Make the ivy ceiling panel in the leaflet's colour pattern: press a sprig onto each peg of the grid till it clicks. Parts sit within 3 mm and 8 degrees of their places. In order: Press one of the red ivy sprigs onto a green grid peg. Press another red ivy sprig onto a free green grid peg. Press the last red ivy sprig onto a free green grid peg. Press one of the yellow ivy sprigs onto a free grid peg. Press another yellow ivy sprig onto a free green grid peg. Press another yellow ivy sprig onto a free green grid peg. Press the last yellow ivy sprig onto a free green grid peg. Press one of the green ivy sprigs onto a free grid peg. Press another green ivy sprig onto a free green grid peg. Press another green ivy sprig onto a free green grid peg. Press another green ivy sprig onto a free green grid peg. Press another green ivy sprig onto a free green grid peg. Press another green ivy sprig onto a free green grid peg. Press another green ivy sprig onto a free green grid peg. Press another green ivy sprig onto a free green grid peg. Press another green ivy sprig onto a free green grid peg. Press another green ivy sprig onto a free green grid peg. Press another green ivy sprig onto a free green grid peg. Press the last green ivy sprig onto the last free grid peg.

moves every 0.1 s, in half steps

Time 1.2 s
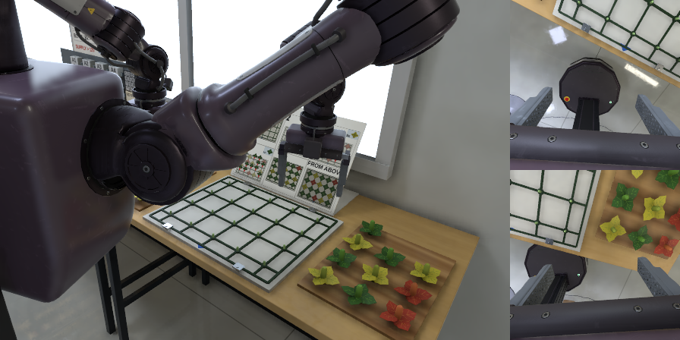C526 R535596420500600500595500470110e537506348 L450593443500600500595500470110e382484419

R498498498 L498498498
B503501496
B511503485
L498500502 B522506471
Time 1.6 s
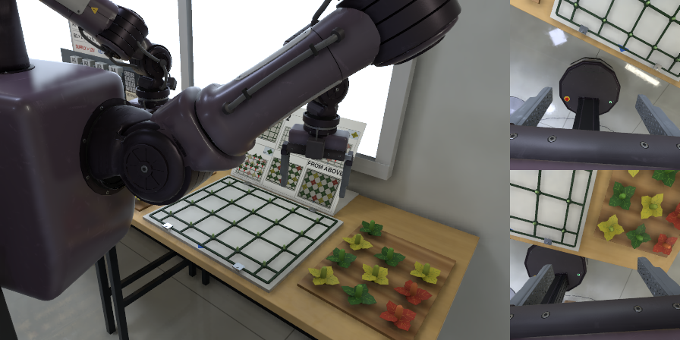C526 R537596419500600500594500467110e537506348 L453592444500600500595500467110e384484422

B533509458
B540511448
B545512441
B547512439
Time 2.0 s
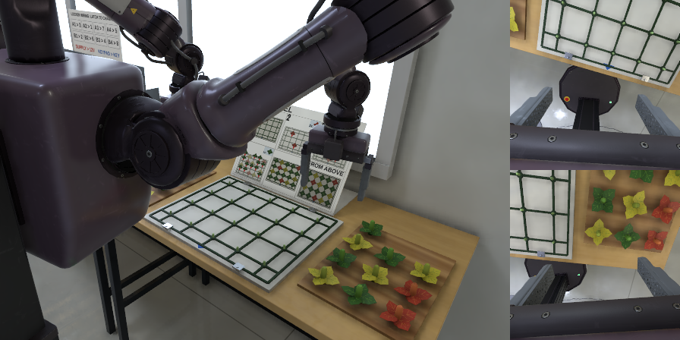C526 R548596419500600500588500452110e535505347 L469593458500600500588500452110e396484444

B545511440
B541510445
B535509454
B526507466
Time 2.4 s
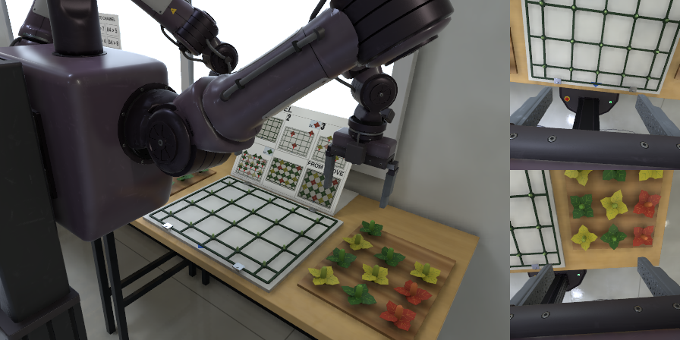C526 R558596415499600500579500439110e534506346 L486593466499600500579500439110e413484465

B515504480
hold
hold
hold
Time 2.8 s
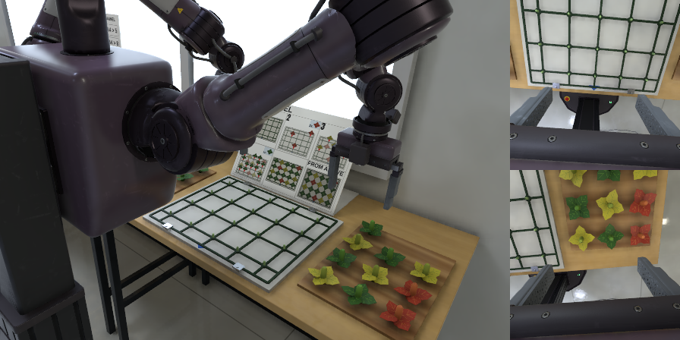C526 R559596414500600500578500437110e534506345 L488592466500600500578500437110e417484469

hold
hold
hold
hold
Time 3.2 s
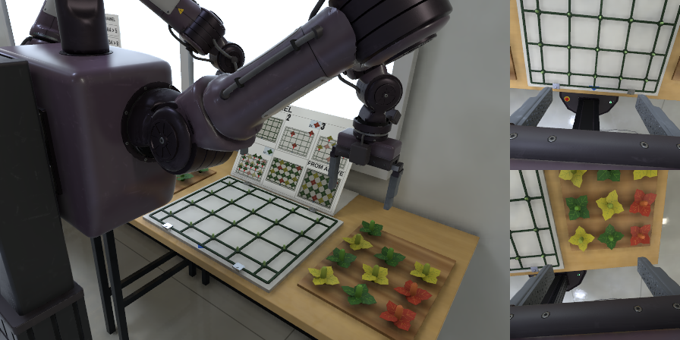C526 R560596414499600500578500437110e534506346 L489593467500600500578500437110e417484470

L494498497
hold
R496498499
R498496500 L498498500
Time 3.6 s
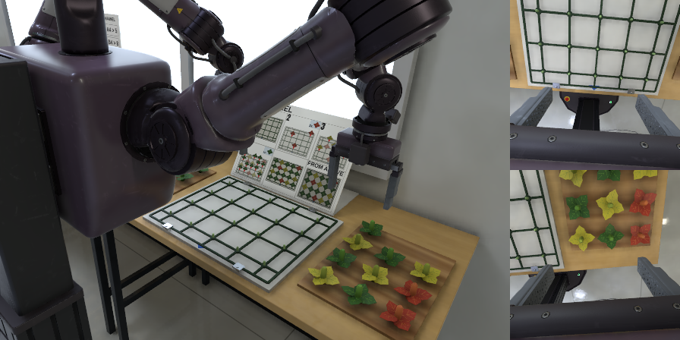C526 R559596414500600500578500437110e534506346 L488593467500600500578500437110e417484470

R498486500e501488504 L498488502e504490501
R498472500e501472504 L496472499e504474501
R496456499e501460504 L496456499e502462500
R494446499e499456504 L496448499e500458498
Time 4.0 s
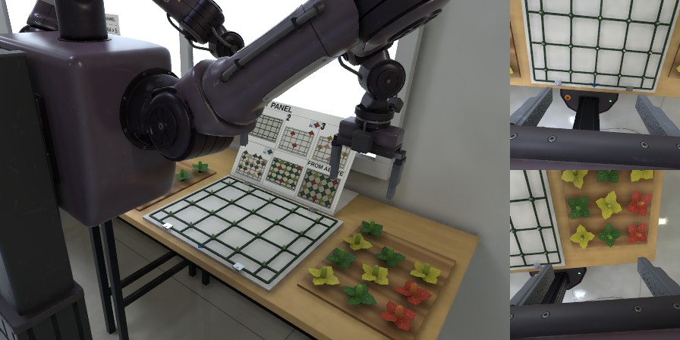C526 R560589414500600500578500437110e534500346 L488585467500600500578500437110e416479469

R496450499e499456504 L496450499e502460498
R498458500e501458504 L496458499e504462501
R498460500e501460504 L498462500e506462501
R498462500e503460505 L498462500e506462501
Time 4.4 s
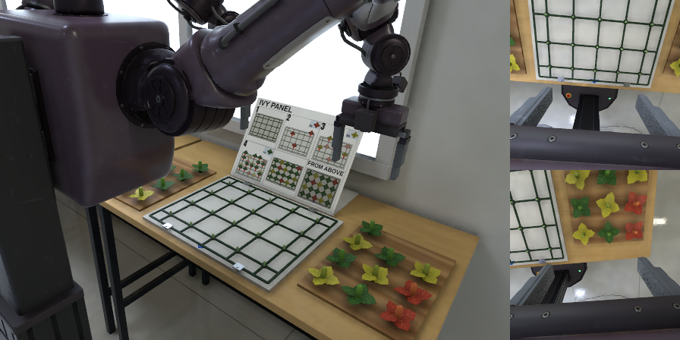C526 R560579414500600500578500437110e533491346 L488576467500600500578500437110e416469469

R496462499e503460505 L498462500e508462501
R496470497e505464505 L496470499e512464504
R496484497
R496496499
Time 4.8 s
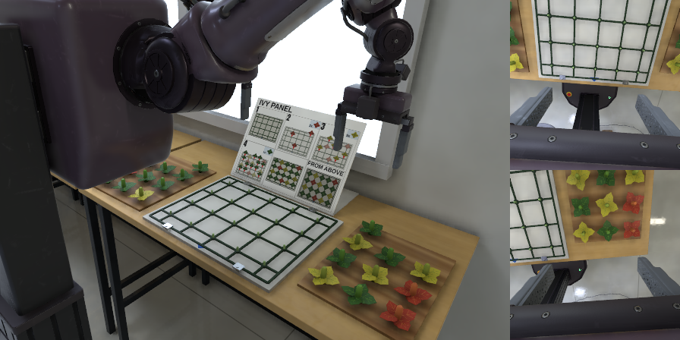C526 R559574414500600500578500437110e534484346 L488571467500600500578500437110e417462470

hold
L498496500
hold
hold
hold
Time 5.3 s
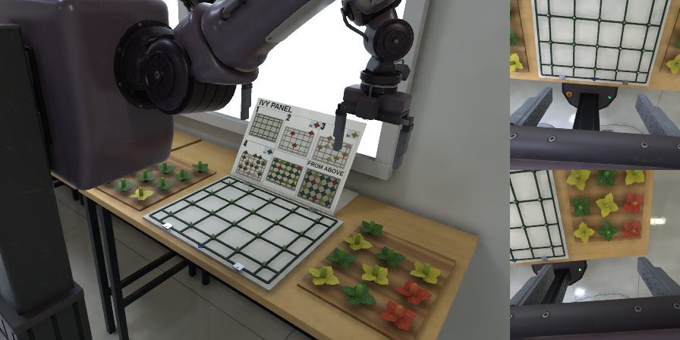C526 R559574414500600500578500437110e534484346 L488571467500600500578500437110e417463470

L500498498498496498500
L505498497496490497500
L507498495495484495500
L509498491493478495500
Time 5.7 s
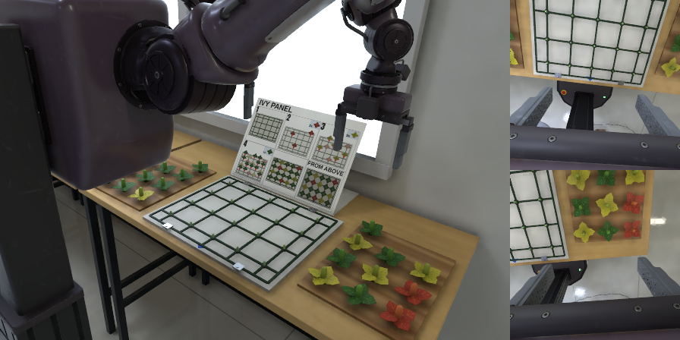C526 R560574414500600500578500437110e534484346 L490571466502600497582497443110e416463472

L514498490491472495500
L517496492489466492500e500520542
L519496493487462492500e497524550
L521496495483456492500e497526550
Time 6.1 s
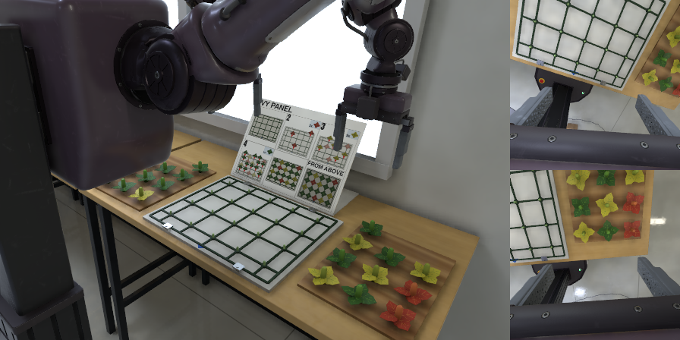C526 R560574414500600500578500437110e534484346 L494570464508599490593489466110e416467480

L523494497481450493500e494530554
L524492499478444495500e494538558
L525490506477438495500e490542557
L524490514474432496500e486546559
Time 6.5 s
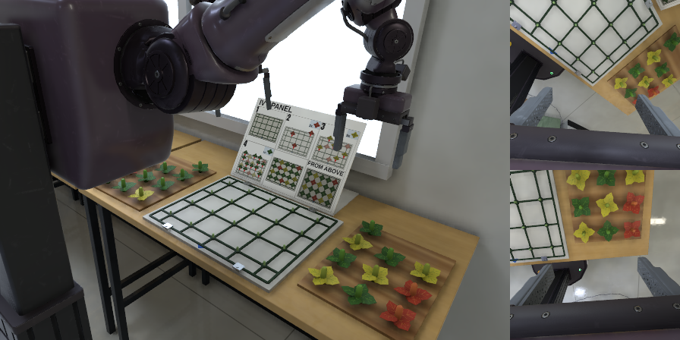C526 R560574414500600500578500437110e534484346 L500569465519596480598483511110e414475493

L523492521470428500500e483554560
L520494531467424502500e480558558
L519498541465418503500e476562555
L513502550463414507500e472568553
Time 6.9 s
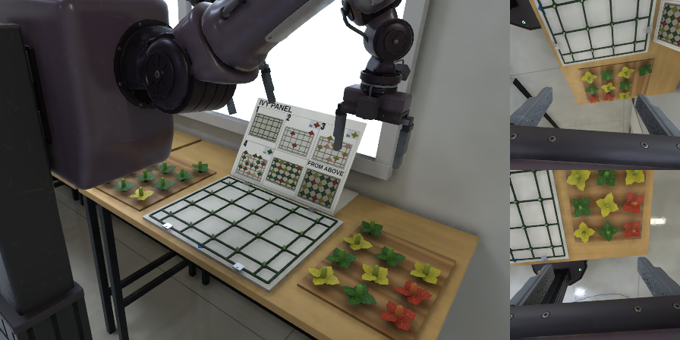C526 R559574414500600500578500437110e534484346 L506568471532590472574494567110e409487506

L506508561460410511500e469572548
L498514570458408512500e464574543
L491522580455406516500e461574537
L480532588455404518500e457574530
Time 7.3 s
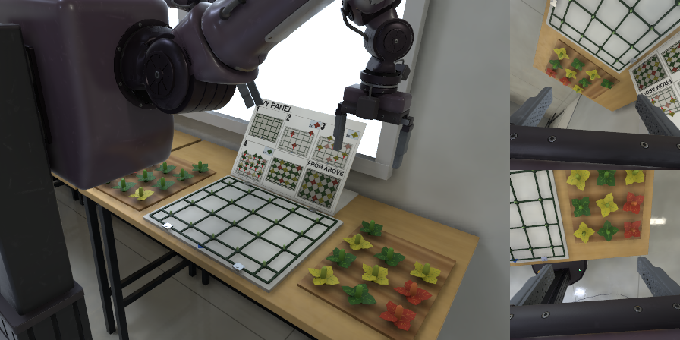C526 R559574414500600500578500437110e534484346 L506572487544585471511527596110e400503515

L467542594457402520500e454574524
L454550597457402522500e449570517
L442556597456400524500e446566511
L428562597458400524500e443564504
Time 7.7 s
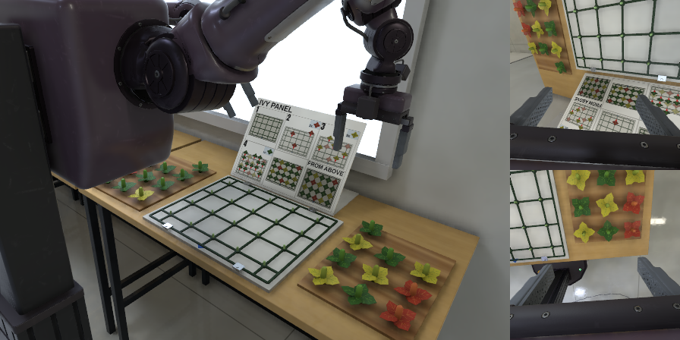C526 R559574414500600500578500437110e534484346 L497583509549584478439551561110e388519519

L414570593460402525500e442560498
L403572587462404525500e443552492
L394572580464406525500e445540490
L385572571468408526500e446534484
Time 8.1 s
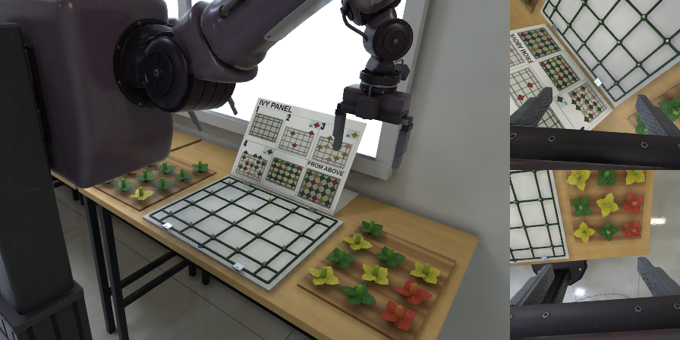C526 R559574414500600500578500437110e534484346 L476599529545589488411543486110e373531517

L378568564472410526500e450530483
L371562555474414527500e454528481
L371556545478418525500e456522480
L372552535482424526500e459514478
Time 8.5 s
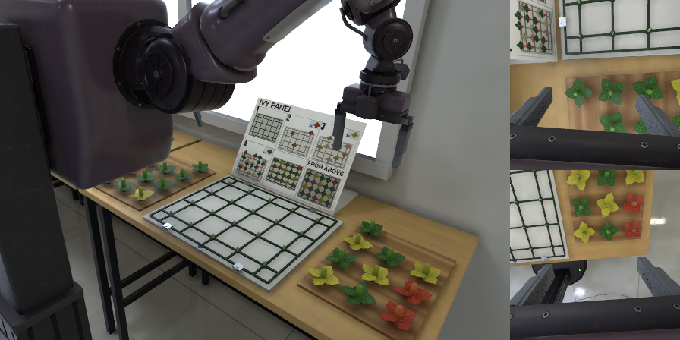C526 R559574414500600500578500437110e534484346 L448613542531595496436518425110e361536512

L377544527486430524500e463508479
L382534522491434523500e468506481
L389528517493440521500e470500482
L400522510495448520500e474500482
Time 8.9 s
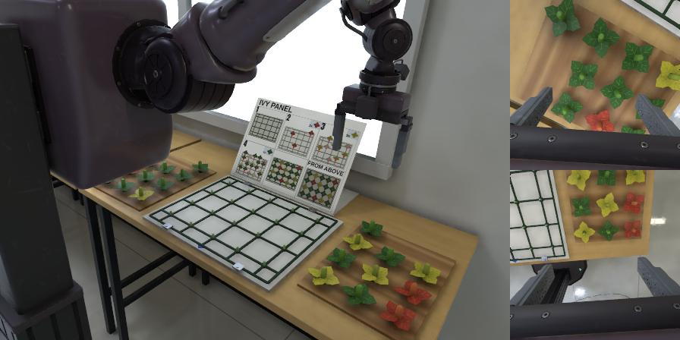C526 R559574414500600500578500437110e534484346 L422622548516599499480502402110e352537507

L410516508496456518500e480500485
L421512503496462516500e484500488
L435508503498468514500
L449504501501476510500
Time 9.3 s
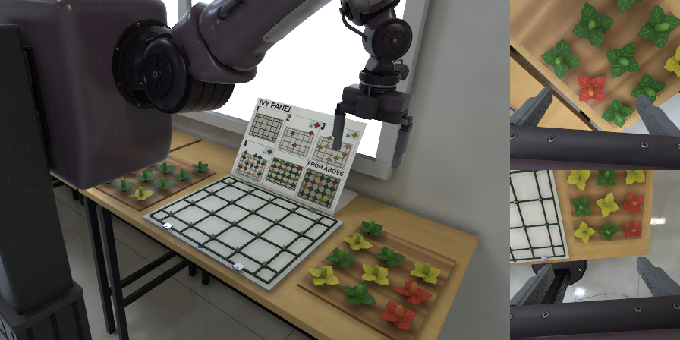C526 R559574414500600500578500437110e534484346 L404625549504600500510499401110e347537504

L464500499501482506500
L476500497499490504500
L490500497500496502500
hold
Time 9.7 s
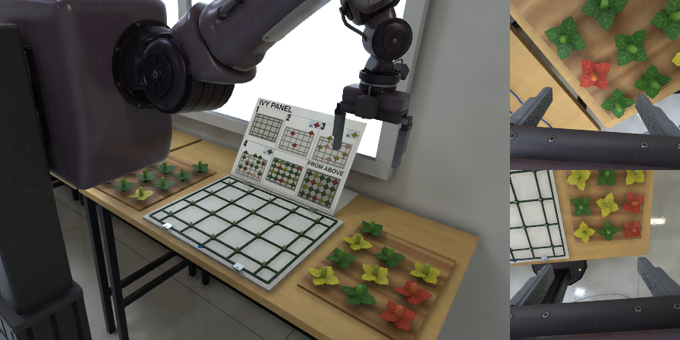C526 R559574414500600500578500437110e534484346 L398626549500600500520500402110e346536503

hold
hold
hold
L501496496
hold
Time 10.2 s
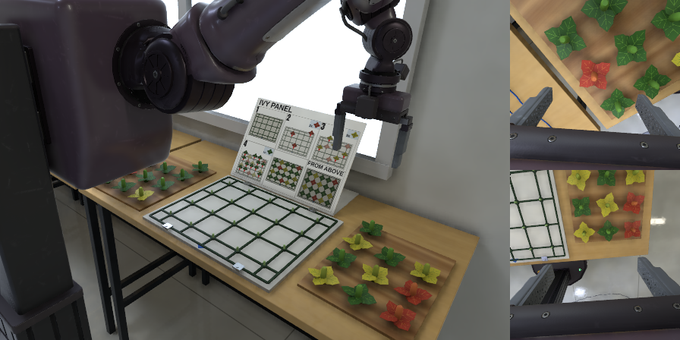C526 R559574414500600500578500437110e534484346 L399625549500600500519500402110e346536503

hold
hold
R503500496
R509498493502500498500
R518498488504500499500
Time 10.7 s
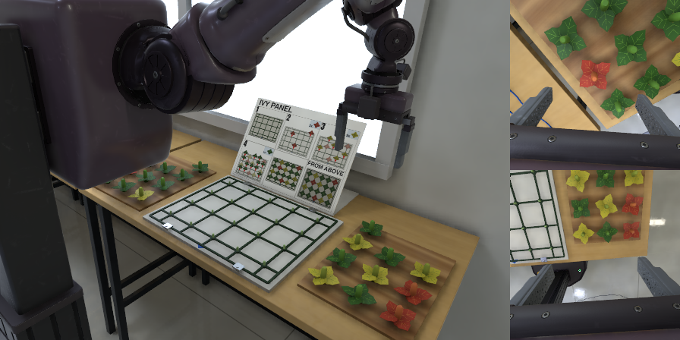C526 R561574414500600501578500437110e534484345 L399625549500600500520500402110e346536503

R529498482506498499500
R542498476508498497500
R551500471511498495500
R556504463513496496500e503536462
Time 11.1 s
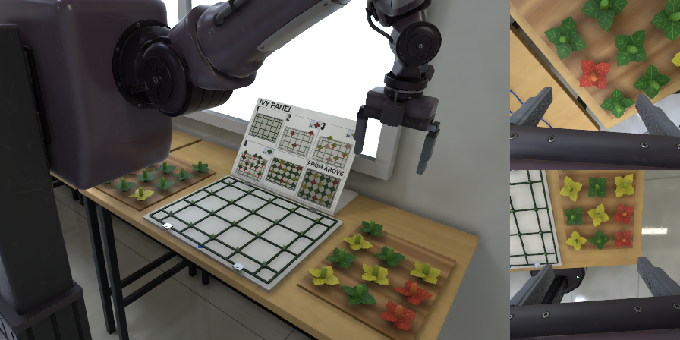C526 R570574409502600508579503439110e533488339 L399625549500600500520500402110e346536502

R558512458513492494500e506546458
R557522453511490493500e505550462
R555532451509488495500e507556467
R549544454508486497500e510564471
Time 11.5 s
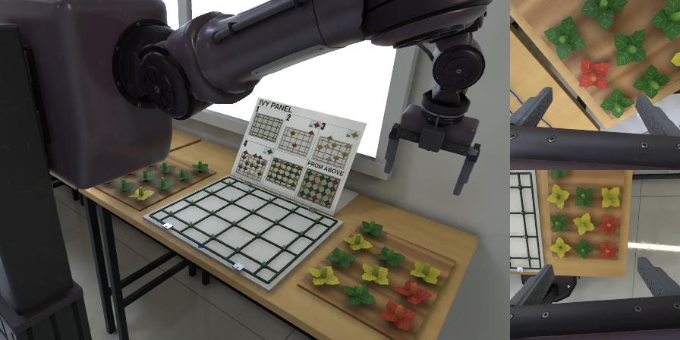C526 R583580399504598517584506446110e534500330 L399625549500600500520500402110e346536503

R542556459506482497500e512568475
R535568467505476497500e516576484
R525576477502470498500e521578495
R516580488500466498500e525576510
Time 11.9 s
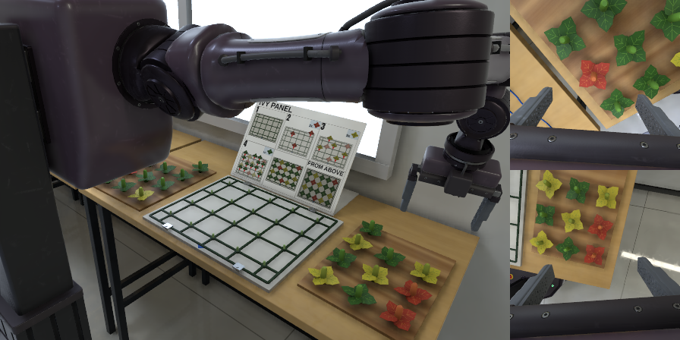C526 R591596393501598521593507464110e537516326 L399625549500600500520500402110e346536503

R510582499498462498500e526574516
R507578511496458497500e529568526
R501572518494456497500e530562534
R499566524493454495500e529556540
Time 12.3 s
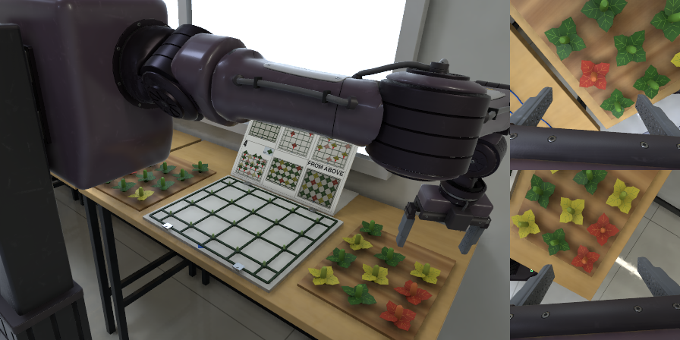C526 R592613396496598518600505496110e543530331 L399625549500600500520500402110e346536503

R500556528491452495500e528544546
R504544527489454494500e529528553
R508532527489454492500e523518550
R507524525489458492500e522512547
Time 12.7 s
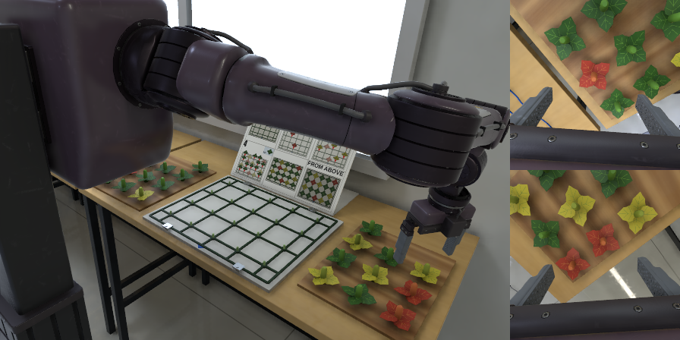C526 R594623402496600509595501531110e548537341 L399625549500600500520500402110e346536503

R507518519489464492500e518510543
R510508516491470493500e515508538
R509504511493476495500e512502532
R507502507494482497500e509498525
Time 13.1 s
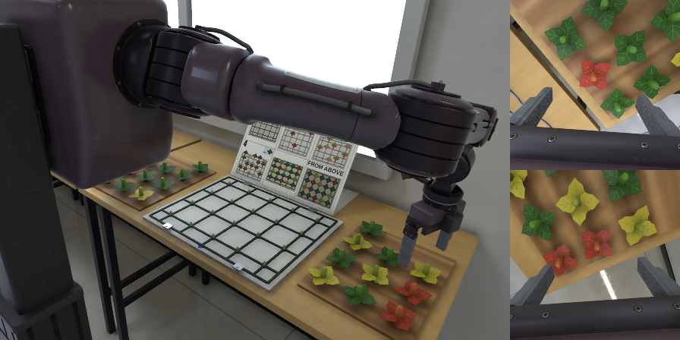C526 R596625406499600501586500551110e551538349 L399625549500600500520500402110e346536502

R505500505496488497500
hold
hold
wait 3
R496498497
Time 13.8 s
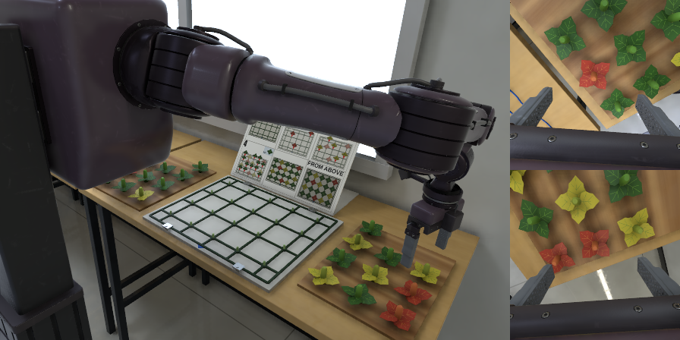C526 R597625406500600500584500554110e552538351 L399625549500600500520500402110e345536502

hold
L498498498
hold
hold
R500524500500500500460
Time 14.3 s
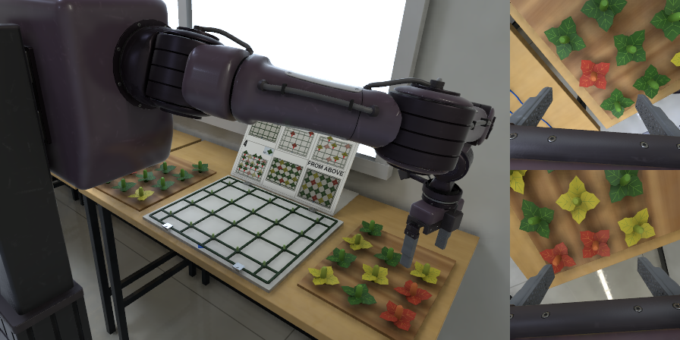C526 R596625406500600500584500554110e552538350 L399625549500600500520500402110e345536502

R500554500500500500460
R498574500500500500460
R500580500500500498500
R498568498
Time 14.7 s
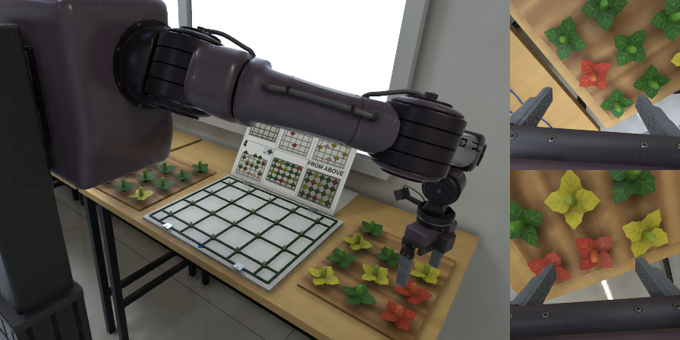C526 R597640406500600500584500554097e553543354 L399625549500600500520500402110e345536502

R498548498500500498460
R498530498502500498460
R498518498502498500462
R498508500500500500500
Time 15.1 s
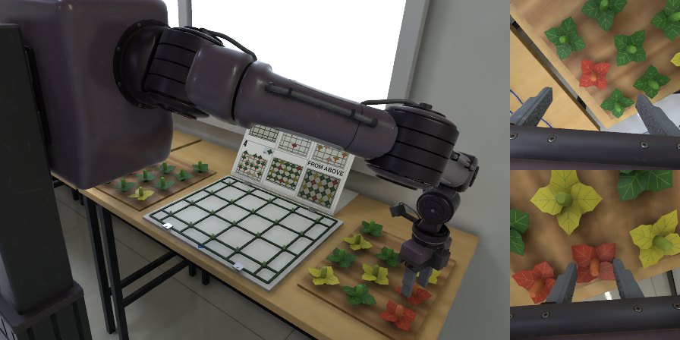C526 R597649406500600500584500555040e552546356 L399625549500600500520500402110e345536502

R498502500
hold
R498498498500500500469
hold
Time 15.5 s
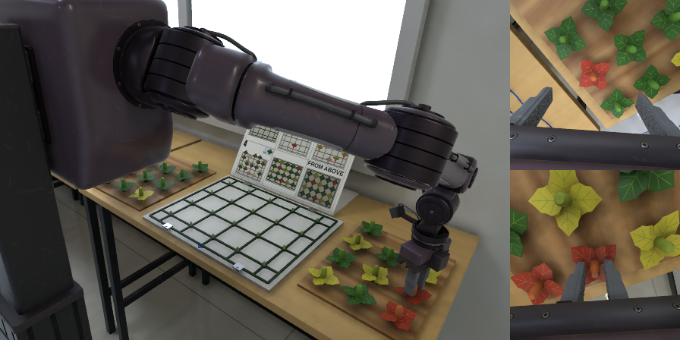C526 R597649406500600500584500554016e552546357 L399625549500600500520500402110e345536502

hold
hold
R500494500
R498470502
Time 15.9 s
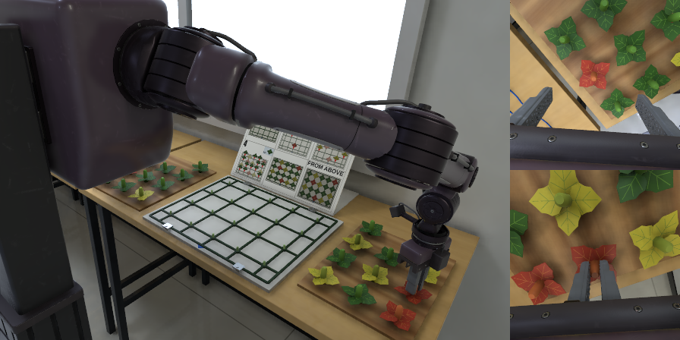C526 R597648406500600500584500554012e552546357 L399625549500600500520500402110e345536502

R493442507500504500500
R479432533500510500500
R461438559500514500500
R450460582500514500500
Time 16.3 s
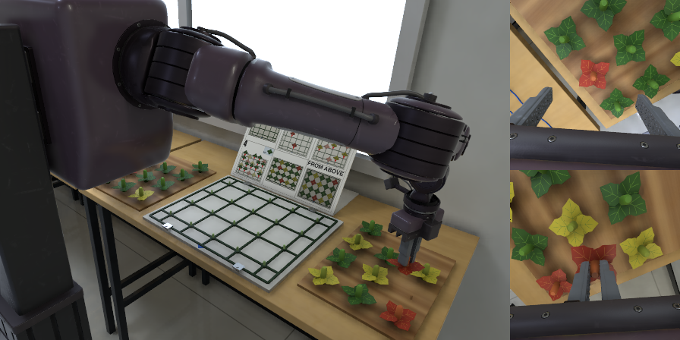C526 R591635416501600500588499547012e553543356 L399625549500600500520500402110e345536502

R447484592500514500500
R444496597500516500500
R444500595500516500500e508504576
R445500593500514500500e505496579
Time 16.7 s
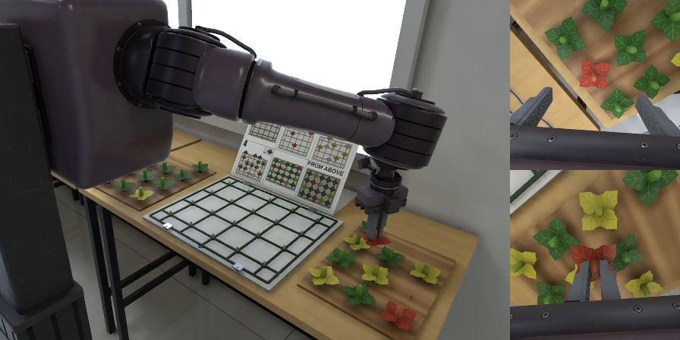C526 R579634438501600500593500537012e555545369 L399625549500600500520500402110e345536502

R445498593502514500500e501494581
R443498593502516500500e496494586
R445498593500516500500e489492593
R445500593500516500500e482496598
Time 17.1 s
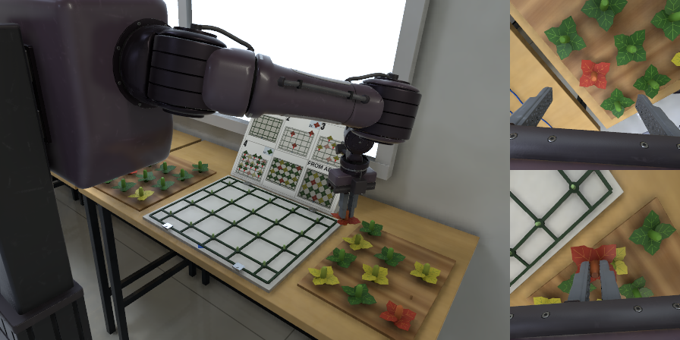C526 R567634459500600500597500525012e554543387 L399625549500600500520500402110e345535502

R445502593502514500500e476496600
R449512588502514500500e467506592
R455522575500514500500e460516585
R469534548500512500500e463522563
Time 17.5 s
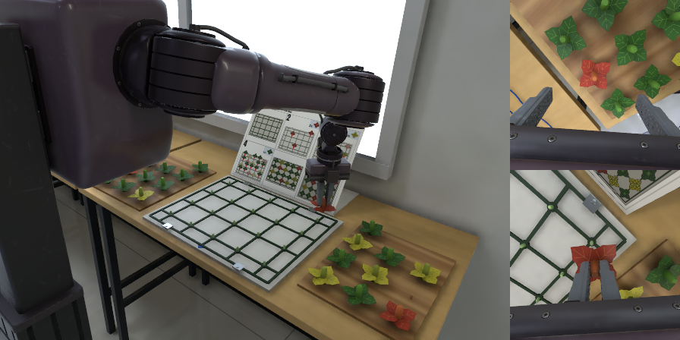C526 R556638478500600500599500514012e547544407 L398625549500600500520500402110e345535502

R485536524502508498500e475522535
R495522505502504500500e487512518
R500506498
hold
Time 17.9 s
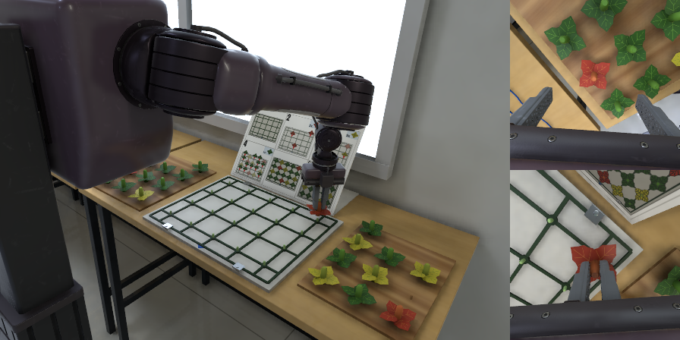C526 R555642480500600500599500512012e544547411 L399625549500600500519500402110e345536502

hold
R499506496 L498524500500500500460
R501512496498502500500 L498554500500502502460
R501512496 L498574498500502502460
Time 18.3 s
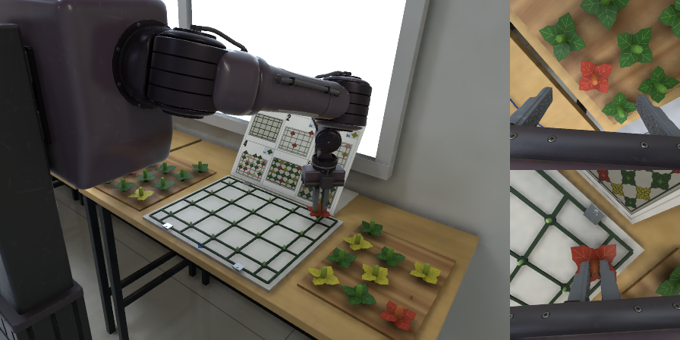C526 R555644480500600499599500511012e544548412 L398633549499600499519500402110e347537503

R498508498 L500580498500504500500
R499508496 L498568498
R501508496 L498548498502502500460
R499514496 L499532496502500500460
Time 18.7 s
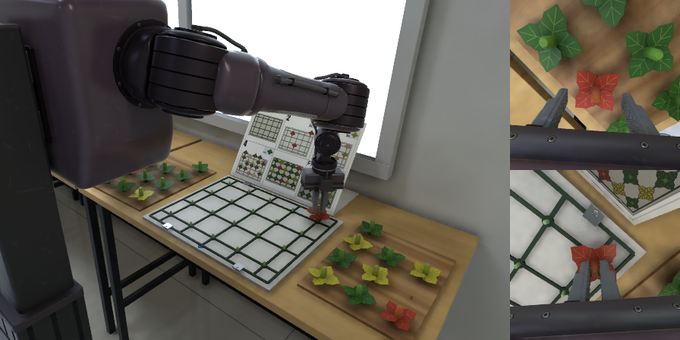C526 R555646480500600499599500511012e543549413 L398648550499600499517500401063e350542505

R499520496 L501520496502500498460
R499522496 L500508498502500500460
R499522496 L500500498500500500460
R499510496
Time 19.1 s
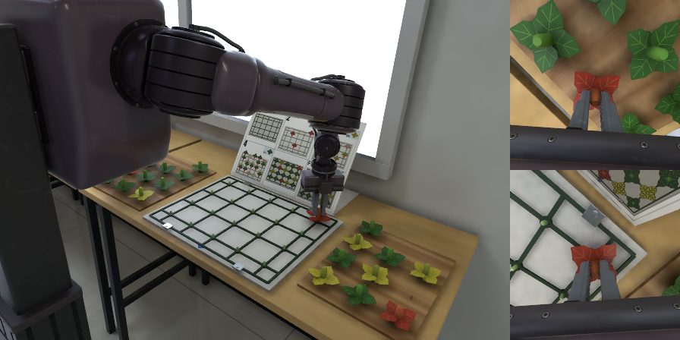C526 R555647480501600500599500511012e542550414 L398650549500600500517500401013e351543505

R499494496
R499490496
hold
hold
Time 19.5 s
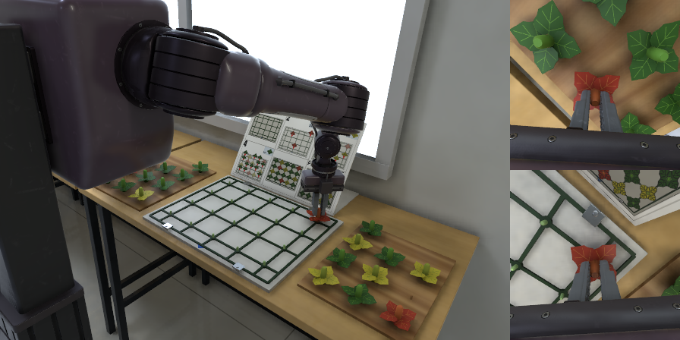C526 R555647480500600499599500511012e543550413 L398650549499600499517499401012e351543505

R499494496500500500519 L502470498
R499496496 L509442495
R499498496 L535432483
L559436466500502500500
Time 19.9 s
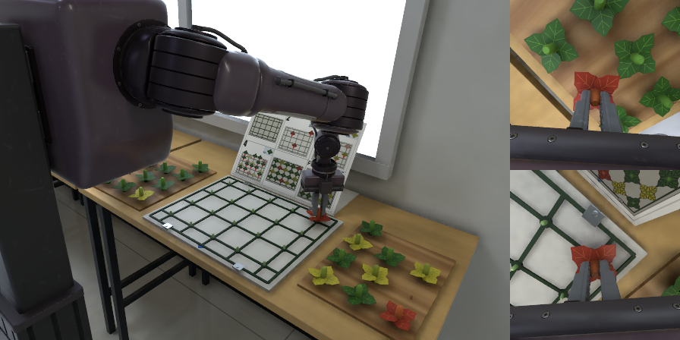C526 R555647480500600499599500511012e543550413 L403638547500600500517500401012e349541505

L581458457
R499494496 L591482454500502502500
R499472492500502500500 L593494452
R502450482500506500500 L594498451500502500500e562518531
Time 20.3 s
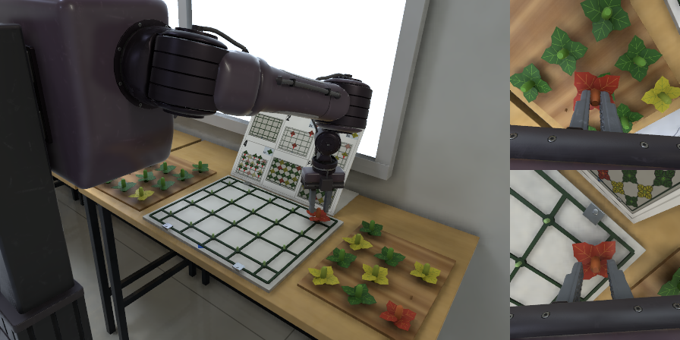C526 R555643479500600499600500509031e544549412 L423634537499600500515500401012e357544509

R515454452500514500500 L594498449e570502534
R524470418500520500500 L596498451e576498533
R530484403500522502500 L596498449500502500500e586492532
R530496399500522502500 L596498449e593484529
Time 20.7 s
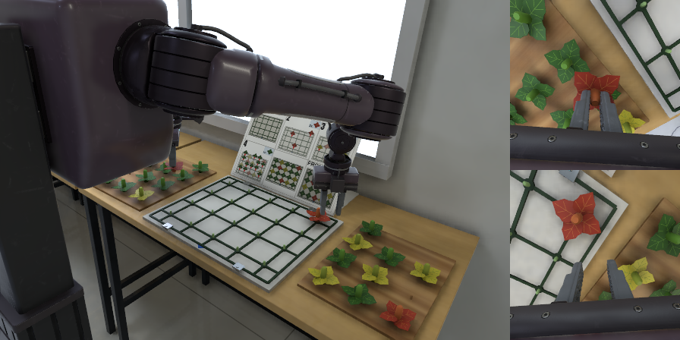C526 R561638462500600499600500494031e552545396 L445634526499600500514500401012e373544516

R528500401500522500500 L593498452e594482523
R528498403500520500500 L591498454500502500500e599482516
R528498403500520500500 L592498452e604492506
R528498401500522500500 L594498451e607490499
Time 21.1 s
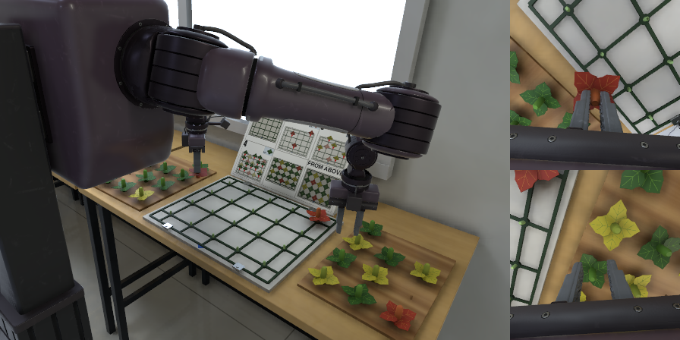C526 R567638440500600499598500478031e555544375 L466634516499600500513500401012e395540520

R528500401500522500500 L592500452e600494492
R528498403500522500500 L591502454500502500500e600506482
R526498403500522500500 L585514455e592516475
R525498405500522500500 L574526462500502498500e581520471
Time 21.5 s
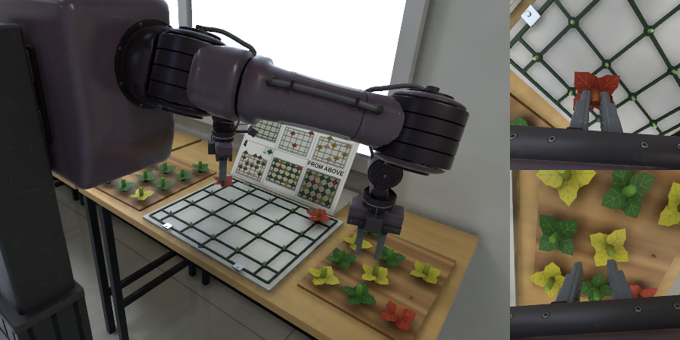C526 R574638418500600500592500462031e553540356 L486637506498600500512500401012e416541516

R526498403500522500500 L548534474
R525498405500522500500 L522534487
R523500408500522500500 L505522495
R522502416500520500500
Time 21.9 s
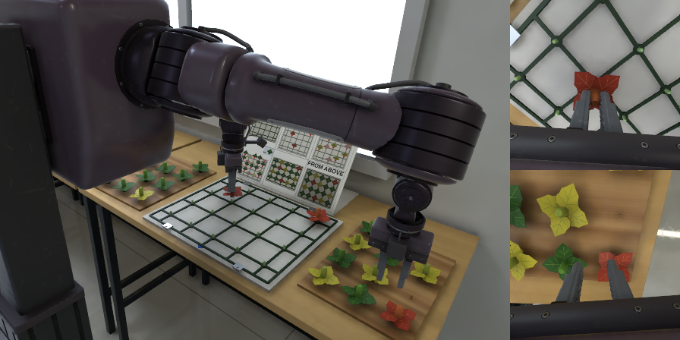C526 R580638397500600500585500447031e548536341 L491643503499600500512500401012e424545512

R517508434500516500500
R512512455500512498500
R505508477
R499500494500502500500
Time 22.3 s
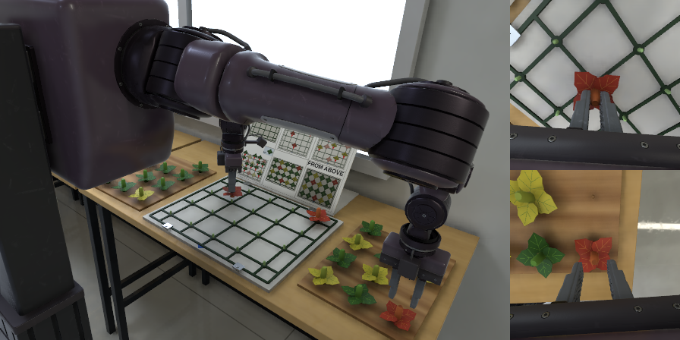C526 R583640389500600500580500441031e545534335 L491643503499600500512500401012e424545512

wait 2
R498498500
hold
L496500501
hold
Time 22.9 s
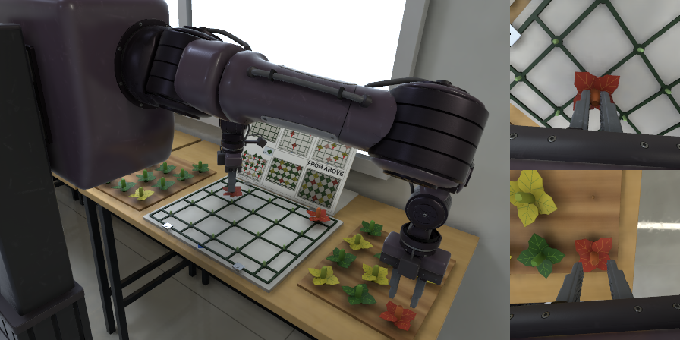C526 R583640389500600500580500440031e545534336 L491643503499600500512500401012e424545512

hold
L496498499
hold
hold
R496514497 L496506499
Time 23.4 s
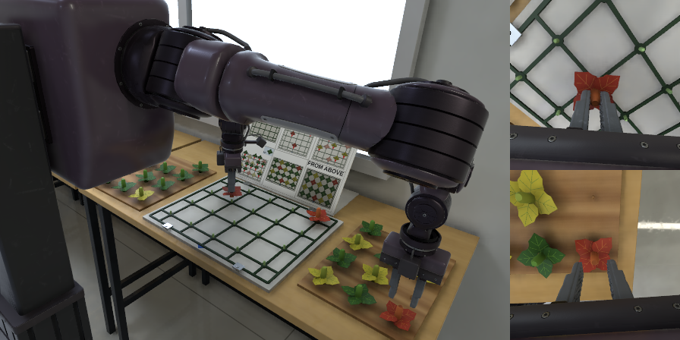C526 R583641389500600500580500440031e545534336 L491643503499600500512500401012e424545512

R496530497498500500500 L496512499
R498534500 L496510497502502500500
R498530500 L496508497
R496522499 L496508497
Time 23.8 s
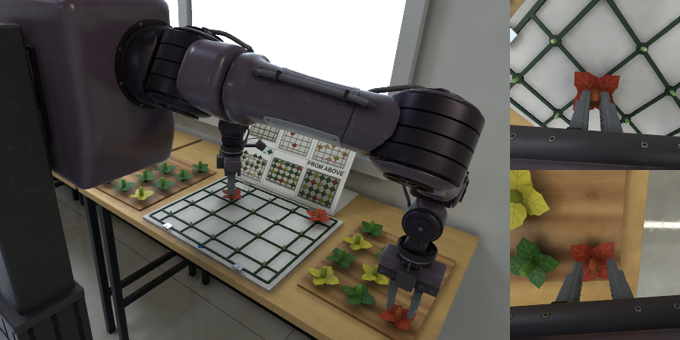C526 R583648389500600499580500440031e547537338 L491646503499600501511501401012e424546512

R496512499500500500469 L496508499
L496514499
L496520499
L496520499
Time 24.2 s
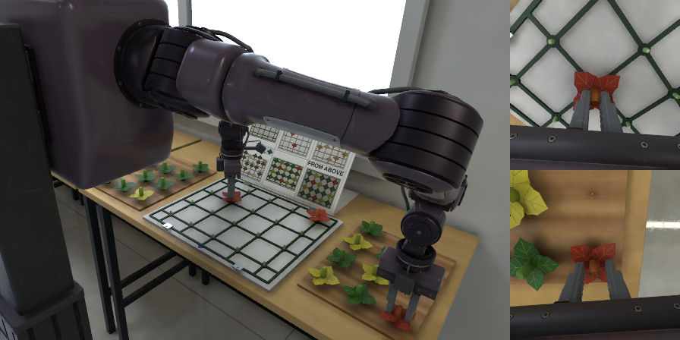C526 R582649389500600499580500440020e547537339 L491648503499600501511501401012e425547511

L496522499
L496510501
L494494499
L494492499
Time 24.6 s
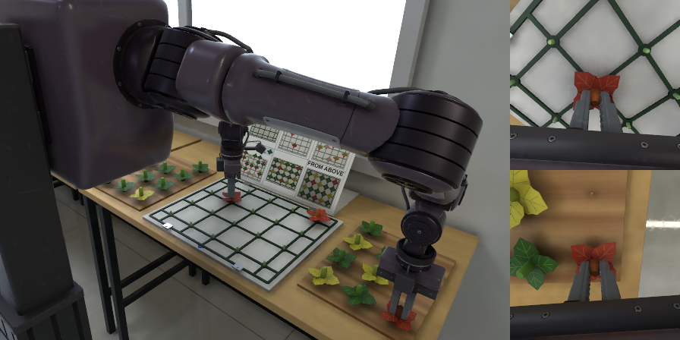C526 R582649389499600499580500440012e547538339 L491648503499600501511501401012e424548511

hold
R498500500502500498500 L496492499500500500500
hold
R498494500 L496492499500500500519
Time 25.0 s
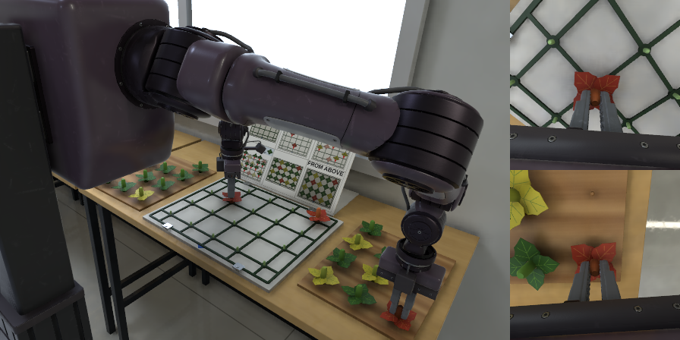C526 R582649389500600499580500440012e547537339 L491648503499600501511501401012e424548511

R496470501500498498500 L496494499
R491442505500494498500 L496498499
R465432521500490500500
R438436540500486500500
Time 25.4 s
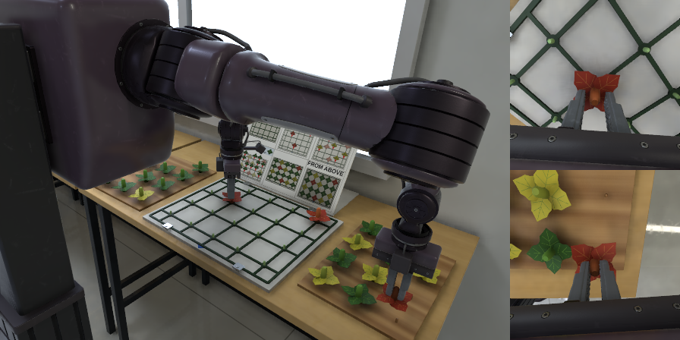C526 R577637392501600500584499445012e545534335 L490648503499600501511501401031e424548512

R418460551500482500500
R409484558500482502500 L498496502
R407496562500482502500 L496478499500502500500
R407498560500482500500 L490458499500504500500
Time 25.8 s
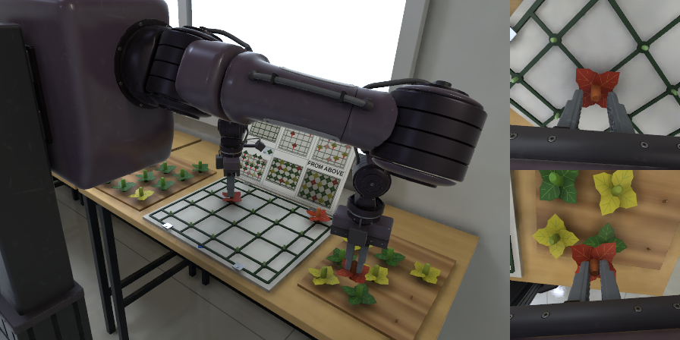C526 R558634406500600500591500458012e547535338 L490644503499600501510501400031e423547512

R405498559500482500500e523516550 L464456499500508500500e467470520
R403498559500482500500 L431464500500512500500
R405498561500482500500 L415478502498514500500
R403500559500482502500 L411492504498514500500
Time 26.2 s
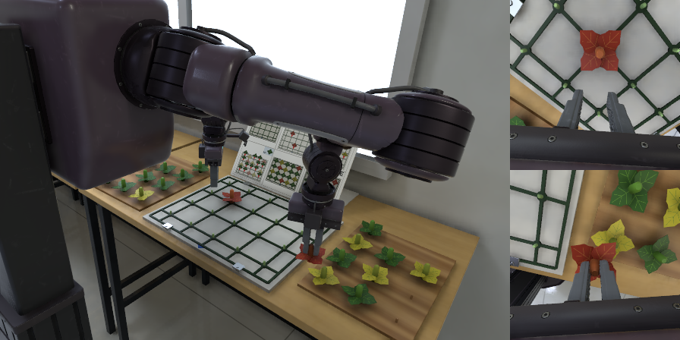C526 R537634419500600499596500471012e552540350 L475638504500600500501500400031e411541517

R405498559500482502500e518528589 L411498502500514500500
R407498560500482500500e518512603 L411500500500514500500
R407500562500482500500e513496621 L411500502500514500500
R405498561500482500500e504486632 L411500502500514502500
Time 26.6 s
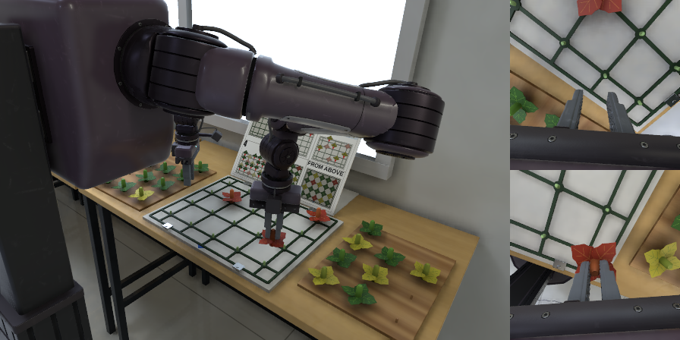C526 R516634433500600499599500484012e555543372 L456638504500600501490501401031e392539520

R405498559500482500500e491478636 L411498502498514502500
R407498558500482500500e477470638 L411498502498514500500
R407500558500484500500e464480630 L411500502500514500500
R407502558500484502500e449486622 L413500500500514500500
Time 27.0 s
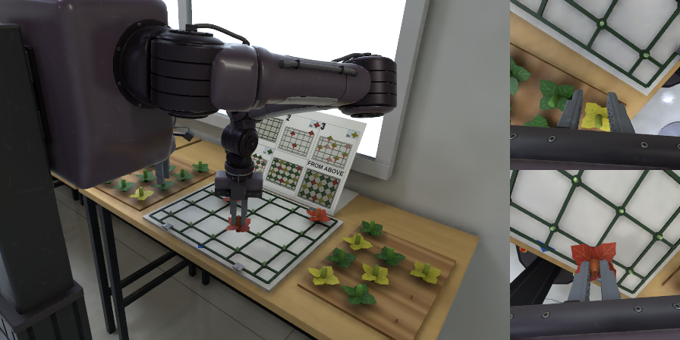C526 R496634446501600499600499497012e551538403 L436638505500600500479500402031e373537517

R414512555500482502500e443500605 L417502501500514500500
R425524548502482500500e444516583 L425504500500514500500
R447534531502486500500 L442508498500512500500
R474536515502490500500 L462510499500508500500
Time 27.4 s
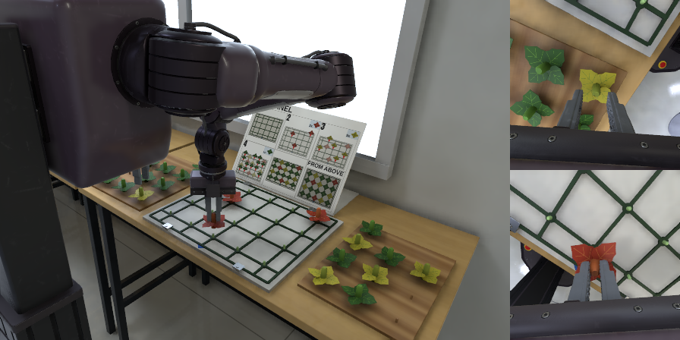C526 R481640456501600499600499509012e539540422 L421640506500600500469500405031e357535510

R494522503502494502500 L482508498
R500506498
hold
hold
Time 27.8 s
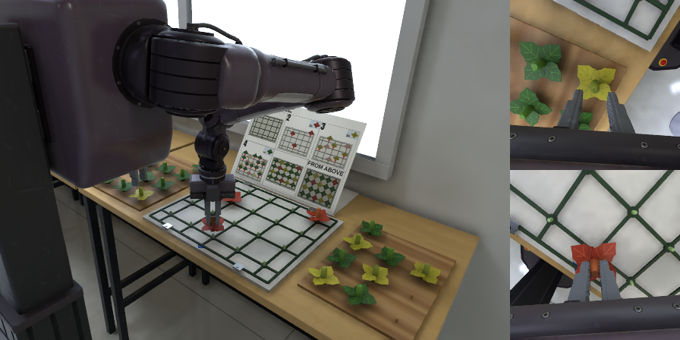C526 R481642456500600499599500511012e538542422 L420640506500600500469500405031e355535509

L498498498
hold
hold
L503498496
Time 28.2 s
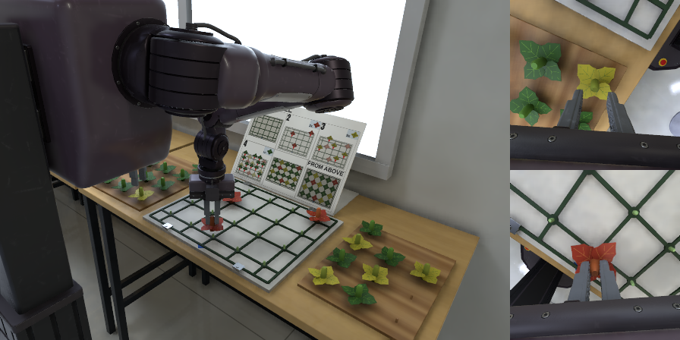C526 R481642456500600499599500511012e538542422 L420640506500600500469500405031e355535509

hold
hold
hold
R501508496500500498500 L501514496
R503514494 L503530496
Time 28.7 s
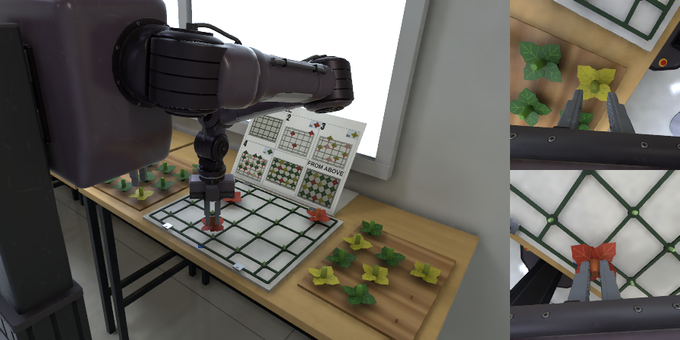C526 R481643456501600499599500511012e538542422 L420642505500600500469500405031e356536510

R503512496 L502534498
R503508496 L502530498502500500500
R501508496 L501522496
R501508496 L501512496500500500469
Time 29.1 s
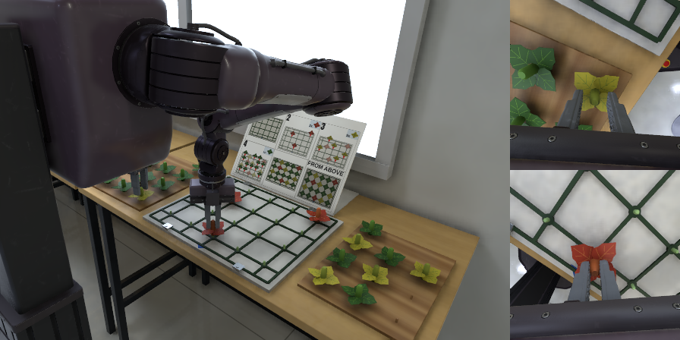C526 R482645456501600499599499511012e537544422 L420649505500600500469500405031e359538511

R498514498
R500520498
R501518496
R501520496
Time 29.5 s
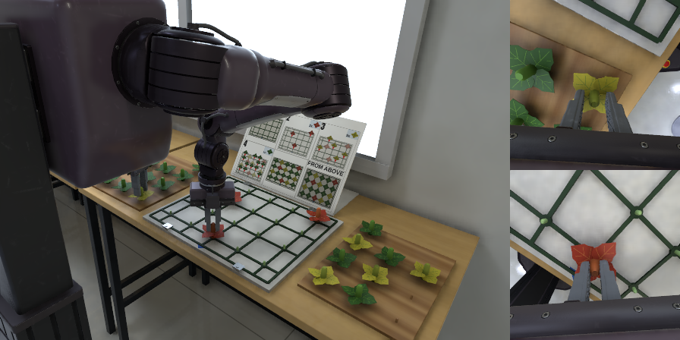C526 R482647456501600499599499511012e537545422 L420649505500600500469500405020e359538511

R501508496 L500500500
R501496496
R499492496
hold
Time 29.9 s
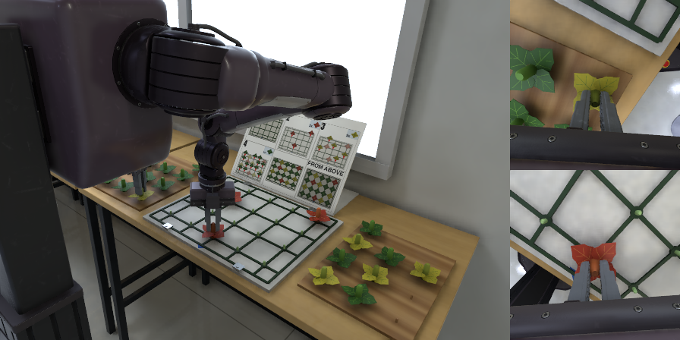C526 R482647456501600499599499511012e537545422 L421649505500600499469499405012e359538511

hold
hold
R499496496500500500519 L498476498
R499498496 L504452499502496500500
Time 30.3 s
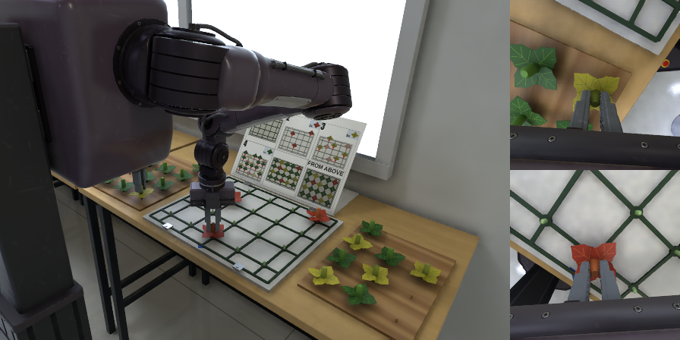C526 R482647456501600500599499511012e537545422 L420646506500600500469500405012e358538511

R499500496 L524438501500492500500
L548438505500490500500e536486519
Re497494506 L569454510500490502500e564488533
R504496501 L581474511500490502500e580494535
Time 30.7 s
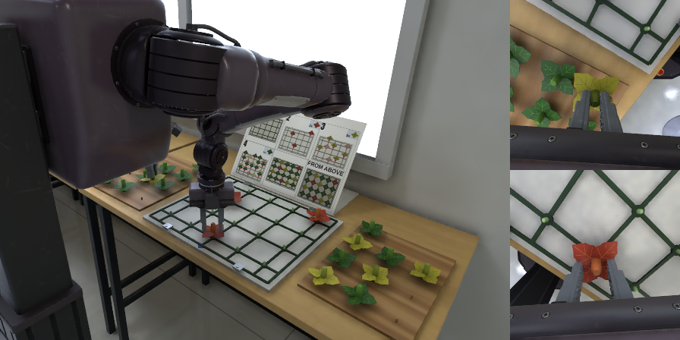C526 R481647456501600499599499511031e537545422 L432635508500600500476500403012e364535514

R508474499 L587488514500488500500
R517452496500498500500 L587496512500488500500
R547454494500496500500 L587498510500490500500
R582470493500494500500 L587498512500490498500
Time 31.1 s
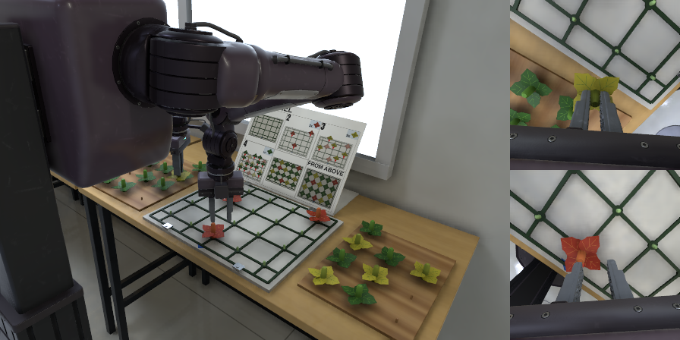C526 R489639456501600499599499513031e541539419 L452634511499600499485499401012e383536519

R598486492500492500500 L589498512500488498500
R602496492500492500500 L589498512500488500500
R602498494500492500500e530474446 L587498514502490500500
R602498494500492500500 L585500514502490500500e588502490
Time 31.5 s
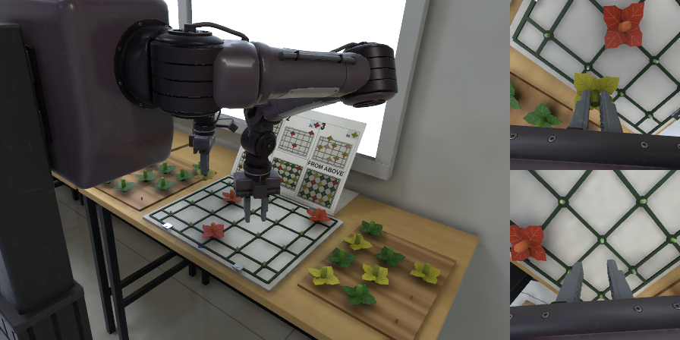C526 R512638454501600499598500520031e550533405 L472634514499600499494499400012e401538519

R602498494500492500500 L585498514500488498500e591502484
R600498492500492500500 L587498514500488498500
R600498494500494498500 L585500512500490498500
R602498494500494498500 L583504514500490500500
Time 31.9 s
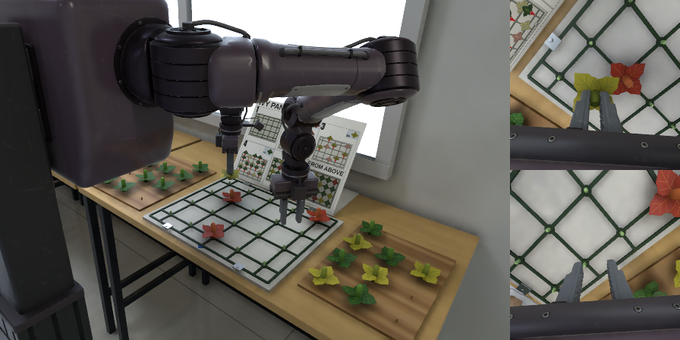C526 R535638453501600500597500525031e554530394 L491634518500600499502499400012e420539515

R602498494500492500500 L577514513502488500500
R600498494500492500500 L567526511502488498500
R598498493500492500500 L543532508500492498500
R598498495500492498500 L518532502500494498500
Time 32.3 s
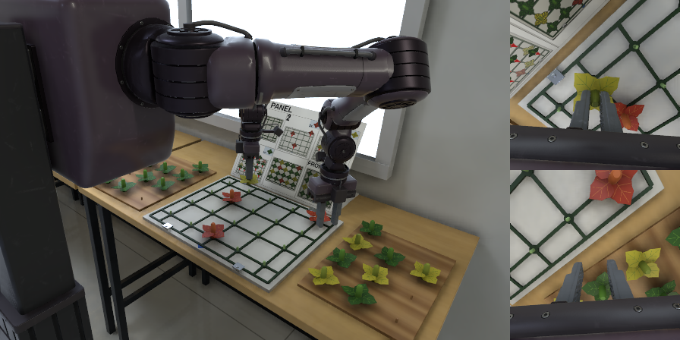C526 R558638452500600499595500531031e555529389 L505641520499600499510499401012e437543505

R593500497500494498500e500500512 L502520502
R583502496500494500500e497502520
R565506497500494498500e497508522 L496498499
R545510496500496498500e495510522
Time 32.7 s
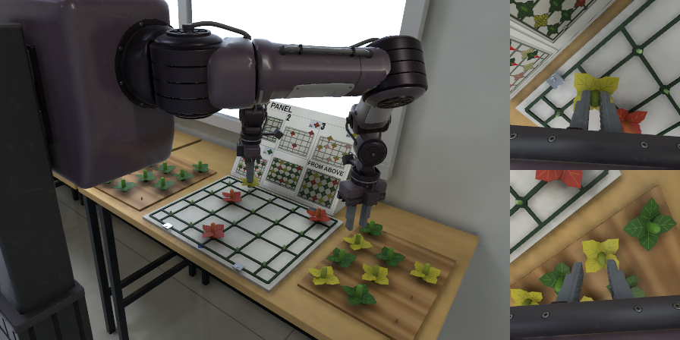C526 R575639451500600500594500535031e555529391 L505642520500600499511499401012e438545504

R523508497
hold
hold
hold
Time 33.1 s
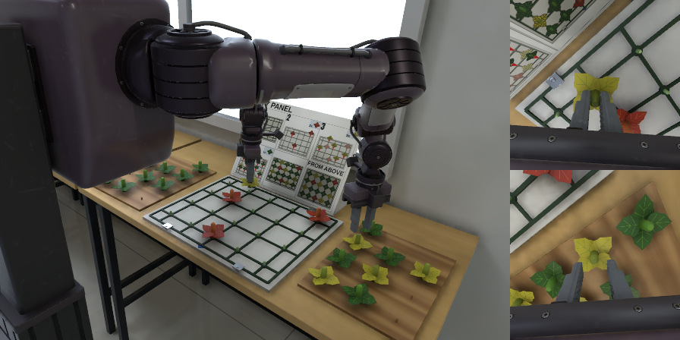C526 R577640451500600500593500536031e554530392 L505642520500600499511499401012e438545504

hold
hold
L494498499
hold
R496498497
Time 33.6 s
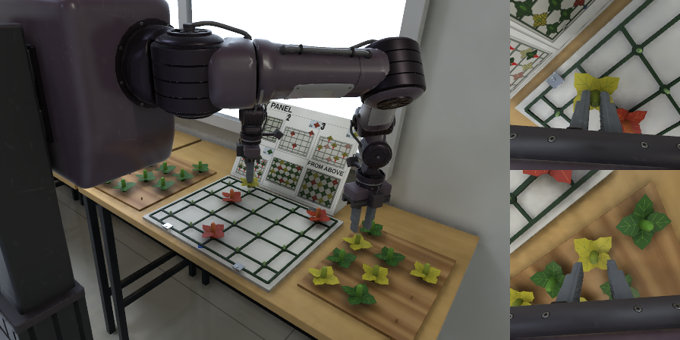C526 R577640451501600500593500536031e554530392 L505642520500600499511499401012e438545504

hold
hold
hold
R496514499 L494506499
R496528501 L494512499502500500500
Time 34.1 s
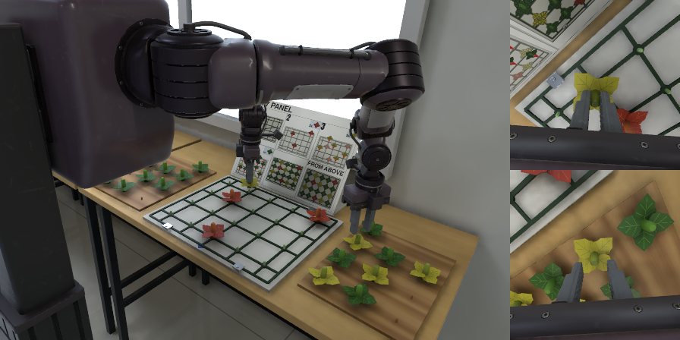C526 R577643451500600500593500536031e554531392 L504644520500600499511499401012e438545504

R496534499e494538511 L496512499
R498530500 L498508498
R498522498 L496506497
R496510499502498500469 L494506499
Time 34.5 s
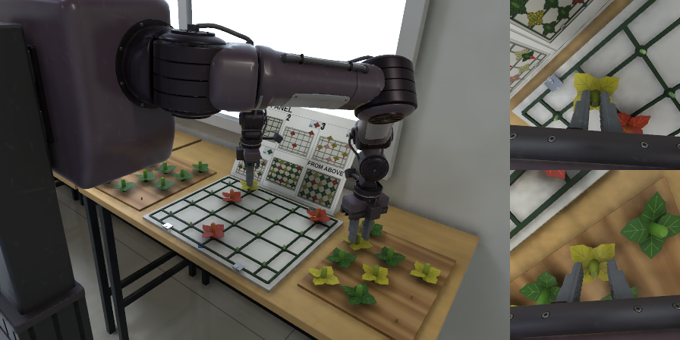C526 R577649451500600500593500536031e554536394 L505646520500600500511500401012e438546503

R496502499 L494514499
R498498500500500500500 L494522497
L496522497
L494524499
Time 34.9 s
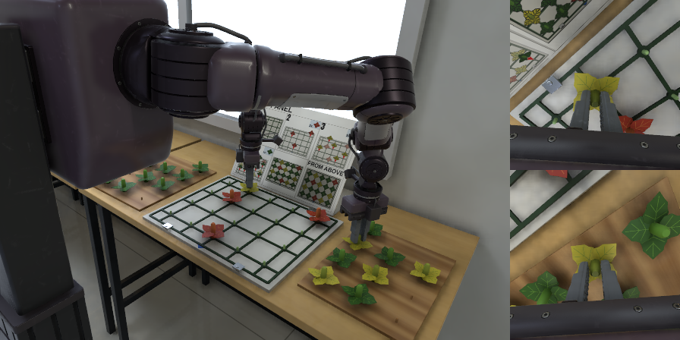C526 R577649451500600500593500536013e553537394 L505647520500600500511500401012e440548502

L494510499
L494496499
L494492497
hold
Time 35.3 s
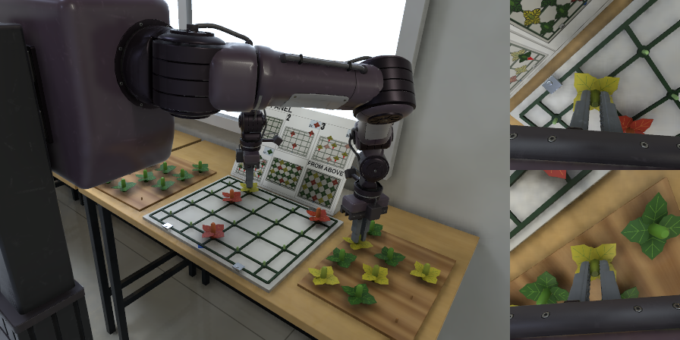C526 R577649451500600500593501536012e553537394 L505647520500600500511500401012e439548503

L496492497
hold
hold
R496472499 L496496497500500500519
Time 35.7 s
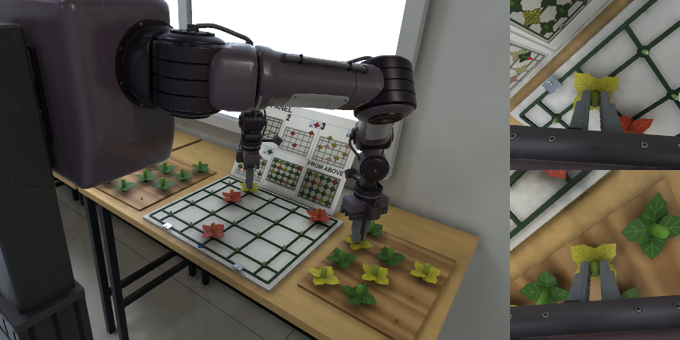C526 R577648451500600500593500536012e554537394 L505647520500600500511500401012e439548503

R490444503500502498500 L496498497
R466430515500506498500 L494500499
R439436530500508500500
R421458542500508502500e494484527 L494500499
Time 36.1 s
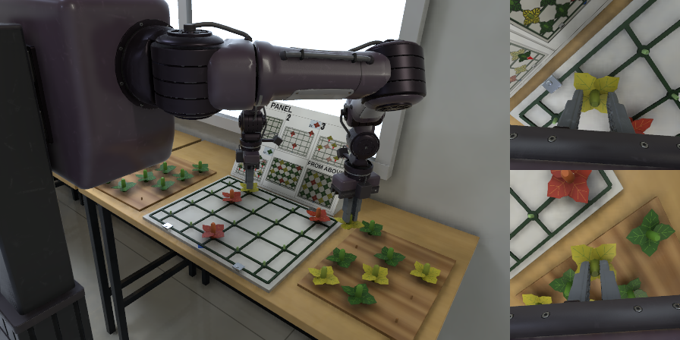C526 R568635456501600501595499532012e555530391 L505647520500600500511500401031e439548503

R410480548498510502500e486494544 L496496499
R406494551500510500500e485506550 L494474501500498500500e501484504
R406498549500508500500e484512554 L487452508500498498500
R407498548500508500500e478510556 L462454529501498496500
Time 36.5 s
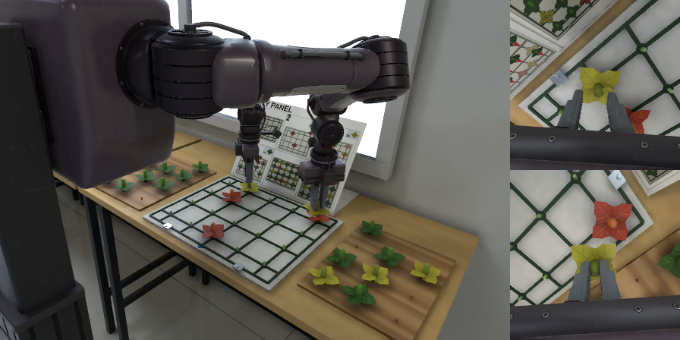C526 R548634468500600500597500525012e552530400 L503641522501600500512500401031e436544505

R404498549500508500500 L435470547501496496500
R404498551500508500500 L423482560501496496500
R406500551500508500500 L421494562499498496500
R406498549502508502500 L422498564501496496500
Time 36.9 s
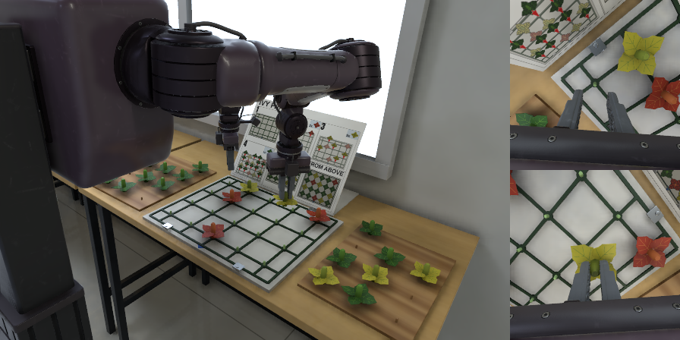C526 R528634479500600500598500519012e546533413 L486638536504600501515500401031e419541515

R408502548502508502500e457514563 L425498562501496496500
R417514543500508500500e448516565 L425498560501496496500e441490514
R426524538500508500500 L425498560501496496500
R448532525502508500500 L427500558501496496500
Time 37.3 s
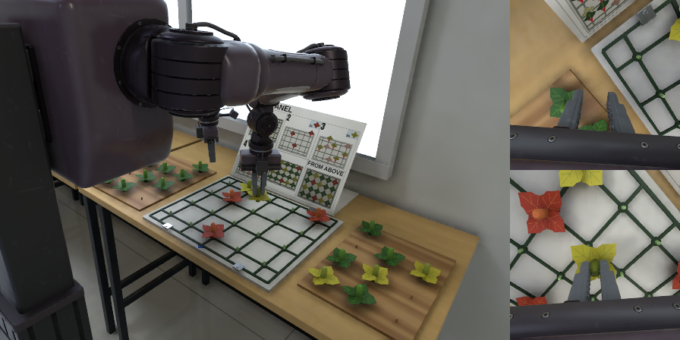C526 R510638489500600500599501513012e536537425 L470638550507600501518500402031e405539519

R474534511 L432504553501496496500
R492522501 L450506539501498496500
R500506498500500500500 L468508524
L482506512502498500500
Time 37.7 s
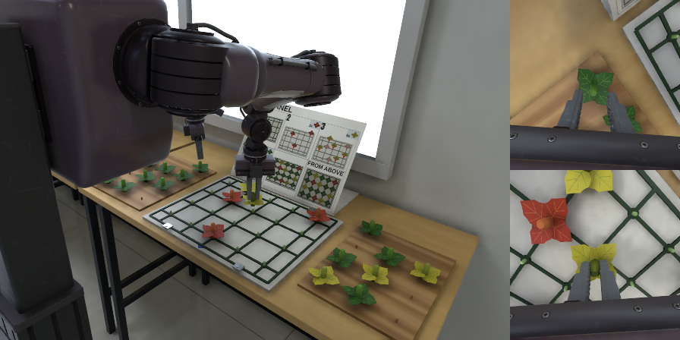C526 R508642490500600500599500511012e533541428 L460640559510600501519500402031e397540520

hold
hold
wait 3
R503498496 L503496494
hold
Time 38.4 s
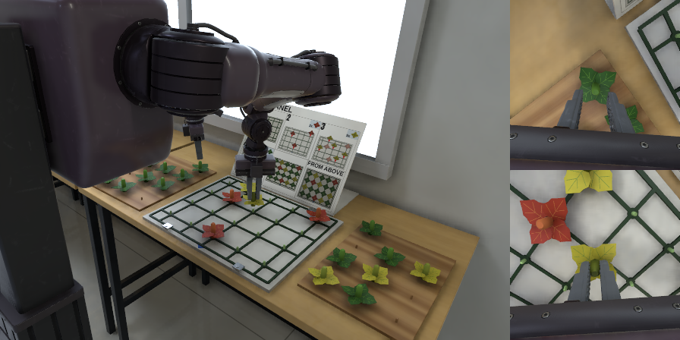C526 R508642490500600500599500511012e533541428 L460640559509600502520500402031e396540520

hold
L501498496
hold
R499500496
R499506494
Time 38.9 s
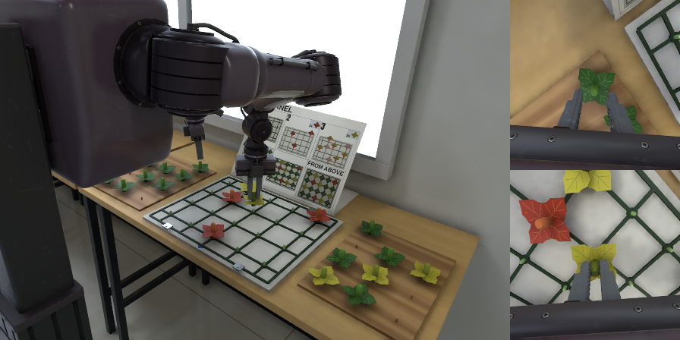C526 R508642490500600500599500511012e533541428 L460640558509600502520500402031e396540520

R499512492
R501512494
R500508498
R500506498
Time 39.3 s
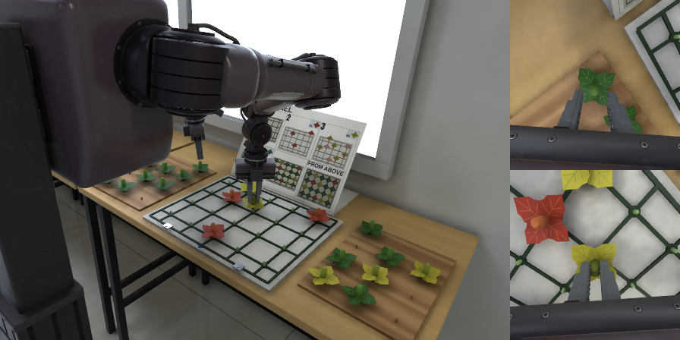C526 R508645490500600500599500511012e533542428 L460640558509600502520500402031e396540520

R501508496
R501514496
R499520496
R499520496
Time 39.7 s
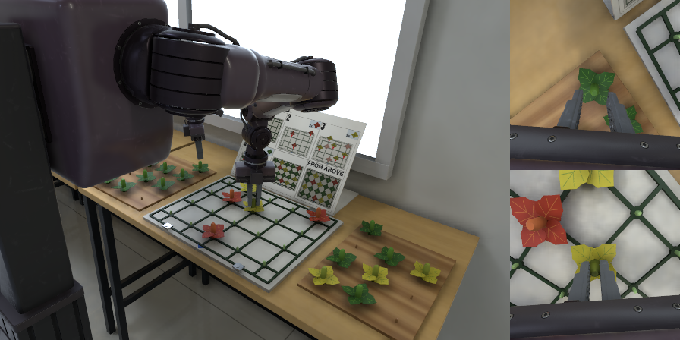C526 R508647490500600500599500511012e532544428 L460640558509600502520500402031e396540520

R499522496502500500500
R501510496
R499494496
R499490496
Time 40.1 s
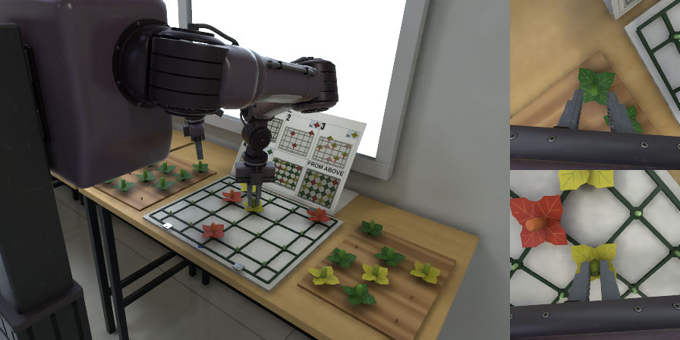C526 R508647490500600501599500511012e532544428 L460640559509600502520500402031e397540519

hold
hold
hold
R499490496500500500519
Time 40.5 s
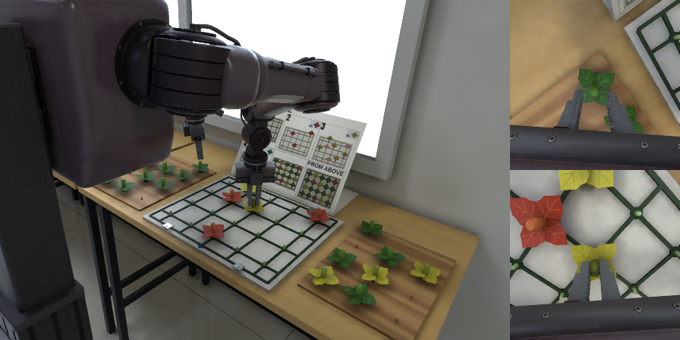C526 R508647490500600501599500511012e533544427 L460640559509600502520500402031e396540520

hold
hold
hold
hold
hold
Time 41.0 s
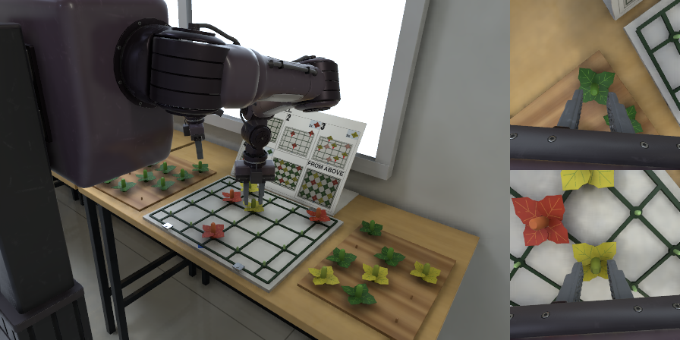C526 R508646489500600501599500511031e533543427 L460640558510600502520500402031e396540520

R503498496
R503480494
R508460485e516474490
R522460455502500500500e539470465
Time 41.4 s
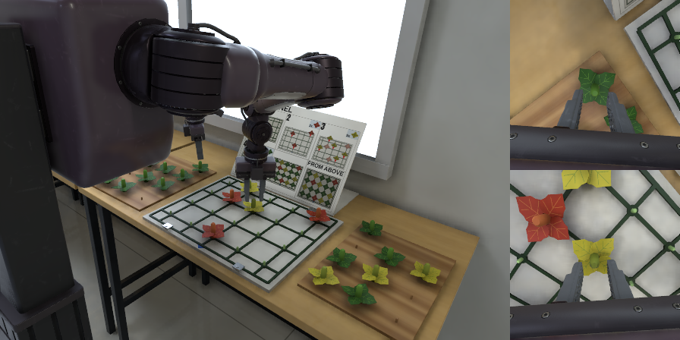C526 R509642488500600501599500511031e535540426 L460640559509600502520500402031e396540520

R541470425504498501500
R551484412
R551494410502498500500
R549500412504498501500
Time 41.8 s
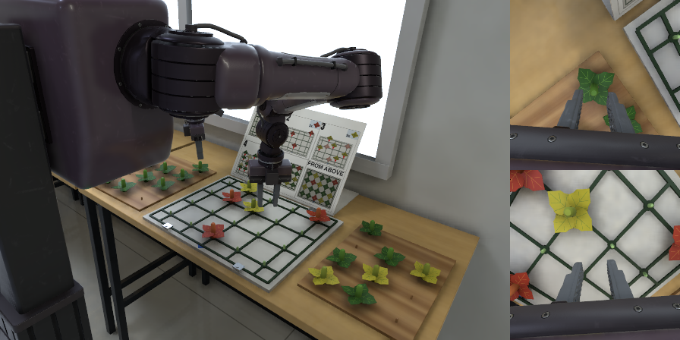C526 R519638471500600503599500512031e548536408 L460640558509600502520500402031e396540520

R549500412e539488409
R549498412502498500500e531488407
R549498412502498500500e523490408
R549500410502498500500e518488402
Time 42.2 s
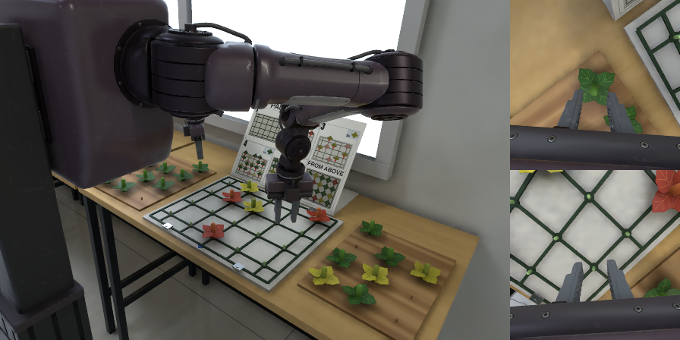C526 R530638451500600506599500514031e555534387 L460640558509600502520500402031e396540520

R549500410504498501500e508492396
R547498412e502490397
R547500412502498500500
R546502416504498501500
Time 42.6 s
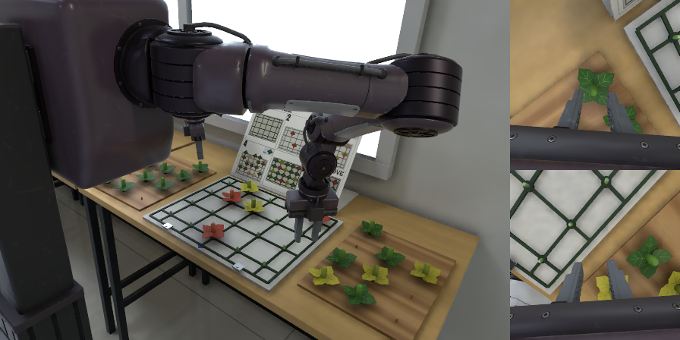C526 R541638432499600508599500515031e555532362 L460640558509600502520500402031e397540520

R543504421
R533508440502500500500
R522512459
R511508479500498500500
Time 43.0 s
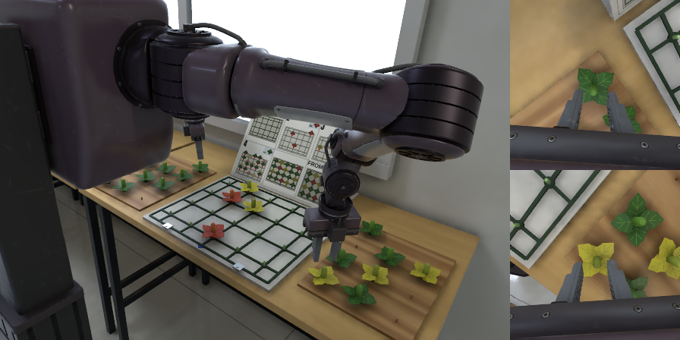C526 R548640418498599510599500516031e551532347 L460640558509600502520500402031e397540520

hold
hold
hold
hold
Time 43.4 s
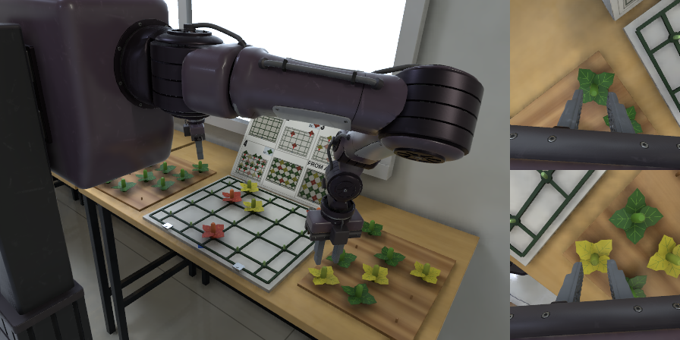C526 R549640418498599510599500517031e551532346 L460640558509600502520500402031e397540520

hold
R498498500
R498498502
hold
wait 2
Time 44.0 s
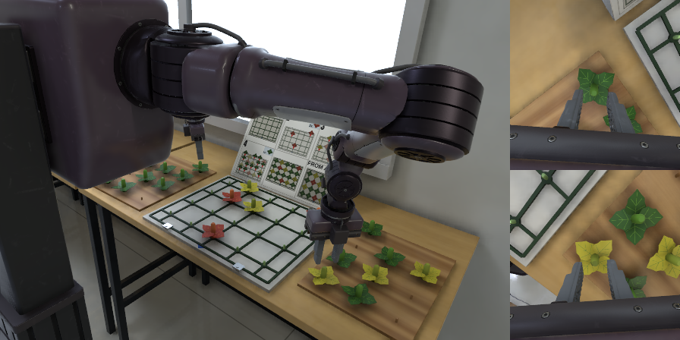C526 R549640418498599510599500516031e551532347 L460640558509600502520500402031e397540520

R496514497
R496530497
R498534500
R500532500
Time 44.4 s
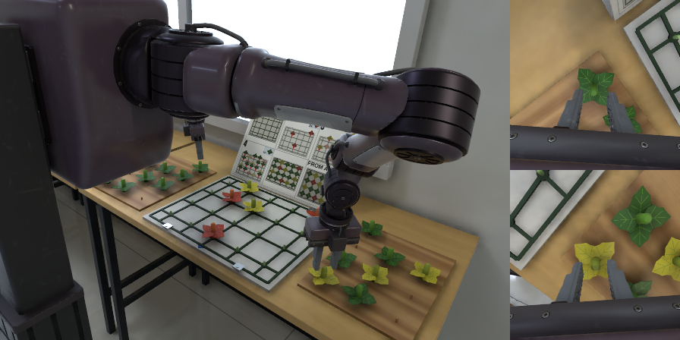C526 R549645418498599510599500516031e552534349 L460640558509600502520500402031e397540520

R498522498
R498512498
hold
hold
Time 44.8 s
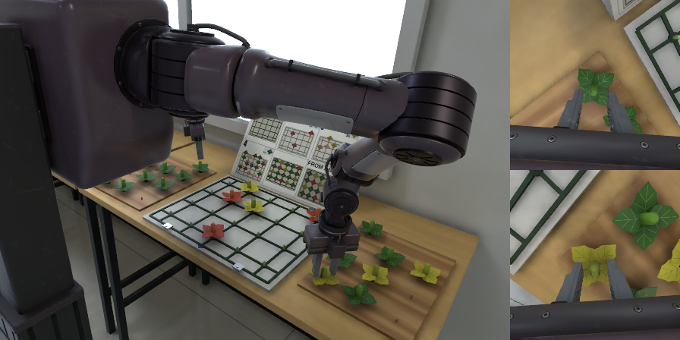C526 R549649418498599510599500517031e552535350 L460640558509600502520500402031e397540520

R498498500500502500469
hold
hold
hold
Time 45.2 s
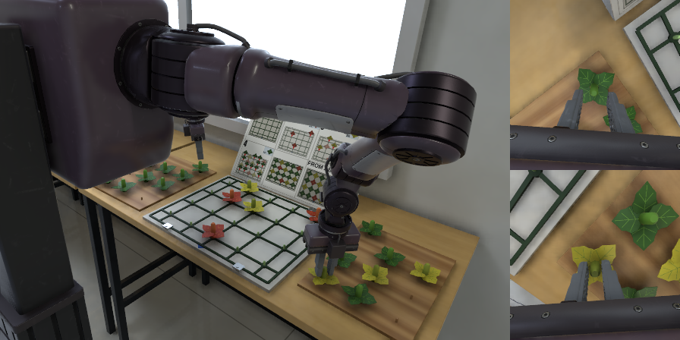C526 R549649418498599510599500516013e552535351 L460640558509600502520500402031e397540520

hold
hold
R498494498
R498470500
R491442505e499478490
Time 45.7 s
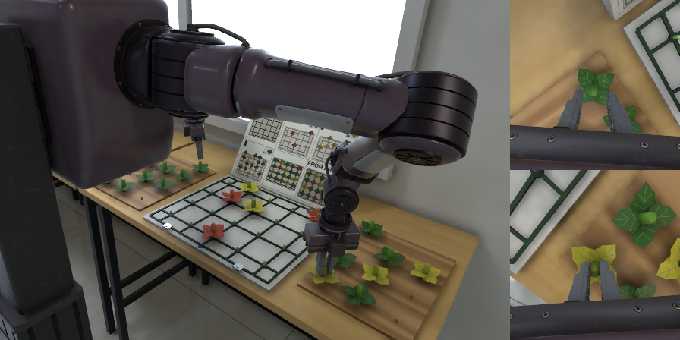C526 R549646418498599510599500516012e552534349 L460640558509600502520500402031e397540520

R470432526e505480509
R447438547e513490538
R429462563e520496573
R421484574500502500500e525496596
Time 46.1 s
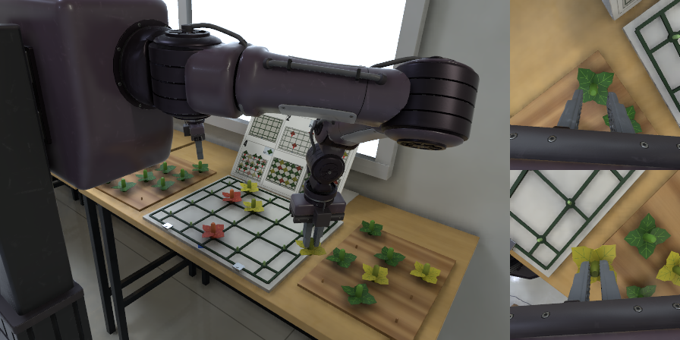C526 R539634427499599510599500516012e554531356 L460640558509600502520500402031e397540520

R417496575
R419498573
R417498573
R417498573502502500500
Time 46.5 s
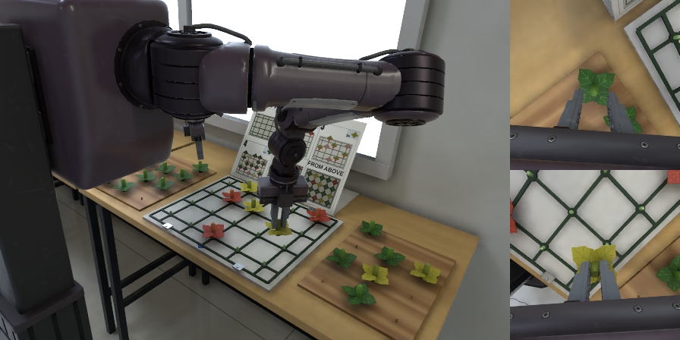C526 R521634444499599510599500515012e556533380 L460640558509600502520500402031e396540520

R419498572e478512612
R419500572e468510613
R419500573e461512608
R419500573500502500500e456516599
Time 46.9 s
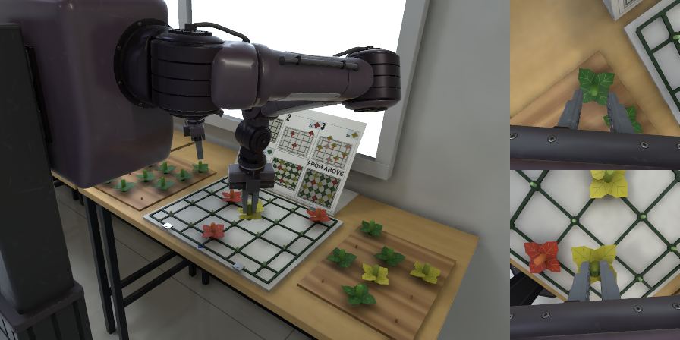C526 R503634461499599510599500514012e550535405 L460640558509600502520500402031e397540520

R419496573e444512597
R419498572
R421498572
R422498570502502500500
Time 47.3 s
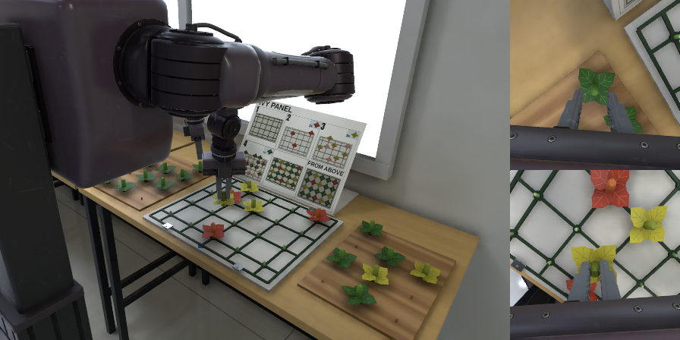C526 R485634478499600510599500513012e536539425 L460640558509600502520500402031e396540520

R421498572
R422502570e414508565
R426512566e411510556
R435522560502502500500e415514545
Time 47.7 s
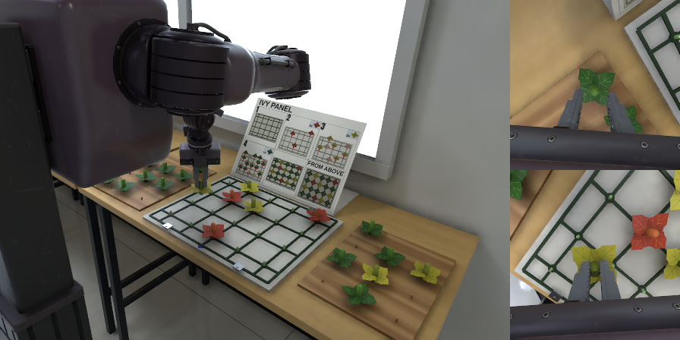C526 R467635495499599510599500512012e518541439 L460640558509600502520500402031e397540520

R456532538e436522527
R479536517
R495522503
R500506498
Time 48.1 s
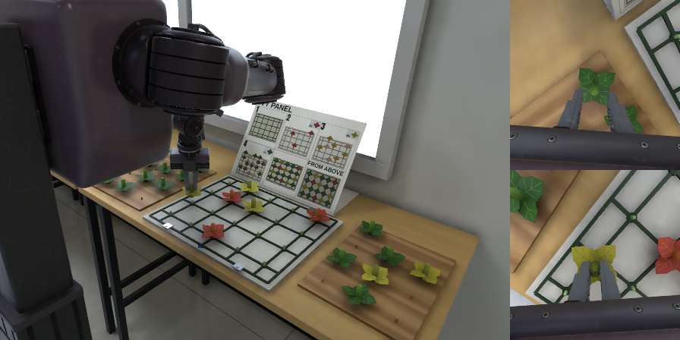C526 R461642501499599511599500511012e508545443 L460640558509600502520500402031e397540520

hold
hold
hold
hold
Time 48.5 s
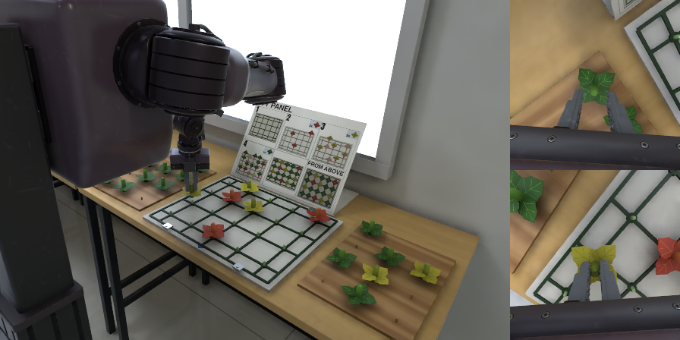C526 R461642501499599511599500511012e508545443 L460640558509600502520500402031e397540520

R503498496
R503498494
hold
hold
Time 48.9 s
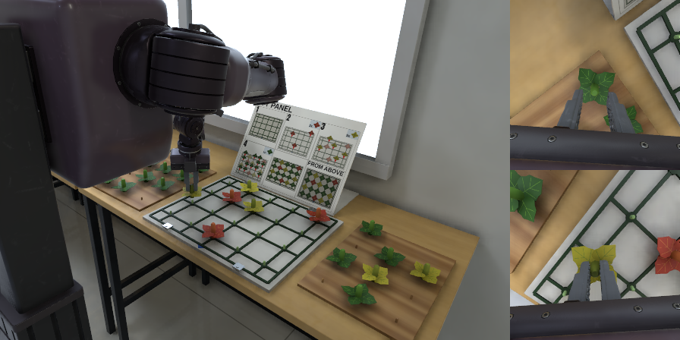C526 R461642500499599511599500511012e509545443 L460640558509600502520500402031e397540520

hold
R501506496
R503514496500500502500
R503512496
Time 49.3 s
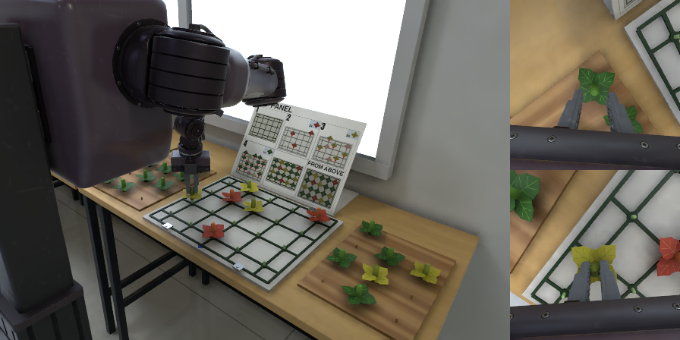C526 R462644500498599510599500511012e508546443 L460640558509600502520500402031e397540520

R501506496
R499506496
R498508498
R500514498
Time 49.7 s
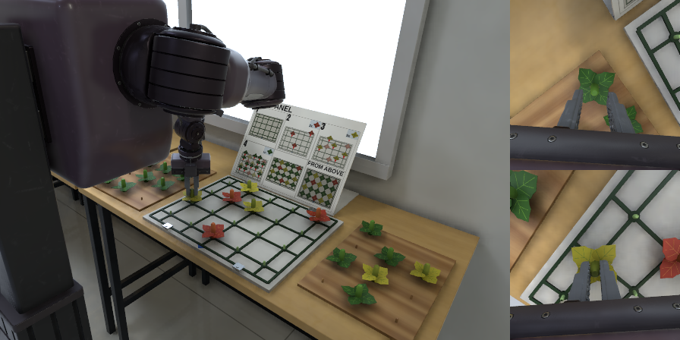C526 R461646500498599510599501511012e508547442 L460640558509600502520500402031e397540520

R501520496
R501520496
R501524496
R501510496
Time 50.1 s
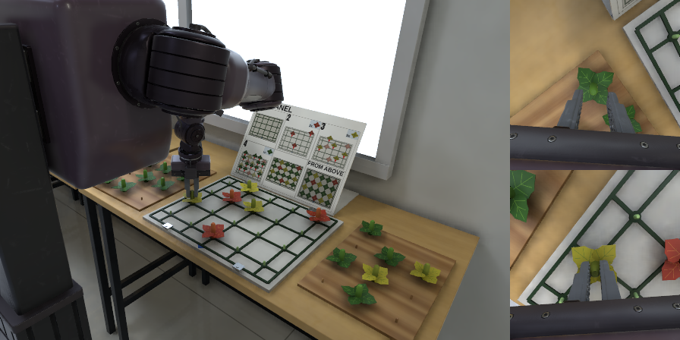C526 R461647500498599511599500511012e507548442 L460640558509600502520500402031e397540520

R501494496
R501492496
R501490496
hold
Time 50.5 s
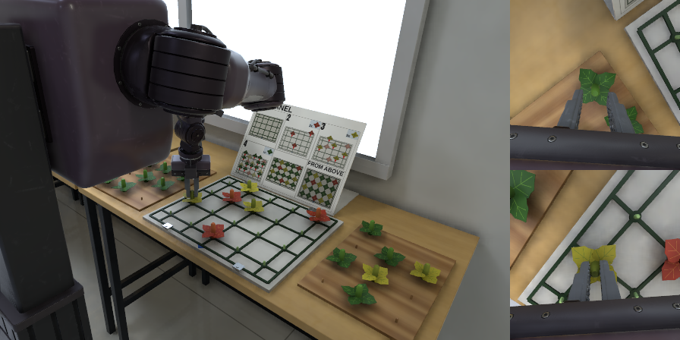C526 R461647500498599510599501511012e508548442 L460640559509600502520500402031e397540520

hold
R501490496500502500519
hold
R501490496502500500500
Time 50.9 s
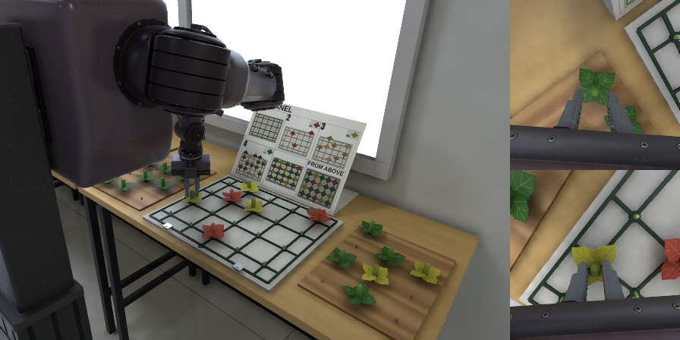C526 R461646500498599511599501510025e508548442 L460640559509600502520500402031e396540520

hold
hold
hold
R500498498
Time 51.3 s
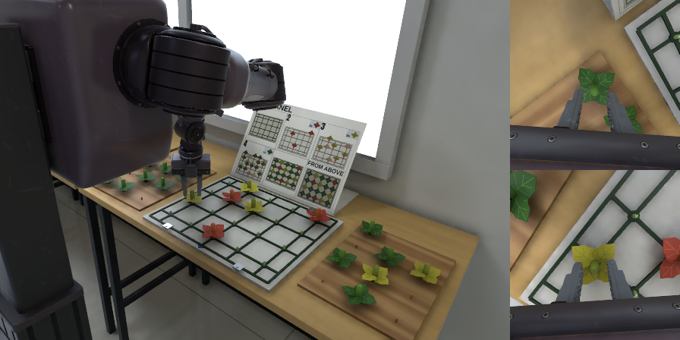C526 R461646500498599511599501510031e508548442 L460640558509600502520500402031e397540520

R505478495500502500500
R516458490500504500500e518476499
R546460474498508500500e544472486
R577472456498510500500
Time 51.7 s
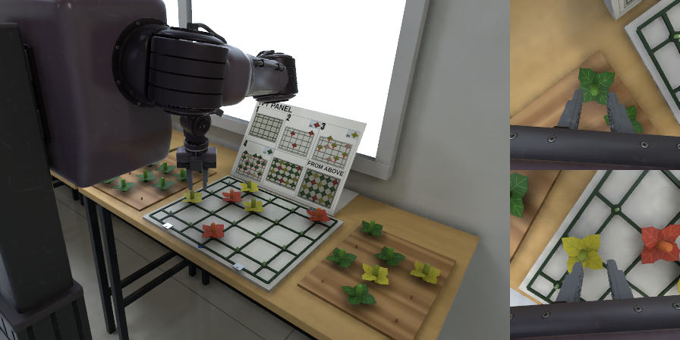C526 R468639497499599510600500506031e514544440 L460640558510600502520500402031e397540520

R592486450498512502500
R594494449498512502500
R592500448498512500500e566490449
R592500450498512500500
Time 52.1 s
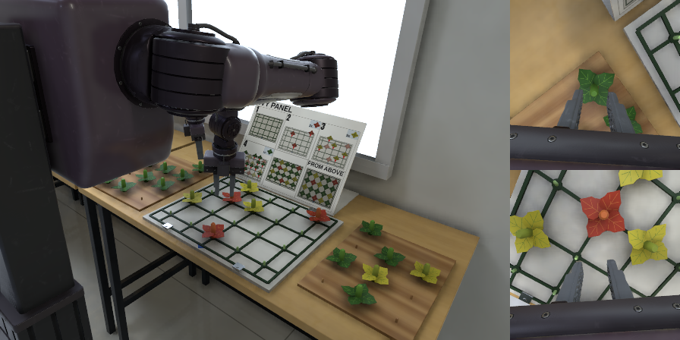C526 R489638486499600509600501497031e532541429 L460640558509600502520500402031e397540520

R592498450496512499500
R594498451498512500500
R594498451498512500500
R594500449498512502500e541484439
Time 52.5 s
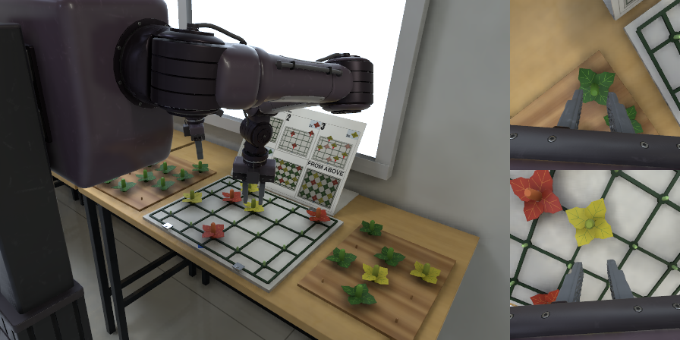C526 R510638475500600508599501487031e545540414 L460640558509600502520500402031e396540520

R592500448498512502500e537482437
R592498450498512500500
R592498450498512500500
R594498451498512500500
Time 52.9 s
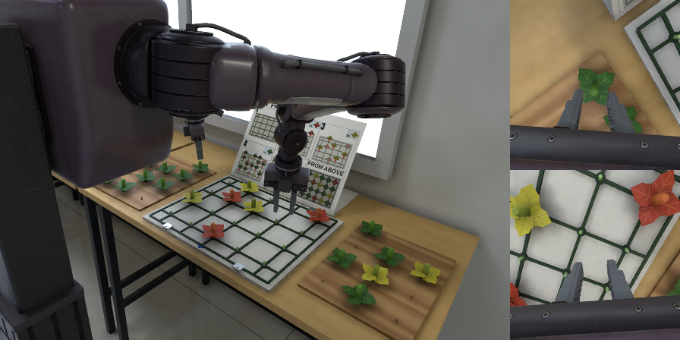C526 R531638464500600506598501478031e552537398 L460640558509600502520500402031e396540520

R594500451498512500500
R594500451496512499500e512490455
R592498448496512499500e510488457 Le512496500
R592496450498512500500e508492461
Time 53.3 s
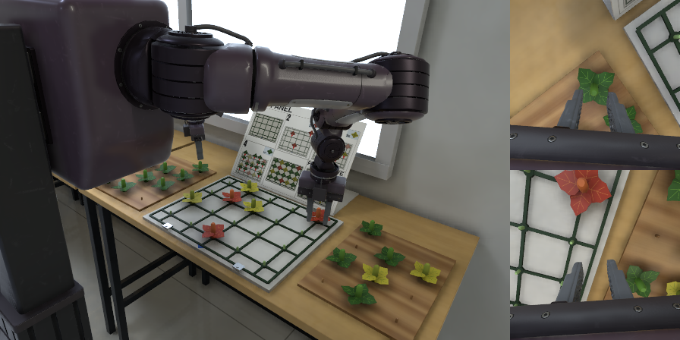C526 R552637453500600504595501469031e555535386 L460640558509600502520500402031e396540520

R592498450498512500500e505496466
R592498450498512500500e502496470
R590498452498514500500
R592500452498514500500
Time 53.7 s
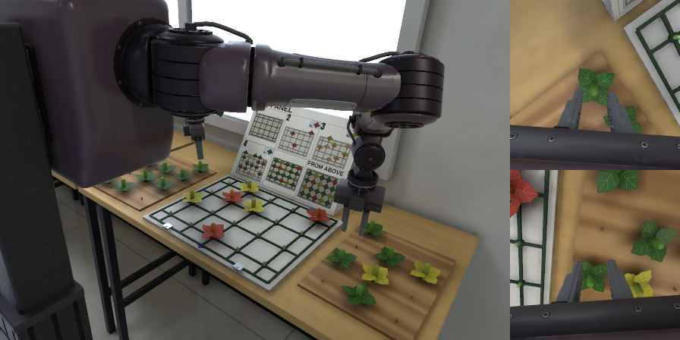C526 R573638443500600503591501459031e556533377 L460640558509600502520500402031e397539520

R592500450498512500500
R592498450498512500500
R590498452498512500500
R590498452498512498500e501504520
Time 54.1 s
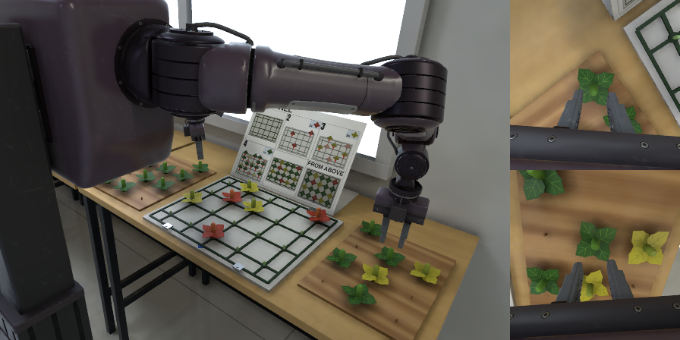C526 R594638432500600501587501451031e556534375 L460640558509600502520500402031e397539520

R585500453498512498500e500502530
R579502456498512500500e494510540
R561506466498510500500e494522544
R540510477498506498500
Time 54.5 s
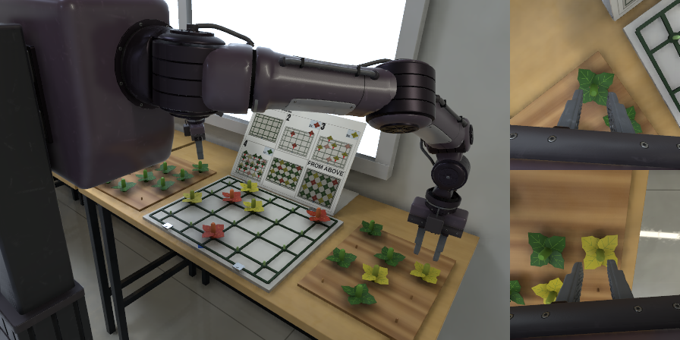C526 R610639423500600500583500444031e556536381 L460640558509600502520500402031e397539520

R518506488
hold
hold
hold
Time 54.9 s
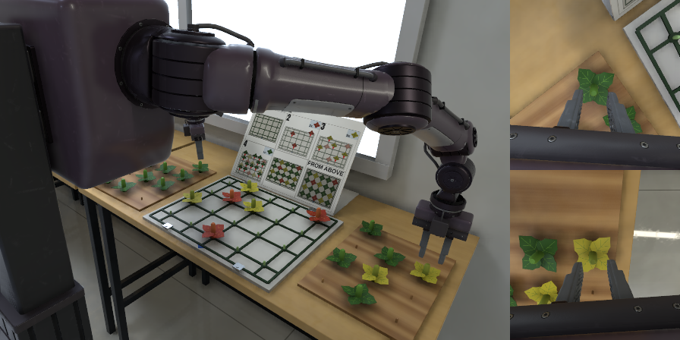C526 R611640423501600500583499444031e556537383 L460640558509600502520500402031e397539520

hold
hold
R494498499
hold
R494498499
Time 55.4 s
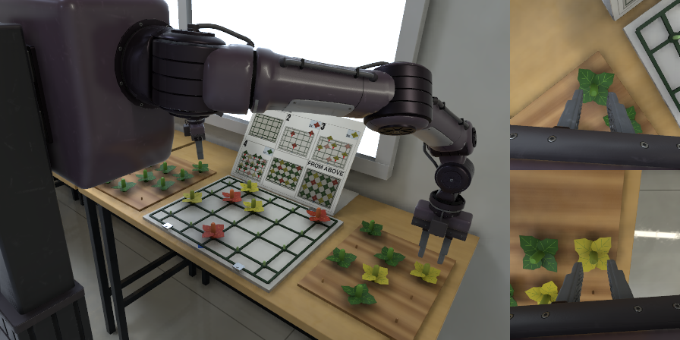C526 R611640423501600500583499444031e556537383 L460640558509600502520500402031e397539520

hold
hold
hold
R496514497
R496528499500502502500
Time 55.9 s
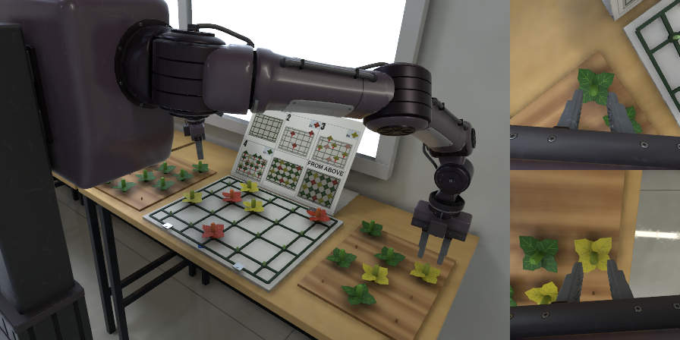C526 R611642423501600500583499444031e555538383 L460640558509600502520500402031e397539520

R496534499
R496532499
R496522497
R496510499
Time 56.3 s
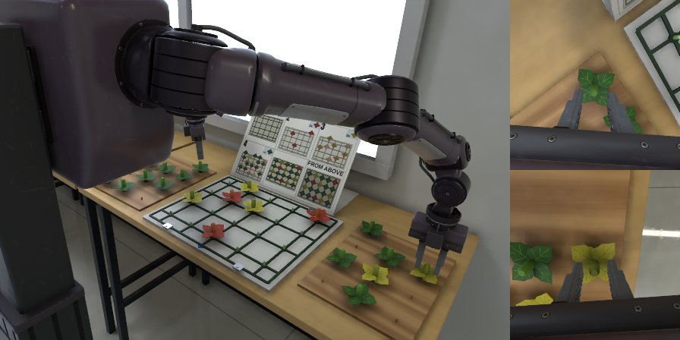C526 R611649423500600499582500443031e554543387 L460640558509600502520500402031e397539520

hold
hold
R496498497500500498469
hold
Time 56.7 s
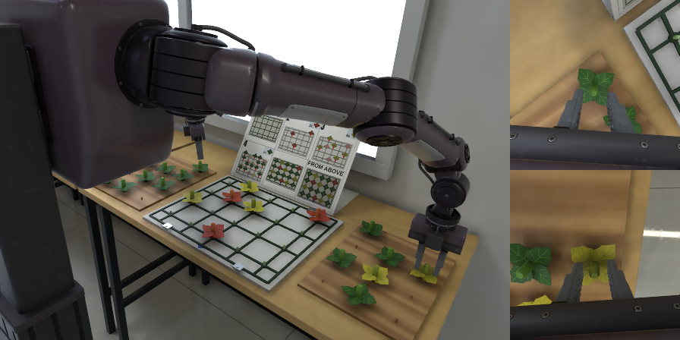C526 R611649423500600500582500443031e554544387 L460640558509600502520500402031e397539520

hold
hold
hold
hold
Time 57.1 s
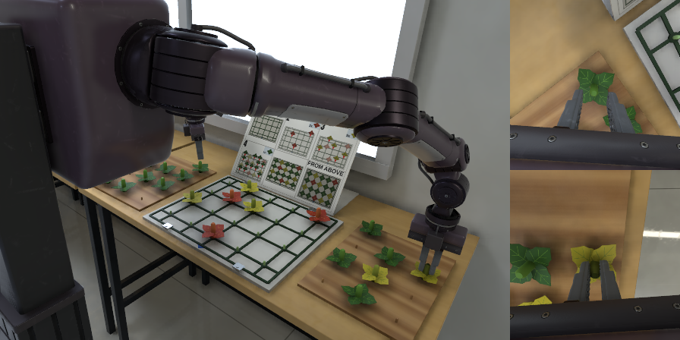C526 R611649423501600500582499443012e554544387 L460640558509600502520500402031e397539520

R494492497500498500500
R494470497500496500500
R490446501500494500500
R465434507500488500500
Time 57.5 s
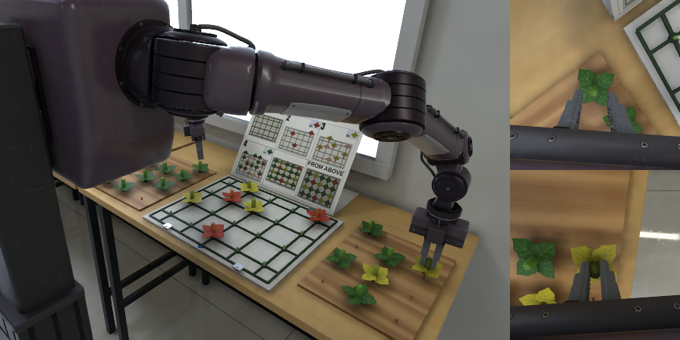C526 R610643423501600500584500446012e555539383 L460640558509600502520500402031e397539520

R438436513500482500500
R419456519500480502500e502466460
R406480523500480502500e500478474
R401494527500480500500e501490482
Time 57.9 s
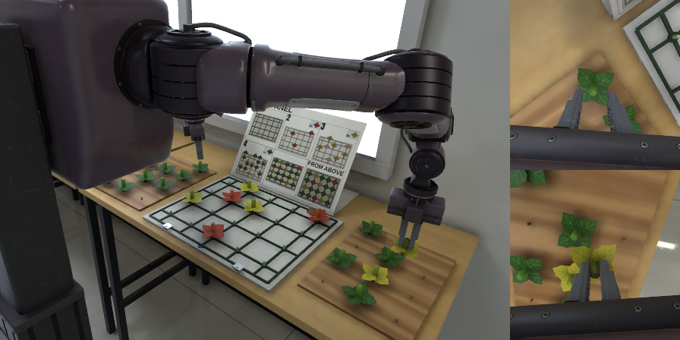C526 R594634427501600500591499458012e556531372 L460640558509600502520500402031e397539520

R401498527500480500500e501496492
R403498527500480502500
R402498525500480502500
R402500525500478500500
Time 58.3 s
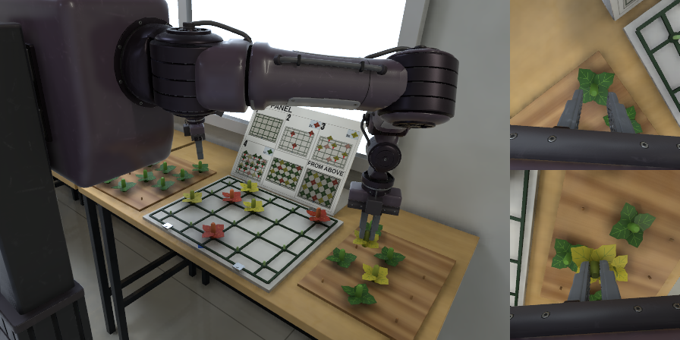C526 R572634434500600500596500473012e556531369 L460640558509600502520500402031e397539520

R404498525500478500500
R403498527500480502500e502500533
R401500527500480502500e501500538
R402500525500480500500e500500544
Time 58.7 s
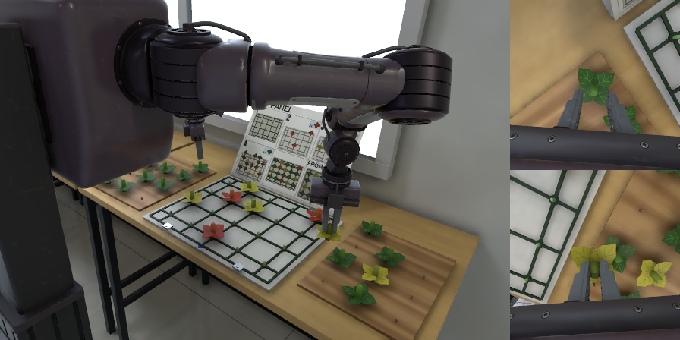C526 R551634440500600500599500489012e556531374 L460640558509600502520500402031e397539520

R404502525500480500500
R412514524500480500500
R423526519500480500500
R448534513502484502500
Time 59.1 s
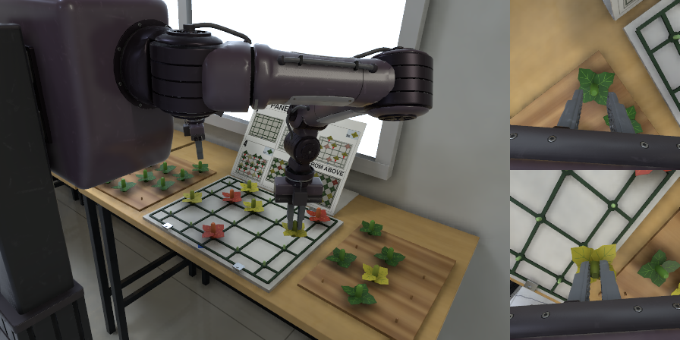C526 R532637445501600499600499505012e556533385 L460640558509600502520500402031e397539520

R473534504502488502500
R490522499
R498506498
hold
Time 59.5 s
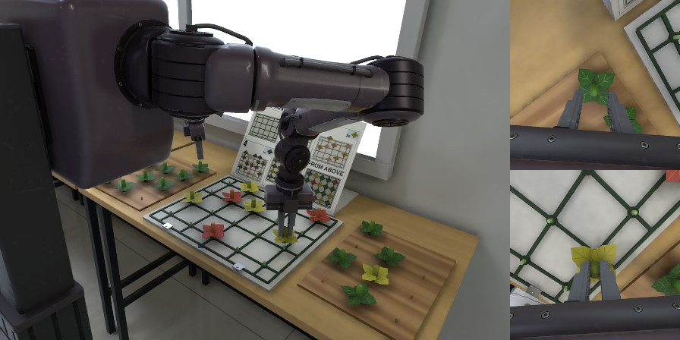C526 R528642446500600500599500510012e555536388 L460640558509600502520500402031e397539520

hold
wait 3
R502498498
hold
hold
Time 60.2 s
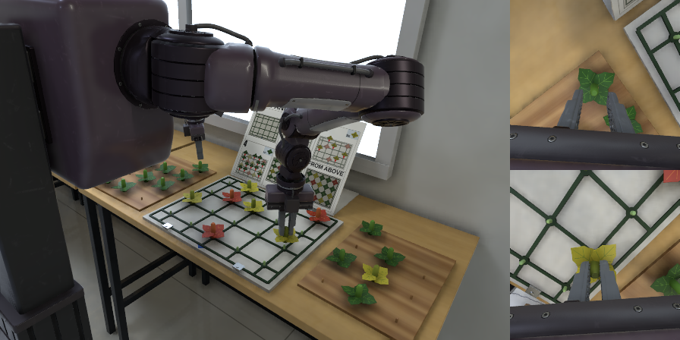C526 R529642446500600500599500510012e555536388 L460640558509600502520500402031e397539520

R498500498
R498502498500500498500
R498508498
R496512497500500498500
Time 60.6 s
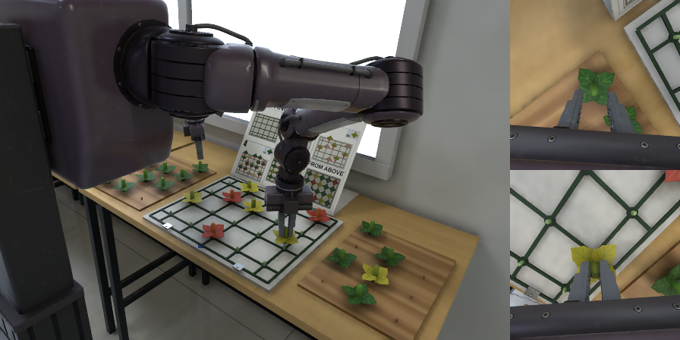C526 R528644446501600500599499510012e555537388 L460640558509600502520500402031e397539520

R498512498
R500508498
R500506498
R498508498
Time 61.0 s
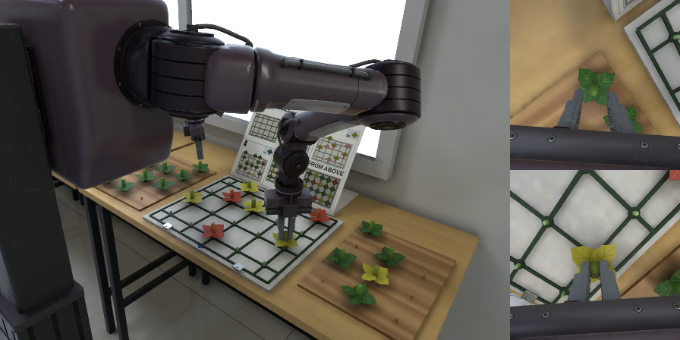C526 R528646446501600500599499510012e555538389 L460640558509600502520500402031e397539520

R498514498
R498520498
R498518498
R498518498
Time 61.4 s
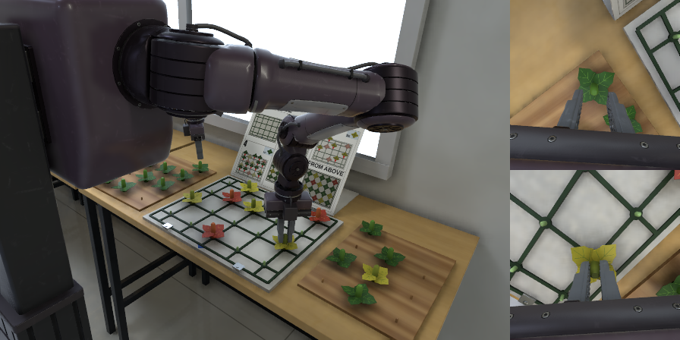C526 R528648446501600500599499510012e554539389 L460640558510600502520500402031e397539520

R498506498
R498494498e499494504
R498490498e499492504
Re499494504
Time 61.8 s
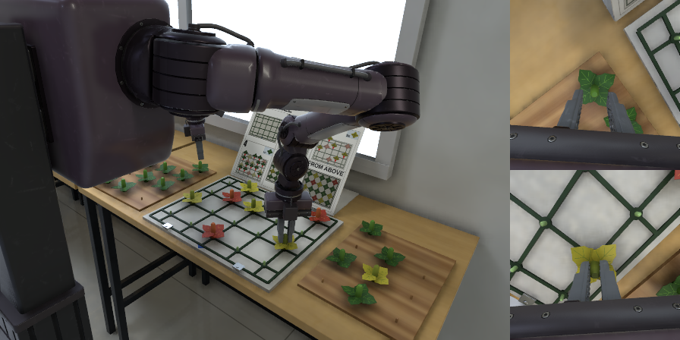C526 R528648446501600500599499510012e554538390 L460640559509600502520500402031e397539520

hold
hold
R498490498500500500519
hold
hold
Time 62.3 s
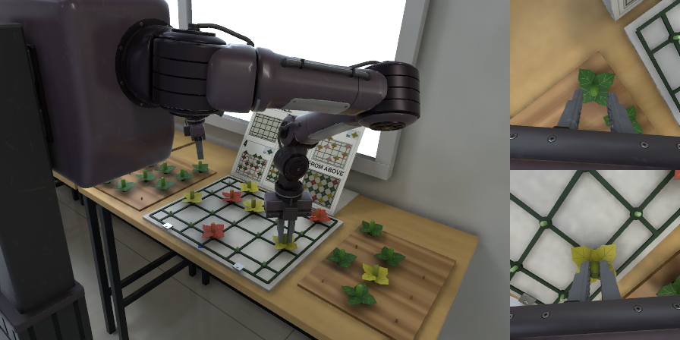C526 R528648446501600500599499510012e554538390 L460640558509600502520500402031e397539520

hold
hold
hold
R500498498
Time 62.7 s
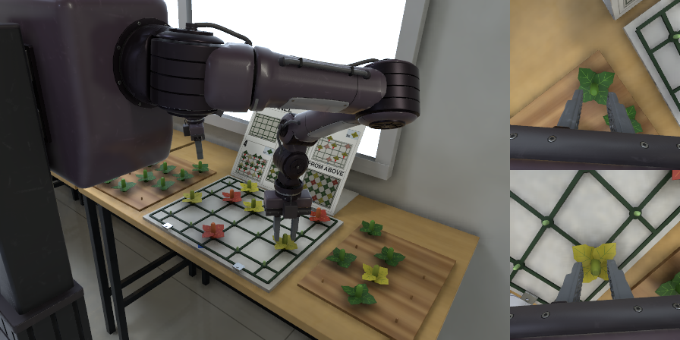C526 R528646446501600500599499510031e554538389 L460640558509600502520500402031e397539520

R503480496500502500500
R509460493500506500500
R537460479500510500500
R568470463500514500500
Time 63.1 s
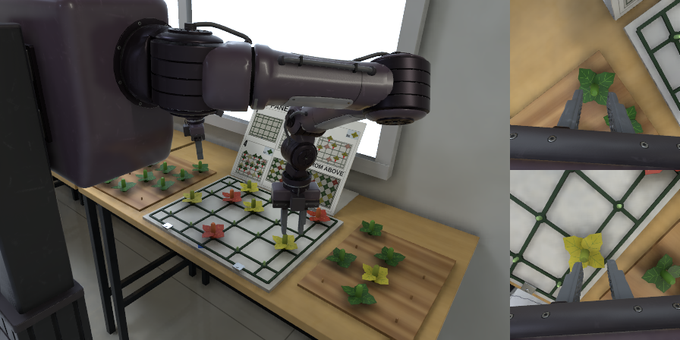C526 R534639444501600500600499504031e556534384 L460640558509600502520500402031e397539520

R583484453500516500500
R587492454500516500500e504486444
R587498456500516500500e500490454 Le506508499
R585498455500516500500e498496457
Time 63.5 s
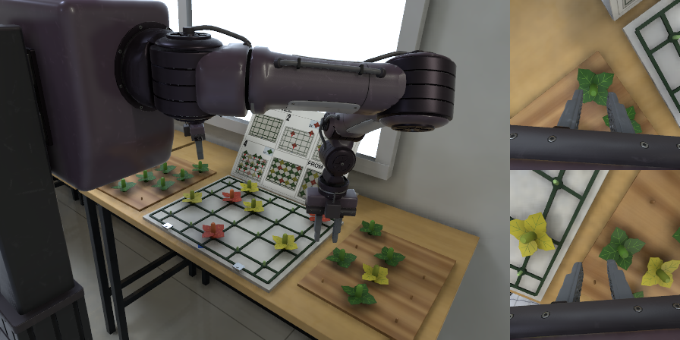C526 R554638434501600500600499492031e556532370 L460640558509600502520500402031e396540520

R583498455500516500500e497498465
R583500455500516500500e498498473
R583502457500516500500
R576504460500514500500
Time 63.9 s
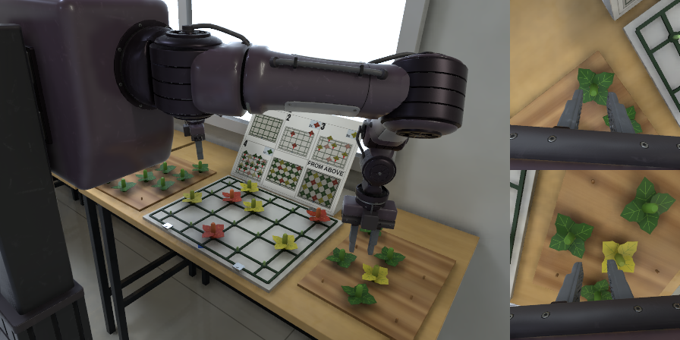C526 R573638424500600500598500480031e555531362 L460640558509600502520500402031e397540520

R557508470500512498500
R537510479500510498500
R518506488
hold
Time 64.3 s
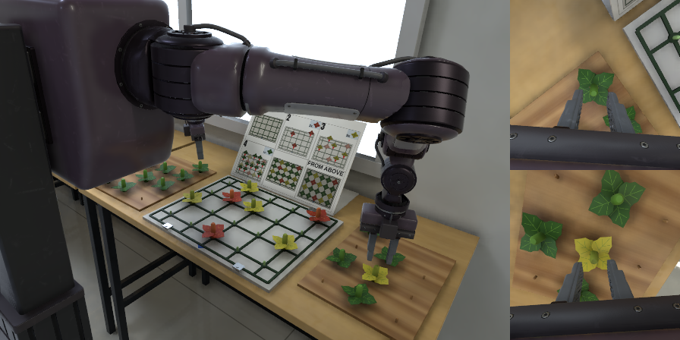C526 R580640420500600500597500474031e555532361 L460640558509600502520500402031e397540520

hold
hold
R498498500
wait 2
R496498501
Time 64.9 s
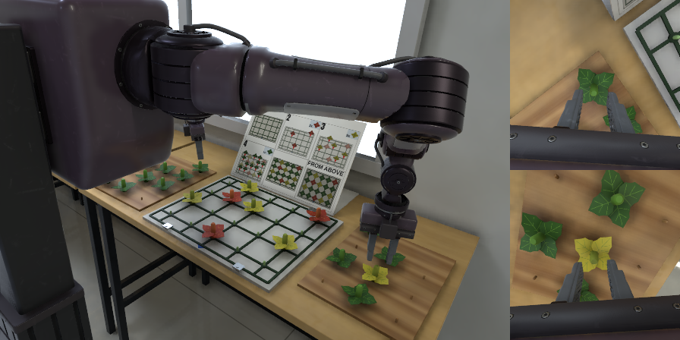C526 R580640420501600500597499474031e555532361 L460640558509600502520500402031e397540520

hold
hold
R498498498
R498500498
R498514498
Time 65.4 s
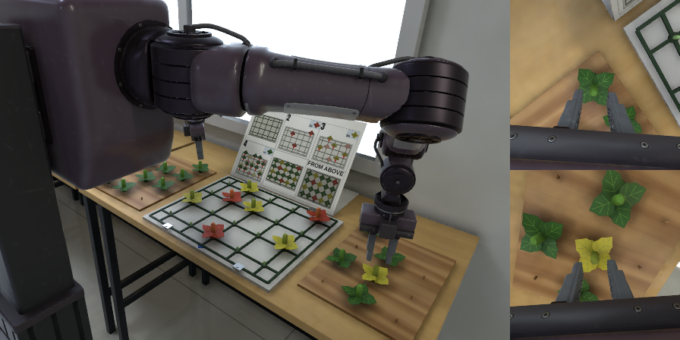C526 R580641420501600500597499474031e555532361 L460640558509600502520500402031e397540520

R498528500
R498532500
R498530498
R498522498500500500500
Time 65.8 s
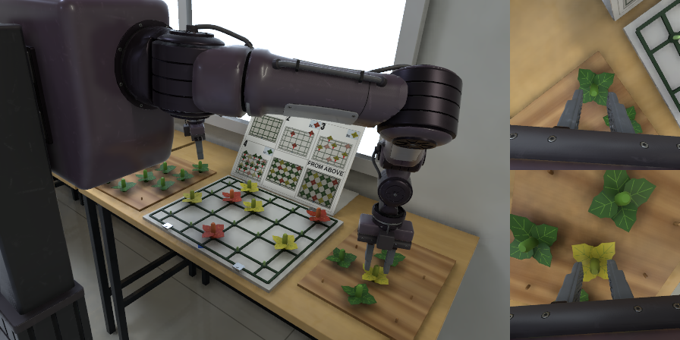C526 R580648420500600500597500474031e555535363 L460640558509600502520500402031e397540520

R498512500
hold
hold
R498498498500500500469
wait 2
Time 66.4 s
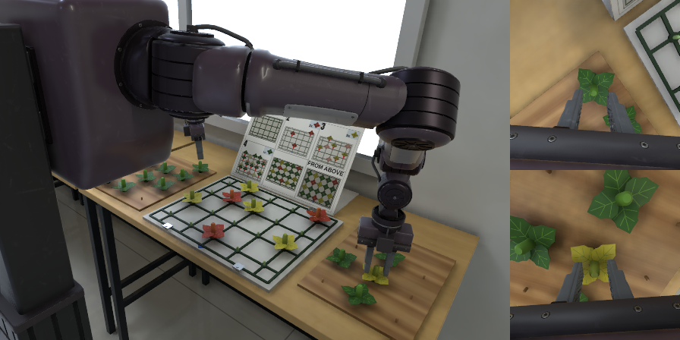C526 R580649420500600500597500474031e556536364 L460640558509600502520500402031e397540520

hold
hold
hold
R498494500
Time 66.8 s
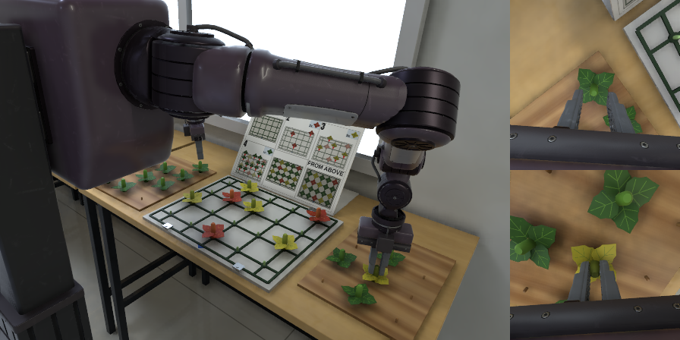C526 R580649420500600500597500474012e556536364 L460640558509600502520500402031e397540520

R496472499500498500500
R492448501e499476490
R469436508500494500500
R441436514500490500500
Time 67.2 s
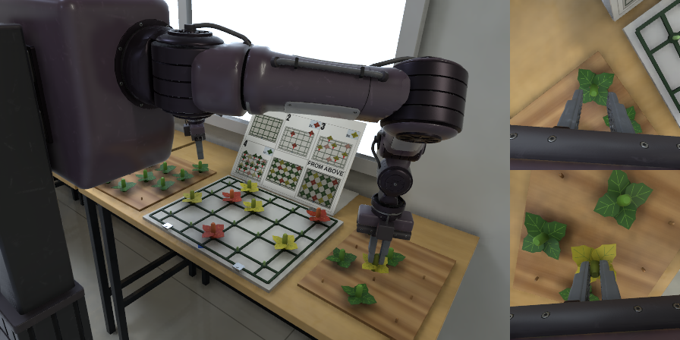C526 R577640421500600500597500477012e555532361 L460640558509600502520500402031e397539520

R421456519500490500500
R410480526500490500500
R403494527498488500500
R403498527500488502500e507498537
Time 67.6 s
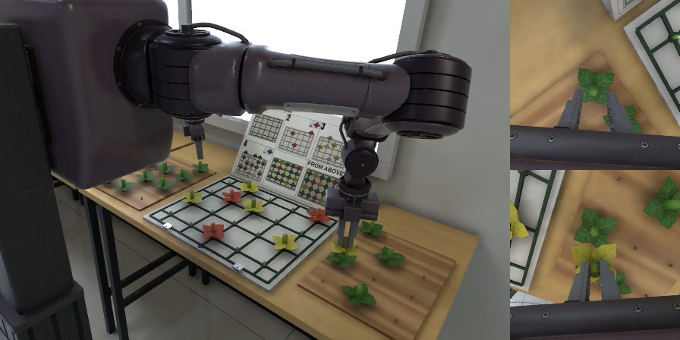C526 R558634427501600500599499485012e555531361 L460640558509600502520500402031e397539520

R404500525500490502500
R404498525500490500500
R402498523500488500500
R404498525500488500500
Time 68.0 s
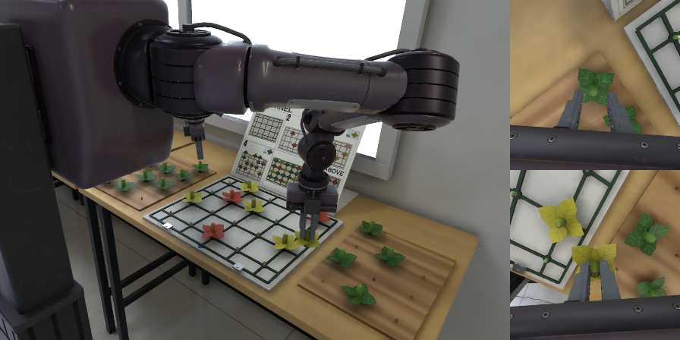C526 R537634432501600500600499494012e556531370 L460640558509600502520500402031e397539520

R404500525500490500500e503506567
R404500525500490502500e495508576
R404500525502488502500e491508578
R406504523502488500500
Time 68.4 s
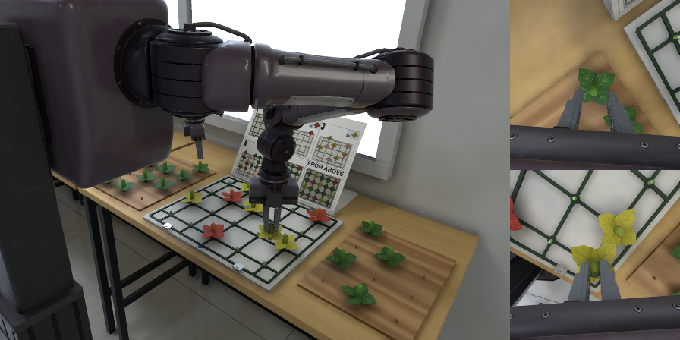C526 R515634438500600500600500502012e556533386 L460640558509600502520500402031e397539520

R412514522500490500500
R421526519500490500500
R448534513500492500500
R475534505500494500500
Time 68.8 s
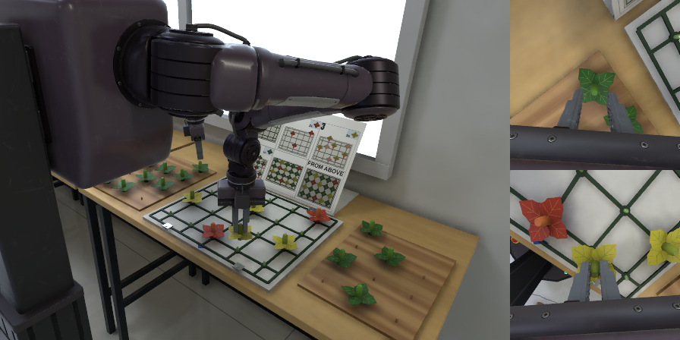C526 R499640443501600499600499509012e551539402 L460640558509600502520500402031e397539520

R492520499
hold
hold
hold
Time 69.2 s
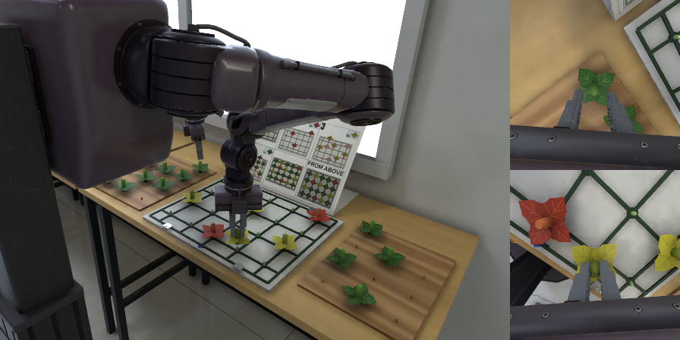C526 R498642443501600500599499511012e550541403 L460640558509600502520500402031e397539520

hold
hold
hold
R503500496
hold
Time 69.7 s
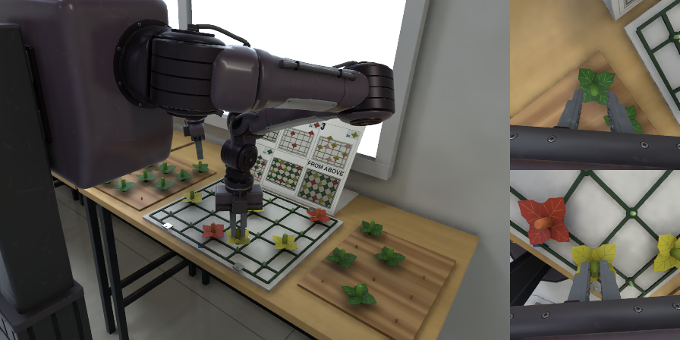C526 R498642443501600499599499511012e550541403 L460640558509600502520500402031e397539520

hold
hold
R498506498502500502500 L500514498
R499512496 L500530498500500498500
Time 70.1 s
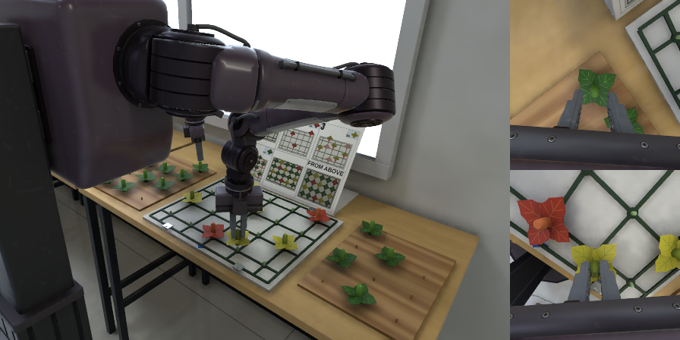C526 R498643443500600500599500511012e550541402 L460643558510600502520500402031e397540519

R499512496 L499536496
R499508496 L498530498
R498508498 L498522498
R500508498 L500510498500500500469
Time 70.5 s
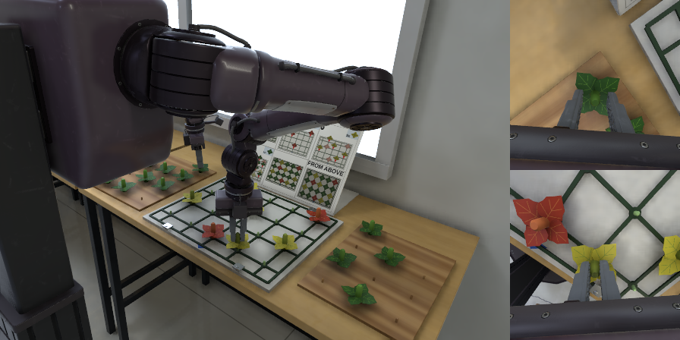C526 R498646443500600500599500511012e550543402 L460649559510599502520500402031e399544519

R500514498
R500520498 L499500496
R498518498
R499518496
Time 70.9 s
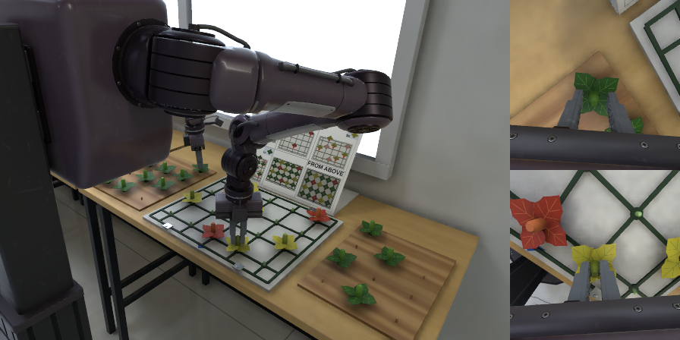C526 R498647443500600500599500511012e550544402 L460649558510599502520500402031e399544519

R501506496e500498502
R501494496
R499492496
hold
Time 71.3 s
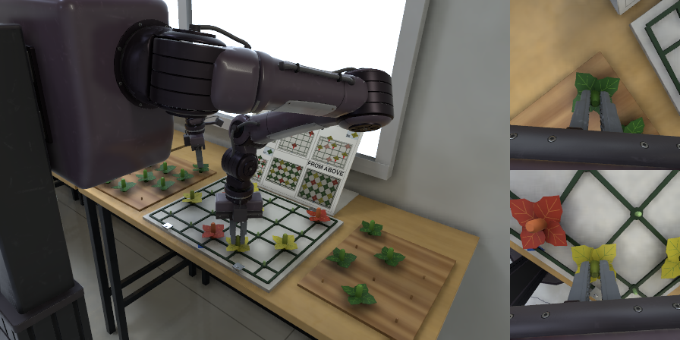C526 R498647443500600500599500511012e550543402 L460649558510599502520500402012e399544519

hold
hold
hold
R499494496500500500519 L499474496
R499498496 L503450494
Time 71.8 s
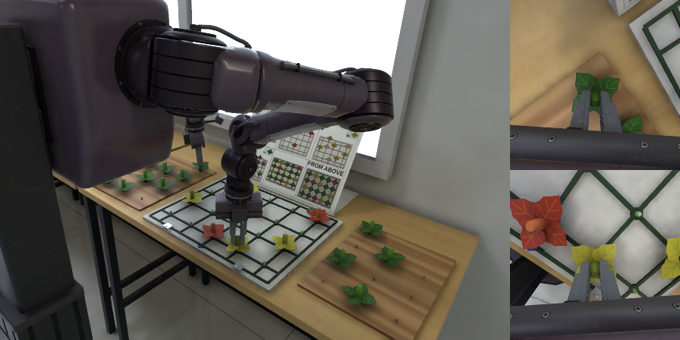C526 R498647443500600500599500511012e550543402 L460646558510599502520500402012e398543519

L516438484
L533440468500502500500
L549454456e528478502
R502496498 L558474448
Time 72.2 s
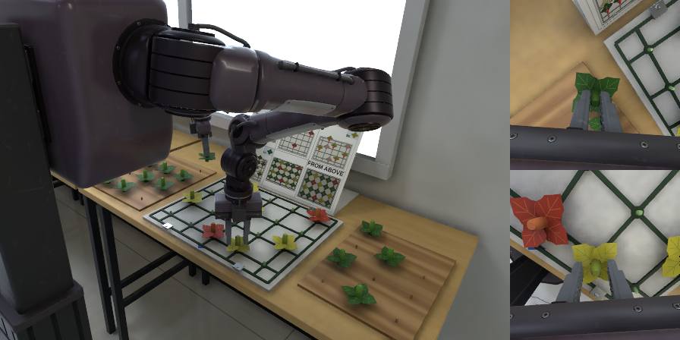C526 R498647443500600500599500511031e550543402 L469635551510599502519500402012e398538520

R506474501 L564488444
R516452504502504500500 L567496443500502500500
R547456513502510500500 L565498442
R578470519502514500500 L563498442
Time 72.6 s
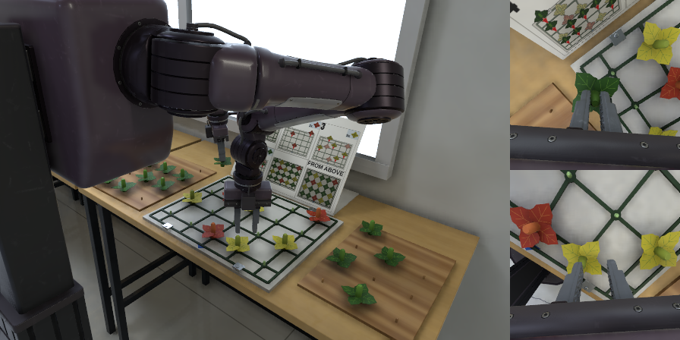C526 R506639445500600501600500506031e552539398 L483634539510599502518500402012e408539518

R596484523502514500500 L565498442
R599494526502514498500e510480469 L565498442
R599498526504514499500e505484478 L564498444500502500500
R597498526504514499500 L562498446
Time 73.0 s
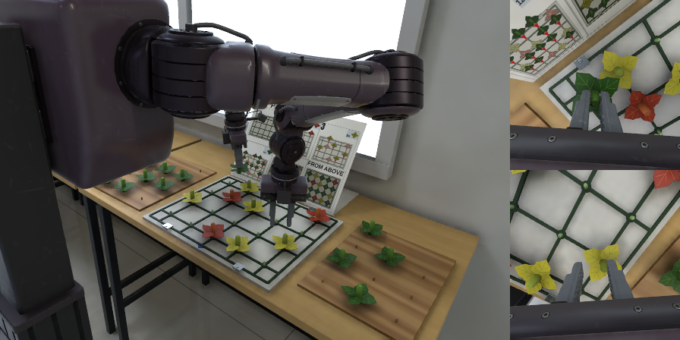C526 R528638451500600504600500495031e555534389 L498634527510599501517500401012e420540515

R597498526502516498500 L562498444e565502471
R597498526502516498500 L562498444e569500465
R597498526504514499500 L562500446500502500500
R597498526504514499500 L560506446
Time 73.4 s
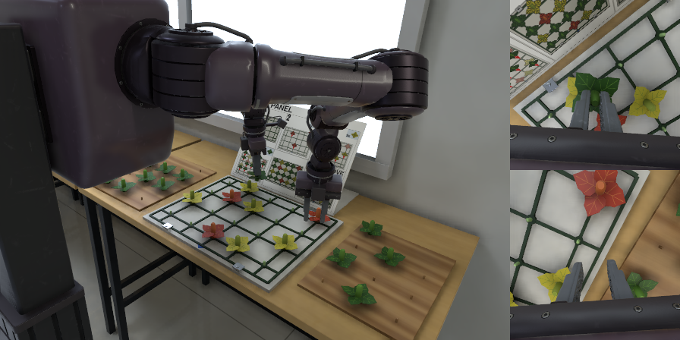C526 R550638457501600506599500483031e555533387 L512635515510600501516499401012e434541508

R597498526502514498500 L556516449
R595498527502514498500 L547526456
R595498527504516499500 L528532472
R595498527504516499500e488506545 L510530487
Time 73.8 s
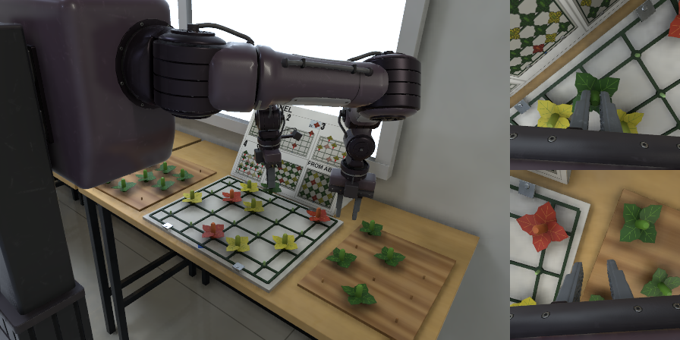C526 R573638463502600508596500472031e554535392 L522641507509600501516500401012e445545498

R591498527503514496500 L499516496
R583500526503514496500 L496504497
R562506517502512498500
R543510510502508498500
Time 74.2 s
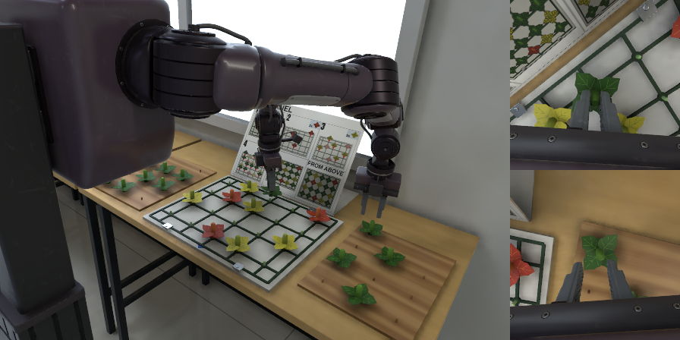C526 R590639468504600509593500463031e551538402 L522643506510600501516500401012e446547496

R522506503502504498500
hold
hold
hold
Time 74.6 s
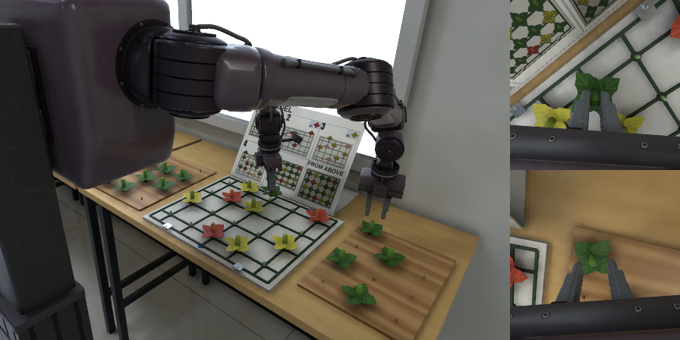C526 R592640468504599510592500462031e549539405 L522642506510600501516500401012e446547496

hold
R496498499
L494498501
L492498503
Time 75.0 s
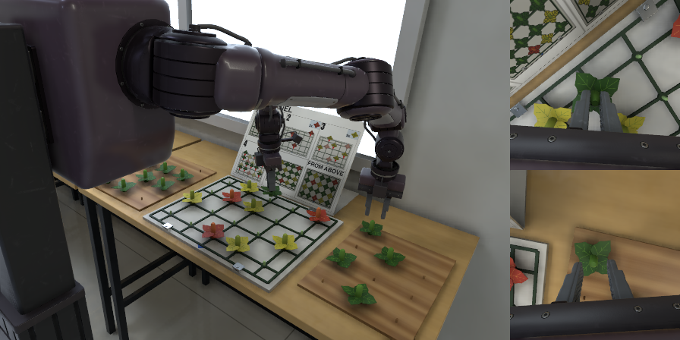C526 R592640468504599510592500462031e549539405 L522642507510600501516500401012e446547496

hold
hold
hold
R494512499 L494506497
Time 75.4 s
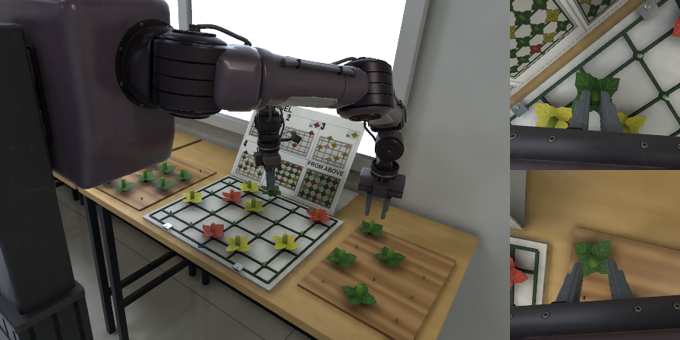C526 R592640468504599510592500462031e549539405 L522643507510600501516500401012e446547497

R494528499 L494514497500500502500
R494534497 L494512497
R496530497 L496506499
R496522497 L496506499
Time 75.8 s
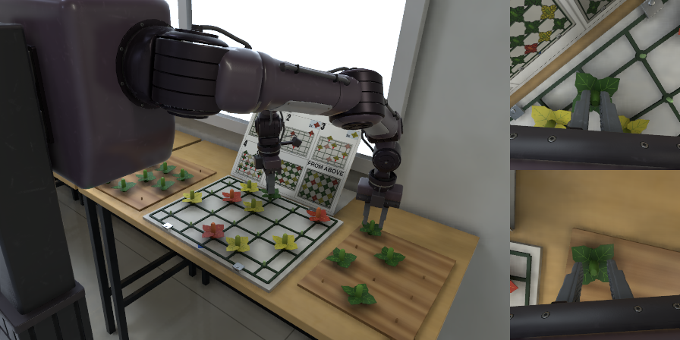C526 R592648468504599510592500462031e547544408 L522645507509600501516500401012e447548495

R496510497500500500469 L494508497
R494502497 L494514499
L494520499
L494522497
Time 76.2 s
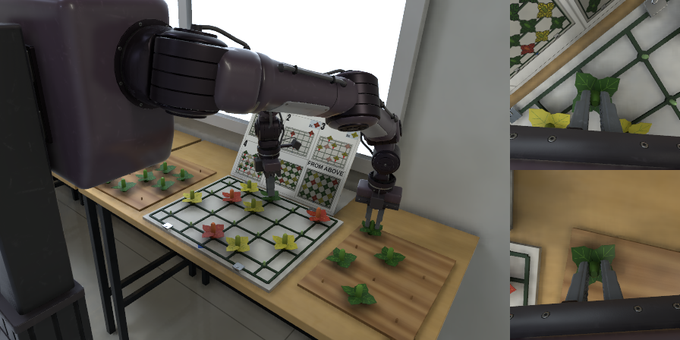C526 R592649468504599510592500462013e546545409 L522647507509600501516500401012e448549494

L494528497
L494512497
L494496499
L494492499
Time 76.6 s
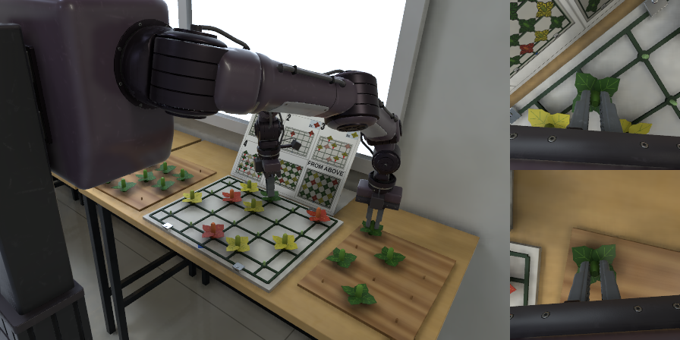C526 R592649468503599509592500462012e546546409 L522648507509600501516500401012e448550494

hold
hold
R496482497500498498500 L494496497500500500519
R496462499500496498500 L494498497
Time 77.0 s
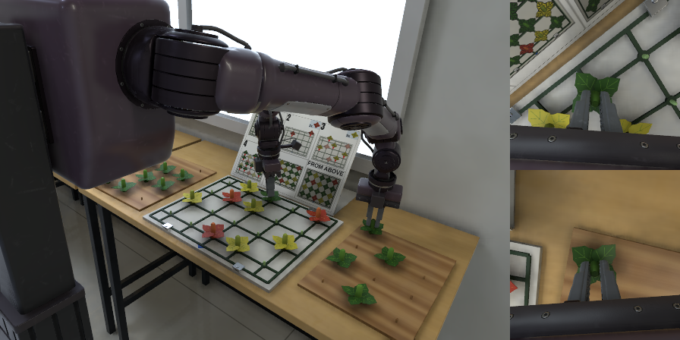C526 R592647468504599510593500463012e547545408 L522648507509600501516500401012e447550494

R486446502500492500500
R473442506500488500500 L494500497
R460450515500488500500e508466501
R449464521500488500500 L494494499
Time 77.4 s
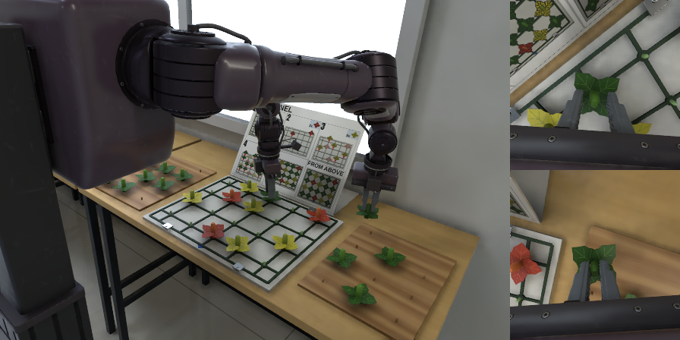C526 R586636471503599510596500471012e550536404 L522648506509600501516500401031e447550494

R442476524500486500500 L490470503500502500500
R440486524500486500500 L479448507500504500500
R438492526500488500500 L448454523500508502500e455466548
R436498527500488502500 L416470541500514502500
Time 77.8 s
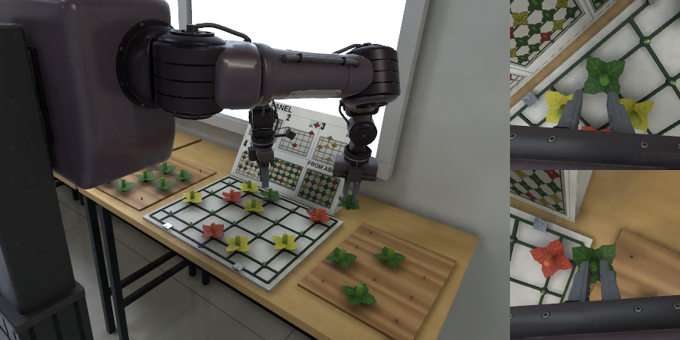C526 R573633477502599510598500480012e550534404 L514639511508600501511500401031e441544502

R436498527500486502500 L398484548500514502500
R436498527500486500500 L396494550499514504500
R440498526500488500500 L398498548499514504500
R440500526500488500500 L401500547499514504500e427486530
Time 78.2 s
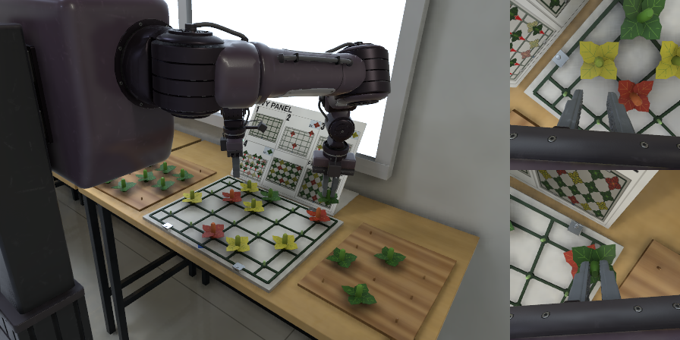C526 R560633484501599510600500490012e548534408 L492638522506600500500500400031e421541514

R440498526500486500500 L401500547499516504500e428482524
R438500526500486500500 L398498548500516502500e426486522
R440504524500488500500e479502533 L398498548500514502500e425488516
R442508524500486500500 L400498549501514504500e432488509
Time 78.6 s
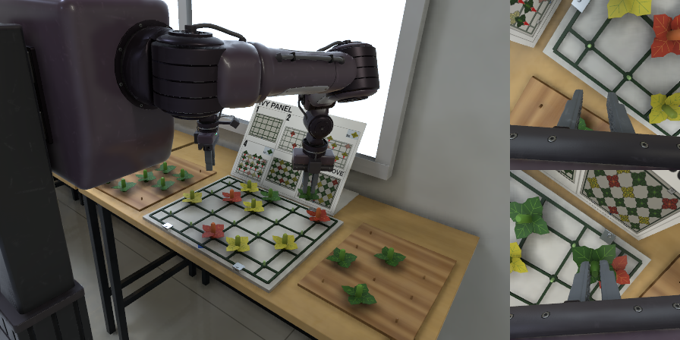C526 R547634490500599510600500501012e545534414 L470638533504600500489500401031e402537519

R448518523500486500500 L400498549501514504500e439490506
R455530518500488500500 L401500547499514504500e439490502
R472528510500490500500 L403498547500514502500e440488498
R490524503500492500500 L403498547502514502500
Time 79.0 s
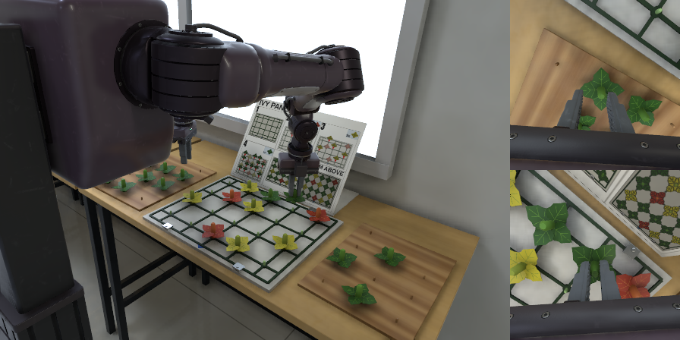C526 R539640494499600509600500510012e541537420 L447638544502600500478500403031e386534520

R496516497 L405502545501514504500
R501504496 L414504540499514504500
L433508531500510502500
L455510522502506502500
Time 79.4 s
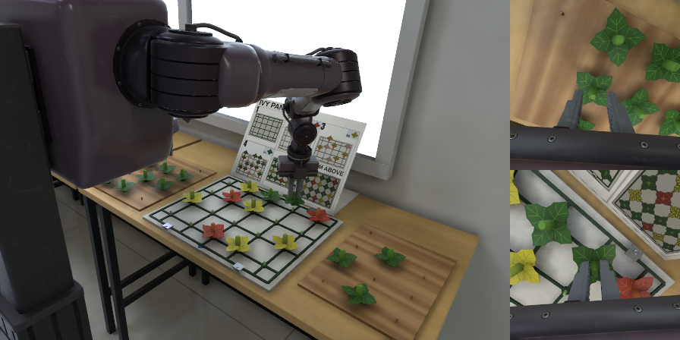C526 R538642494499600510599500511012e540538420 L430640553500600499469500405031e376533518

L477508509502504502500
hold
hold
hold
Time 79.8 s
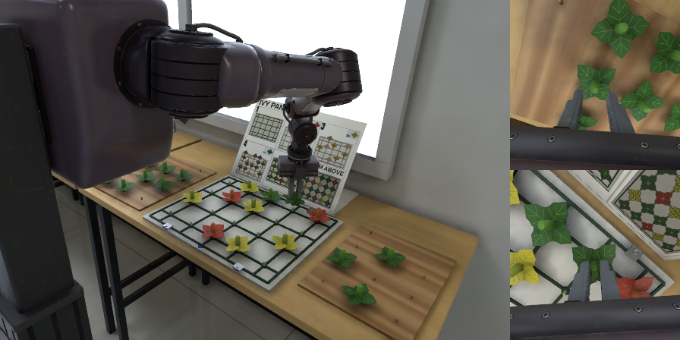C526 R539642494499600510599500511012e540538420 L429641554500600500468500405031e375534518

hold
hold
R499498496 L503496496
L505496495
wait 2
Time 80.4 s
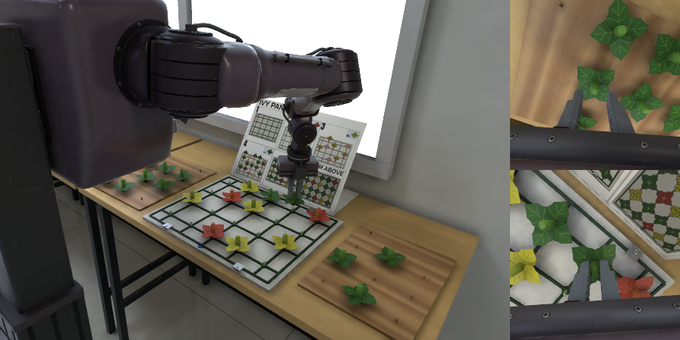C526 R538642494499600510599500511012e540538420 L429640554500600500468500405031e375534518

hold
R499506496 L500514498
R499514496 L500530498
R501514496498500498500 L500534498
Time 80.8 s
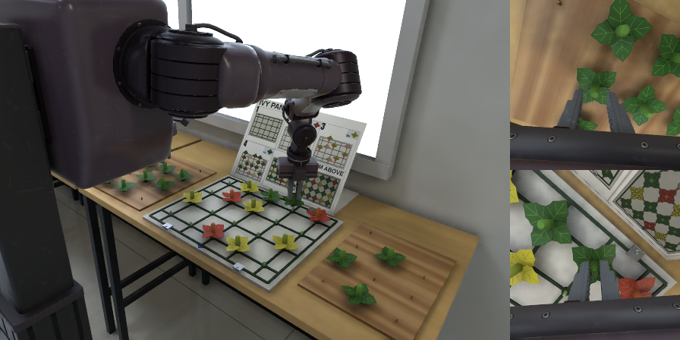C526 R538643494499600510599500511012e540539420 L429644554500600500468500405031e376535518

R501508496 L500530498
R501506496500500500500 L499522496
R501508496 L501510496500500500469e516502502
R499516496 L501502496
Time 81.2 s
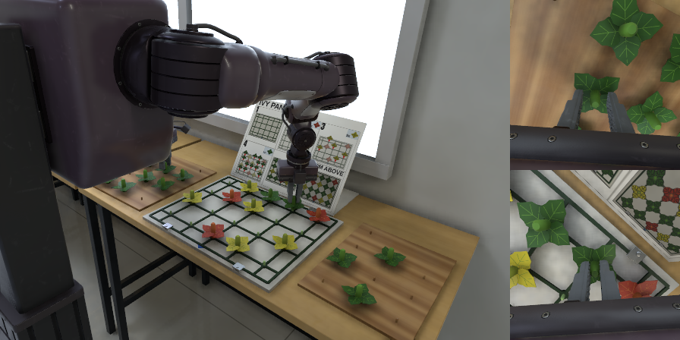C526 R538646494499600509599500511012e539540421 L429649554500600500468499405031e379537518

R499520496
R499522496
R499524496
R499510496
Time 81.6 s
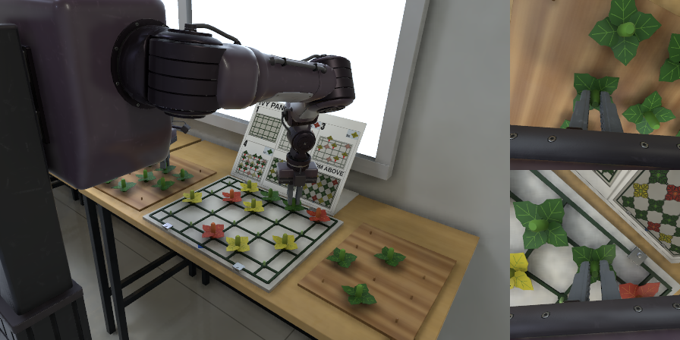C526 R539647494500600510599499511012e538542422 L429649554500600500468500405013e379537518

R499494496 L502502500500500500500
R499492496
hold
L499500496
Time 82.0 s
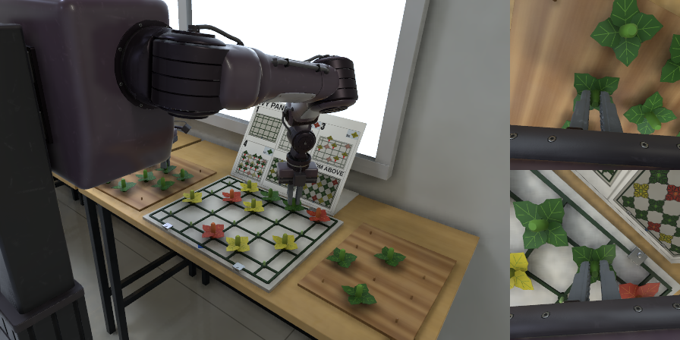C526 R539647494499600509599500511012e539541421 L429649554500600499468499405012e379537518

hold
R499492496500500500519 L499496496
R499494496 L501474496500498500500
R499498496 L505448495500496500500
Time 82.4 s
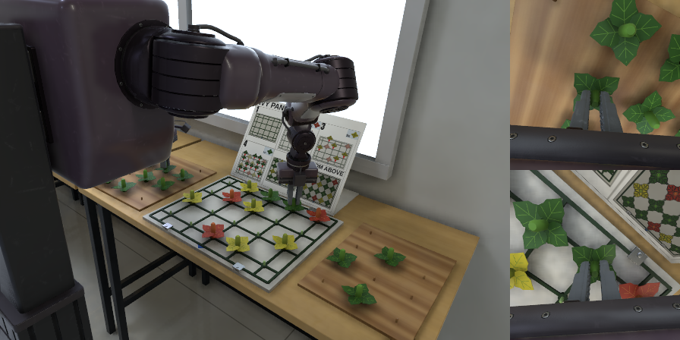C526 R538647494499600509599500511016e539541421 L429647554500600500468499405012e378536518

L528434486500490500500
L553436479500484500500
L577454472500484500500
R503498496 L589476468500484500500
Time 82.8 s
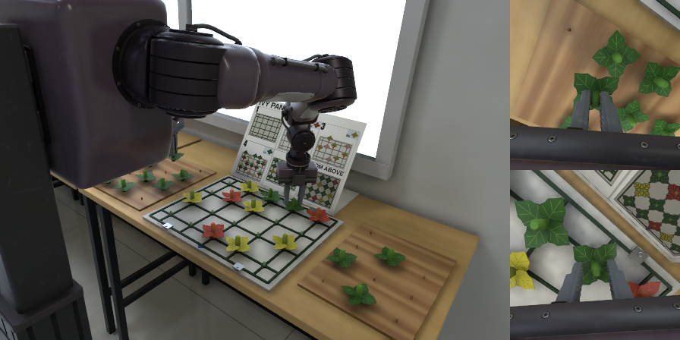C526 R538647493499600509599500511031e539541421 L440635550500600500478500402012e381533519

R503474492500504500500 L594492467500484502500e583506510
R506450483500510500500 L592498464500484500500e584506506
R519454450498520502500 L592498464500484498500e585508502
R532470416496528501500 L592498464500484500500
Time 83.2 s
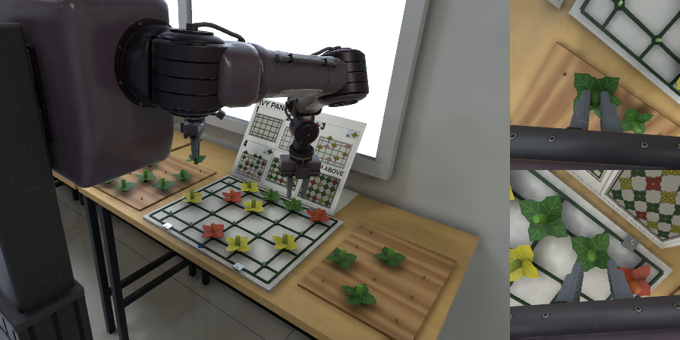C526 R541639489500600508600500502031e544537416 L461634543500600499491499400012e397534520

R540486401496532501500e543486425 L594496465500484500500
R542494399496534501500 L592500464500484500500
R540500399496532501500 L585514468500484500500
R538500400496532501500 L573526472502484498500
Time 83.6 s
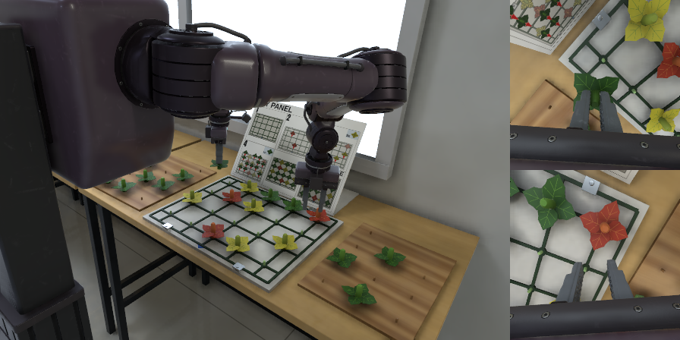C526 R550638467501600505597501477031e553535396 L481635536499600499503499400012e416537517

R538500400496534501500 L547534482502486498500
R538498402496532501500e514494429 L521534491500490498500
R535500406496532501500 L505520497
R532502414496532501500
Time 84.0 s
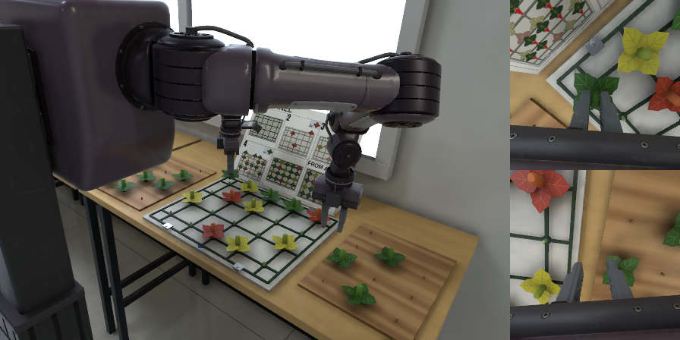C526 R559638445500600503588501453031e556534378 L489642533500600499511499401012e423543513

R526510431496526501500 L496498499500500500500
R517514454496518499500
R507508477
hold
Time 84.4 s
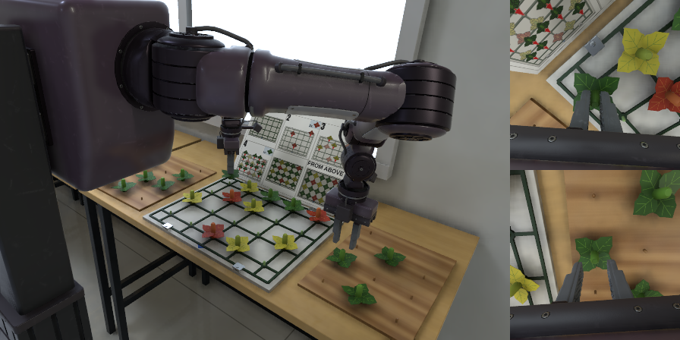C526 R563640434500600500581500441031e556535369 L489642533500600499511499401012e424543513

R498498500500500500500
hold
hold
hold
R496498501 L496498499
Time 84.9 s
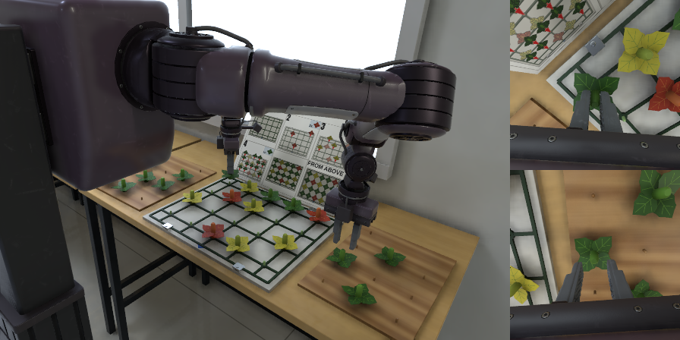C526 R563640434500600500581500441031e556535369 L488642533500600499511499401012e423543513

L494498501
hold
hold
hold
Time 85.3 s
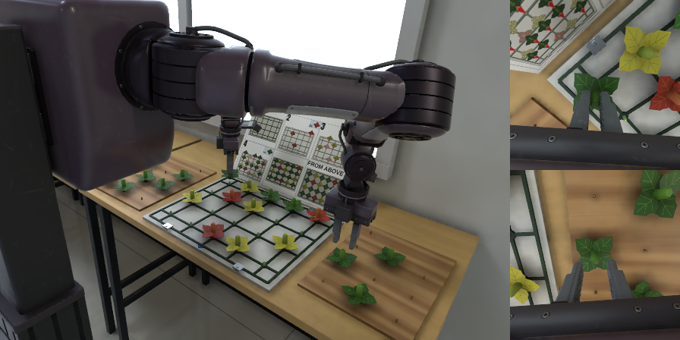C526 R563640434500600500581500441031e556535369 L488642534500600499511499401012e423543513

R498514500 L496506497
R498530500 L494514497502500502500
R498534500 L494514499
R498530500500500500500 L498508500
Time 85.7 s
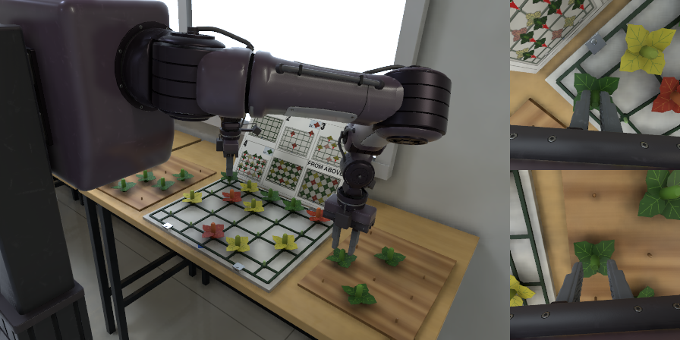C526 R563646434500600500581500441031e556537371 L488644533499600500511500401012e424544513

R498522500 L498506498
R498510500500500500469 L496506497
R496502499 L496514499
L496522499
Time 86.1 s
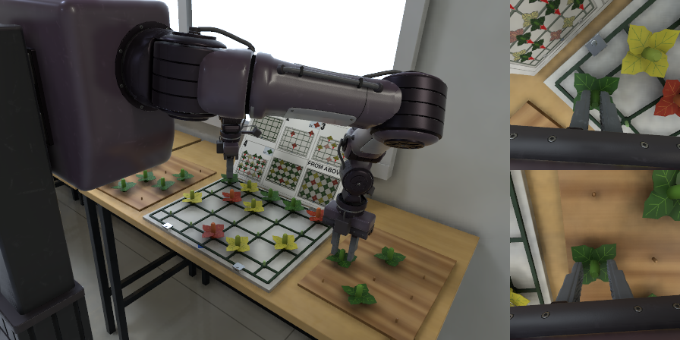C526 R563649434500600500581500441031e556539373 L488647534499600500511500401012e425545512

L496522497
L496522497
R500500502 L496508497
L496494497
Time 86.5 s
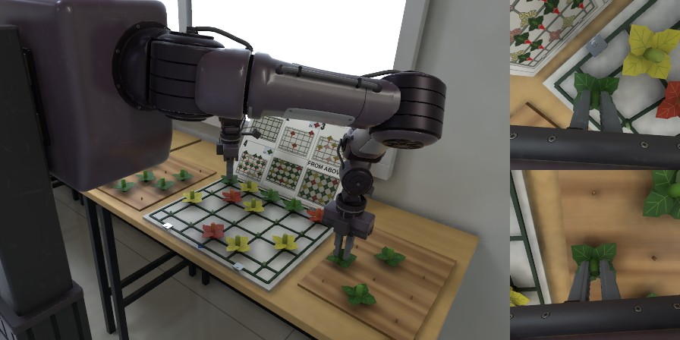C526 R563649434500600500581500441012e556539373 L488647534499600500511501401012e426546511

L496490497e502490498
hold
hold
hold
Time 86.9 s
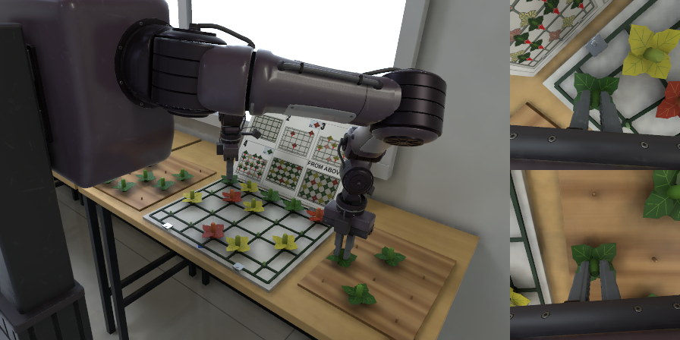C526 R563649435500600500581500441012e556538373 L488647534499600500511500401012e425545512

R498480498500498498500 L496494497500500500519
R496460499500494498500 L496498497
R489446509500486500500
R479442519500480502500
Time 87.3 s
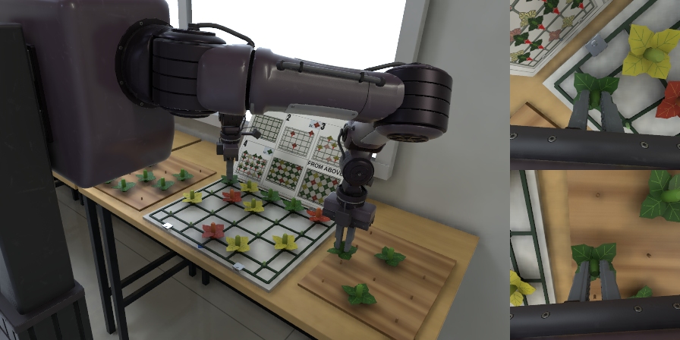C526 R562642435500600500584500446012e556535371 L488647533499600500511500401022e425545512

R467450534500480500500
R457466545498480500500e500486542 L496496501498498500500
R453480550498478500500e498490554 L492474501498496500500
R450490552500478500500e497496562 L483454504500494500500
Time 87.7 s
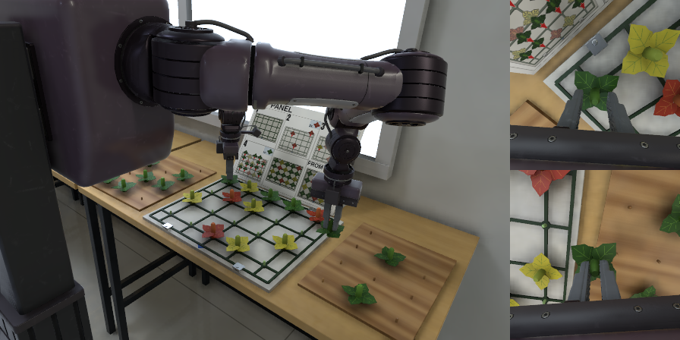C526 R554634445500600500592500460012e556532378 L488645534499600499512500401031e424543512

R449496549500478500500 L453456518500488500500
R451496550500478500500 L421468531500482500500
R448496551500478500500 L406482539500478498500e420482523
R448500551500478500500 L402496539500478500500
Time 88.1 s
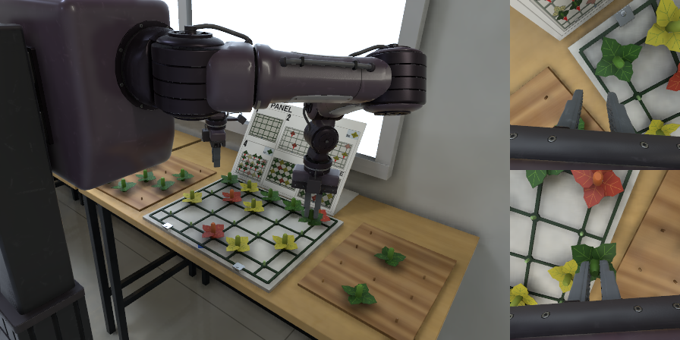C526 R543634456500600499597500477012e555532391 L473638540500600500525500403031e408539518

R450500552502478500500 L404500539500478500500
R453500550502478500500 L406500537500478500500
R453502550500480500500 L408498538500478500500
R451508548500480500500 L406498537500480500500
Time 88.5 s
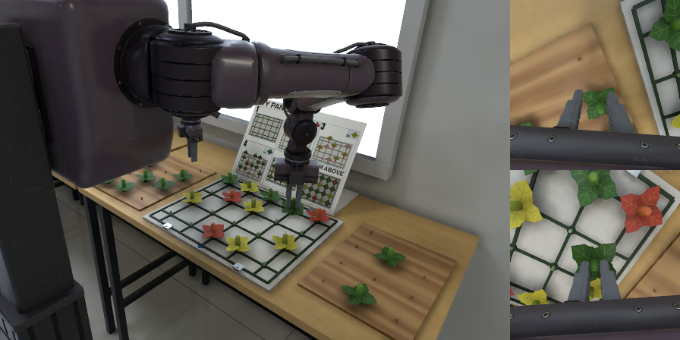C526 R533634468500600499600500493012e550533404 L452638549500600500541500409031e391538520

R455520544500478500500 L406498537500480500500
R464528537502478500500 L406498537500478500500
R479530521502482500500 L408498538500478500500e456494494
R491526507500488500500e485508524 L408498536500478500500e461492492
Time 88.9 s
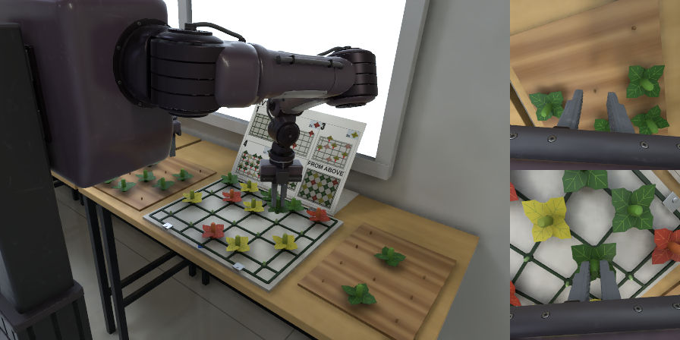C526 R525640476500600499600500509012e545537413 L431638558500600500555500417031e377537518

R498516500 L412500534500478500500e469496494
L419502533500480500500
L436508525502484500500
L458512514502488500500
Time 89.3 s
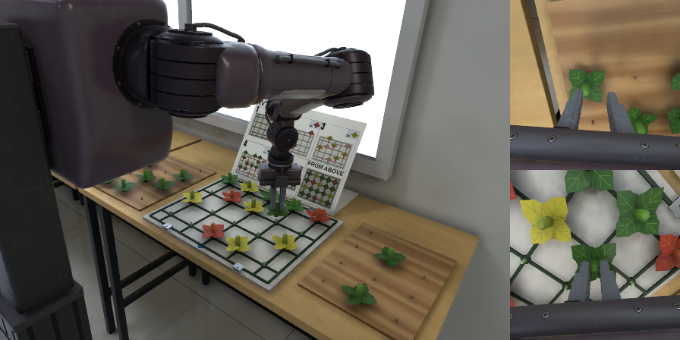C526 R525642477500600499599500511012e544537415 L414639566500600500567500426031e369537516

L479506505
L494500501500498502500
hold
hold
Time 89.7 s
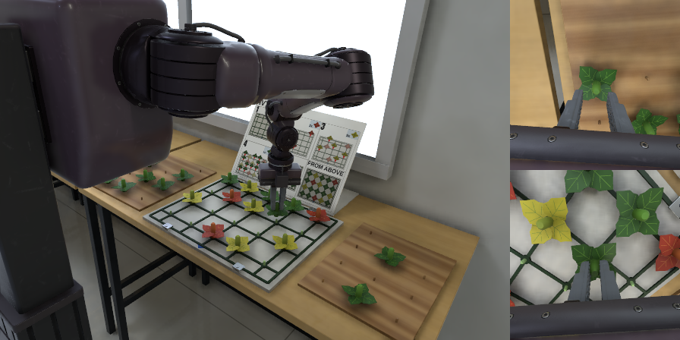C526 R525642477500600499599500511012e544537415 L411641567500600500569500428031e369537516

hold
hold
R501498496 L501496496
L503496494
hold
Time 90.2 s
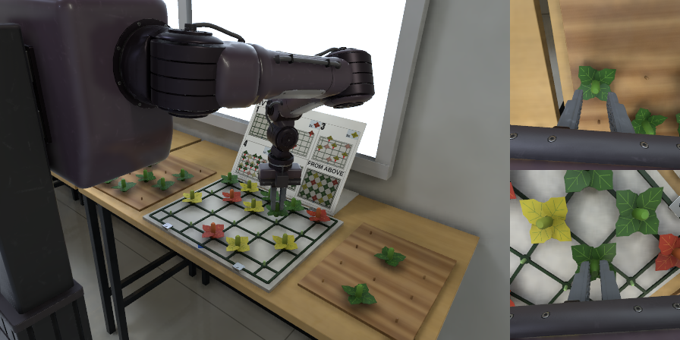C526 R525642477500600499599500511012e544537415 L411640567500600500569500428031e369537516

hold
hold
R501506496 L500514498
R501514494500498500500 L502530498
R501512494 L503534496
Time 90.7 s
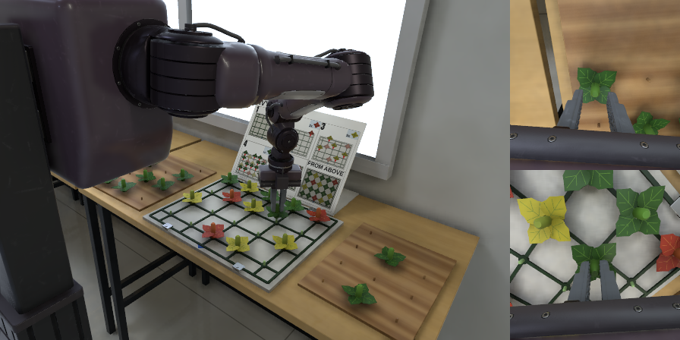C526 R525644476500600499599500511012e544538415 L411644567500600500569500428031e370539516

R501508496 L501532496
R501506496 L499522496
R499508496 L499510496500500498469
R501514496
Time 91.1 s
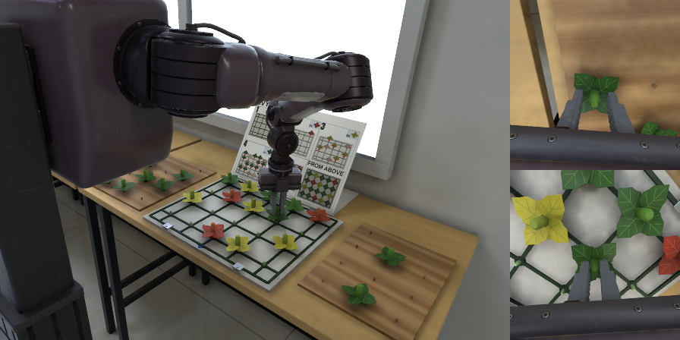C526 R525646476500600499599500512012e544539415 L412649567500600499569500428031e372541516

R501520496 L500498498
R499520496
R499520496
R499508496
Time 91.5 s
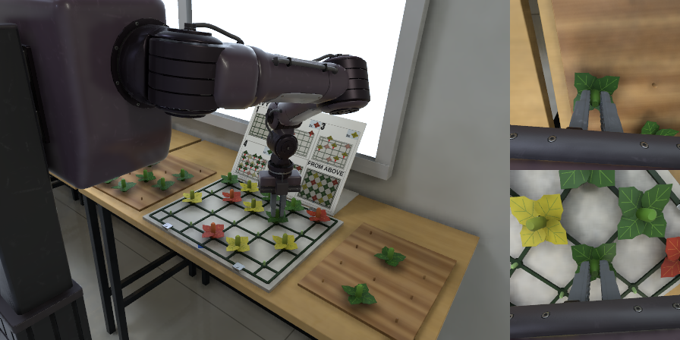C526 R525647476500600500599500512012e543540415 L411649567500600500569499428013e372541516

R499494496
R499490496
hold
L498500498502500500500
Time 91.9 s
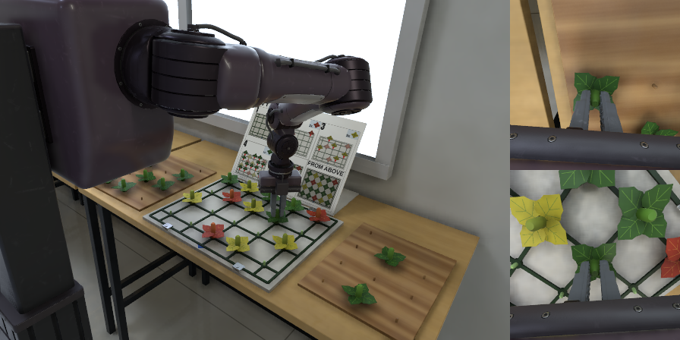C526 R525647476500600499599500512012e544540415 L412649567500600499569499428012e372541516

hold
R499490496500500500519 L501494496
R499494496 L501472496502502500500
R499496496 L507444493500506500500
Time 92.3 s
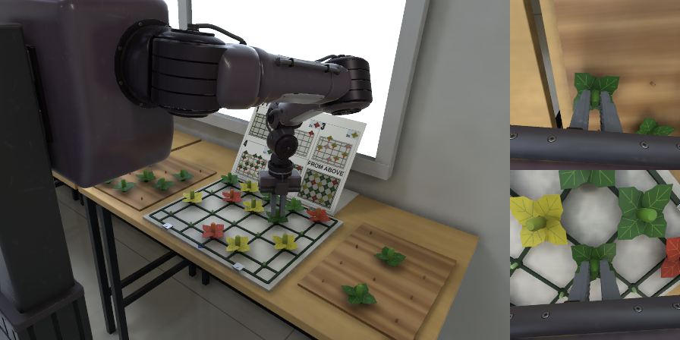C526 R525647476500600499599500512017e544540415 L412645567500600500568500427012e371540516

R499498496 L528430474500514498500
L551436453500520500500
L571458441500522502500e519486509
R502496498 L582482437498522502500e537494513
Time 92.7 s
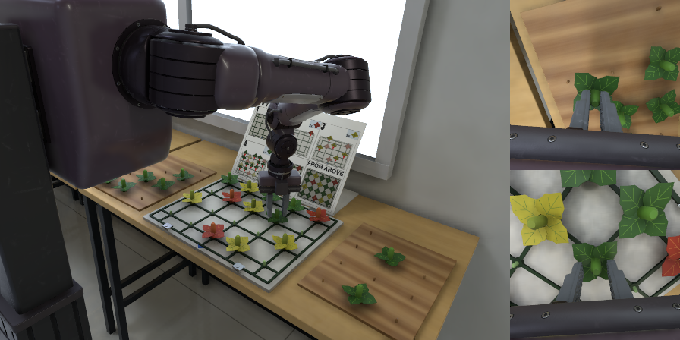C526 R525647476500600499599500512031e544540415 L424634557500600500557500418012e369535516

R506472497500498502500 L584494433498522500500e542500514
R518450488500492500500 L584496431500520500500
R547454470500484500500 L582496431500520500500
R577470452500478500500e529470454 L583498429500522500500
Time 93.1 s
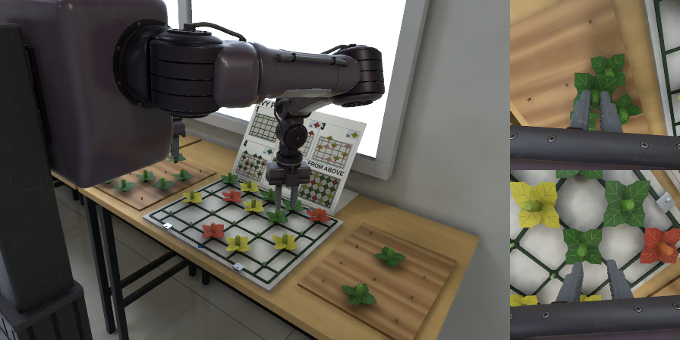C526 R532639472500600499598500520031e547535410 L443634542499600499543500410012e378536518

R595486443500476500500e529472450 L583498429500522500500e561506509
R599496443500474500500e523480449 L584498431500522498500e570502508
R597498445500474500500e519488454 L584498433498522498500
R595500445500476500500e514490458 L580502434498520500500
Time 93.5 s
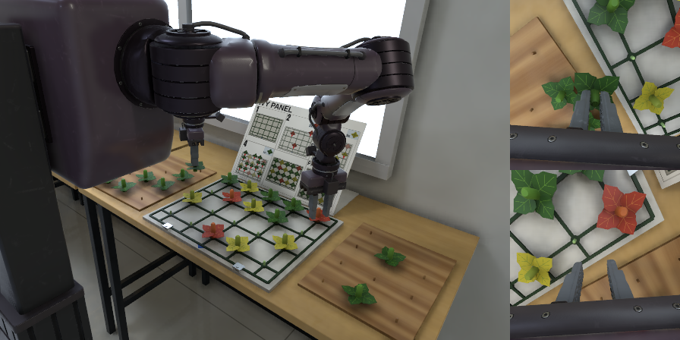C526 R554638460500600499592501539031e553530397 L462634527500600499527499404012e392537520

R595498445500476500500 L575512438500520500500
R595498445500474500500 L566526445500522500500
R595498445500474498500 L544534462500518500500
R594498447500476498500 L521534481500512498500
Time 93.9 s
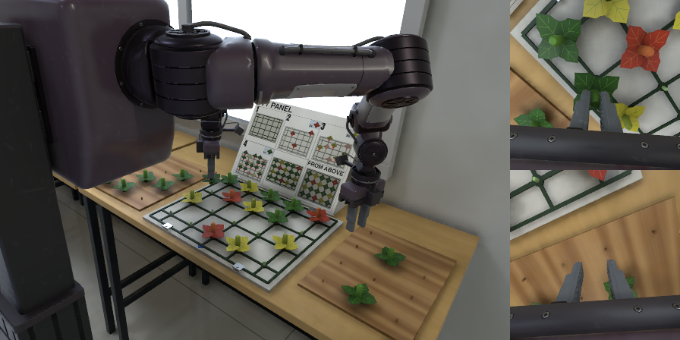C526 R576638447500600499583500556031e555528388 L474640517499600499513499401012e406541518

R590500448500476500500e502514482 L505522493500506498500e509512495
R581502453500476500500e502524488 Le510502497
R562508462500480498500
R542510474500486498500
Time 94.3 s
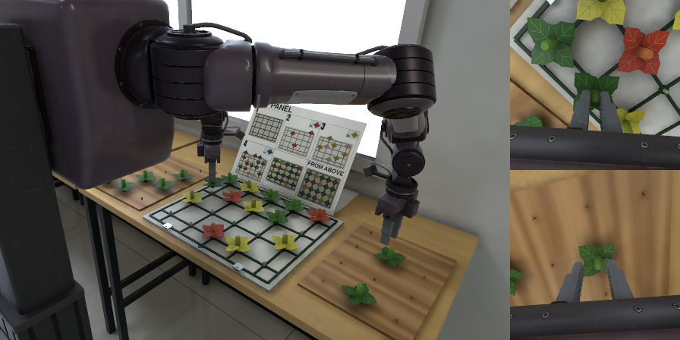C526 R593639438500600500572500569031e556531384 L475642516500600499511499401012e408542518

R520506487500492498500
hold
hold
R496498499500500500500
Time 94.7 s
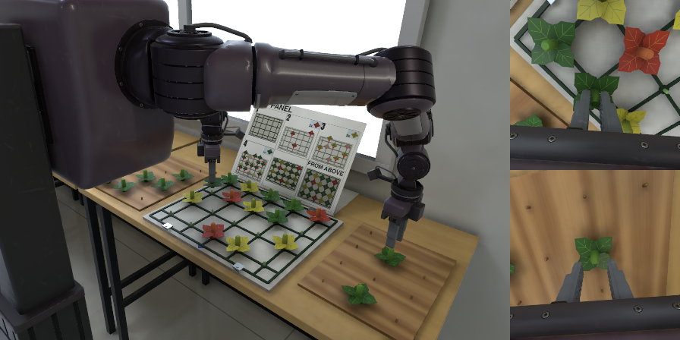C526 R594640437500600500571500571031e556532384 L475642517500600499511499401012e408542518

R496498499
hold
hold
R496498501 L496500499
R494498501 L496500501
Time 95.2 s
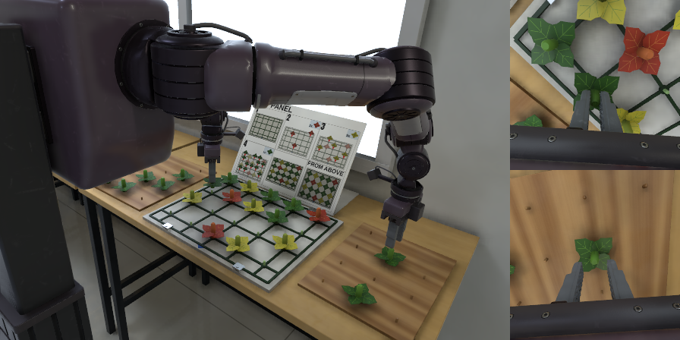C526 R594640437500600500571500571031e556532385 L475642517499600499511499401012e408542518

L496500501
hold
hold
R498512500 L496506497
R498528498 L494514497
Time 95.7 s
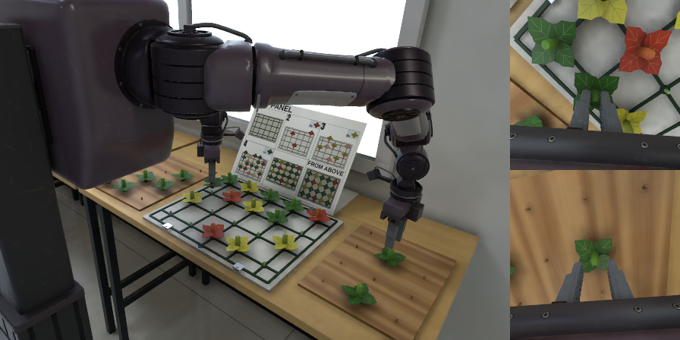C526 R594641437500600500571500571031e556533385 L475643517499600499511499401012e408542518

R496534497 L494514499
R498530500 L496508499
R498520500 L498506500
R496510499500500500469 L498508500
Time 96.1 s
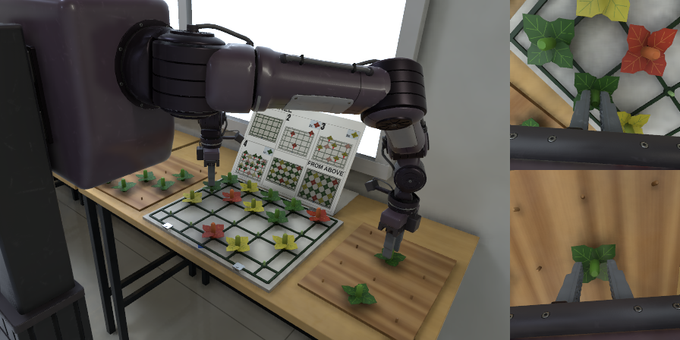C526 R594649437500600500571500571031e555537388 L474645517500600499511499401012e408543518

L496514497
R496500497 L496520497502500498500
L496520499
L496522499
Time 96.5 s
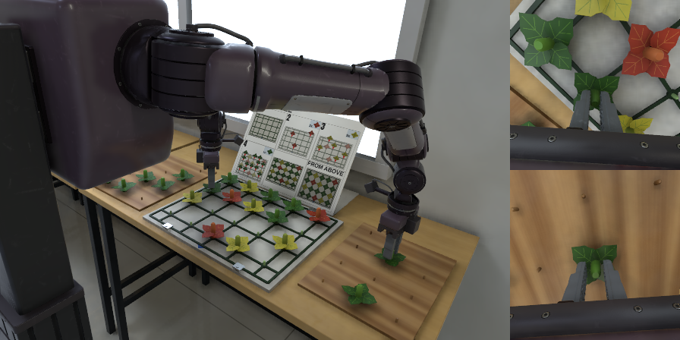C526 R594649437500600500571500571014e555537388 L474647517500600500511500401012e408544517

L496510499
L496494497
L496492497
hold
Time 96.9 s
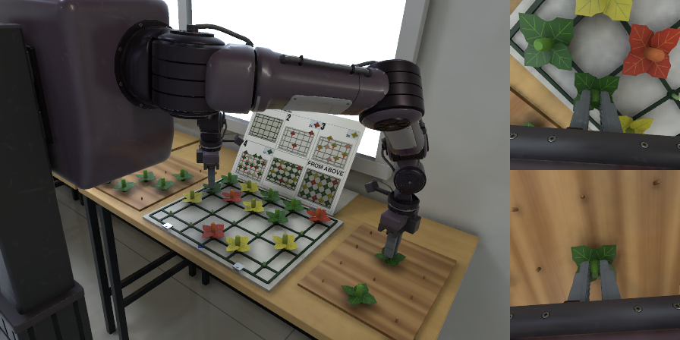C526 R594649437500600499571501571012e555537388 L474647517500600500511500401012e408545518

R496498497
hold
R496494497 L496492497498500500519
R494470499500504498500 L496496497
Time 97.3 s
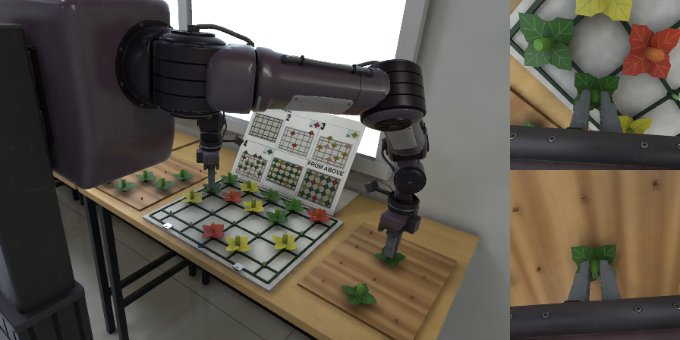C526 R594649437500600500571500571012e555537388 L474647517500600500511500401012e407545518

R490442503500510498500 L496498497
R464430515500518500500 L496500497500500500500
R435436529500526500500
R414458540500528500500
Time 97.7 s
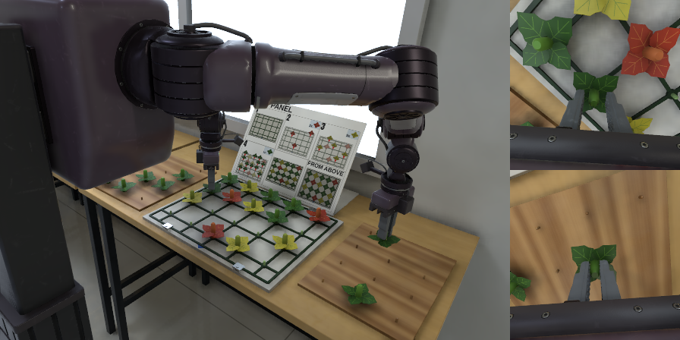C526 R587636441501600500580499561012e556531382 L474647516500600500511500401031e408545517

R403482545500528502500e499498518 L498494502
R401496547500530502500e498500532 L494472501500504500500
R400498549500530500500 L481452503500508500500
R399498546500530500500 L444454508500516500500
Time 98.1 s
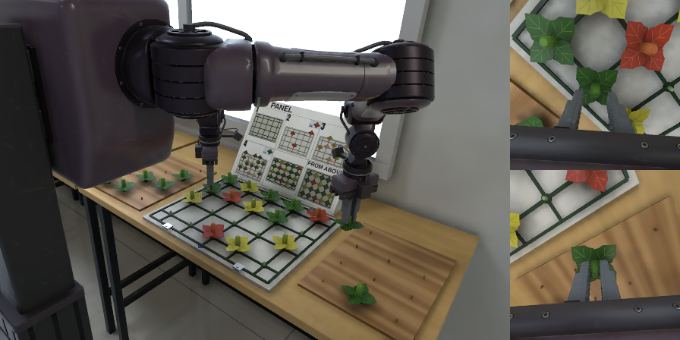C526 R566634452500600500591500541012e556531386 L473642517500600500508500400031e405542518

R399500546500530502500 L410470512500524500500
R405512545500530502500 L393486515500528500500
R416524539500528500500 L391496515500528500500e408478497
R444534524502522500500e486526540 L395502516500528500500
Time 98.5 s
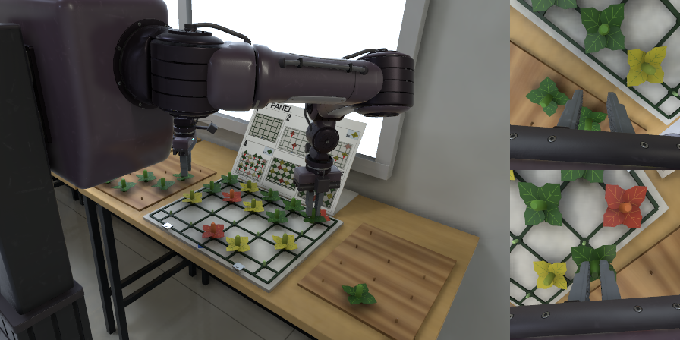C526 R545637462500600499598500519012e553536395 L451638520500600500488500401031e384536519

R472536510502516500500e490520525 L405504513500526502500
R492522503 L428508508500522502500
R498508498500502500500 L451512503500516500500
L475506503500508500500
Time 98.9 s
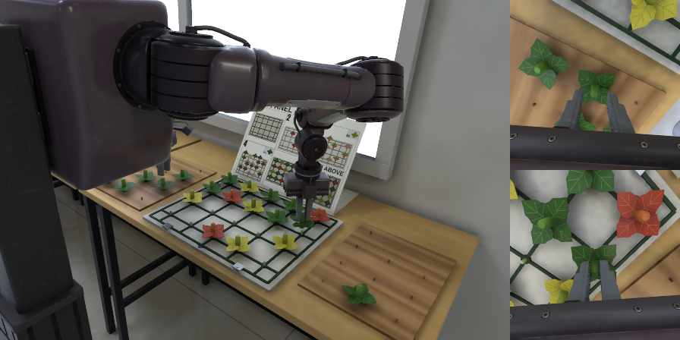C526 R541642463500600500599500512012e552538398 L434640523500600500471500404031e369535516

hold
hold
hold
hold
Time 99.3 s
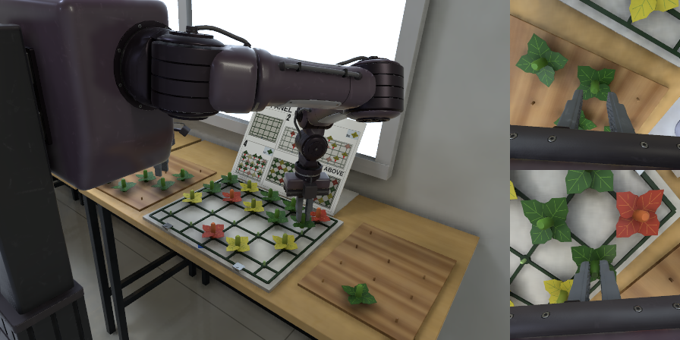C526 R541642463500600500599500512012e552538399 L433640523500600500470500404031e369535516

hold
R503498496 L501498496
hold
R503500496
hold
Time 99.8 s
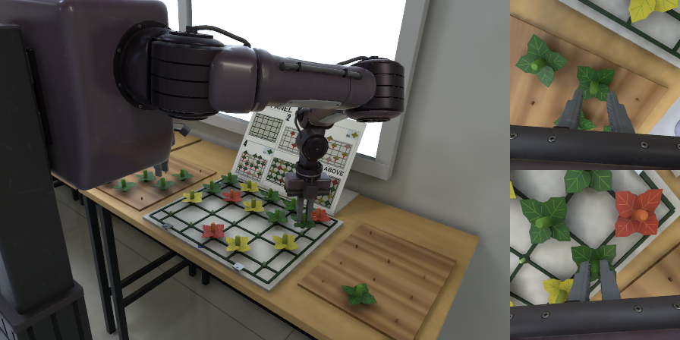C526 R542642463500600500599500512012e552538398 L434640523500600500470500404031e369535516

hold
R498506498 L500514498
R497512495500500502500 L500530498
R499512496 L500536498
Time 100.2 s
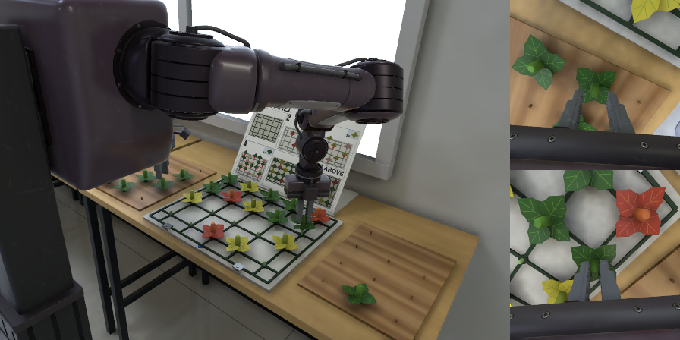C526 R542644463499600499599501512012e552539398 L434644523500600500470499404031e370537516

R500508498 L500532498
R498506498 L498522498
R498508498 L500510498502500500469
R499514496
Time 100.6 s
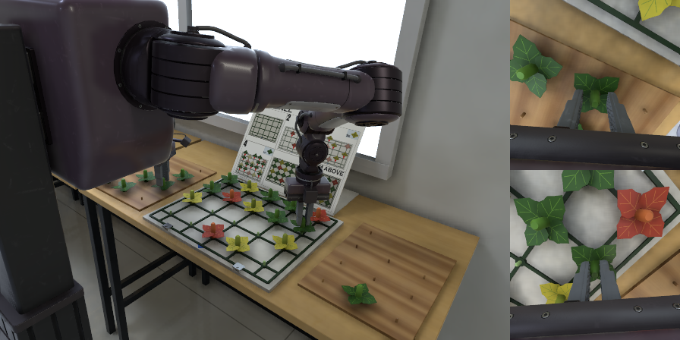C526 R542646463499600500599501512012e552540399 L434649523499600500470500404031e372539517

R499520496
R499520496 L498498498
R499520496
R499508496
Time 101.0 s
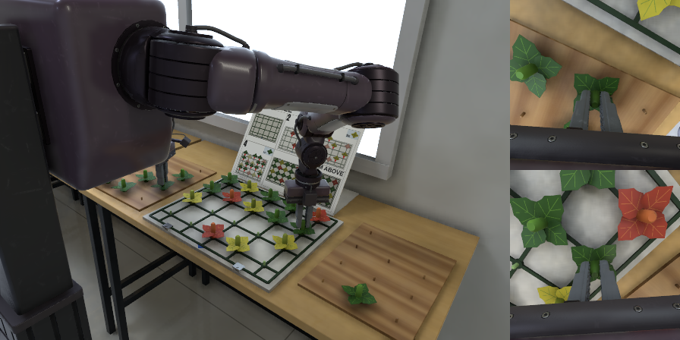C526 R542647463500600500599500512012e551541400 L434649523500600501470500404012e372539517

R499494496
R499490496
hold
hold
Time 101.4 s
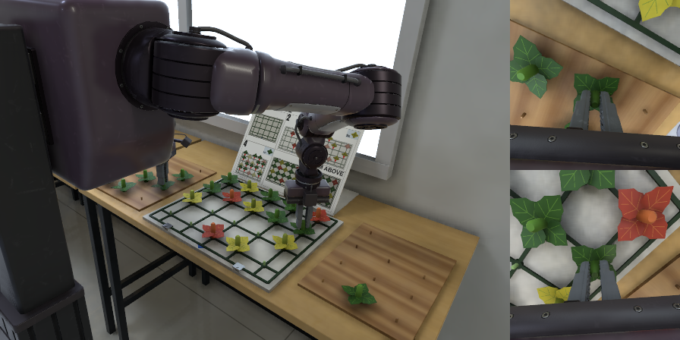C526 R542647463499600500599501512012e552541399 L434649523499600500470500404012e372539517

R499494496500500500519 L499472496500498498500
R499496496 L505444493500496500500
R499498496 L525434477500494500500
L548438458500492500500e539482511
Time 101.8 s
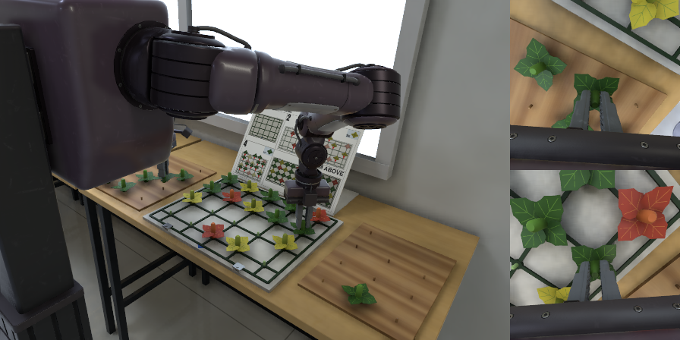C526 R542647463499600500599501512019e551541399 L436640521500600500473500404012e371536516

L566458445500490502500e566490517
R500496498 L578480436500490502500e578502519
R501478496 L580494432500490500500e585510514
R503454490 L580496434500490500500
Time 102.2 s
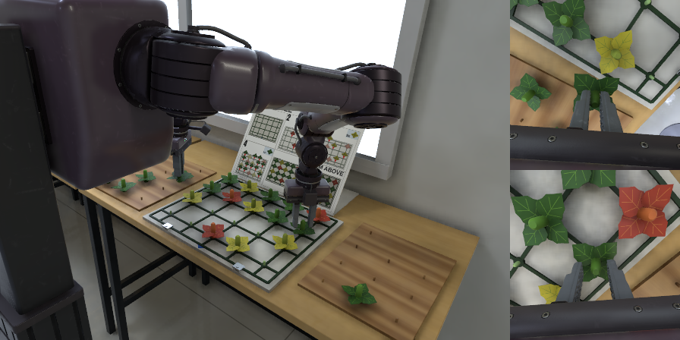C526 R542645463499600500599501512031e552540398 L452634508499600500481500402012e386535520

R513454461 L578498434500488500500
R524470429 L576500432500488500500
R534482416500498500500 L580498430500490498500e597512487
R534492414 L580498430500490498500e604494480
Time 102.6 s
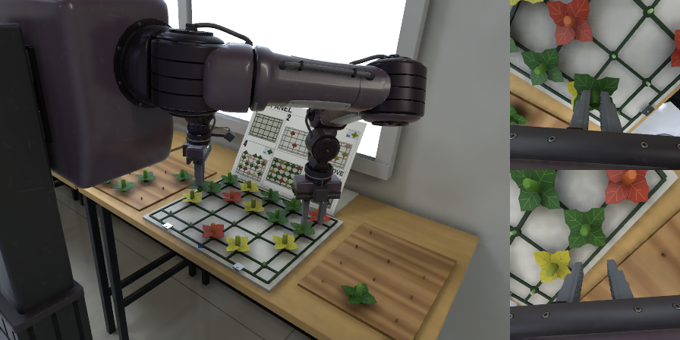C526 R547638450499600500599501513031e556536384 L470634493499600500489500401012e407539519

R534498414500498500500 L580498434500490500500e601494474
R532498416500498500500 L577498438500490500500e594504467
R532498416500498500500 L576500436498490500500e590498460
R532498416 L576500436500490498500e592490452
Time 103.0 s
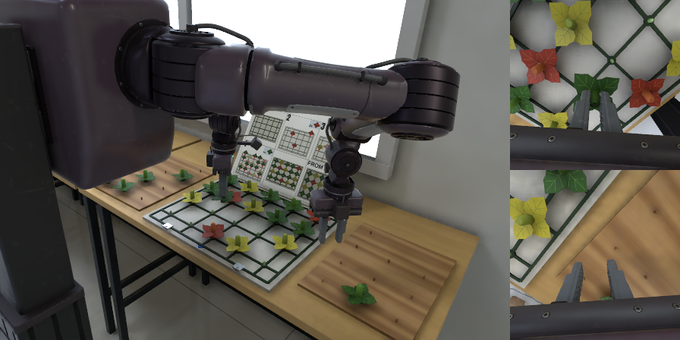C526 R555638431499600500599501514031e556534365 L488634479499600500498500400012e429538511

R532498416498498498500 L576498436500490498500e586498445
R530500415 L576502436500490500500
R529502419500498500500 L571512439500490500500
R526504427500498500500 L560524446500490498500
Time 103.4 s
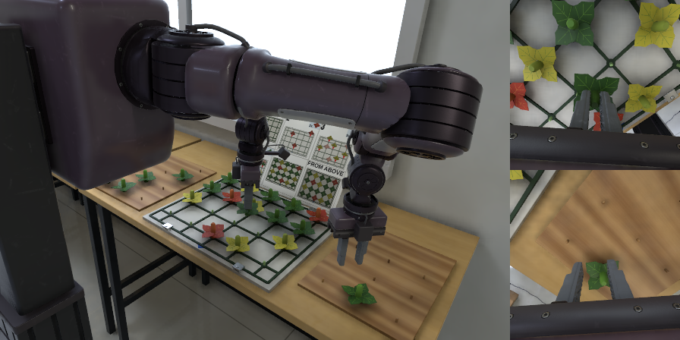C526 R562638412500600500599500515031e552533348 L506636464498600500505500400012e447539498

R520508444500498500500 L539534467500492498500
R511510461 L518536484500494498500
R505506480 L505522497498496498500
hold
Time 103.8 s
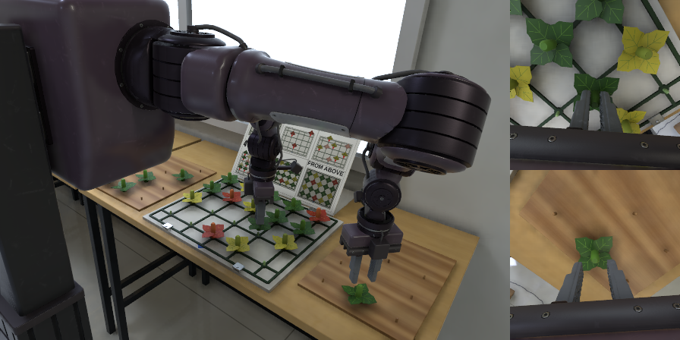C526 R566640403500600500599500516031e549533341 L512642459499600500510500401012e452544491

L496498499
hold
hold
hold
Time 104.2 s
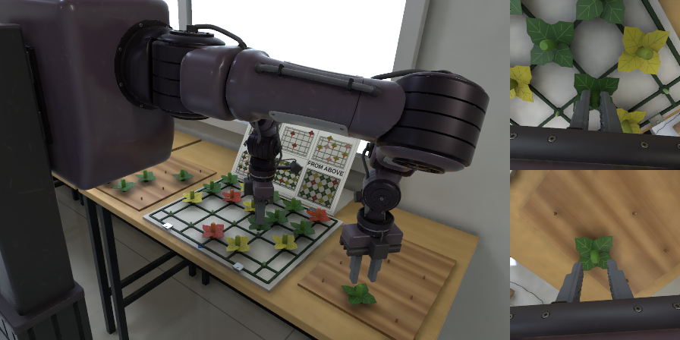C526 R566640403500600500599500516031e549533341 L512642459499600499511499401012e452544491

R496498501 L496498501
hold
R496498501 L496500501
hold
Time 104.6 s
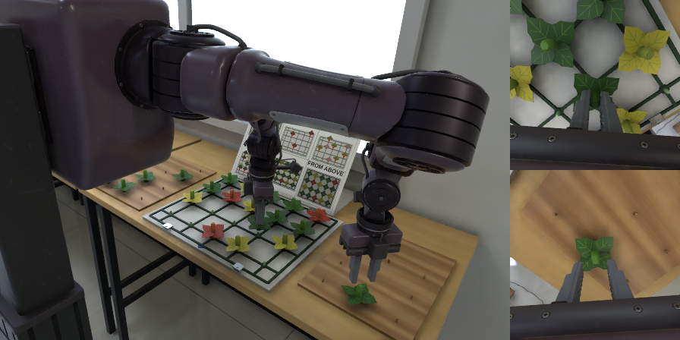C526 R566640403500600500599500516031e549533342 L512642459499600499510499401012e451544491

L496498499
hold
R498506500 L496502499
R498520502 L496510501502500498500
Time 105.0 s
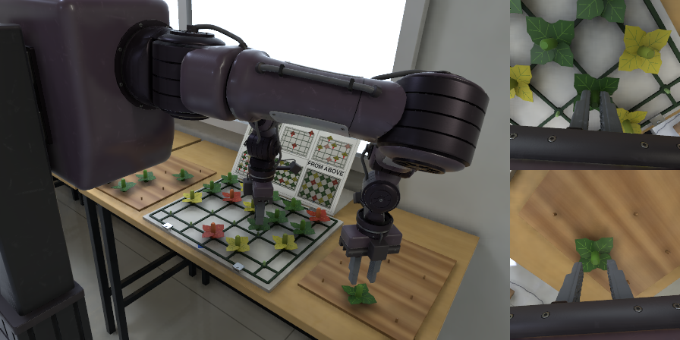C526 R566642403500600500599500516031e549533342 L511643460500600500511500401012e451545491

R498530502 L498512502
R498534502e511502524 L498508500
R498528500 L498506500
R498514500 L496506499
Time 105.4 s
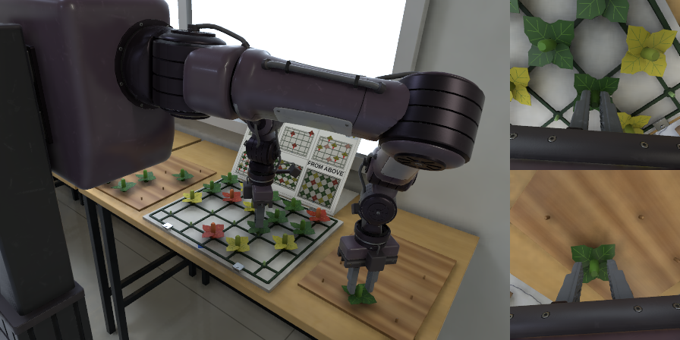C526 R566649404500600500599500516031e551534346 L512645460500600500511500401012e451546491

R496506497500500500469 L496510499
L496516499
L496520499
L496522499
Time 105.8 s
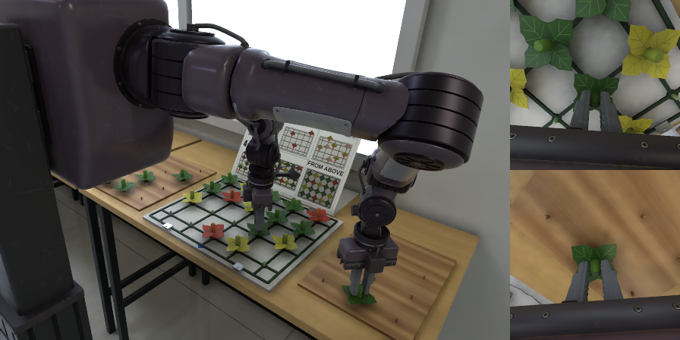C526 R566649404500600500599500516013e551534346 L512647460500600501510501401012e452547490

L496516499
L496500499
L496492499e502492500
L496490499e504490499
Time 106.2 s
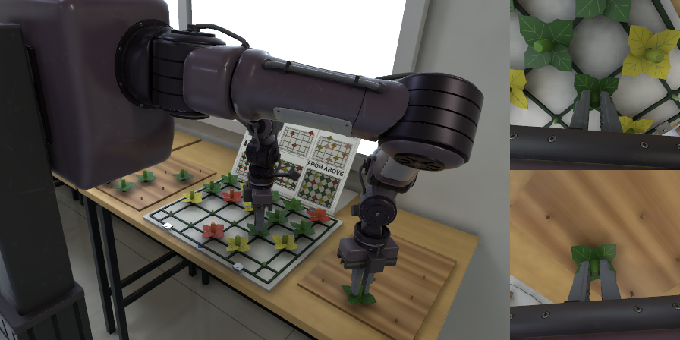C526 R566649404499600500599501516012e551534346 L512647460500600500510500401012e452547490

R496500499500500498500
hold
hold
R496484499 L496494497500500500519
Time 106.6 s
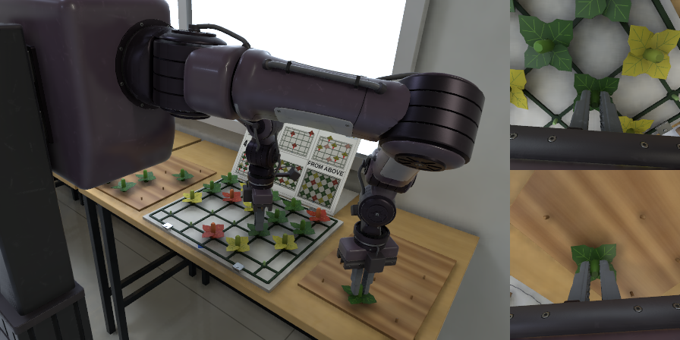C526 R566649404500600500599500517012e551534346 L512647460500600500510500401012e452546490

R496464499 L496496497
R490450503 L496498499
R479444509 L496498499
R465452517500502500500
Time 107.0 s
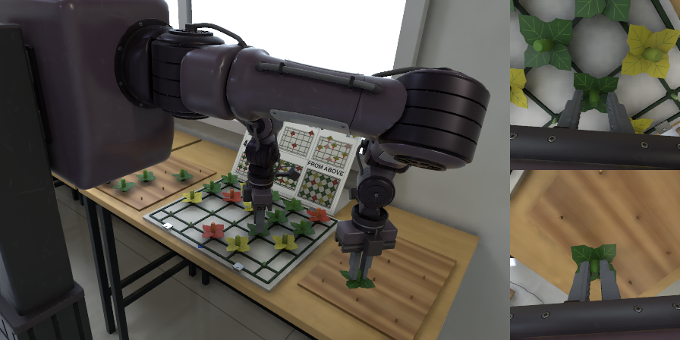C526 R563638405500600500599500516012e549532342 L511647460500600500510500401031e452546490

R455464522 L496496501
R446476525 L493474505500496500500
R442486528500502500500 L486450514500494500500
R442494528 L462454543500490500500
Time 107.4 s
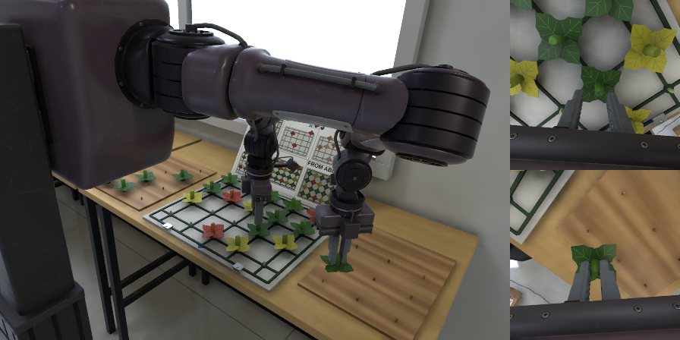C526 R551634411500600500599500515012e550532344 L510640462500600500514500401031e450544493

R440496528 L440472570500486500500
R439498530e515498540 L430486585500484500500e430484565
R439498530500502500500 L429494587500482500500e429486557
R442498528 L430498585500482500500e429490549
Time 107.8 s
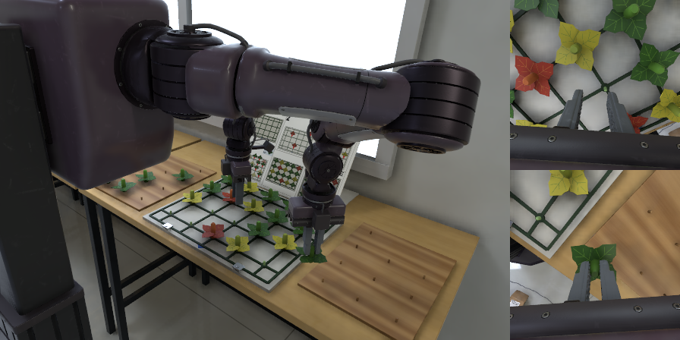C526 R538634418500600500599500514012e553532352 L495638481500600501527500404031e435540507

R442498526 L428500583500484502500
R442498526500502502500 L428500583500484500500
R440500528 L430500585500482500500
R442506528 L429498587500482500500e428488524
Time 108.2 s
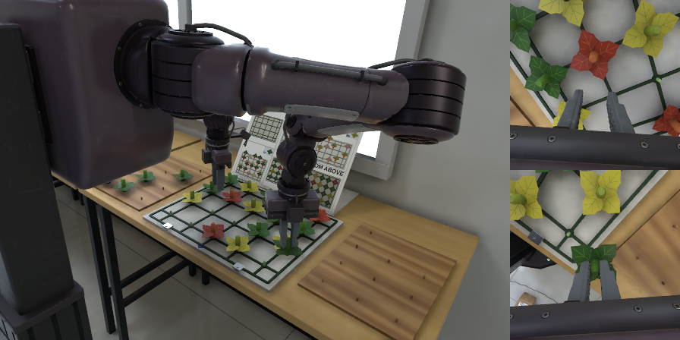C526 R526634424500600500599500513012e555533363 L479638500500600500539500408031e416539516

R444510528 L427498587500484500500e425486520
R448520525502502500500 L430498585500484500500e427490514
R457528520 L430500583500484500500e434492509
R472528510 L430500583500484500500e439490506
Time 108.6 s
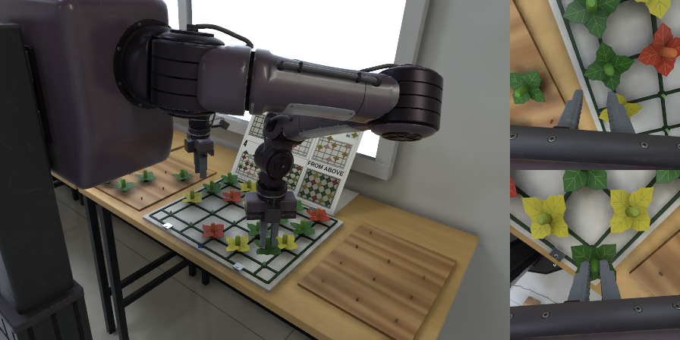C526 R515639429500600500599500512012e556537375 L464638520500600500550500414031e399536520

R487524504 L430498583500482500500
R496514499 L434500582500482500500
L439504574500484502500
L452510556500486502500
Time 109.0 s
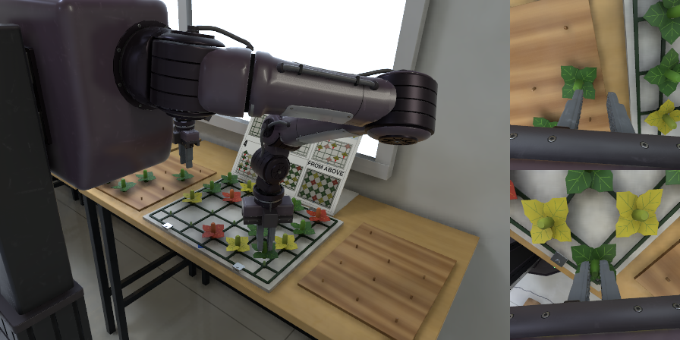C526 R515642430500600500599500512012e556539377 L450639537500600500561500421031e387535520

L466512538500490500500
L481508520
hold
L501498496502500500500
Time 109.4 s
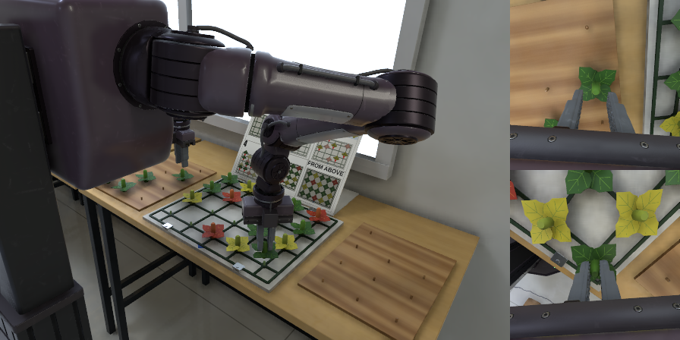C526 R515642430500600500599500512012e556539377 L447640541500600500564500423031e385536520

hold
hold
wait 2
L500498498
L502498498
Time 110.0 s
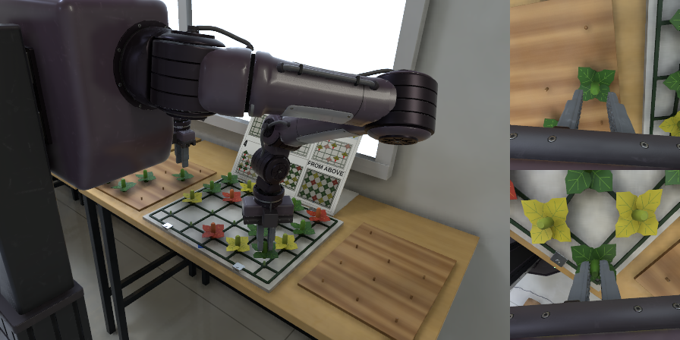C526 R515642430500600500599500512012e556539377 L447640541500600500564500423031e385536520

hold
hold
hold
R499508496 L498514498
R499516494 L496530497
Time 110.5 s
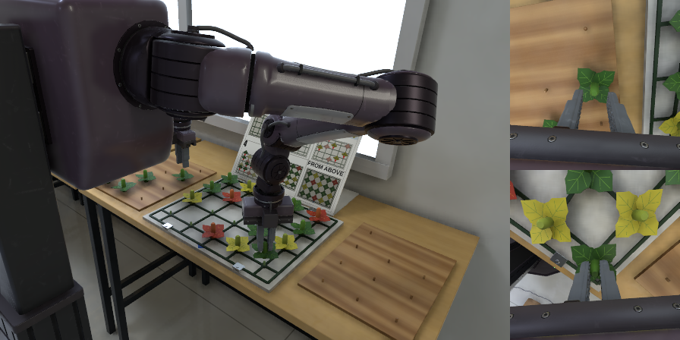C526 R515642430500600500599500512012e556540377 L447642541500600500564500423031e386536520

R501514496 L496536497
R500508498 L498532498
R498506498 L498522498e516506500
R498508498 L498510498500500500469
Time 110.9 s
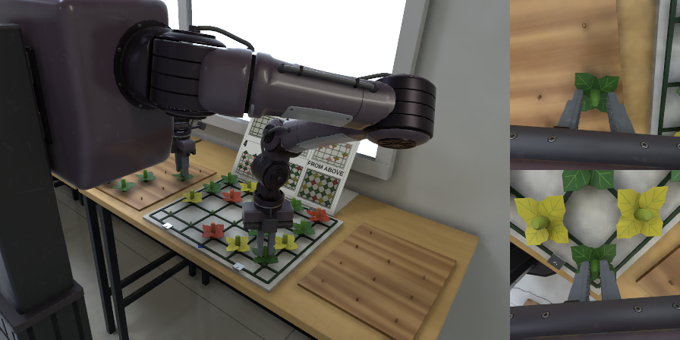C526 R515645429500600500599500512012e556541378 L447649541500600500564500423031e388539519

R498514498 L500502498
R498520498
R498518498
R498518498
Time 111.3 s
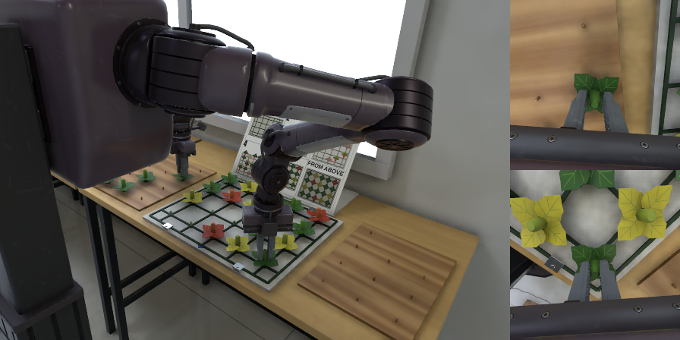C526 R515647429500600500599500512012e555542378 L447649541500600500564500423014e388539519

R498506498
R498494498
R498490498
hold
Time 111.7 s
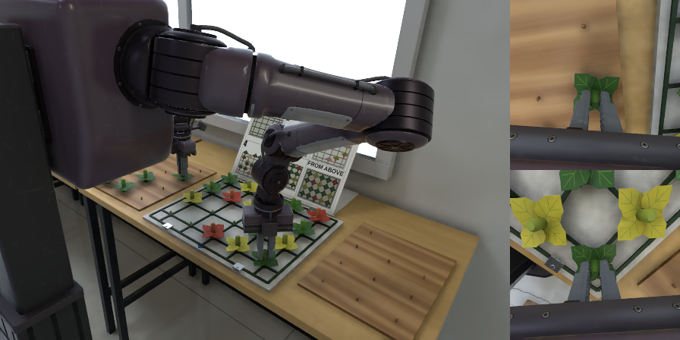C526 R515647429500600500599500512012e555542378 L447649541499600500564500423012e388539519

hold
R498494498500500500519 L499470496500502498500
R498498498 L503442490500506500500
L521432467500512500500
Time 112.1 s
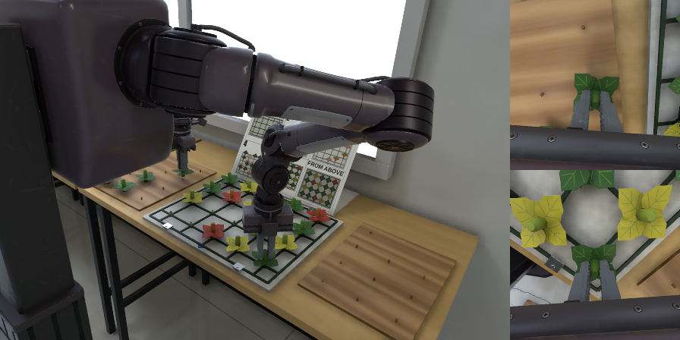C526 R515647429500600500599500512012e555542378 L447643540500600500562500421012e386536520

L541438441500516500500
L553458423500518500500
R500496498 L561482414500520502500e556494504
R500474498e501484504 L563496410500520502500e565500499
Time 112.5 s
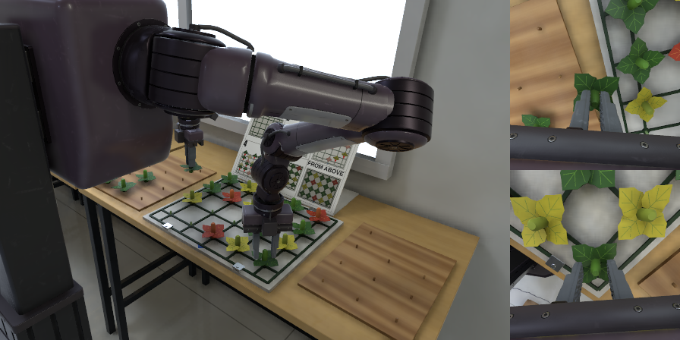C526 R515647429500600500599500512031e555542378 L458634524500600500550500414012e392533520

R505450497 L563498410500518500500e571506498
R522436489 L561498410498518500500e572510494
R543434480498500500535 L561498410500520500500e572512490
R562450472 L561498408500520498500e579506485
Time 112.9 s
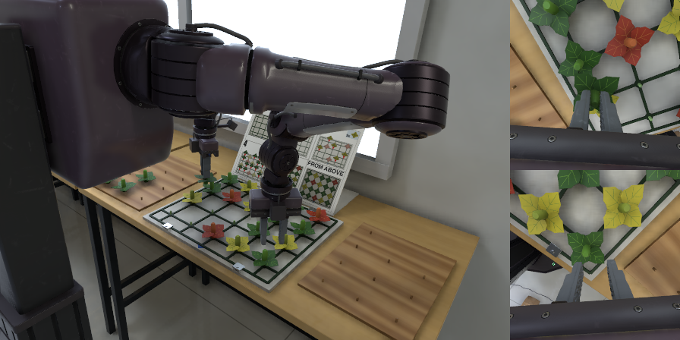C526 R520634427500600500599500512031e556534370 L472634505499600500537500407012e407535519

R579472469 L563500408500520500500
R585488468 L563500412500520500500
R585496468 L561502412500518500500
R581500467 L556512419500518500500
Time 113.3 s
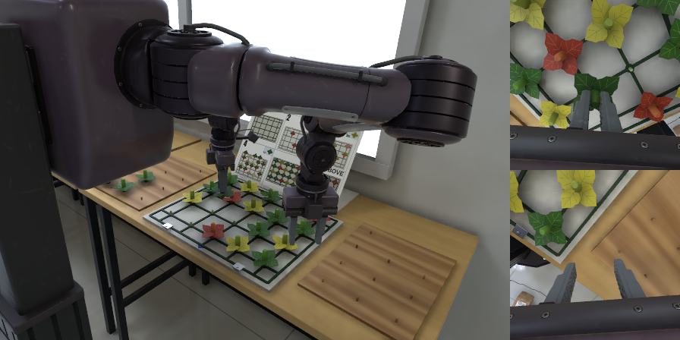C526 R539630420499600500599501512057e554531354 L487634484499600500523500403012e426537513

R575500470 L548524428498518498500
R560498476 L531534450498516498500
R541496483 L514536476500510498500e529514478
R519496493 L503522492500506500500e518506486
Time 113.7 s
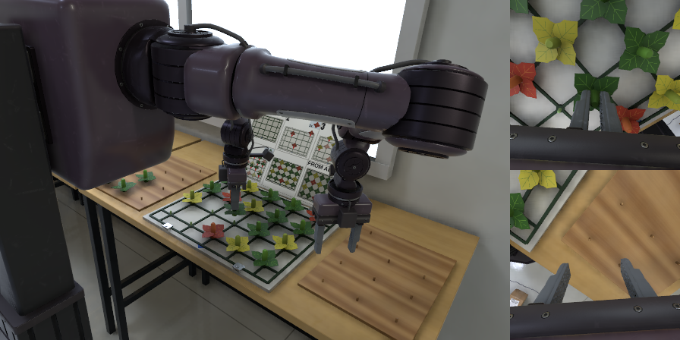C526 R553630414499600500599501512066e551531347 L495641473499600500512500401012e436542506

L498504500500502500500
L496498499
hold
hold
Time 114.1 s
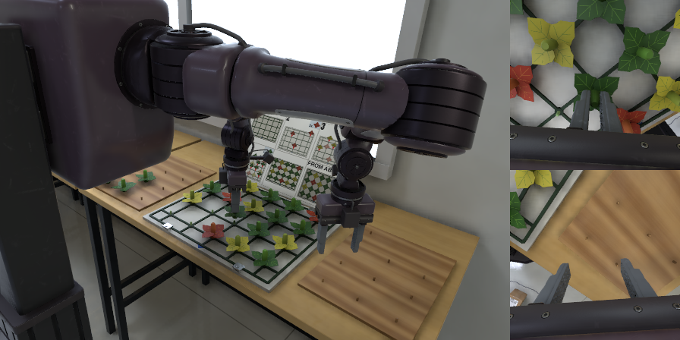C526 R553630414499600500599501512066e551531347 L495642473499600500511500401012e437542505

hold
L496500501
hold
hold
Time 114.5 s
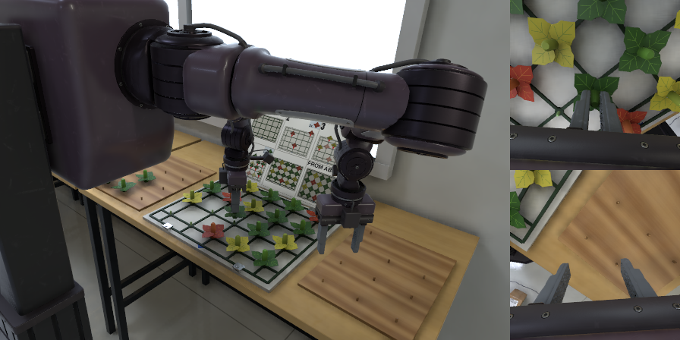C526 R554630414500600500599501512066e551531347 L495642473499600500511500401012e437542506

hold
L496506499
L494514499
L496514499
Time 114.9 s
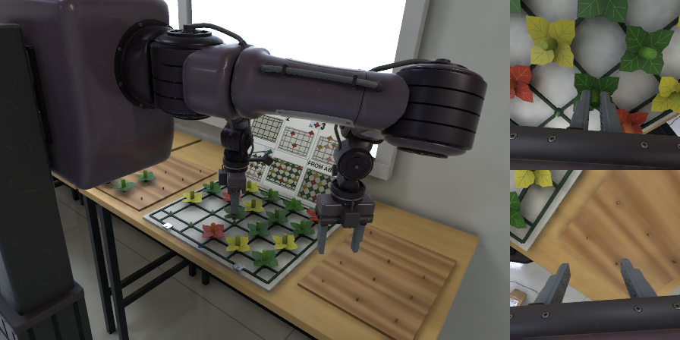C526 R553630414500600500599500512066e551531347 L495644473499600500511500401012e437543505

L498508500
L498506500
L496508499
L496514499
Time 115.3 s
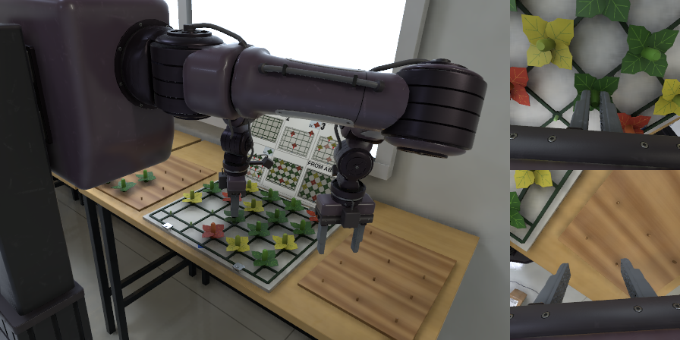C526 R553630414500600500599501512066e551531347 L495646473499600500511500401012e437544505

L496520499
L496520499
R498500500 L496522499
L496508499500498500500
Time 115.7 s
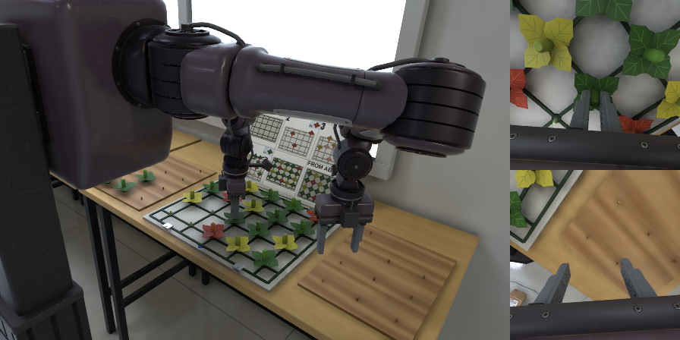C526 R553630414500600500599500512066e551531347 L495647473500600500511500401012e437545504

L496494499
L496492499
hold
hold
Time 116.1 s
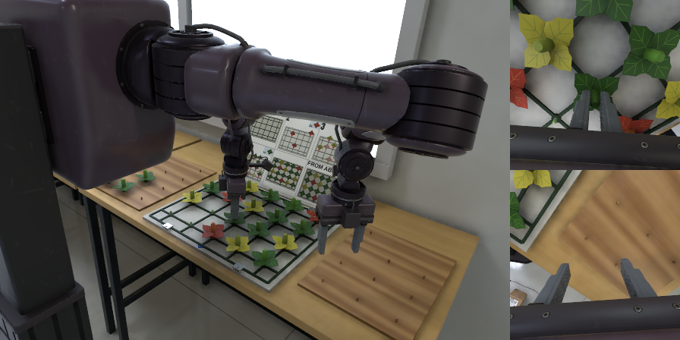C526 R554631415499600500599501512066e551531347 L495647473499600500511500401012e437545505

L496490499
L496490499500500500519
hold
hold
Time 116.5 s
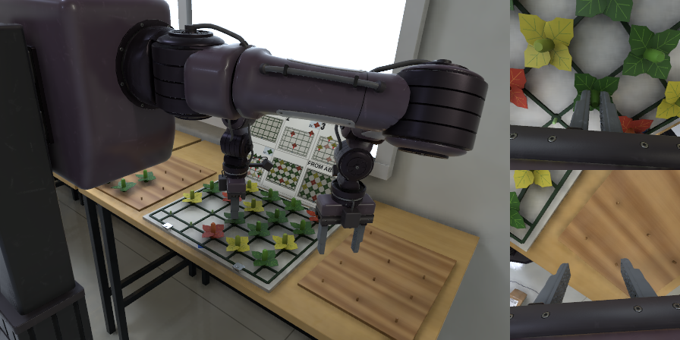C526 R554630414499600500599501512066e551531347 L495647473499600500511500401012e437545505

hold
hold
hold
L498498500
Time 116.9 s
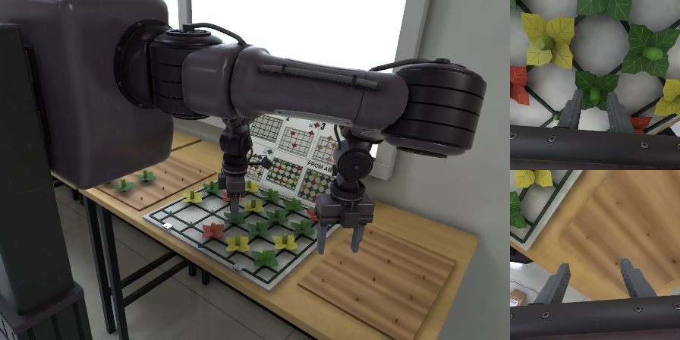C526 R553630414500600500599500512066e551531347 L494646473499600500511500401031e437545505

L494478503
L484458510500496500500
L455458532500492500500e461468531
L428472555500490500500
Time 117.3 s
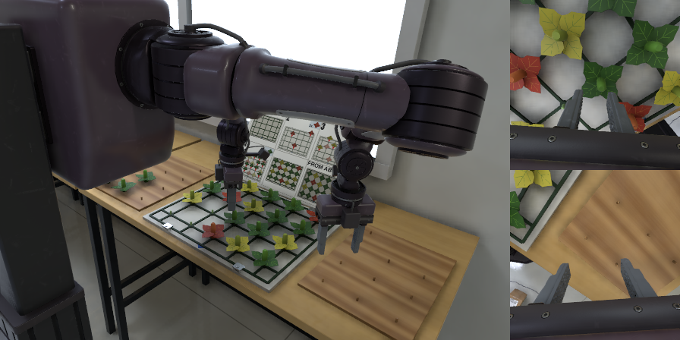C526 R554631414499600500599501512066e551531347 L490640477499600500514500401031e432540509

L416486565500490498500
L414496567500490500500
L414498567500490500500
L414498565500490500500e408486521
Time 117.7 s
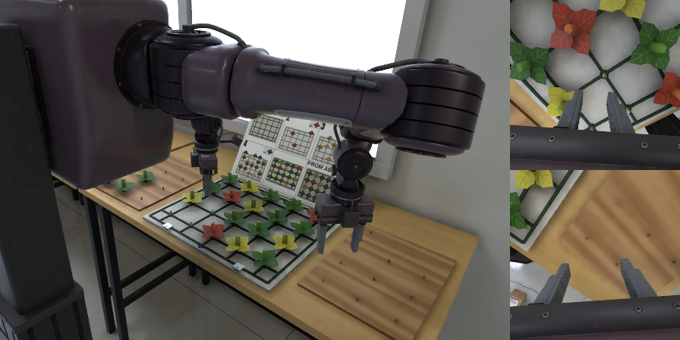C526 R553630415500600500599500512066e551531347 L472638492500600500522500402031e410537518

L414500565500488500500e407482515
L414500567500488500500
L414500567500490500500
L412500566500490500500
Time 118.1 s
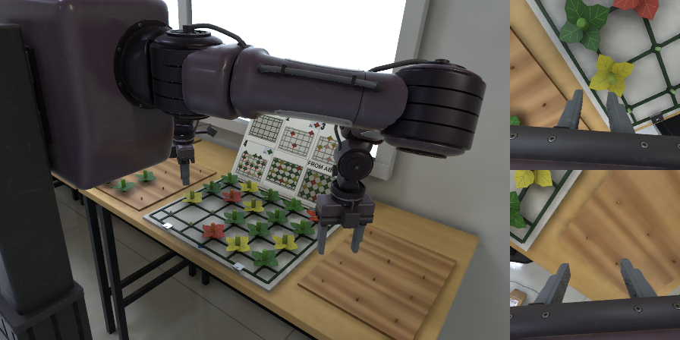C526 R553630414499600500599501512066e551531347 L453638506500600500530500405031e389534520

L414498567500488500500
L416498567500488500500e426490484
L414500567500490500500e432488480
L414500565500490500500
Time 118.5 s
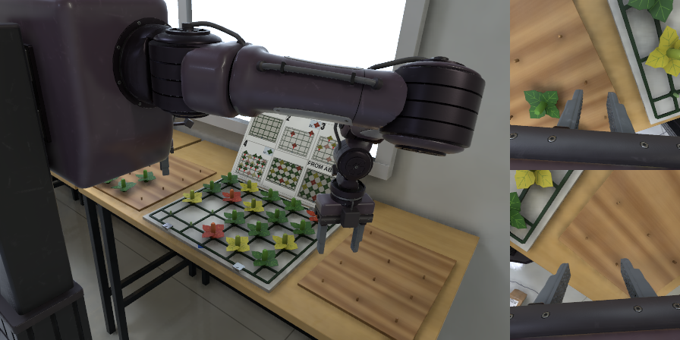C526 R553630415500600500599500512066e551531347 L434638522500600500538500408031e369532516

L419502561500488500500
L425504556500488500500
L441508544502492500500
L461512531502494500500
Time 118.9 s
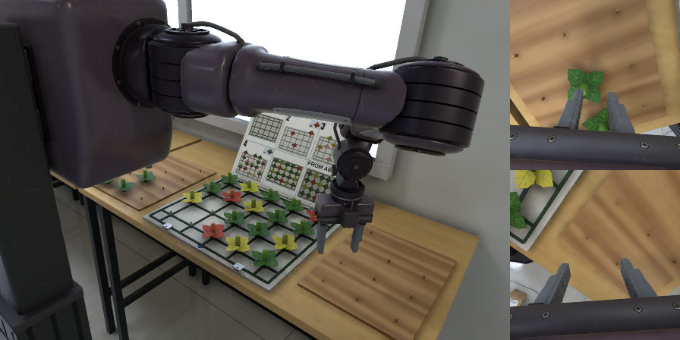C526 R553630415500600500599500512066e551531347 L418639534501600500546500411031e358532511

L480508515
hold
hold
hold
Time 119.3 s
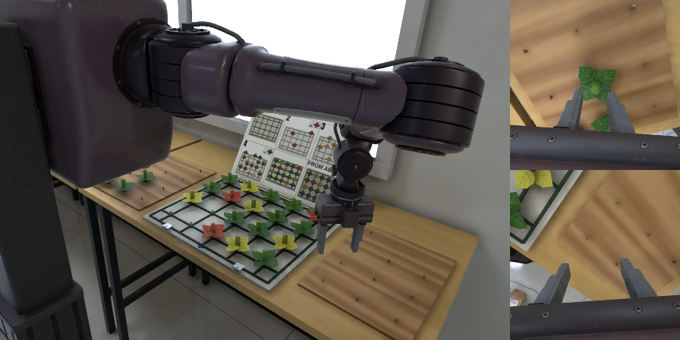C526 R553630415500600500599500512066e551531347 L416640536501600500547500412031e357532511

hold
hold
L500500498
hold
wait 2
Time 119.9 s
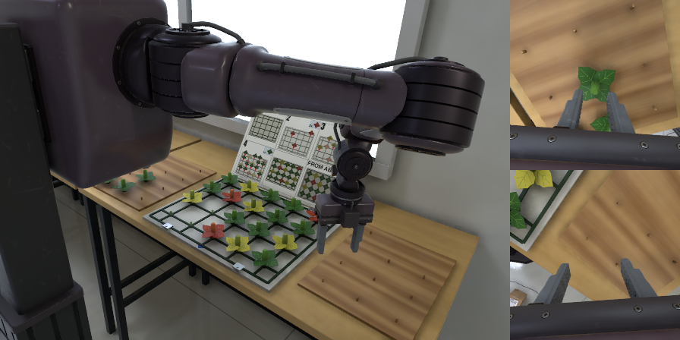C526 R553630415500600500599500512066e551531347 L416640536500600500547500412031e357532511

L500514498
L500530498500500502500
L498534498
L500532498
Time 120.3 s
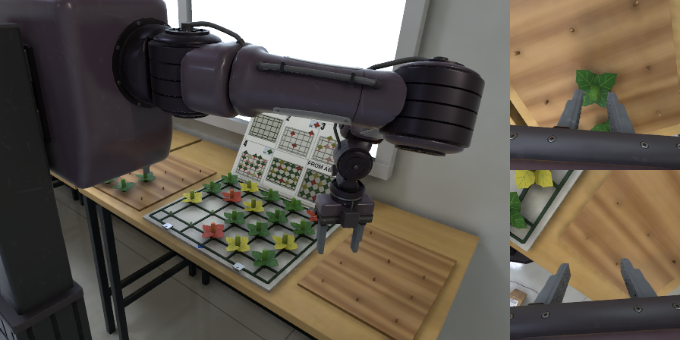C526 R553630415500600500599500512066e551531347 L416646536499600500547500412031e360534512

L500522498
L498510498e511500506
L498502500e509494505
Le506498503
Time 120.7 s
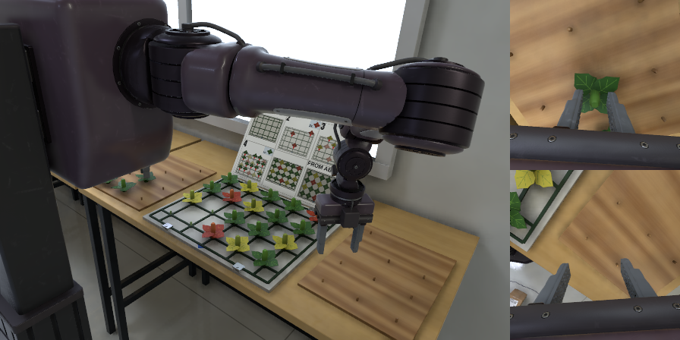C526 R553630415500600500599500512066e551531347 L416649536499600500547500412031e362534513

hold
L498500498500500500469
hold
hold
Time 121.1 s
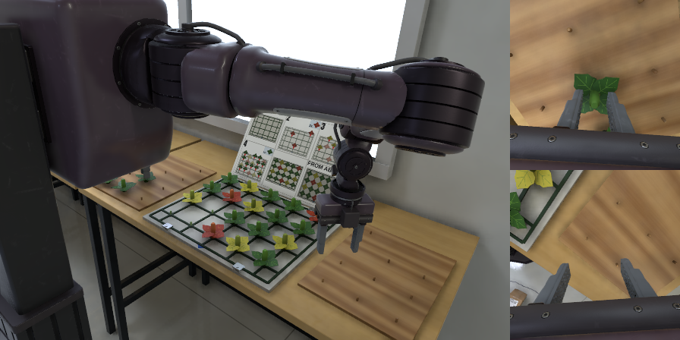C526 R553630415500600500599500512066e551531347 L416649536499600500547500412031e362535513

hold
hold
hold
L498494500
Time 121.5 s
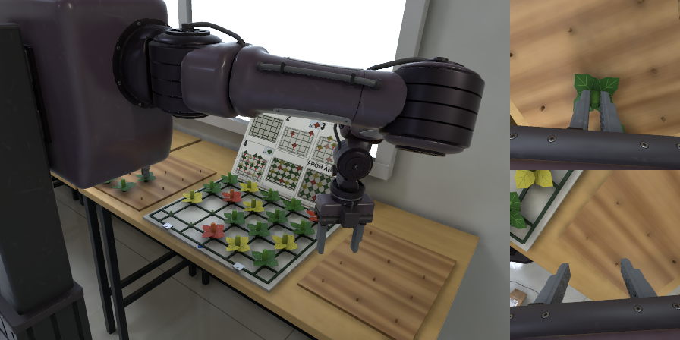C526 R553630415500600500599500512066e551531347 L416649536499600500547500412012e362535513

L500470498
L505446493500504498500
L526434475500508500500
L551438457500510500500
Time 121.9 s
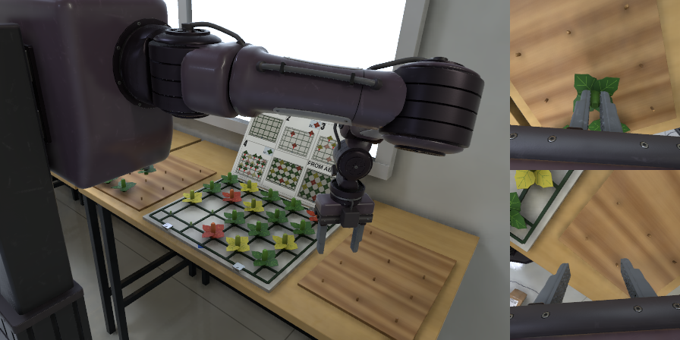C526 R553630415500600500599500512066e551531347 L419640534500600500544500410012e359532512

L570458445500512500500
L577482438500514502500e563494529
L582496433500514502500e576496531
L582498433500512500500e581504526
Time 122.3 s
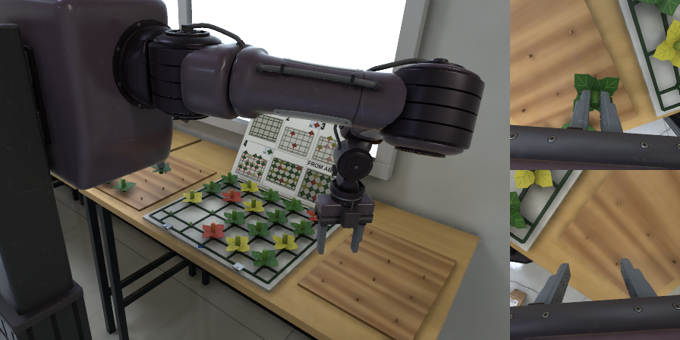C526 R553630415500600500599500512066e551531347 L436634521499600501535501406012e370531517

L580498432498512500500e582504522
L580498432498512498500e585508516
L580500432500512498500e589512510
L580500434500512500500e594512505
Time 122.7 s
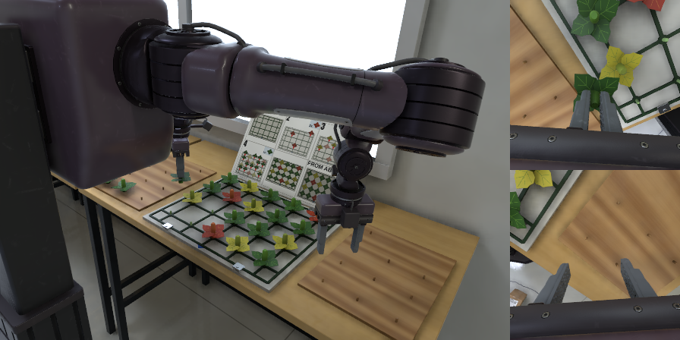C526 R553630414500600500599500512066e551531347 L454634506500600500526500403012e389532520

L580500434500512500500e599510498
L580502434500512498500e596508491
L573512438500512498500
L564524446500512500500
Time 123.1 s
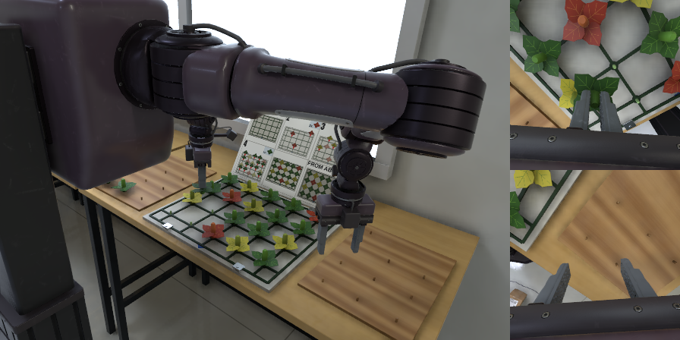C526 R554630414500600500599501512066e551531347 L472636492500600500517500401012e411535518

L541534465500510500500
L519536482500508498500
L505522495
L498506500
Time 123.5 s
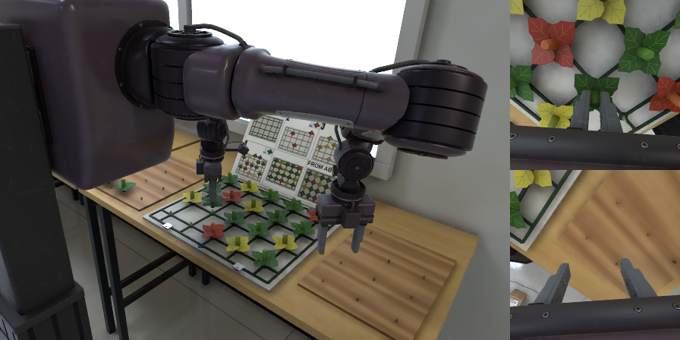C526 R554630414499600500599501512066e551531347 L478642486500600500511500401012e419540515

hold
hold
hold
hold
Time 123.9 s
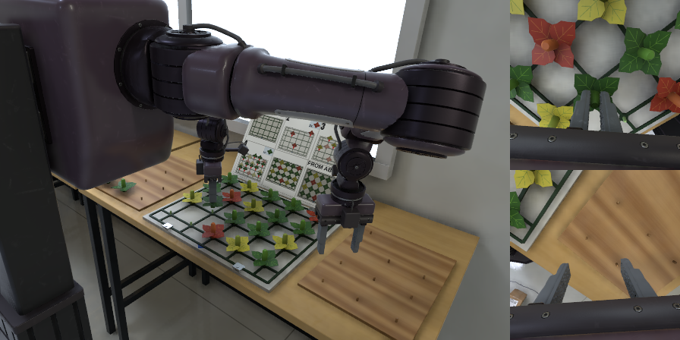C526 R554630414500600500599501512066e551531347 L478642486500600500511500401012e419540515

L496498501
hold
hold
hold
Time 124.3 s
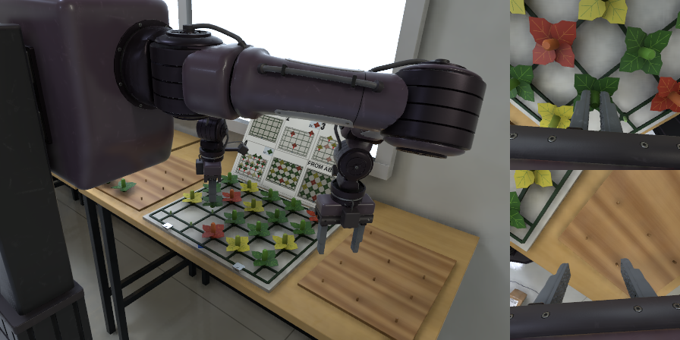C526 R553630414500600500599500512066e551531347 L478642487500600500511500401012e419540515

L496508499
L496514499500498502500
L496512499
L498508500502500500500
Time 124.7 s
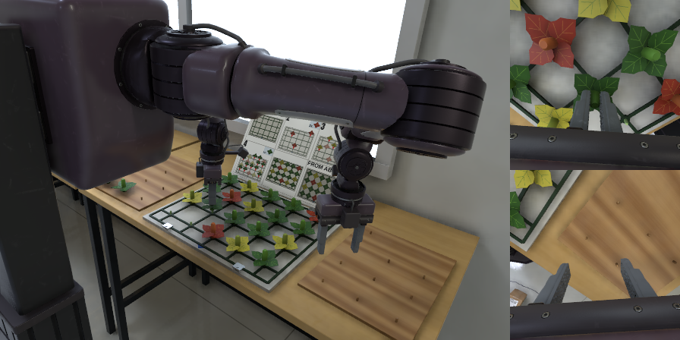C526 R554630414500600500599501512066e551531347 L478645487499600500512501401012e419541515

L498506500
L496508499
L496514499
L496520499
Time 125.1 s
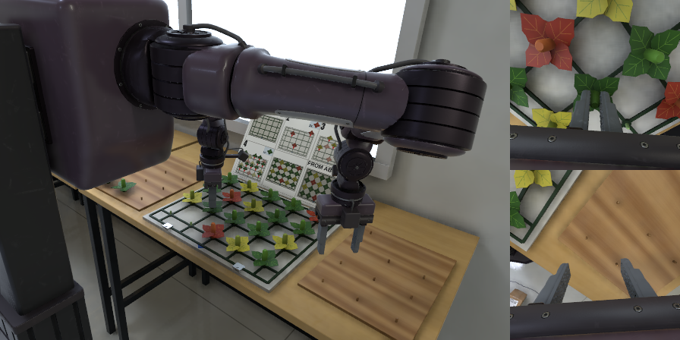C526 R553630414500600500599500512066e551531347 L478647487499600501512501401012e420542514

L496520499
L496520499
L496508499
L496494499e502494500
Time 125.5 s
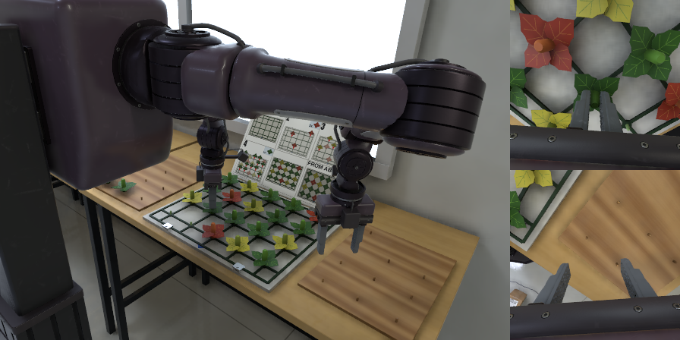C526 R553631414500600500599501512066e551531347 L478648487499600501512501401012e420543514

L496492499e504490501
hold
hold
hold
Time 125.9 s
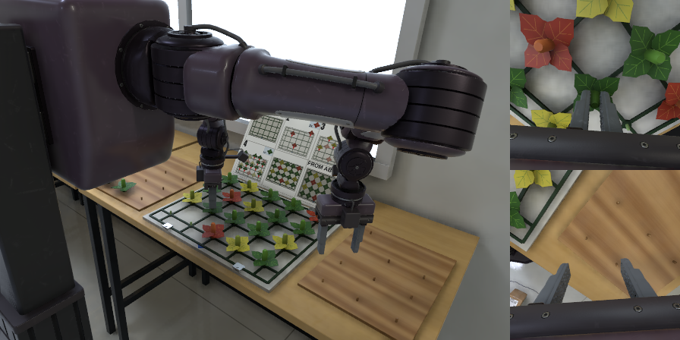C526 R554630414499600500599501512066e551531347 L478648487499600501512501401012e420542514

L496492499500500500519
hold
hold
hold
hold
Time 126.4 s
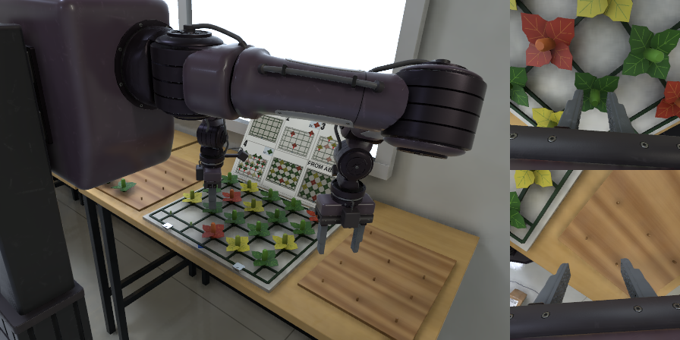C526 R553630414500600500599500512066e551531347 L478647487499600501512501401031e420542515

hold
L498496500
L496478501500502500500
L485458506500504500500
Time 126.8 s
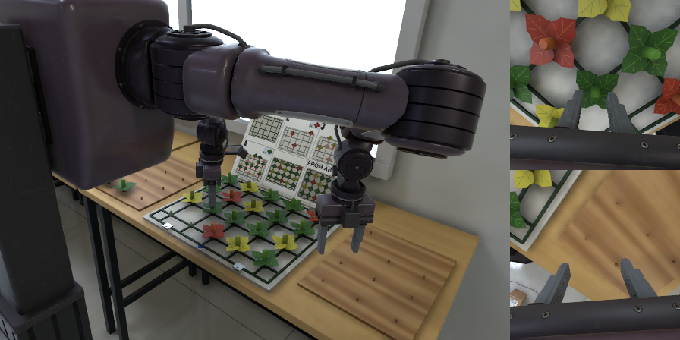C526 R554630414499600500599501512066e551531347 L477643487499600501511501401031e419541515

L455458518500508500500
L423470530500512500500
L408484536498514500500e412474520
L406494537498514500500
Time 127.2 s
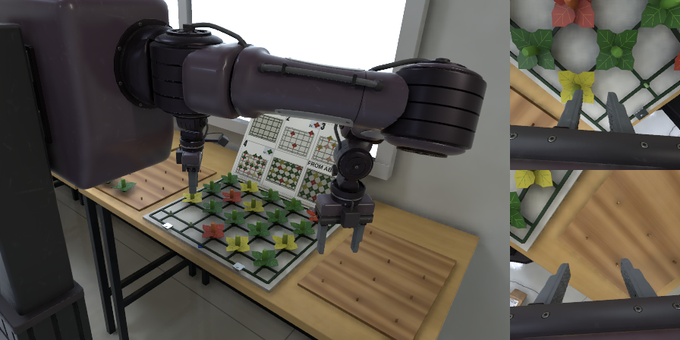C526 R553630415500600500599500512066e551531347 L461638494500600500502500400031e404535519

L406498537500514500500
L406500537500514500500
L408500538500514500500
L406500537500514500500
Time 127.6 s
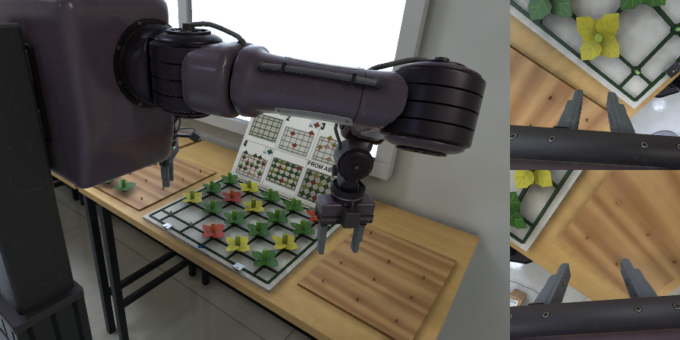C526 R553630414499600500599501512066e551531347 L441638502500600500491500400031e381532519

L406498539500514500500e404484477
L408498538500512500500e407488469
L408500536500512502500e407508459
L406500537500514502500
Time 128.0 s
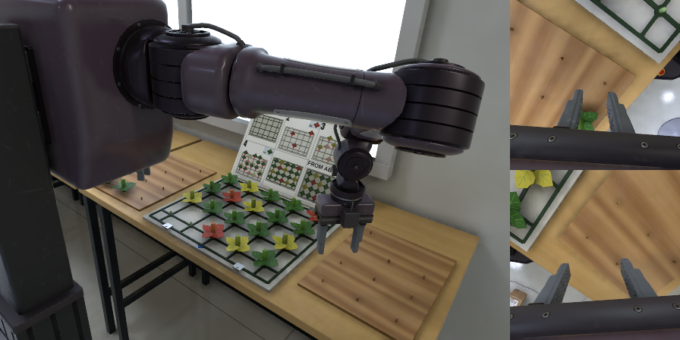C526 R553630414500600500599501512066e551531347 L420638511499600500481500402031e359531512

L410502538500514500500
L419506533500514500500
L436510523500512500500
L457512516500508500500
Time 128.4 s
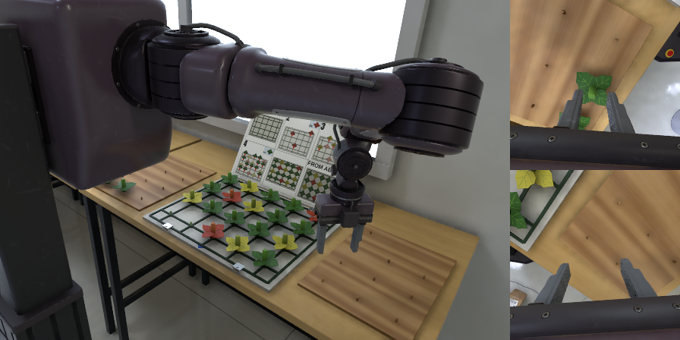C526 R553630415500600500599500512066e551531347 L404640518500600500471500404031e343532501

L477508509
hold
hold
hold
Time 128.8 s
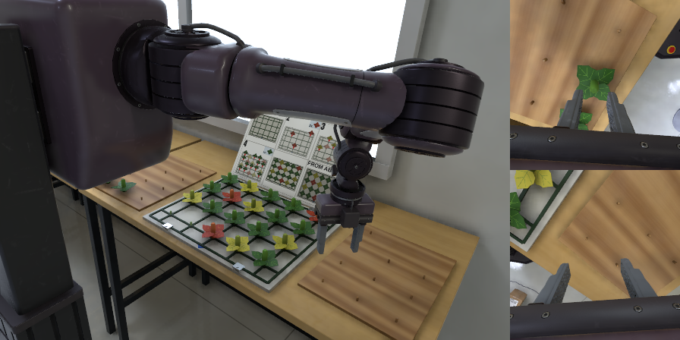C526 R553630415500600500599500512066e551531347 L402640518500600500471500404031e342532499

hold
hold
L500498498
L503498496
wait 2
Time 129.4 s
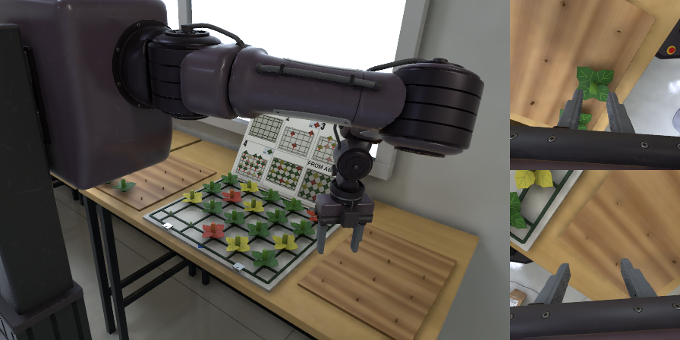C526 R553630415500600500599500512066e551531347 L403640518500600500471500404031e342532500

hold
L498516500
L500532502
L500536500
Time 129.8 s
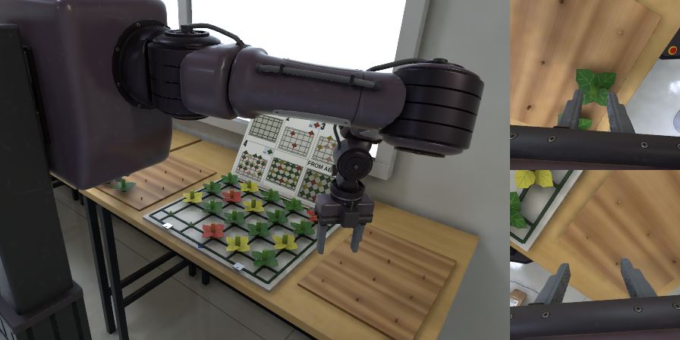C526 R553630414500600500599500512066e551531347 L403645519500600500471500404031e344533501

L500532500502500500500
L498522498
L498510498
L498504498
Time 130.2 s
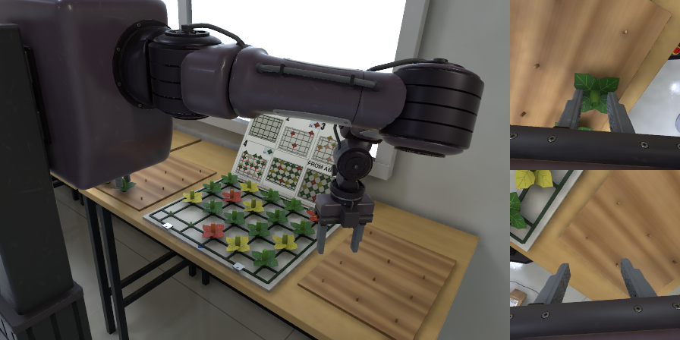C526 R553630415500600500599500512066e551531347 L403649519500600500471500404031e346534503

hold
hold
L500498498500500500469
hold
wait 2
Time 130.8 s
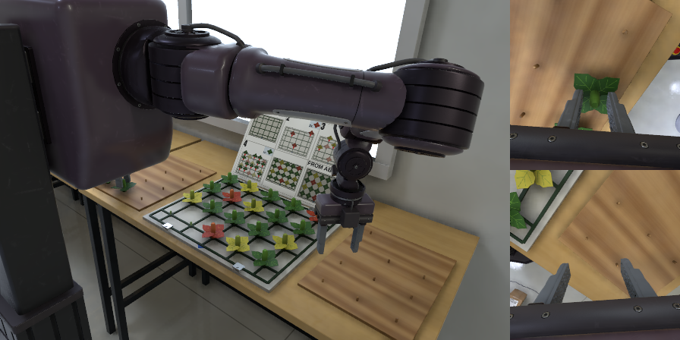C526 R553630415500600500599500512066e551531347 L403649519499600500471500404026e346534503

hold
hold
L498494498
L500470498500498500500
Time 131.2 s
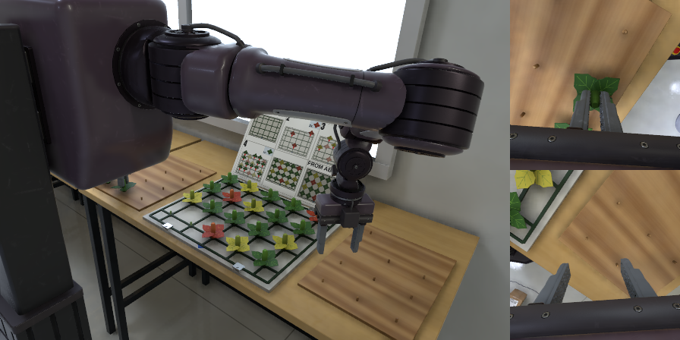C526 R553630415500600500599500512066e551531347 L403649518499600500471500404012e346534503

L505446495500496500500
L525436477500492500500
L550440459500488500500
L568460445500486500500
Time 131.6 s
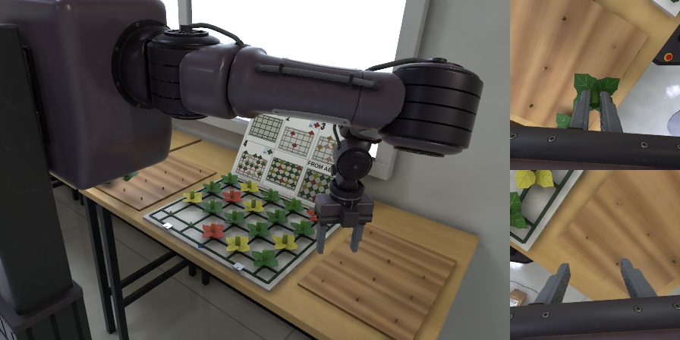C526 R553630414500600500599500512066e551531347 L409636514500600501477501403012e345532502

L577482438500486500500
L580494434498488502500
L582498435498488500500
L580500434500486500500e602508549
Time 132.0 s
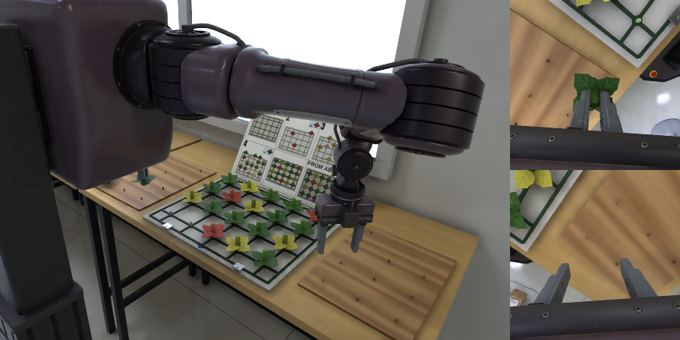C526 R553630415500600500599500512066e551531347 L427634500499600500487500401012e362533513

L580500432500486498500e612510538
L580498432500486498500e613510530
L580498434498486500500
L580500436500486500500
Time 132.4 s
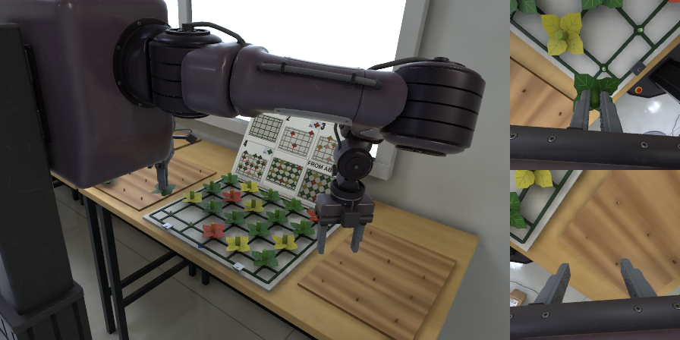C526 R553630414500600500599500512066e551531347 L445634485499600500497500400012e387536520

L578504436500486500500
L573514440500486498500
L564526446500486498500e594526481
L541532465500490498500
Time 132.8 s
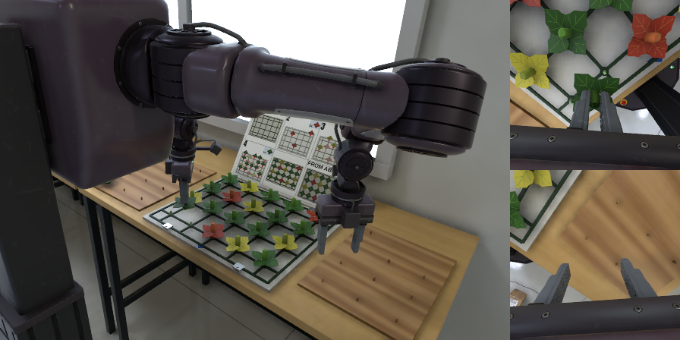C526 R554630414500600500599500512066e551531347 L462638472499600500508500400012e411542517

L519534482498494498500
L505522495498496498500
L498506500500498500500
hold
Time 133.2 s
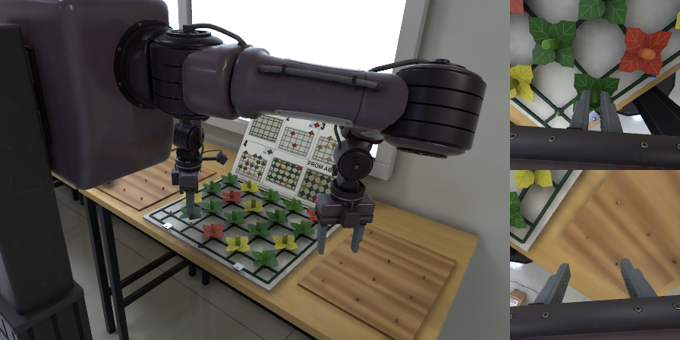C526 R553630415500600500599500512066e551531347 L465642470500600500512500401012e414545516

hold
L498506500
L496514501
L496512499
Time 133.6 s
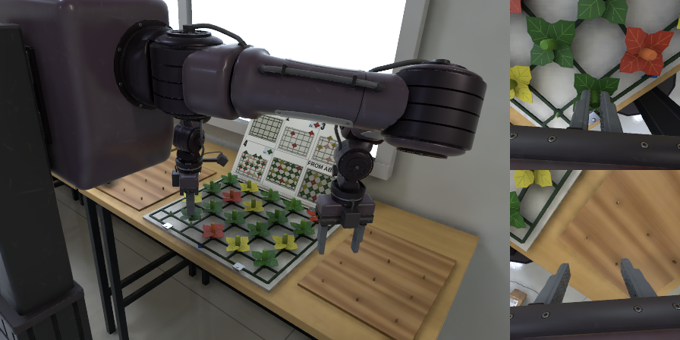C526 R554630414499600500599501512066e551531347 L465644470500600500511500401012e415546515

L496508499
L498506500
L498508500
L498514500
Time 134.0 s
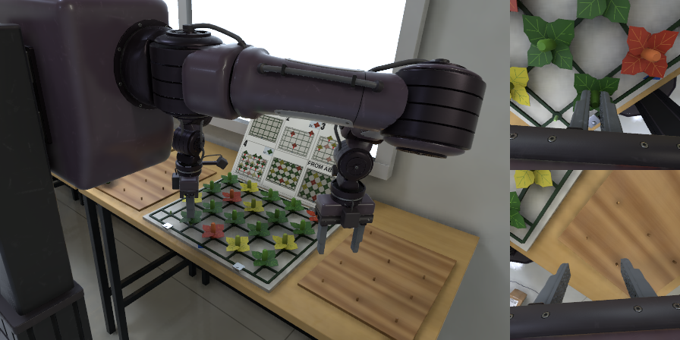C526 R553630414500600500599500512066e551531347 L465646470500600500512500401012e415547515

L498520500
L496518499
L498518500
L498506500
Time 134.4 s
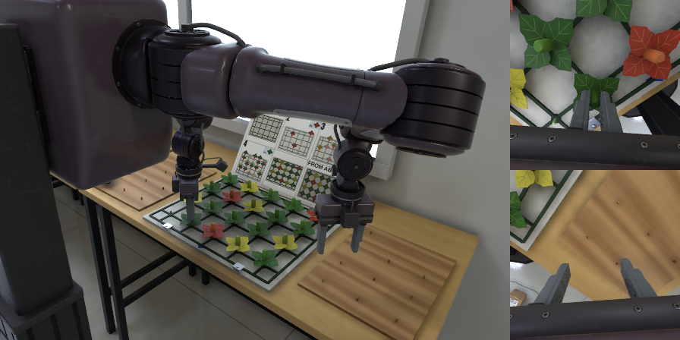C526 R553630414500600500599500512066e551531347 L465648470500600500511500401012e415548515

L498494500
L498490500
hold
hold
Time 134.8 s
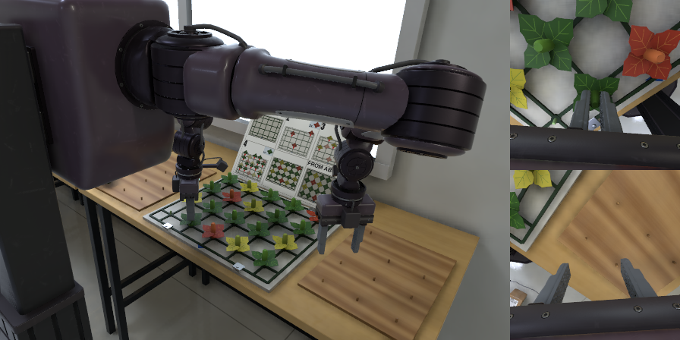C526 R554631415499600500599501512066e551531347 L465648470500600500511500401012e415548515

hold
L498490500500500498519
hold
hold
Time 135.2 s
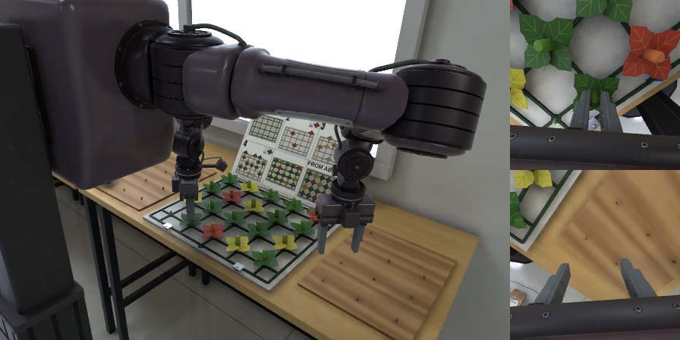C526 R554630414500600500599501512066e551531347 L465648470500600500511500401012e414548515

hold
hold
hold
L496498499
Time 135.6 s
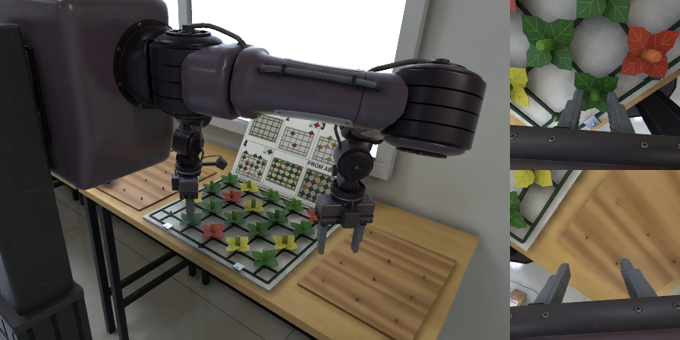C526 R553630414500600500599500512066e551531347 L465646470500600500511500401031e414548515

L494478503
L484458510500504500500
L455460532500508500500e453464516
L426472552500512502500
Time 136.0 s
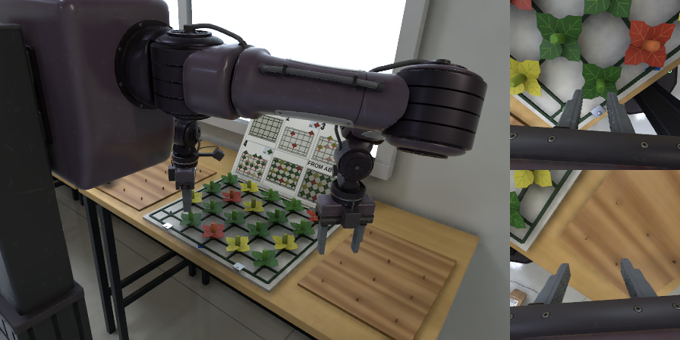C526 R554630414499600500599501512066e551531347 L460640473500600500508500400031e408543518

L414486563500512500500
L412496564500512500500
L412498564500514500500
L414498565500514500500e387478482
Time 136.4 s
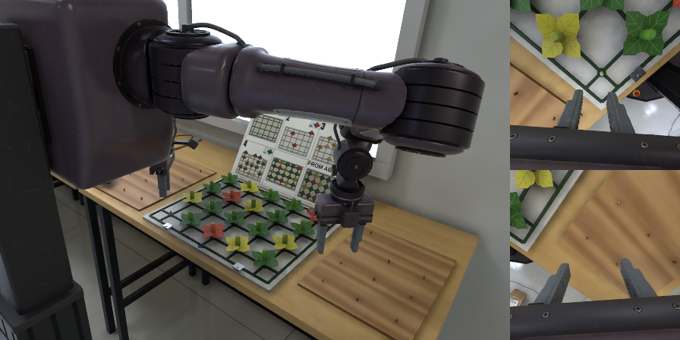C526 R553630415500600500599500512066e551531347 L442638488500600500498500400031e382538519

L414500565500512500500e393476473
L414500565500512500500
L414500565502514500500
L414500565502514500500
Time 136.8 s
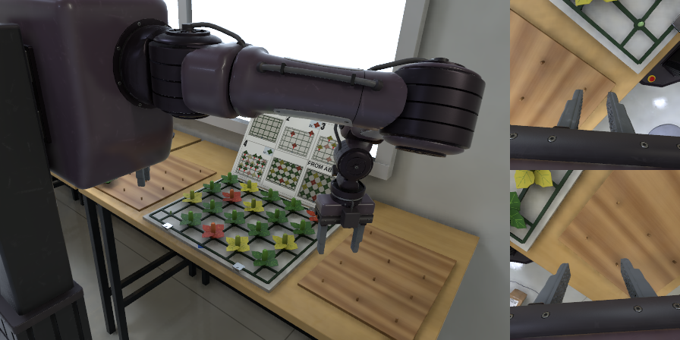C526 R553630414500600500599500512066e551531347 L423638502500600500488500401031e358533511

L412500564500512502500
L414498565500512502500
L416498565500514500500
L416500565502514500500
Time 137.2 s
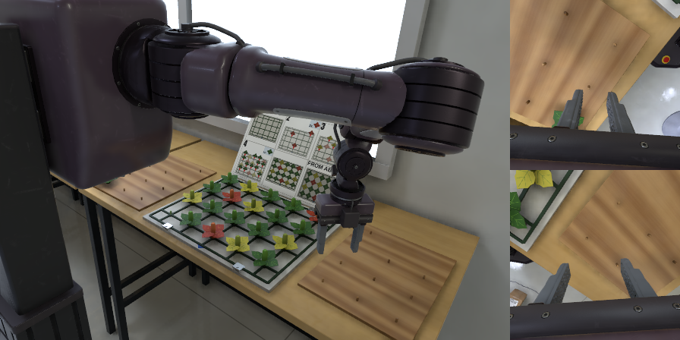C526 R553630415500600500599500512066e551531347 L404638517500600500479500402031e342532499

L417502561502514500500
L424504556500512500500
L442508542500510500500
L462512529502508500500
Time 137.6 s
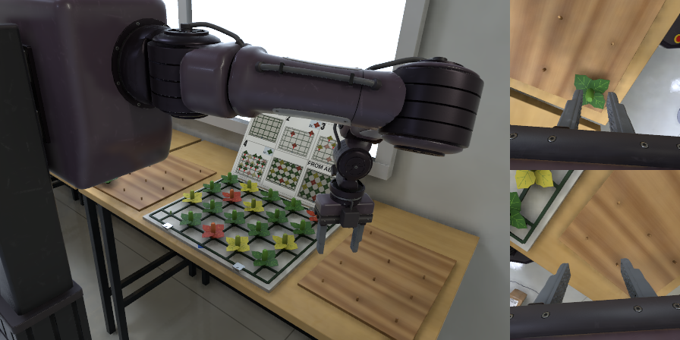C526 R553630415500600500599500512066e551531347 L388639530500600500470500405031e336532493

L480508513
hold
hold
L500498498
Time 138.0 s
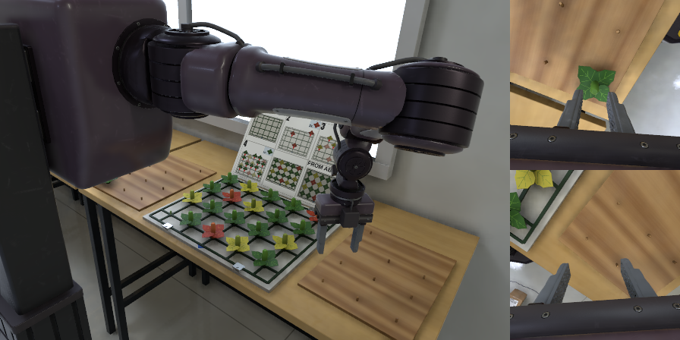C526 R553630415500600500599500512066e551531347 L385640532500600500468500405031e335532492

L500502498
L500514498
L500528500
L500534500
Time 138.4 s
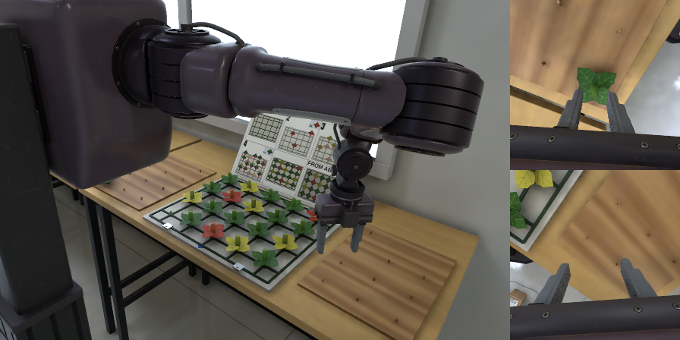C526 R553630415500600500599500512066e551531347 L385644532500600500468500405031e337532494

L500532498
L498522498
L500510498500500500500
L498504498
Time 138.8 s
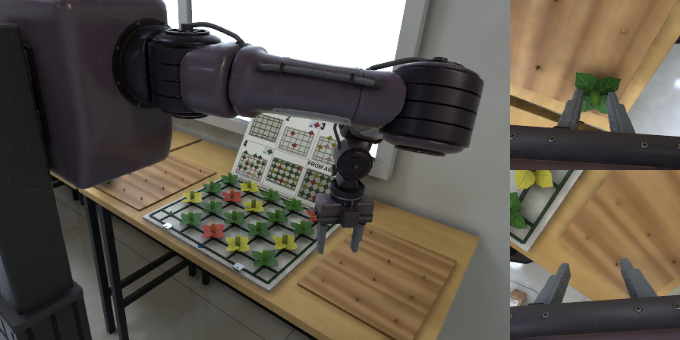C526 R553630415500600500599500512066e551531347 L385649532500600500468500405031e339533497

L498500498
hold
L500498498500500500469
hold
hold
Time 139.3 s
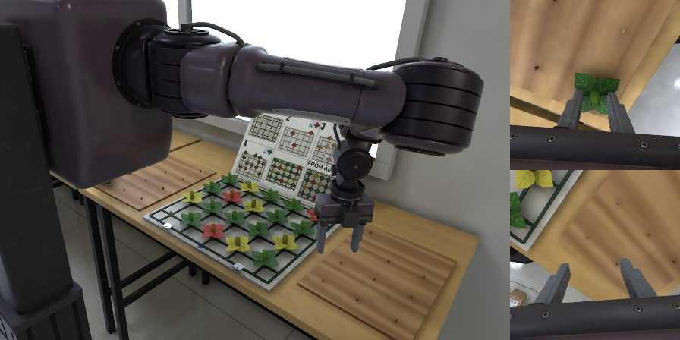C526 R553630415500600500599500512066e551531347 L385649532500600500468500405027e339533497

hold
hold
hold
L500494498
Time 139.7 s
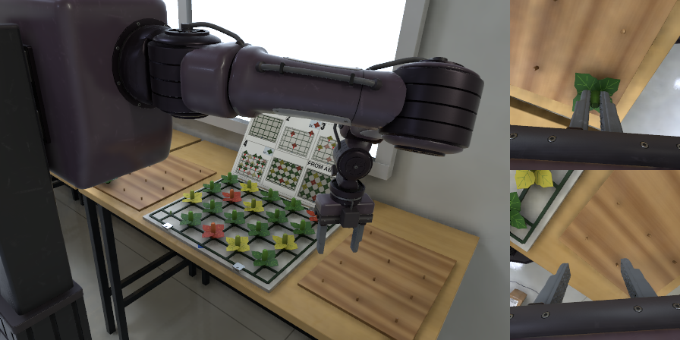C526 R553630415500600500599500512066e551531347 L385649532500600500468500405012e339533497

L500470498500498500500
L505446495500496500500
L526436475500490500500
L552438457500486500500
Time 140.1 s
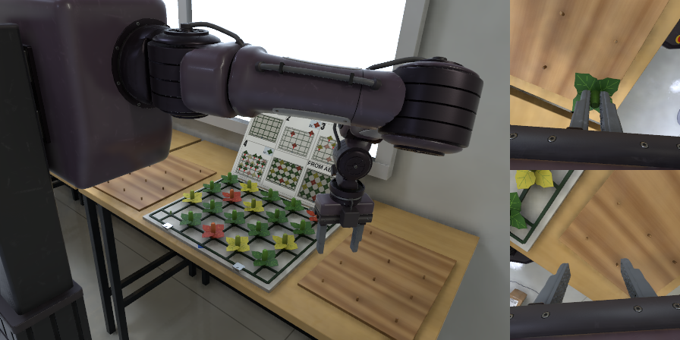C526 R553630415500600500599500512066e551531347 L390638528500600500474500404012e336532493

L570458445500484502500
L579482438500484502500
L582496435498486500500
L582498435498486498500e553500552
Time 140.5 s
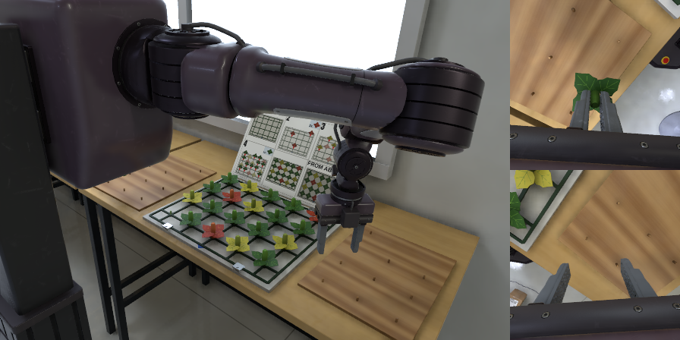C526 R553630415500600500599500512066e551531347 L407634515499600500485500401012e341532499

L580500434500484498500e569494556
L582498435500484500500e579498559
L582498435500484500500e587506557
L582500433500484500500e598510552
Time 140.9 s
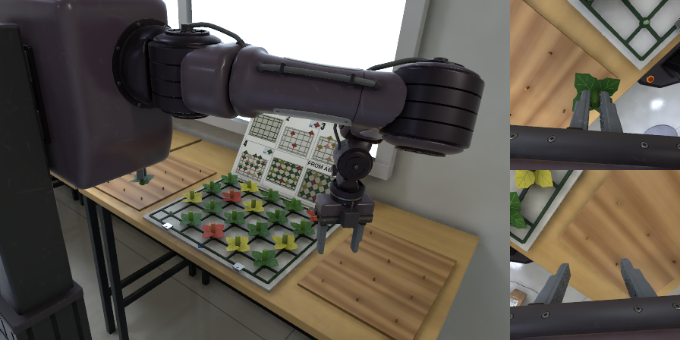C526 R553630415500600500599500512066e551531347 L426634501499600500497500400012e358532511

L582500435500484498500e605512543
L580502436498484498500e608514533
Re502496502 L575512440498484500500e610520525
L566524447500484500500e603526514
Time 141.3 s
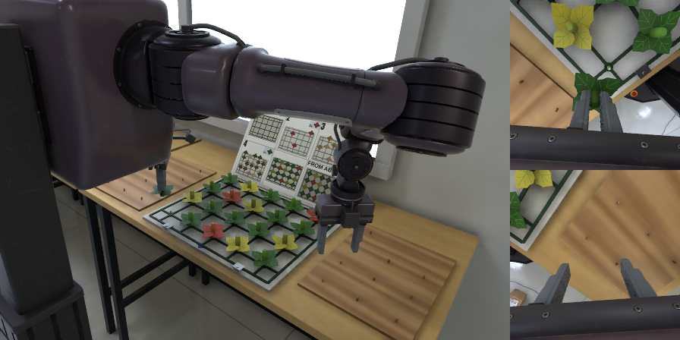C526 R553630414500600500599500512066e551531347 L443636487499600500509500400012e382535519

L543534464500486498500
L521536481500490498500
L503522494
L498506500
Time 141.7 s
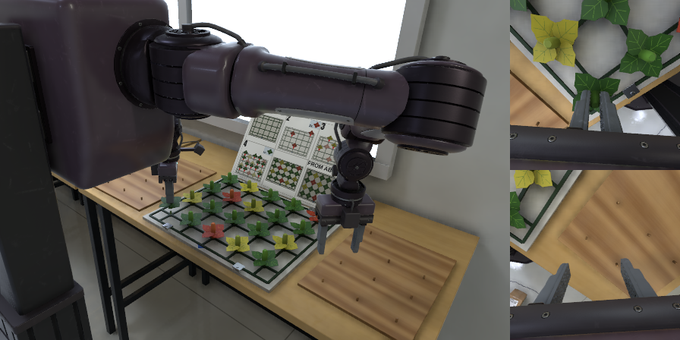C526 R553630414500600500599500512066e551531347 L448642483500600500515500401012e392541519

hold
hold
hold
L498500500
hold
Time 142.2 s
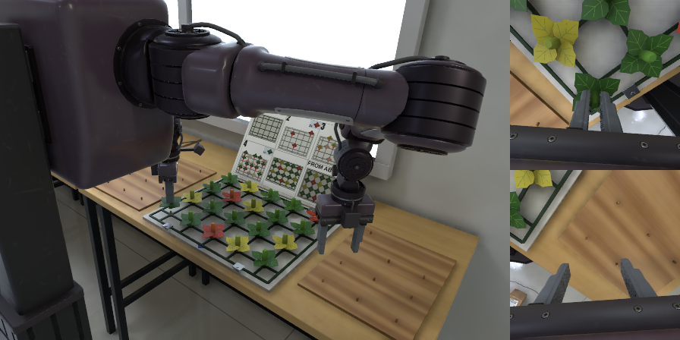C526 R554630414500600500599501512066e551531347 L448642483500600500515500401012e392541519

L496500501
L496500501
hold
hold
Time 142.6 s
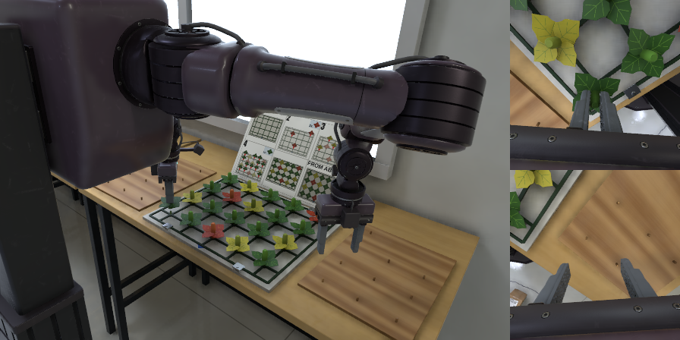C526 R553630414500600500599500512066e551531347 L448643483500600500515500401012e392541519

L496506497
L496514497500498498500
L496512497
L496508497
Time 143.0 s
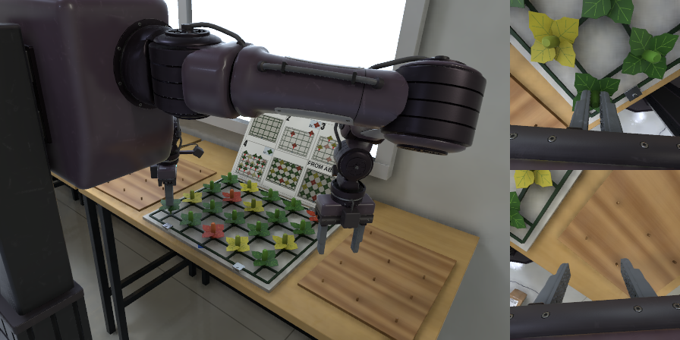C526 R553630414500600500599501512066e551531347 L448645483500600500516500401012e392542519

L498508500
L498508500
L496514499
L496520499
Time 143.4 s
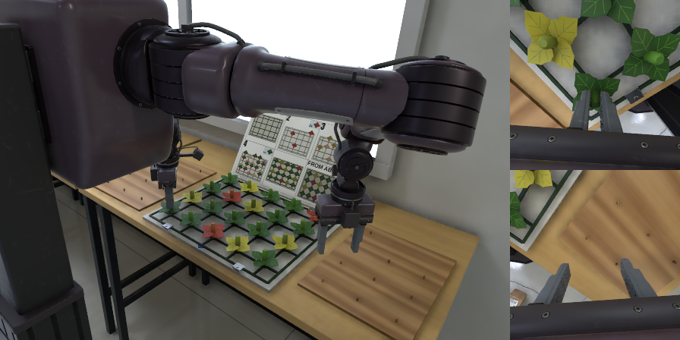C526 R553630414500600500599500512066e551531347 L448647483501600500516500401012e392543519

L496520499
L496518499
L496508499
L496496499
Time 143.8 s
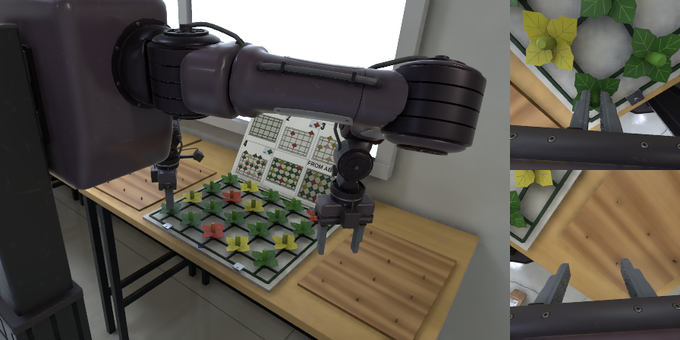C526 R553630414500600500599500512066e551531348 L448648483501600501516501401012e392544519

L496492499
hold
hold
hold
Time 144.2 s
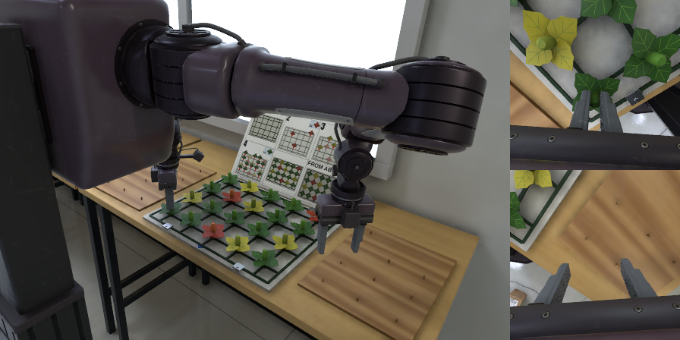C526 R554630414499600500599501512066e551531347 L448648483501600500516500401012e392544519

L496492499500500500519
hold
hold
hold
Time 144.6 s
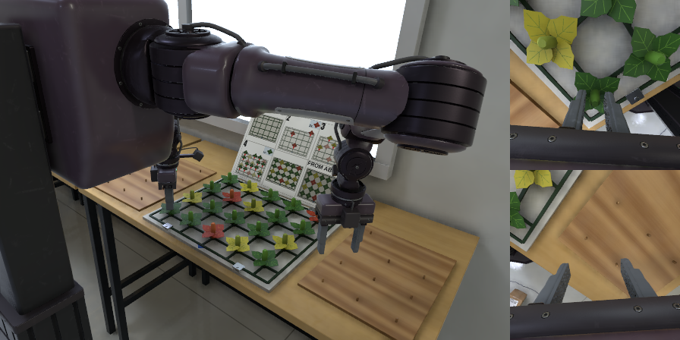C526 R553630414500600500599500512066e551530347 L448647483501600500516500401031e392543519

hold
hold
L500496500
L498478500e504484503
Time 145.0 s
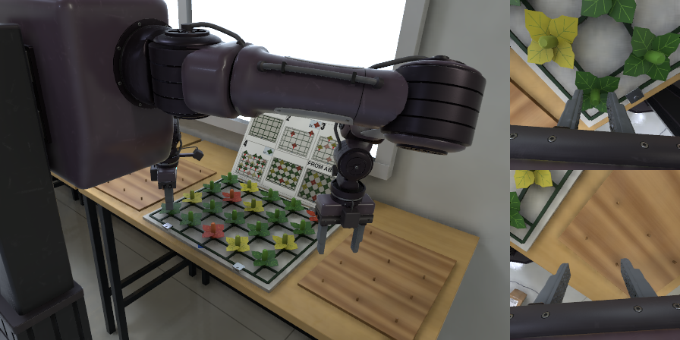C526 R553630414500600500599501512066e551531347 L448646483501600500516500401031e392543519

L496454499
L490430503
L479416505500500500535
L460420513
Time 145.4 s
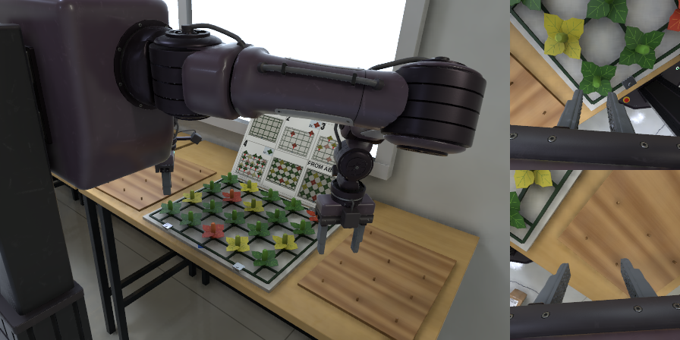C526 R553630414499600500599501512066e551531347 L446632484501600501516500401031e387536520

L443432518
L430460525
L423486528
L432498523e420492469
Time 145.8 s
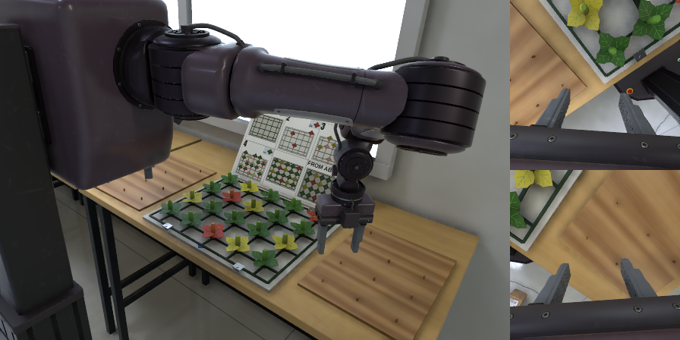C526 R553630414500600500599501512066e551531347 L431623489501600500516500401066e366531515

L453498516
L477498507
L492500501500500502500
hold
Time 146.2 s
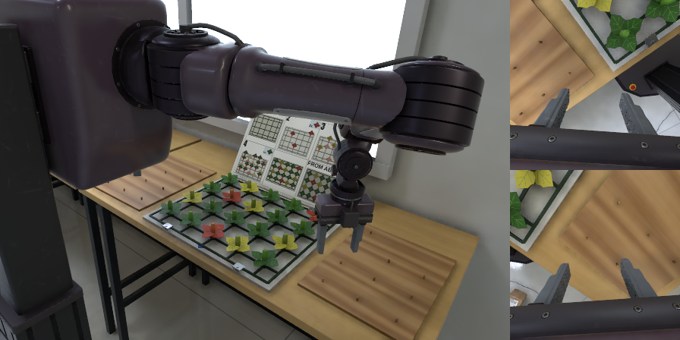C526 R553630414500600500599500512066e551531347 L425623491501600500516500401066e358530512

hold
hold
hold
hold
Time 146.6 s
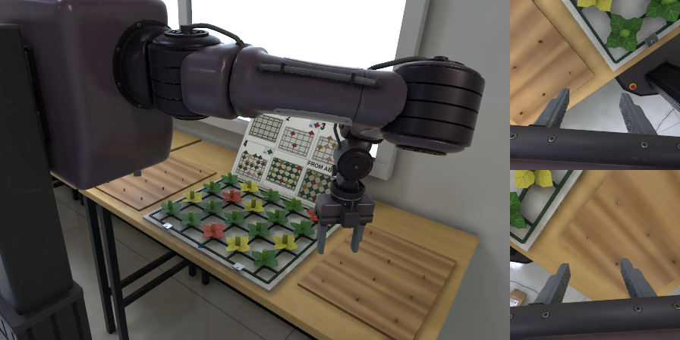C526 R553630414500600500599500512066e551531347 L425623491500600500516500401066e359530512

hold
hold
hold
hold
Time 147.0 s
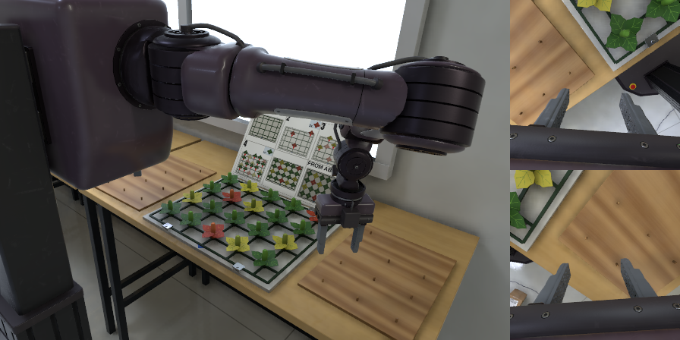C526 R553630414500600500599500512066e551531347 L425623491500600500516500401066e359530512

hold
hold
hold
hold
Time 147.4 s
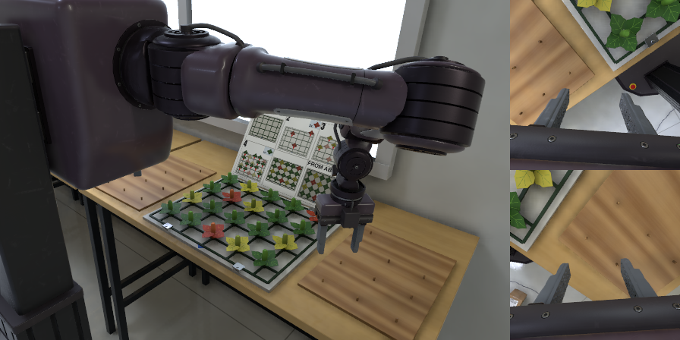C526 R553630414500600500599500512066e551531347 L425623491500600500516500401066e359530512

done
